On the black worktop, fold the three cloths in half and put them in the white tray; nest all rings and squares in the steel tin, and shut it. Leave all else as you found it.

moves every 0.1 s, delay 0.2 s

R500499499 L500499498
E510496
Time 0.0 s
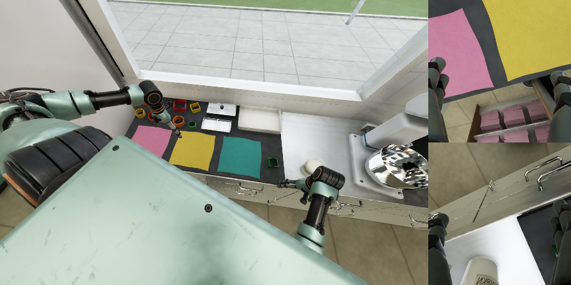C560 R601683285500600500414500551126t500425646i512574647m488574647e560629216 L442651356500600500586500449126t500575645i512426647m488426647e385567307 E530560

E534485
E568470
E600455
E620446
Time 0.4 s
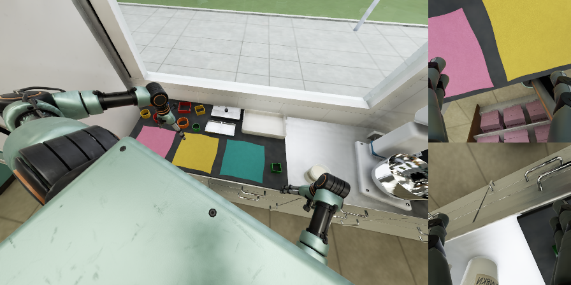C559 R604684277500600500418500557126t500425646i512574647m488574647e559629211 L451652360500600500582500443126t500575645i512426647m488426647e391568315 E535558

E623445
E610451
E580464
L499498499
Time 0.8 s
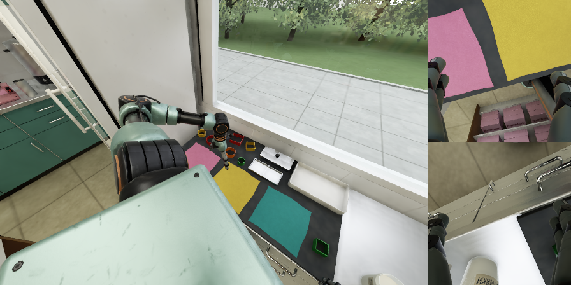C546 R613688220500600500454500589126t500425646i512574647m488574647e542634184 L517656365500600500546500411126t500575645i512426647m488426647e442572354 E563546

hold
hold
hold
hold
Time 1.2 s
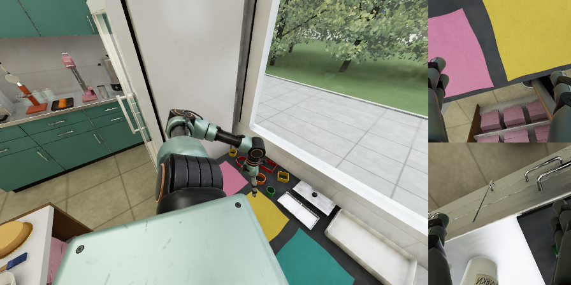C540 R608690196500600500474500597126t500425646i512574647m488574647e531636175 L545658358500600500526500403126t500575645i512426647m488426647e470573363 E575540

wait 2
B500499503
B498494514
B496487531
B494479548
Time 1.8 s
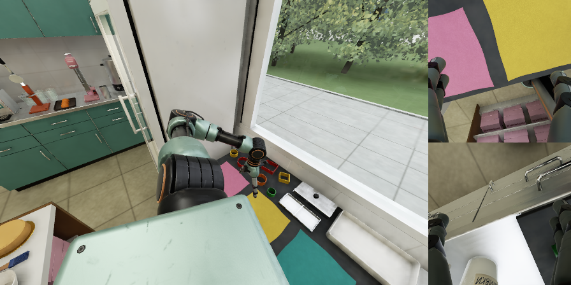C540 R608690196500600500474500597126t500425646i512574647m488574647e531636175 L545658358500600500526500403126t500575645i512426647m488426647e471574363 E575540

B494475559
B493472566
B493471567
B493472564
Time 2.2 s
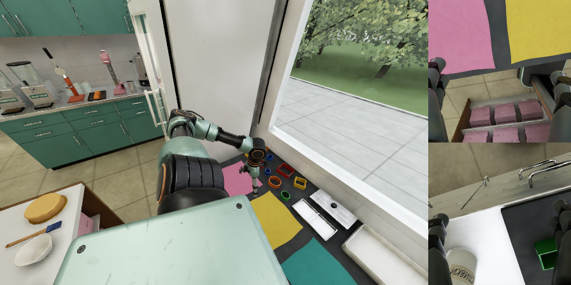C540 R608690195500600500474500597126t500425646i512574647m488574647e530636175 L545658358500600500526500403126t500575645i512426647m488426647e474573364 E575540

B494475558
B495482544
B497489529
hold
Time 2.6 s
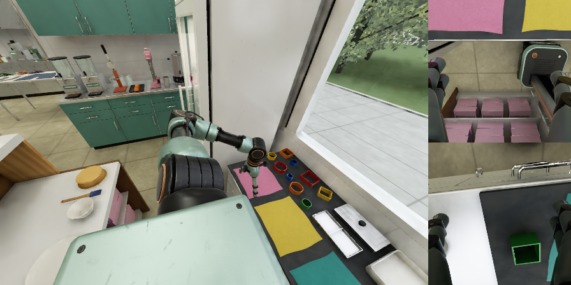C540 R608690196500600500474500597126t500425646i512574647m488574647e531636176 L545658358500600500526500403126t500575645i512426647m488426647e473574365 E575540

hold
hold
hold
hold
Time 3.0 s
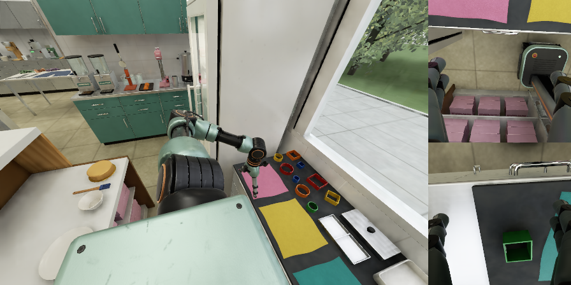C540 R608690196500600500474500597126t500425646i512574647m488574647e531636175 L545658358500600500526500403126t500575645i512426647m488426647e470574363 E575540

hold
hold
hold
hold
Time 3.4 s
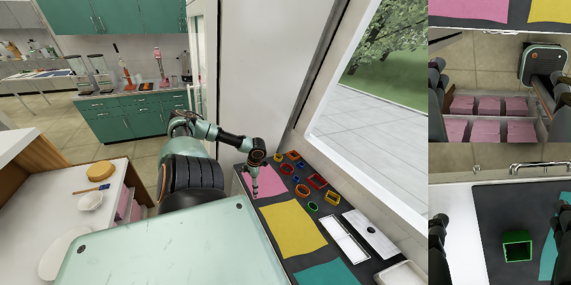C540 R608690196500600500474500597126t500425646i512574647m488574647e531636175 L545658358500600500526500403126t500575645i512426647m488426647e470573363 E575540

hold
E498501
E483503
E457507
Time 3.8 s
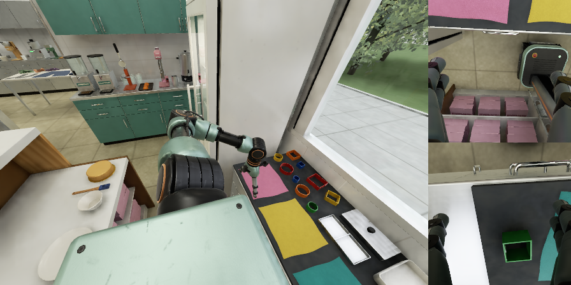C540 R608690196500600500474500597126t500425646i512574647m488574647e531636175 L545658358500600500526500403126t500575645i512426647m488426647e470574363 E575540

E424512
E392517
E368521
E351524
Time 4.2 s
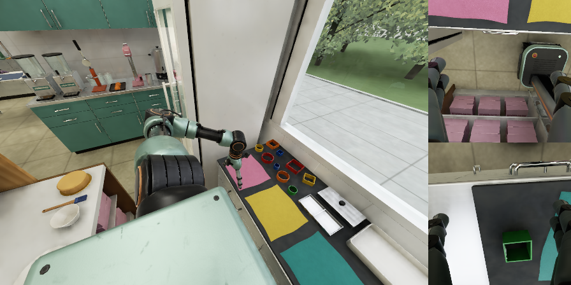C542 R613689218500600500455500589126t500425646i512574647m488574647e541635183 L518657365500600500545500410126t500575645i512426647m488426647e444573354 E563542

E346525
E352524
E369521
E395517
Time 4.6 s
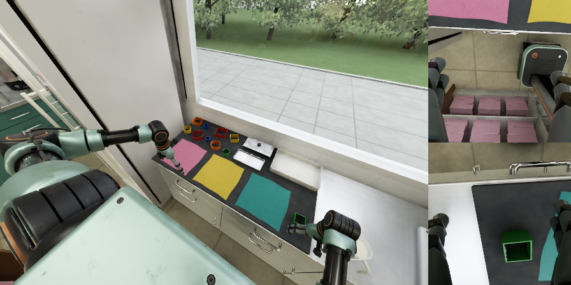C548 R597687287500600500411500546126t500425646i512574647m488574647e561633216 L435655350500600500589500454126t500575645i512426647m488426647e381571298 E527548

E427511
hold
hold
hold
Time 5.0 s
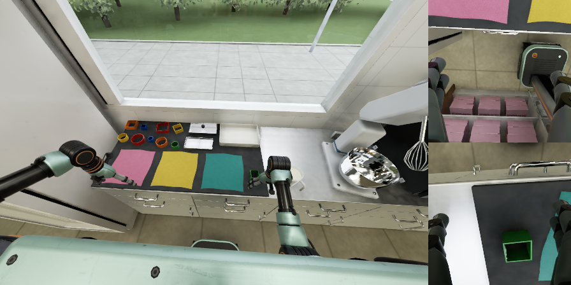C552 R564686324500600500400500504126t500425646i512574647m488574647e561631244 L390654312500600500600500496126t500575645i512426647m488426647e364569241 E502552

hold
hold
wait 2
B497499500
B485496500
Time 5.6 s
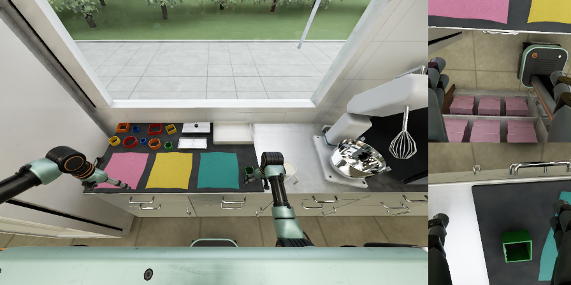C552 R561686326500600500400500501126t500425646i512574647m488574647e561631246 L388654308500600500600500499126t500575645i512426647m488426647e363569237 E500552

B470492501
B459489501
B458488501
B464490500
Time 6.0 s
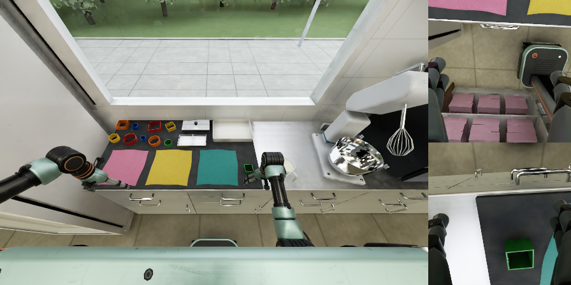C553 R561686324500600499400500501126t500425646i512574647m488574647e561631245 L388655306500600499600500499126t500575645i512426647m488426647e364568235 E500552

B479494500
hold
hold
hold
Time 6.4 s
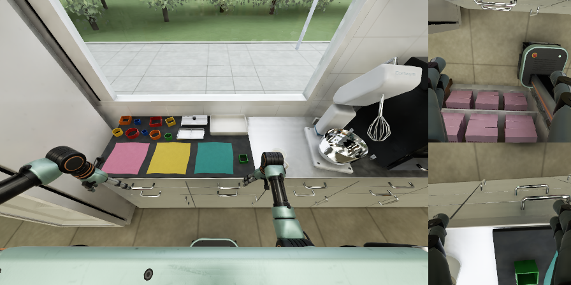C552 R560685328500600501400500500126t500425646i512574647m488574647e559632251 L387653310500600501600500499126t500575645i512426647m488426647e362570241 E500552

hold
hold
hold
hold
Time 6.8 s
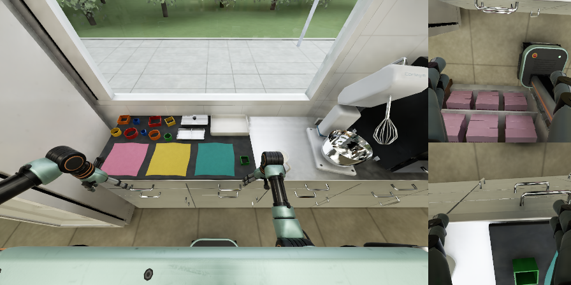C553 R561686325500600499400500501126t500425646i512574647m488574647e561631244 L388654307500600499600500500126t500575645i512426647m488426647e364569234 E500552

hold
hold
R500499501t500501500i500499500m500499500 Lt500499500i500501500m500501500
R500494500500502500500t500509500i500491500m500491500 L502499503500502500500t500491500i500509500m500509500
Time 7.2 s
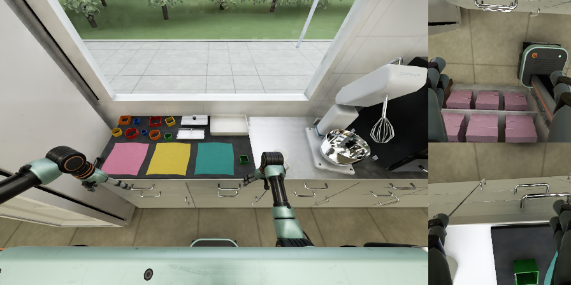C552 R561686326500600500400500501126t500425646i512574647m488574647e560631247 L387654308500600500600500499126t500575645i512426647m488426647e363569237 E500552

R500488502500504500500t500512500i500488500m500488500 L506498507500504500500t500488500i500512500m500512500
R499480506500506500500t500511500i500489500m500489500 L511499515500506500500t500489500i500511500m500511500
R498475510500507500500t500508499i500490499m500490499 L515500522500509501500t500491500i500511500m500511500
R497473514500509500500t500507500i500489500m500489500 L518500529500511501500t500493500i500511500m500511500
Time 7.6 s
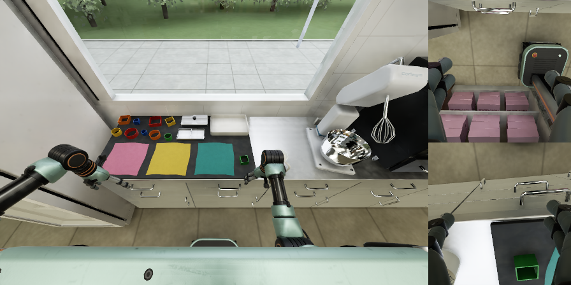C552 R560682327500600500400500504112t500435646i512564647m488564647e560631247 L389654311501600500600499496113t500566646i512436647m488436647e366579235 E500552

R495475518500513500500t500506500i500489500m500489500 L522500535500513501500t500494500i500511500m500511500
R492476519500515500500t500506500i500488500m500488500 L527500540500516500500t500494500i500511500m500511500
R490479520500517500500t500507500i500489500m500489500 L530500541501518500500t500494500i500511500m500511500
R488483521500518500500t500507500i500489500m500489500 L531499539501518501500t500493500i500511500m500511500
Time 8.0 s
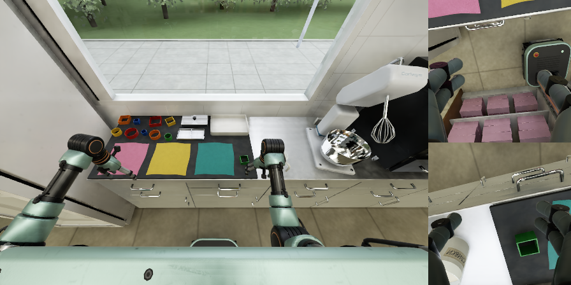C552 R558672334500600500402500520092t500443646i512552647m488552647e558630254 L397654324501600499598499478092t500557646i512448647m488448647e384607244 E500552

R486485521500518501500t500508500i500488500m500488500 L531499536500517501500t500492500i500512500m500511500
R485486521500518500500t500509500i500489500m500489500 L532500535500518501500t500491500i500511500m500511500
R484488521500518500500t500509500i500495500m500495500 L533500532501518501500t500491500i500505500m500505500
R483489521501518500500t500509500i500496500m500496500 L533500529501518500500t500491500i500505500m500505500
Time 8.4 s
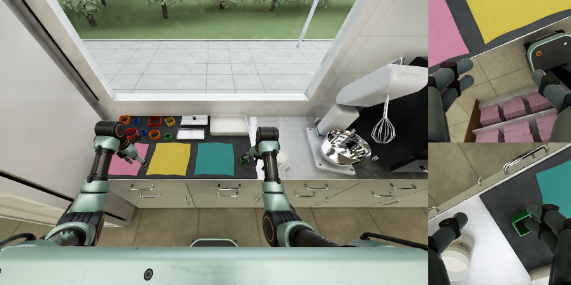C552 R552665343500600500411500545070t500451646i512539647m488539647e553626264 L409655341500600499589499454071t500549646i512461647m488460647e407619263 E500552

R483490520501518500500t500509500 L533500525501517500500t500491500
R483491518500517500500t500503499i500495499m500495499 L534500522501517500500t500499499
R483493517500517500500t500501500i500499500m500499500 L535499520501517500500t500492498i500508498m500509498
R484494517501518500500t500503500i500498500m500498500 L537499519500518500500t500496500i500500499m500501500
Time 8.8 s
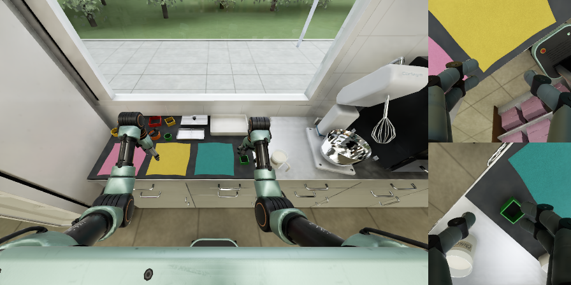C552 R545661352500600500426501567055t500462646i512534647m488534647e548621273 L423655353500600500574499432055t500539646i512466647m488466647e424619275 E500552

R485495516501518500500t500513498i500493499m500493499 L536500517500518501500t500491499i500505499m500506499
R486495515501517500500t500504500i500501500m500501500 L537500517501517500500t500499501i500496501m500496501
R485495514500518500500 L540500516501517500500i500497501
R486496513500518501500 L540500514500517500500
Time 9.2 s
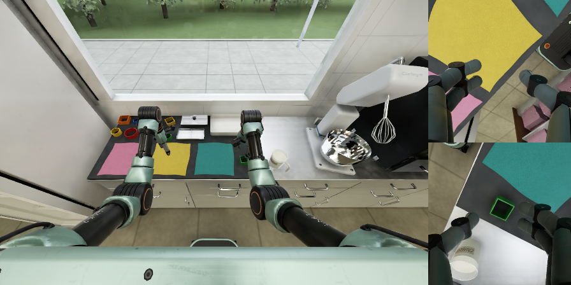C552 R538658359501600500446501584044t500468645i512529646m488529646e544616280 L439656361500600499553500415045t500532645i512470646m488471646e438616283 E500552

R486496513501518501500 L541500513500518500500t500501500
R486497513501518500500 L542499512501518500500
R486497512500517500500 L543499510501517500500
R487497510500517500500 L542499508500517500500
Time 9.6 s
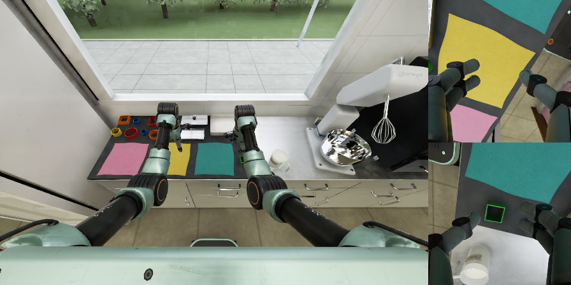C552 R532657366500600500470500596049t500466646i512533647m488533647e541610286 L456656368500600499529499404050t500534646i512467647m488467647e450611289 E500552

R489497508501515500500 L538500505500515500500
R490498506501513500500 L533500503501513499500
R493498503500509500500 L522499501501509499500
R496499501500506500500 L514498499500505500500
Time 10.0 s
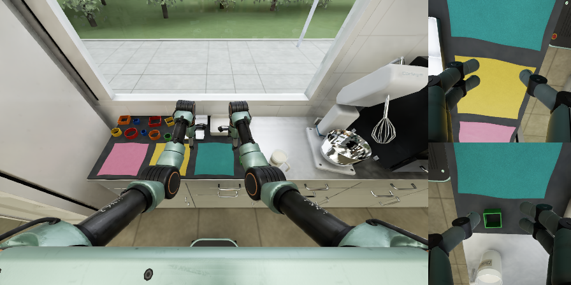C552 R526657370500600500494500600049t500466646i512533647m488533647e539604291 L473657371499600499506499400050t500534646i512467647m488467647e460605292 E500552

R498499500 L505499499500502500500
R499499499
hold
hold
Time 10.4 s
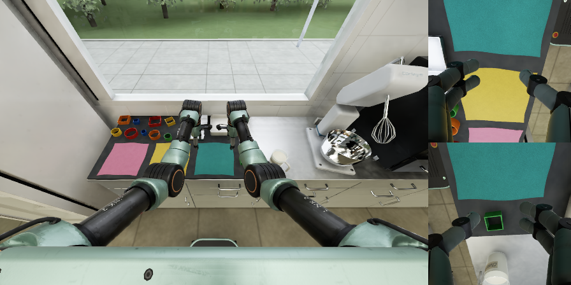C552 R525657372500600500501500600049t500466646i512533647m488533647e538602293 L478657372500600500499500400050t500534646i512467647m488467647e464602293 E500552

L500498498
hold
R501498497
hold
R500498497
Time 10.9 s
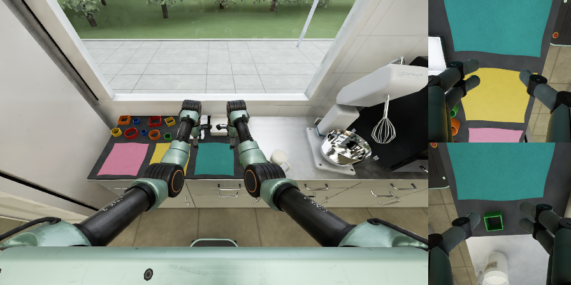C552 R525657372500600500501500600049t500466646i512533647m488533647e538602293 L478656372500600500499500400050t500534646i512467647m488467647e464603293 E500552

hold
hold
hold
R500501499 L500501499
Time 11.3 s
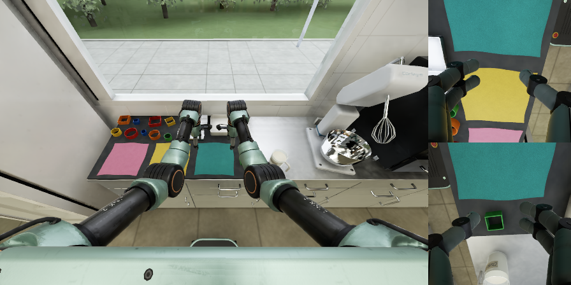C552 R525656371500600500501500600049t500466646i512533647m488533647e538603292 L478657372500600500499500400050t500534646i512467647m488467647e464603293 E500552

R500507499e501506502 L500507499e499506502
R500515498e501515502 L500515498e499515502
R500523498e501520502 L500523498e499520502
R500526499e502519502 L500526499e499519502
R501523499e502519502 L499523499e499519502
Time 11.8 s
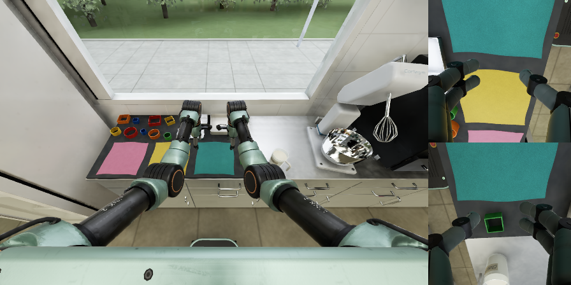C552 R525657371500600500501500600049t500466646i512533647m488533647e538603293 L478657372500600500499500400050t500534646i512467647m488467647e464603293 E500552

R501520499e501519502 L500520498e499519502
R500519499e501519502 L500519498e499519502
R500518498e501519502 L500518498e500519502
R500513498e500519502 L500513499e500518502
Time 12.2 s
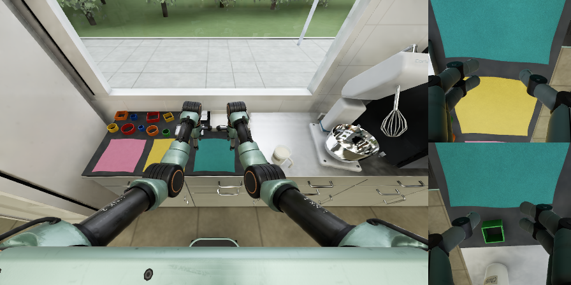C552 R525658371500600500501500600049t500466646i512533647m488533647e539603292 L478658372500600500499500400050t500534646i512467647m488467647e463603293 E500552

hold
L500499499
hold
hold
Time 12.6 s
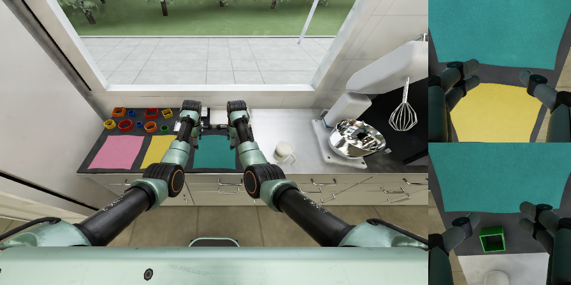C552 R525656371500600499501501600049t500466646i512533647m488533647e538603292 L478656372500600500499500400050t500534646i512467647m488467647e464602293 E500552

hold
R500504499 L500504499
R501509499 L500509499
R501514499 L500514499
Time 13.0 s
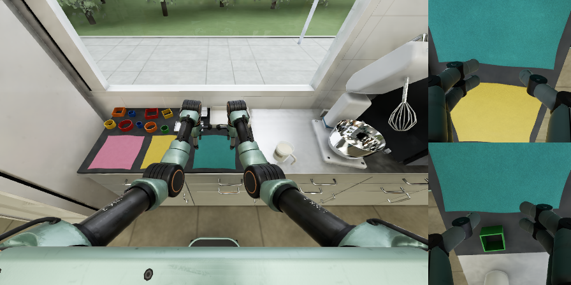C552 R525656371500600500501500600049t500466646i512533647m488533647e538603293 L478656372500600500499500400050t500534646i512467647m488467647e464602294 E500552

R501518499 L500518499
R501520500 L500519499
R501520500 L500519499
R501518499 L500518499501500500500
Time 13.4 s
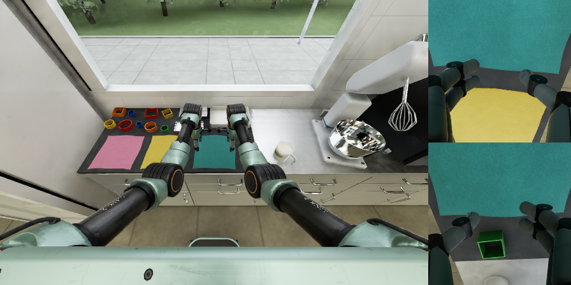C552 R525662371500600499501501600049t500466646i512533647m488533647e539603293 L478662372500600499499499400050t500534646i512467647m488467647e463602294 E500552

R501517499 L500517499
R501513499 L500513499
R501510499 L500509499
R500506499 L500506499
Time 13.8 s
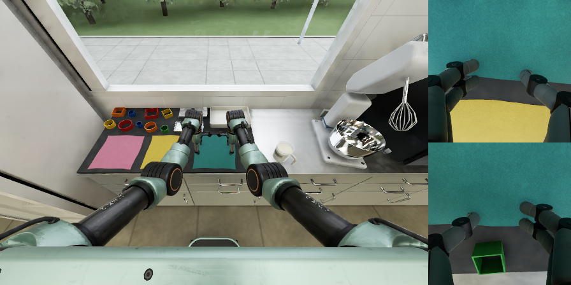C552 R525671372500600499501501600049t500466646i512533647m488533647e540602294 L478671372500600500499500400050t500534646i512467647m488467647e462602294 E500552

R500503499 L500503499
hold
L500500498
hold
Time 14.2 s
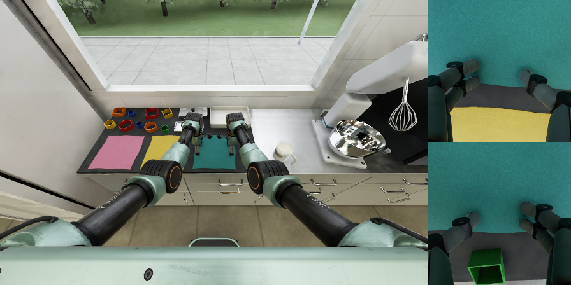C552 R525674372500600500501500600049t500466646i512533647m488533647e541601295 L478674373500600500499500400050t500534646i512467647m488467647e462601296 E500552

hold
R500500498 L500500498
R500501498 L500501498
Lm500499500
L500501498
hold
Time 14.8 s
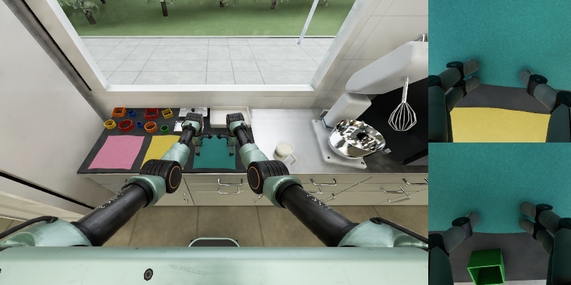C552 R525674372500600500501500600049t500466646i512533647m488533646e541601295 L478675373500600501499501400050t500534646i512467647m488467647e462601296 E500552

R500501498 Lm500499500
Rt500504500i500496500m500496500 Lt500496500i500504500m500504500
Rt500505500i500495500m500495500 L500502498t500495500i500505500m500505500
R501502498t500505500 Lt500495500
Rt500505500i500495500m500495500 Lt500495500i500505500m500505500
Rt500505500i500495500m500495500 Lt500495500i500505500m500505500
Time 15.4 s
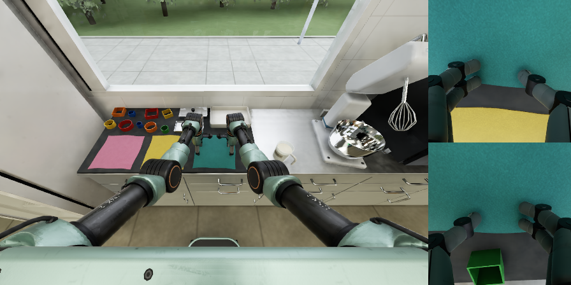C552 R525674373500600500501500600045t500469646i512531647m488531647e541601295 L478675374500600501499501400045t500531646i512469647m488469646e462600296 E500552

R500502497500500500500t500506500i500495500 Lt500495500
Rt500506500i500495500 Lt500494500i500505500m500505500
Rt500501500i500495500m500495500 Lt500494500i500506500m500505500
Ri500495500m500495500 Lt500494500m500505500
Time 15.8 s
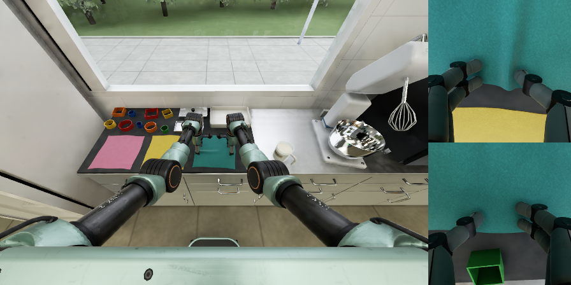C552 R525674373500600500501500600039t500472646i512526647m488529647e541601295 L478675374500600501499501400039t500527646i512471647m488471647e462600296 E500552

Ri500495500m500495500 Lt500494500i500506500m500506500
Ri500495500m500494500 Lt500494500i500506500
Ri500495500 Lt500494499i500507499m500506499
Ri500495500m500494500 Lt500494499i500507499m500506499
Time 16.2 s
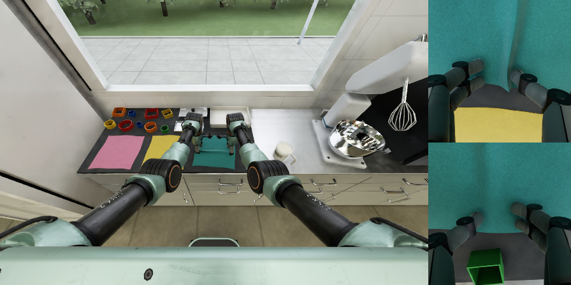C552 R525674373500600500501500600036t500471646i512521647m488527647e541601295 L478674374500600501499501400030t500521646i512473647m488474647e462600296 E500552

Ri500495500m500497499 Lt500494499i500502499m500506499
Ri500495500m500499499 Lt500495500m500505500
Ri500495500 Lt500496500m500505500
Ri500495500 Lt500496500i500501499
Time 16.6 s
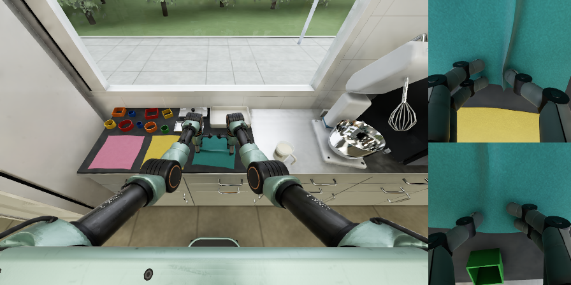C552 R525674373500600501501499600033t500471646i512515647m488526647e541601295 L478674374500600501499502400021t500514645i512473647m488479646e462600296 E500552

Ri500494500 Lt500495500i500501500m500505500
Ri500497499 Lm500501500
Rt500512497i500492497m500493499 Lt500495500
Rt500522493i500484493m500484496 Lt500495500
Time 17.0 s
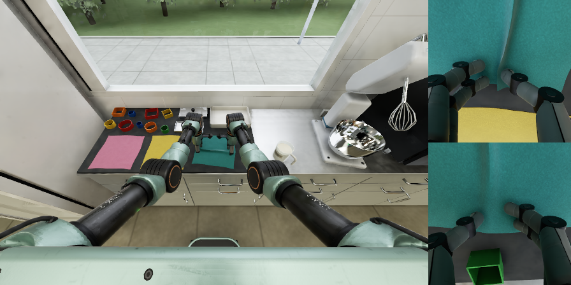C552 R525674373500600501501499600031t500471646i512513647m488525646e541601295 L478674374500600501499501400015t500509645i512474646m488480647e461600296 E500552

Rt500529488i500479490m500479493 Lt500495500
Rt500524490i500482492m500480493 Lt500495500m500501500
Rt500515493i500486494m500485495 Lt500495498i500506499m500506499
R501500498t500514494 Lt500485491i500514496m500514495
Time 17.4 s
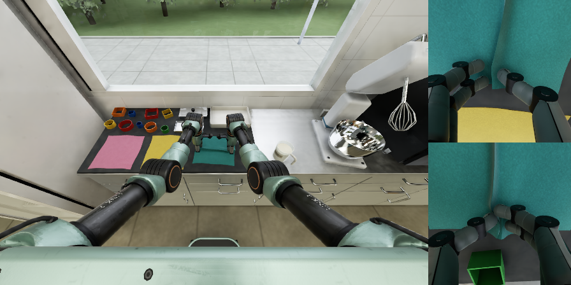C552 R525675372500600500501500600000t500490640i512501642m488510642e541601295 L478674374500600501499501400012t500505646i512473647m488479647e462600296 E500552

Ri500485494 Lt500476485i500522493m500523492
Rt500515493i500485493m500491497 Lt500478485i500520493m500523491
Rt500516492i500484493 Lm500519493
Rm500490496
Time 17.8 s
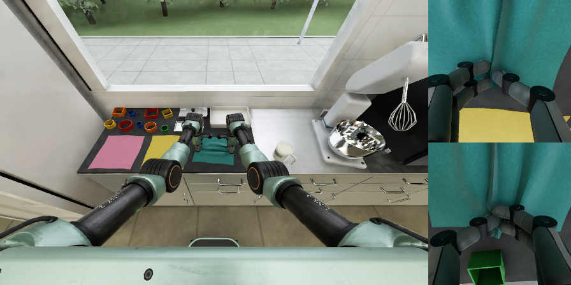C552 R525675372500600500501500600000t500491641i512500643m488506642e541602295 L479675373500600501499501400000t500499643i512481645m488484645e462600296 E500552

Rt500517491i500483492
Rm500490495
hold
Rt500518491
Ri500483491m500489495
hold
hold
Ri500482491
hold
Rt500518490
Rt500519490
Rm500488494
hold
Ri500482490
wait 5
R502501498 L500500497
R502499498 L500498497
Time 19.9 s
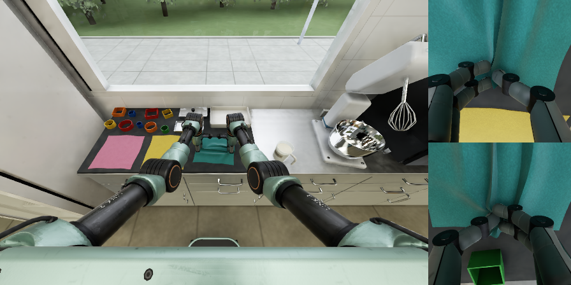C552 R525674373500600501501499600000t500491642i512499645m488506643e541601295 L479675373500600501499501400000t500499643i512481645m488485645e462600297 E500552

R502495498i500481490 L500495497
R501490498 L500490497
R501485499 L499485497
R501481499500499500500t500520489m500488494 L499481497m500519492
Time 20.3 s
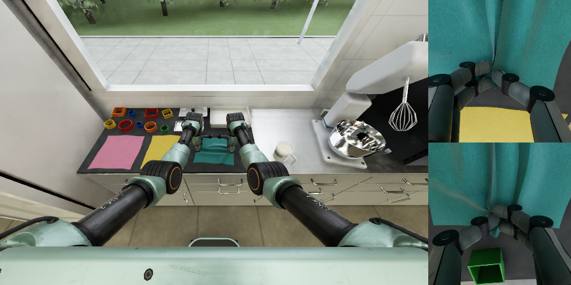C552 R526673372500600500501500600000t500491642i512499645m488505643e541602294 L479673372500600500499500400000t500499643i512483645m488485645e462601295 E500552

R500479499 L499479497499500500500
R500478499499500500500i500481489 L499478498
R500477500 L499477499
R501477501 L500478499
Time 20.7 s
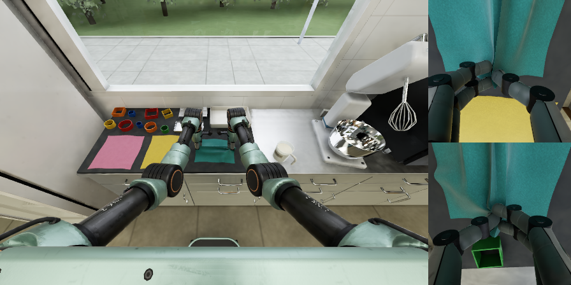C552 R525666372500600500500500600000t500491643i512499645m488505643e540603294 L479666372500600500499500400000t500499643i512483645m488485645e463603294 E500552

R501478500 L500478498
R501477500 L500477498
R500478501 L500477498
R500478502 L500477500
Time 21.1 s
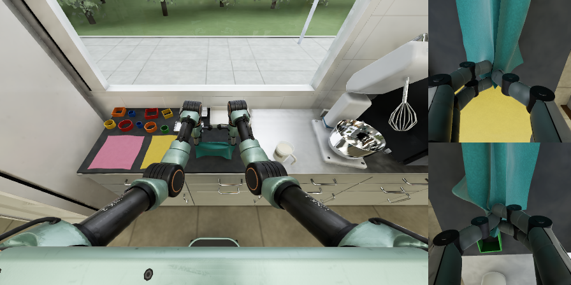C552 R526656373500600499500501600000t500491643i512499645m488505643e540601294 L479656372500600499499499400000t500499643i512483645m488485645e464602293 E500552

R500478502 L499478501
R501478503 L499479502
R501479505 L499478504
R501479505 L500479506
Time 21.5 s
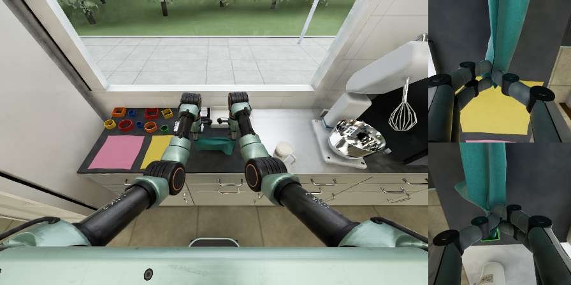C552 R525647374500600499500501600000t500491643i512499645m488505643e539599296 L479647372500600499499499400000t500499643i512483645m488485645e465601294 E500552

R501481506 L499481506
R501484505 L499484505
R501488503 L499488503
R501492501 L499492502
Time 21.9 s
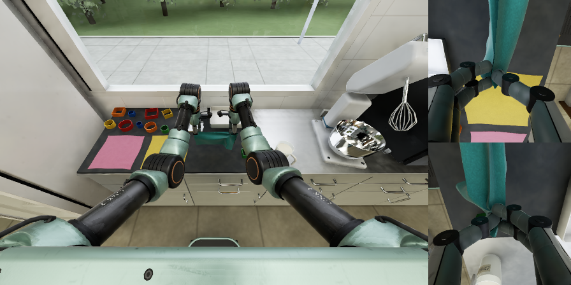C552 R526639377500600499500501600000t500491643i512499645m488505643e539594299 L478639375500600499499499400000t500499643i512483645m488485645e464596298 E500552

R501496500
hold
L500499498
hold
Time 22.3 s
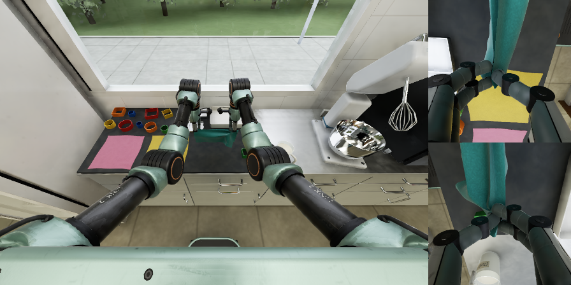C552 R526636378500600499500501600000t500491643i512499645m488505643e540592301 L478636376500600499499499400000t500499643i512483645m488485645e464594300 E500552

hold
hold
hold
hold
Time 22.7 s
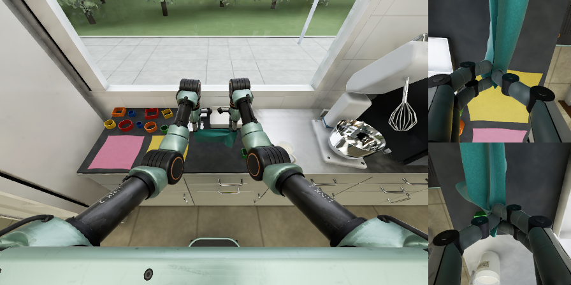C552 R526636378500600499500501600000t500491643i512499645m488505643e540592301 L479636376500600499499499400000t500499643i512483645m488485645e464594300 E500552

hold
hold
hold
hold
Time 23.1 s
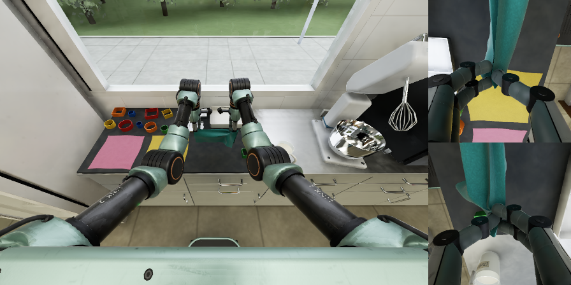C552 R526636378500600499500501600000t500491643i512499645m488505643e540592301 L479636376500600499499499400000t500499643i512483645m488485645e464594300 E500552

hold
hold
hold
hold
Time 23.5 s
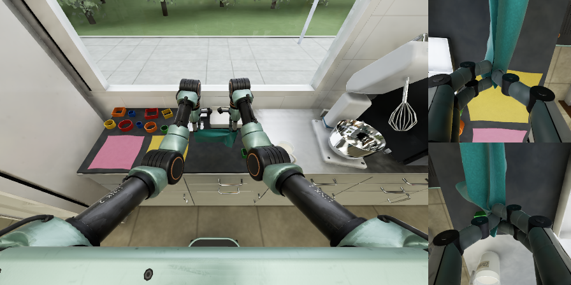C552 R526636378500600499500501600000t500491643i512499645m488505643e540592301 L479636376500600499499499400000t500499643i512483645m488485645e464594300 E500552

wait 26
L499500498
R501504498e501502501 L499504498e499502502
R501512498e501510501 L499512499e499510502
R501520498e501518501 L499520499e499517502
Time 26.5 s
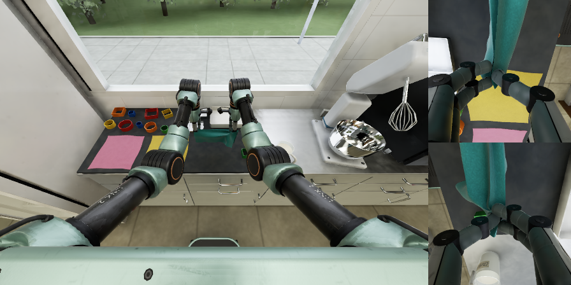C552 R526636378500600499500501600000t500491643i512499645m488505643e540592301 L479636376500600499499499400000t500499643i512483645m488485645e464594300 E500552

R501524499e501520501 L499524499e499520501
R501525499e501520501 L499525498e499521501
R501521498e501519501 L499521498e499520501
R501513498e500517502 L499513498e500517502
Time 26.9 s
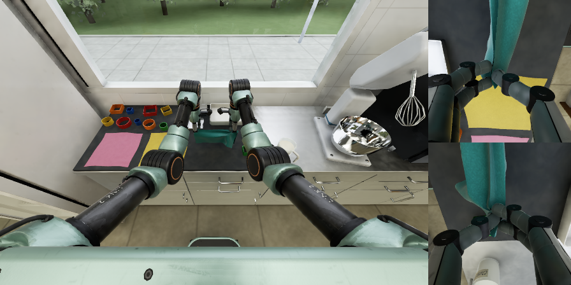C552 R526638378500600499500501600000t500491643i512499645m488505643e540591301 L479638376500600499499499400000t500499643i512483645m488485645e464593300 E500552

R501506498
hold
L500499499
hold
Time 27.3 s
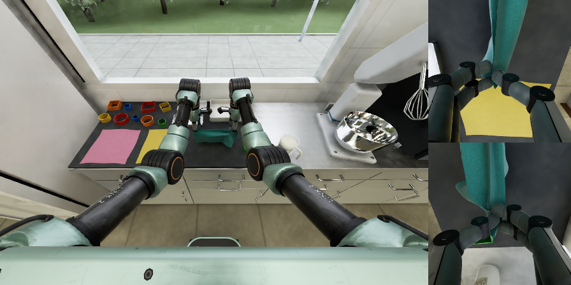C552 R526636378500600499500501600000t500491643i512499645m488505643e540592301 L478636376500600499499499400000t500499643i512483645m488485645e464594299 E500552

hold
hold
hold
hold
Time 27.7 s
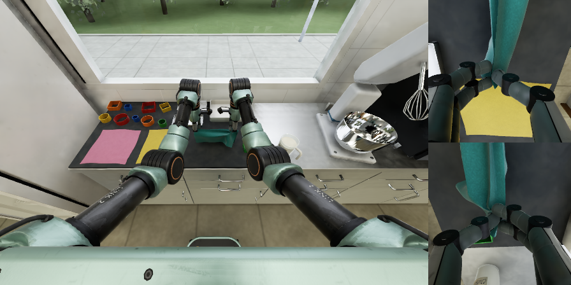C552 R526636378500600499500501600000t500491643i512499645m488505643e540592301 L479636376500600499499499400000t500499643i512483645m488485645e464594300 E500552

L499499498
B504498500
B512493500
B524487500
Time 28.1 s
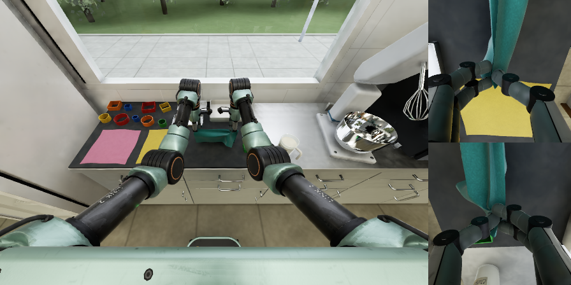C552 R526636378500600499500501600000t500491643i512499645m488505643e540592301 L479636376500600499499499400000t500499643i512483645m488485645e464594300 E500552

R503502502 B535481500
B545477500
L502501502500500501500 B551473499
B553472499
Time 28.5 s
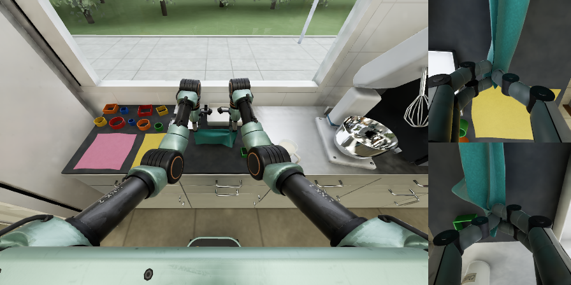C552 R526636379500600500500500600000t500491643i512499645m488505643e539591301 L479636377500600500499500400000t500499643i512483645m488485645e463594299 E500552

L500499498 B552472500
B550474500
L498498496 B545476500
B538480500
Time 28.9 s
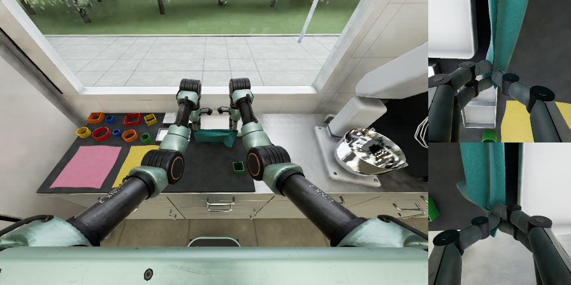C553 R526637378500600499500501600000t500491643i512499645m488505643e538592298 L478636376500600499499499400000t500499643i512483645m488485645e462594296 E500552

B529484500
B517491499
hold
hold
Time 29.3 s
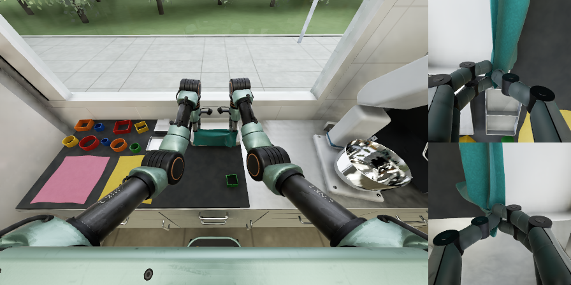C553 R526637377499600499500501600000t500491643i512499645m488505643e538592298 L478637376499600499499499400000t500499643i512483645m488485645e463594297 E500552

hold
hold
hold
hold
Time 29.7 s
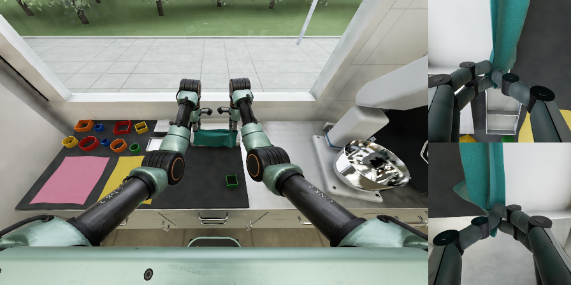C552 R526636378500600499500501600000t500491643i512499645m488505643e540592302 L479636377500600500499500400000t500499643i512483645m488485645e465594300 E500552

hold
hold
hold
hold
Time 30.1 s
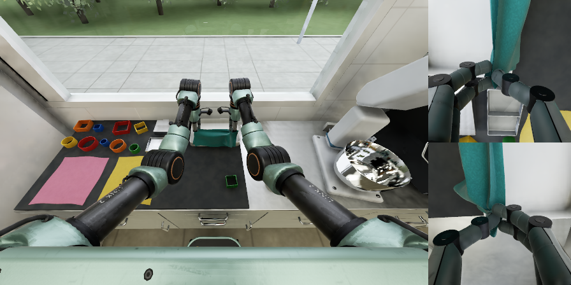C553 R526637378500600499500501600000t500491643i512499645m488505643e540592301 L478636376500600499499499400000t500499643i512483645m488485645e464594299 E500552

R500499499 L500499499
hold
hold
hold
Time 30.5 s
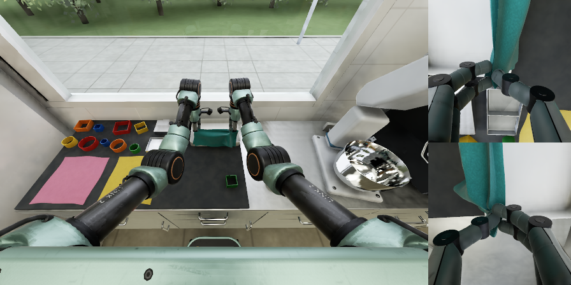C552 R526636378500600499500501600000t500491643i512499645m488505643e540592301 L479636377500600500499500400000t500499643i512483645m488485645e464594300 E500552

hold
R501500500501500500500 L499500500501500500500
R500502502502500500500 L499502502502500500500
R500504506504500500500 L499505506504500500500
R500506510505500500500 L499507509505500500500
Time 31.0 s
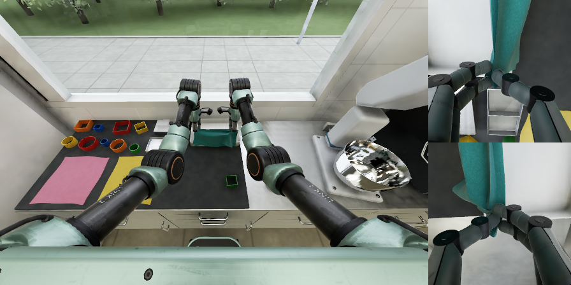C552 R526637379500600500500500600000t500491643i512499645m488505643e540592301 L479636377500600500499500400000t500499643i512483645m488485645e464594300 E500552

R500507512507500500500 L498509511507500500500
R500508514508500500500 L498509513508499500500
R500509514509500500500 L498510513509499500500
R501509514509500499500 L499510513509500500500
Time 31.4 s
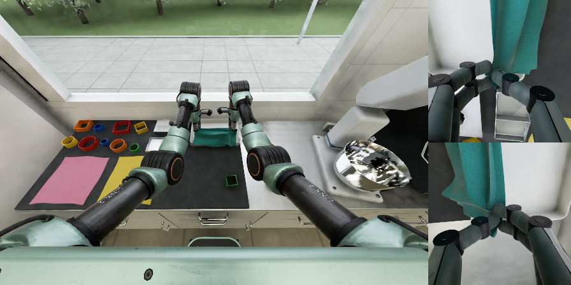C552 R525640384500600508500492600000t500491643i512499645m488505643e540592301 L478640382500600509499509400000t500499643i512483645m488485645e464595299 E500552

R501510513509500499500 L499511513509500500500
R500510513509500500500 L499510513508500500500
R500510513509500500500 L499511513509500500500
R501510512509500500500m500488494 L499511513509500500500
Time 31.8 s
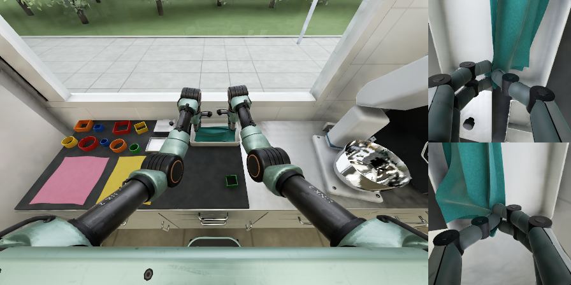C552 R525644391500598520500480598000t500492643i512499645m488505643e540593301 L478645388500598520500520402000t500499643i512483645m488485645e463596298 E500552

R501509511508500500500 L499511512509500500500
R501509512509500500500 L499510513509500500500
R501509514509500500500 L499510514509500500500
R501510514508500500500 L499509515508500500500
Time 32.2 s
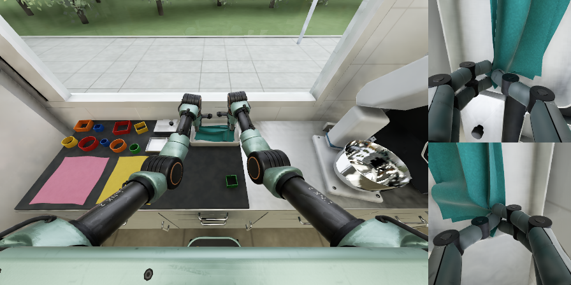C552 R525649397500595532500468595000t500492642i512499645m488505643e540594300 L478650395500595532499532405000t500499643i512483645m488485645e463598297 E500552

R501509515508501500500 L499509515508500500500
R500508514508500500500 L498508514507500500500
R501506512507500500500 L498507512506500500500
R501504509505500500500 L499504509505500500500
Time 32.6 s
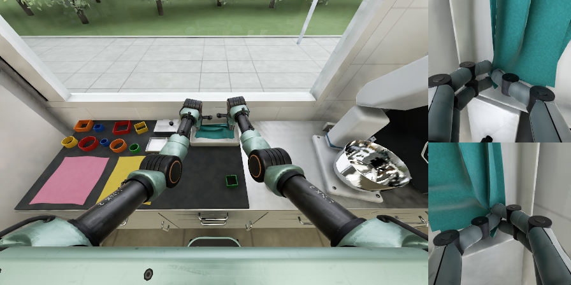C552 R525653404500591542501458591000t500492642i512499645m488505643e541593301 L478654402500591542499542409000t500499643i512483645m488485645e462597298 E500552

R501502506503500500500 L499502506504499500500
R501501502502500500500 L499501503
L499499500502500500500
L499498499
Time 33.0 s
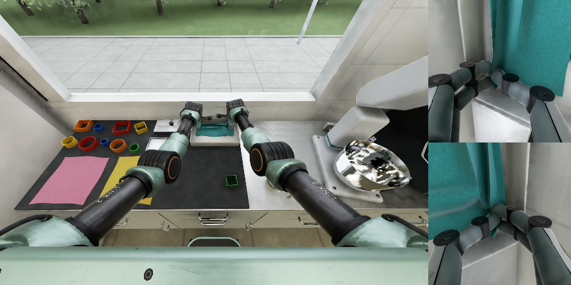C552 R525655408500588548500452588000t500492642i512498645m488505643e542589303 L478657406500588548500548412000t500499643i512483645m488485645e461594300 E500552

hold
hold
hold
R501498498t500510495i500493495m500496498 L499498498t500492494i500509497m500511496
R501497498t500492501i500515500m500513502 L499496499t500514501i500497500m500497500
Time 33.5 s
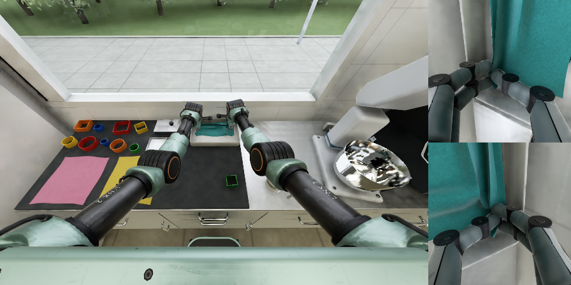C552 R525655409500588548500452588000t500492642i512498645m488505643e542589303 L478657406500587549499549413000t500499643i512483645m488485645e461595300 E500552

R501495498t500479503i500529501m500524503 Lt500530503i500488502m500487501
R501495498t500475503i500529501m500525503 L500496499t500530503i500486502m500484501
R500496498501500500500t500481502i500523501m500517502 L501496499499500499500t500523502
R500496498t500492501i500511501 L501495499t500510500i500495500m500494500
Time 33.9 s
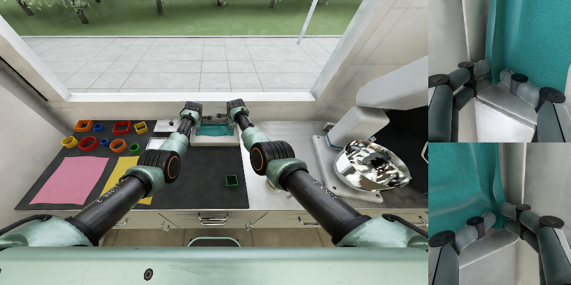C552 R526655409500588548500452588018t500481644i512514646m488519646e542588304 L478656407500587549499549413020t500516645i512478646m488480646e461594300 E500552

Rt500499500i500504500 L499496499t500505500m500498500
R500497498m500503500
R500497497m500501500 L500497499t500501500
hold
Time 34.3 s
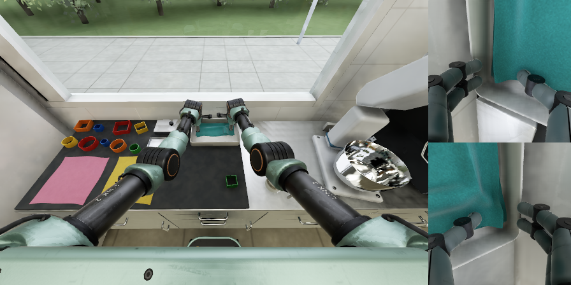C552 R526654409500587549500451587044t500468645i512530647m488530647e542589303 L478655407500588548500548412044t500531645i512470646m488470646e461593301 E500552

Rm500499500
hold
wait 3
L499497496
L499497495
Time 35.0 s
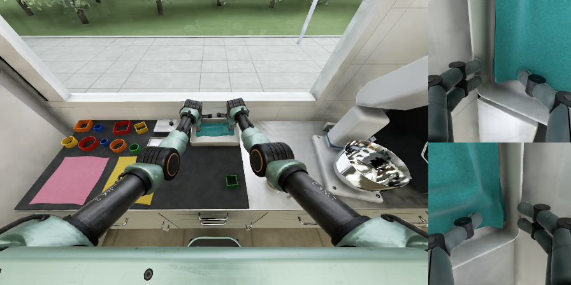C552 R526654409500587549500451587044t500469645i512530646m488530647e542589303 L478655407500588548500548412044t500532645i512470646m488470646e461592302 E500552

hold
hold
hold
R501492496499500500500 L500492497499500500500
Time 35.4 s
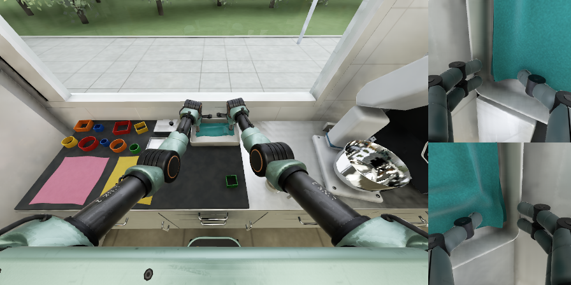C552 R526654409500587549500451587044t500469645i512530646m488530647e542589303 L478655407501588548500548412044t500532645i512470646m488470646e461594301 E500552

R500484493497500500500 L500484495498500500500
R500474487495500500500 L501473490496500500500
R500468481492500500500 L501468485493500500500
R500473473487500500500 L501472478488500500500
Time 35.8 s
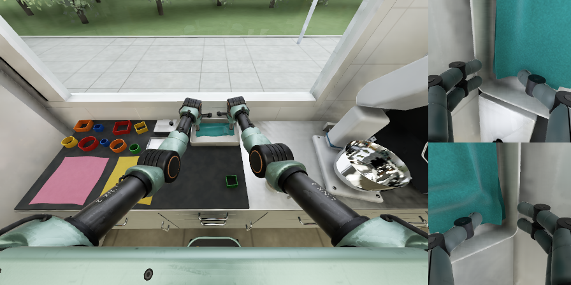C552 R526651408500588547500453588044t500469645i512530646m488530647e542590302 L478652406500588547500547412044t500532645i512470646m488470646e461594300 E500552

R499482468483500500500 L500482472483500501500
R499489462481500500500 L500488466481500501500
R500492458481500500500 L500491461481500500500
R500495457482500500500 L500494458482500500500
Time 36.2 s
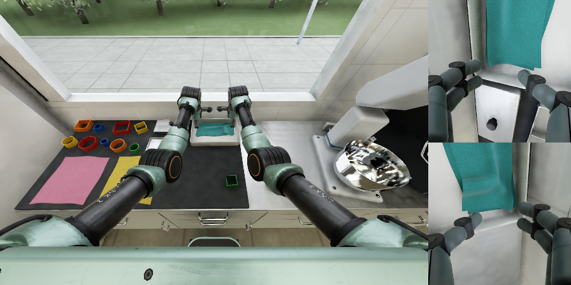C552 R525641398500595532500468595044t500469645i512530646m488530647e540592301 L478641398500595532500532405044t500532645i512470646m488470646e463593301 E500552

R500496459484500500500 L499496460484500500500
R500498468488500500500 L500498468489500500500
R500499479492500499500 L500500479493500500500
R500500489 L500500490
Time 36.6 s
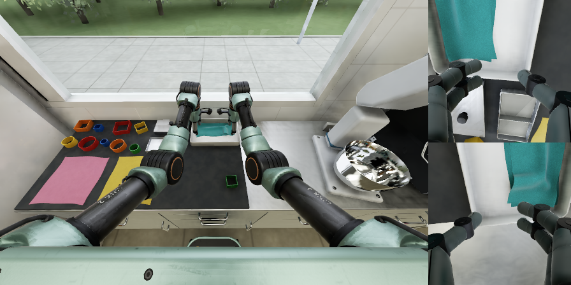C552 R525638380500600507501493600044t500469645i512530646m488530647e539595299 L478639381500600507500507400044t500532645i512470646m488470646e464595299 E500552

L499500496498500500500
hold
hold
hold
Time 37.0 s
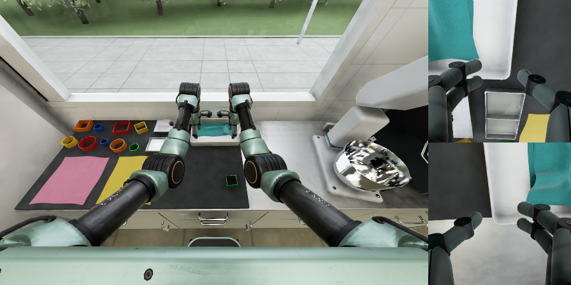C552 R525639375500600500500500600044t500469645i512530646m488530647e538596298 L478639375500600501499501400044t500532645i512470646m488470646e464597298 E500552

hold
R500499499
R499499500
hold
R500499499
hold
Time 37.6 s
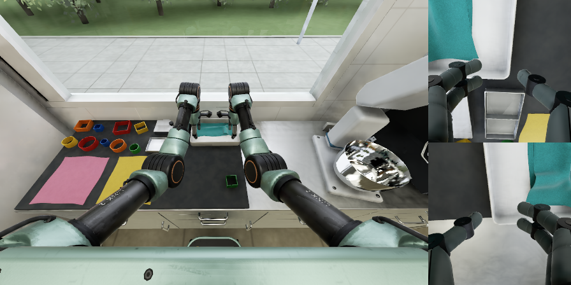C552 R525639375500600500501500600044t500469645i512530646m488530647e538596298 L478639375500600500500500400044t500532645i512470646m488470646e464596298 E500552

hold
B499502500
B496507500
B492515500
B487524500
B483532500
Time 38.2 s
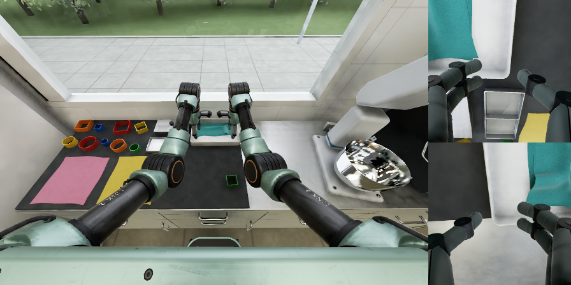C553 R525639375500600500500500600044t500469645i512530646m488530647e537596297 L478639375500600500500500400044t500532645i512470646m488470646e463596297 E500552

L496498497 B479539500
B476545500
B472551500
B471554500
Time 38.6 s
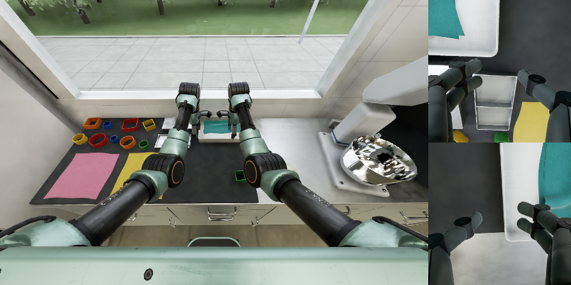C552 R525639375500600500500500600044t500469645i512530646m488530647e538596298 L478639375500600500500500400044t500532645i512470646m488470646e464597298 E500552

B469558501
B468559501
B467561500
B466562500
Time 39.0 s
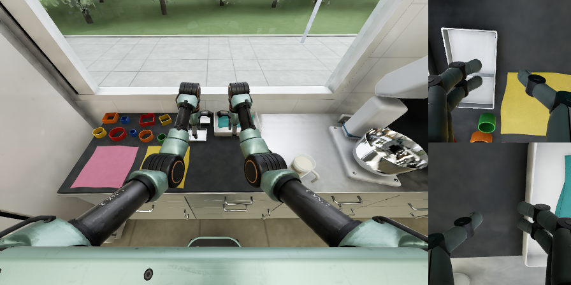C552 R525639375500600500500500600044t500469645i512530646m488530647e538596298 L478639375500600500500500400044t500532645i512470646m488470646e464596298 E500552

B467561500
B468558500
B470557500
B472553500
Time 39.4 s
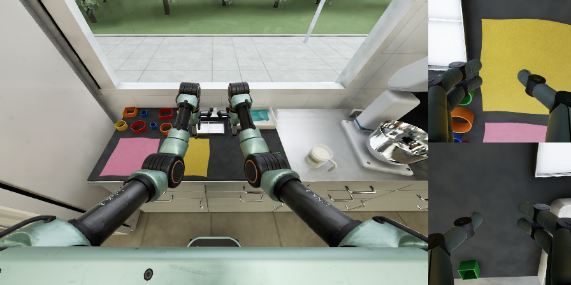C552 R525639375501600500500500600044t500469645i512530646m488530647e539596298 L478639376500600500500500400044t500532645i512470646m488470646e465596298 E500552

B475547500
B478539501
B482533501
R504500499500500501500 B486526500
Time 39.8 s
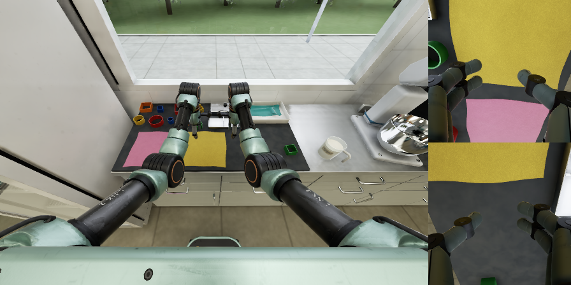C552 R526639376501600500501500600044t500469645i512530646m488530647e540596298 L479639376501600500500500400044t500532645i512470646m488470646e465596298 E500552

B490518500
B494511500
R501499499
hold
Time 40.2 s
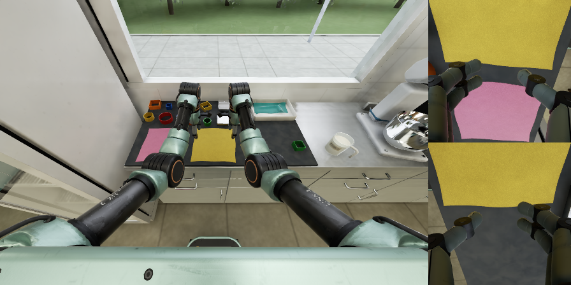C552 R526639376500600500501500600044t500469645i512530646m488530647e539596298 L479639376501600500500500400044t500532645i512470646m488470646e465596299 E500552

hold
hold
hold
hold
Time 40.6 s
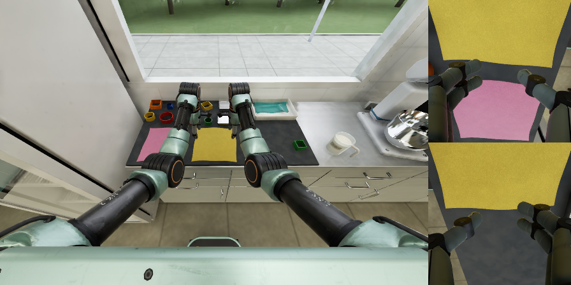C552 R525639375500600500501500600044t500469645i512530646m488530647e538596298 L478639375500600500499500400044t500532645i512470646m488470646e464596298 E500552

hold
hold
hold
hold
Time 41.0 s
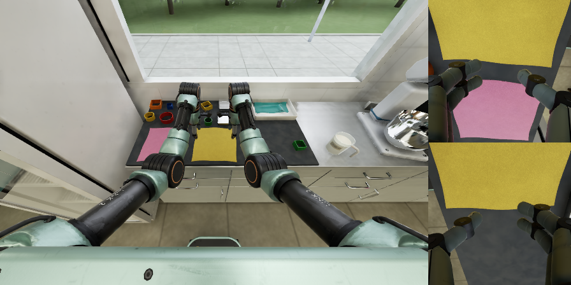C552 R525639375500600500500500600044t500469645i512530646m488530647e539596298 L478639375500600500499500400044t500532645i512470646m488470646e464596298 E500552

R500503498 L500503498
R500508498 L500508498
R501515498 L500515499
R501518499 L500518500
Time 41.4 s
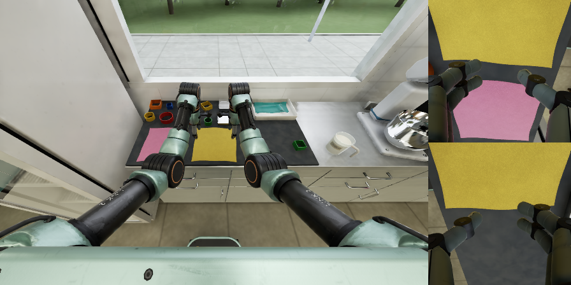C552 R525639375500600500500500600044t500469645i512530646m488530647e538596298 L478639375500600500499500400044t500532645i512470646m488470646e464596298 E500552

R501520499 L500520499
R501520499 L499520499
R501520499 L499520499
R500519499 L500519499
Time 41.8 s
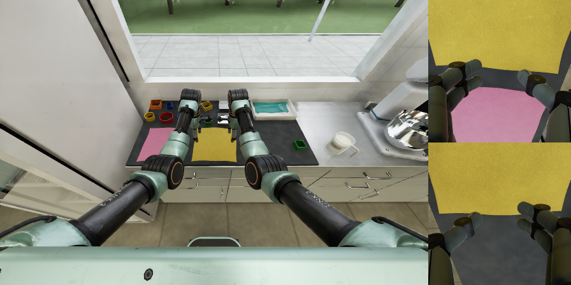C552 R525647375500600500500500600044t500469645i512530646m488530647e539598297 L478647376500600500500500400044t500532645i512470646m488470646e464598297 E500552

R500517499 L500517499
R501515498 L499515499
R501511498 L499511499
R500508498 L500508499
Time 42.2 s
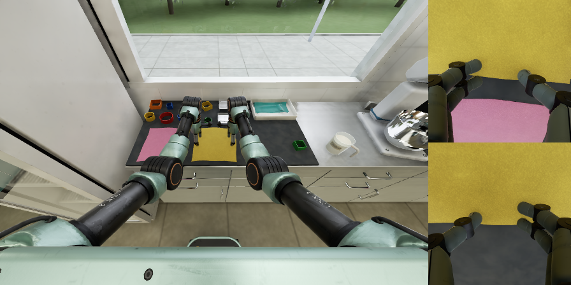C552 R525656375500600500500500600044t500469645i512530646m488530647e540598297 L478656376500600500499500400044t500532645i512470646m488470646e463598297 E500552

R500505499 L500505498
R500503499 L500502499
L500501499
Lt500499500
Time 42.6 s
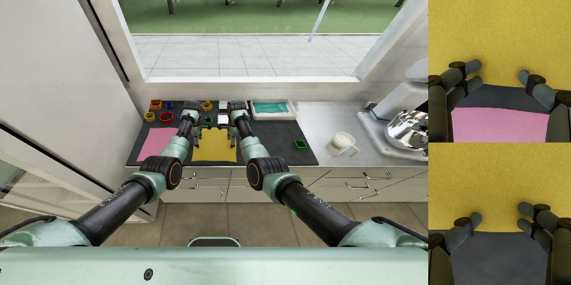C552 R526660375500600500500500600044t500469645i512530646m488530646e540599297 L478660376500600500499500400044t500532645i512470646m488470646e462598297 E500552

Lm500500501
hold
Rt500504500i500497500m500497500 Lt500496501i500503501m500503501
Ri500496500m500496500 L500501498t500495500i500504500m500504500
R500501498t500504500m500496500 Li500504500m500505500
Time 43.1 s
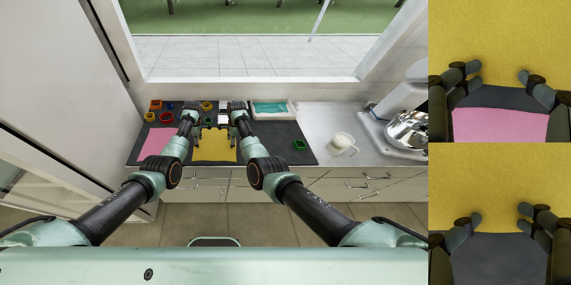C552 R526660376500600500501500600043t500469645i512530646m488529646e541599297 L478660376500600500500500400044t500532645i512470646m488471646e462598298 E500552

Rt500504500i500496500m500496500 Lt500499500i500505500
Rt500504500i500496500m500495500 Li500505500m500505500
Rt500504500i500496500 Lm500506500
Rt500504500i500496500m500501500 Li500505500
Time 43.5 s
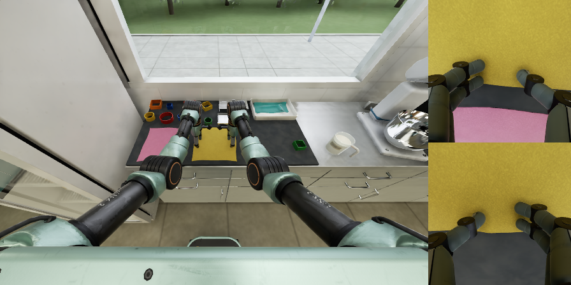C552 R526660376500600501500499600036t500474645i512526646m488528646e541599297 L478660376500600501500501400040t500530646i512475646m488472647e462598298 E500552

Rt500504500i500496500 Li500505500m500506499
Rt500504500i500496500 Li500505500m500507499
Rt500505500i500496500 Li500505500
Rt500505500i500496500 Li500505500m500505500
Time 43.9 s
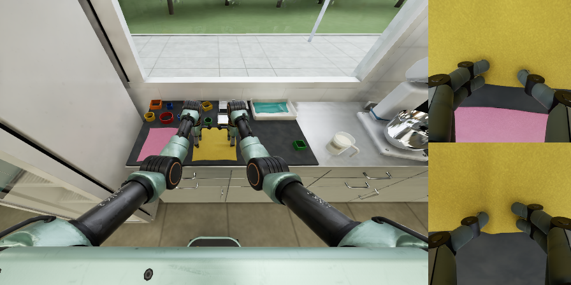C552 R526660376500600501500499600030t500478645i512522646m488529646e540599297 L478660377500600501500501400037t500531646i512480647m488474647e462598298 E500552

Rt500505500i500496500 Li500505500m500505500
Rt500505500i500495500 Li500505500m500505500
Rt500505500 Li500505500m500506500
Rt500505500i500498500 Li500505500
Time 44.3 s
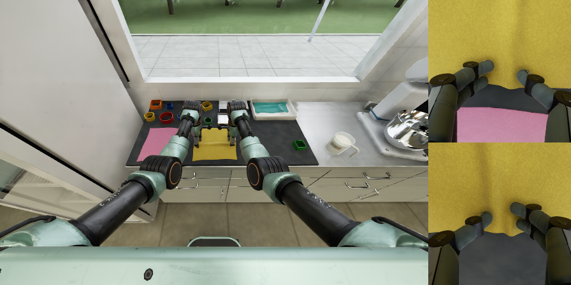C552 R526660376500600501501499600024t500483646i512521647m488529646e540599297 L478660376500600501499501400032t500531646i512486647m488478647e462598298 E500552

Rt500505500i500499500 Li500505500m500502499
Rt500505500 Li500505500
Rt500506500 Li500505500
Rt500506499 Li500505500
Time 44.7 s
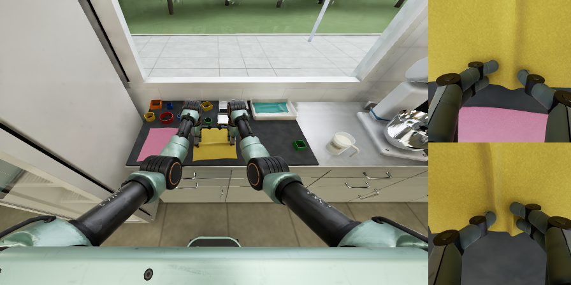C552 R526660376500600501501499600020t500488646i512521647m488529646e541599297 L478660377500600501499501400029t500531646i512491647m488479647e462598298 E500552

Rt500503499m500499500 Li500505500
Rt500512494i500489496m500491498 Li500505500
Rt500520489i500481494m500483496 Lt500489497i500507496m500507498
Rt500525484i500476490m500478493 Lt500478493i500514492m500515495
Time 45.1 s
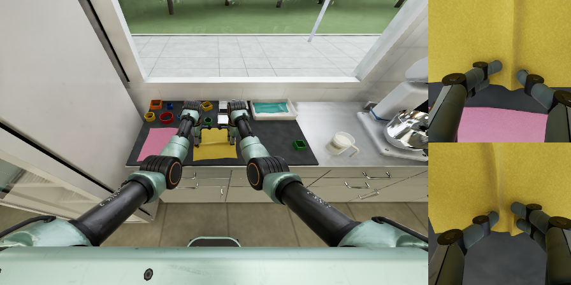C552 R526660376500600500501500600017t500491646i512521647m488529646e541599297 L478660377500600501500501400025t500530646i512495647m488480646e462598298 E500552

Rt500518489i500482493 Lt500470488i500520488m500521492
R501500498t500517490i500483493 Lt500476490i500516491m500518493
Rm500488496 Lt500482492i500516492m500512495
Lt500482492m500506498
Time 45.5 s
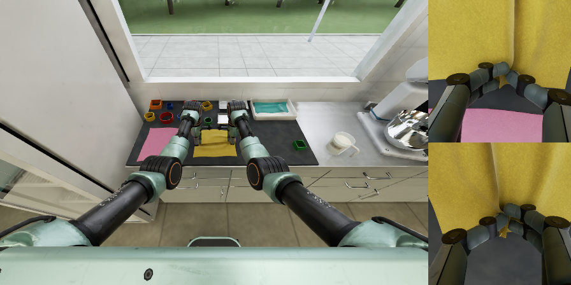C552 R526660376500600500501500600000t500502640i512513644m488517644e541599297 L478661376500600500500500400000t500516642i512503643m488495641e462598298 E500552

Ri500482493 Lt500482492i500517492
Rm500487496 Lt500481491m500504499
Lm500504499
Rt500517489i500481492m500487495 Lt500480491
Rm500487495 Lm500504499
R501499499 L499499499t500480490
R501497498 L499497499t500479490m500505498
R502494498 L499493500
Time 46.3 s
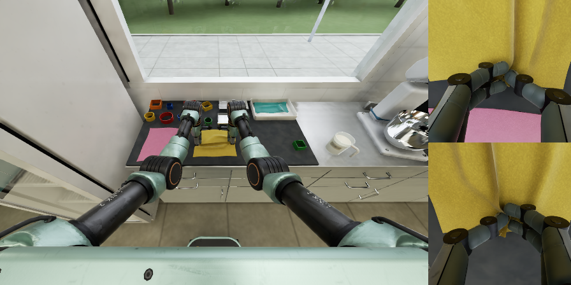C552 R526660376500600500500500600000t500502641i512513645m488517645e541599297 L478660376500600500500500400000t500515643i512503644m488502640e462598298 E500552

R502490498m500487495 L499489500500500501500
R502485497 L499485501t500479489i500518490m500506497
R502481496t500517489 L499482501
R501479497 L499479501500501500500
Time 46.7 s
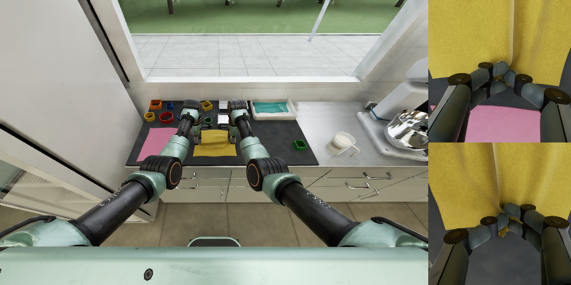C552 R526658375500600500500500600000t500502641i512513645m488516644e540599296 L478658376500600500500500400000t500514644i512502645m488502640e462598297 E500552

R501477498i500480492m500487495 L499477502
R501477498 L499477502
R501477498 L499477502
R501477498t500518489 L499477502
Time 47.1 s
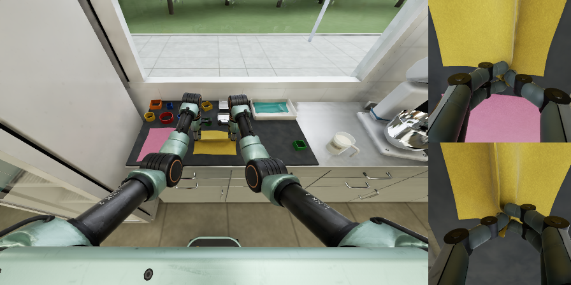C552 R526650374500600500500500600000t500503641i512514645m488516644e539600296 L478651377500600500499500400000t500514644i512502645m488502640e463596299 E500552

R501476499 L499476502
R501477500i500480491m500486495 L499477502
R501478502t500518488i500479491 L499478503
R501479503 L499480504
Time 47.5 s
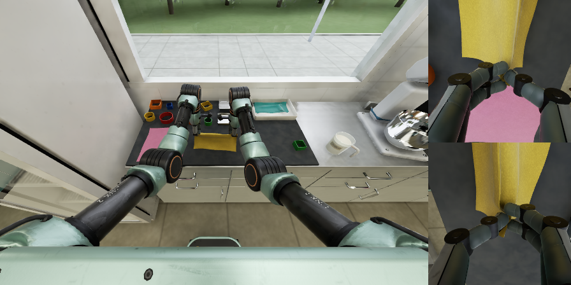C552 R526641374500600500500500600000t500503642i512513646m488516645e539598296 L478641379500600500499500400000t500514644i512502645m488502640e463593301 E500552

R501482504m500485494 L499482504
R501487503 L499487502
R501491502 L499491501
hold
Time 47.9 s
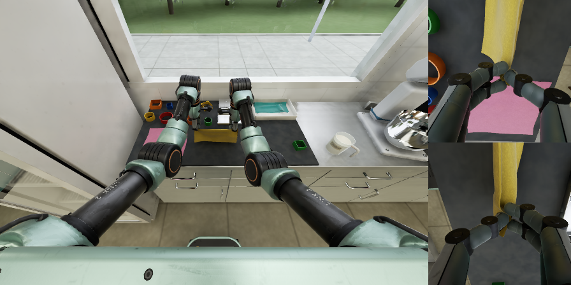C552 R526634375500600500500500600000t500503642i512513646m488516645e539595299 L478634380500600500499500400000t500514644i512502645m488502640e463589303 E500552

L499497499
hold
hold
hold
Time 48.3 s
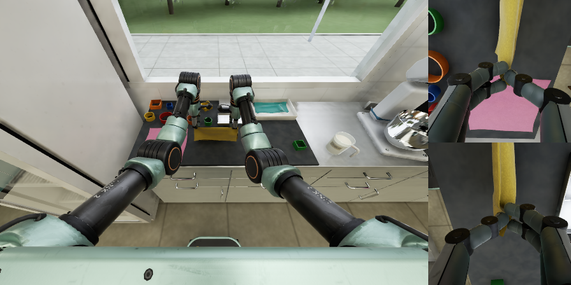C552 R526632376500600500500500600000t500503642i512513646m488516645e539593300 L478632381500600500499500400000t500514644i512502645m488502640e463587304 E500552

hold
hold
hold
hold
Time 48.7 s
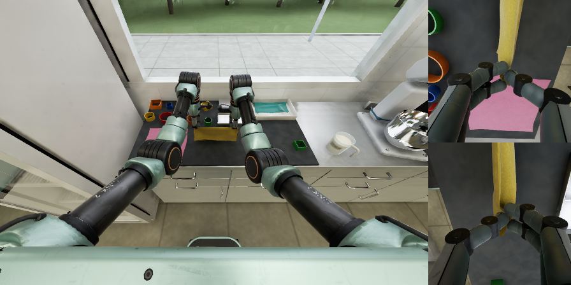C552 R526632376500600500500500600000t500503642i512513646m488516645e539593300 L478632381500600500499500400000t500514644i512502645m488502640e463587304 E500552

hold
hold
hold
B501497500
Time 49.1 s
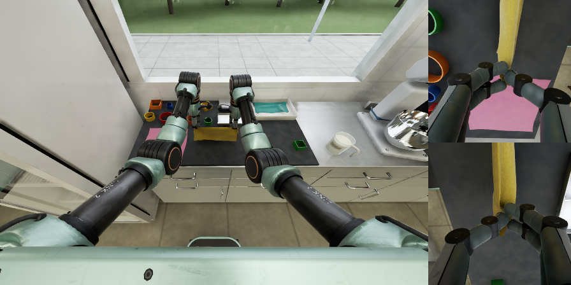C552 R526632376500600500500500600000t500503642i512513646m488516645e539593300 L478632381500600500499500400000t500514644i512502645m488502640e463587304 E500552

B502490500
B505479500
L503499500500500501500 B507470500
B509461500
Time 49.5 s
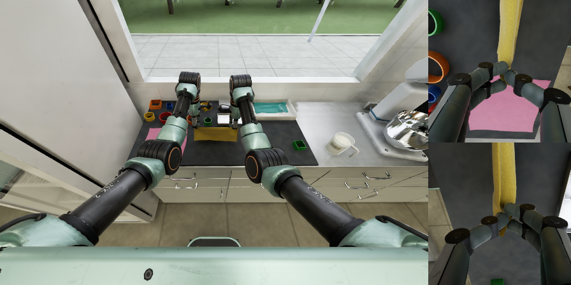C552 R526632376500600500500500600000t500503642i512513646m488516645e540593300 L479632381500600500499500400000t500514644i512502645m488502640e464587304 E500552

B511452500
B513445500
B514440500
B515436500
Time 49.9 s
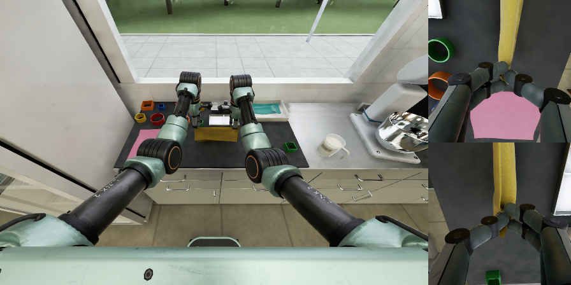C552 R526632376500600500500500600000t500503642i512513646m488516645e540593300 L479632381500600500499500400000t500514644i512502645m488502640e464587304 E500552

B516433500
B516433499
B516433499
B515434500
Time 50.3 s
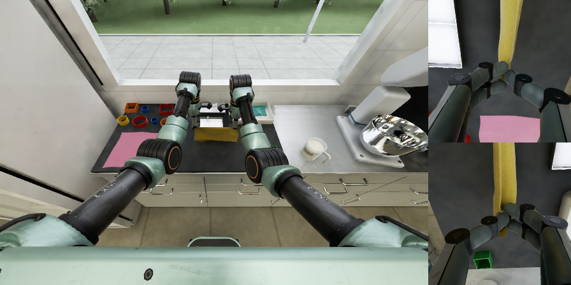C552 R526632376500600500500500600000t500503642i512513646m488516645e539593300 L478632381500600500499500400000t500514644i512502645m488502640e463587304 E500552

B515436500
B514441500
B513446500
B510454500
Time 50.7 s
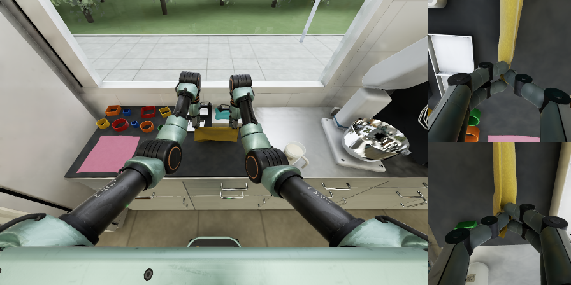C552 R526632376500600500500500600000t500503642i512513646m488516645e538593300 L478632381499600500499500400000t500514644i512502645m488502640e462587304 E500552

B509461500
B507470500
B505479500
L496499498 B503489500
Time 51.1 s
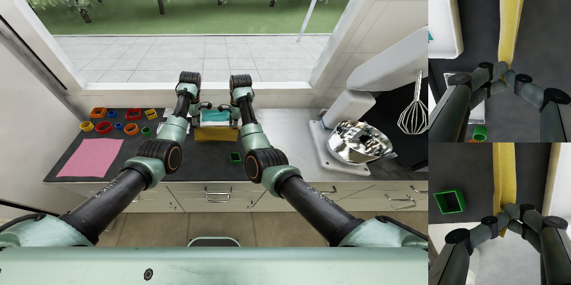C553 R525632376500600500500500600000t500503642i512513646m488516645e538593299 L478632381499600500499500400000t500514644i512502645m488502640e462587304 E500552

B504497500
B513501500
B526500500
B539500500
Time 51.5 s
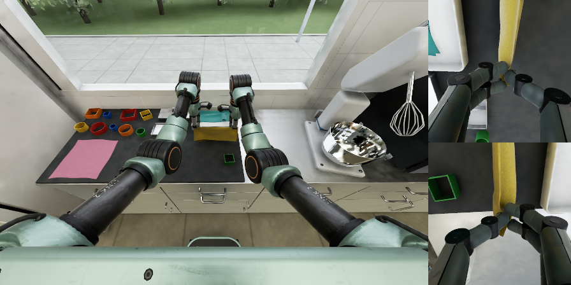C552 R525632376500600500500500600000t500503642i512513646m488516645e538593300 L478631381499600500499500400000t500514644i512502645m488502640e462587304 E500552

B544500500
B544500500
B539499500
B528500500
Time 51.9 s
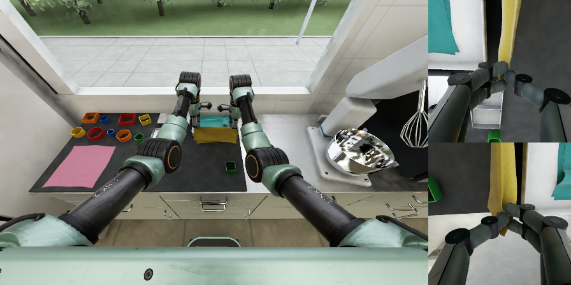C552 R526632377500600500500500600000t500503642i512513646m488516645e539593301 L478632382499600500499500400000t500514644i512502645m488502640e463586305 E500552

B513500500
hold
hold
hold
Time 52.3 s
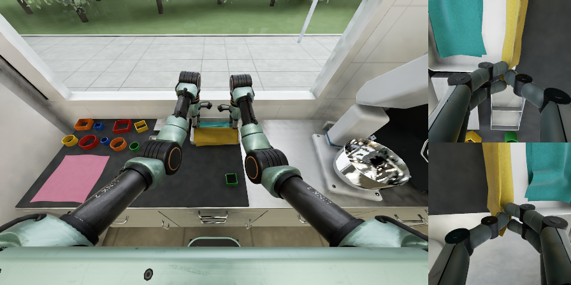C553 R526632375500600499500501600000t500503642i512513646m488516645e539593297 L478632380500600499499499400000t500514644i512502645m488502640e463587301 E500552

hold
hold
hold
hold
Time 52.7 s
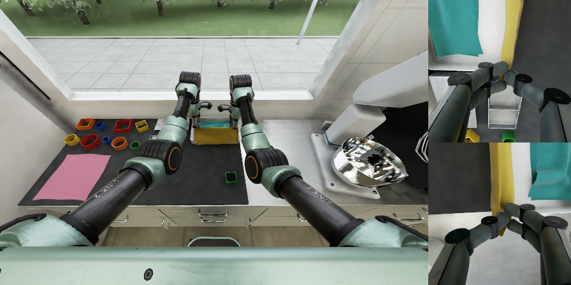C552 R526631377500600500500500600000t500503642i512513646m488516645e539593301 L478631381499600500499500400000t500514644i512502645m488502640e463587305 E500552

hold
hold
R500499499 L500499498
hold
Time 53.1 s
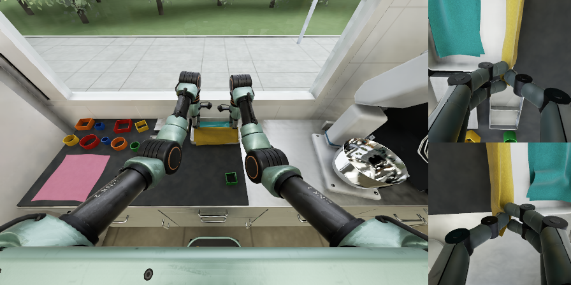C552 R526632376500600500500500600000t500503642i512513646m488516645e539593300 L478631381500600500499500400000t500514644i512502645m488502640e463587304 E500552

hold
hold
hold
R501500498 L499500499
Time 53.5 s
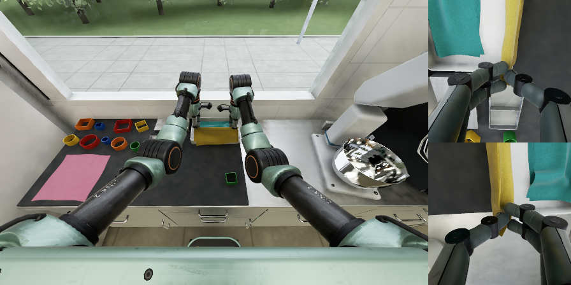C552 R526632376500600500500500600000t500503642i512513646m488516645e539593300 L478632381499600500499500400000t500514644i512502645m488502640e463587304 E500552

R500503500501500500500 L499503500501500500500
R500507503502500500500 L498507503503500500500
R500511506503500500500 L498511504504500500500
R500513508505500500500 L498513507505500500500
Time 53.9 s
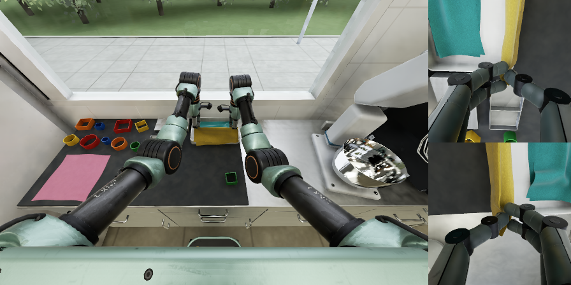C552 R526632377500600500500500600000t500503642i512513646m488516645e539593300 L478632382500600500499500400000t500514644i512502645m488502640e463587304 E500552

R500513509506500500500 L499513509505500499500
R500513511506500500500 L499513511506500500500
R501513513507500500500 L499512512507500500500
R501512514508500500500 L500511513508500500500
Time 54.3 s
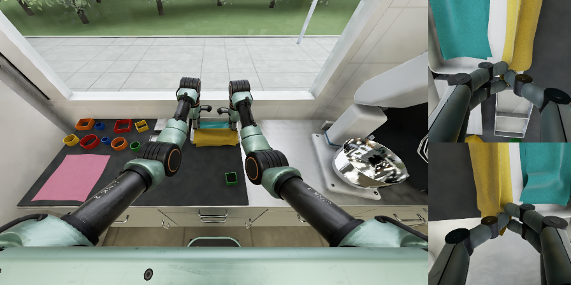C552 R525638380500600506500494600000t500503642i512513646m488516645e539594299 L478638385500600506499506400000t500514644i512502645m488502640e462589303 E500552

R501511513507500500500 L499510514508500500500
R501510513507500500500 L499509513508500500500
R501509514508500500500 L499508513508500500500
R501509513508501500500 L500508512507500500500
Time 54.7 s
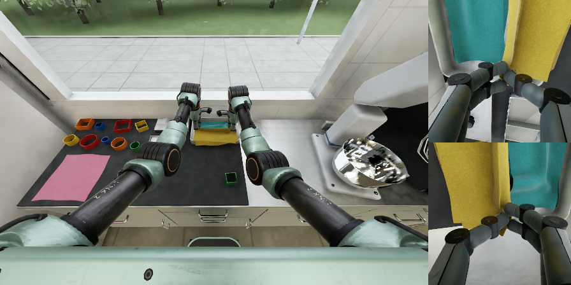C552 R525644387500599516500484599000t500503642i512513646m488516645e540595299 L478643392500599517499517401000t500514644i512502645m488502640e462589303 E500552

R501509513508501500500 L500507512507500500500
R501508512508500500500 L500507511508500500500
R501507512508500500500 L500506511508500500500
R501507512508500500500 L499505511508500500500
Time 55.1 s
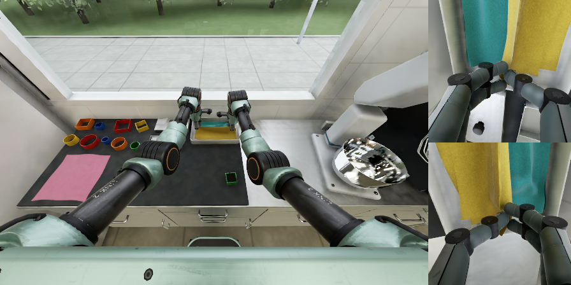C552 R525648393500597526501474597000t500503642i512513646m488516645e540595299 L478647398500596526500526404000t500514644i512502645m488502640e461588304 E500552

R501506512508500500500 L499504511508500500500
R501506511508500500500 L499505510508500500500
R501505511507500500500t500518488 L499505510507500500500
R501504510507500500500 L499504508507500500500
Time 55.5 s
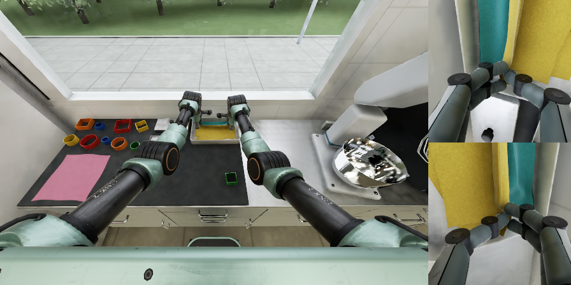C552 R525651399500593537501463593000t500503642i512513646m488516645e541595299 L478650404500593537500537407000t500514644i512502645m488502640e461588304 E500552

R501503509507500500500 L499502507507500500500
R501503506506500500500 L500502505505500500500
R501501504504500500500 L499500504504500500500
R501501503503500500500 L499499502503500500500
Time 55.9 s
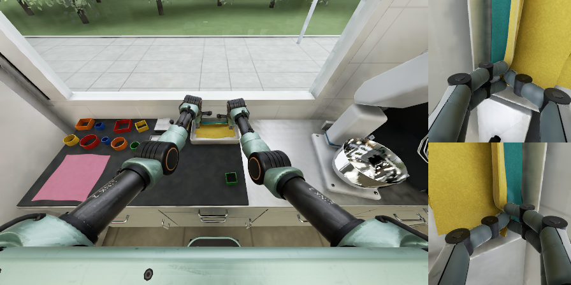C552 R525654405500589546501454589000t500503642i512513646m488516645e541595299 L478652409501589546500546411000t500514644i512502645m488502640e461588304 E500552

L499500500502500500500
hold
L499498498
hold
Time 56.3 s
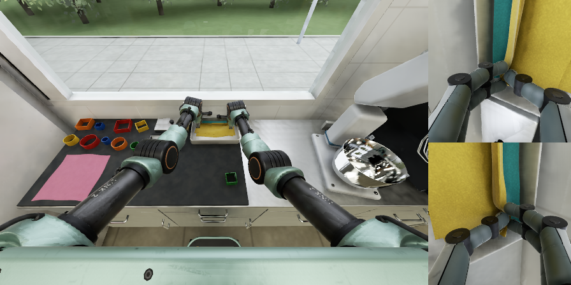C552 R525655407500587549501451587000t500503642i512513646m488516645e541595300 L478653411501587550500550413000t500514644i512502645m488502640e460587305 E500552

hold
hold
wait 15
L499498496
L499499495
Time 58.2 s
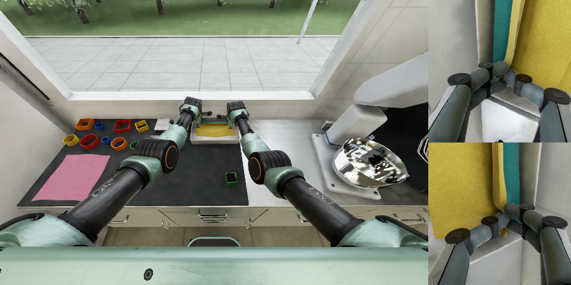C552 R526655407500587549501451587000t500503642i512513646m488516645e541595300 L478653411501587550500550413000t500514644i512502645m488502640e460587305 E500552

L500499494499501501500
L500500492497501501500
R500499497499500499500 L499500491
L499500491498500500500
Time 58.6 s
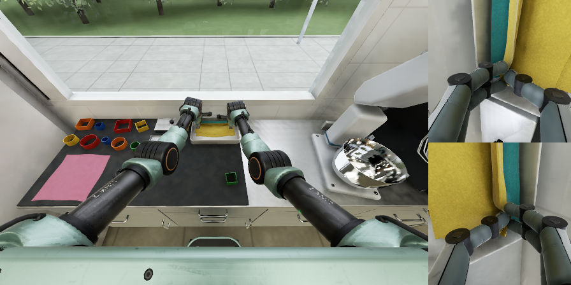C552 R526655407500587549501451587000t500503642i512513646m488516645e541595300 L478653410500587549499549413000t500514644i512502645m488502640e461588304 E500552

R500498497499500500500 L499500491497500500500
R501498497499500500500 L500499492497500500500
L500500493
L499500494499500501500
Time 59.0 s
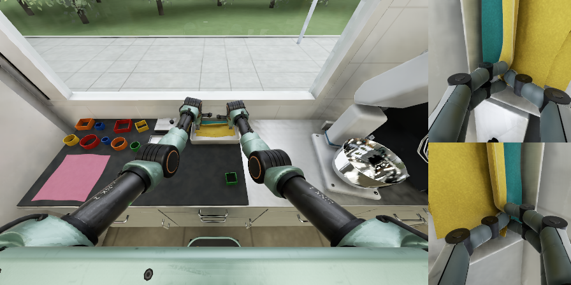C552 R525655406500588548500452588000t500503642i512513646m488516645e541594300 L478654407500589545499545411000t500514644i512502645m488502640e461590303 E500552

L499499496
hold
hold
hold
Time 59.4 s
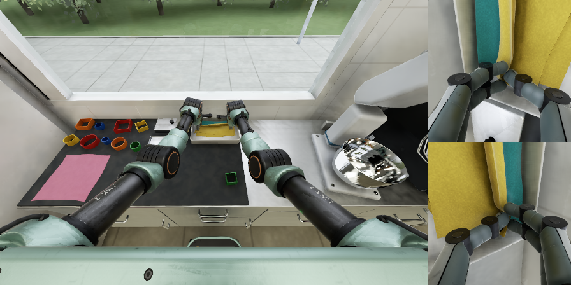C552 R525655406500588548500452588000t500503642i512513646m488516645e541594300 L478654406500590544499544410000t500514644i512502645m488502640e461591302 E500552

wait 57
Li500518490
R501497499t500508494i500486494m500491497 Lt500486493i500508494m500498500
R501496499t500486502i500502499m500503500 L499499498t500502500i500487501m500482505
R501496500t500470503i500515500m500512501 Lt500515502i500473502m500471506
R501496500t500470504i500518501m500515502 Lt500519503i500475502m500469506
R499496499t500474502 Li500475501m500480502
R499496498t500488501m500506501 L501499498t500507500i500487500
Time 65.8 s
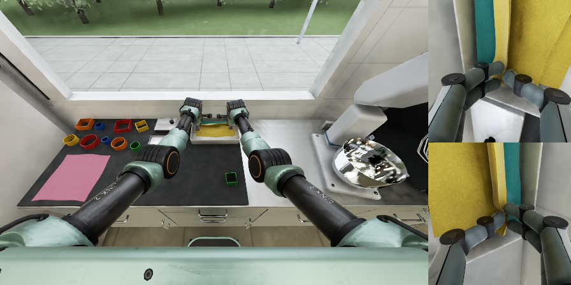C552 R526654407501588548500452588006t500493643i512514645m488518645e541593301 L478654406499590544499544410007t500516643i512493645m488489644e461591302 E500552

R499496499i500503500 Lt500502500
R500496500t500499500 L500499497
R500496499
R501496499
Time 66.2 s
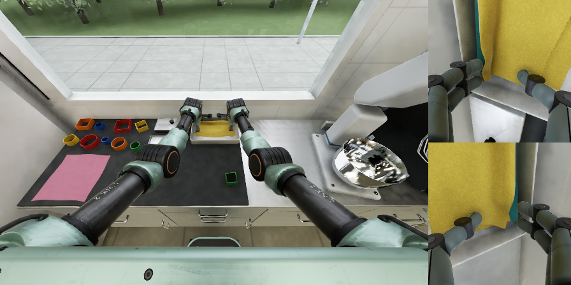C552 R526653407500588548500452588044t500469645i512530647m488530647e541592301 L478654406500590544499544410044t500531645i512471647m488470646e461591303 E500552

hold
hold
R500498498
hold
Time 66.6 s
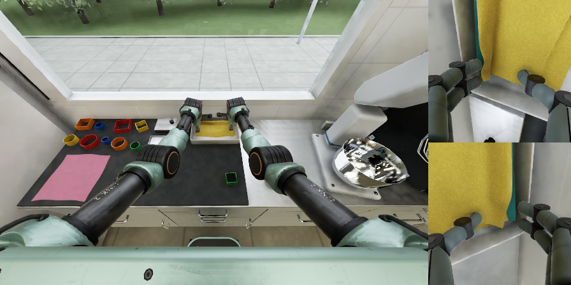C552 R526652408500588548500452588044t500469645i512530647m488530647e542592302 L478654406500590544499544410044t500531646i512470647m488470646e461591302 E500552

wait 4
R500498497
hold
hold
hold
L500499497502500499500
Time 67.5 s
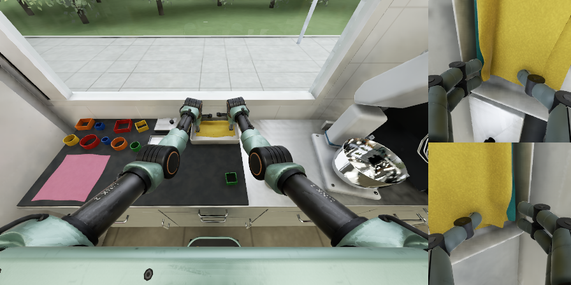C552 R526652408500588548500452588044t500469645i512530647m488530647e541592301 L478654406500590544499544410044t500531646i512470647m488470646e461591302 E500552

L499499497504500499500
L499500496505500499500
L499499496504500500500
L500499496503500500500
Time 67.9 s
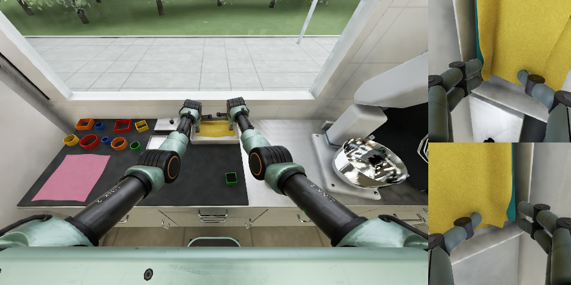C552 R525652408500588548500452588044t500469645i512530647m488530647e541592301 L478654406501588547499547412044t500531646i512470647m488470646e461594300 E500552

hold
Lt500501500
hold
hold
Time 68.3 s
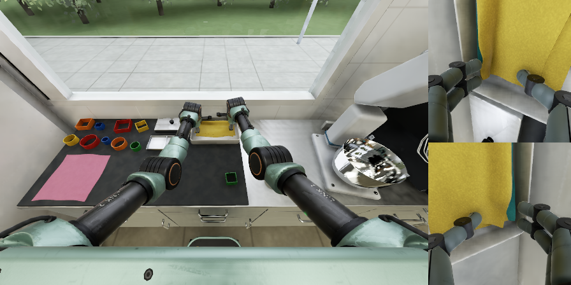C552 R525652408500588548500452588044t500469645i512530647m488530647e541592302 L478655405501586550500550414044t500530646i512470647m488470646e462599297 E500552

hold
L500499497
L500499495
L500499493501500500500
L500499492502500501500t500502500
L500499492502500501500
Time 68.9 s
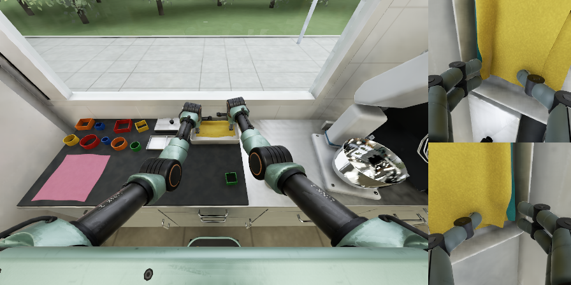C552 R526652408500588548500452588044t500469645i512530647m488530647e541592302 L478655404501586550500550414043t500530645i512470647m488470646e462600296 E500552

L500499494502500500500
L499500496
hold
hold
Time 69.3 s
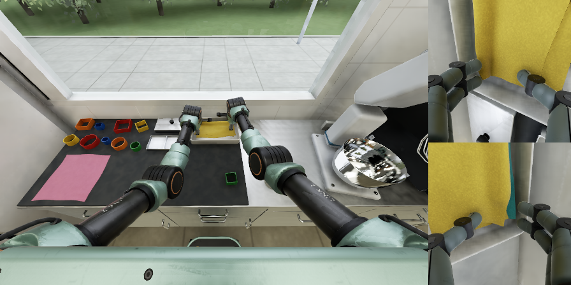C552 R525652408500588548500452588044t500469645i512530647m488530647e541592302 L478654402500585553499553415044t500531645i512470647m488470646e463604293 E500552

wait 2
R500495498499501500500 L500495499499500500500
R500490497 L500490500
R500483496497500500500 L500482500497500500500
R500480492495500500500 L500476498494499500500t500499500
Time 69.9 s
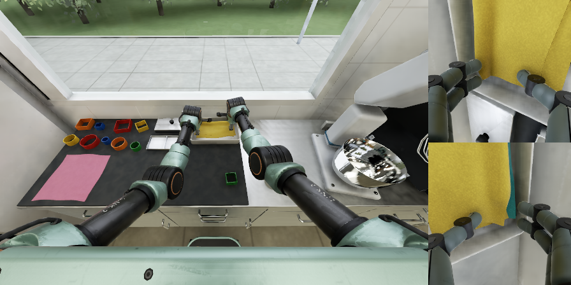C552 R526652408501588547501453588044t500469645i512530647m488530647e541591302 L478654402500585552499552415044t500531645i512470647m488470646e463604292 E500552

R500477485492500500500 L501474492491499500500t500499500
R499479474489500500500 L501477485488500500500
R499484470488500500500 L501482481487500500500
R499489469488500500500 L500486479486500500500
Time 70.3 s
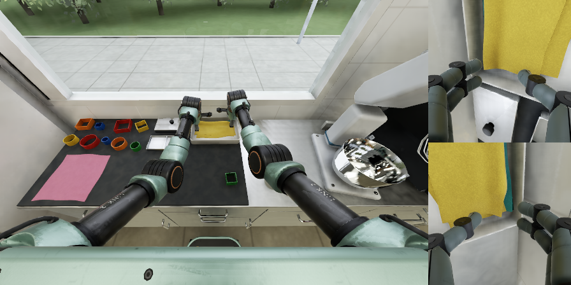C552 R526644404501591541501459591044t500469645i512530647m488530647e541591302 L478646401500589545500545411045t500532645i512470647m488470646e463600296 E500552

R500493471488500500500 L500490478486500500500
R500495471487500500500 L500492477487500500500
R500495471487500500500 L500493474486500500500
R500496470488500500500 L501494472486500500500
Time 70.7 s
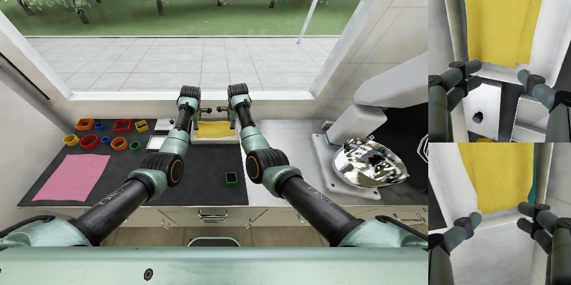C552 R525640392500597525501475597044t500469645i512530647m488530647e539594300 L478640392500596527500527404044t500531645i512470647m488470646e463596299 E500552

R500497472489500500500 L501496473488500500500
R500498476490500500500 L500498475490500500500
R500498483492500500500 L500498481492500500500
R500499489495500500500 L500498489495500500500
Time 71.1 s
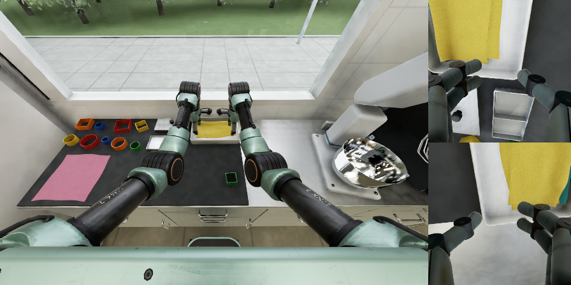C552 R525638380500600508501492600044t500469645i512530647m488530647e538596298 L478638381500600508500508400044t500531645i512470647m488470646e464595299 E500552

L500499494
R500499497
hold
hold
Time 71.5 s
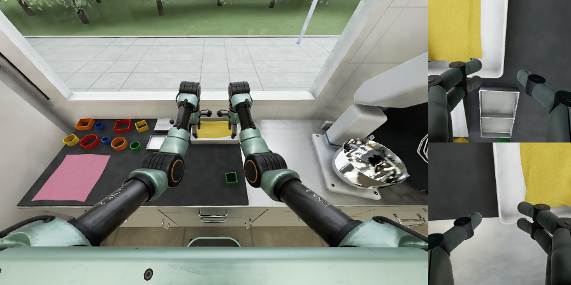C552 R525638375500600500501500600044t500469645i512530647m488530647e538596298 L478638376500600500500500400044t500531645i512470647m488470646e464596298 E500552

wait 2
R500499500
L500500500
hold
R500499499
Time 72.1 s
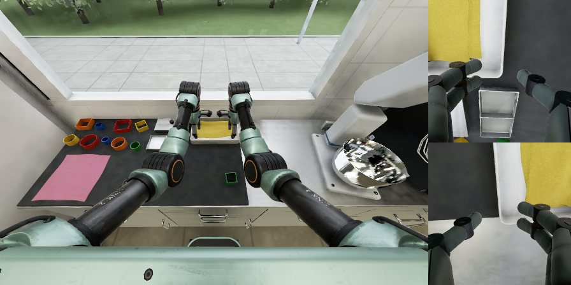C552 R525638375500600500501500600044t500469645i512530647m488530647e538596298 L478638375500600500500500400044t500531645i512470647m488470646e464596298 E500552

hold
hold
B500501500
B498505500
B496512500
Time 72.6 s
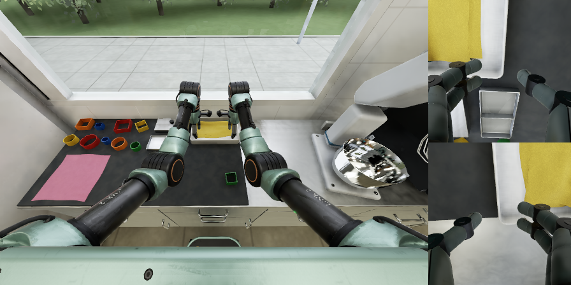C552 R525638375500600500501500600044t500469645i512530647m488530647e538596298 L478638376500600500500500400044t500531645i512470647m488470646e464596299 E500552

B495519500
L496498497 B493525500
B491530500
B489536500
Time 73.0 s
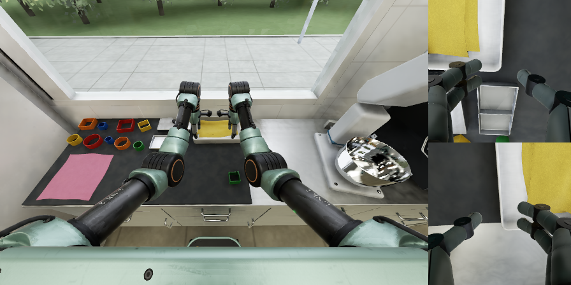C552 R525638375500600500501500600044t500469645i512530647m488530647e539596298 L478638376500600500500500400044t500531645i512470647m488470646e464596299 E500552

B488541500
B486547500
B485551500
B484556500
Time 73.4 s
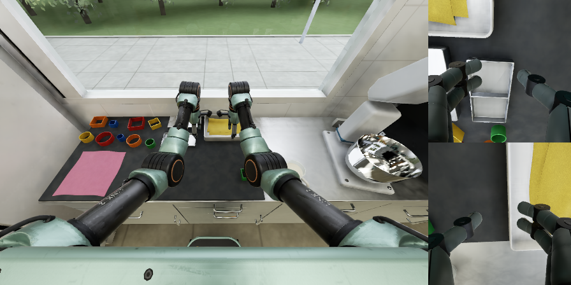C552 R525638375500600500501500600044t500469645i512530647m488530647e540596299 L478638376500600500500500400044t500531645i512470647m488470646e466596299 E500552

B483559500
B481563500
B481565500
B480568500
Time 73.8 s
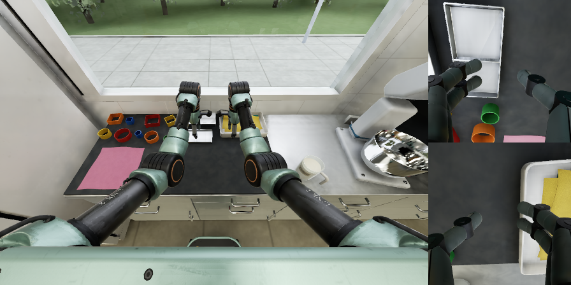C552 R525638375500600500501500600044t500469645i512530647m488530647e541596299 L478638376500600500500500400044t500531645i512470647m488470646e467596299 E500552

B480569500
B479570500
B479571500
B479572499
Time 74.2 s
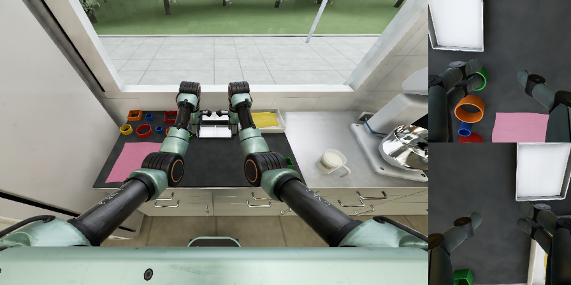C552 R525638375500600500501500600044t500469645i512530647m488530647e542596299 L478638376500600500500500400044t500531645i512470647m488470646e468596300 E500552

B479572499
B480569500
B480568501
B480567500
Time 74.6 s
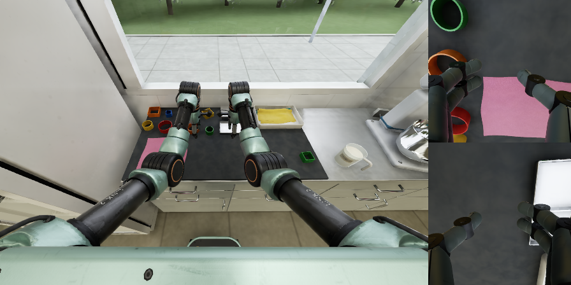C552 R525638375500600500501500600044t500469645i512530647m488530647e543596299 L478638376500600500500500400044t500531645i512470647m488470646e468596300 E500552

B481563500
B482560500
B484556500
B485553500
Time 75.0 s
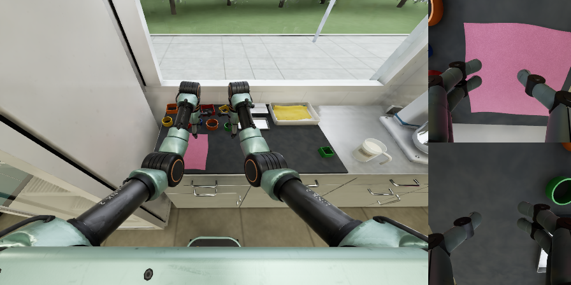C552 R525638375500600500501500600044t500469645i512530647m488530647e542596299 L478638376500600500500500400044t500531645i512470647m488470646e468596300 E500552

B486548500
B488542500
B489538500
B490533499
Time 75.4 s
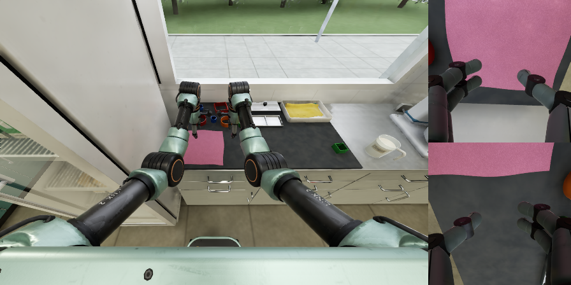C552 R525638375500600500501500600044t500469645i512530647m488530647e542595299 L479638376500600500500500400044t500531645i512470647m488470646e467596299 E500552

B492526500
B494521500
B496514500
B498508500
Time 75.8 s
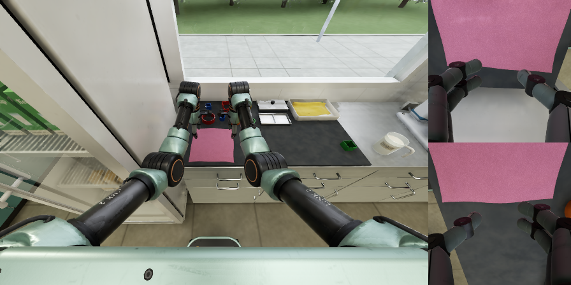C552 R525638376500600500501500600044t500469645i512530647m488530647e540596299 L478638376500600500500500400044t500531645i512470647m488470646e466596299 E500552

hold
hold
hold
hold
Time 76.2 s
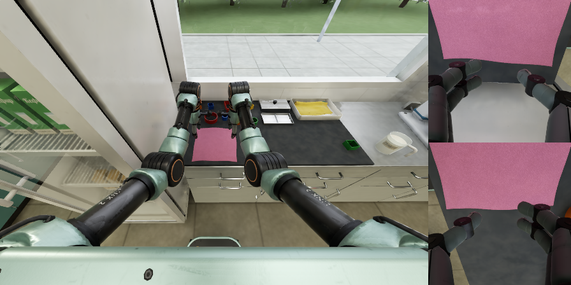C552 R525638375500600500501500600044t500469645i512530647m488530647e539595298 L478638376500600500500500400044t500531645i512470647m488470646e464596299 E500552

hold
hold
hold
hold
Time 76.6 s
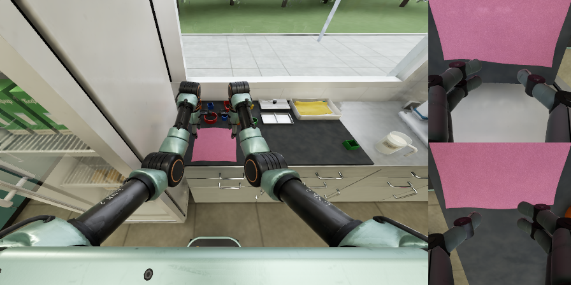C552 R525638375500600500501500600044t500469645i512530647m488530647e538596298 L478638376500600500500500400044t500531645i512470647m488470646e464596299 E500552

R501503499 L500503499
R500509498 L500508499
R500515498 L500515498
R500519499 L500519499
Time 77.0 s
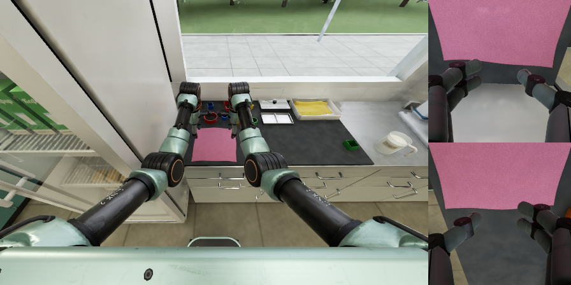C552 R525639375500600500501500600044t500469645i512530647m488530647e538596298 L478640376500600500500500400044t500531645i512470647m488470646e464596298 E500552

R501521499 L499521499
R501521498 L500521499
R501521498 L500521499
R501520499 L500520499
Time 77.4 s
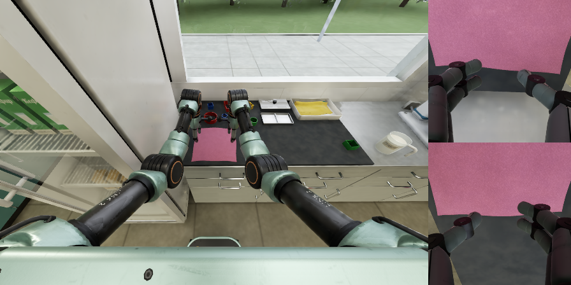C552 R525648375500600499501501600044t500469645i512530647m488530647e539597297 L478648376500600500500500400044t500531645i512470647m488470646e463597298 E500552

R501518499 L499518499
R500516499 L499516499
R500511499 L500511499
R500508499 L500508499
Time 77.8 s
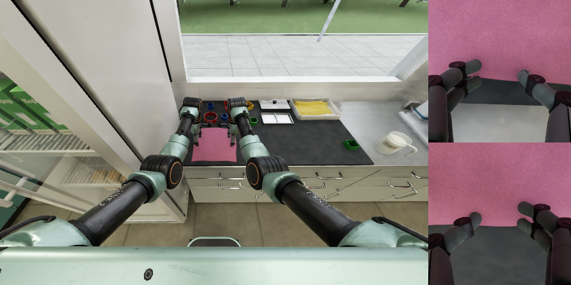C552 R525657375500600499501501600044t500469645i512530647m488530647e540598297 L478657376500600500500500400044t500531645i512470647m488470646e462598298 E500552

R500505498 L500505498
R500502498 L500502498
R500502498
hold
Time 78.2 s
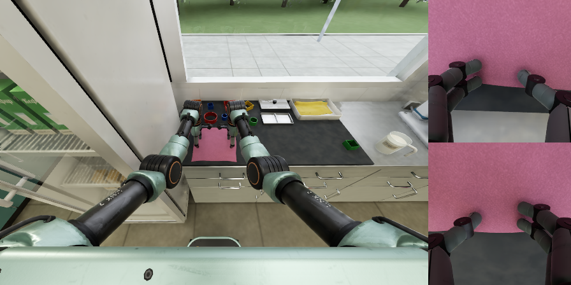C552 R525660376500600500501500600044t500469645i512530647m488530647e540598297 L478660376500600500500500400044t500531645i512470646m488470646e462598298 E500552

Lm500501501
hold
Rt500504500i500496500m500496500 Lt500496500i500504500m500503500
Rt500511500i500489500m500489500 Lt500489500i500511500m500511500
Rt500510498i500492499m500492499 L500502498t500490498i500507499m500508499
R500502497499499500500t500520493i500484495m500484495 Lt500480493i500515496m500517496
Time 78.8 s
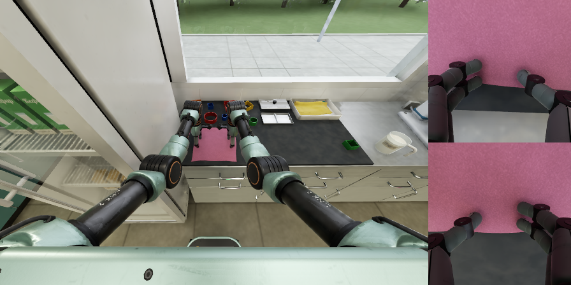C552 R525660376500600500501500600042t500470645i512529647m488529646e540598298 L478660377500600501500501400042t500530645i512471646m488470646e462598298 E500552

Rt500527488i500477492m500476492 Lt500473488i500521493m500526492
Lt500478490
R501499497t500515494i500485496m500485496 Lt500485494i500514496m500517495
Rt500506499i500492499m500492499 Lt500495500i500506499m500509498
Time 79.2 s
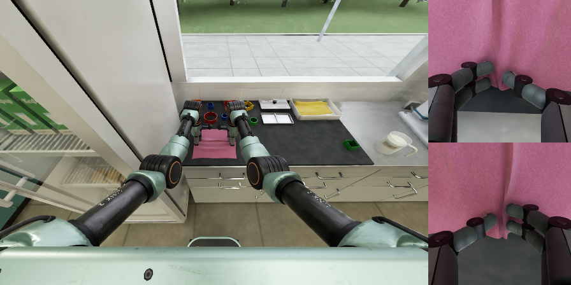C552 R525661376500600500500500600001t500493638i512511642m488511642e540598297 L478661376500600500500500400001t500506638i512489642m488487643e462597298 E500552

Rt500501502i500496501m500496501 Lt500500503i500502501m500504500
Rt500498503i500499501m500499501 Lt500503504i500499502m500502501
Rt500497503i500500501m500500501 Lt500505504i500498502m500501501
Rt500496503i500501501m500501501 Lt500506504m500500501
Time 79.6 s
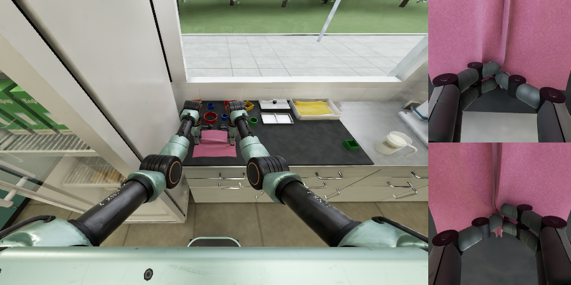C552 R525661376500600500500500600000t500494640i512509644m488509644e540598297 L478660376500600500500500400000t500504639i512492643m488490644e462597298 E500552

Rt500496502m500502501 Li500498501m500500501
Rt500497502i500502501 Lt500504502i500498501m500499501
Rt500497502m500503502 Lt500503502i500497501
Rt500497502i500503502m500503502 Lm500498501
Rm500503502 Lt500502501i500497501
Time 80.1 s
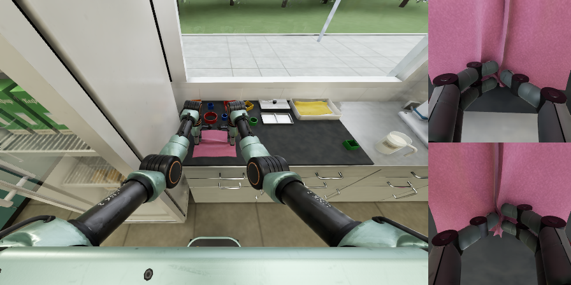C552 R525661376500600500500500600002t500490643i512510645m488509644e541598297 L478661377500600500500500400003t500510643i512490645m488490645e462597298 E500552

hold
Lt500503501m500498501
Rt500502500i500498500m500499500 Lt500499500i500501500m500501500
Rt500511495i500491497m500492497 Lt500490496i500508498m500508498
Rt500519490i500484493m500485494 Lt500481490i500515494m500515494
Rt500522487i500482491m500483491 Lt500478488i500517492m500518492
Rm500483492 Li500516492m500517492
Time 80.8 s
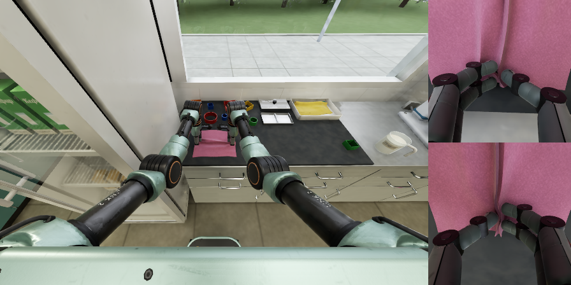C552 R525660376500600500500500600001t500491644i512509645m488508645e541598297 L478660377500600500500500400002t500510644i512490645m488490645e462597298 E500552

hold
hold
hold
hold
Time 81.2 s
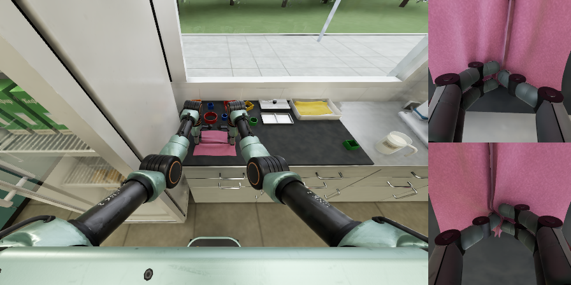C552 R525661376500600500500500600000t500493643i512506644m488507644e541598297 L478661377500600500500500400000t500506642i512492644m488492644e462597298 E500552

R500498498 L499499497
R500496498 L499497497
R500493499 L499493497
R501489500 L500489498t500481489
R501485500t500520489 L499486498
R501482500 L499483498500501500500
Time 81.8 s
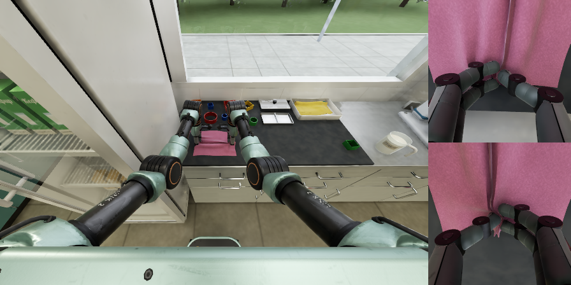C552 R525660375500600499500501600000t500493643i512506644m488507644e540598297 L478660376500600500500500400000t500506642i512492644m488493644e462598297 E500552

R501480500 L499481498
R501479500 L499479499
R501479499 L499478499
R501479499 L499478499
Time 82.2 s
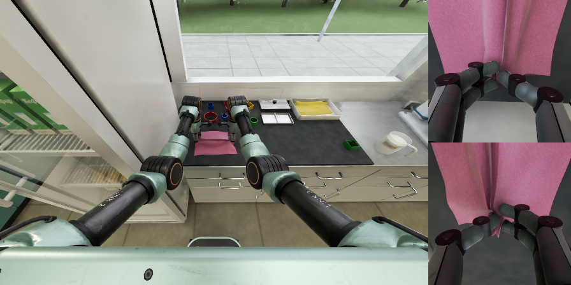C552 R525653376500600500500500600000t500493643i512506644m488507645e540598297 L478653376500600500499500400000t500506642i512492644m488493644e463598297 E500552

R501478499 L500478499
R501479499 L500479499
R500479500 L499479500
R500479501 L499480501
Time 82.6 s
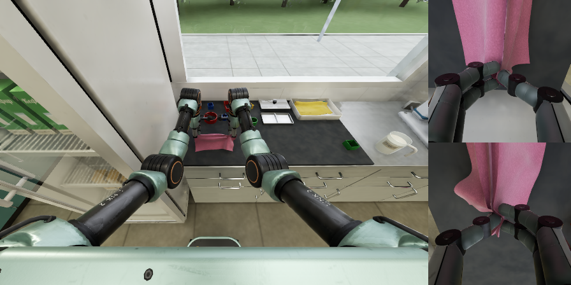C552 R525644376500600500500500600000t500493643i512506644m488507645e539596298 L478644376500600500499500400000t500506642i512492644m488493644e463597298 E500552

R501481502 L500481502
R501484502 L500484503
R501488501 L500488502
R501493500 L499493501
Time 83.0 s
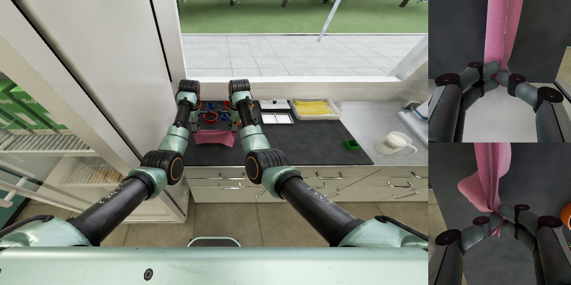C552 R525636377500600500500500600000t500493643i512506644m488507645e539593300 L478636377500600500499500400000t500506642i512492644m488493644e464594300 E500552

R501496500 L499496499
hold
Rt500520488
hold
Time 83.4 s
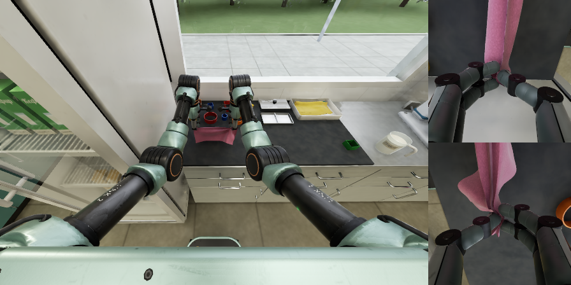C552 R525633378500600500500500600000t500493643i512506644m488507645e539591301 L478633378500600500499500400000t500506642i512492644m488493644e463592301 E500552

hold
hold
hold
hold
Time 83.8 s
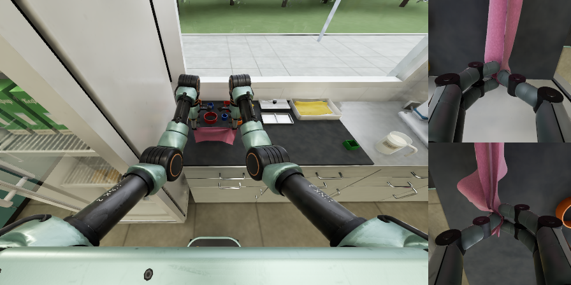C552 R525633378500600500500500600000t500493643i512506644m488507645e539591301 L478633378500600500499500400000t500506642i512492644m488493644e463592301 E500552

hold
hold
hold
hold
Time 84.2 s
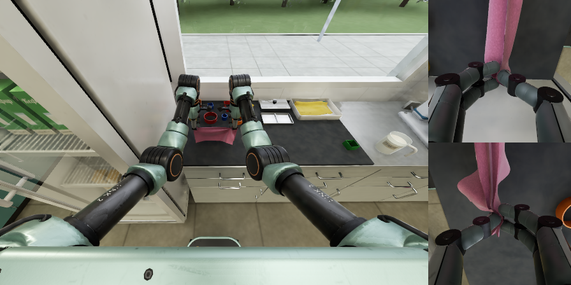C552 R526633378500600500500500600000t500493643i512506644m488507645e539591301 L478633378500600500499500400000t500506642i512492644m488493644e464592301 E500552

hold
hold
hold
hold
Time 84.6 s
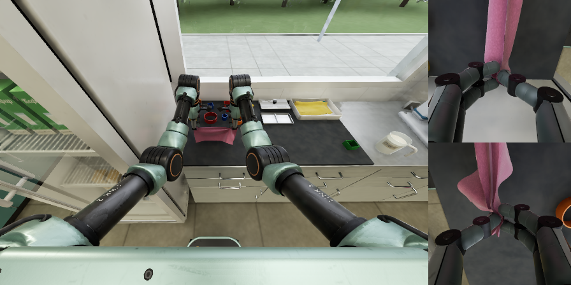C552 R526633378500600500500500600000t500493643i512506644m488507645e539591301 L478633378500600500499500400000t500506642i512492644m488493644e464592301 E500552

hold
hold
hold
hold
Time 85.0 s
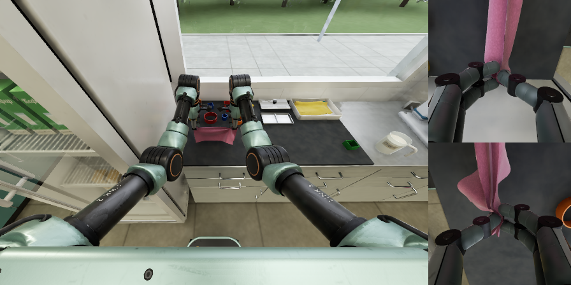C552 R526633378500600500500500600000t500493643i512506644m488507645e539591301 L478633378500600500499500400000t500506642i512492644m488493644e464592301 E500552

hold
B500498500
B501493500
B502487500
B502480500
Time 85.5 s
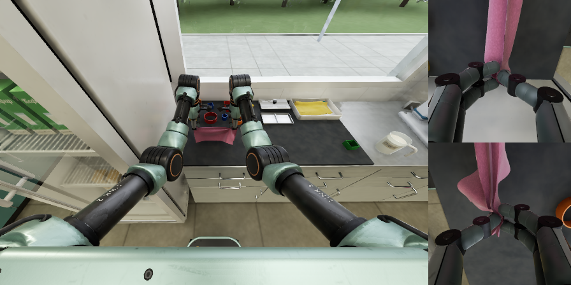C552 R526633378500600500500500600000t500493643i512506644m488507645e539591301 L478633378500600500499500400000t500506642i512492644m488493644e464592301 E500552

B503473500
B504467500
B505461500
B505455500
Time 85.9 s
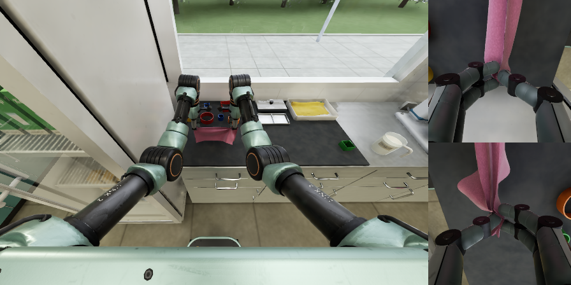C552 R526633378500600500500500600000t500493643i512506644m488507645e540591301 L478633378500600500499500400000t500506642i512492644m488493644e464592301 E500552

B505450501
B506446501
R502499498 B507442500
B508436500
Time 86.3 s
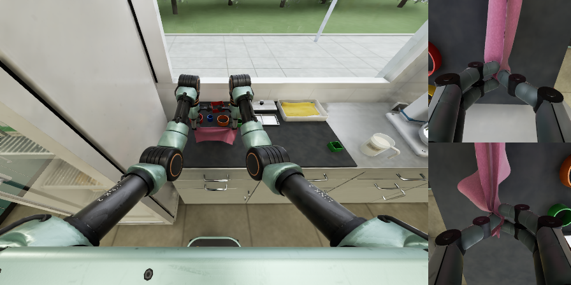C552 R526633378500600500500500600000t500493643i512506644m488507645e540591301 L478633378500600500499500400000t500506642i512492644m488493644e464592301 E500552

B508433500
B508431500
B508429500
B508427500
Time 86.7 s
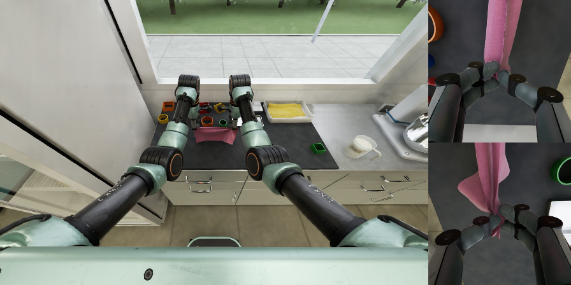C552 R526633378500600500500500600000t500493643i512506644m488507645e540591301 L478633378500600500499500400000t500506642i512492644m488493644e464592301 E500552

B508427500
B508427500
B509426501
B509428501
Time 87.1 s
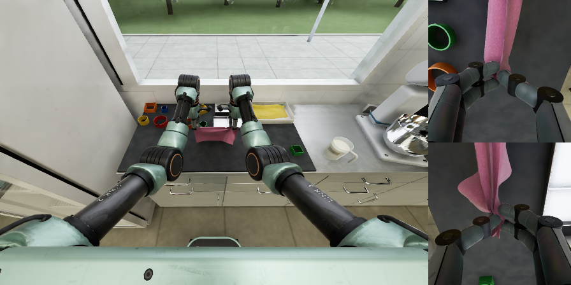C552 R525633378500600500500500600000t500493643i512506644m488507645e539591301 L478633378500600500499500400000t500506642i512492644m488493644e463592301 E500552

B508428500
B507431500
B508433500
B507439500
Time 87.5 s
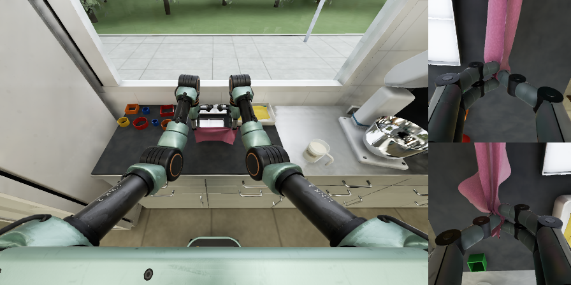C552 R525633378500600499500501600000t500493643i512506644m488507645e539591301 L478633378500600500499500400000t500506642i512492644m488493644e463592301 E500552

B507441500
B506445501
B506450500
B505456500
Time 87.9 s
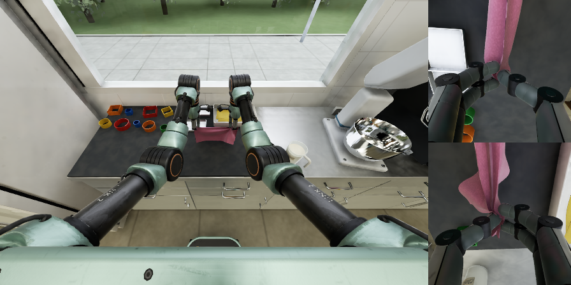C552 R525633378500600500500500600000t500493643i512506644m488507645e539591301 L478633378500600500499500400000t500506642i512492644m488493644e463592301 E500552

B504462500
B504468500
B503474500
B502481500
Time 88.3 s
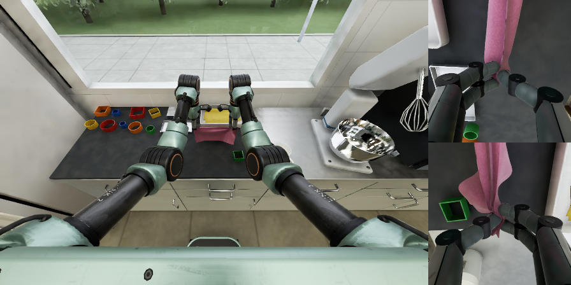C552 R525633378500600500500500600000t500493643i512506644m488507645e538591301 L477633378500600500499500400000t500506642i512492644m488493644e462592301 E500552

B501487500
B501494500
hold
hold
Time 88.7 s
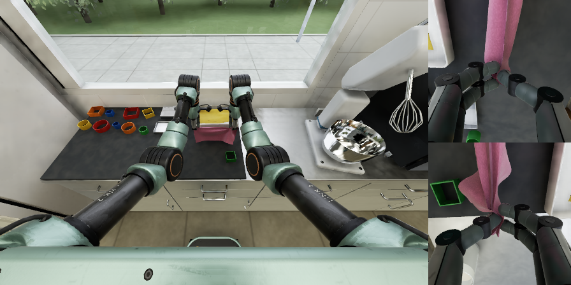C552 R525633378500600500500500600000t500493643i512506644m488507645e538591301 L478633378500600500499500400000t500506642i512492644m488493644e463592301 E500552

hold
hold
hold
hold
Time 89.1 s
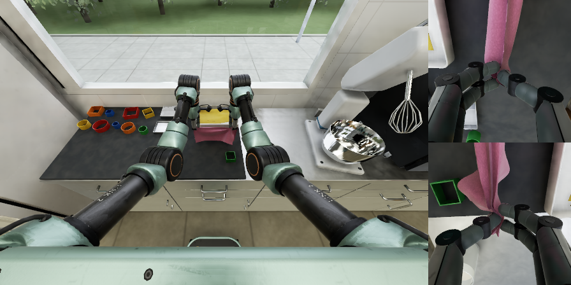C552 R526633378500600500500500600000t500493643i512506644m488507645e540591301 L478633378500600500499500400000t500506642i512492644m488493644e464592301 E500552

hold
R500500498
R500504498e501503502 L500504498e499503502
R500511499e501510502 L500512498e499510502
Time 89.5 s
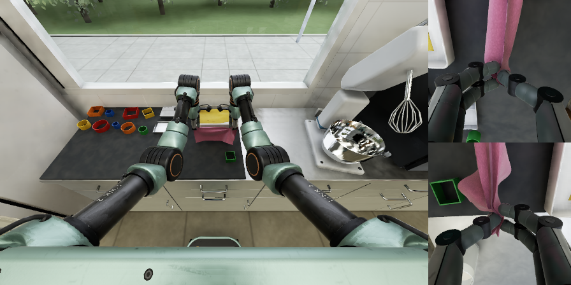C552 R525633378500600500500500600000t500493643i512506644m488507645e539591301 L478633378500600500499500400000t500506642i512492644m488493644e463592301 E500552

R501516499e501515502 L500517499e499515502
R501514499e501513502 L500514499e499513502
R500507499e501506502 L500506499e499506502
hold
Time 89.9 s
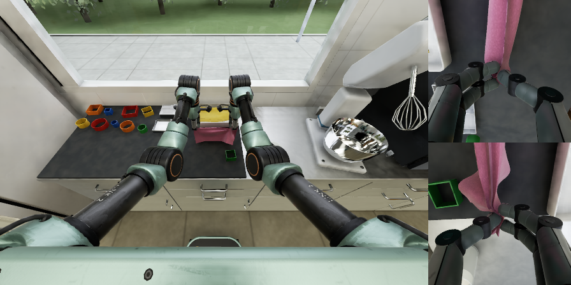C552 R525633378500600500500500600000t500493643i512506644m488507645e539591301 L478633378500600500499500400000t500506642i512492644m488493644e464592301 E500552

hold
hold
hold
L499500499
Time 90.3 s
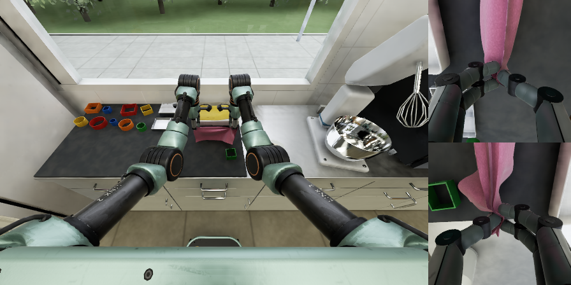C552 R525632378500600500500500600000t500493643i512506644m488507645e539591301 L478632378500600500499500400000t500506642i512492644m488493644e464592301 E500552

hold
R501499498
hold
B503499500
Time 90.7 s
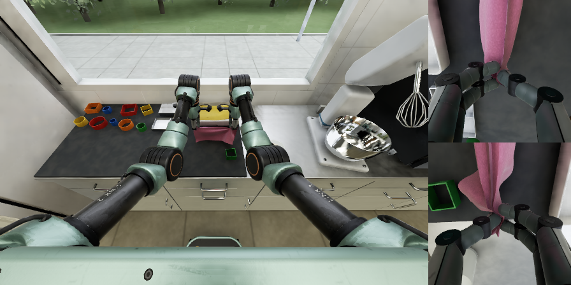C552 R525633378500600500500500600000t500493643i512506644m488507645e539591301 L478633378500600500499500400000t500506642i512492644m488493644e464592301 E500552

B512499500
B525499500
B537499499
B545498499
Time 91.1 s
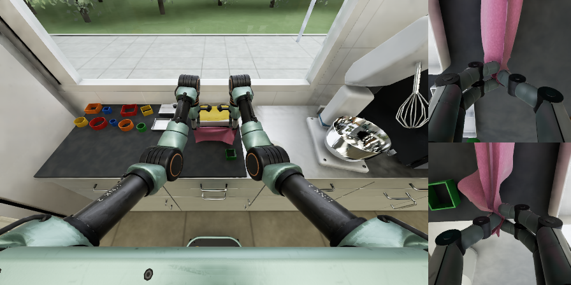C552 R525632379500600500500500600000t500493643i512506644m488507645e539591303 L478632378500600500499500400000t500506642i512492644m488493644e464592303 E500552

B547498499
B544498499
B535499500
B524499500
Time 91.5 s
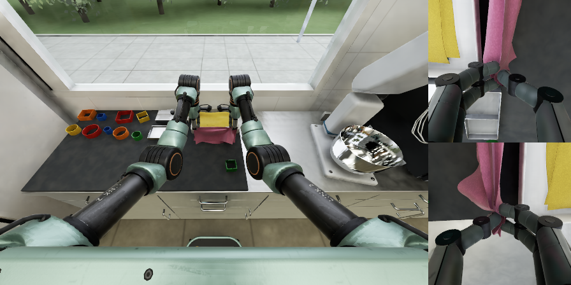C553 R526633378500600499500501600000t500493643i512506644m488507645e539591301 L478633378500600500499500400000t500506642i512492644m488493644e463591301 E500552

hold
hold
hold
hold
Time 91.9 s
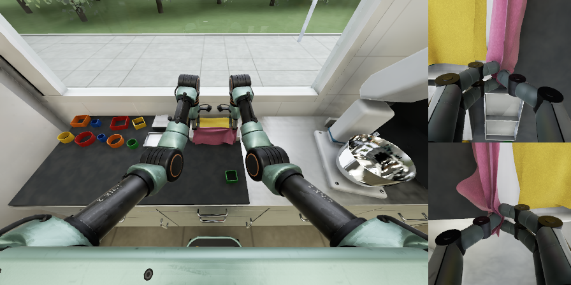C553 R525633377500600499500501600000t500493643i512506644m488507645e539592299 L478633377500600500499500400000t500506642i512492644m488493644e464592299 E500552

hold
hold
hold
hold
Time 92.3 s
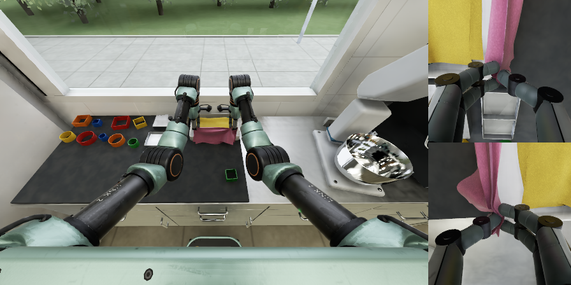C552 R525633378500600500500500600000t500493643i512506644m488507645e539591302 L478633378500600500499500400000t500506642i512492644m488493644e464592302 E500552

hold
hold
hold
hold
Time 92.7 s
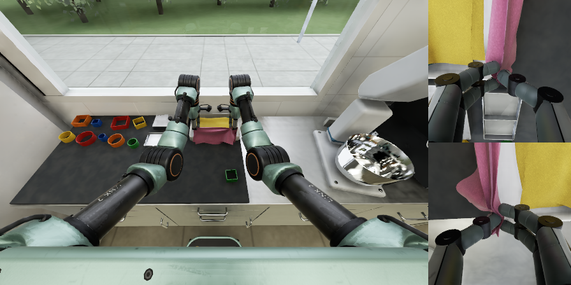C552 R525633378500600500500500600000t500493643i512506644m488507645e539591301 L478633378500600500499500400000t500506642i512492644m488493644e464592301 E500552

hold
hold
hold
hold
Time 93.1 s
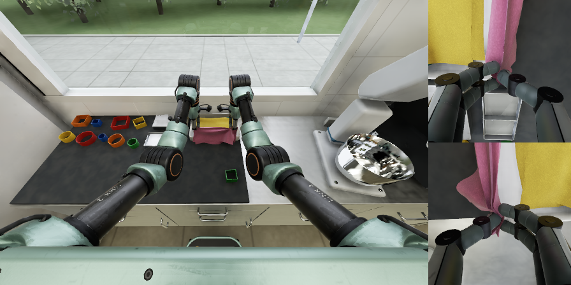C552 R525633378500600500500500600000t500493643i512506644m488507645e539591301 L478633378500600500499500400000t500506642i512492644m488493644e463592301 E500552

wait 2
R500500501501500500500 L500500501501500500500
R500501503502500500500 L499501503502500500500
R500502506503500500500 L498502507503500500500
R500504510504500500500 L498504510504500500500
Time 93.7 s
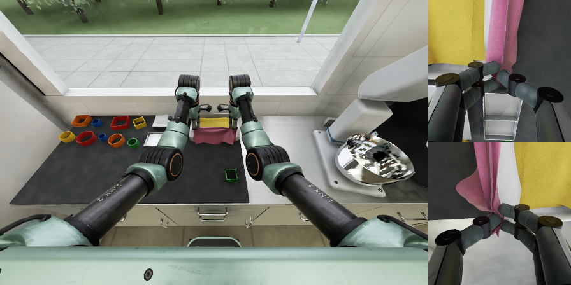C552 R525633379500600500500500600000t500493643i512506644m488507645e539591301 L478633379500600501499501400000t500506642i512492644m488493644e463592301 E500552

R499506513506500500500 L498506513506500500500
R499507514507500500500 L498507514507500500500
R500507515507500500500 L498507514507500500500
R500507515507500500500 L499507515507500500500
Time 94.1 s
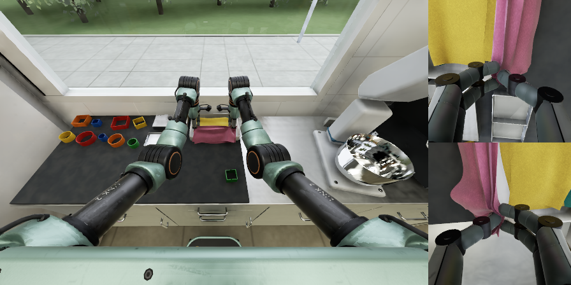C552 R525635384500600507500493600000t500493643i512506644m488507645e540590302 L478635384500600507499507400000t500506642i512492644m488493644e463591302 E500552

R500507514508500500500 L499508514507499500500
R501507513508500500500 L499508513508499500500
R501508512508500500500 L499508513508500500500
R501508512508500500500 L500508512508500500500
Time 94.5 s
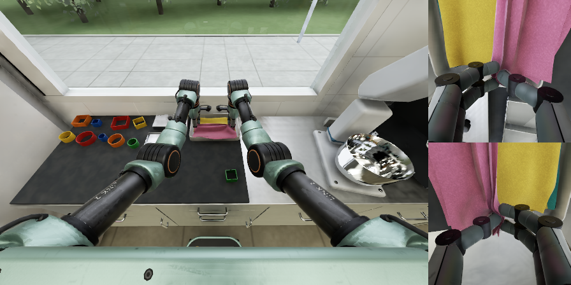C552 R525639391500599517500483599000t500493643i512506644m488507645e540589303 L477639391500599517500517401000t500506642i512492644m488493644e462590303 E500552

R501508512507500500500 L500507512508500500500
R501507512507501500500 L500508512507500500500
R500506512508500500500 L499507512507500500500
R500506511508500500500 L499506511508500500500i500517492m500516492
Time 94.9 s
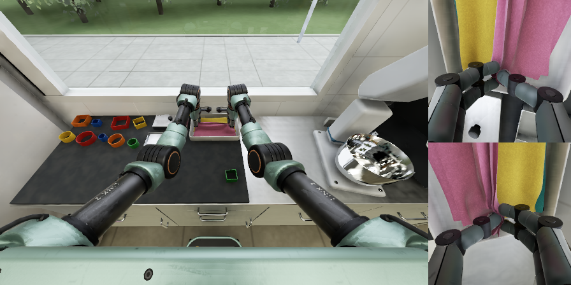C552 R525643397500596527500473596000t500493643i512506644m488507645e540590303 L477643397500596528500528404000t500506642i512492644m488493644e462591302 E500552

R500505510507500500500 L499505509508500500500
R501503508507500500500 L499504508506500500500
R501502506506500500500 L500503507505500500500
R501502504504500500500 L500501505505500500500
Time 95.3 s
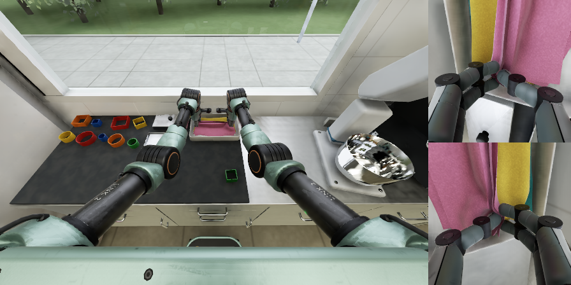C552 R525645403500593537501463593000t500493643i512506644m488507645e541590302 L477645402500593537500537407000t500506642i512492645m488493644e461591302 E500552

R500501503503500500500i500484492 L500501502
R500500501 L499500500502500500500
L499499500
hold
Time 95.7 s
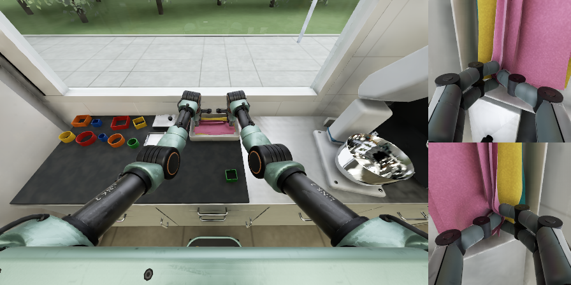C552 R525647405500591542501458591000t500493643i512507644m488507645e541590302 L477647405500591542500542409000t500506642i512492645m488493644e461592302 E500552

hold
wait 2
R501498499t500516491i500487494m500487494 L499498498t500485491i500514494m500513494
R501497499t500500498i500502499m500502499 L499497499t500501498i500499499m500498499
R501496500t500481503i500519502m500519502 L499496500t500520503i500482502m500481502
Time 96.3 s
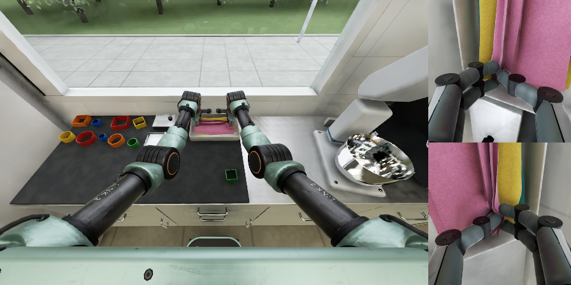C552 R525647405500591542501458591000t500493643i512507645m488507645e541590302 L477647405500591542500542409000t500506642i512492645m488493644e461592302 E500552

R500496500t500474503i500524502m500524502 L500496500t500527503i500476502m500475502
R500495500t500473503i500525502m500524502 L501496500t500527503i500476502m500476502
R500495500t500486501i500514501m500513501 L501496500t500514501i500487501m500487501
R500496500i500506500 L500495500i500495500m500495500
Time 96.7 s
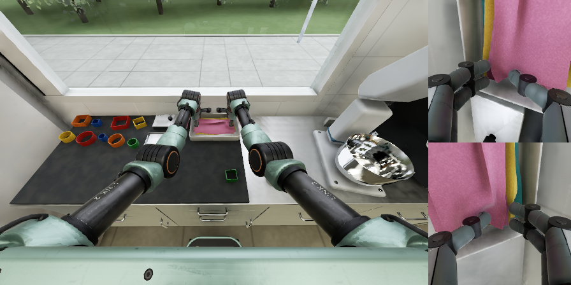C552 R525646406500591542501458591031t500475645i512523646m488523646e541589303 L477646406500591542500542409031t500525645i512476646m488476646e461591303 E500552

R500496500i500501500m500501500 L500495500
R500496500 L500496500
Rt500501500
R500498498 L500498499
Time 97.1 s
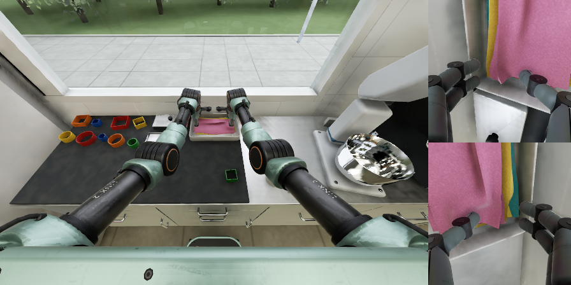C552 R525644407500591542501458591049t500466646i512532647m488532647e541587304 L477644407500591542500542409049t500534645i512468647m488468647e461589304 E500552

hold
hold
hold
hold
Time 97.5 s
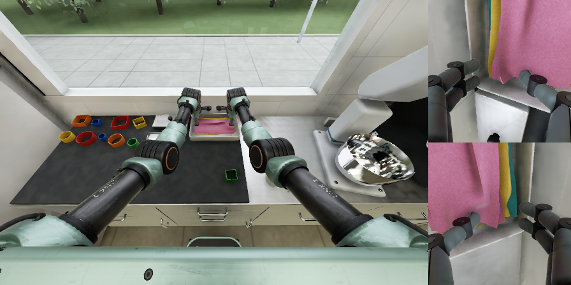C552 R525644407500591542501458591048t500467646i512532647m488532647e541586304 L477644408500591542500542409049t500534645i512468647m488468646e461588304 E500552

hold
R500498497 L499498497
R500498496
hold
L500499497
hold
Rt500496500i500503500m500504500 L500498497t500503500i500497500m500497500
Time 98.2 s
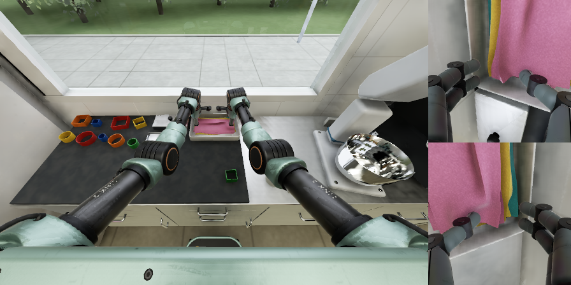C552 R525644407500591542501458591048t500467646i512532647m488532647e541587304 L477644407500591542500542409049t500534645i512468647m488468646e461588304 E500552

R501496498t500491500i500509500m500509500 L500493496499502501500
R501493497 L499488493498504502500t500502500m500498500
R500490495499500500500 L498478490497506503500
R500486493498500500500 L497473486495509504500
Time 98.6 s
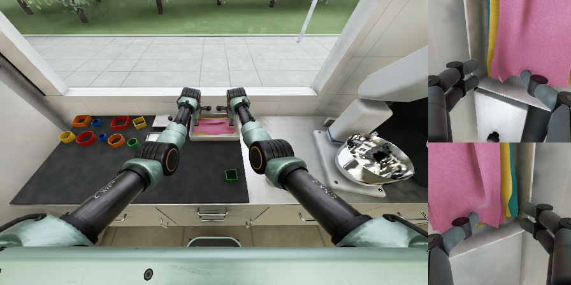C552 R525644407500591542501458591054t500464646i512535647m488535647e541587304 L477643407500591542498542409052t500535645i512466647m488466646e461589304 E500552

R500483492497500500500i500501500 L494476484495513505500
R501484491497500500500 L491485483496516506500
R501487490497500500500 L488491483497516506500
R501491488496499500500 L486493484497516506500
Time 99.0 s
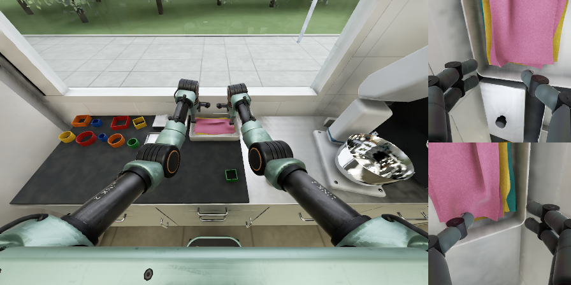C552 R525639405500592539501461592065t500458646i512541647m488540647e541588303 L476634402500593537484536408053t500536645i512465647m488465646e461591302 E500552

R501494487495499500500 L483495484497517506500
R503496486494499500500 L481495484497517506500
R504497484494499500500 L481496485497517505500
R505497483494499499500 L481496486497517505500
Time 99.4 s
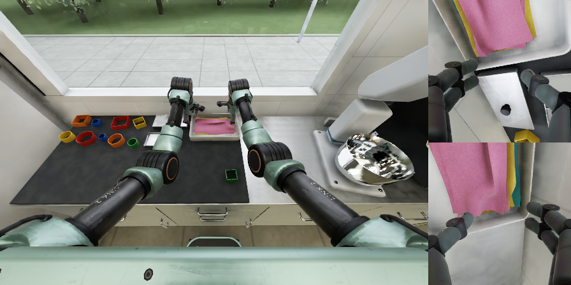C552 R525635401500594534500466594065t500458646i512541647m488540647e540589303 L470631395501595533459530414053t500536645i512465647m488465646e459596300 E500552

R505498482494499499500 L481496486498517506500
R506498482494498500500 L483497486498517506500
R507498482494498500500 L484498487498516506500
R507498482494499500500 L485497488499516505500
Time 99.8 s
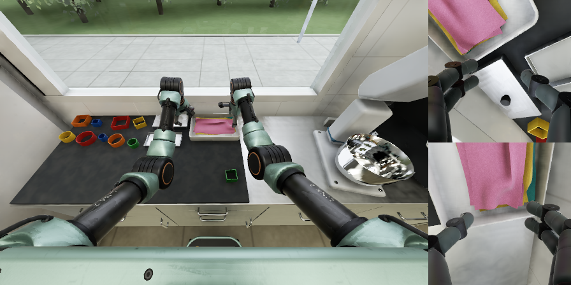C552 R527634394500597526498474597065t500458646i512541647m488540647e541592301 L462630390501596529436523426053t500536645i512465647m488465646e455601297 E500552

R507499482494499499500 L486497488499517505500
R507498483494499499500 L486497488499517505500
R507499484494499500500 L487498488499517504500
R508500485495499500500 L486498488499517504500
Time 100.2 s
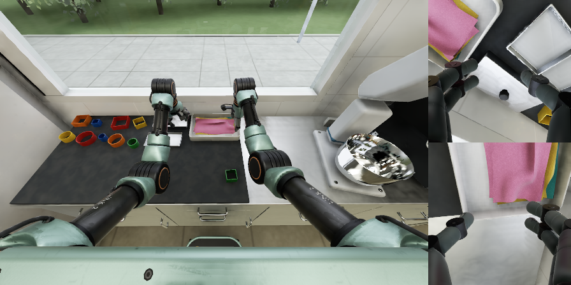C552 R530634387500598518496482598065t500458646i512541647m488540647e541595300 L455629385500596527418516445053t500536645i512465647m488465646e451604295 E500552

R508500485495499500500 L486497489499517505500
R508501485495499500500 L487497489499517505500
R509502484495499500500 L488498490499517505500
R509502485495499500500 L488498491499516505500
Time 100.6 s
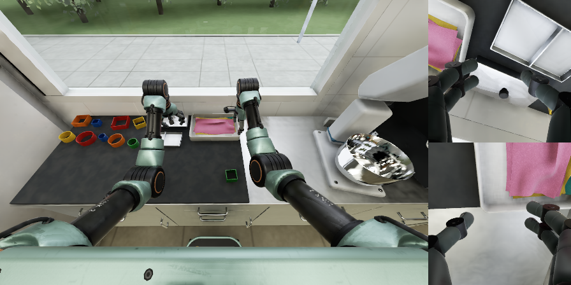C552 R533634381500599510494490599065t500458646i512541647m488540647e543597298 L449629380500597526406509467053t500536645i512465647m488465646e447607293 E500552

R508501487496499500500 L489498491499515504500
R507502489497499500500 L491499492499513503500
R505501491497499500500 L493499495500510503500
R504500495 L496499497500506502500
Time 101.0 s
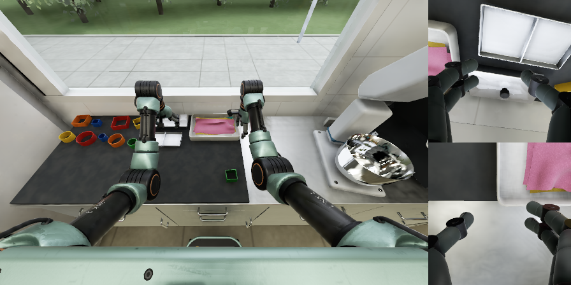C552 R537635375499600503493497600065t500458646i512541647m488540647e544600297 L444628376500597525401503490053t500536645i512465647m488465646e443609292 E500552

L499499498
R501500498
R500499498
hold
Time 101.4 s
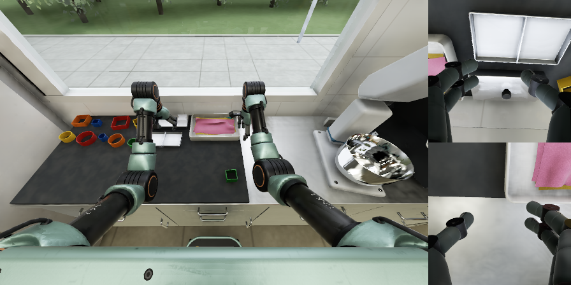C552 R538636373499600501492499600065t500458646i512541647m488540647e546601296 L442628375500597524400500501053t500536645i512465647m488465646e442610291 E500552

hold
hold
hold
R500499500 L501499500
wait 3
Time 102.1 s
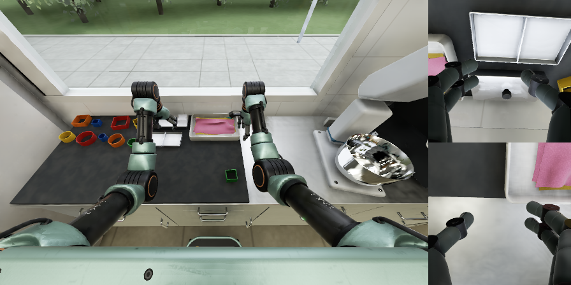C552 R538636373499600501492499600065t500458646i512541647m488540647e545601296 L442628375500597524400500500053t500536645i512465647m488465646e442609291 E500552

B497501500
B488504500
B475508500
B461513500
R498495493 B452516500
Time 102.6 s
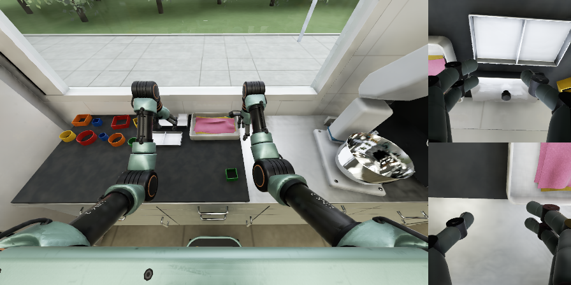C553 R538637372499600500492500600065t500458646i512541647m488540647e545601295 L442629375500597524400500500053t500536645i512465647m488465646e442609290 E500552

B445518500
B442519500
B441520500
B444519500
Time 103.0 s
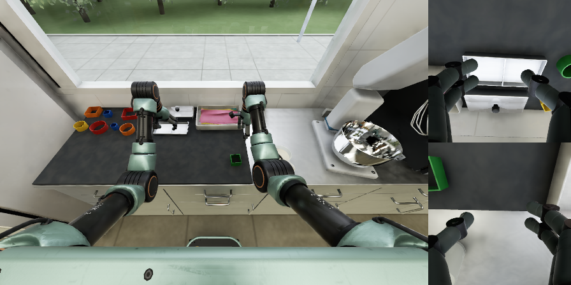C552 R538636373499600501492499600065t500458646i512541647m488540647e547602299 L442628375500597524400500500053t500536645i512465647m488465646e443610294 E500552

B452516500
B462513500
B472510500
B486505500
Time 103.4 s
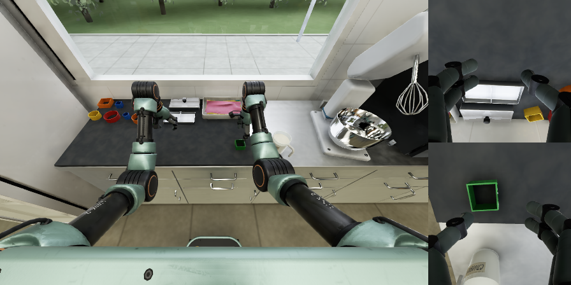C552 R538636374500600501492499600065t500458646i512541647m488540647e547601300 L442628376500597525400500500053t500536645i512465647m488465646e443610295 E500552

hold
L502500501
hold
hold
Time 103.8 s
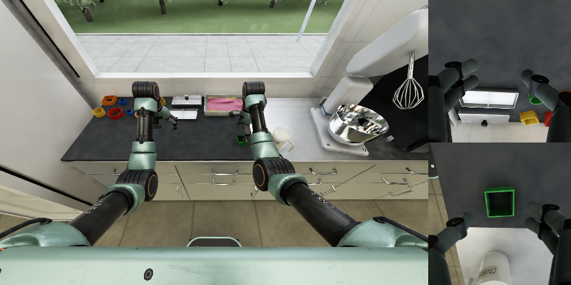C552 R538636374500600501492499600065t500458646i512541647m488540647e546601297 L442628376500597524400500500053t500536645i512465647m488465646e442609292 E500552

hold
hold
hold
hold
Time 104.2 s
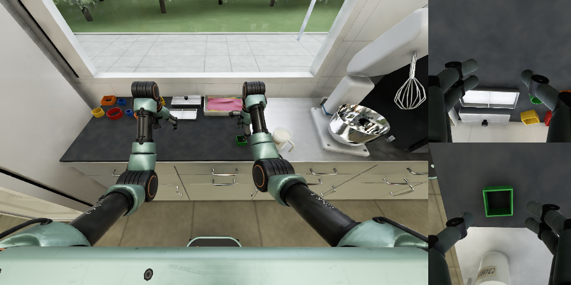C552 R538636373499600501492499600065t500458646i512541647m488540647e546601296 L442628375500597524400500500053t500536645i512465647m488465646e442610291 E500552

hold
R500500499
R500504498
R500510498
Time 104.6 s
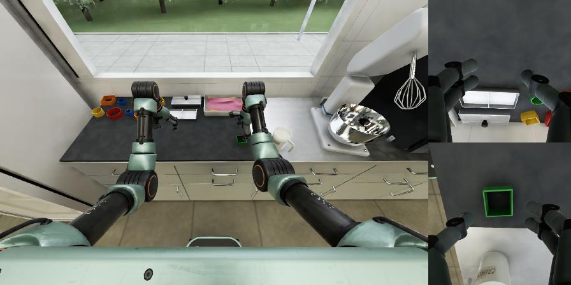C552 R538636373499600501492499600065t500458646i512541647m488540647e545601296 L442628375500597524400500500053t500536645i512465647m488465646e442609291 E500552

R501518499
R501523499
R501523499500499500500
R501519499
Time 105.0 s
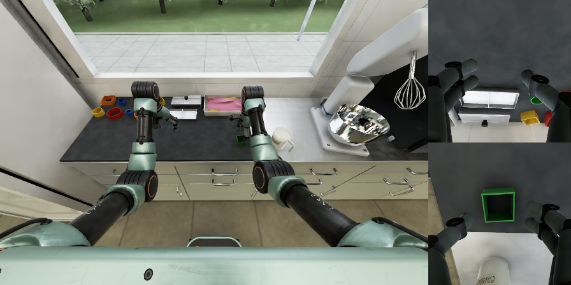C552 R538642373499600501492499600065t500458646i512541647m488540647e546602295 L442628375500597524400500500053t500536645i512465647m488465646e442609291 E500552

R501513498
R500508498
hold
R500500499500500499500
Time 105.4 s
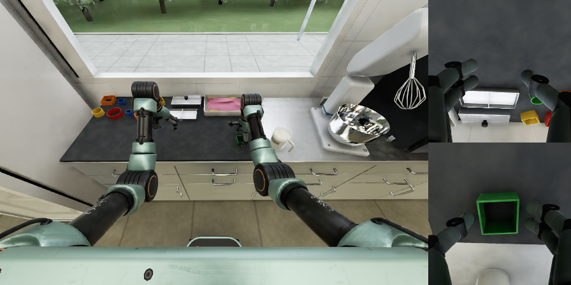C552 R538650373500600500491500600065t500458646i512541647m488540647e546604294 L442628375500597524400500500053t500536645i512465647m488465646e442609291 E500552

hold
R500498499500500500500
hold
Rt500504500i500496500m500496500
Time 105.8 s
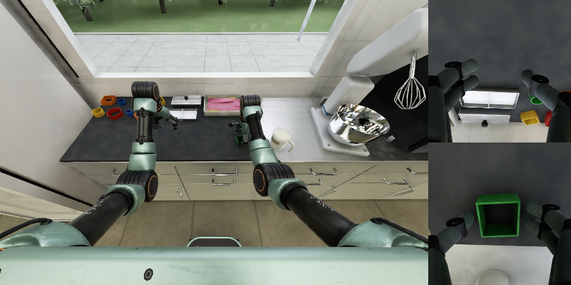C552 R538651373500600500491500600065t500458646i512541647m488540647e546604294 L442628375500597524400500500053t500536645i512465647m488465646e442609291 E500552

Rt500505500i500495500m500495500
hold
Rt500505500i500495500m500495500
Rt500505500i500495500m500495500
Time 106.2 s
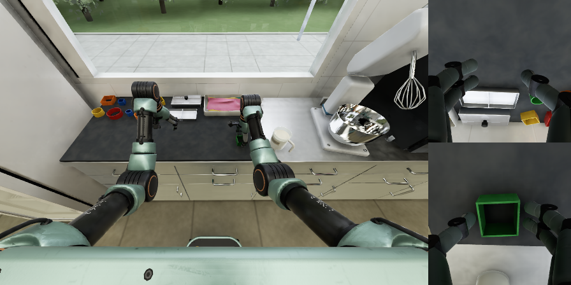C552 R538650373500600500491500600059t500461646i512538647m488537647e546604294 L442628375500597524400500500053t500536645i512465647m488465646e442609291 E500552

Rt500505500i500495500m500495500
Rt500505500i500495500m500495500
Rt500505500i500495500m500495500
Rt500501500i500495500m500498500
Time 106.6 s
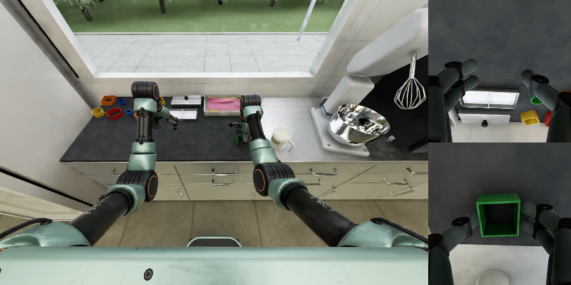C552 R538650373500600500491500600049t500467646i512533647m488532647e546604294 L442628375500597524400500500053t500536645i512465647m488465646e442609291 E500552

Rt500503499i500498499m500498499
Rt500506498i500496499m500496499
Rt500511497i500494498m500493498
hold
Ri500493499
Rm500493499
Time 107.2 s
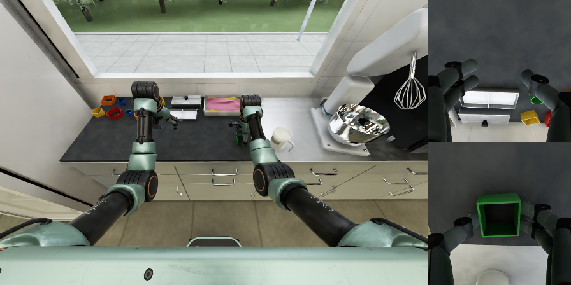C552 R538650373500600500491500600045t500469645i512531646m488531646e546604294 L442628375500597524400500500053t500536645i512465647m488465646e442609291 E500552

hold
hold
R501497499500501500500
R501494499
R500490499500503500500
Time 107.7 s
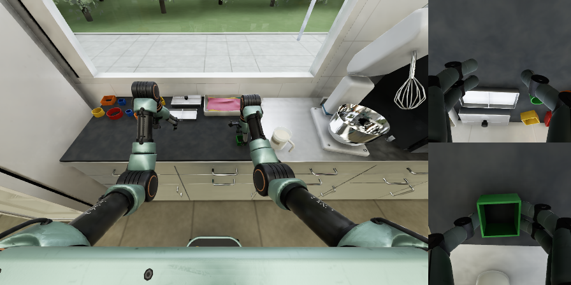C552 R538650373500600500491500600045t500469645i512531647m488531647e546604294 L442628375500597524400500500053t500536645i512465647m488465646e442609291 E500552

R500486499500504500500
R500482499500505500500
R500481499500505500500
R500484498500504500500
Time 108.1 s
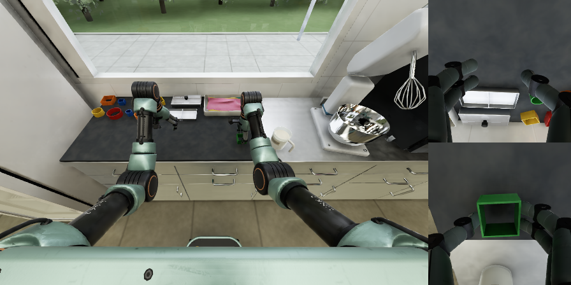C552 R539646373500600500496500600044t500469645i512531647m488531647e546603295 L442628375500597524400500500053t500536645i512465647m488465646e442609291 E500552

R500489499500503500500
hold
R500498499
hold
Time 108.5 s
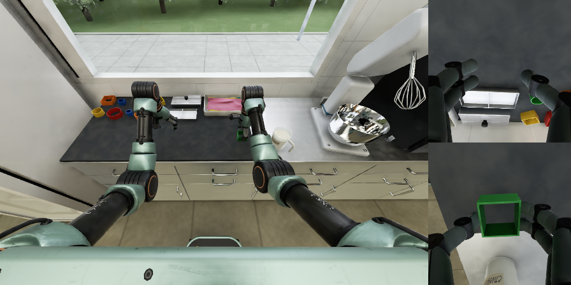C552 R538641373500600500501500600044t500469645i512531647m488531647e546602296 L442628375500597524400500500053t500536645i512465647m488465646e442609291 E500552

hold
B501502500
B504507500
R500499499 B508515500
B513524500
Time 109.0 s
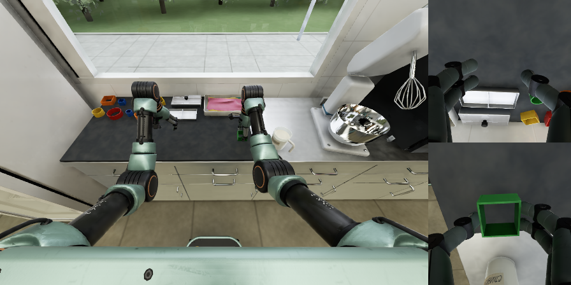C552 R538641373500600500501500600044t500469645i512531647m488531647e545602296 L442628376500597524400500500053t500536645i512465647m488465646e442610291 E500552

B517531500
B520538500
B524545500
B527550500
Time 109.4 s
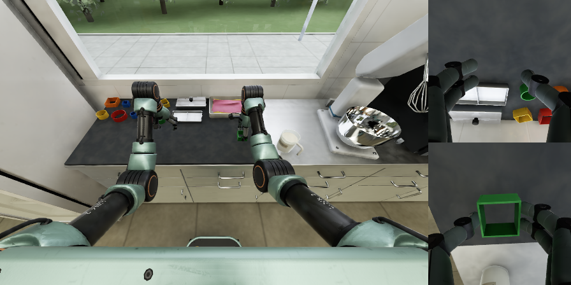C552 R538641373500600500501500600044t500469645i512531647m488531647e547602295 L442628376500597524400500500053t500536645i512465647m488465646e443609290 E500552

B530556500
B531559500
B532561500
B533562500
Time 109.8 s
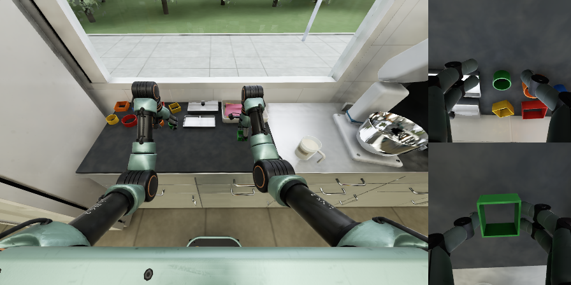C552 R538641373500600500501500600044t500469645i512531647m488531647e548602294 L442628376500597524400499500053t500536645i512465647m488465646e444609290 E500552

B533562500
B533562500
B532559500
B531556500
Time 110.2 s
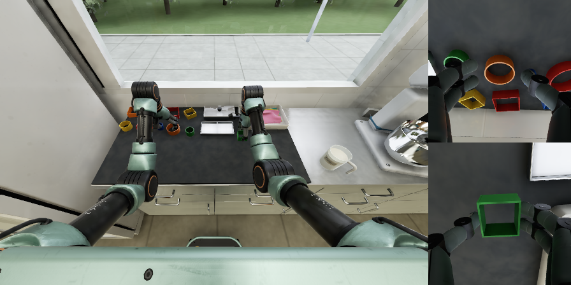C552 R538641373500600500501500600044t500469645i512531647m488531647e549602294 L442628375500597524400500500053t500536645i512465647m488465646e445609289 E500552

B528552500
B525547500
B522542500
B519535500
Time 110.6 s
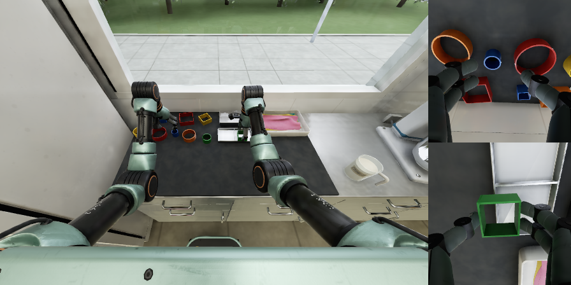C553 R539641373500600500501500600044t500469645i512531647m488531647e549602294 L442628375500597524400500500053t500536645i512465647m488465646e445609289 E500552

B515528500
B511521500
B506512500
hold
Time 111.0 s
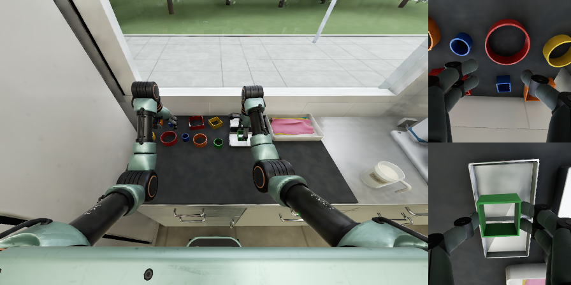C553 R539641373500600500501500600044t500469645i512531647m488531647e548602295 L443628375500597524400500500053t500536645i512465647m488465646e444610290 E500552

hold
hold
hold
hold
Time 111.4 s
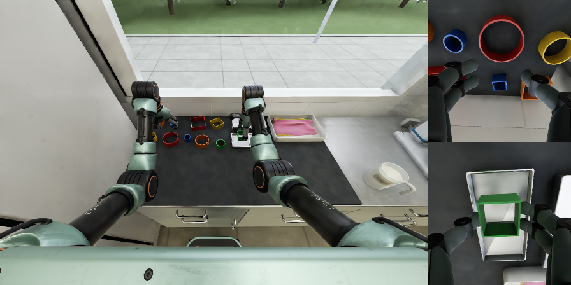C552 R539641373500600500501500600044t500469645i512531647m488531647e546602296 L442628375500597524400500500053t500536645i512465647m488465646e442610291 E500552

hold
hold
hold
hold
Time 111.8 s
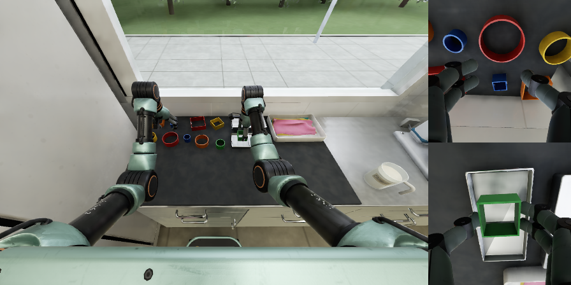C552 R539641373500600500501500600044t500469645i512531647m488531647e546602296 L442628375500597524400500500053t500536645i512465647m488465646e442609291 E500552

hold
R499502499
R498505500
R497508500
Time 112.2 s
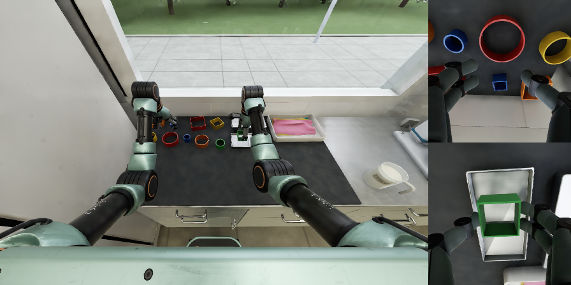C552 R538641373500600500501500600044t500469645i512531647m488531647e546602296 L442628375500597524400500500053t500536645i512465647m488465646e442609291 E500552

R497510500
R498511500
R500511499
R500510499
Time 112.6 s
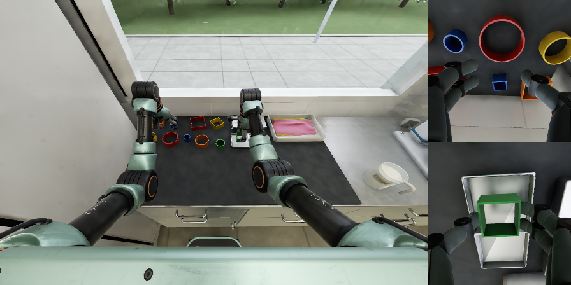C552 R537645373500600500501500600044t500469645i512531647m488531647e545602296 L442628375500597524400500500053t500536645i512465647m488465646e442609291 E500552

R500508499
R500504499
R501502499
hold
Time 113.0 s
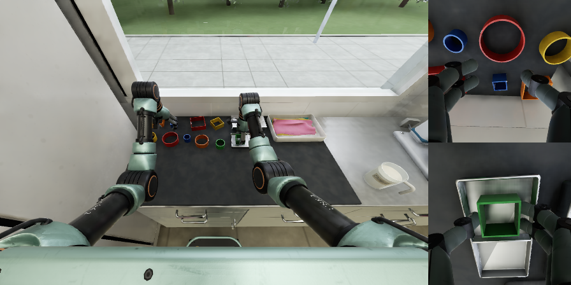C552 R537649374500600500501500600044t500469645i512531647m488531647e545602295 L442628375500597524400500500053t500536645i512465647m488465646e442609291 E500552

hold
Rt500506499i500494499m500494499
Rt500502500i500498500m500498500
Rt500499500i500501500m500501500
R500500498t500498500i500502500m500502500
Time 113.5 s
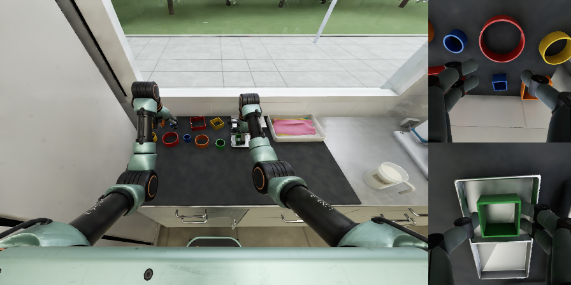C552 R537650374500600500501500600045t500469645i512531647m488531647e546603295 L442628375500597524400500500053t500536645i512465647m488465646e442610291 E500552

Rt500497500i500504500m500504500
Rt500497500i500504500m500504500
hold
Rt500498500
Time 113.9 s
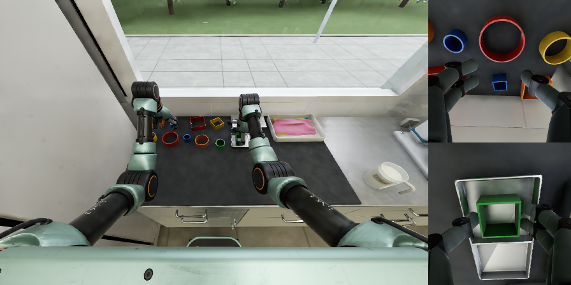C552 R537650373500600500501500600050t500466645i512533647m488533647e546603295 L442628375500597524400500500053t500536645i512465647m488465646e442609291 E500552

hold
hold
R501493499
R501486500
R500478500501499500500
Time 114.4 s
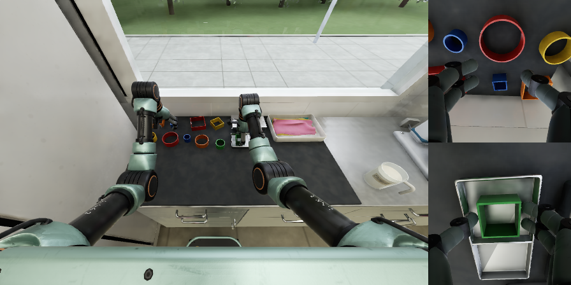C552 R537650373500600500501500600054t500464645i512535647m488535647e545603295 L442628375500597524400500500053t500536645i512465647m488465646e442609291 E500552

R501473497503499500500
R506472492509500500500
R512477486513500500500
R518482481515499500500
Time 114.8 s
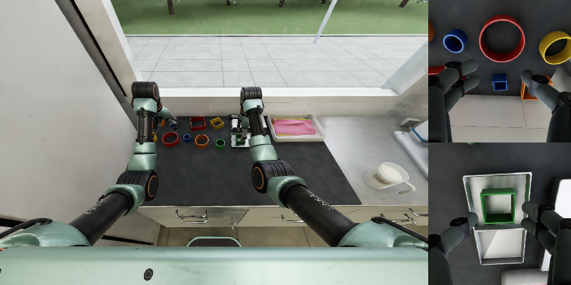C552 R538640373500600504500496600054t500464645i512536647m488535647e545602295 L442628375500597524400500500053t500536645i512465647m488465646e442609291 E500552

R523484478517500500500
R528487474517500500500
R531489472516500500500
R532491472515500500500
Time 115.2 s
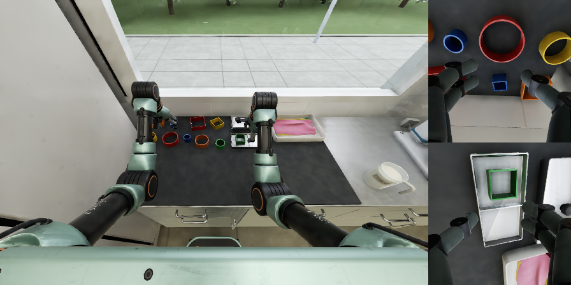C552 R545633366500596527500473596054t500464645i512536647m488535647e545614283 L442628375500597524400500500053t500536645i512465647m488465646e442609291 E500552

R531493474513500500500
R523496480510500500500
R515498486506500500500
R506499493
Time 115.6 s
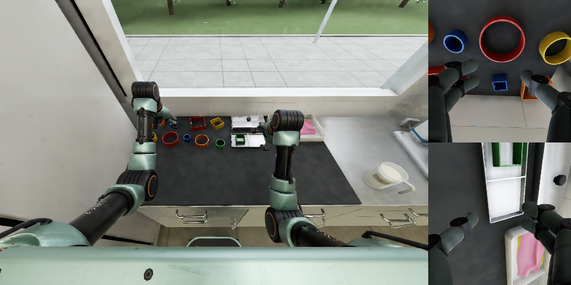C552 R558629356500588547500453588054t500464645i512536647m488535647e555625267 L442628376500597524400500500053t500536645i512465647m488465646e442609291 E500552

R502499498
R500500500500500499500
hold
hold
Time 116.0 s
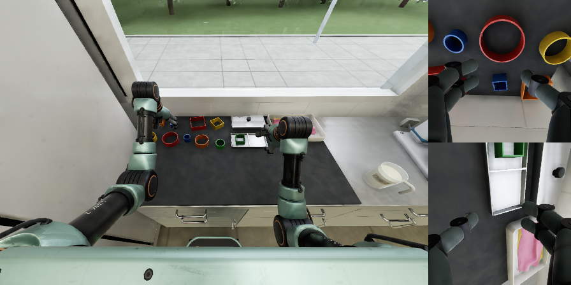C552 R561629353500587550500450587054t500464645i512536647m488535647e561627262 L442628376500597524400500500053t500536645i512465647m488465646e442609291 E500552

hold
B500500494
B499500482
B498501469
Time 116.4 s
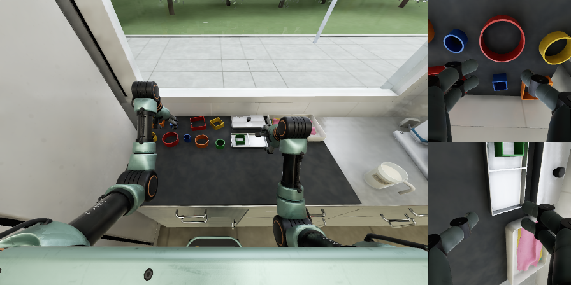C552 R561629353500587550500450587054t500464645i512536647m488535647e561628262 L442628376500597524400500500053t500536645i512465647m488465646e442609291 E500552

B497502456
B496502445
B496502436
B496502429
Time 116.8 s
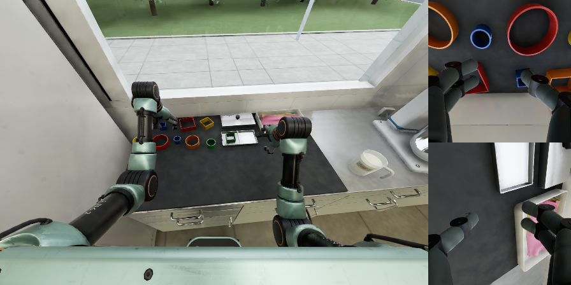C552 R561629353500587550500450587054t500464645i512536647m488535647e560628263 L442628376500597524400500500053t500536645i512465647m488465646e440609290 E500552

B495502424
R500499499 B495502423
B495502424
B496502429
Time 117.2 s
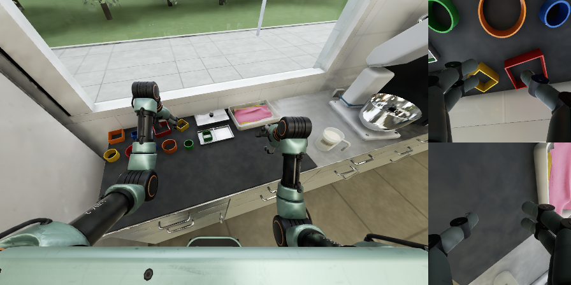C552 R561629353500587550500450587054t500464645i512536647m488535647e560628263 L442628375500597524400500500053t500536645i512465647m488465646e440609290 E500552

B496502436
B496502445
B497501456
B498501468
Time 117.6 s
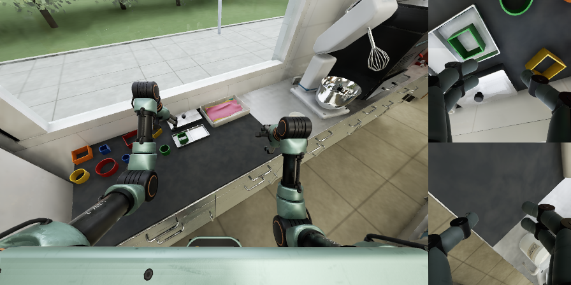C552 R561629353500587550500450587054t500464645i512536647m488535647e560628263 L442628376500597524400500500053t500536645i512465647m488465646e440609290 E500552

B499500482
hold
hold
hold
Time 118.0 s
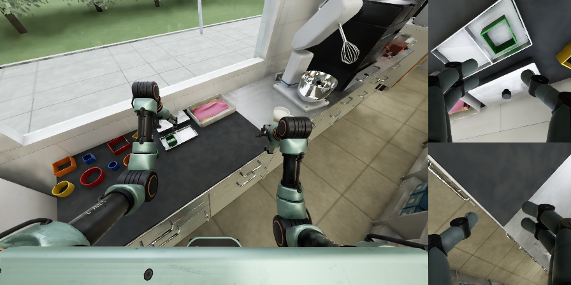C552 R561629353500587550500450587054t500464645i512536647m488535647e560628262 L442628376500597524400500500053t500536645i512465647m488465646e441609291 E500552

hold
hold
hold
E506500
E529497
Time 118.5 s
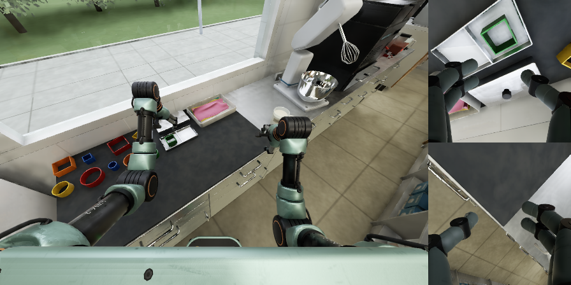C552 R561629353500587550500450587054t500464645i512536647m488535647e561628262 L442628376500597524400500500053t500536645i512465647m488465646e442609291 E500552

E561493
E592490
E608488
E605488
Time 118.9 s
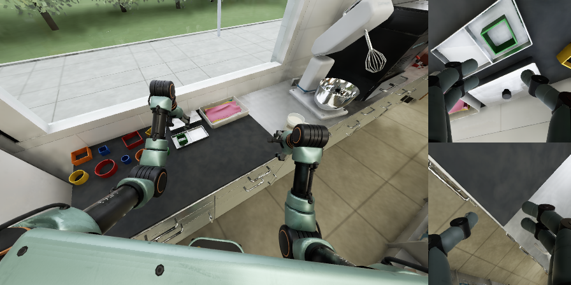C551 R578629343507587549512450586054t500464645i512536647m488535647e564628252 L464628382503597524401500515053t500536645i512465647m488465646e451610299 E508551

E582490
hold
hold
hold
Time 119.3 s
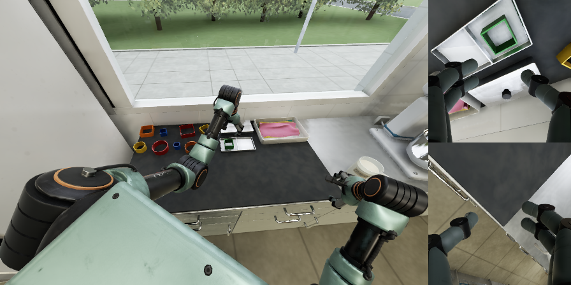C549 R617630302527587542546450573054t500464645i512536647m488535647e568629224 L528629384513597521416500554053t500536645i512465647m488465646e483611313 E532548

hold
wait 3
L495499501500499500500t500499500i500501500m500501500
L488499503499497500500
L478499507499495501500
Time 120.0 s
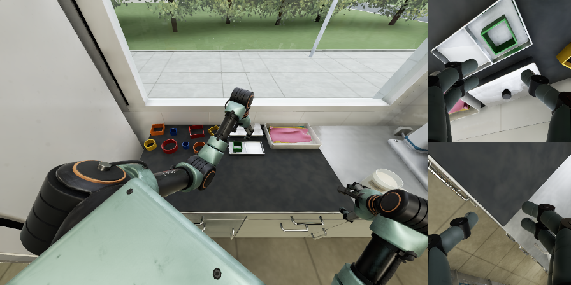C548 R620630296529587541549450571054t500464645i512536647m488535647e567629221 L535630382514597520418500558053t500536645i512465647m488465646e487611313 E535548

L468499511498493501500
L460500513497491501500
L455501515497490502500
L453501515497490502500
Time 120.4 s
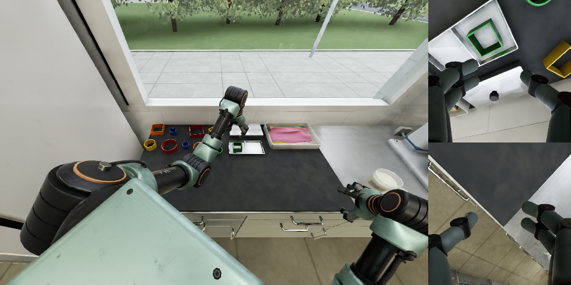C548 R620630296529587541549450571054t500464645i512536647m488535647e567629221 L527629386511597519415500552052t500535645i512466647m488466646e481611317 E535548

L453501515497489502500
L454501514497489502500
L454501514497490501500
L454502514497490501500
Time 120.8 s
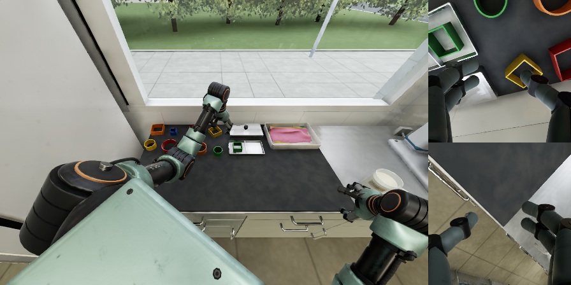C548 R620630296529587541549450571054t500464645i512536647m488535647e568629221 L507630392506599516408500538052t500535645i512466647m488466646e466610323 E535548

L454502513497490502500
L454502513497490502500
L453502513497489501500
L450502512497489500500
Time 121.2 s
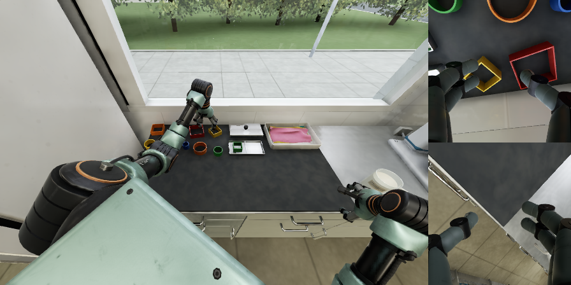C548 R620630296529587541549450571054t500464645i512536647m488535647e568629221 L488632399502599512403499524052t500535645i512466647m488466646e452606328 E535548

L449503512497489500500
L449504511497489500500
L448505511497489499500
L451506511497490499500
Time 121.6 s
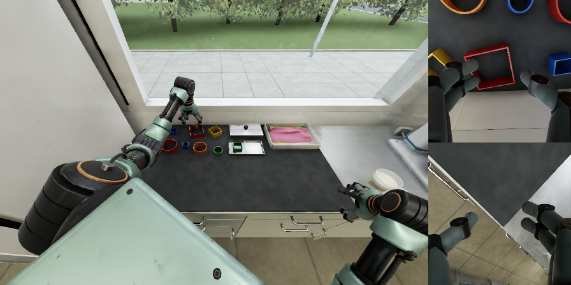C548 R620630296529587541549450571054t500464645i512536647m488535647e568629221 L467633404500600507400499508052t500535645i512466647m488466646e438600330 E535548

L457507510497490500500
L465509509498491500500
L474510506498493500500
L484511503
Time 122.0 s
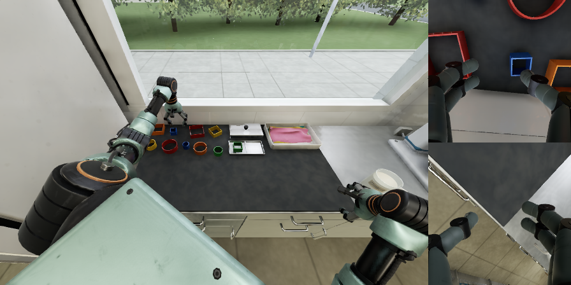C548 R620630296529587541549450571054t500464645i512536647m488535647e568629221 L446637410500600502400500492052t500535645i512466647m488466646e429593332 E535548

L491510502
L497505500
hold
hold
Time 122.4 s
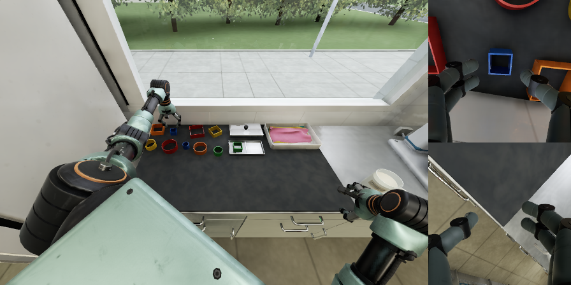C548 R620630296529587541549450571054t500464645i512536647m488535647e568629221 L438642412501600499401500486052t500535645i512466647m488466646e429591333 E535548

hold
hold
hold
L501498499
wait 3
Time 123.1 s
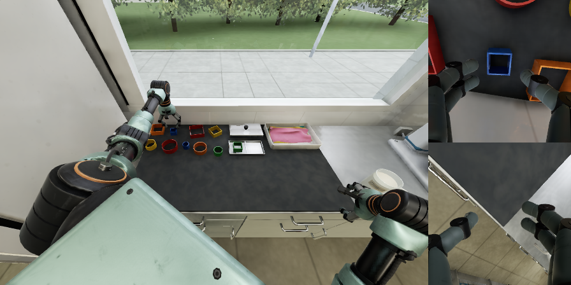C548 R620630296529587541549450571054t500464645i512536647m488535647e568629221 L438642412500600500401500486052t500535645i512466647m488466646e429591333 E535548

L501503498
L501509497
L500515497500499500500
L500518498
L500515498
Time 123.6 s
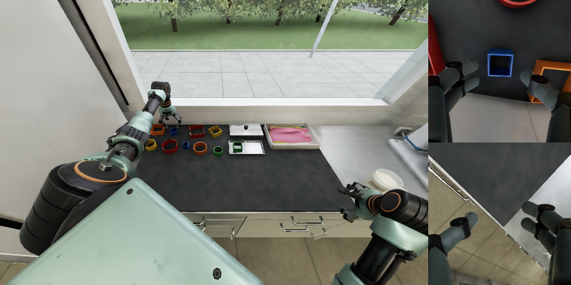C548 R620630296529587541549450571054t500464645i512536647m488535647e568629221 L438644412500600500401500486052t500535645i512466647m488466646e429592333 E535548

L500508498
L500503498
hold
hold
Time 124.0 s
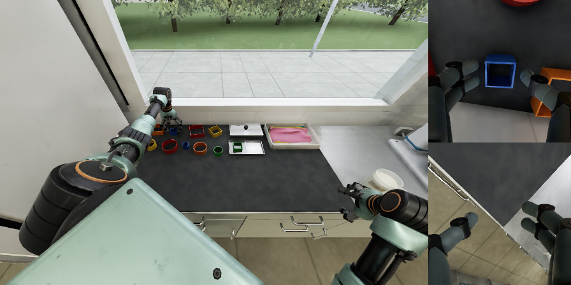C548 R620630296529587541549450571054t500464645i512536647m488535647e568629221 L438651412500600500401500485052t500535645i512466647m488466646e431594332 E535548

hold
Lt500495500i500505500m500505500
hold
Lt500495500i500505500m500505500
Lt500495500i500505500m500505500
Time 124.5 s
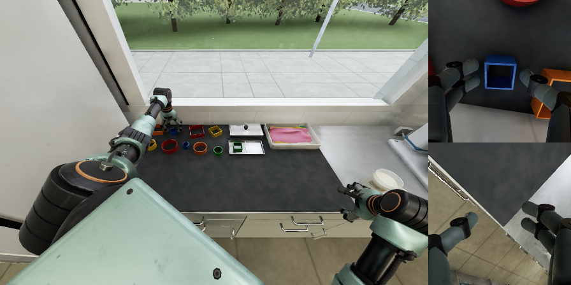C548 R620630296529587541549450571054t500464645i512536647m488535647e568629221 L438651412500600500401500485048t500533645i512468647m488468647e431594332 E535548

Lt500495500i500505500m500505500
Lt500495500i500505500m500505500
Lt500495500i500505500m500505500
Lt500500501i500505500m500505500
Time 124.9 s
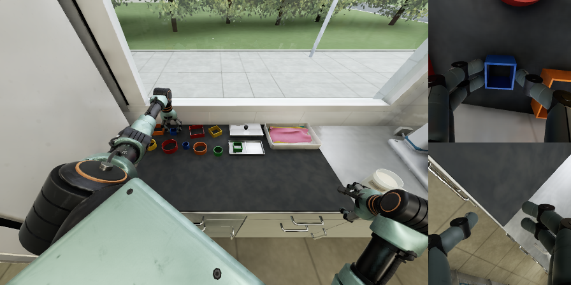C548 R620630296529587541549450571054t500464645i512536647m488535647e568629221 L438651412500600500401500485037t500527645i512473647m488474647e431594332 E535548

Lt500498499i500502499m500502499
Lt500494498i500504499m500503499
L500499498t500490496i500505498m500505498
Lt500490497i500506498
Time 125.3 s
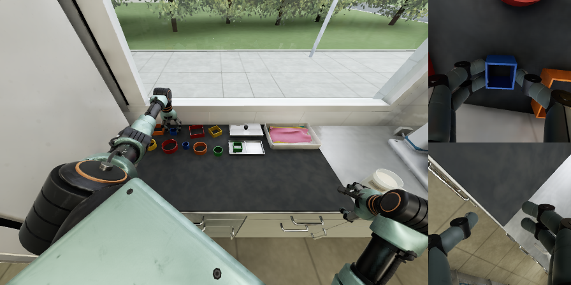C548 R620630296529587541549450571054t500464645i512536647m488535647e568629221 L438651412500600500401500485034t500527646i512476647m488476647e431594333 E535548

Li500507498m500507498
hold
hold
L500492498
L501485498
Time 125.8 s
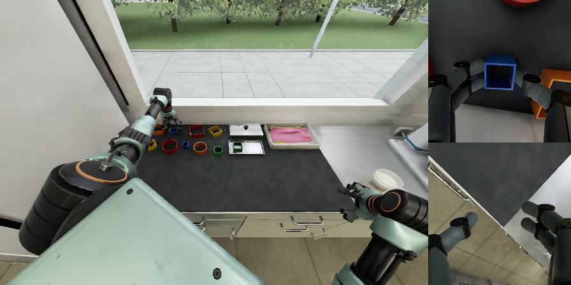C548 R620630296529587541549450571054t500464645i512536647m488535647e568629221 L438651412500600500401500485033t500525645i512475646m488475646e431594332 E535548

L501478498
L506475498
L523476496
L541483494500501500500
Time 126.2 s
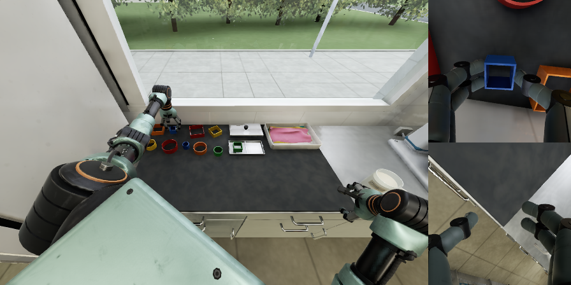C548 R620630296529587541549450571054t500464645i512536647m488535647e568629221 L438646412500600500401500485033t500525645i512475646m488475646e429593332 E535548

L550489493500502500500
L550495492500503500500
L549498492500503500500
L548499492500502500500
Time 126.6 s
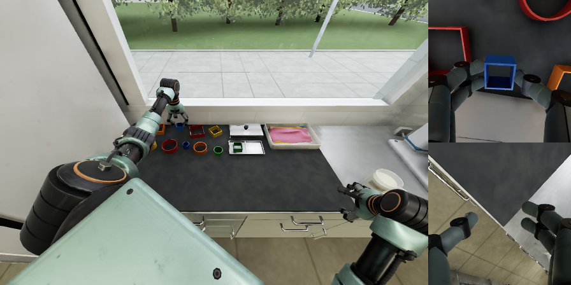C548 R620630296529587541549450571054t500464645i512536647m488535647e568629221 L453639410500600500401500486033t500525645i512475646m488475646e436595333 E535548

L547499491500502500500
L547499490500503500500
L548498490500503500500
L547499489500503500500
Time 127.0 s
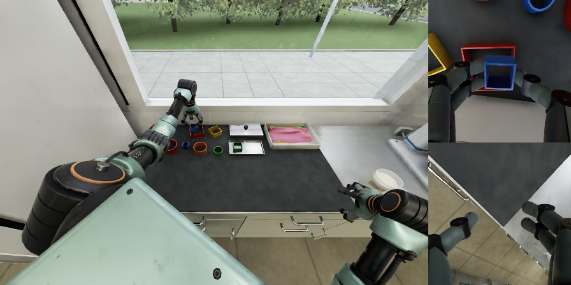C548 R620630296529587541549450571054t500464645i512536647m488535647e568629221 L473639407500600500401500490033t500525645i512475646m488475646e448599333 E535548

L546499488500503500500
L544500487500502500500
L544500484500502500500
L542500482501502500500
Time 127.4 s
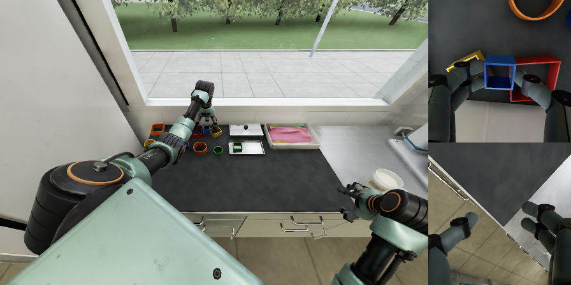C548 R620630296529587541549450571054t500464645i512536647m488535647e567629221 L493639403500600500400500494033t500525645i512475646m488475646e462600332 E535548

L541500479501502500500
L541501476500502500500
L539502474500502500500
L539502471500502499500
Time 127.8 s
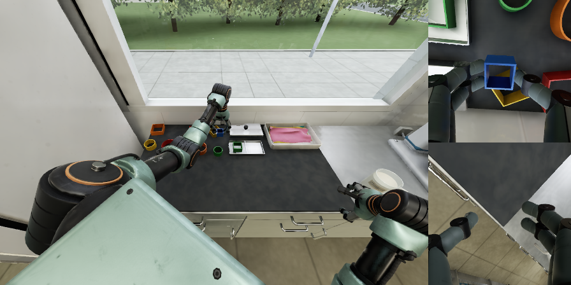C548 R620630296529587541549450571054t500464645i512536647m488535647e567629221 L512639396500600500400500497033t500525645i512475646m488475646e475602328 E535548

L535502472500502499500
L529501476500502500500
L521500482
L512500488
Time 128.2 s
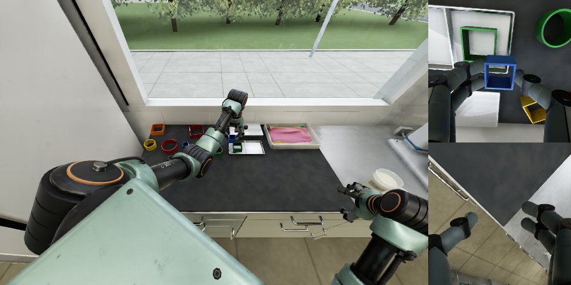C548 R620630296529587541549450571054t500464645i512536647m488535647e567629221 L528641385500600500400500500033t500525645i512475646m488475646e486605321 E535548

L505500494
hold
hold
hold
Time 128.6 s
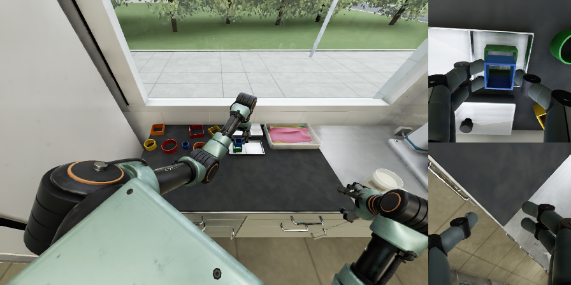C548 R620630296529587541549450571054t500464645i512536647m488535647e567629221 L534641380500600500400500501033t500525645i512475646m488475646e490606317 E535548

hold
hold
L498499500
hold
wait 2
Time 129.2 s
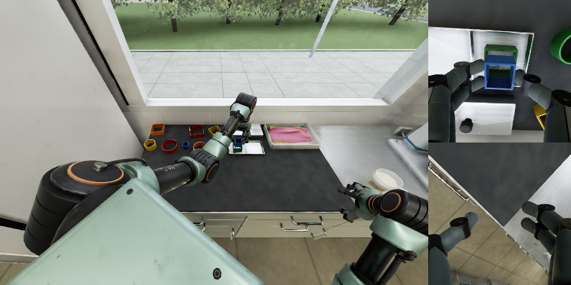C548 R620630296529587541549450571054t500464645i512536647m488535647e567629221 L534641380500600500400500501033t500525645i512475646m488475646e490606317 E535548

L499502498
L499506497
L499509498
L499510499
L499507499
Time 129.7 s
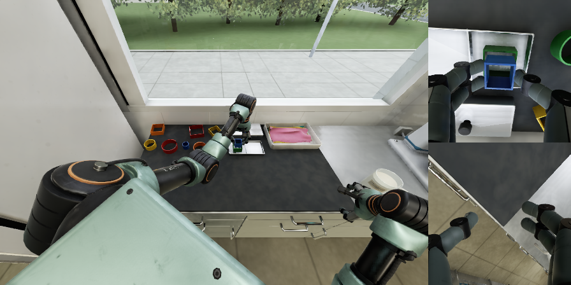C548 R620630296529587541549450571054t500464645i512536647m488535647e567629221 L534643379500600500400500501033t500525645i512475646m488475646e490606317 E535548

L499504499
hold
hold
hold
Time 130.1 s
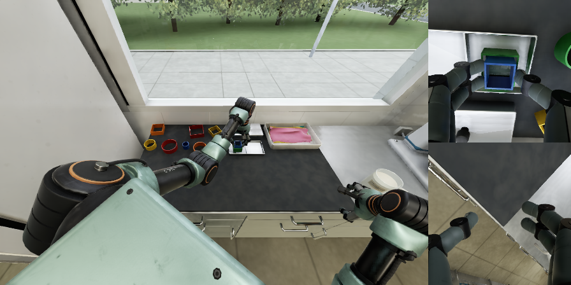C548 R620630296529587541549450571054t500464645i512536647m488535647e567629221 L534646379500600500400500501033t500525645i512475646m488475646e489607316 E535548

Lt500496499i500504499m500503499
Lt500499500i500501500m500501500
Lt500502500i500498500m500498500
Lt500503500i500497500m500497500
Lt500504500i500496500m500496500
Li500496500m500496500
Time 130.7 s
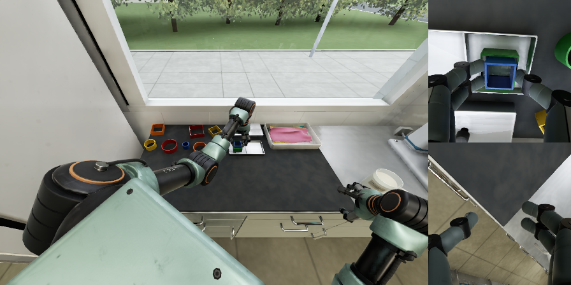C548 R620630296529587541549450571054t500464645i512536647m488535647e567629221 L534646379500600500400500501035t500527645i512475647m488475646e489607316 E535548

Lt500503500i500496500
Lm500498500
hold
Lt500501500m500499500
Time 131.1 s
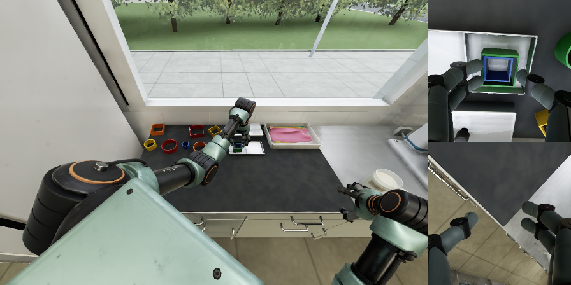C548 R620630296529587541549450571054t500464645i512536647m488535647e567629221 L534646379500600500400500501042t500530645i512471647m488471646e489607316 E535548

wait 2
L499494500500499500500t500509500i500492500m500491500
L498488502500498500500t500515500i500485500m500484500
L494485506500494500500t500514500
L489487512500491500500m500491500
L479490522500487500500
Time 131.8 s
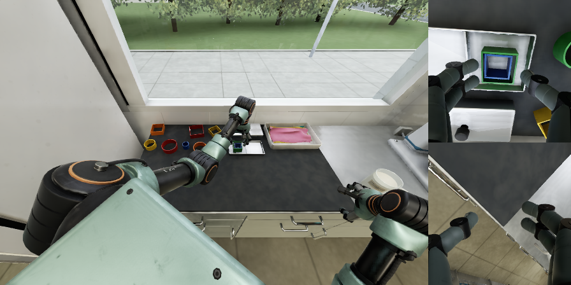C548 R620630296529587541549450571054t500464645i512536647m488535647e567629221 L533644380500600500400500500058t500538645i512463647m488463647e489607317 E535548

L471493530500485500500
L466495535500484499500
L464497536500484499500
L464499535500484500500
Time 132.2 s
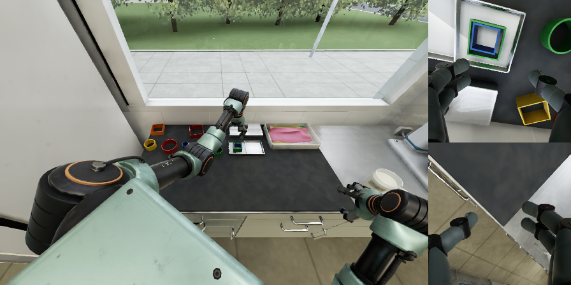C548 R620630296529587541549450571054t500464645i512536647m488535647e567629221 L526640389500600500402500482075t500546645i512455647m488455647e485602324 E535548

L466501532500485500500
L470503527501486500500
L475504522501489500500
L482504515501492500500
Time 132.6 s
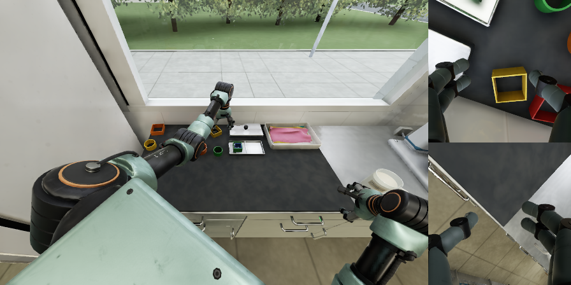C548 R620630296529587541549450571054t500464645i512536647m488535647e567629221 L511640404500600499408500460075t500547645i512454647m488455647e477594333 E535548

L489502508501495500500
L495500503
hold
hold
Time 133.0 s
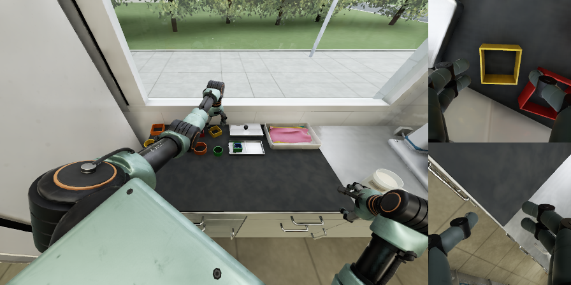C548 R620630296529587541549450571054t500464645i512536647m488535647e567629221 L503643411500600500414500448075t500547645i512454647m488455647e474589337 E535548

L500499498500500500500
hold
hold
hold
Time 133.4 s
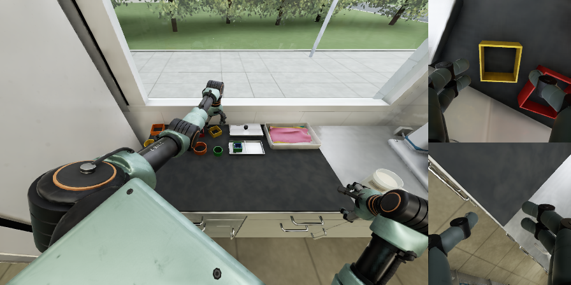C548 R620630296529587541549450571054t500464645i512536647m488535647e567629221 L503643412500600500415500448075t500547645i512454647m488455647e474588337 E535548

hold
L500498498
hold
L500498498
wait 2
L500509498
L499518498
L499520498
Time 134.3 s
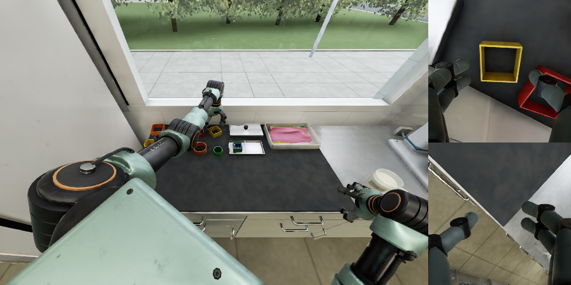C548 R620630296529587541549450571054t500464645i512536647m488535647e567629221 L503643412500600500415500448075t500547645i512454647m488455647e474588337 E535548

L499515498
L500507498
L500502498
hold
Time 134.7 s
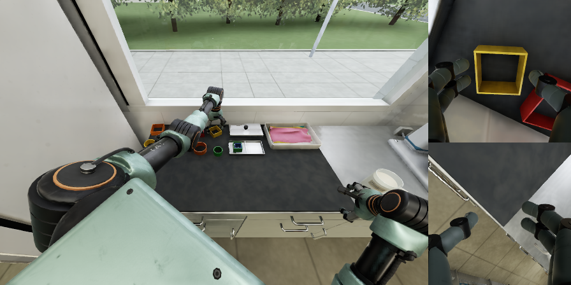C548 R620630296529587541549450571054t500464645i512536647m488535647e567629221 L503651412500600500415500448075t500547645i512454647m488455647e475588337 E535548

hold
Lt500495500i500504500m500504500
Li500505500m500505500
Lt500495500i500505500
Lt500495500i500505500m500505500
Lt500495500i500505500m500505500
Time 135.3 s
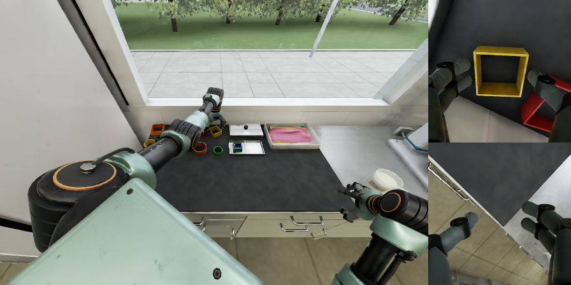C548 R620630296529587541549450571054t500464645i512536647m488535647e567629221 L503651412500600500415500448070t500544645i512457647m488457647e475588337 E535548

Lt500495500i500505500m500505500
Lt500495500i500505500m500505500
Lt500501500i500501500m500501500
Lt500497500i500502500m500502500
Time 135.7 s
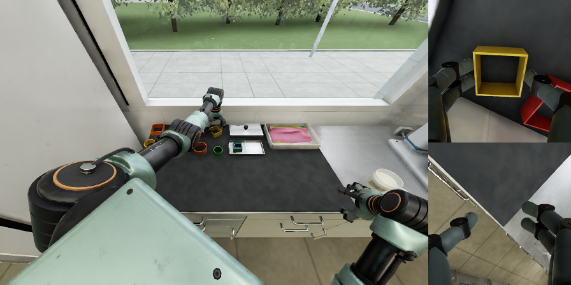C548 R620630296529587541549450571054t500464645i512536647m488535647e567629221 L503651412500600500415500448059t500538645i512462647m488462647e475588337 E535548

Lt500493499i500505499m500505499
Lt500490499i500506499m500507499
Li500507499
Lt500490498i500507499m500507499
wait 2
L499491498t500491499i500508499m500508499
L500484498
L501477497500502500500
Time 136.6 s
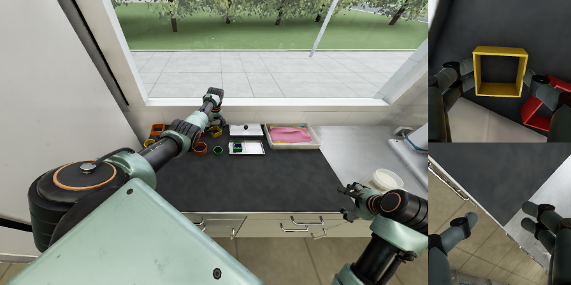C548 R620630296529587541549450571054t500464645i512536647m488535647e567629221 L503651412500600500415500448056t500537645i512463646m488463646e475588337 E535548

L504474493500506501500
L514478483500511501500
L526485472500516500500
L532492466500518500500
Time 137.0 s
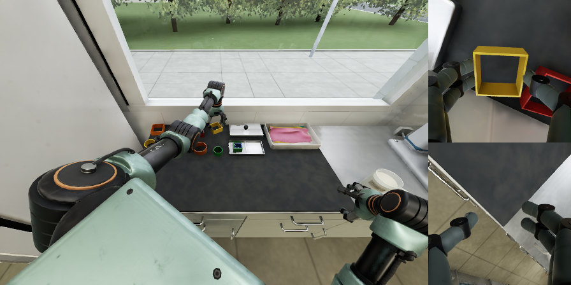C548 R620630296529587541549450571054t500464645i512536647m488535647e567629221 L504641410500600500412500453057t500537645i512463646m488463646e475589337 E535548

L532497466500517500500
L534500463499517500500
L534501462499516500500
L533503463500515500500
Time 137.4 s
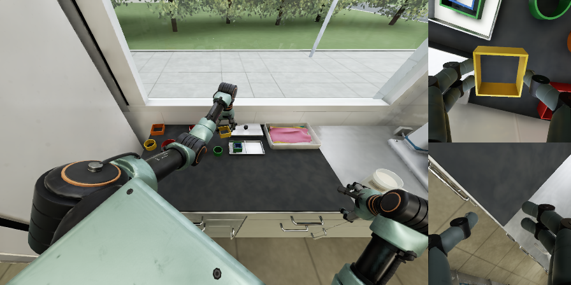C548 R620630296529587541549450571054t500464645i512536647m488535647e567629221 L518639397500600501403500477057t500537645i512463646m488463646e479598329 E535548

L531504466500513500500
L522502475500509500500
L513501484499506500500
L506500492
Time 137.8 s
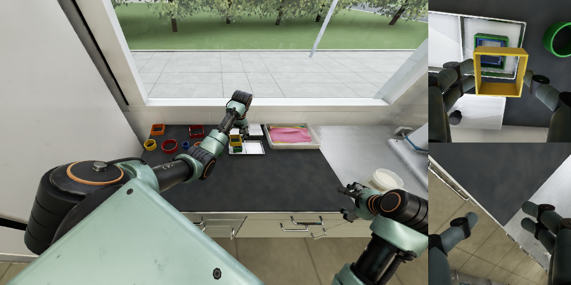C548 R620630296529587541549450571054t500464645i512536647m488535647e567629221 L531641382500600500400500498057t500537645i512463646m488463646e487605320 E535548

hold
hold
hold
hold
L499499500
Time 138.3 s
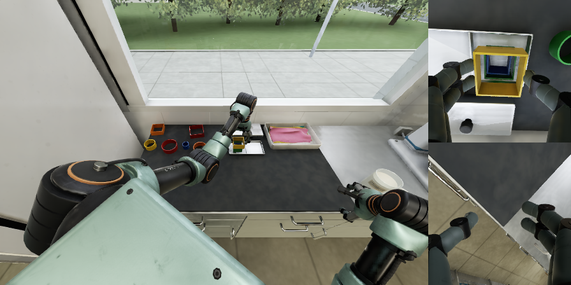C548 R620630296529587541549450571054t500464645i512536647m488535647e567629221 L534641379500600500400500501057t500537645i512463646m488463646e490606317 E535548

hold
L499500500
hold
L499499499
hold
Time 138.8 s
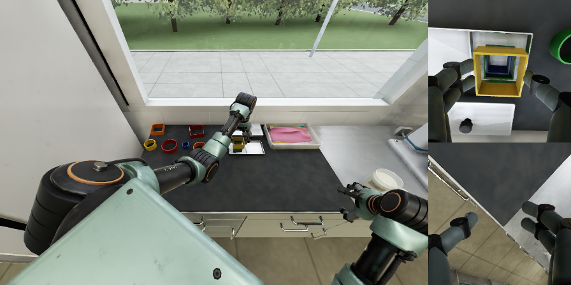C548 R620630296529587541549450571054t500464645i512536647m488535647e567629221 L534641380500600500400500501057t500537645i512463646m488463646e490606317 E535548

hold
L499501499
L499504499
L499508499500501500500
L499510499
L499511499
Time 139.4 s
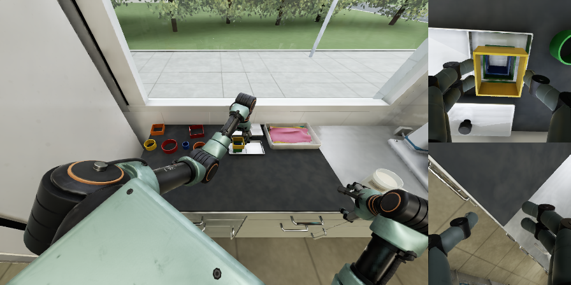C548 R620630296529587541549450571054t500464645i512536647m488535647e567629221 L534642380500600500400500501057t500537645i512463646m488463646e490606317 E535548

L500510499
L500509499
L500508499
L499505499
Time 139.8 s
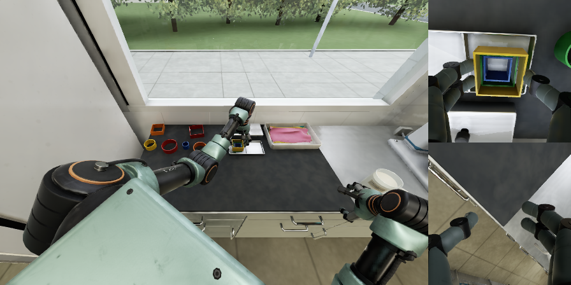C548 R620630296529587541549450571054t500464645i512536647m488535647e567629221 L534647380500600499400500502057t500537645i512463646m488463646e489607316 E535548

L499502499
L499501499
hold
hold
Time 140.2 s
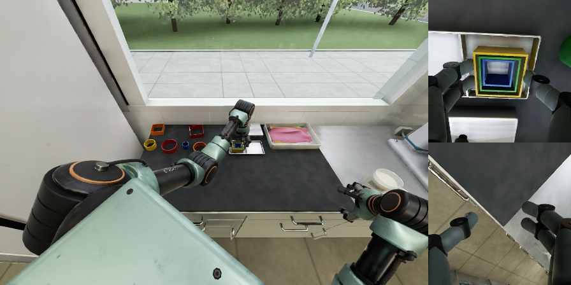C548 R620630296529587541549450571054t500464645i512536647m488535647e567629221 L534650380500600500400500502057t500537645i512463646m488463646e489608316 E535548

hold
Lt500495500i500504500m500504500
Lt500501500i500501500m500501500
Lt500501500i500498500m500498500
Lt500503500i500497500m500497500
Lt500503500i500496500m500496500
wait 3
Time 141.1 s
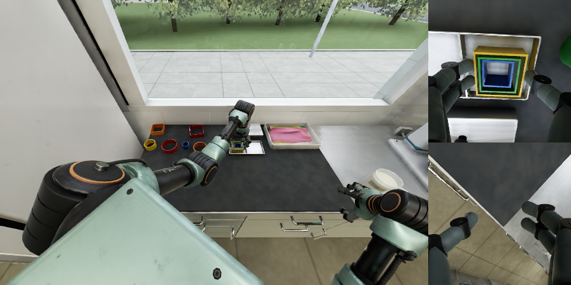C548 R620630296529587541549450571054t500464645i512536647m488535647e567629221 L534650380500600500400500502063t500541646i512460647m488460647e489608316 E535548

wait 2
L499493499t500509500i500492500m500492500
L499487499t500512500i500489500m500489500
L498481501
L495479502
L489481507501499500500
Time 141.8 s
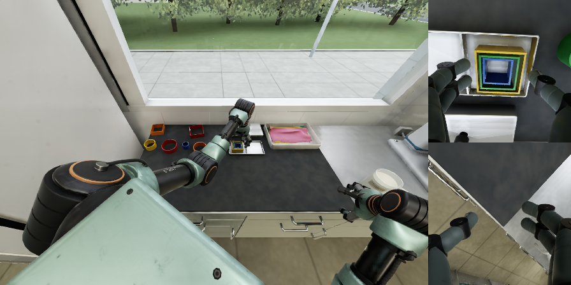C548 R620630296529587541549450571054t500464645i512536647m488535647e567629221 L534648380500600500400500502077t500548646i512454647m488454647e489607316 E535548

L481488512
L471492518500499500500
L463494521
L456495523500499500500
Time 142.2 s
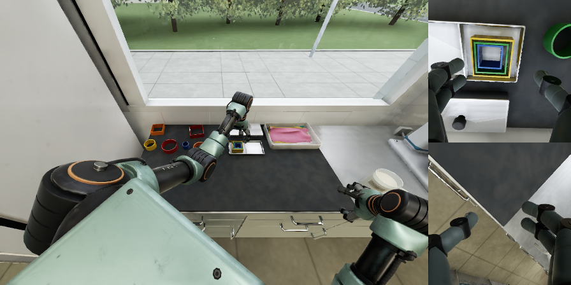C548 R620630296529587541549450571054t500464645i512536647m488535647e567629221 L529641383500600501400500501087t500553646i512449647m488449647e486606319 E535548

L453496524
L454497522500499500500
L454497520
L457498516500499500500
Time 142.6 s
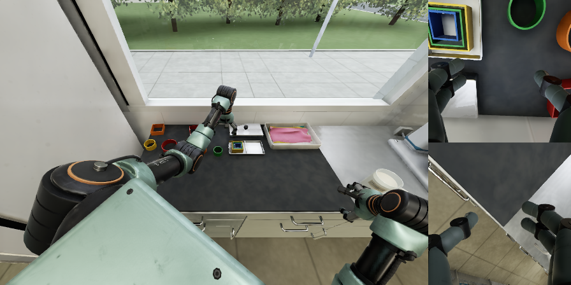C548 R620630296529587541549450571054t500464645i512536647m488535647e567629221 L512639393500600500400500500088t500553646i512449647m488449647e475604326 E535548

L459499512501499500500
L460499510501499500500
L459498509501499500500
L459498508501499500500
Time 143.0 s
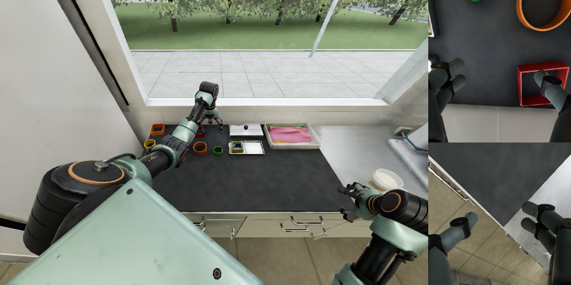C548 R620630296529587541549450571054t500464645i512536647m488535647e568629221 L494639400500600500400500499088t500553646i512449647m488449647e462603330 E535548

L459498508501499500500
L459499507
L458499507501499500500
L458499506
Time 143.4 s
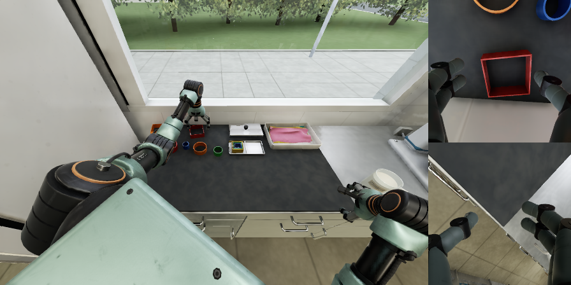C548 R620630296529587541549450571054t500464645i512536647m488535647e568629221 L476638405500600502400500497088t500553646i512448647m488449647e449601332 E535548

L458499506501499500500
L458498506
L458498506501499501500
L459498506
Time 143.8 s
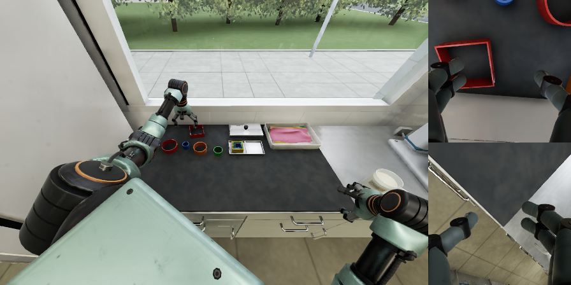C548 R620630296529587541549450571054t500464645i512536647m488535647e568629221 L458638408500600502400500496088t500553646i512448647m488449647e436597332 E535548

L458499506501498500500
L458499506
L459500506501499500500
L460501506
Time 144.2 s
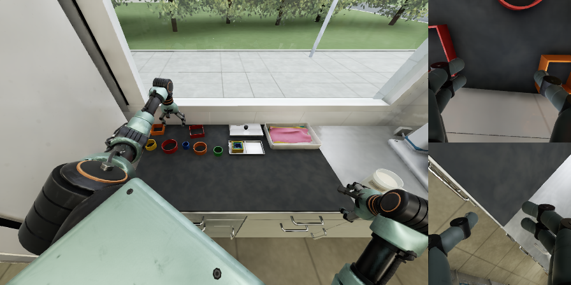C548 R620630296529587541549450571054t500464645i512536647m488535647e568629221 L440638412500600503400500494088t500553646i512448647m488449647e427592332 E535548

L461504506501499501500
L464505506502498501500
L469505505
L477503503
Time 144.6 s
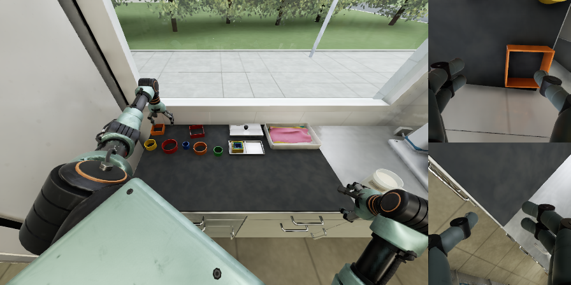C548 R620630296529587541549450571054t500464645i512536647m488535647e568629221 L423640415500600504400500493088t500553646i512448647m488449647e423587333 E535548

L487502500
L495500499
hold
hold
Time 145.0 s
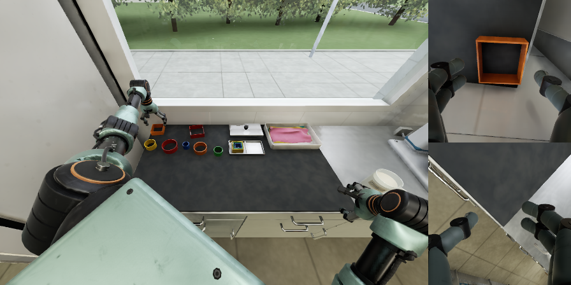C548 R620630296529587541549450571054t500464645i512536647m488535647e568629221 L412642417500600505400500492088t500553646i512448647m488449647e423583335 E535548

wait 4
L501498498
hold
hold
hold
L501502498
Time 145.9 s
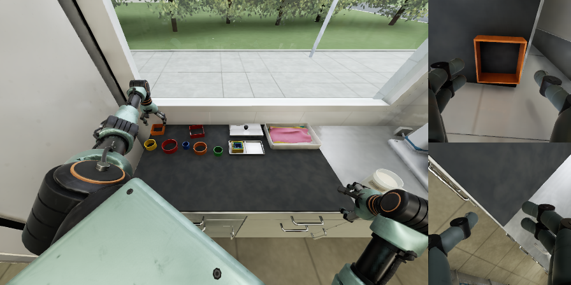C548 R620630296529587541549450571054t500464645i512536647m488535647e568629221 L412642417499600505400500492088t500553646i512448647m488449647e423583335 E535548

L501508498
L500514498500499500500
L500517499
L501514499
L501509498
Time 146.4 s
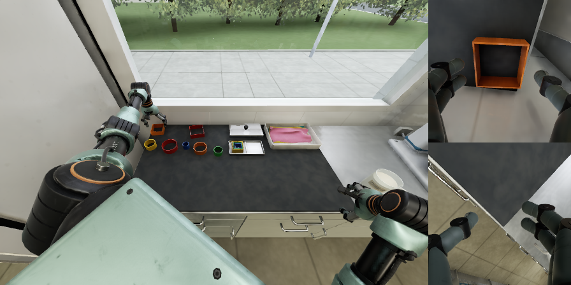C548 R620630296529587541549450571054t500464645i512536647m488535647e568629221 L412646417500600505400500491088t500553646i512448647m488449647e424584335 E535548

hold
hold
L500498498
hold
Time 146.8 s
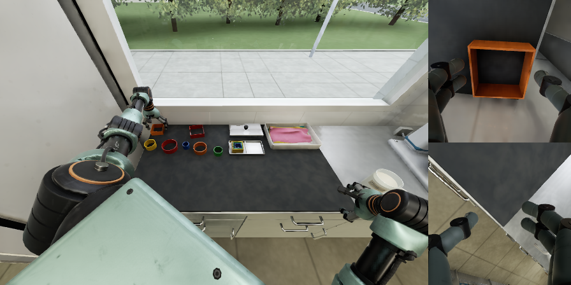C548 R620630296529587541549450571054t500464645i512536647m488535647e568629221 L412651417499600505400500491088t500553646i512448647m488449647e426584336 E535548

Lt500494500i500504500m500504500
Lt500493500i500505500m500505500
Lt500494500i500505500
Li500505500m500505500
Li500505500m500505500
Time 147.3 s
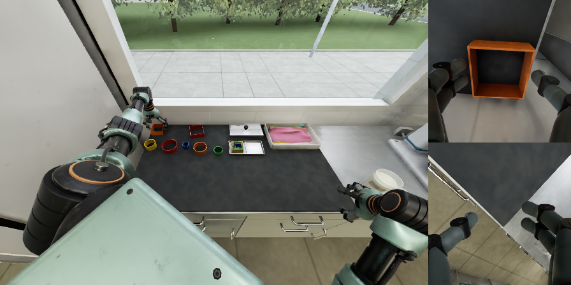C548 R620630296529587541549450571054t500464645i512536647m488535647e568629221 L412651417499600505400500491079t500548646i512452647m488452647e426584336 E535548

Li500505500m500505500
Lt500498500i500505500m500505500
Lt500497500i500505500m500505500
Lt500496500i500505500m500505500
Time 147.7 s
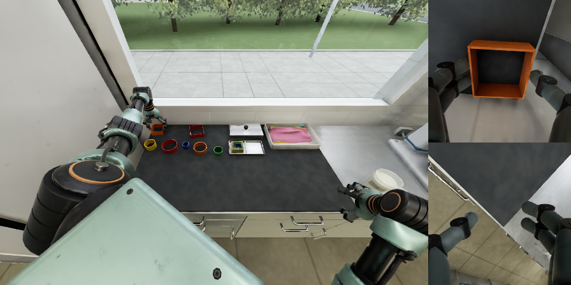C548 R620630296529587541549450571054t500464645i512536647m488535647e568629221 L412651417499600505400500491073t500547646i512457647m488457647e426584336 E535548

Lt500499500i500501500m500501500
Lt500496500i500503500m500503500
Lt500492500i500505500m500505500
Lt500491499i500506499m500506499
Lt500490499i500507499m500507499
Li500508499m500508499
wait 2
L500492498
L501485498
L502477497
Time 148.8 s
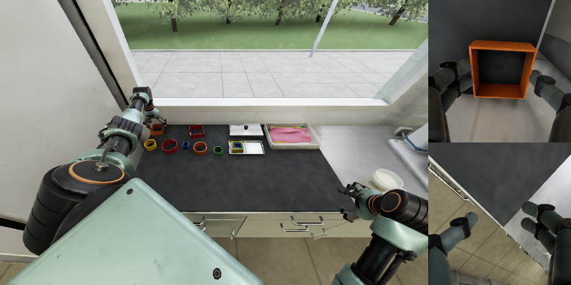C548 R620630296529587541549450571054t500464645i512536647m488535647e568629221 L412651417499600505400500491069t500545645i512460646m488459646e426584336 E535548

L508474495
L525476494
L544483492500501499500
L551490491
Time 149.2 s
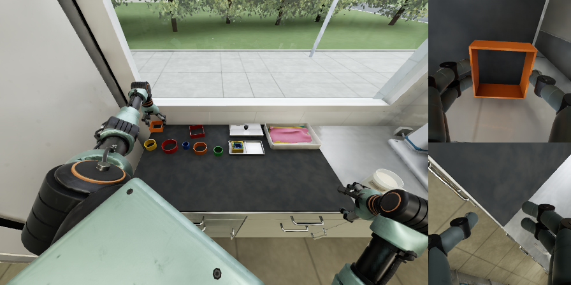C548 R620630296529587541549450571054t500464645i512536647m488535647e568629221 L414643417499600506400500491069t500545645i512460646m488459646e422584334 E535548

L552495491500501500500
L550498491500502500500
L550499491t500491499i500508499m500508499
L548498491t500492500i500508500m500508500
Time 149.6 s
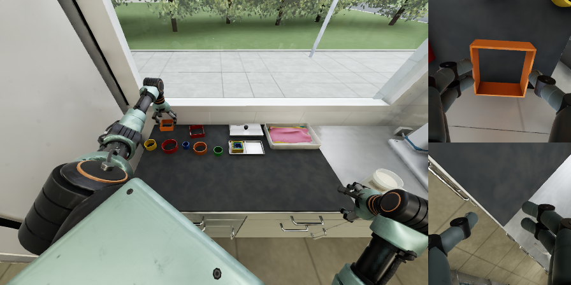C548 R620630296529587541549450571054t500464645i512536647m488535647e568629221 L433638414499600506400500492063t500542645i512462646m488462646e424590332 E535548

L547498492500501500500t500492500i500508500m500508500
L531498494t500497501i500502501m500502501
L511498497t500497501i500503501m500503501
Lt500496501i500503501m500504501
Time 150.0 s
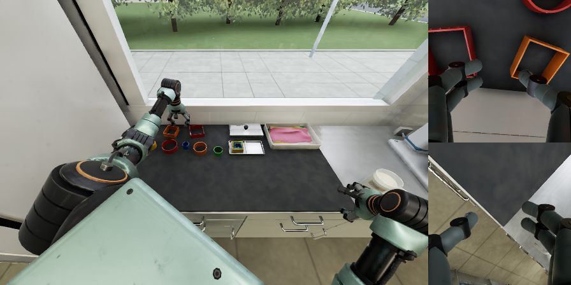C548 R620630296529587541549450571054t500464645i512536647m488535647e568629221 L454638411499600506400500494043t500531645i512472646m488472646e434596332 E535548

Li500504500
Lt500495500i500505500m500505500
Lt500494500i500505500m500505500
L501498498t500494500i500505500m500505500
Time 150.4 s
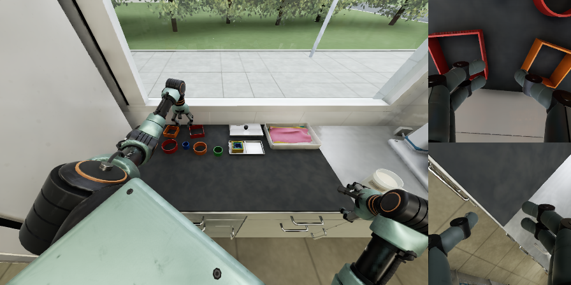C548 R620630296529587541549450571054t500464645i512536647m488535647e568629221 L457638410500600506400500494035t500527646i512475647m488475647e436597332 E535548

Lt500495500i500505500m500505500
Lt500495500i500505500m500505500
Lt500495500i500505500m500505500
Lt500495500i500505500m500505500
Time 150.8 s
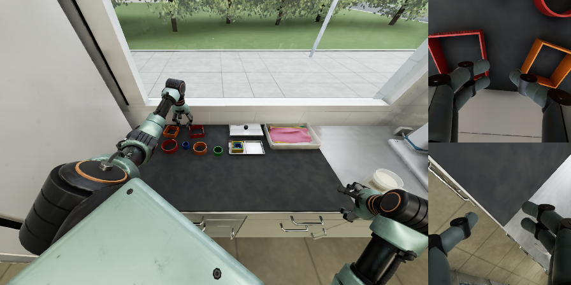C548 R620630296529587541549450571054t500464645i512536647m488535647e568629221 L457638410500600506400500494023t500521646i512480647m488481647e436597332 E535548

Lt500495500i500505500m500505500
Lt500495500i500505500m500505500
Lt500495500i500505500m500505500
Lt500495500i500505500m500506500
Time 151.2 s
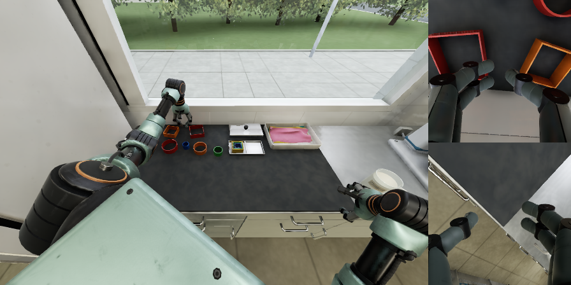C548 R620630296529587541549450571054t500464645i512536647m488535647e568629221 L457638410500600506400500494012t500515646i512486647m488486647e436597332 E535548

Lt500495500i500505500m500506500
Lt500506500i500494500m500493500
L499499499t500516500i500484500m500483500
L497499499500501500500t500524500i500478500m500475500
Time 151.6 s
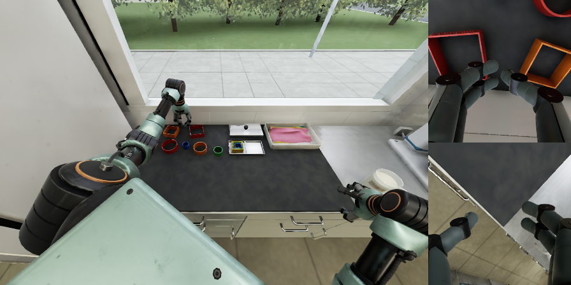C548 R620630296529587541549450571054t500464645i512536647m488535647e568629221 L457638410500600506400500494001t500509646i512491647m488492647e436597332 E535548

L495498499500502500500t500528500i500475500m500472500
L492498499500502500500t500529500i500471500m500471500
L490499500499503500500t500523499i500476499m500477499
L489499500499503500500t500514499i500483499
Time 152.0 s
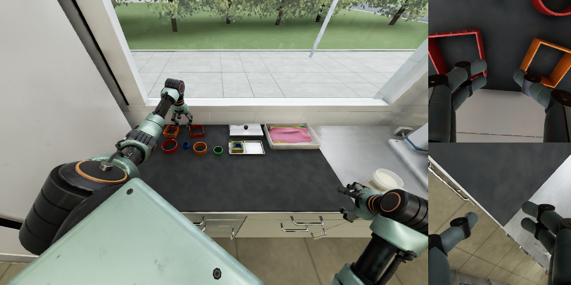C548 R620630296529587541549450571054t500464645i512536647m488535647e568629221 L456638410500600506400500496042t500530646i512472647m488471647e435597332 E535548

L490498500500503500500
L490499499500503500500i500497500m500497500
L490499499499504500500
L490498499499504501500
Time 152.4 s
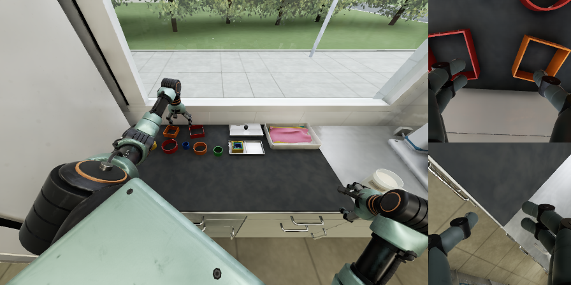C548 R620630296529587541549450571054t500464645i512536647m488535647e568629221 L452638411500600505400500500086t500552645i512449646m488449646e433595332 E535548

L491498500499503501500
L491499500499503500500
L491499499500503500500
L491499499500504500500
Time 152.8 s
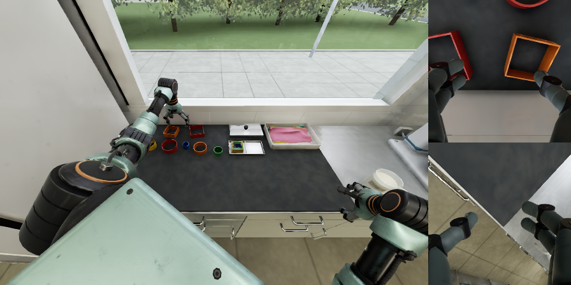C548 R620630296529587541549450571054t500464645i512536647m488535647e568629221 L447638411500600503400499505088t500553645i512448646m488448647e432594333 E535548

L491500499499504500500
L492499499499503500500
L493499499500503500500
L492499499500503500500
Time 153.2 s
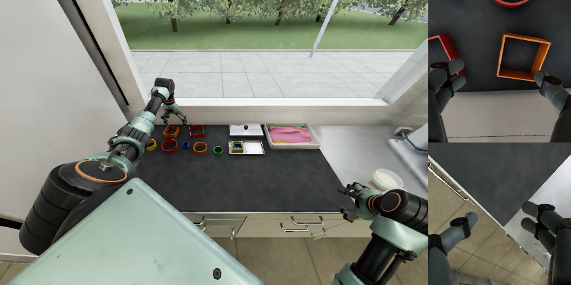C548 R620630296529587541549450571054t500464645i512536647m488535647e568629221 L443639412500600502401500511088t500553645i512448646m488448647e430593333 E535548

L492500499499503500500
L492500499499503500500
L492499499500503500500
L492500498500503500500
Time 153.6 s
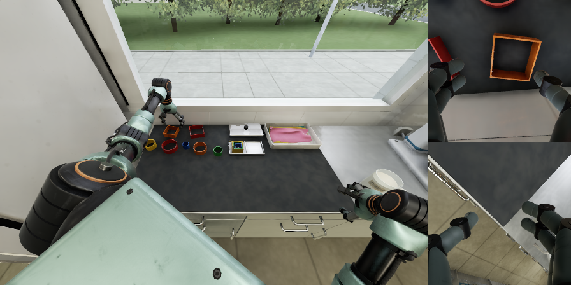C548 R620630296529587541549450571054t500464645i512536647m488535647e568629221 L440639412500600501401500515088t500553645i512448646m488448647e429592333 E535548

L493502498500503500500
L494503498
L494504499500501500500
L495504499
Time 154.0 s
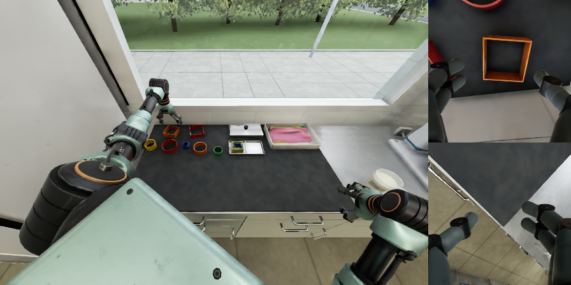C548 R620630296529587541549450571054t500464645i512536647m488535647e568629221 L437640412500600500402500520088t500553645i512448646m488448647e428591333 E535548

L498503498
L499501498
hold
hold
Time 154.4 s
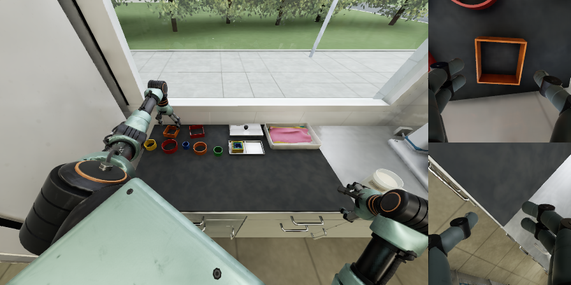C548 R620630296529587541549450571054t500464645i512536647m488535647e568629221 L435642412500600500402500520088t500553645i512448646m488448647e427591333 E535548

L500502498
L500506498
L501511498
L501513498500501500500
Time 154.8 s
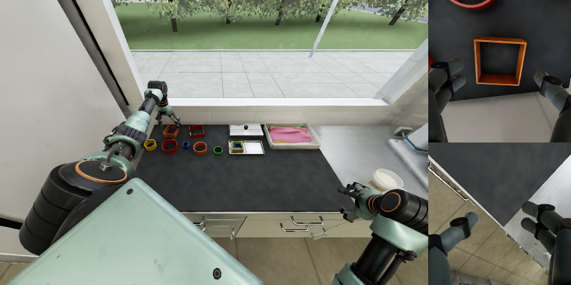C548 R620630296529587541549450571054t500464645i512536647m488535647e568629221 L434643412500600500402500520088t500553645i512448646m488448647e427591333 E535548

L501514498
L500513498
L500510498
L500506499
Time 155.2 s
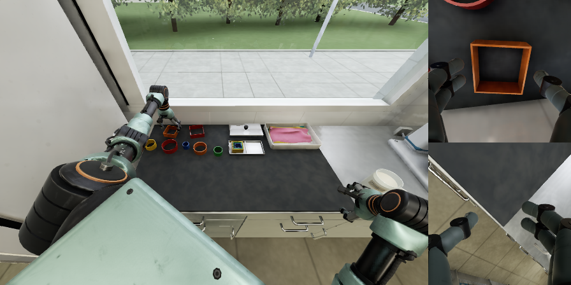C548 R620630296529587541549450571054t500464645i512536647m488535647e568629221 L435649412500600500402501521088t500553645i512448646m488448647e428593332 E535548

L501501499
L501499498500500501500
hold
hold
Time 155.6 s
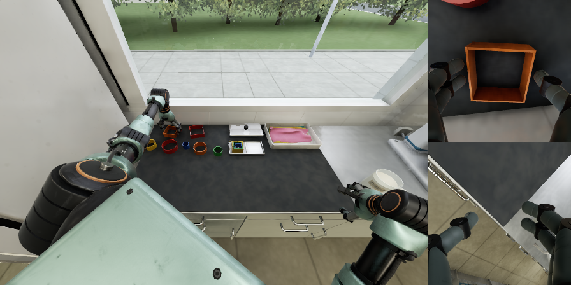C548 R620630296529587541549450571054t500464645i512536647m488535647e568629221 L435652412500600500402500521088t500553645i512448646m488448647e429593332 E535548

hold
hold
hold
L499498499
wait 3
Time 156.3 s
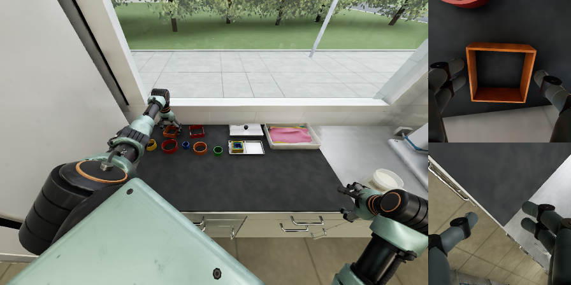C548 R620630296529587541549450571054t500464645i512536647m488535647e568629221 L435652412500600500402500521088t500553645i512448646m488448647e430593332 E535548

Lt500493500i500505500m500505500
hold
Li500505500
Lt500498500i500505500m500505500
Li500505500m500505500
Li500505500m500505500
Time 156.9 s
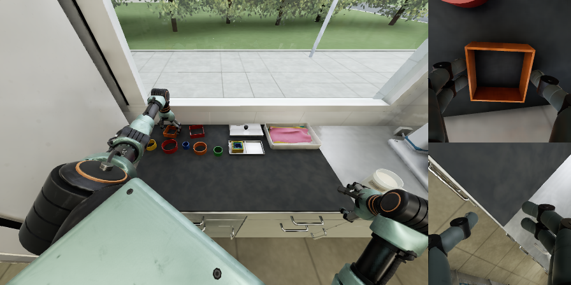C548 R620630296529587541549450571054t500464645i512536647m488535647e568629221 L434652412500600500402500521078t500547645i512452646m488452647e430593332 E535548

Lt500498500i500505500m500505500
Lt500497500i500505500m500505500
Lt500496500i500505500m500505500
Lt500499500i500501500m500501500
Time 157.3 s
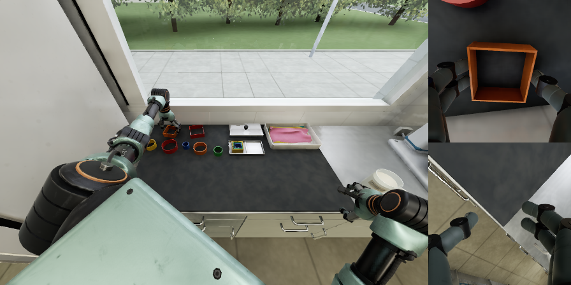C548 R620630296529587541549450571054t500464645i512536647m488535647e568629221 L434652412500600500402500521072t500546645i512458646m488458647e430593332 E535548

Lt500495500i500503500m500502500
Lt500491500i500505500m500505500
Lt500490500i500507500m500507500
Lm500507499
Lt500490499i500508499m500508499
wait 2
L500497498
L500494498
L500490498
L501487498
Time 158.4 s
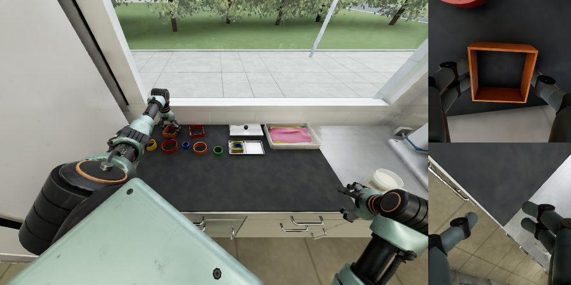C548 R620630296529587541549450571054t500464645i512536647m488535647e568629221 L434652412499600500402500521068t500545645i512459647m488459647e430593332 E535548

L501486498
L500485498
L499487499
L500490499
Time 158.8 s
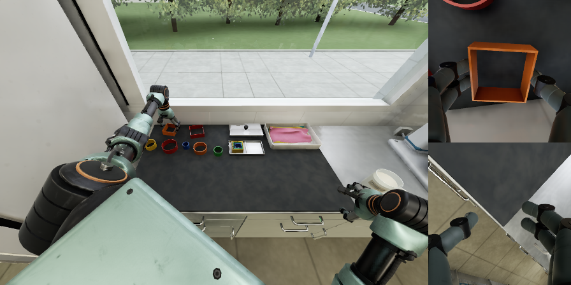C548 R620630296529587541549450571054t500464645i512536647m488535647e568629221 L435647412500600500402500521068t500545645i512459647m488459647e428593332 E535548

hold
hold
hold
hold
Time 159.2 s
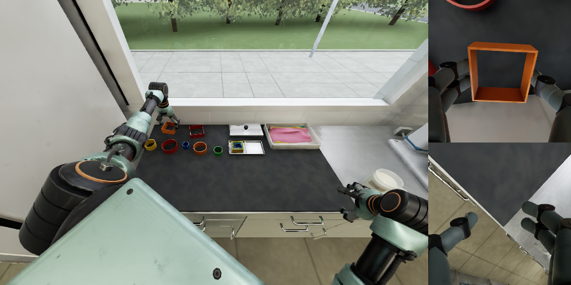C548 R620630296529587541549450571054t500464645i512536647m488535647e568629221 L435644412499600500402500521068t500545645i512459647m488459647e428592333 E535548

L505496498
L511492497
L521489496500499500500
L531487495500498500500
L542490494500497500500
L547495494500497500500
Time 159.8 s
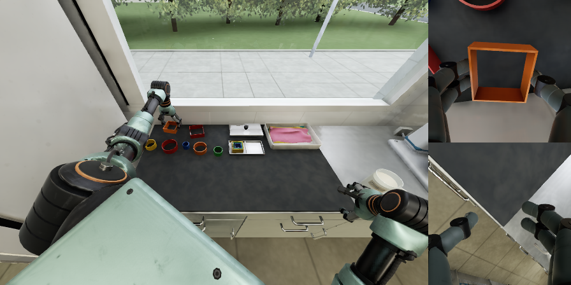C548 R620630296529587541549450571054t500464645i512536647m488535647e568629221 L439642411500600500402500521068t500545645i512459646m488459647e429592333 E535548

L550497494500496500500
L551497493500496500500
L550498492500497499500
L551499491500497499500
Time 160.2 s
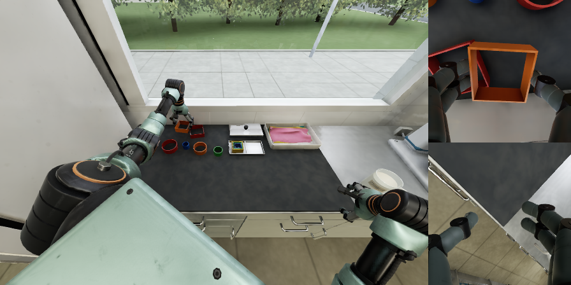C548 R620630296529587541549450571054t500464645i512536647m488535647e568629221 L458640409499600499401499516068t500545645i512459646m488459647e440596334 E535548

L550498490501497500500
L549499488500498500500
L549499486500498500500
L548499485500497500500
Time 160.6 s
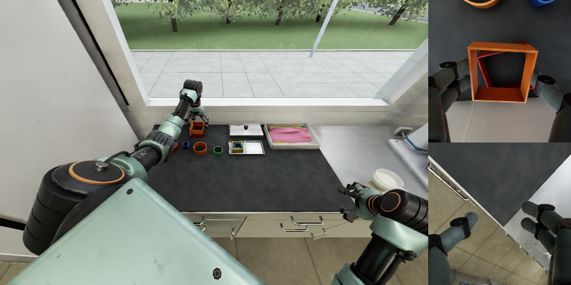C548 R620630296529587541549450571054t500464645i512536647m488535647e568629221 L480639406500600500401500511068t500545645i512459646m488459647e453599333 E535548

L548500482
L546500481500498500500
L544500479500498500500
L544501476500497500500
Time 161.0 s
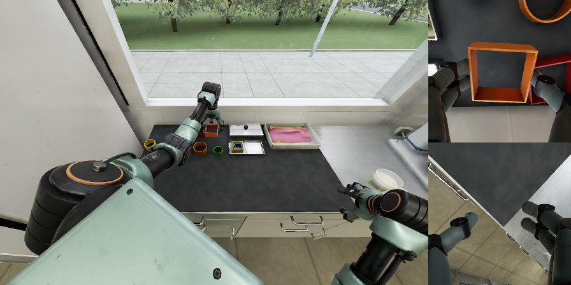C548 R620630296529587541549450571054t500464645i512536647m488535647e567629221 L501640400500600500400500508068t500545645i512459646m488459647e468601330 E535548

L543502473
L540502472500498499500
L537501472500498499500
L532501474500498500500
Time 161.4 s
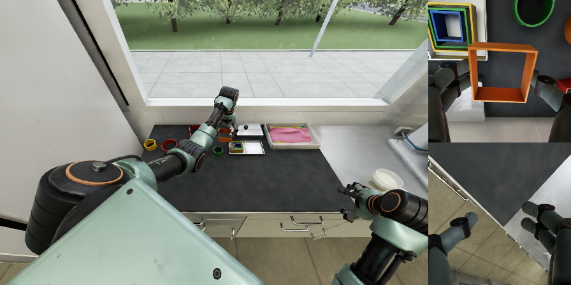C548 R620630296529587541549450571054t500464645i512536647m488535647e567629221 L519641391499600500400499504068t500545645i512459646m488459647e480603325 E535548

L521500482500498500500
L513501488
L504500494
hold
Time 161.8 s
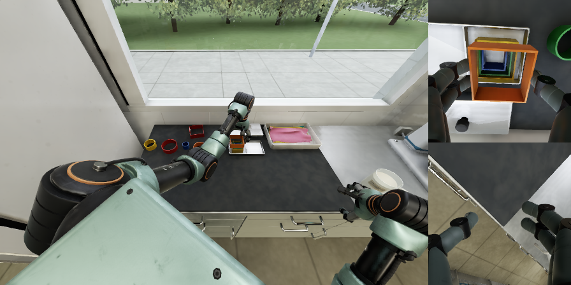C548 R620630296529587541549450571054t500464645i512536647m488535647e567629221 L533642381500600500400500501068t500545645i512459646m488459647e489605318 E535548

L499499499
hold
hold
hold
L499499500
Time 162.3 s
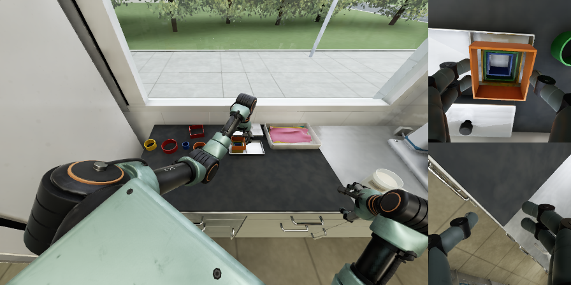C548 R620630296529587541549450571054t500464645i512536647m488535647e567629221 L534642379500600500400500501068t500545645i512459646m488459647e490606317 E535548

hold
L499499500
hold
hold
hold
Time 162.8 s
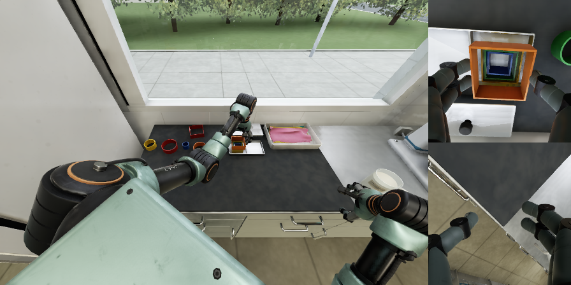C548 R620630296529587541549450571054t500464645i512536647m488535647e567629221 L534642380500600499400500501068t500545645i512459646m488459647e490606317 E535548

L499501499
L499503499
L499506499
L499508499
L499510499
L499509499
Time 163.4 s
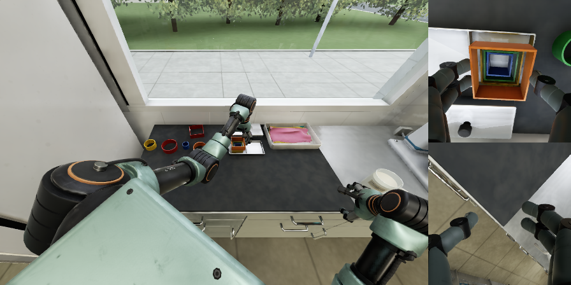C548 R620630296529587541549450571054t500464645i512536647m488535647e567629221 L534644380500600499400500501068t500545645i512459646m488459647e490606317 E535548

L500508499
L500507499
L500505499
L499503499
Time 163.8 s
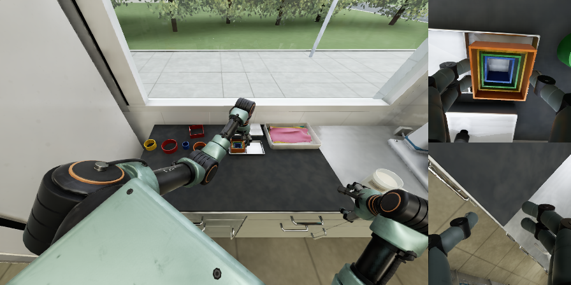C548 R620630296529587541549450571054t500464645i512536647m488535647e567629221 L534648380500600499400500501068t500545645i512459646m488459647e489607316 E535548

hold
hold
hold
Lt500495500i500504500m500504500
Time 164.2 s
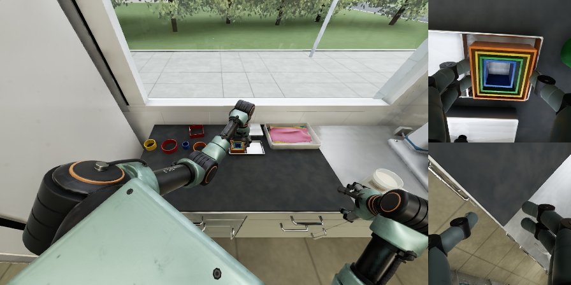C548 R620630296529587541549450571054t500464645i512536647m488535647e567629221 L534650380500600499400500501068t500545645i512459646m488459647e489607316 E535548

Lt500499500i500501500m500501500
Lt500502500i500498500m500498500
Lt500503500i500497500m500497500
Lt500504500i500496500m500496500
Lt500503500
Lt500501500i500496500m500496500
Lt500499500
Lm500498500
hold
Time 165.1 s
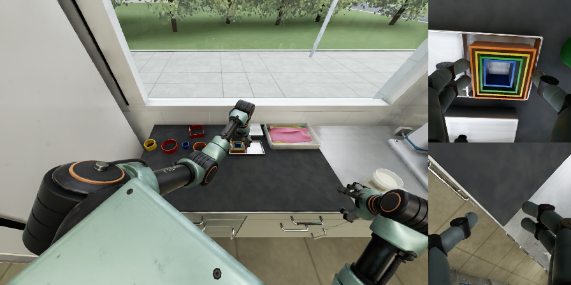C548 R620630296529587541549450571054t500464645i512536647m488535647e567629221 L534650380500600500400500501078t500549645i512454647m488454647e489607316 E535548

hold
L499493499t500508500i500492500m500492500
L499487499t500511500i500488500m500488500
L497481501
L494479502i500494500
L487483508501499500500
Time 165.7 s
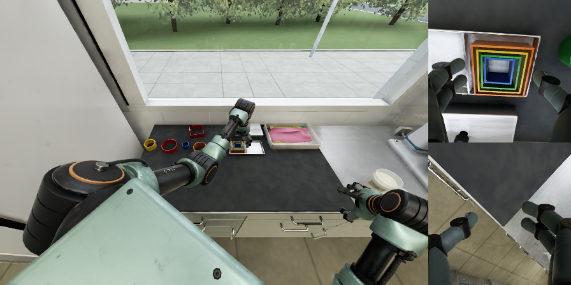C548 R620630296529587541549450571054t500464645i512536647m488535647e567629221 L534647380500600500400500501090t500554646i512447647m488447647e489607316 E535548

L478489513500497500500
L467493520500497500500
L460494525500497500500
L455496527500497500500
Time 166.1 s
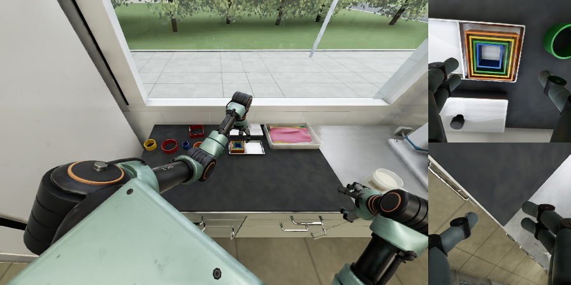C548 R620630296529587541549450571054t500464645i512536647m488535647e567629221 L529641383500600500400500499100t500559645i512442647m488442647e486606320 E535548

L454496527500497500500
L454497526500497500500
L456498524501497500500
L459499521501496500500
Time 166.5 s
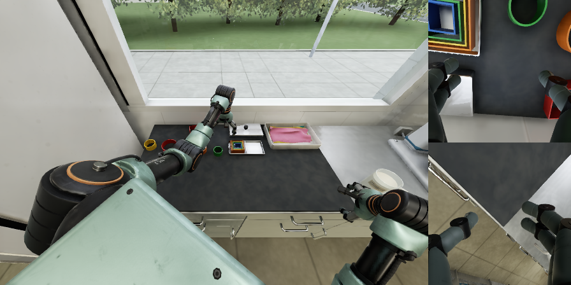C548 R620630296529587541549450571054t500464645i512536647m488535647e567629221 L511639394500600500400500495101t500559645i512442647m488442647e474603327 E535548

L459500519500496500500
L461502517500496500500
L461504516500496501500
L464504515501496501500
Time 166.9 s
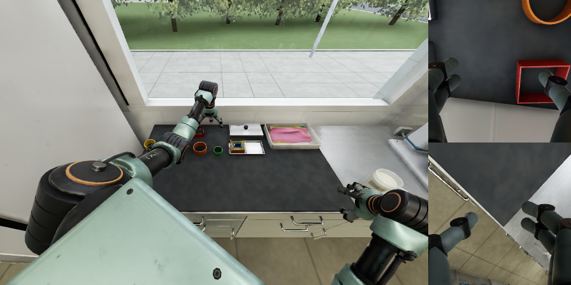C548 R620630296529587541549450571054t500464645i512536647m488535647e568629221 L493639405500600500401500489101t500559645i512442647m488442647e463599333 E535548

L469503512501497500500
L477502508501498500500
L486501504500498500500
L494500501500499500500
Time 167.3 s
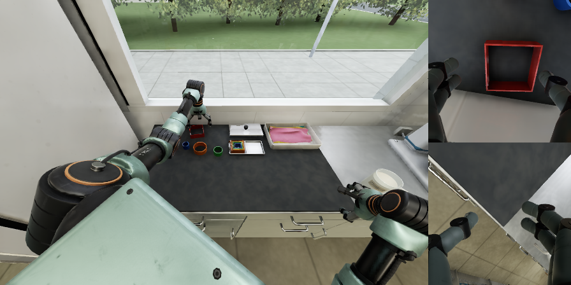C548 R620630296529587541549450571054t500464645i512536647m488535647e568629221 L478641411500600500401500484101t500559645i512442647m488442647e455596336 E535548

hold
hold
hold
hold
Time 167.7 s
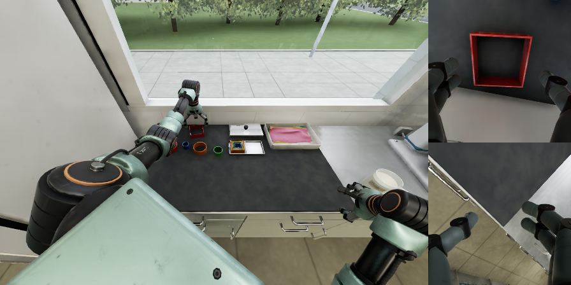C548 R620630296529587541549450571054t500464645i512536647m488535647e568629221 L474642413500600500402500482101t500559645i512442647m488442647e453595336 E535548

hold
L501498497
hold
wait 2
L500502499
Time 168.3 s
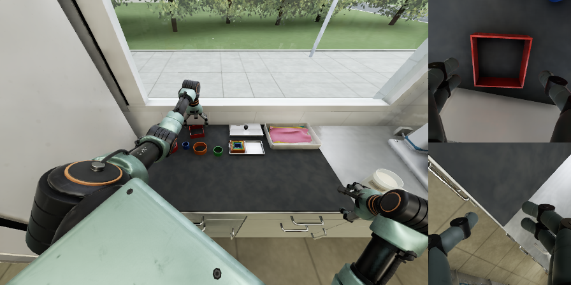C548 R620630296529587541549450571054t500464645i512536647m488535647e568629221 L474642413500600500402500482101t500559645i512442647m488442647e453595336 E535548

L500507499
L500511498
L500514498
L500516498
L499516499
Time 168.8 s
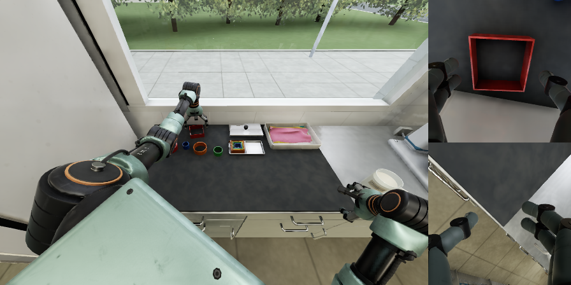C548 R620630296529587541549450571054t500464645i512536647m488535647e568629221 L474645413500600500402500483101t500559645i512442647m488442647e454596336 E535548

L499511499
L500506498
L500502498
hold
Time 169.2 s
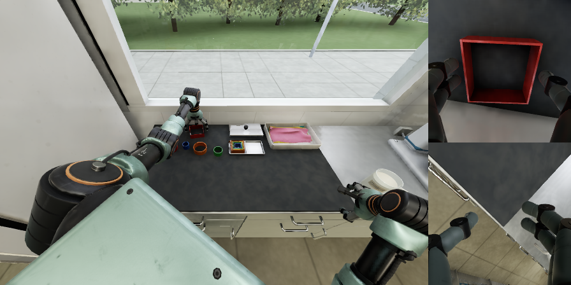C548 R620630296529587541549450571054t500464645i512536647m488535647e568629221 L474652413500600500402500482101t500559645i512442647m488442647e454597335 E535548

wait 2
Lt500494500i500504500m500504500
hold
Li500504500m500505500
Li500504500m500505500
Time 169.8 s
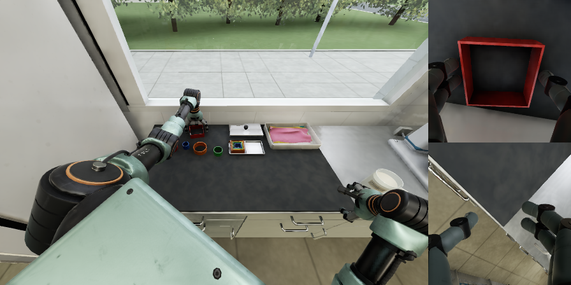C548 R620630296529587541549450571054t500464645i512536647m488535647e568629221 L474653413500600500402500483100t500559645i512442647m488442647e454597335 E535548

Li500505500m500505500
Lt500499500m500505500
Lt500498500i500505500m500505500
Lt500497500i500505500m500505500
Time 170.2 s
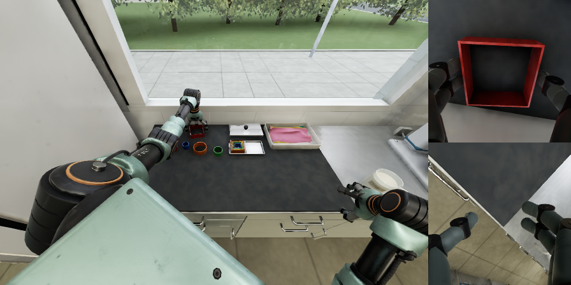C548 R620630296529587541549450571054t500464645i512536647m488535647e568629221 L474653413500600500402500483089t500554645i512447647m488448647e454597335 E535548

Lt500496500i500505500m500505500
Lt500499500i500505500m500505500
Li500501500m500501500
Lt500495500i500503500m500503500
Lt500491500i500505500m500505500
Lt500490500i500506500m500506500
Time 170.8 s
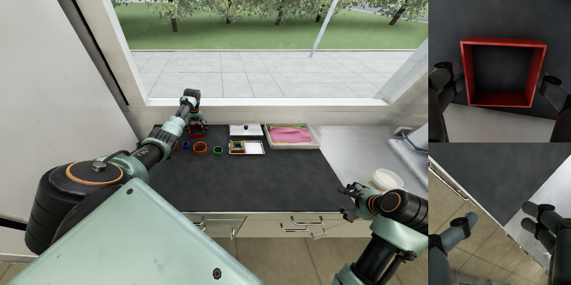C548 R620630296529587541549450571054t500464645i512536647m488535647e568629221 L474653413500600500402500482082t500552645i512453647m488453647e454597335 E535548

Lt500489500i500508500m500509500
Li500509500
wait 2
L500495498
L500492498
L500486499
L500482499
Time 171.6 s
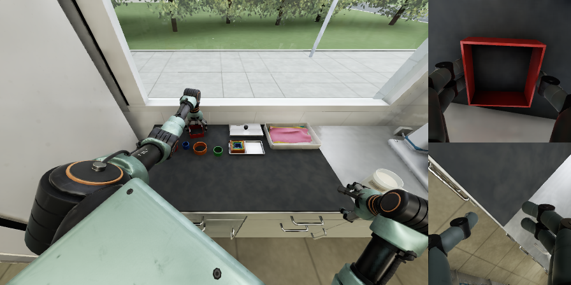C548 R620630296529587541549450571054t500464645i512536647m488535647e568629221 L474652412500600500402500483080t500551645i512454647m488454647e454597335 E535548

L501479498
L505479496500501500500
L516481493500502500500
L527484489500502500500
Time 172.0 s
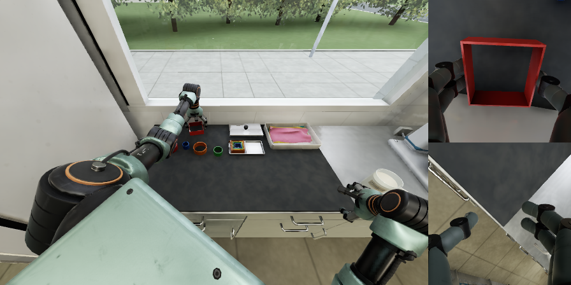C548 R620630296529587541549450571054t500464645i512536647m488535647e568629221 L475645412500600500402500483080t500551645i512454647m488454647e454596335 E535548

L532489486500502500500
L533494485500503500500
L532498485500503500500
L531499485500503500500
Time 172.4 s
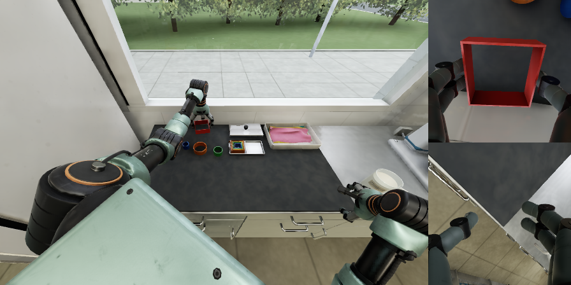C548 R620630296529587541549450571054t500464645i512536647m488535647e567629221 L486640408500600501401500486080t500551645i512454647m488454647e458597335 E535548

L531499485500503500500
L531499485500503500500
L530499485500502500500
L529499484500502500500
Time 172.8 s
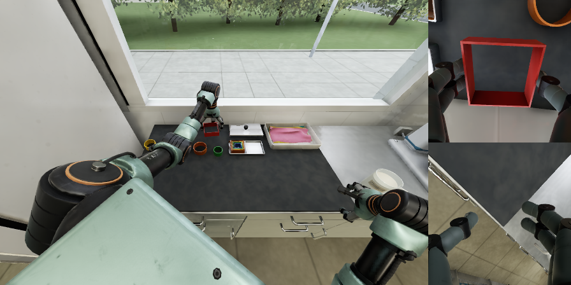C548 R620630296529587541549450571054t500464645i512536647m488535647e568629221 L499640402500600501400500490080t500551645i512454647m488454647e466600332 E535548

L529498483500503500500
L529499483500503500500
L528500482500503500500
L528500481500503500500
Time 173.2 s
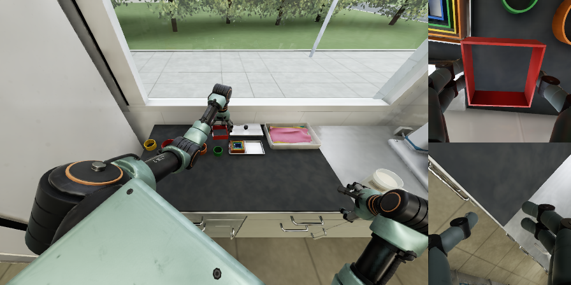C548 R620630296529587541549450571054t500464645i512536647m488535647e567629221 L512640396500600500400500494080t500551645i512454647m488454647e474602328 E535548

L527501481500503500500
L527501480
L525502481500502499500
L522502483500502499500
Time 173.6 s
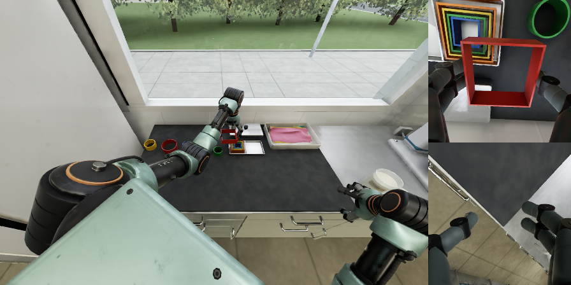C548 R620630296529587541549450571054t500464645i512536647m488535647e567629221 L524640388500600501400500498080t500551645i512454647m488454647e482604324 E535548

L518502485500502500500
L514501487500502500500
L509500491
L504500495
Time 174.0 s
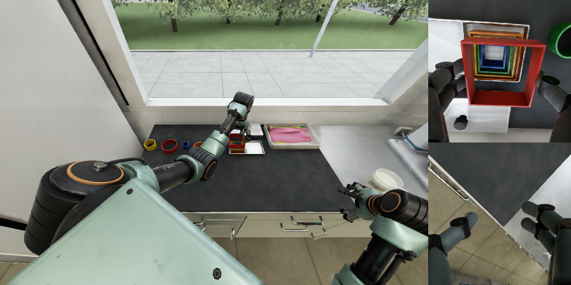C548 R620630296529587541549450571054t500464645i512536647m488535647e567629221 L533642382500600500400500501080t500551645i512454647m488454647e488605319 E535548

L501499497
hold
hold
hold
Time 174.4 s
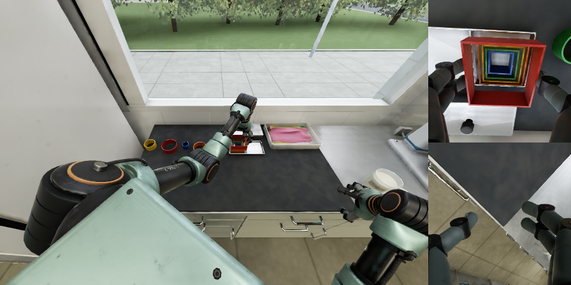C548 R620630296529587541549450571054t500464645i512536647m488535647e567629221 L535642380500600500400500502080t500551645i512454647m488454647e490606317 E535548

hold
hold
L499499500
hold
L499499500
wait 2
L499500498
L499502498
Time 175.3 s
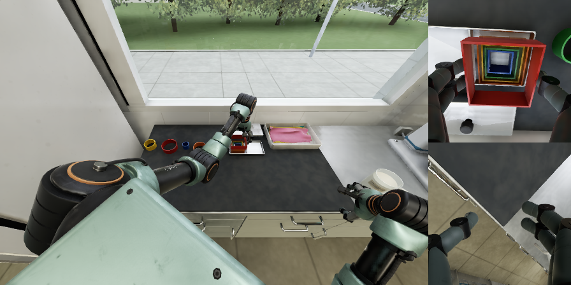C548 R620630296529587541549450571054t500464645i512536647m488535647e567629221 L534642380500600500400500502080t500551645i512454647m488454647e490605317 E535548

L499506498
L499509498
L499510498
L500509499500501500500
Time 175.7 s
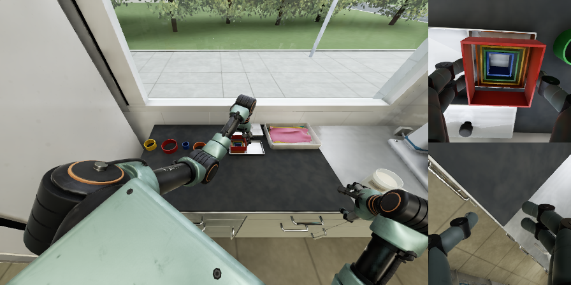C548 R620630296529587541549450571054t500464645i512536647m488535647e567629221 L534644380500600500400500502080t500551645i512454647m488454647e490606317 E535548

L500509499
L499507499500500500500
L499505499
L499502499
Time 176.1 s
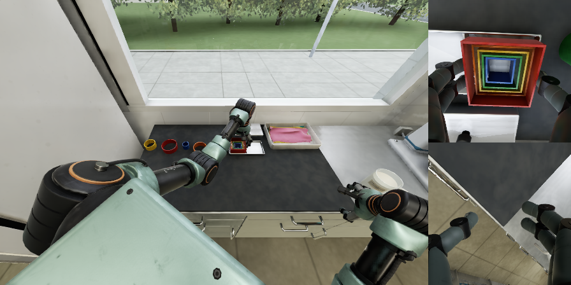C548 R620630296529587541549450571054t500464645i512536647m488535647e567629221 L534649380500600500400500503080t500551645i512454647m488454647e489607316 E535548

L499501499
hold
hold
hold
Lt500495500i500504500m500504500
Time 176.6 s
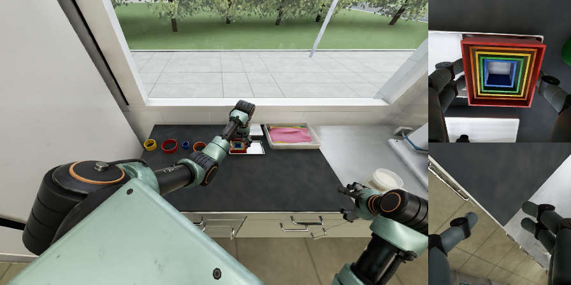C548 R620630296529587541549450571054t500464645i512536647m488535647e567629221 L534650380500600500400500502080t500551645i512454647m488454647e489608316 E535548

Lt500501500i500500501m500500501
Lt500502500i500498500m500498500
Lt500503500i500497500m500497500
Lt500503500i500496500m500496500
Lt500504500i500496500m500496500
Lt500502500i500496500m500496500
Lt500500501
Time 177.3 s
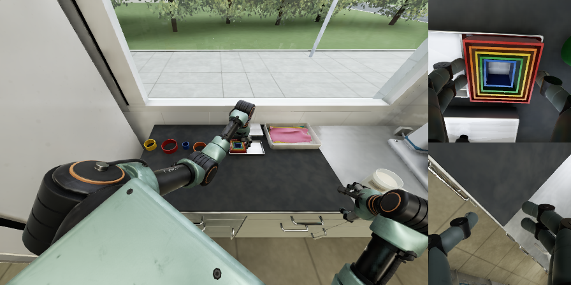C548 R620630296529587541549450571054t500464645i512536647m488535647e567629221 L534650380500600500400500502087t500554645i512450647m488450647e489608316 E535548

Lt500499500
Lt500498500
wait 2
R500497499 L500496499
R500490499e501491501 L500490499e501490501
R499483499e500482501 L499483499e501481501
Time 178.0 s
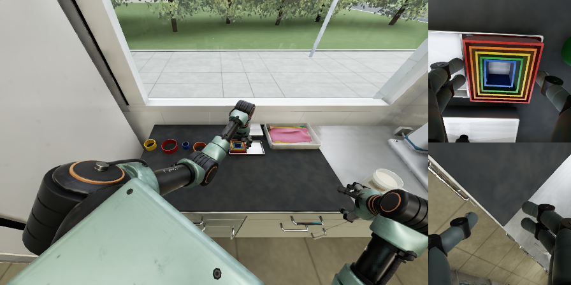C548 R620630296529587541549450571054t500464645i512536647m488535647e567629221 L534650380500600500400500502089t500554645i512447647m488448647e489608316 E535548

R499480499e499479500 L499480499e500478501
R499483499e500482500 L499483499e501481501
R499490499e500490501 L499490499e501488501
hold
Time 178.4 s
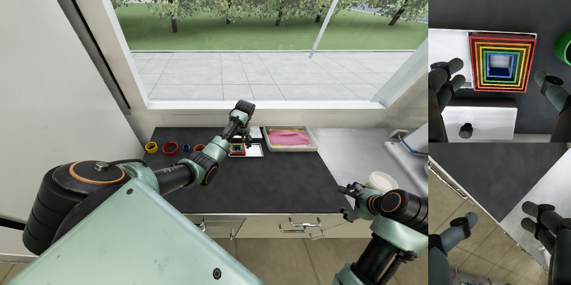C548 R620630296529587541549450571054t500464645i512536647m488535647e567630221 L534650380500600500400500502089t500554645i512447647m488448647e489608316 E535548

hold
hold
hold
hold
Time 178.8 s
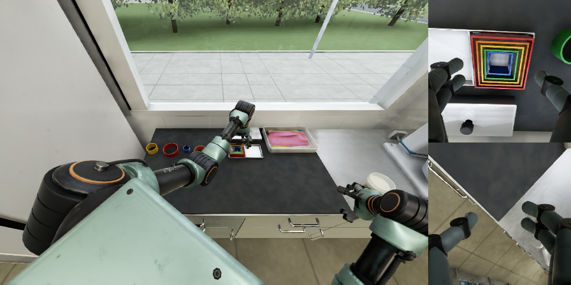C548 R620631296529587541549450571054t500464645i512536647m488535647e567629221 L534650380500600500400500502089t500554645i512447647m488448647e489607316 E535548

B503495503
B509485509
B516472516
R505501499 B523461523
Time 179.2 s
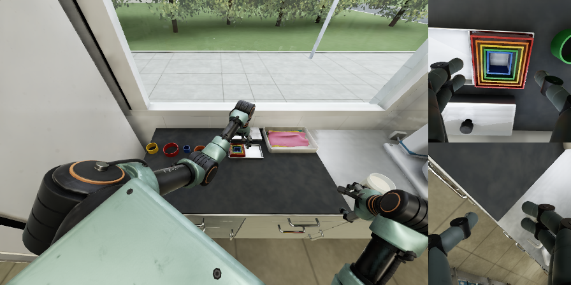C548 R620630296529587541549450571054t500464645i512536647m488535647e568629221 L535650380500600500400500502089t500554645i512447647m488448647e490608316 E535548

B529453527
B530450529
B529452528
B526457526
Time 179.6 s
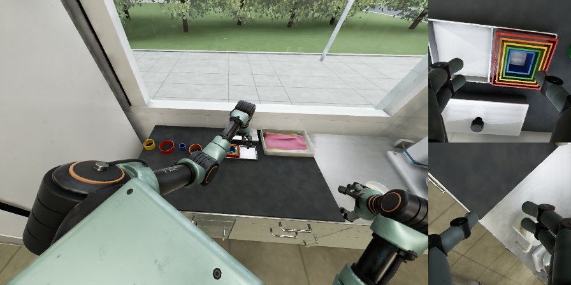C548 R621631296529587541550450571054t500464645i512536647m488535647e565629221 L535650380500600500400500502089t500554645i512447647m488448647e487607317 E535548

B521466521
B513477514
hold
hold
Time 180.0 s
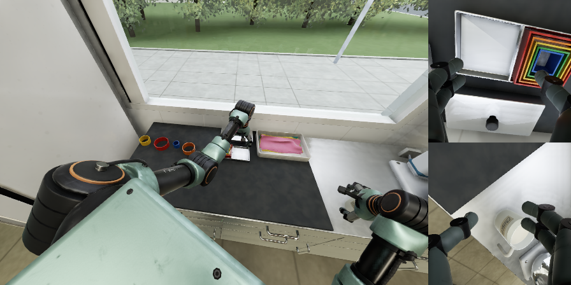C548 R619631296528587541550450571054t500464645i512536647m488535647e564629221 L534650380500600500400500502089t500554645i512447647m488447647e487608316 E535548

hold
hold
hold
hold
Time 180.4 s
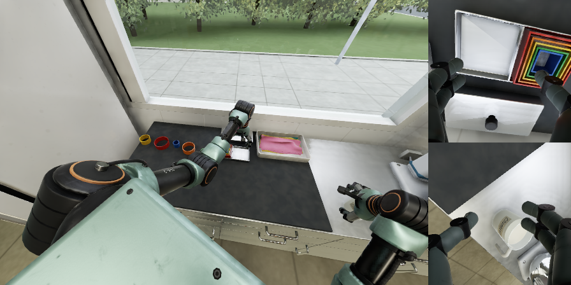C548 R620630296529587541549450571054t500464645i512536647m488535647e568629221 L534650380500600500400500502089t500554645i512447647m488448647e490608316 E535548

hold
hold
hold
hold
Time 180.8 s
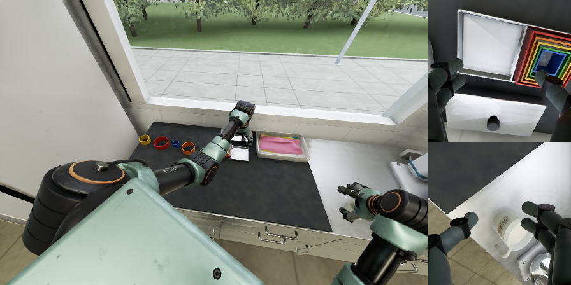C548 R620630296529587541549450571054t500464645i512536647m488535647e567629221 L534650380500600500400500502089t500554645i512447647m488447647e489607316 E535548

L496499501500498500500t500496500i500503499m500503499
L491498503500496500500t500488500i500510499m500511499
L482497507500492500500i500511500
L474496510500488500500t500491500i500512500m500512500
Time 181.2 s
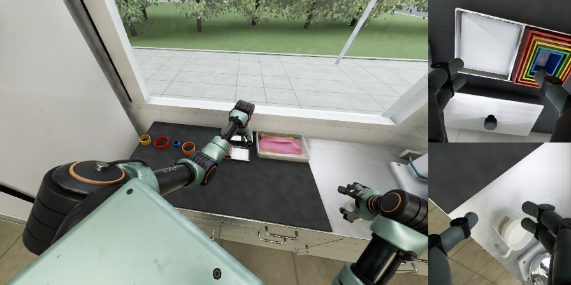C548 R620630296529587541549450571054t500464645i512536647m488535647e567629221 L533650380500600500400500500086t500552645i512449647m488449647e489608316 E535548

L467496513500485500500t500495500i500511500m500511500
L465496513500483500500t500496500i500505500m500505500
L462496512500482500500t500496500i500505500m500505500
L463496510500482500500t500496500
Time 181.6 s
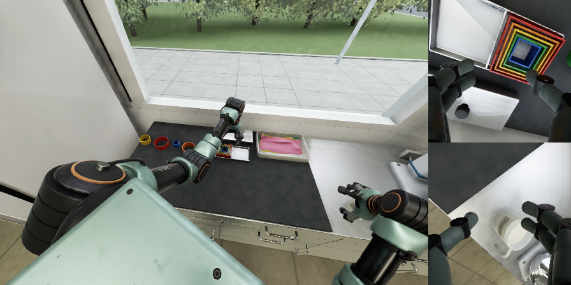C548 R620630296529587541549450571054t500464645i512536647m488535647e567629221 L522649385500600500402500482062t500541646i512462647m488463646e482609319 E535548

L463497509500482500500t500499500i500501500m500500501
L464498507500482500500t500496500i500503500m500503500
L464499505500482500500t500497500i500501500m500501500
L465499504500482500500i500502500m500503500
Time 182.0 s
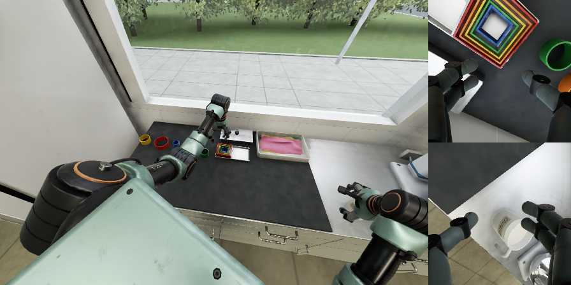C548 R620630296529587541549450571054t500464645i512536647m488535647e568629221 L506648390500600500410500456056t500538646i512465647m488465647e470610322 E535548

L466499503500483500500i500501500m500501500
L467499503500483500500i500501500m500499500
L467499503500482500500i500499500m500499500
L465499503500482500500i500499500
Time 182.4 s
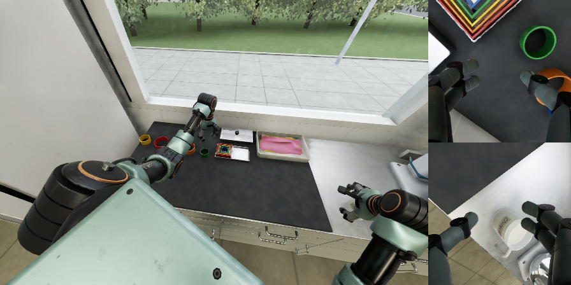C548 R620630296529587541549450571054t500464645i512536647m488535647e568629221 L492648392500600500424500434052t500535646i512466647m488467647e458611324 E535548

L465498503500483500500
L464499503500483500500
L462499503500482500500
L460499502500482500500
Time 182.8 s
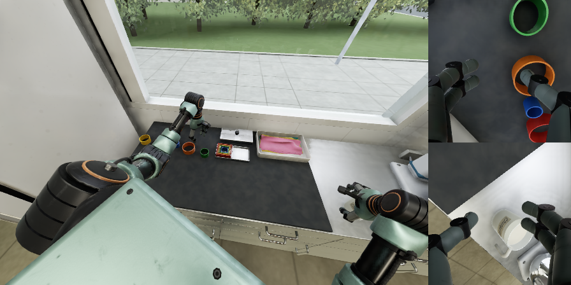C548 R620630296529587541549450571054t500464645i512536647m488535647e568629221 L477648394500600500444500417052t500535646i512466647m488466647e445609324 E535548

L457501500500483500500
L456503497500485500500
L456504496500486500500
L461503495500488500500
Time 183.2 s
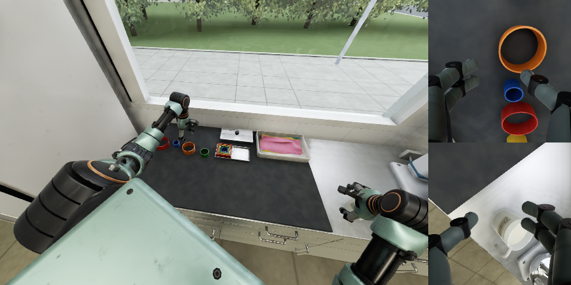C548 R620630296529587541549450571054t500464645i512536647m488535647e568629221 L460649395500600500467500406052t500535646i512466647m488466647e430605324 E535548

L472502495500491500500
L483501496501494500500
L493500498
hold
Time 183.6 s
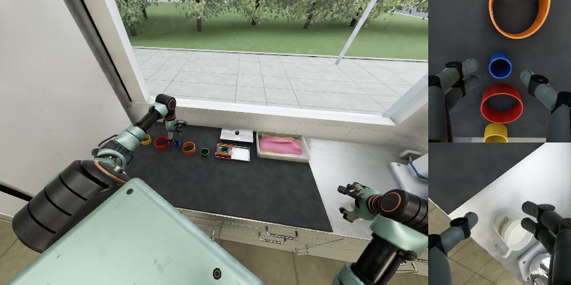C548 R620630296529587541549450571054t500464645i512536647m488535647e568629221 L445650394500600500483500401052t500535646i512466647m488466647e415599321 E535548

hold
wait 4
L501498498
hold
hold
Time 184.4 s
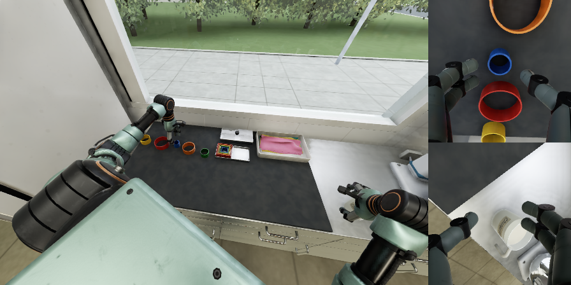C548 R620630296529587541549450571054t500464645i512536647m488535647e568629221 L444651393500600500484500401052t500535646i512466647m488466647e413598320 E535548

L500499498
hold
L500501498
L500504498
L500509498
L500512499
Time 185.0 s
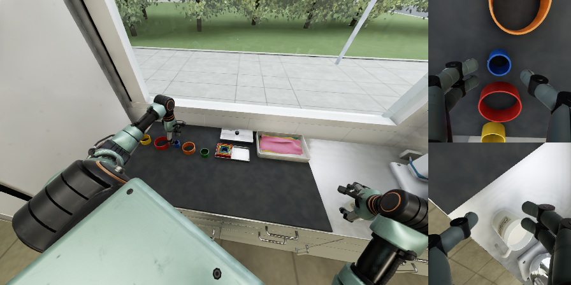C548 R620630296529587541549450571054t500464645i512536647m488535647e568629221 L444651393500600500484500401052t500535646i512466647m488466647e413598320 E535548

L500515498499500500500
L500516498
L500513499
L500508499
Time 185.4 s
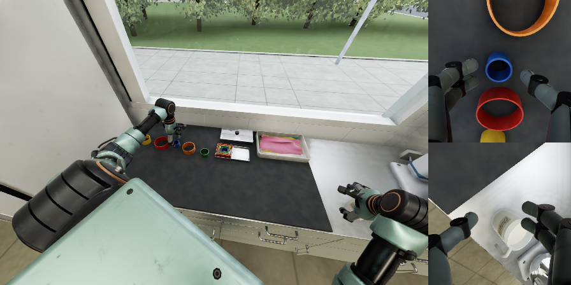C548 R620630296529587541549450571054t500464645i512536647m488535647e568629221 L444656393500600499484500401052t500535646i512466647m488466647e415600319 E535548

L500503499
hold
L500499498
hold
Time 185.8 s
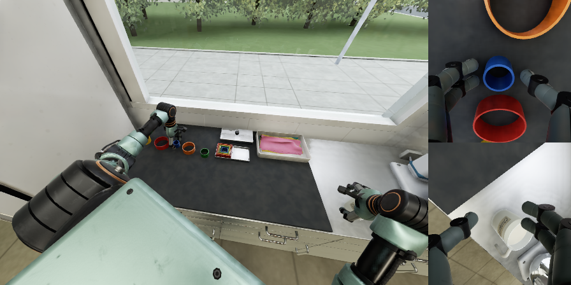C548 R620630296529587541549450571054t500464645i512536647m488535647e568629221 L444661393500600499484499401052t500535646i512466647m488466647e417602318 E535548

hold
Lt500495500i500505500m500505500
hold
Lt500495500i500505500m500505500
Lt500495500i500505500m500505500
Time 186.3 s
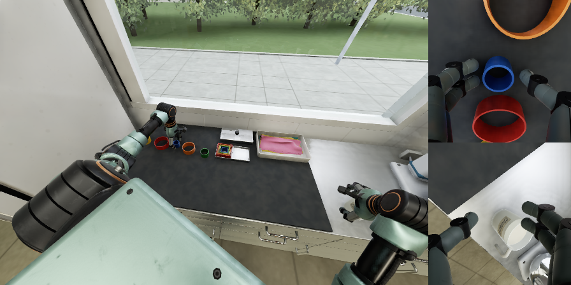C548 R620630296529587541549450571054t500464645i512536647m488535647e568629221 L444661393500600499484499401049t500533646i512467647m488468647e417602318 E535548

Lt500495500i500505500m500505500
Lt500495500i500505500m500505500
Lt500495500i500505500m500505500
Lt500495500i500505500m500505500
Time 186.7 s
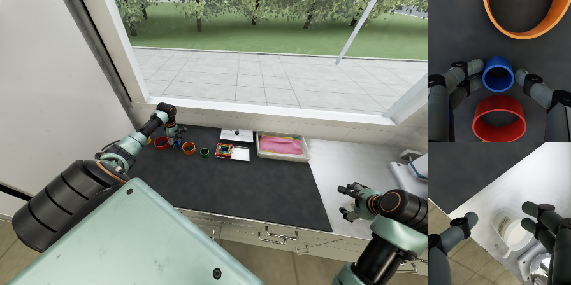C548 R620630296529587541549450571054t500464645i512536647m488535647e568629221 L444661393500600499484499401037t500527646i512473647m488473647e416602318 E535548

Lt500498500i500505500m500505500
Lt500498499i500502499m500501499
Lt500495498i500504499m500503499
Lt500491497i500505498m500505498
Lt500490497i500506498m500506498
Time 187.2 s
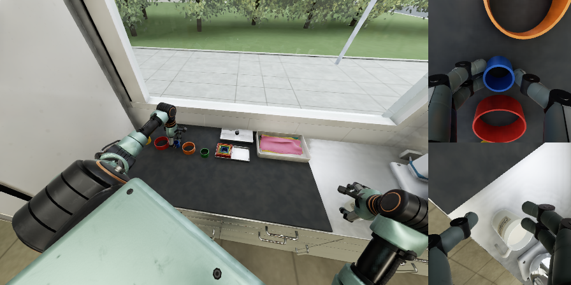C548 R620630296529587541549450571054t500464645i512536647m488535647e568629221 L444661393500600499484499401031t500525646i512476647m488477647e416602318 E535548

Li500507498m500507498
hold
hold
L500495499
L500491499
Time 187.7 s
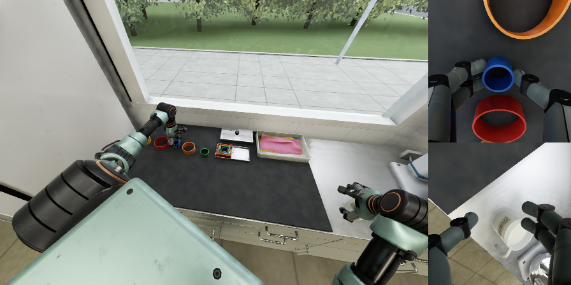C548 R620630296529587541549450571054t500464645i512536647m488535647e568629221 L444661393500600499484499401029t500523645i512476647m488477646e416602318 E535548

L500484499
L501479498
L507476499
L515478500
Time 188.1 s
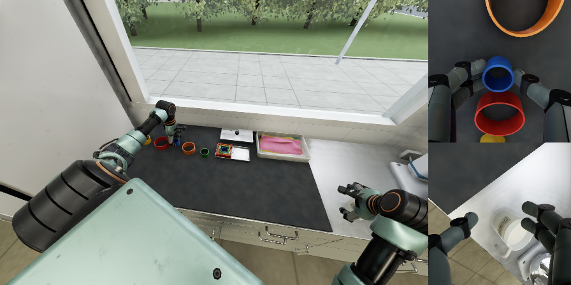C548 R620630296529587541549450571054t500464645i512536647m488535647e568629221 L444657393500600499484499401029t500523645i512476647m488477646e416601319 E535548

L529483500
L540488499
L544493497
L542497496
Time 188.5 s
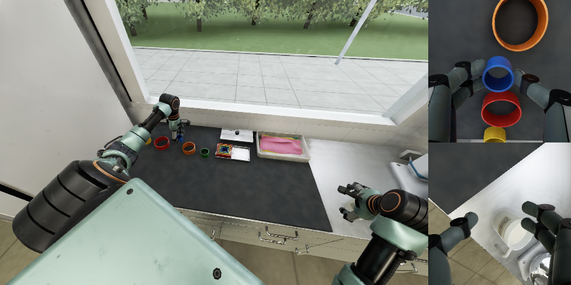C548 R621630296529587541549450571054t500464645i512536647m488535647e568629221 L453649393500600499484500401029t500523645i512476647m488477646e419601321 E535548

L541498495
L542498494
L543498493
L543499493
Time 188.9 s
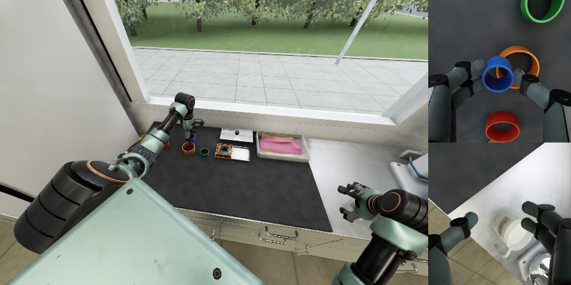C548 R620630296529587541549450571054t500464645i512536647m488535647e568629221 L471648392500600499484499401029t500523645i512476647m488477646e434607323 E535548

L542499493
L540499493
L541499492
L542499491
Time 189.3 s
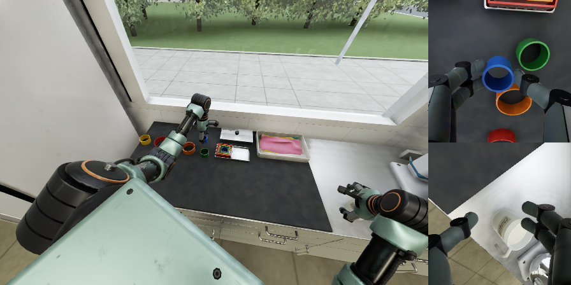C548 R620630296529587541549450571054t500464645i512536647m488535647e567629221 L488648390500600499484499401029t500523645i512476647m488477646e450611323 E535548

L541499489
L540499488
L539499487
L539500487
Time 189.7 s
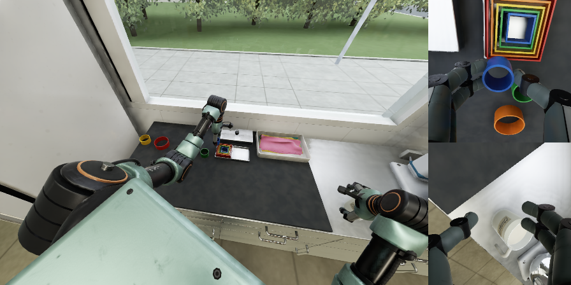C548 R620630296529587541549450571054t500464645i512536647m488535647e567629221 L506648386500600499484499401029t500523645i512476647m488477646e466612321 E535548

L539500487
L538501487
L537502487
L532503487
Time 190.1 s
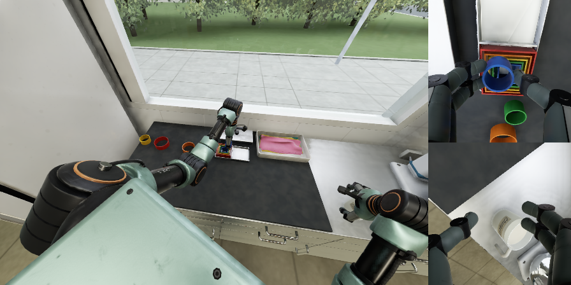C548 R620630296529587541549450571054t500464645i512536647m488535647e567629221 L523649381500600499484499401029t500523645i512477647m488477646e479611317 E535548

L526504489
L519505491
L513504493
L507502496
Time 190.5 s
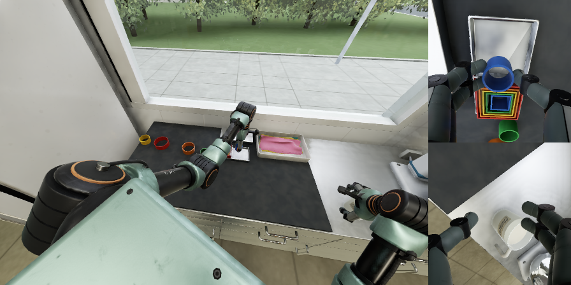C548 R620630296529587541549450571054t500464645i512536647m488535647e567629221 L536651376500600499484499401029t500523645i512477647m488477646e489609314 E535548

hold
L500499499
hold
hold
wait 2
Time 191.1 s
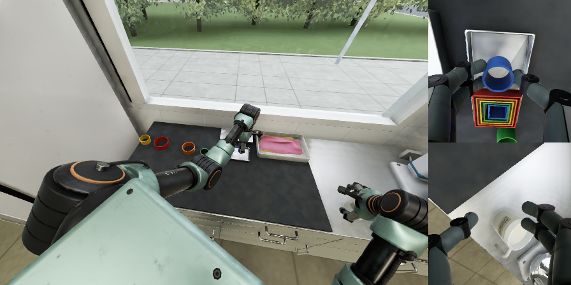C548 R620630296529587541549450571054t500464645i512536647m488535647e567629221 L539652375500600499484499401029t500523645i512477647m488477646e492608313 E535548

hold
L499499500
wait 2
L499499499
hold
L498501499
L498503499
L498506498
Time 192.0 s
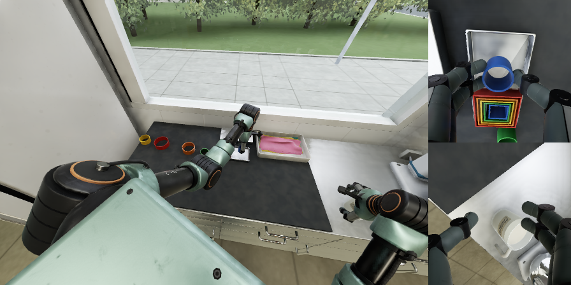C548 R620630296529587541549450571054t500464645i512536647m488535647e567629221 L539652375500600499484499401029t500523645i512477647m488477646e492608313 E535548

L499509498
L499510499
L499511499
L499510499
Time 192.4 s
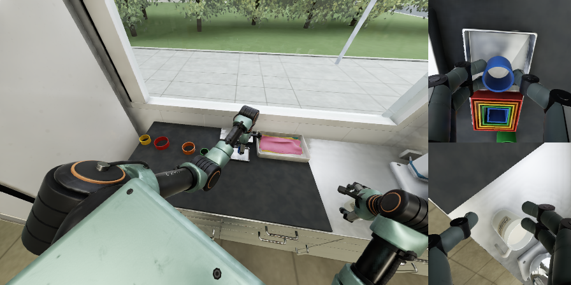C548 R620630296529587541549450571054t500464645i512536647m488535647e567629221 L539655375500600499484499401029t500523645i512477647m488477646e491609312 E535548

L499508499
L499505499
L499502499
L499501499
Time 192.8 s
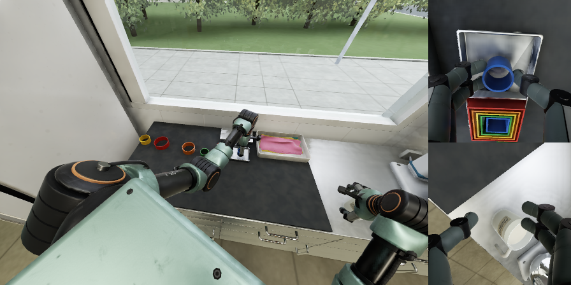C548 R620630296529587541549450571054t500464645i512536647m488535647e567629221 L539659375500600499484499401029t500523645i512477647m488477646e491610312 E535548

hold
hold
Lt500494498i500506498m500505499
Lt500498500i500502500m500502500
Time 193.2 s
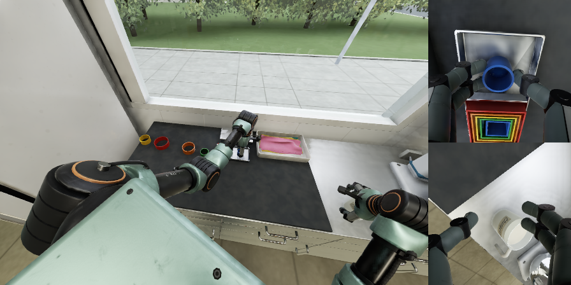C548 R620630296529587541549450571054t500464645i512536647m488535647e567629221 L539660375500600499484499401029t500523645i512477646m488477646e491610312 E535548

Lt500501500i500499500m500499500
Lt500502500i500498500m500498500
L500499499t500503500i500496500m500496500
Lt500504500i500495500m500495500
Lt500505500i500495500m500495500
Li500497500
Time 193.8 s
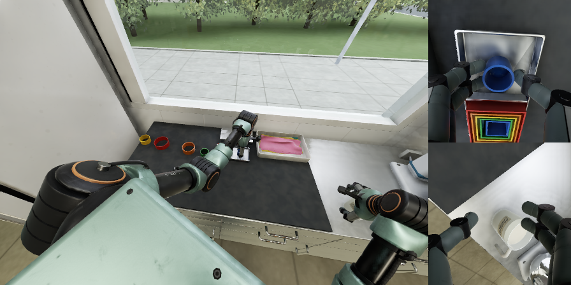C548 R620630296529587541549450571054t500464645i512536647m488535647e567629221 L539660375500600499484499401034t500526645i512475647m488475646e491610312 E535548

hold
hold
hold
hold
L499493499t500508500i500492500m500492500
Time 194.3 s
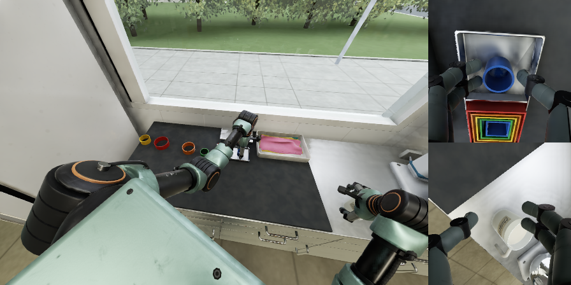C548 R620630296529587541549450571054t500464645i512536647m488535647e567629221 L539660375500600499484499401043t500531645i512470647m488470647e491610312 E535548

L498485499t500510500i500490500m500490500
L497478499
L493475500t500505500
L476479504
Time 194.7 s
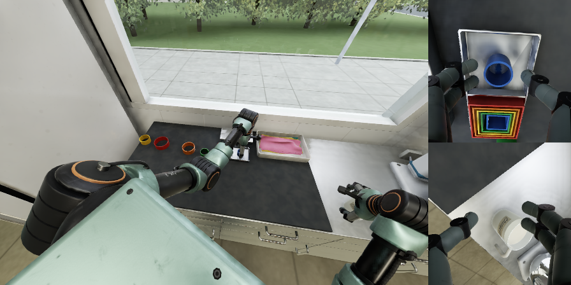C548 R620630296529587541549450571054t500464645i512536647m488535647e567629221 L538656375500600499484499401057t500538645i512464647m488464647e491610312 E535548

L458486507
L451493506m500499500
L450498504
L452500501
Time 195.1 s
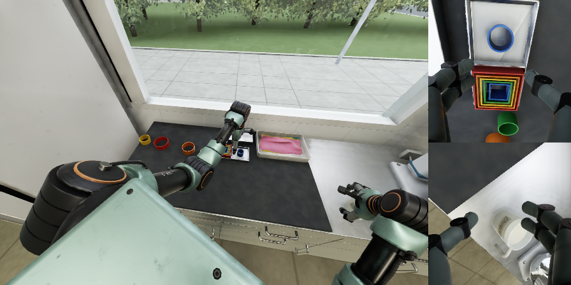C548 R620630296529587541549450571054t500464645i512536647m488535647e567629221 L526649377500600500484500401063t500541645i512461647m488461647e485612314 E535548

L452501499
L453502498
L453502497
L457503496
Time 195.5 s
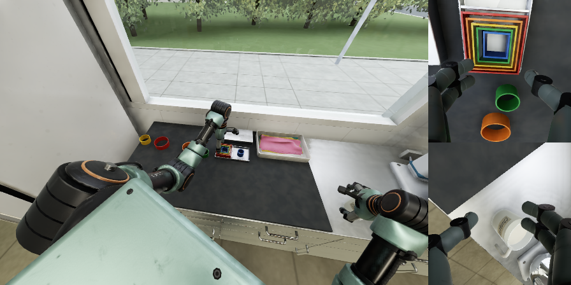C548 R620630296529587541549450571054t500464645i512536647m488535647e568629221 L506649378500600500484500401063t500541645i512461647m488460646e468617315 E535548

L463504495
L474503496
L485501497501500500500
L493500498
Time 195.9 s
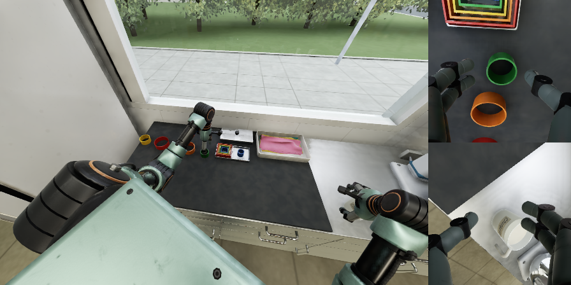C548 R620630296529587541549450571054t500464645i512536647m488535647e568629221 L489651376500600500484500401063t500541645i512461647m488460646e449618314 E535548

hold
hold
hold
L501504499
L501509499
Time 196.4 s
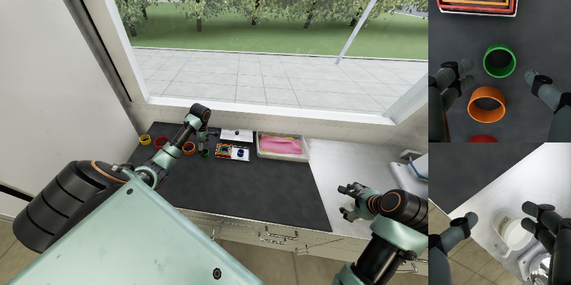C548 R620630296529587541549450571054t500464645i512536647m488535647e568629221 L486652376500600501484501401063t500541645i512461647m488460646e443618314 E535548

L501515498499500500500
L502518498
L502515499
L501509499
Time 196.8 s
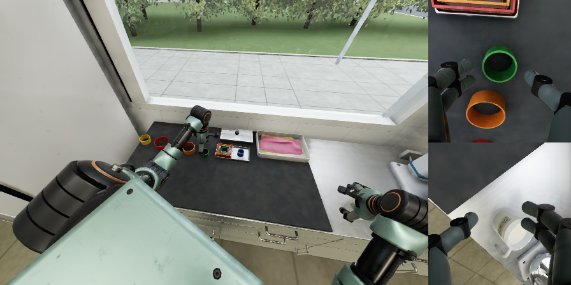C548 R620630296529587541549450571054t500464645i512536647m488535647e568629221 L487655376500600500484500401063t500541645i512461647m488460646e444619313 E535548

hold
L500500498
hold
hold
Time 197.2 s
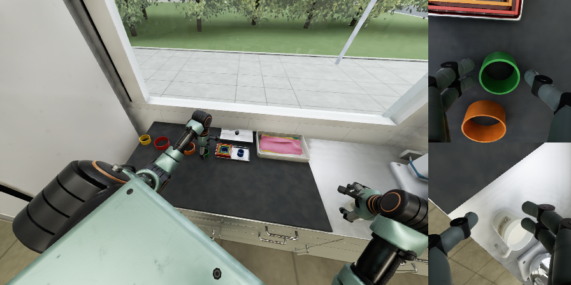C548 R620630296529587541549450571054t500464645i512536647m488535647e568629221 L487660376500600499484499401063t500541645i512461647m488460646e445620311 E535548

Lt500496500i500504500m500504500
Lt500495500i500505500m500505500
Lt500495500i500505500
Lt500495500i500505500m500505500
Lt500495500i500505500m500505500
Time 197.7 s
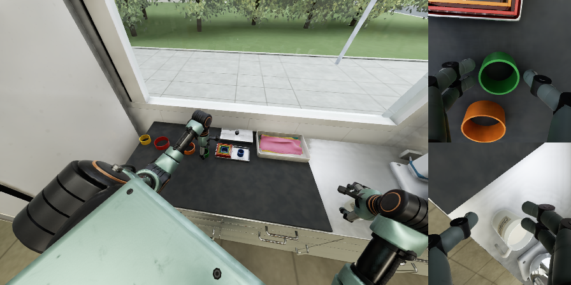C548 R620630296529587541549450571054t500464645i512536647m488535647e568629221 L488660376500600500484500401058t500538646i512463647m488463647e445620311 E535548

Lt500495500i500505500m500505500
Lt500495500i500505500m500505500
Lt500495500i500505500m500505500
Lt500499500i500505500m500505500
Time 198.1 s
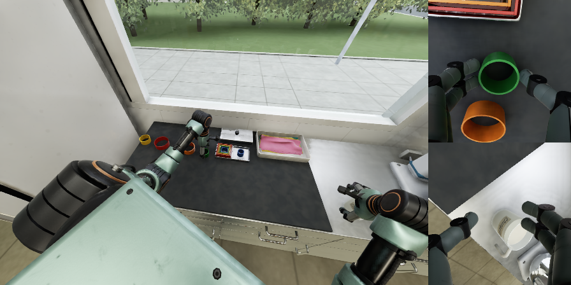C548 R620630296529587541549450571054t500464645i512536647m488535647e568629221 L488660376500600500484500401048t500533646i512468647m488468647e445620311 E535548

Lt500497499i500502499m500501499
Lt500494498i500504499m500503499
Lt500490497i500505498m500505498
Lt500490498i500506499m500506499
Li500507499m500507499
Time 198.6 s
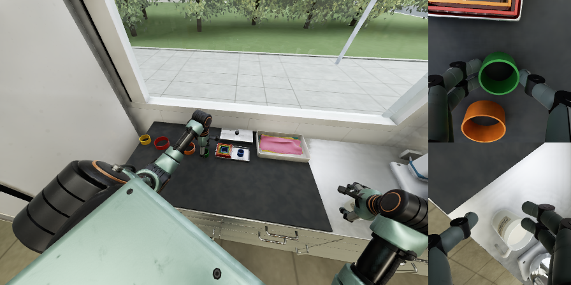C548 R620630296529587541549450571054t500464645i512536647m488535647e568629221 L488660376500600500484500401043t500530645i512471647m488470646e445620311 E535548

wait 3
L500495499
L500491499
L500484500
L501480501
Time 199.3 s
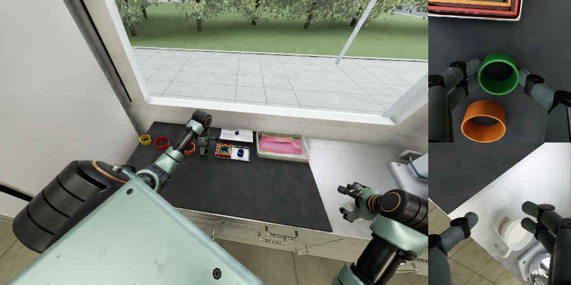C548 R620630296529587541549450571054t500464645i512536647m488535647e568629221 L488660376500600499484499401042t500530645i512471647m488470646e445620311 E535548

L507479504
L515480507
L526487507
L536492506
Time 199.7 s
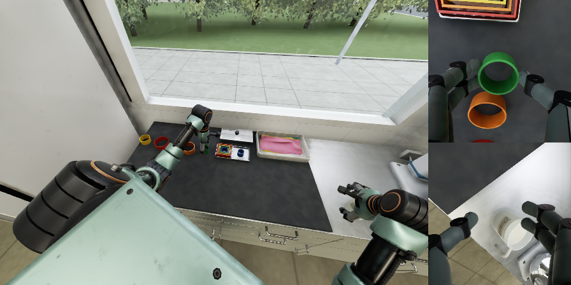C548 R620630296529587541549450571054t500464645i512536647m488535647e568629221 L489653377500600500484500401042t500530645i512471647m488470646e447618314 E535548

L541494503
L541495500
L541497497
L541498495
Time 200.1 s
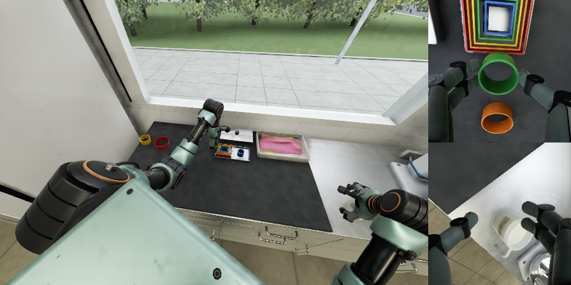C548 R620630296529587541549450571054t500464645i512536647m488535647e568629221 L503649380500600499484499401042t500530645i512471647m488471646e462616317 E535548

L541499494
L540500493
L538501493
L534502493
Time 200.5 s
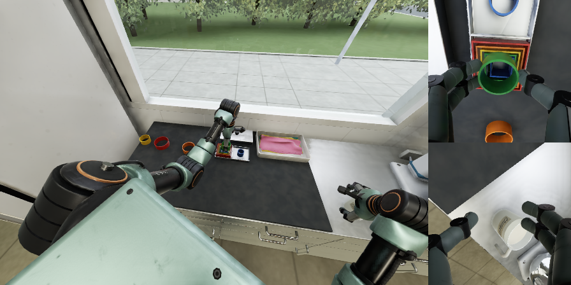C548 R620630296529587541549450571054t500464645i512536647m488535647e567629221 L520648379500600499484499401042t500530645i512471647m488471646e478613315 E535548

L527501494
L521501494
L513501496
L508500497
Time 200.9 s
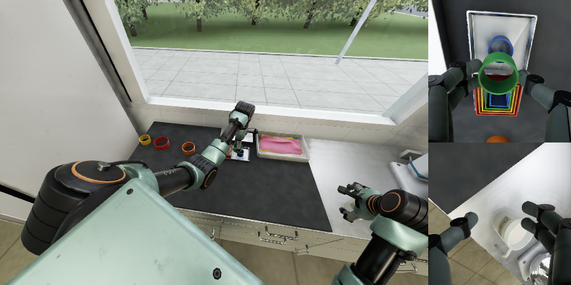C548 R620630296529587541549450571054t500464645i512536647m488535647e567629221 L535649376500600499484499401042t500530645i512471647m488471646e489609314 E535548

hold
hold
hold
L499501499
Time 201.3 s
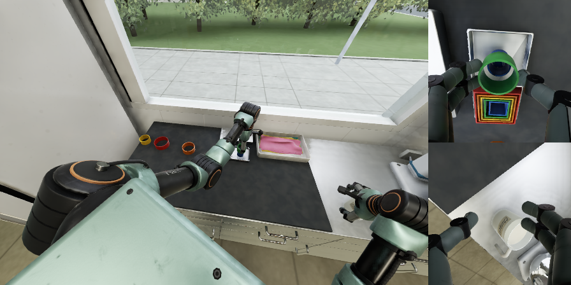C548 R620630296529587541549450571054t500464645i512536647m488535647e567629221 L539650375500600500484500401042t500530645i512471647m488471646e492608313 E535548

L499503499
L499506499
L499508499
L499509499
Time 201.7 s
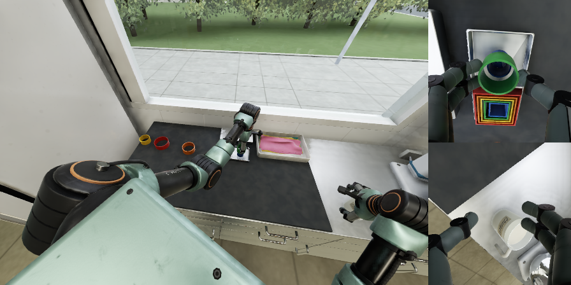C548 R620630296529587541549450571054t500464645i512536647m488535647e567629221 L539651375500600500484500401042t500530645i512471647m488471646e492608313 E535548

L499509499
L499509499
L499509499
L500508499
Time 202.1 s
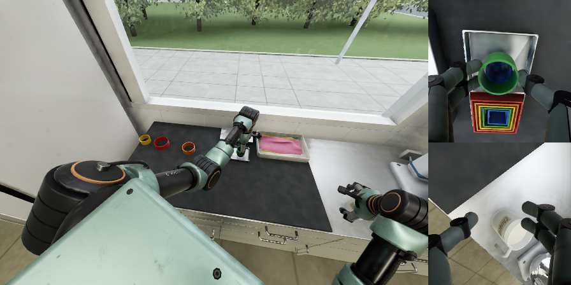C548 R620630296529587541549450571054t500464645i512536647m488535647e567629221 L539655375500600499484499401042t500530645i512471647m488471646e492609312 E535548

L500507499
L499504499
L499503499
hold
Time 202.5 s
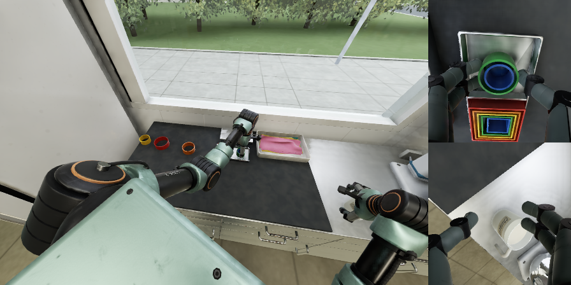C548 R620630296529587541549450571054t500464645i512536647m488535647e567629221 L539659375500600499484499401042t500530645i512471647m488471646e491609312 E535548

hold
Lt500494499i500505499m500505499
Lt500498500i500502500m500502500
Lt500501500i500499500m500499500
Lt500502500i500498500m500498500
Lt500503500i500496500m500496500
Lt500504500i500496500m500496500
Lm500497500
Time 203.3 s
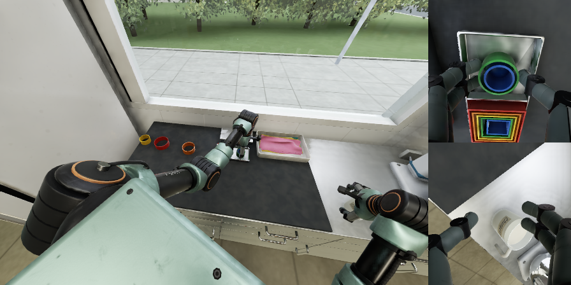C548 R620630296529587541549450571054t500464645i512536647m488535647e567629221 L539659375500600500484500401045t500531646i512470647m488469647e491609312 E535548

hold
hold
hold
L499492499t500508500i500492500m500492500
L499485499t500512500i500488500m500488500
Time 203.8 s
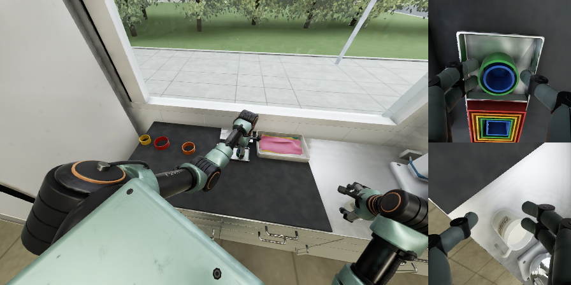C548 R620630296529587541549450571054t500464645i512536647m488535647e567629221 L539660375500600500484500401052t500535646i512466647m488466647e491609312 E535548

L497478500
L491476501
L474479507
L458485512
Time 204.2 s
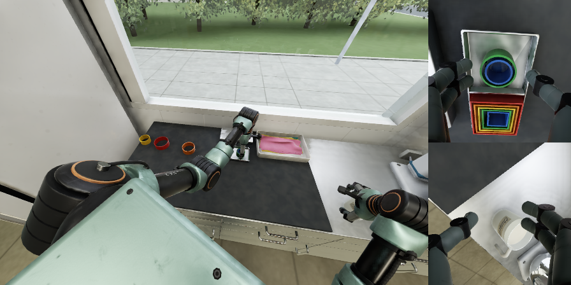C548 R620630296529587541549450571054t500464645i512536647m488535647e567629221 L539654375500600500484500401071t500545646i512457647m488457647e491609312 E535548

L451492514
L451496514
L452498515
L454498514
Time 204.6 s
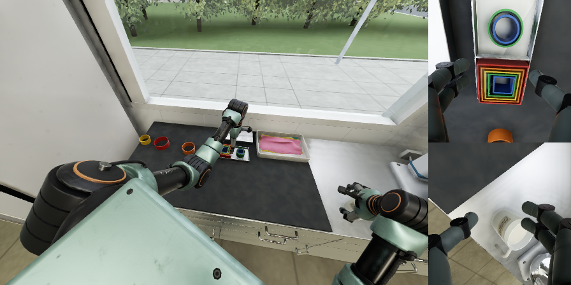C548 R620630296529587541549450571054t500464645i512536647m488535647e567629221 L524648380500600500484500401075t500547646i512454647m488454647e481612316 E535548

L453498515
L453498515
L453498514
L453498513
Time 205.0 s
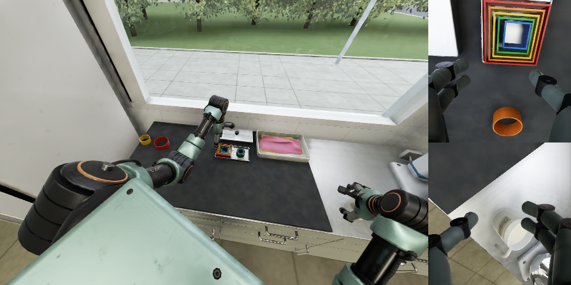C548 R620630296529587541549450571054t500464645i512536647m488535647e567629221 L504647386500600500484500401075t500547646i512454647m488454647e465613321 E535548

L453499511
L453499510
L451499509
L452498507
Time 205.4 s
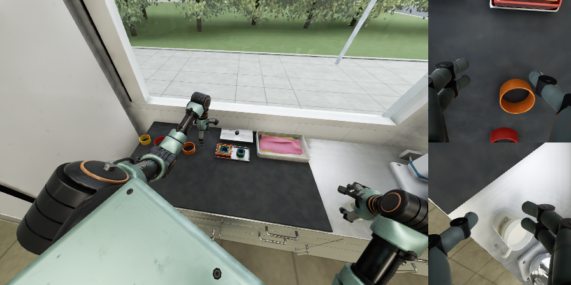C548 R620630296529587541549450571054t500464645i512536647m488535647e568629221 L484647392500600500484500401075t500547646i512454647m488454647e449610324 E535548

L451499506
L451499506
L452499505
L451498504
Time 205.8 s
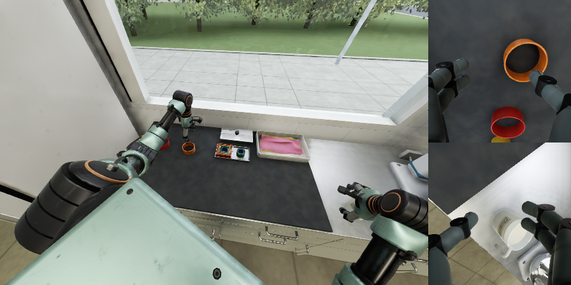C548 R620630296529587541549450571054t500464645i512536647m488535647e568629221 L463647396500600499484499401075t500547646i512454647m488454647e432605325 E535548

L452498503
L452499503
L451499503
L451499502
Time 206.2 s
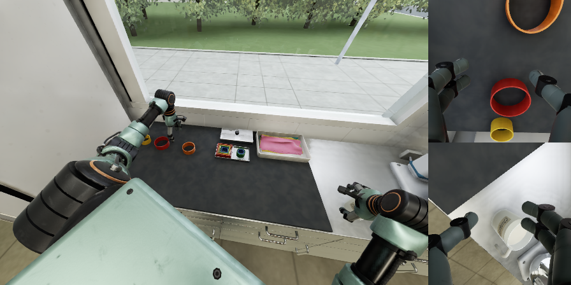C548 R620630296529587541549450571054t500464645i512536647m488535647e568629221 L442647399500600499484499401075t500547646i512454647m488454647e418597324 E535548

L451499502
L452499502
L451500502
L453501502
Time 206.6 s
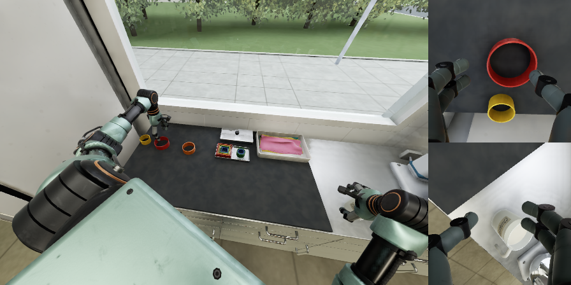C548 R620630296529587541549450571054t500464645i512536647m488535647e568629221 L422648401500600499484499401075t500547646i512454647m488454647e408589322 E535548

L457503501
L463505500501500501500
L475504498
L485502498
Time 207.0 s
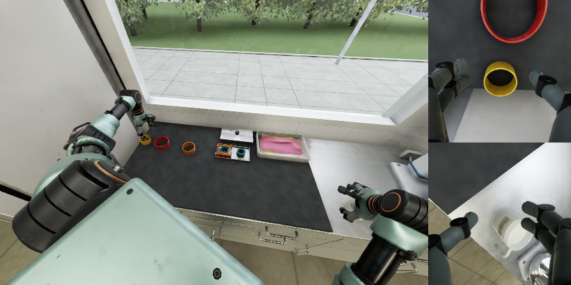C548 R621630296529587541549450571054t500464645i512536647m488535647e568629221 L402649402501600499484499401075t500547646i512454647m488454647e406584323 E535548

L493500498
hold
hold
hold
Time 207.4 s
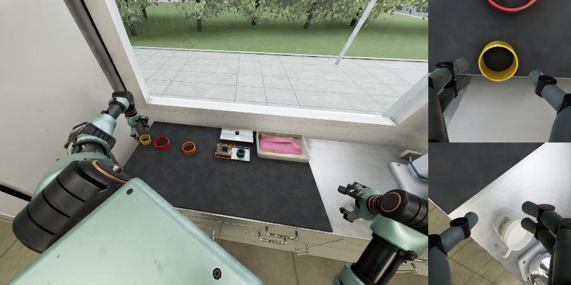C548 R621630296529587541549450571054t500464645i512536647m488535647e568629221 L394650402500600500484500401075t500547646i512454647m488454647e406583324 E535548

hold
hold
L502497498
hold
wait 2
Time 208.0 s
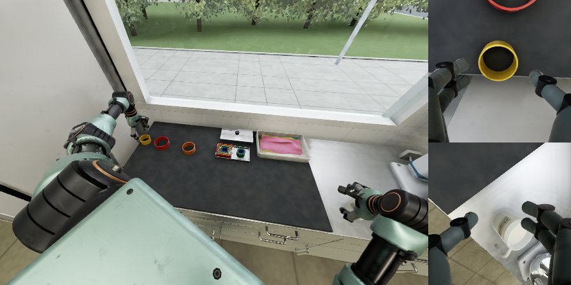C548 R621630296529587541549450571054t500464645i512536647m488535647e568629221 L394650402500600500484500401075t500547646i512454647m488454647e406583324 E535548

L500502499
L500506499
L501511499
L500514499
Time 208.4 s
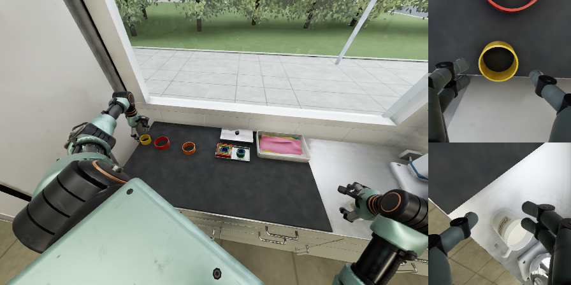C548 R621630296529587541549450571054t500464645i512536647m488535647e568629221 L394651402500600500484500401075t500547646i512454647m488454647e406583324 E535548

L500515499
L500514499500499500500
L500510499
L501506498
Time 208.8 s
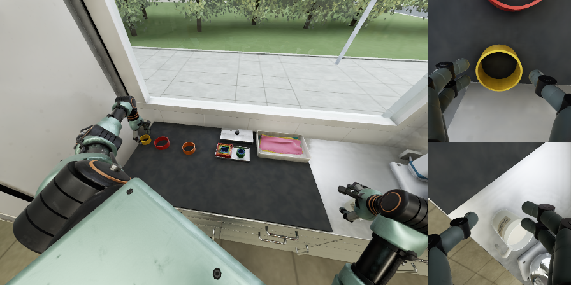C548 R621630296529587541549450571054t500464645i512536647m488535647e568629221 L394658403500600500484500401075t500547646i512454647m488454647e410586325 E535548

L500502498
hold
hold
hold
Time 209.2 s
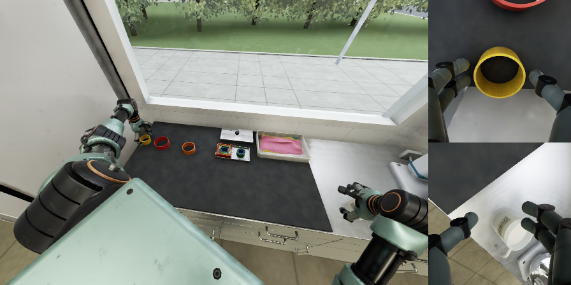C548 R620630296529587541549450571054t500464645i512536647m488535647e568629221 L394661403500600500485500401075t500547646i512454647m488454647e412587326 E535548

Lt500495500i500505500m500505500
hold
Lt500495500m500505500
Lt500495500i500505500m500505500
Lt500495500i500505500m500505500
Lt500495500i500505500m500505500
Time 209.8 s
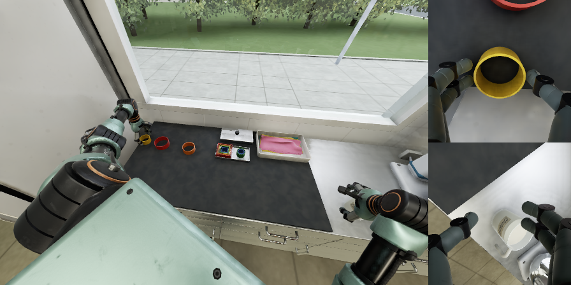C548 R621630296529587541549450571054t500464645i512536647m488535647e568629221 L394661403500600500485500401066t500542646i512459647m488459647e412587326 E535548

Lt500495500i500505500m500505500
Lt500495500i500505500m500505500
Lt500499500i500505500m500505500
Lt500498500i500502500m500501500
Lt500494499i500504499m500503499
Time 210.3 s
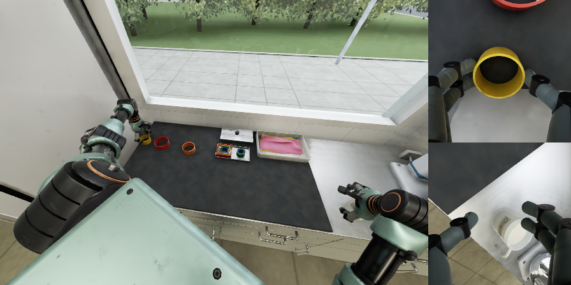C548 R621630296529587541549450571054t500464645i512536647m488535647e568629221 L394661403500600500485500401055t500537646i512464647m488465647e412587326 E535548

Lt500490498i500505499m500505499
Lt500490498i500506499m500506499
Lt500490498i500507499m500507499
hold
Li500508499
hold
L500496498
L500493498
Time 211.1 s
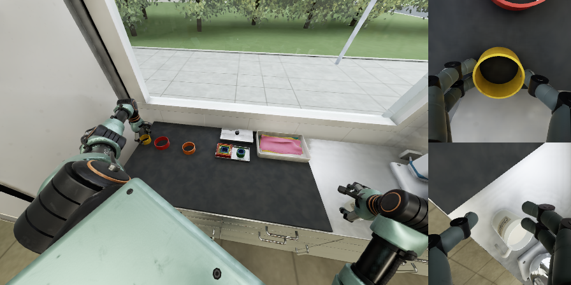C548 R621630296529587541549450571054t500464645i512536647m488535647e568629221 L394661403500600500485500401054t500536645i512465647m488465646e412587326 E535548

L500487498
L501480498
L505476498
L513476498
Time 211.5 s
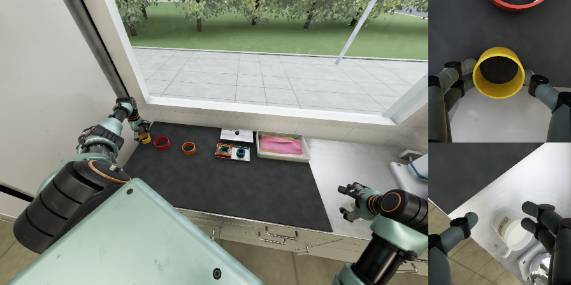C548 R621630296529587541549450571054t500464645i512536647m488535647e568629221 L394657403500600500485500401054t500536645i512465647m488465646e411586326 E535548

L524479498
L536485498
L542491497
L542496496
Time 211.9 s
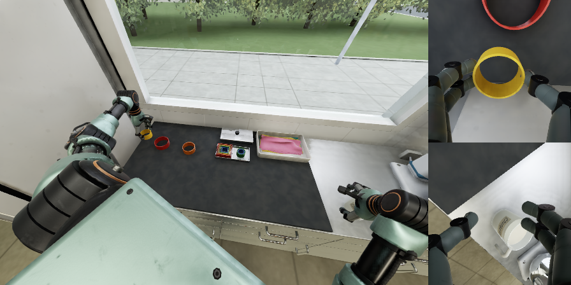C548 R621630296529587541549450571054t500464645i512536647m488535647e568629221 L401649403500600500485500401054t500536645i512465647m488465646e406584323 E535548

L542498496
L543498495
L543498495
L543498494
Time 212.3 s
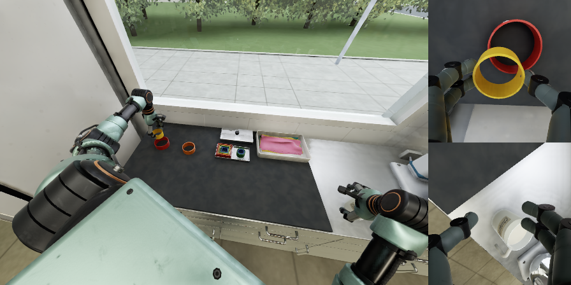C548 R621630296529587541549450571054t500464645i512536647m488535647e568629221 L419647402500600500485500401054t500536645i512465647m488465646e408587323 E535548

L544498494
L544498495
L545499494
L545499494
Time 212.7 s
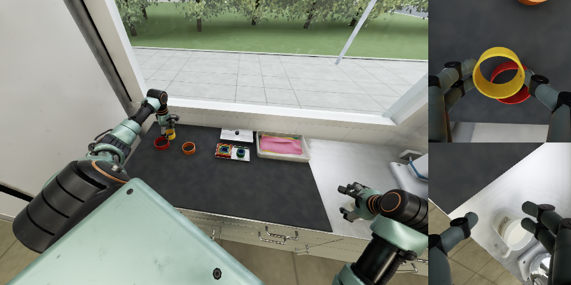C548 R620630296529587541549450571054t500464645i512536647m488535647e568629221 L438647400500600500485500401054t500536645i512465647m488465646e414594323 E535548

L545498493
L545498493
L543499492
L544499492
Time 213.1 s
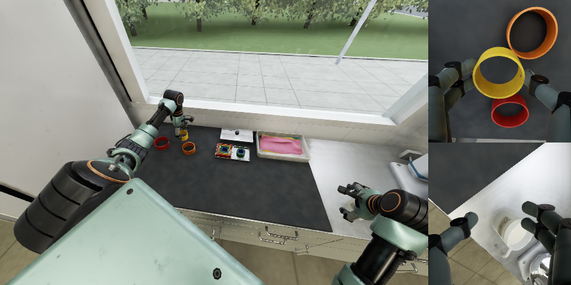C548 R620630296529587541549450571054t500464645i512536647m488535647e568629221 L457647398500600500485500401054t500536645i512465647m488465646e426602325 E535548

L542498492
L543498491
L543499490
L542499488
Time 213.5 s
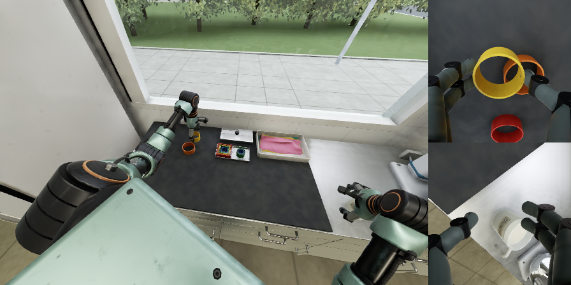C548 R620630296529587541549450571054t500464645i512536647m488535647e568629221 L475647395500600500485500401054t500536645i512465647m488465646e440607325 E535548

L543499487
L542499486
L542499485
L541499485
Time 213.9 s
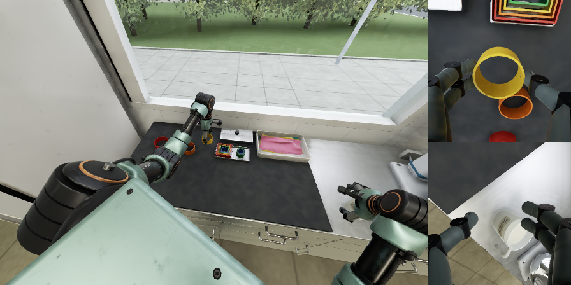C548 R620630296529587541549450571054t500464645i512536647m488535647e568629221 L493647390500600500485500401054t500536645i512465647m488465646e455611323 E535548

L541499485
L541500484
L542500484
L540500485
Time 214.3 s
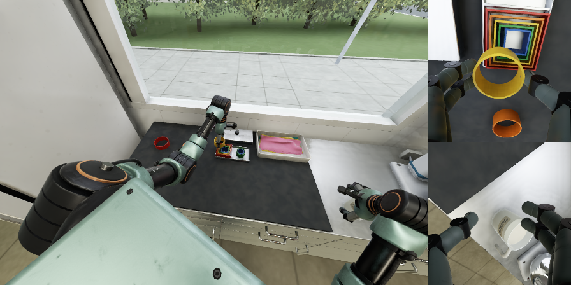C548 R620630296529587541549450571054t500464645i512536647m488535647e567629221 L511647384500600500485500401054t500536645i512465647m488465646e470612320 E535548

L540501485
L536502487
L531503488
L524502490
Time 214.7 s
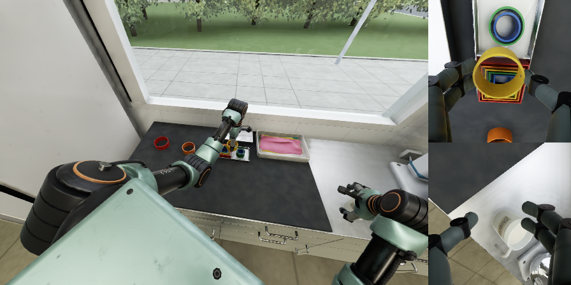C548 R620630296529587541549450571054t500464645i512536647m488535647e567629221 L528648378500600500485500401054t500536645i512465647m488465646e483611316 E535548

L517502493
L511501495
L505500497
hold
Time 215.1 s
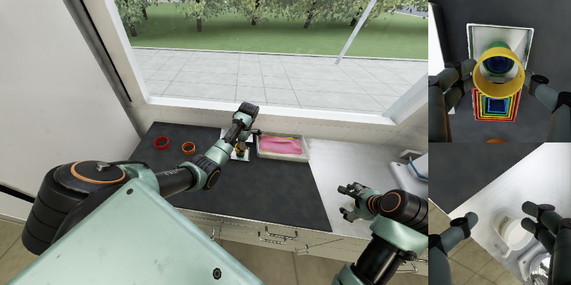C548 R620630296529587541549450571054t500464645i512536647m488535647e567629221 L538650375500600500485500401054t500536645i512465647m488465646e491609313 E535548

L500499499
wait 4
L498499500
hold
hold
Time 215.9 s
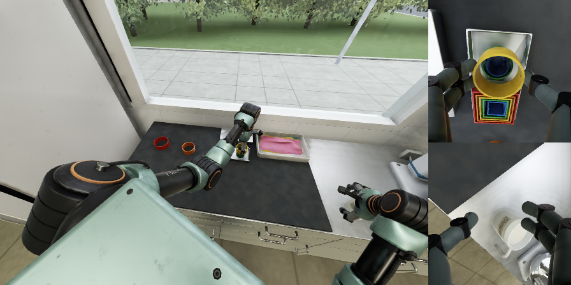C548 R620630296529587541549450571054t500464645i512536647m488535647e567629221 L539650375500600500485500401054t500536645i512465647m488465646e492608312 E535548

hold
L499501499
L499503500
L499507500
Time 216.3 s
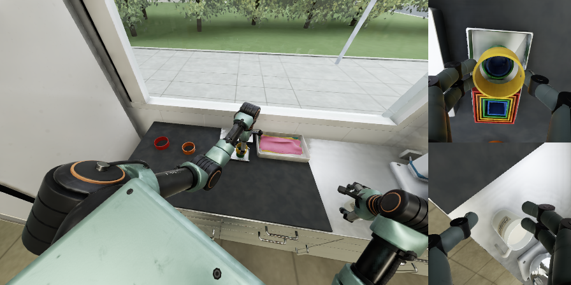C548 R620630296529587541549450571054t500464645i512536647m488535647e567629221 L539650375500600500485500401054t500536645i512465647m488465646e492608312 E535548

L499509500
L499511499
L499511499
L499510499
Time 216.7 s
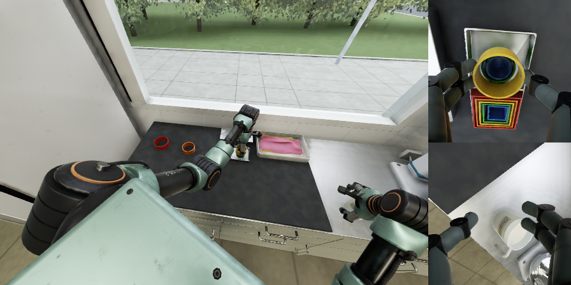C548 R620630296529587541549450571054t500464645i512536647m488535647e567629221 L539653375500600500485500401054t500536645i512465647m488465646e492609312 E535548

L499509499
L500506499
L500503499
hold
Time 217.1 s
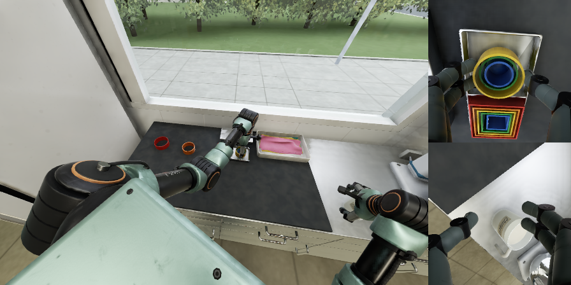C548 R620630296529587541549450571054t500464645i512536647m488535647e567629221 L539658375500600500485500401054t500536645i512465647m488465646e491610312 E535548

L499499499
L499499499
hold
hold
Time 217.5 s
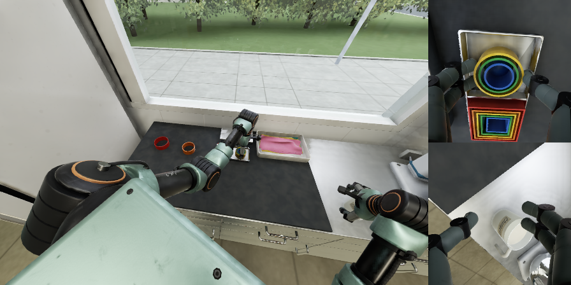C548 R620630296529587541549450571054t500464645i512536647m488535647e567629221 L539659375500600500485500401053t500536645i512465647m488465646e491610312 E535548

Lt500493499i500506499m500506499
Lt500498500i500502500m500502500
Lt500501500i500499500m500499500
Lt500502500i500498500m500498500
Lt500503500i500496500m500496500
Lt500504500i500496500m500496500
Li500496500
Li500498500
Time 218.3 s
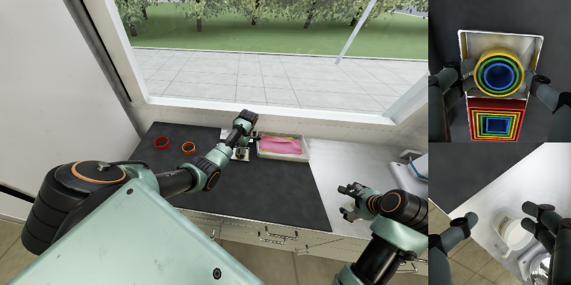C548 R620630296529587541549450571054t500464645i512536647m488535647e567629221 L539659375500600500485500401058t500538645i512463647m488463646e491610312 E535548

hold
Lt500502500
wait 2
L499493499t500511500i500492500m500492500
L498486499t500517500i500488500m500488500
L495480500
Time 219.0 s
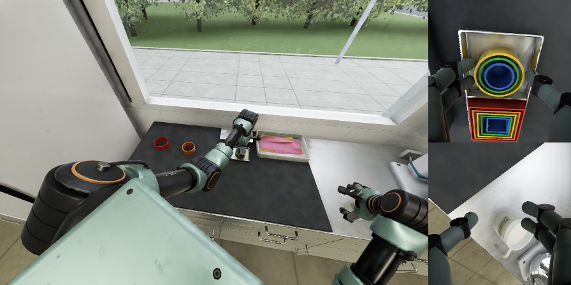C548 R620630296529587541549450571054t500464645i512536647m488535647e567629221 L539659375500600500485500401063t500540645i512460647m488460646e491610312 E535548

L489477502t500506500
L473481507t500499500
L456487512
L448494513
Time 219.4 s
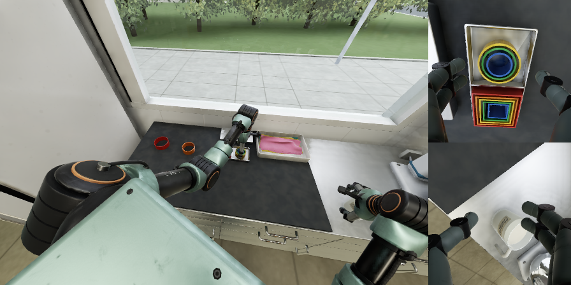C548 R620630296529587541549450571054t500464645i512536647m488535647e567629221 L537652376500600500485500401090t500556645i512449647m488449647e490609313 E535548

L449497512
L451499510
L452499508
L451499508
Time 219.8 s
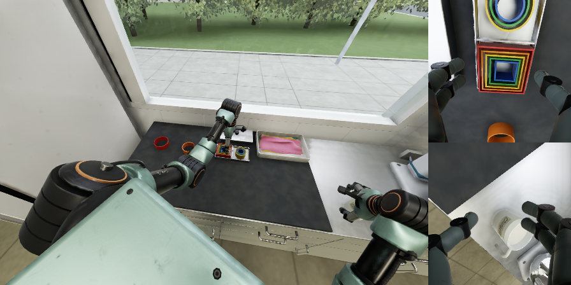C548 R620630296529587541549450571054t500464645i512536647m488535647e568629221 L517648381500600500485500401088t500553646i512448647m488449646e476613317 E535548

L451499509
L452499508
L450500506500501500500
L451501502
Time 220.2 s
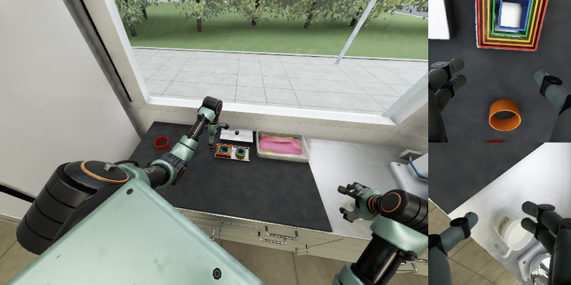C548 R620630296529587541549450571054t500464645i512536647m488535647e568629221 L497648385500600500485500401088t500553646i512448647m488449646e458614320 E535548

L453502499
L458503496
L463503495
L473502495
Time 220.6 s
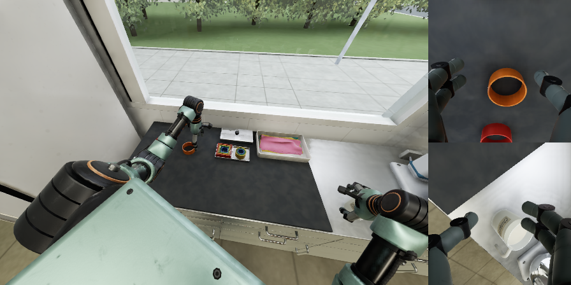C548 R620630296529587541549450571054t500464645i512536647m488535647e568629221 L476649387500600500484500401088t500553646i512448647m488449646e438611320 E535548

L483501497
L493500498
hold
hold
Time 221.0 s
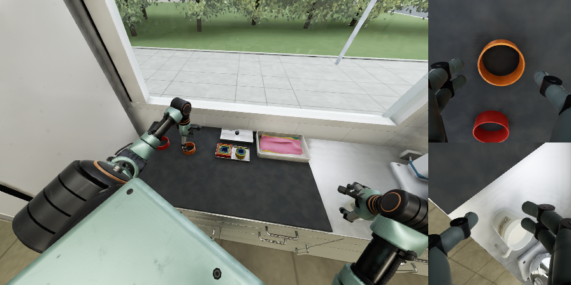C548 R620630296529587541549450571054t500464645i512536647m488535647e568629221 L464651386500600500484500401088t500553646i512448647m488449646e424607318 E535548

hold
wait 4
L501499498
hold
hold
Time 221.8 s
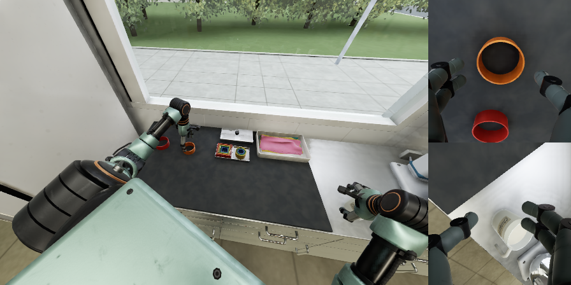C548 R620630296529587541549450571054t500464645i512536647m488535647e568629221 L463651386500600500484500401088t500553646i512448647m488449646e423607318 E535548

hold
L500502499
L500506498
L500511498
L499514498
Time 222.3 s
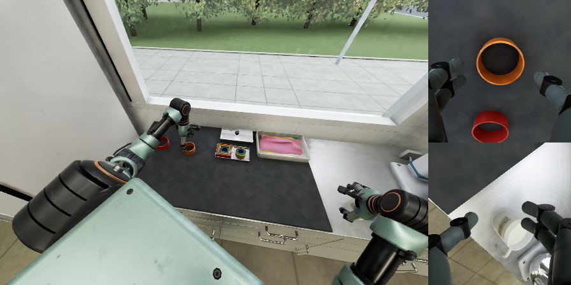C548 R620630296529587541549450571054t500464645i512536647m488535647e568629221 L464651385500600500484500401088t500553646i512448647m488449646e424607318 E535548

L499515498
L500515498
L501511498
L500506499
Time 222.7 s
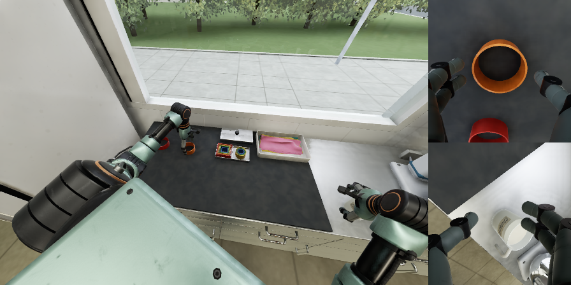C548 R620630296529587541549450571054t500464645i512536647m488535647e568629221 L463657385500600500484500401088t500553646i512448647m488449646e425609316 E535548

L500502499
hold
hold
hold
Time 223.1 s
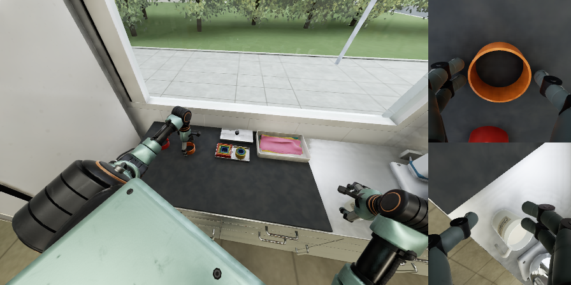C548 R620630296529587541549450571054t500464645i512536647m488535647e568629221 L464661385500600500484500401088t500553646i512448647m488449646e426611315 E535548

Lt500494500i500504500m500505500
hold
Li500504500m500505500
Li500505500m500505500
Lt500499500m500505500
Lt500499500i500505500m500505500
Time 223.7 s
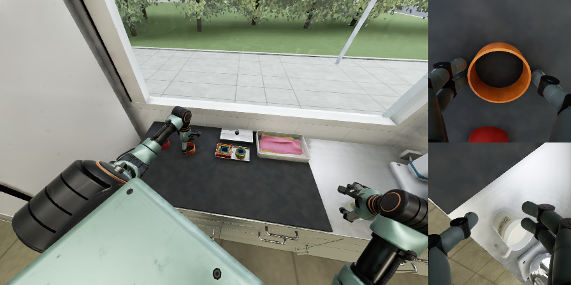C548 R620630296529587541549450571054t500464645i512536647m488535647e568629221 L464661385500600500484500401079t500548646i512452647m488453646e426611315 E535548

Lt500497500i500505500m500505500
Lt500497500i500505500m500505500
Lt500496500i500505500m500505500
Lt500496500i500505500m500505500
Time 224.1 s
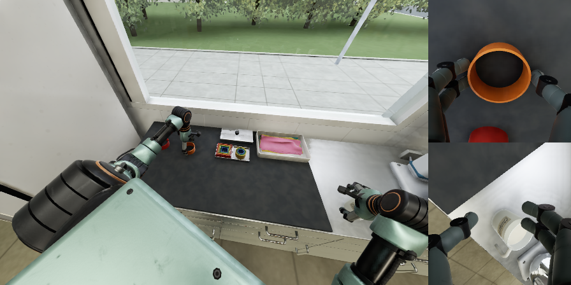C548 R620630296529587541549450571054t500464645i512536647m488535647e568629221 L464661385500600500484500401073t500547646i512456647m488458646e426611315 E535548

Lt500501500i500505500m500499500
Lt500498500i500501500m500501500
Lt500494500i500503500m500504500
Lt500489499i500505499m500507499
Li500506499
Lt500490499i500507499m500508499
Li500508499
hold
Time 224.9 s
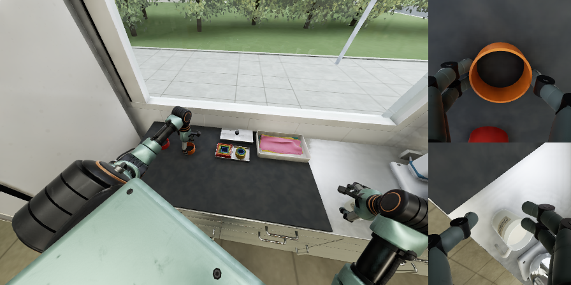C548 R620630296529587541549450571054t500464645i512536647m488535647e568629221 L464661385500600500484500401066t500544645i512461647m488461646e426611315 E535548

hold
L500495499
L500492499
L500486499
L500482499
L502480499
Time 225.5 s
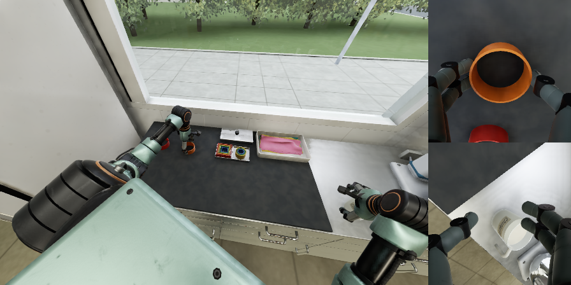C548 R620630296529587541549450571054t500464645i512536647m488535647e568629221 L464660385500600500484500401065t500544645i512461647m488461646e425610316 E535548

L506480500
L517482505
L529484509
L535490508
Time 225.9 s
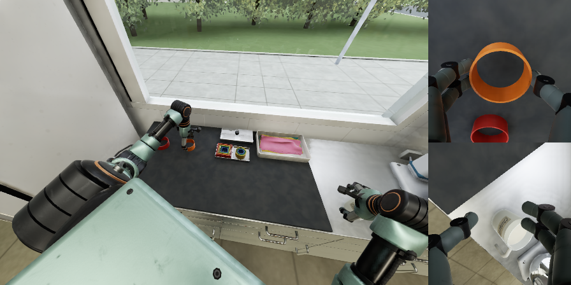C548 R620630296529587541549450571054t500464645i512536647m488535647e568629221 L465652385500600500484500401065t500544645i512461647m488461646e425608318 E535548

L535494504
L533497501
L533498499
L535498497
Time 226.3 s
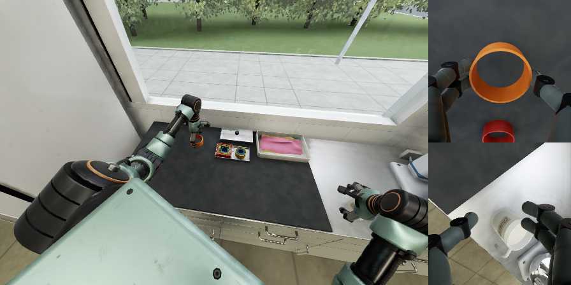C548 R620630296529587541549450571054t500464645i512536647m488535647e567629221 L478648389500600500484500401065t500544645i512461647m488461646e440611321 E535548

L535499497
L535499496
L533499494
L533498493
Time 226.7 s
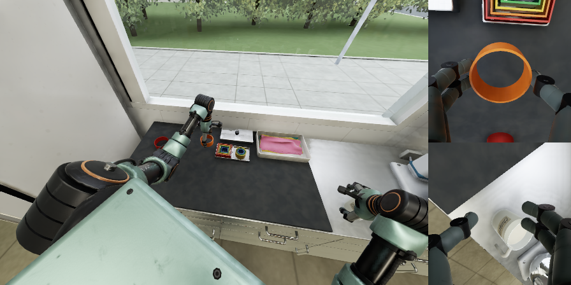C548 R620630296529587541549450571054t500464645i512536647m488535647e568629221 L493648389500600500484500401065t500544645i512461647m488461646e455612322 E535548

L532499491
L533499490
L532500489
L532499489
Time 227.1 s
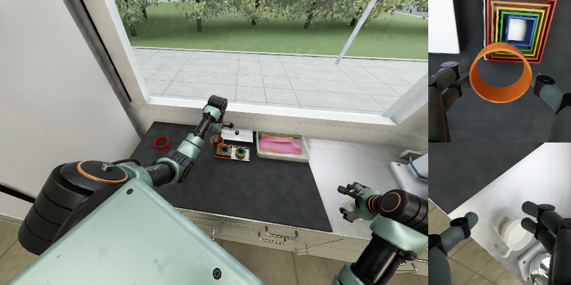C548 R620630296529587541549450571054t500464645i512536647m488535647e567629221 L507648386500600500484500401065t500544645i512461647m488461646e468612320 E535548

L532500489
L532500488
L532500488
L529501489
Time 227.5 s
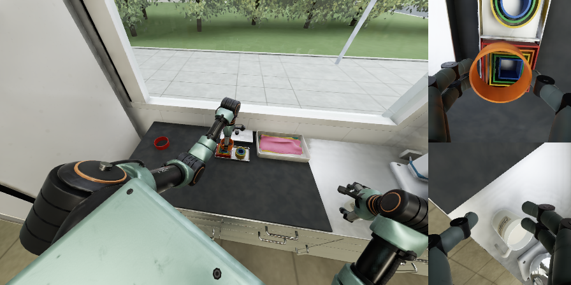C548 R620630296529587541549450571054t500464645i512536647m488535647e567629221 L520649382500600500484500401065t500544645i512461647m488461646e479611317 E535548

L526502490
L521502491
L516502492
L511501495
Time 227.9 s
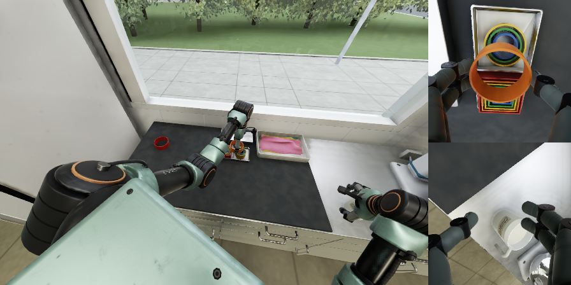C548 R620630296529587541549450571054t500464645i512536647m488535647e567629221 L533649378500600500484500401065t500544645i512461647m488461646e488609314 E535548

L506500497
hold
hold
L499499499
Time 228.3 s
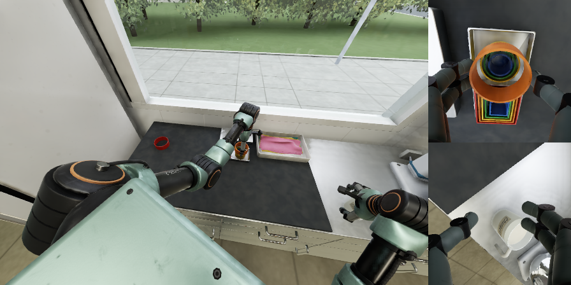C548 R620630296529587541549450571054t500464645i512536647m488535647e567629221 L539650375500600500484500401065t500544645i512461647m488461646e492608313 E535548

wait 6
L499501500
L499503500
L499505500
L499508500
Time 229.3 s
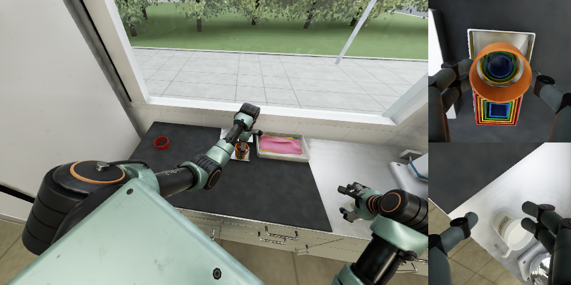C548 R620630296529587541549450571054t500464645i512536647m488535647e567629221 L539651376500600500484500401065t500544645i512461647m488461646e492608313 E535548

L499510500
L499510499
L499509499
L499507499
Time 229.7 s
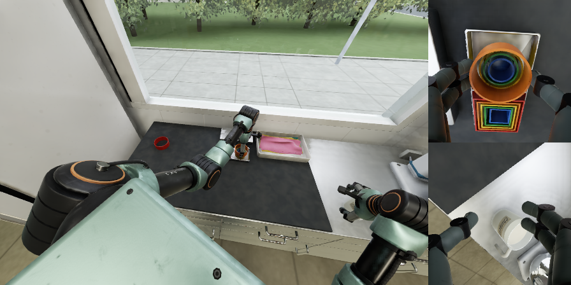C548 R620630296529587541549450571054t500464645i512536647m488535647e567629221 L539655376500600500484500401065t500544645i512461647m488461646e492608313 E535548

L499505499
L499502499
hold
hold
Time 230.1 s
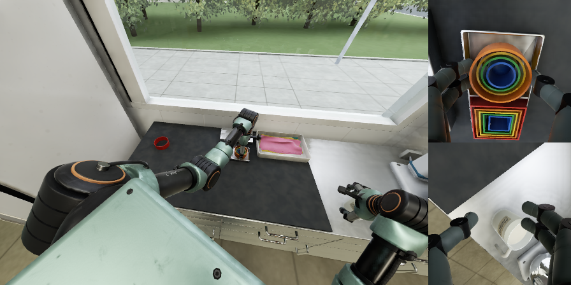C548 R620630296529587541549450571054t500464645i512536647m488535647e567629221 L539658376500600500484500401065t500544645i512461647m488461646e491609312 E535548

Lt500493500i500505500m500506500
Lt500498500i500502500m500502500
Lt500501500i500499500m500499500
Lt500502500i500498500m500498500
Lt500503500i500496500m500496500
Lt500504500i500496500m500496500
Lt500504500i500494500m500494500
Lt500501500
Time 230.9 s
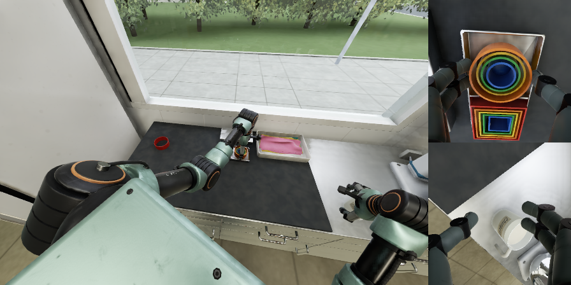C548 R620630296529587541549450571054t500464645i512536647m488535647e567629221 L539658376500600500484500401071t500547645i512458647m488458647e491609312 E535548

hold
hold
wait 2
L499493499t500507500i500492500m500492500
L498486499t500511500i500488500m500488500
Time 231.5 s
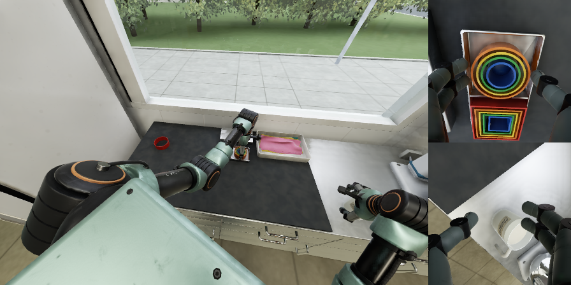C548 R620630296529587541549450571054t500464645i512536647m488535647e567629221 L539658376500600500484500401078t500549645i512453647m488453647e491609312 E535548

L495481500
L488478502
L471481507
L454488512
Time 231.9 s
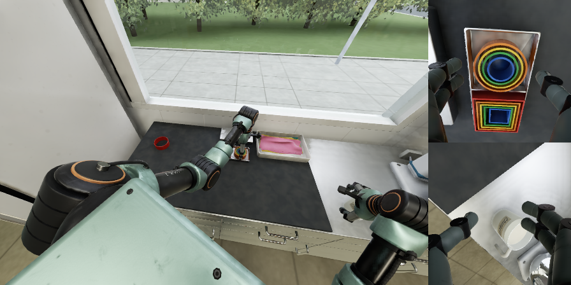C548 R620630296529587541549450571054t500464645i512536647m488535647e567629221 L538654376500600500484500401097t500557646i512444647m488444647e491609313 E535548

L448494514
L450496515
L453498514
L454498513
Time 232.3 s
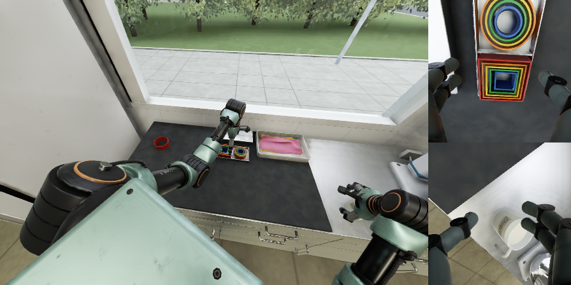C548 R620630296529587541549450571054t500464645i512536647m488535647e567629221 L522648381500600500484500401100t500559645i512442647m488442647e480612316 E535548

L453498514
L452498514
L451498513
L452499512
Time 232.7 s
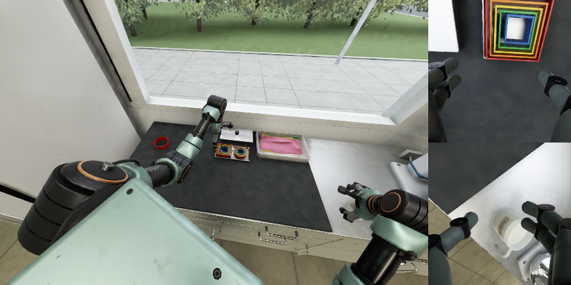C548 R620630296529587541549450571054t500464645i512536647m488535647e567629221 L502648387500600500484500401100t500559645i512442647m488442647e463613321 E535548

L452499511
L453499509
L452498507
L451499506
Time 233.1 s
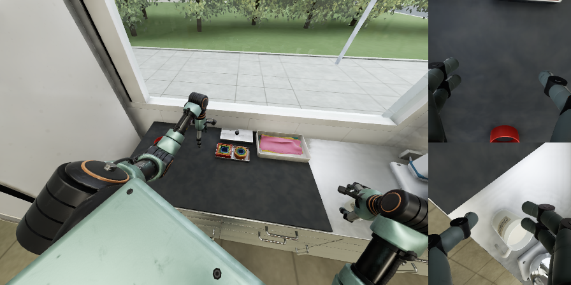C548 R620630296529587541549450571054t500464645i512536647m488535647e568629221 L481648393500600500484500401100t500559645i512442647m488442647e446610324 E535548

L452500504
L452501503
L451501501
L450501500
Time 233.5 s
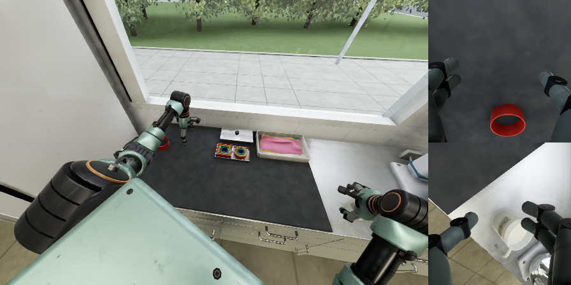C548 R620630296529587541549450571054t500464645i512536647m488535647e568629221 L461648396500600500484500401101t500559645i512442647m488442647e429604324 E535548

L451502498
L452503497
L457502496
L462501496
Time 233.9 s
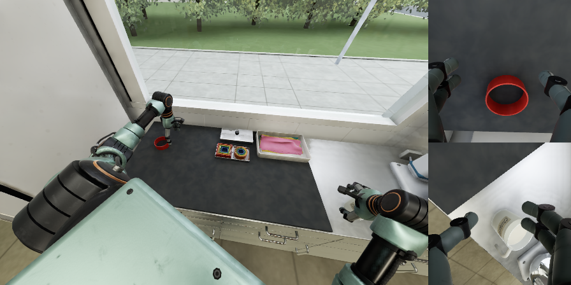C548 R620630296529587541549450571054t500464645i512536647m488535647e568629221 L439649397500600500484500401101t500559645i512442647m488442647e413596321 E535548

L473501497
L483500497
L493499498
hold
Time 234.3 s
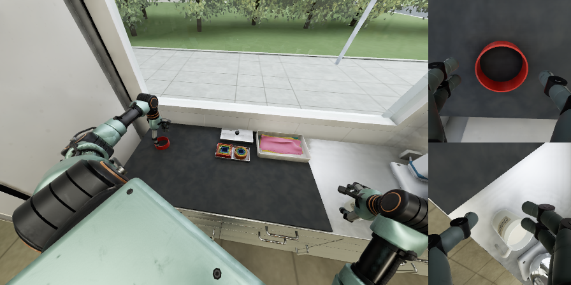C548 R621630296529587541549450571054t500464645i512536647m488535647e568629221 L424650396500600500484500401101t500559645i512442647m488442647e404587319 E535548

L500499498
hold
hold
hold
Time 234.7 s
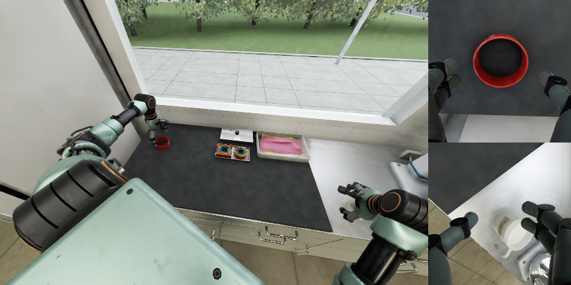C548 R621630296529587541549450571054t500464645i512536647m488535647e568629221 L422651396500600500484500401101t500559645i512442647m488442647e402586318 E535548

hold
hold
L501499498
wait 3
L500502498
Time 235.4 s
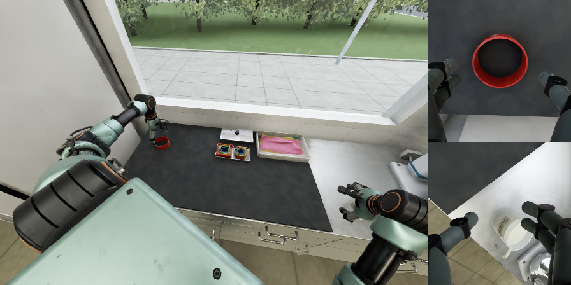C548 R620630296529587541549450571054t500464645i512536647m488535647e568629221 L422651396500600500484500401101t500559645i512442647m488442647e402586318 E535548

L500506498
L500511498
L500514498
L501515498
L500514498
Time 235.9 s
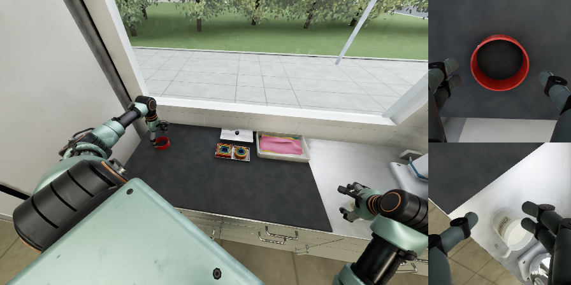C548 R620630296529587541549450571054t500464645i512536647m488535647e568629221 L422654396500600500484500401101t500559645i512442647m488442647e403588318 E535548

L500511498
L500506498
hold
L500500498
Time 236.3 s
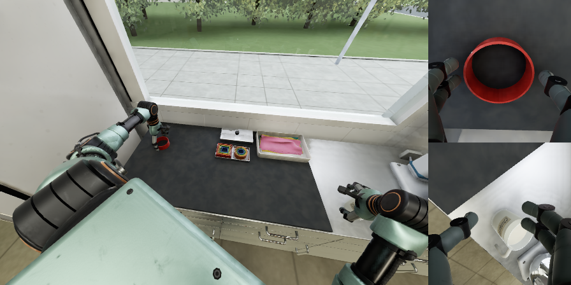C548 R620630296529587541549450571054t500464645i512536647m488535647e568629221 L422660395500600500484500401101t500559645i512442647m488442647e406592318 E535548

hold
hold
Lt500494500i500504500m500504500
Li500505500m500505500
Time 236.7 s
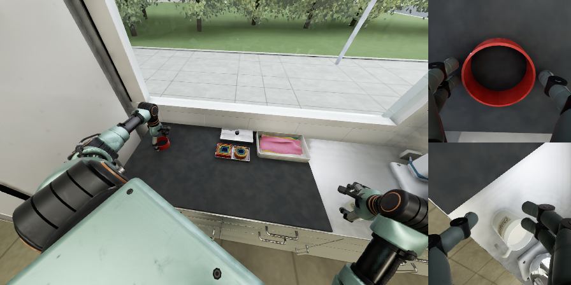C548 R620630296529587541549450571054t500464645i512536647m488535647e568629221 L422661395500600500484500401101t500559645i512442647m488442647e406592318 E535548

Lm500505500
Li500505500m500505500
Li500505500m500505500
Lt500499500i500505500m500505500
Lt500498500i500505500m500505500
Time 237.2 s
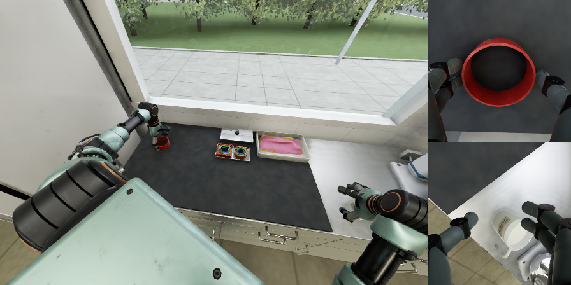C548 R620630296529587541549450571054t500464645i512536647m488535647e568629221 L422661395500600500484500401089t500554645i512447647m488448646e406592318 E535548

Lt500497500i500505500m500505500
Lt500496500i500505500m500505500
Lt500496500i500505500m500505500
Lt500501500i500505500m500501500
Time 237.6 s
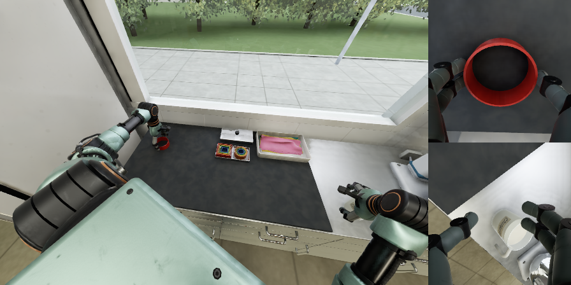C548 R620630296529587541549450571054t500464645i512536647m488535647e568629221 L422661395500600500484500401082t500552645i512453647m488453646e406592318 E535548

Lt500497500i500502500m500502500
Lt500493500i500504500m500505500
Lt500489500i500505500m500507500
Li500506500
Lt500489500i500508500m500509500
Li500509500
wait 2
L500495499
L500491499
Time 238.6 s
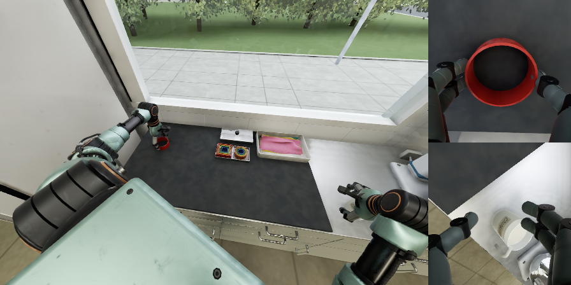C548 R620630296529587541549450571054t500464645i512536647m488535647e568629221 L422661395500600500484500401077t500550645i512456647m488456647e406592318 E535548

L500485499
L501481498
L503479499
L507481499
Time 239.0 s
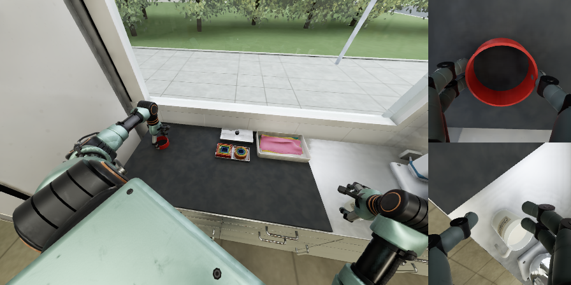C548 R620630296529587541549450571054t500464645i512536647m488535647e568629221 L422658395500600500484500401077t500550645i512456647m488456647e405591318 E535548

L520483501
L533486503
L539491503
L538495501
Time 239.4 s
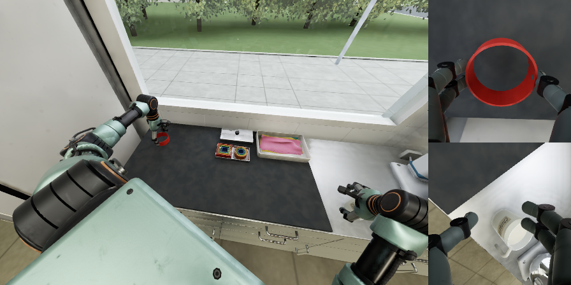C548 R621630296529587541549450571054t500464645i512536647m488535647e568629221 L426651396500600500484500401077t500550645i512456647m488456647e404588319 E535548

L536497499
L535498498
L535498498
L536498497
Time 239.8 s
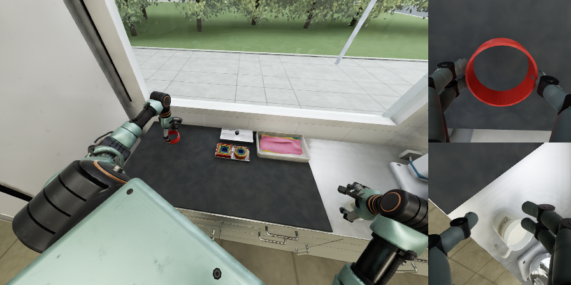C548 R620630296529587541549450571054t500464645i512536647m488535647e568629221 L442648397500600500484500401077t500550645i512456647m488456647e415597322 E535548

L537498497
L536498497
L535499496
L535499495
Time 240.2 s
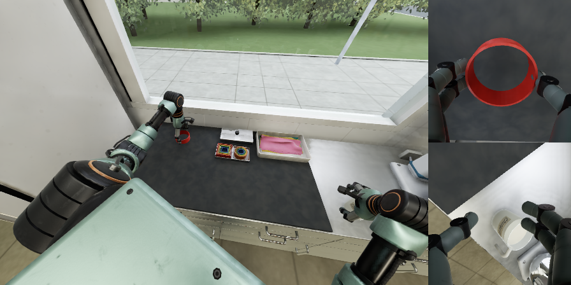C548 R620630296529587541549450571054t500464645i512536647m488535647e568629221 L457648397500600500484500401077t500550645i512456647m488456647e427603324 E535548

L535499495
L536498494
L536499493
L535499492
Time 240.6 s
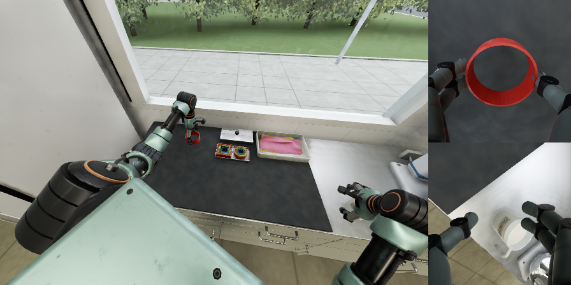C548 R620630296529587541549450571054t500464645i512536647m488535647e568629221 L472648395500600500484500401077t500550645i512456647m488456647e439608325 E535548

L534499492
L535499491
L534499490
L534499489
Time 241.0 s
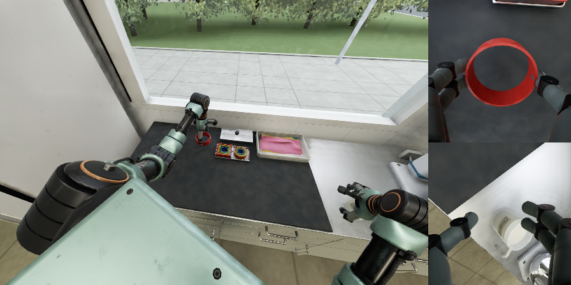C548 R620630296529587541549450571054t500464645i512536647m488535647e568629221 L487648393500600500484500401077t500550645i512456647m488456647e452610324 E535548

L534499489
L535499489
L534499489
L534499489
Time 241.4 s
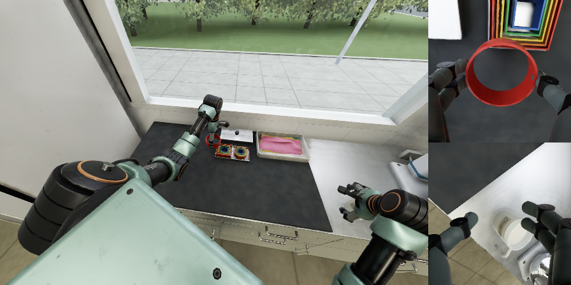C548 R620630296529587541549450571054t500464645i512536647m488535647e568629221 L502648389500600500484500401077t500550645i512456647m488456647e464612322 E535548

L534500488
L534500487
L533500488
L533500488
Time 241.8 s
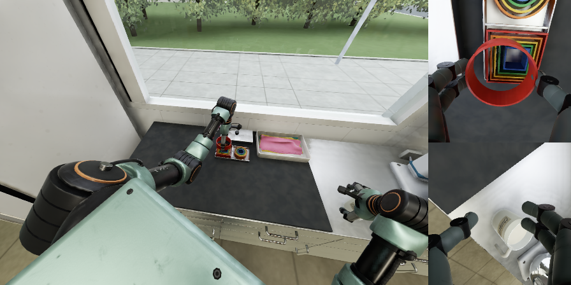C548 R620630296529587541549450571054t500464645i512536647m488535647e567629221 L517649384500600500484500401077t500550645i512456647m488456647e476611319 E535548

L530501489
L527502489
L522503490
L518501492
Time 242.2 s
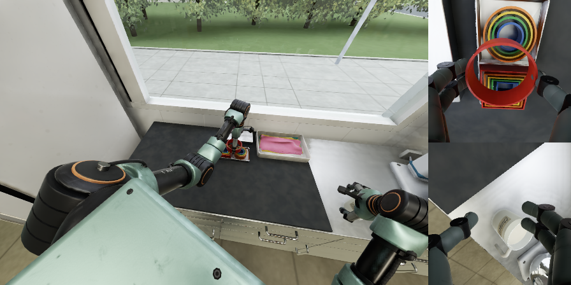C548 R620630296529587541549450571054t500464645i512536647m488535647e567629221 L530649380500600500484500401077t500550645i512456647m488456647e486609316 E535548

L512500495
L506500496
L502500498
hold
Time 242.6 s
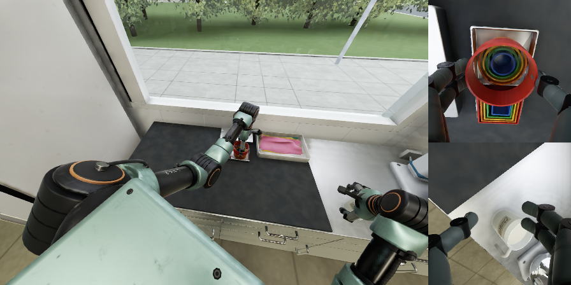C548 R620630296529587541549450571054t500464645i512536647m488535647e567629221 L539651376500600500484500401077t500550645i512456647m488456647e492608314 E535548

L499499499
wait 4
L498499500
hold
hold
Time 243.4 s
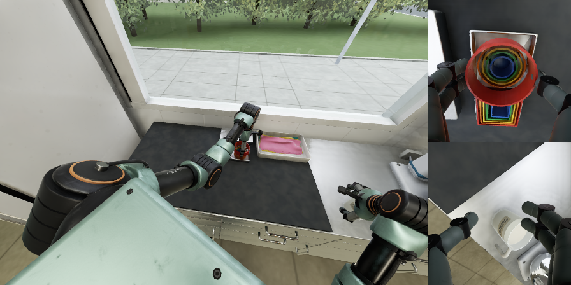C548 R620630296529587541549450571054t500464645i512536647m488535647e567629221 L539651376500600500484500401077t500550645i512456647m488456647e492608313 E535548

hold
L499500498
L500502498
L500505498
L499507499
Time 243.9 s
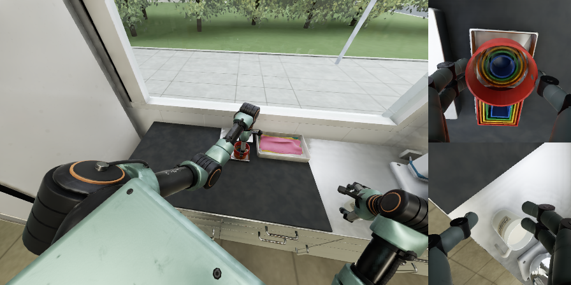C548 R620630296529587541549450571054t500464645i512536647m488535647e567629221 L539651376500600500484500401077t500550645i512456647m488456647e492608313 E535548

L499507499
L499505499
hold
hold
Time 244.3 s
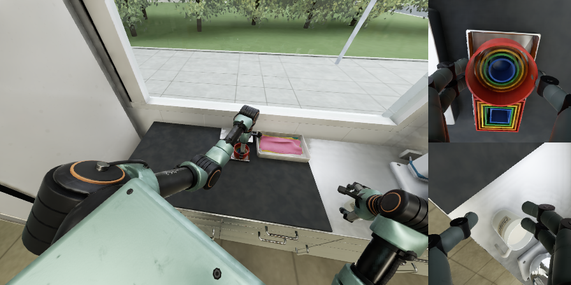C548 R620630296529587541549450571054t500464645i512536647m488535647e567629221 L539654376500600500484500401077t500550645i512456647m488456647e492608313 E535548

hold
hold
L500503499
L500507499
L499507499
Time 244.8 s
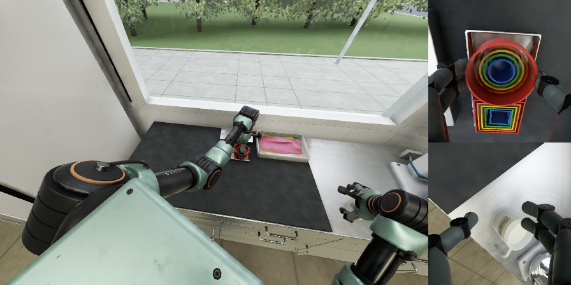C548 R620630296529587541549450571054t500464645i512536647m488535647e567629221 L539655376500600500484500401077t500550645i512456647m488456647e492608313 E535548

L499505499
hold
hold
hold
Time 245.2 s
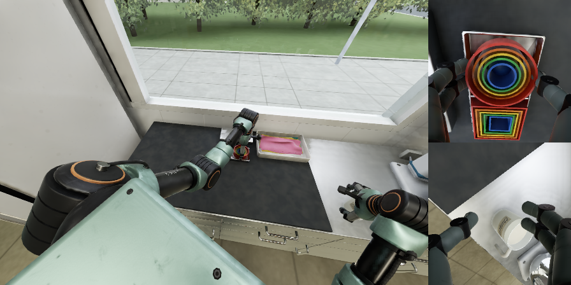C548 R620630296529587541549450571054t500464645i512536647m488535647e567629221 L539658376500600500484500401077t500550645i512456647m488456647e491609312 E535548

Lt500492500i500505500m500506500
Lt500497500i500502500m500502500
Lt500501500i500499500m500499500
Lt500502500i500498500m500498500
Lt500503500i500497500m500497500
Lt500504500i500496500m500496500
Lt500505500i500493500m500493500
Lt500502500
hold
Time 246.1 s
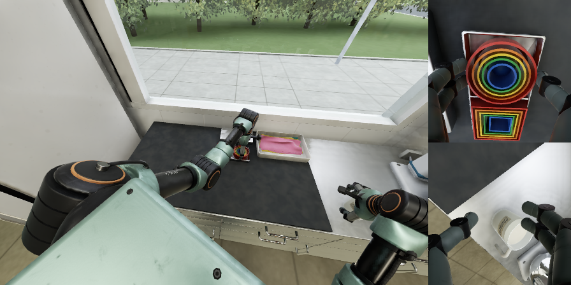C548 R620630296529587541549450571054t500464645i512536647m488535647e567629221 L539658376500600500484500401083t500553645i512453647m488453647e491609312 E535548

Lt500498500
hold
Lt500499500
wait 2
L499490498500501500500
L498481498500503500500
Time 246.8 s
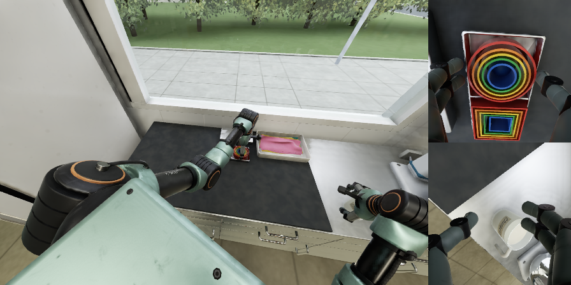C548 R620630296529587541549450571054t500464645i512536647m488535647e567629221 L539658376500600500484500401090t500554645i512447647m488447647e491609312 E535548

L496478503500509500500
L494481508500516501500
L494487510500519501500
L494493510500519500500
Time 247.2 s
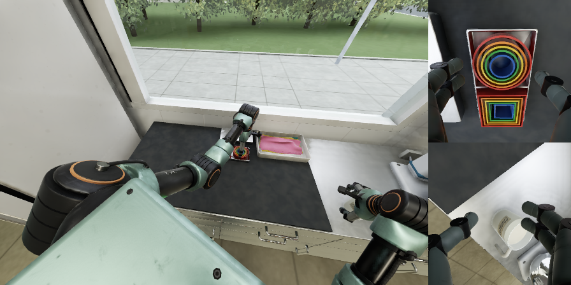C548 R620630296529587541549450571054t500464645i512536647m488535647e567629221 L538651377500600500475500403090t500554645i512447647m488447647e492608313 E535548

L495496510500519500500
L495497510500519500500
L495497510500519500500
L495497510500519500500
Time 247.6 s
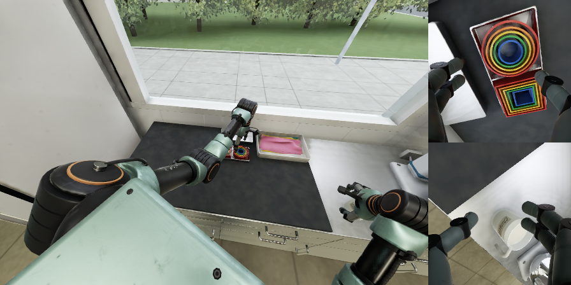C548 R620630296529587541549450571054t500464645i512536647m488535647e567629221 L536649381499600500448500414090t500554645i512447647m488447647e491605317 E535548

L496498509500520500500
L496498508500518500500
L497499506500514500500
L498499504500509499500
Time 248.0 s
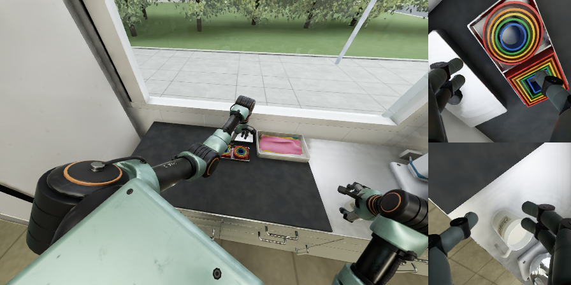C548 R620630296529587541549450571054t500464645i512536647m488535647e567629221 L535648386499600500426499432090t500554645i512447647m488447647e490602320 E535548

hold
L499499500501501500500
L499499499
hold
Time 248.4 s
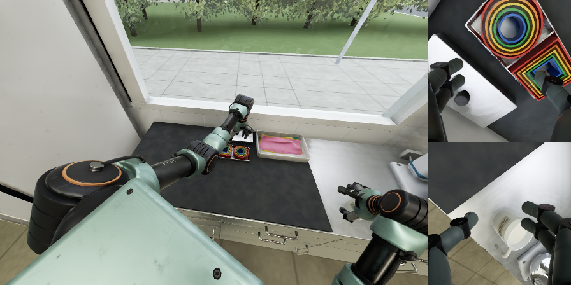C548 R620630296529587541549450571054t500464645i512536647m488535647e567629221 L534648388500600500419500441090t500554645i512447647m488447647e490600322 E535548

hold
L498499499 B500499500
L496499499 B501498499
L493498500 B502497498
L492498500500499500500 B503495498
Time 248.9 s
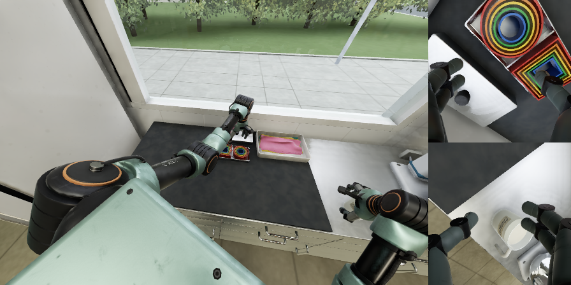C548 R620630296529587541549450571054t500464645i512536647m488535647e567629221 L534648388500600501419500441090t500554645i512447647m488447647e490601322 E535548

L490499500 B504494498
L487500500 B505492497
L485499501 B505491496
L484499501500499500500 B505490496
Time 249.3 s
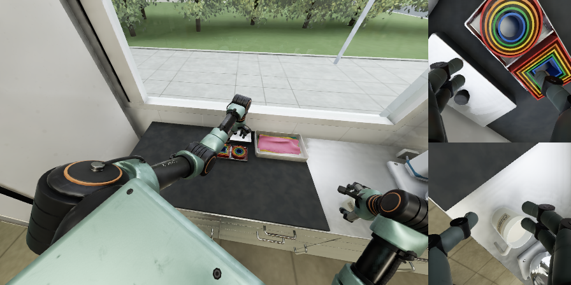C548 R620630296529587541549450571054t500464645i512536647m488535647e568629221 L531648388500600501420500441090t500554645i512447647m488447647e488602322 E535548

L482498501 B506489496
L480499501500499500500 B507488495
L479499501 B507488495
L478500501500499500500 B508487495
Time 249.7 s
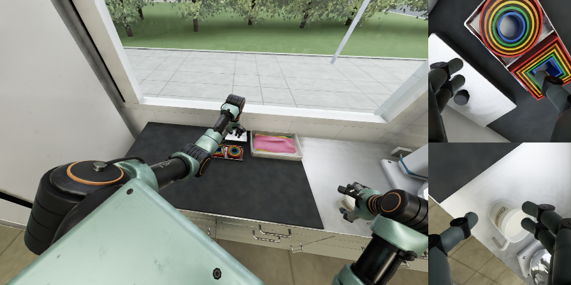C548 R620630296529587541549450571054t500464645i512536647m488535647e568629221 L524648389500600501420500440090t500554645i512447647m488447647e483605322 E535548

L477499501500499500500 B508486495
L477499501 B508486494
L476498501500498500500 B508486494
L475498501 B509485494
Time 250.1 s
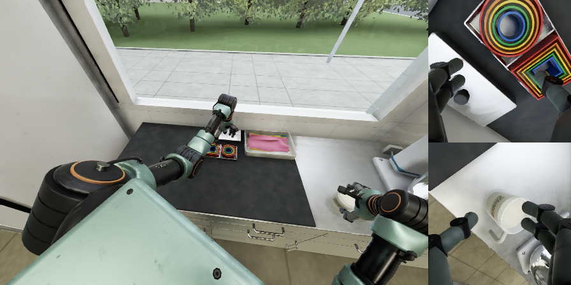C548 R620630296529587541549450571054t500464645i512536647m488535647e568629221 L515648390500600501421500439090t500554645i512447647m488447647e476608322 E535548

L475499501 B509485494
L477500501500499500500 B508485494
L478499501 B508486494
L477499500499499500500 B508486495
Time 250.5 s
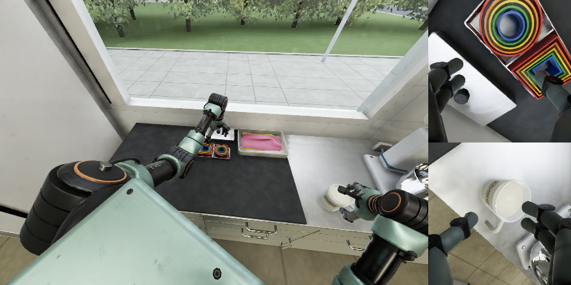C548 R620630296529587541549450571054t500464645i512536647m488535647e568629221 L504648391500600501422500437090t500554645i512447647m488447647e467610323 E535548

L478498500500499500500 B507487495
L479499501500498501500 B507488495
L481499500 B507489495
L482499500 B506489496
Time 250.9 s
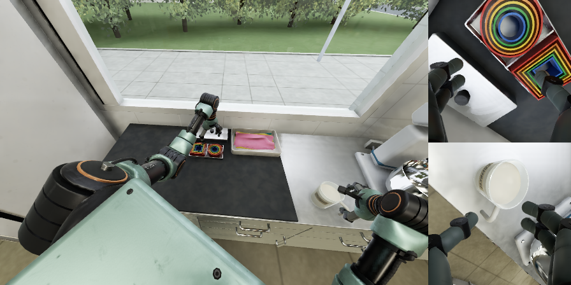C548 R620630296529587541549450571054t500464645i512536647m488535647e568629221 L495648392500600500423500436090t500554645i512447647m488447647e459611324 E535548

L484499500 B505490496
L486499499500499500500 B505492496
L488498499 B504493497
L490499500 B503494498
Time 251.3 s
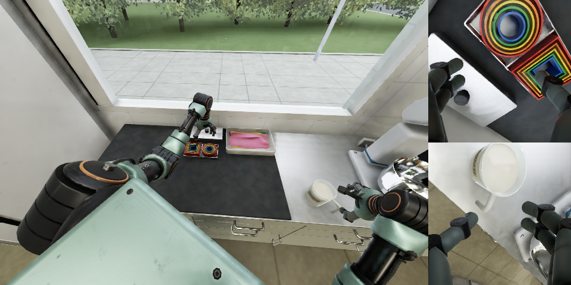C548 R620630296529587541549450571054t500464645i512536647m488535647e567629221 L487648392499600500424499435090t500554645i512447647m488447647e452611324 E535548

L492499499 B503495498
L495499498 B502497499
L497499499
hold
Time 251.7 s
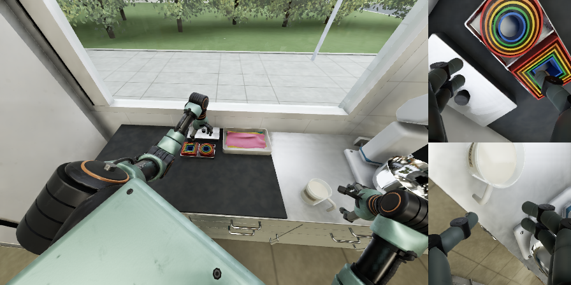C548 R620630296529587541549450571054t500464645i512536647m488535647e568629221 L483648393499600500424500435090t500554645i512447647m488447647e449610324 E535548

hold
hold
hold
hold
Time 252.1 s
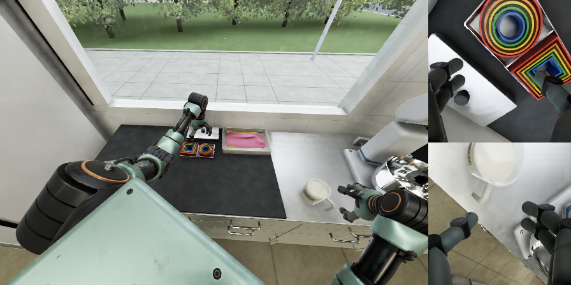C548 R620630296529587541549450571054t500464645i512536647m488535647e568629221 L483648392499600500424500435090t500554645i512447647m488447647e448610324 E535548

L500499500500502500500t500492500i500507500m500507500
L500499502500504500500t500488500i500511500m500512500
L500499506500508500500i500511500
L500498509500512500500t500493500i500511500m500512500
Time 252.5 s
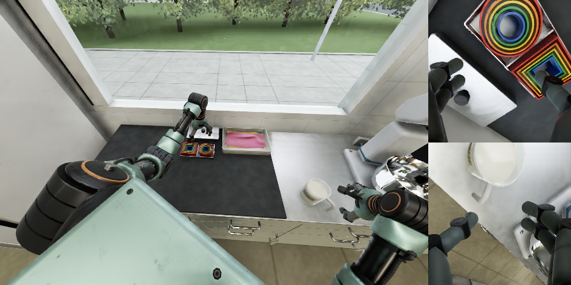C548 R620630296529587541549450571054t500464645i512536647m488535647e568629221 L483648393499600500424499435088t500553645i512448647m488448647e448610324 E535548

L500498511500514500500t500496500i500512500m500512500
L500499511501514500500t500496500i500512500m500512500
L501499511500513500500t500493500i500505500m500505500
L501498511500513500500t500489500i500505500m500505500
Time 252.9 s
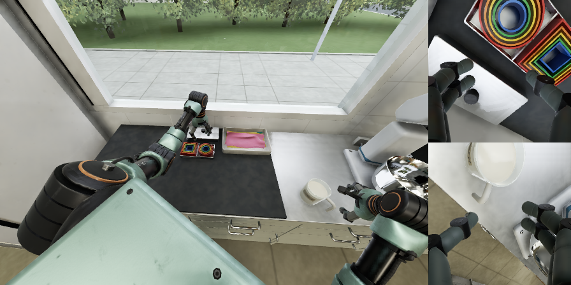C548 R620630296529587541549450571054t500464645i512536647m488535647e568629221 L483648397499600500415499448063t500542645i512461647m488462647e451608326 E535548

L501498513500514500500t500497500
L500499512500514500500t500495499i500507499m500507499
L501499513501513499500t500499500i500501500m500501500
L501499513501513500500t500495499i500502499m500502499
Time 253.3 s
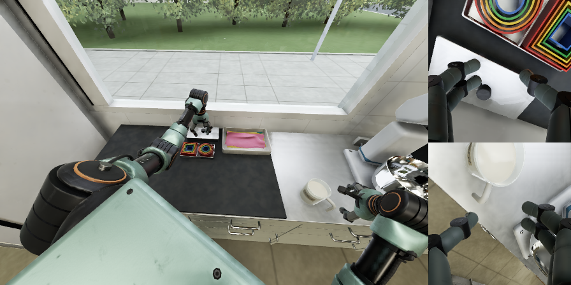C548 R620630296529587541549450571054t500464645i512536647m488535647e568629221 L483648402499600500406499466047t500533646i512469647m488470647e454604330 E535548

L501499514501514500500t500498500i500499500m500498500
L501501515500513500500i500502500m500501500
L501503516500513500500i500499500m500499500
L501505515501513500500
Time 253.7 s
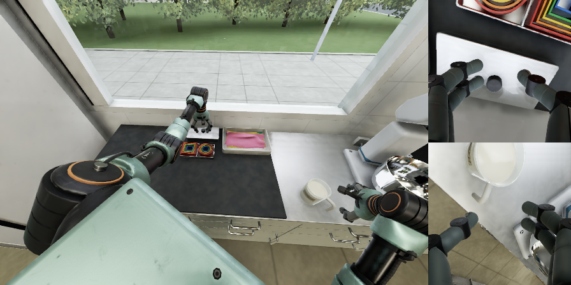C548 R620630296529587541549450571054t500464645i512536647m488535647e568629221 L484648409500600500401500486042t500531645i512472646m488472646e458599333 E535548

L501509510501510500500t500499500i500499500m500499500
L500511504501506500500
L500510501
L500508500500501500500
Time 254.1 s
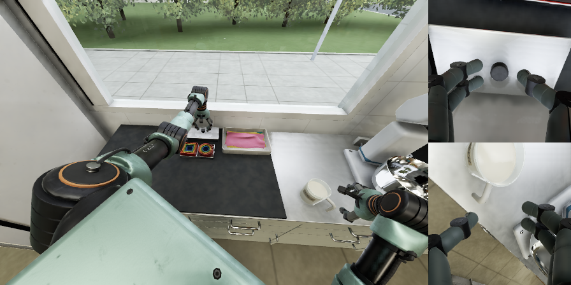C548 R620630296529587541549450571054t500464645i512536647m488535647e567629221 L484651415500600500400500504042t500531645i512471646m488472646e463591338 E535548

hold
L500500498
hold
hold
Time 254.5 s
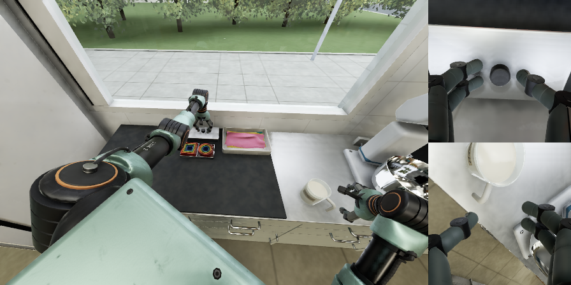C548 R620630296529587541549450571054t500464645i512536647m488535647e568629221 L484655416500600499400500507042t500530645i512471646m488471646e465589339 E535548

hold
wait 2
L500498497
hold
hold
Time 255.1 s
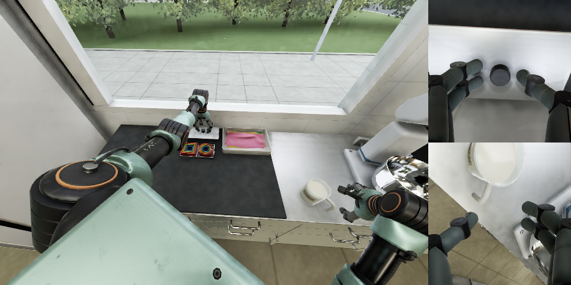C548 R620630296529587541549450571054t500464645i512536647m488535647e568629221 L484655416500600500400500507042t500530645i512471646m488471646e465589339 E535548

hold
Lt500496500i500505500m500504500
hold
Lm500504500
Lt500496500i500505500m500504500
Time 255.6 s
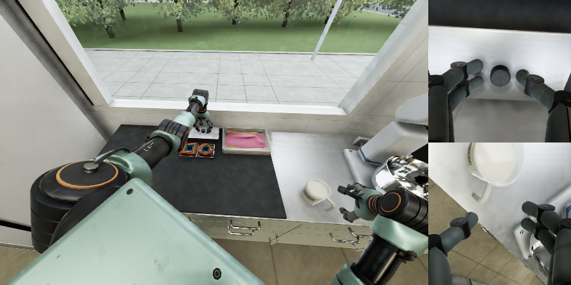C548 R620630296529587541549450571054t500464645i512536647m488535647e568629221 L484655416500600500400500507038t500528645i512473646m488473646e465590338 E535548

Lt500496500i500504500m500504500
Li500504500m500504500
Lt500496500i500505500m500504500
Lt500496500m500504500
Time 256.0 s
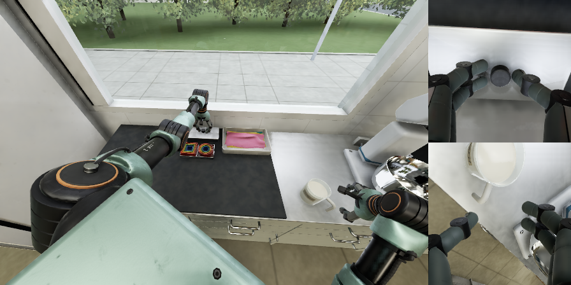C548 R620630296529587541549450571054t500464645i512536647m488535647e568629221 L484655416500600500400500507029t500524645i512478646m488477646e465590338 E535548

Li500504500m500504500
Lt500501500i500505500m500504500
Lm500504500
Lt500502500i500505500m500504500
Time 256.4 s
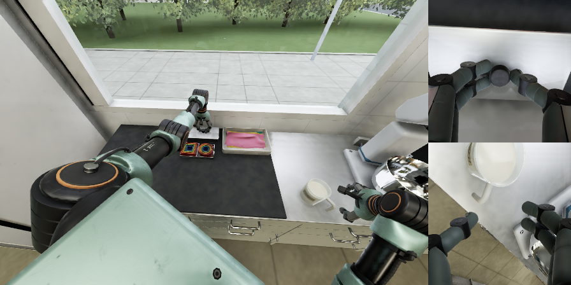C548 R620630296529587541549450571054t500464645i512536647m488535647e568629221 L484655416500600500400500506021t500521645i512483646m488482646e465590338 E535548

Li500505500m500504500
Li500501500m500505500
Lt500495499i500503499m500503499
Lt500490497i500506497m500505497
Lt500488496i500508496m500507496
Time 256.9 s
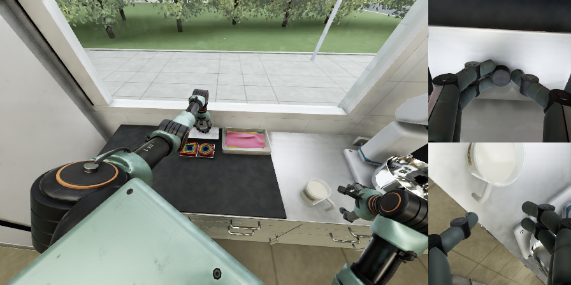C548 R620630296529587541549450571054t500464645i512536647m488535647e567629221 L484655416500600500400500507020t500523645i512487647m488486647e465590338 E535548

Lm500507497
Li500508497m500509497
Lt500490497
Lt500489497i500509497
Lm500509497
Lt500489496
L500497499t500488496m500510497
L500495498i500510496
L500491498m500511496
L500486497t500487495
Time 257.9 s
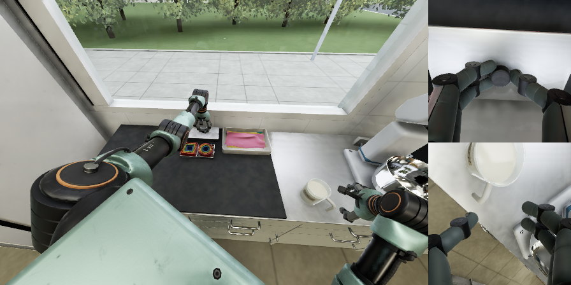C548 R620630296529587541549450571054t500464645i512536647m488535647e568629221 L484655416500600500400500506016t500520645i512488646m488486646e465590338 E535548

L500483497
L499484496t500486495i500511496m500512495
L499484494
L499486490
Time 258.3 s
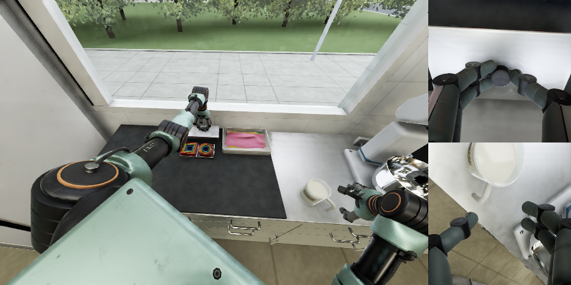C548 R620630296529587541549450571054t500464645i512536647m488535647e568629221 L484651415500600500400500507016t500520645i512488646m488486646e464591338 E535548

L498488489t500485494
L498491491
hold
L500497497
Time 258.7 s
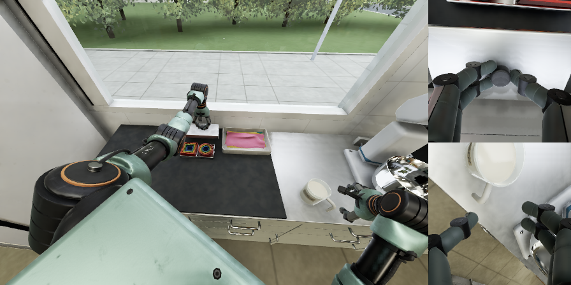C548 R620630296529587541549450571054t500464645i512536647m488535647e568629221 L483646412500600500400500507016t500520645i512488646m488486646e461594336 E535548

hold
hold
hold
L499498495
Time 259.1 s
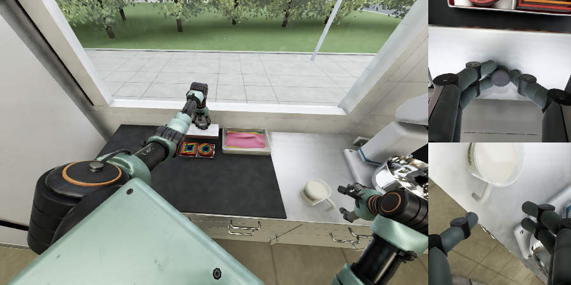C548 R620630296529587541549450571054t500464645i512536647m488535647e568629221 L483645412500600500400500506016t500520645i512488646m488486646e460595336 E535548

L498498490
L495499483
L494499477
L494498474
L495498474500501500500
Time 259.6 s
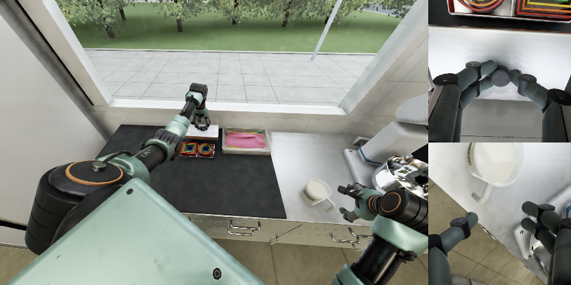C548 R620630296529587541549450571054t500464645i512536647m488535647e567629221 L482645408500600500400500506016t500520645i512488646m488486646e457599333 E535548

L495499473
L496499474
L496499474
L496499474
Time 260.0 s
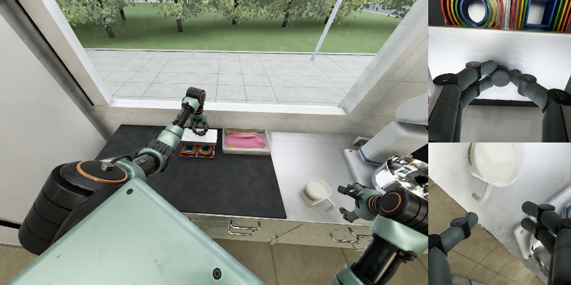C548 R620630296529587541549450571054t500464645i512536647m488535647e568629221 L480645398500600500400500507016t500520645i512488646m488486646e448607327 E535548

L496499477
L497499483
L499499488
L500499492
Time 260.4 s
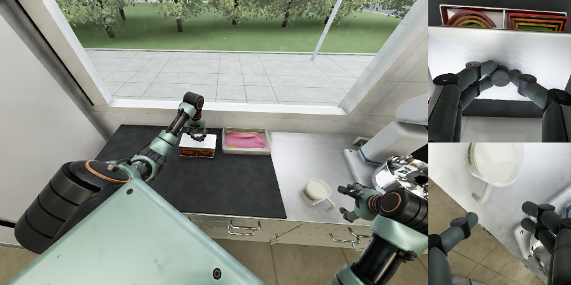C548 R620630296529587541549450571054t500464645i512536647m488535647e568629221 L479645387500600500400500507016t500520645i512488646m488486646e440611322 E535548

hold
L499498498
hold
hold
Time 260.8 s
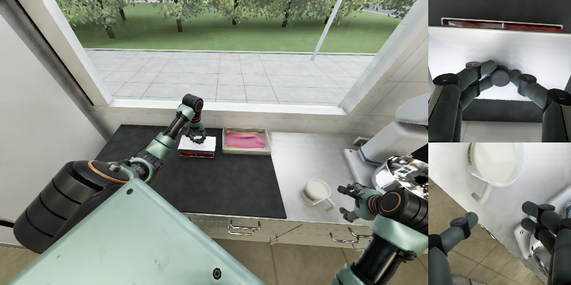C548 R620630296529587541549450571054t500464645i512536647m488535647e568629221 L478645384500600500400500507016t500520645i512488646m488486646e438612320 E535548

L500498496
L500499494
L500500492
L499500491
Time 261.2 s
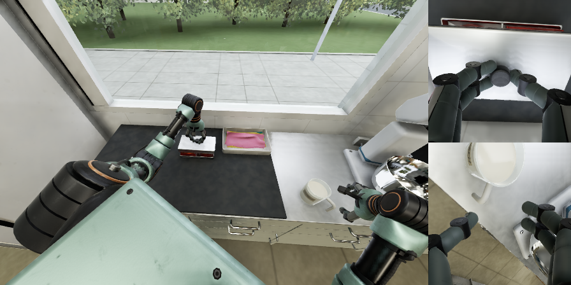C548 R620630296529587541549450571054t500464645i512536647m488535647e568629221 L478645384500600500400500507016t500520645i512488646m488486646e438612320 E535548

L499502492
L500504495
L500506498
L500507498
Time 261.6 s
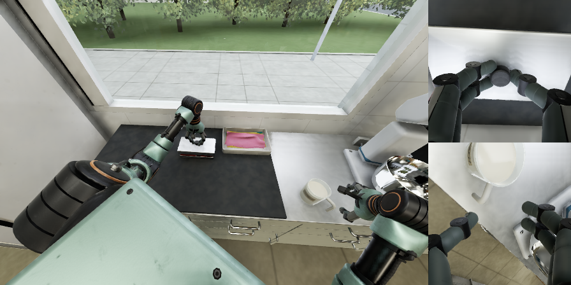C548 R620630296529587541549450571054t500464645i512536647m488535647e568629221 L478646381500600500400500507016t500520645i512488646m488486646e436613318 E535548

L500507498
L500507499
L500505499
hold
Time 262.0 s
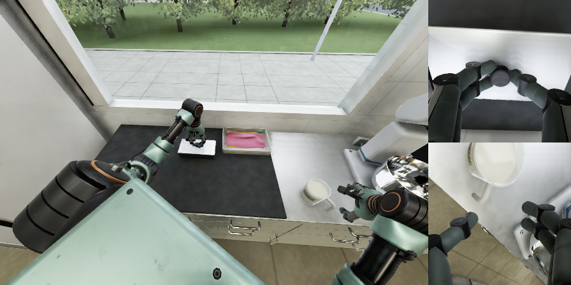C548 R620630296529587541549450571054t500464645i512536647m488535647e568629221 L478650381500600500400500507016t500520645i512488646m488486646e436614317 E535548

L500499498
hold
L500499499
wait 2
L500499499
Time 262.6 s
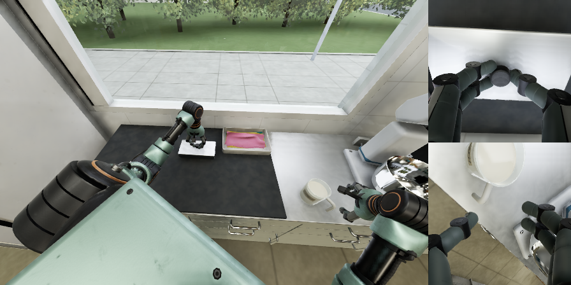C548 R620630296529587541549450571054t500464645i512536647m488535647e568629221 L478652381500600500400500507016t500520645i512488646m488486646e436614316 E535548

L500501499
L500503499
L500503498
hold
hold
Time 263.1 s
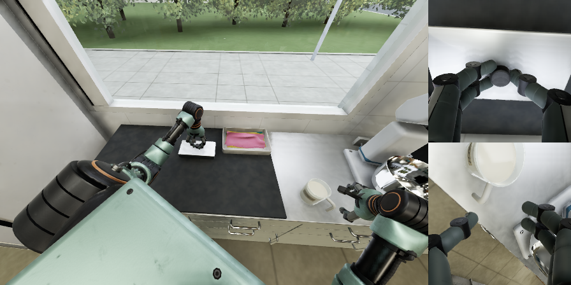C548 R620630296529587541549450571054t500464645i512536647m488535647e568629221 L478653381500600500400500507016t500520645i512488646m488486646e436614316 E535548

L500501499t500489496i500507497m500509496
Lt500496499i500503499m500503499
Lt500501500i500499500m500499500
Lt500502500i500498500m500498500
Lt500503500i500497500m500497500
Lt500504500i500496500m500496500
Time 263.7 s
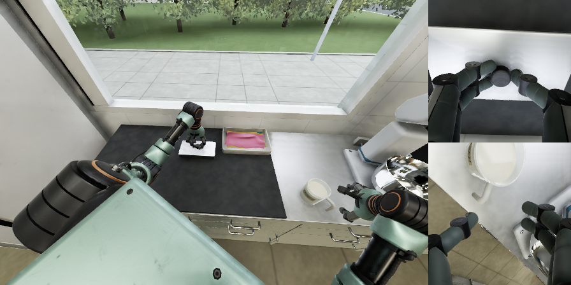C548 R620630296529587541549450571054t500464645i512536647m488535647e568629221 L478653381500600500400500507018t500522645i512487646m488485646e436615316 E535548

Lt500509500i500485500m500489500
Lt500507500i500487500
Lt500502500i500490500
hold
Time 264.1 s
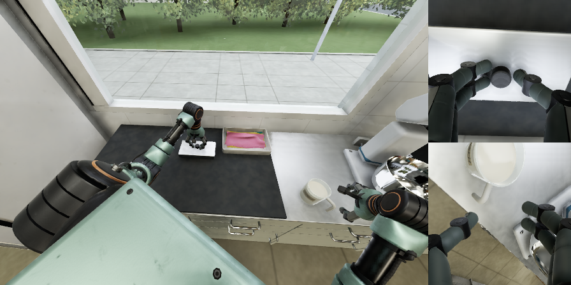C548 R620630296529587541549450571054t500464645i512536647m488535647e568629221 L478653381500600500400500507032t500528645i512479646m488478646e436615316 E535548

Li500499500
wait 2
L500492498t500509500i500491500m500491500
L500485498501501500500t500517500i500483500m500482500
L501476496504502499500t500525500i500475500m500475500
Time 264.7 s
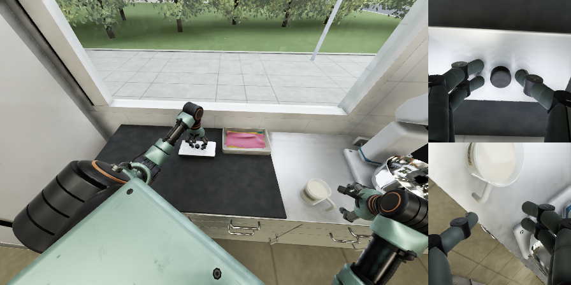C548 R620630296529587541549450571054t500464645i512536647m488535647e568629221 L478653381500600500400500507038t500528645i512473646m488473646e436615316 E535548

L503470492507504498500t500524500i500476500m500475500
L507469487510506497500i500483500
L511473483511507497500m500491500
L513474479511509497500
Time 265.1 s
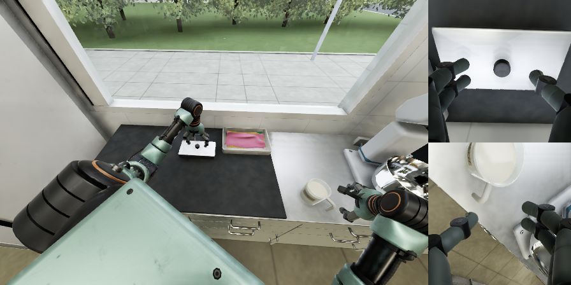C548 R620630296529587541549450571054t500464645i512536647m488535647e568629221 L479644380501600505401501511083t500551646i512451647m488451647e433613316 E535548

L514474477511510497500
L513474473510510496500
L513475470510510496500
L511479470508510496500
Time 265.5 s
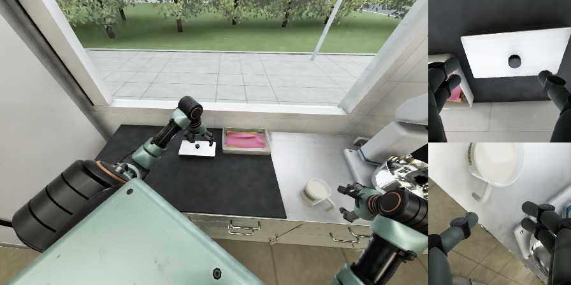C548 R620630296529587541549450571054t500464645i512536647m488535647e568629221 L484633372507597522403502523099t500559645i512442647m488442647e426613313 E535548

L510483473506509497500
L506488480504506498500
L505492487503504498500
L502496494
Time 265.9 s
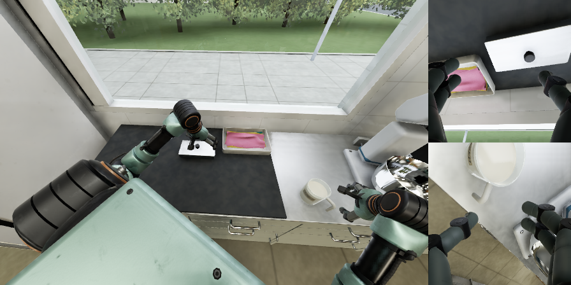C548 R620630296529587541549450571054t500464645i512536647m488535647e568629221 L489624361516593532407503537100t500559645i512442647m488442647e420612311 E535548

hold
hold
hold
hold
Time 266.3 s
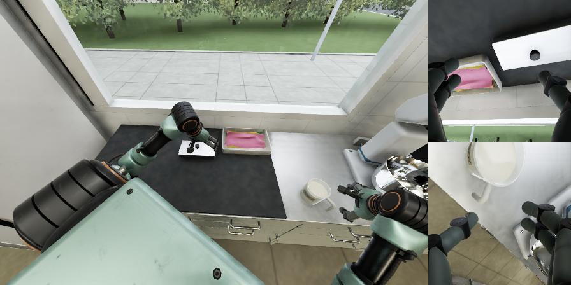C548 R620630296529587541549450571054t500464645i512536647m488535647e568629221 L490622357519592534409504541100t500559645i512442647m488442647e418611310 E535548

hold
hold
L500500500
hold
L500499499
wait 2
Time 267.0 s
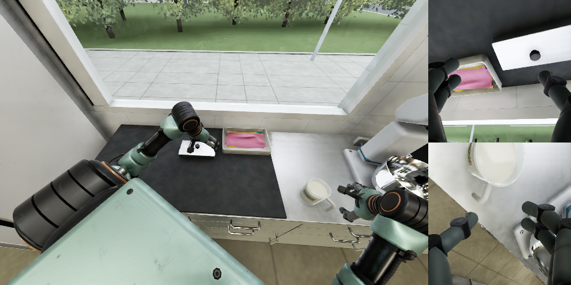C548 R620630296529587541549450571054t500464645i512536647m488535647e568629221 L490623358519592534409504541100t500559645i512442647m488442647e419611310 E535548

hold
hold
hold
hold
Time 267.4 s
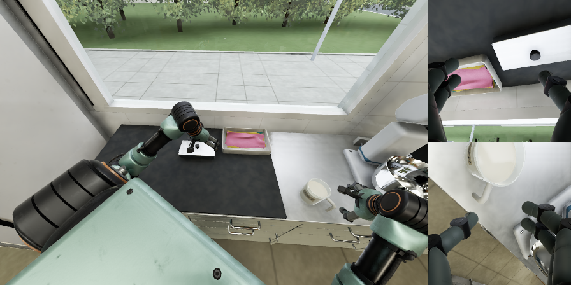C548 R620630296529587541549450571054t500464645i512536647m488535647e568629221 L490623358519592534409504541100t500559645i512442647m488442647e419611310 E535548

hold
hold
hold
hold
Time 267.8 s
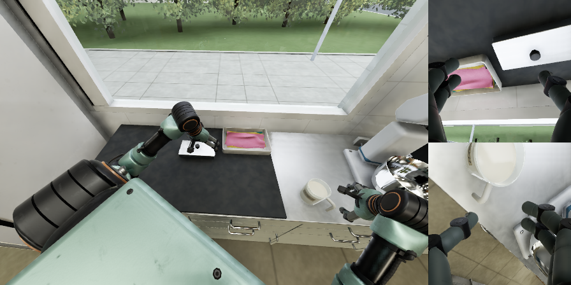C548 R620630296529587541549450571054t500464645i512536647m488535647e568629221 L490623358519592534409504541100t500559645i512442647m488442647e419611310 E535548

done
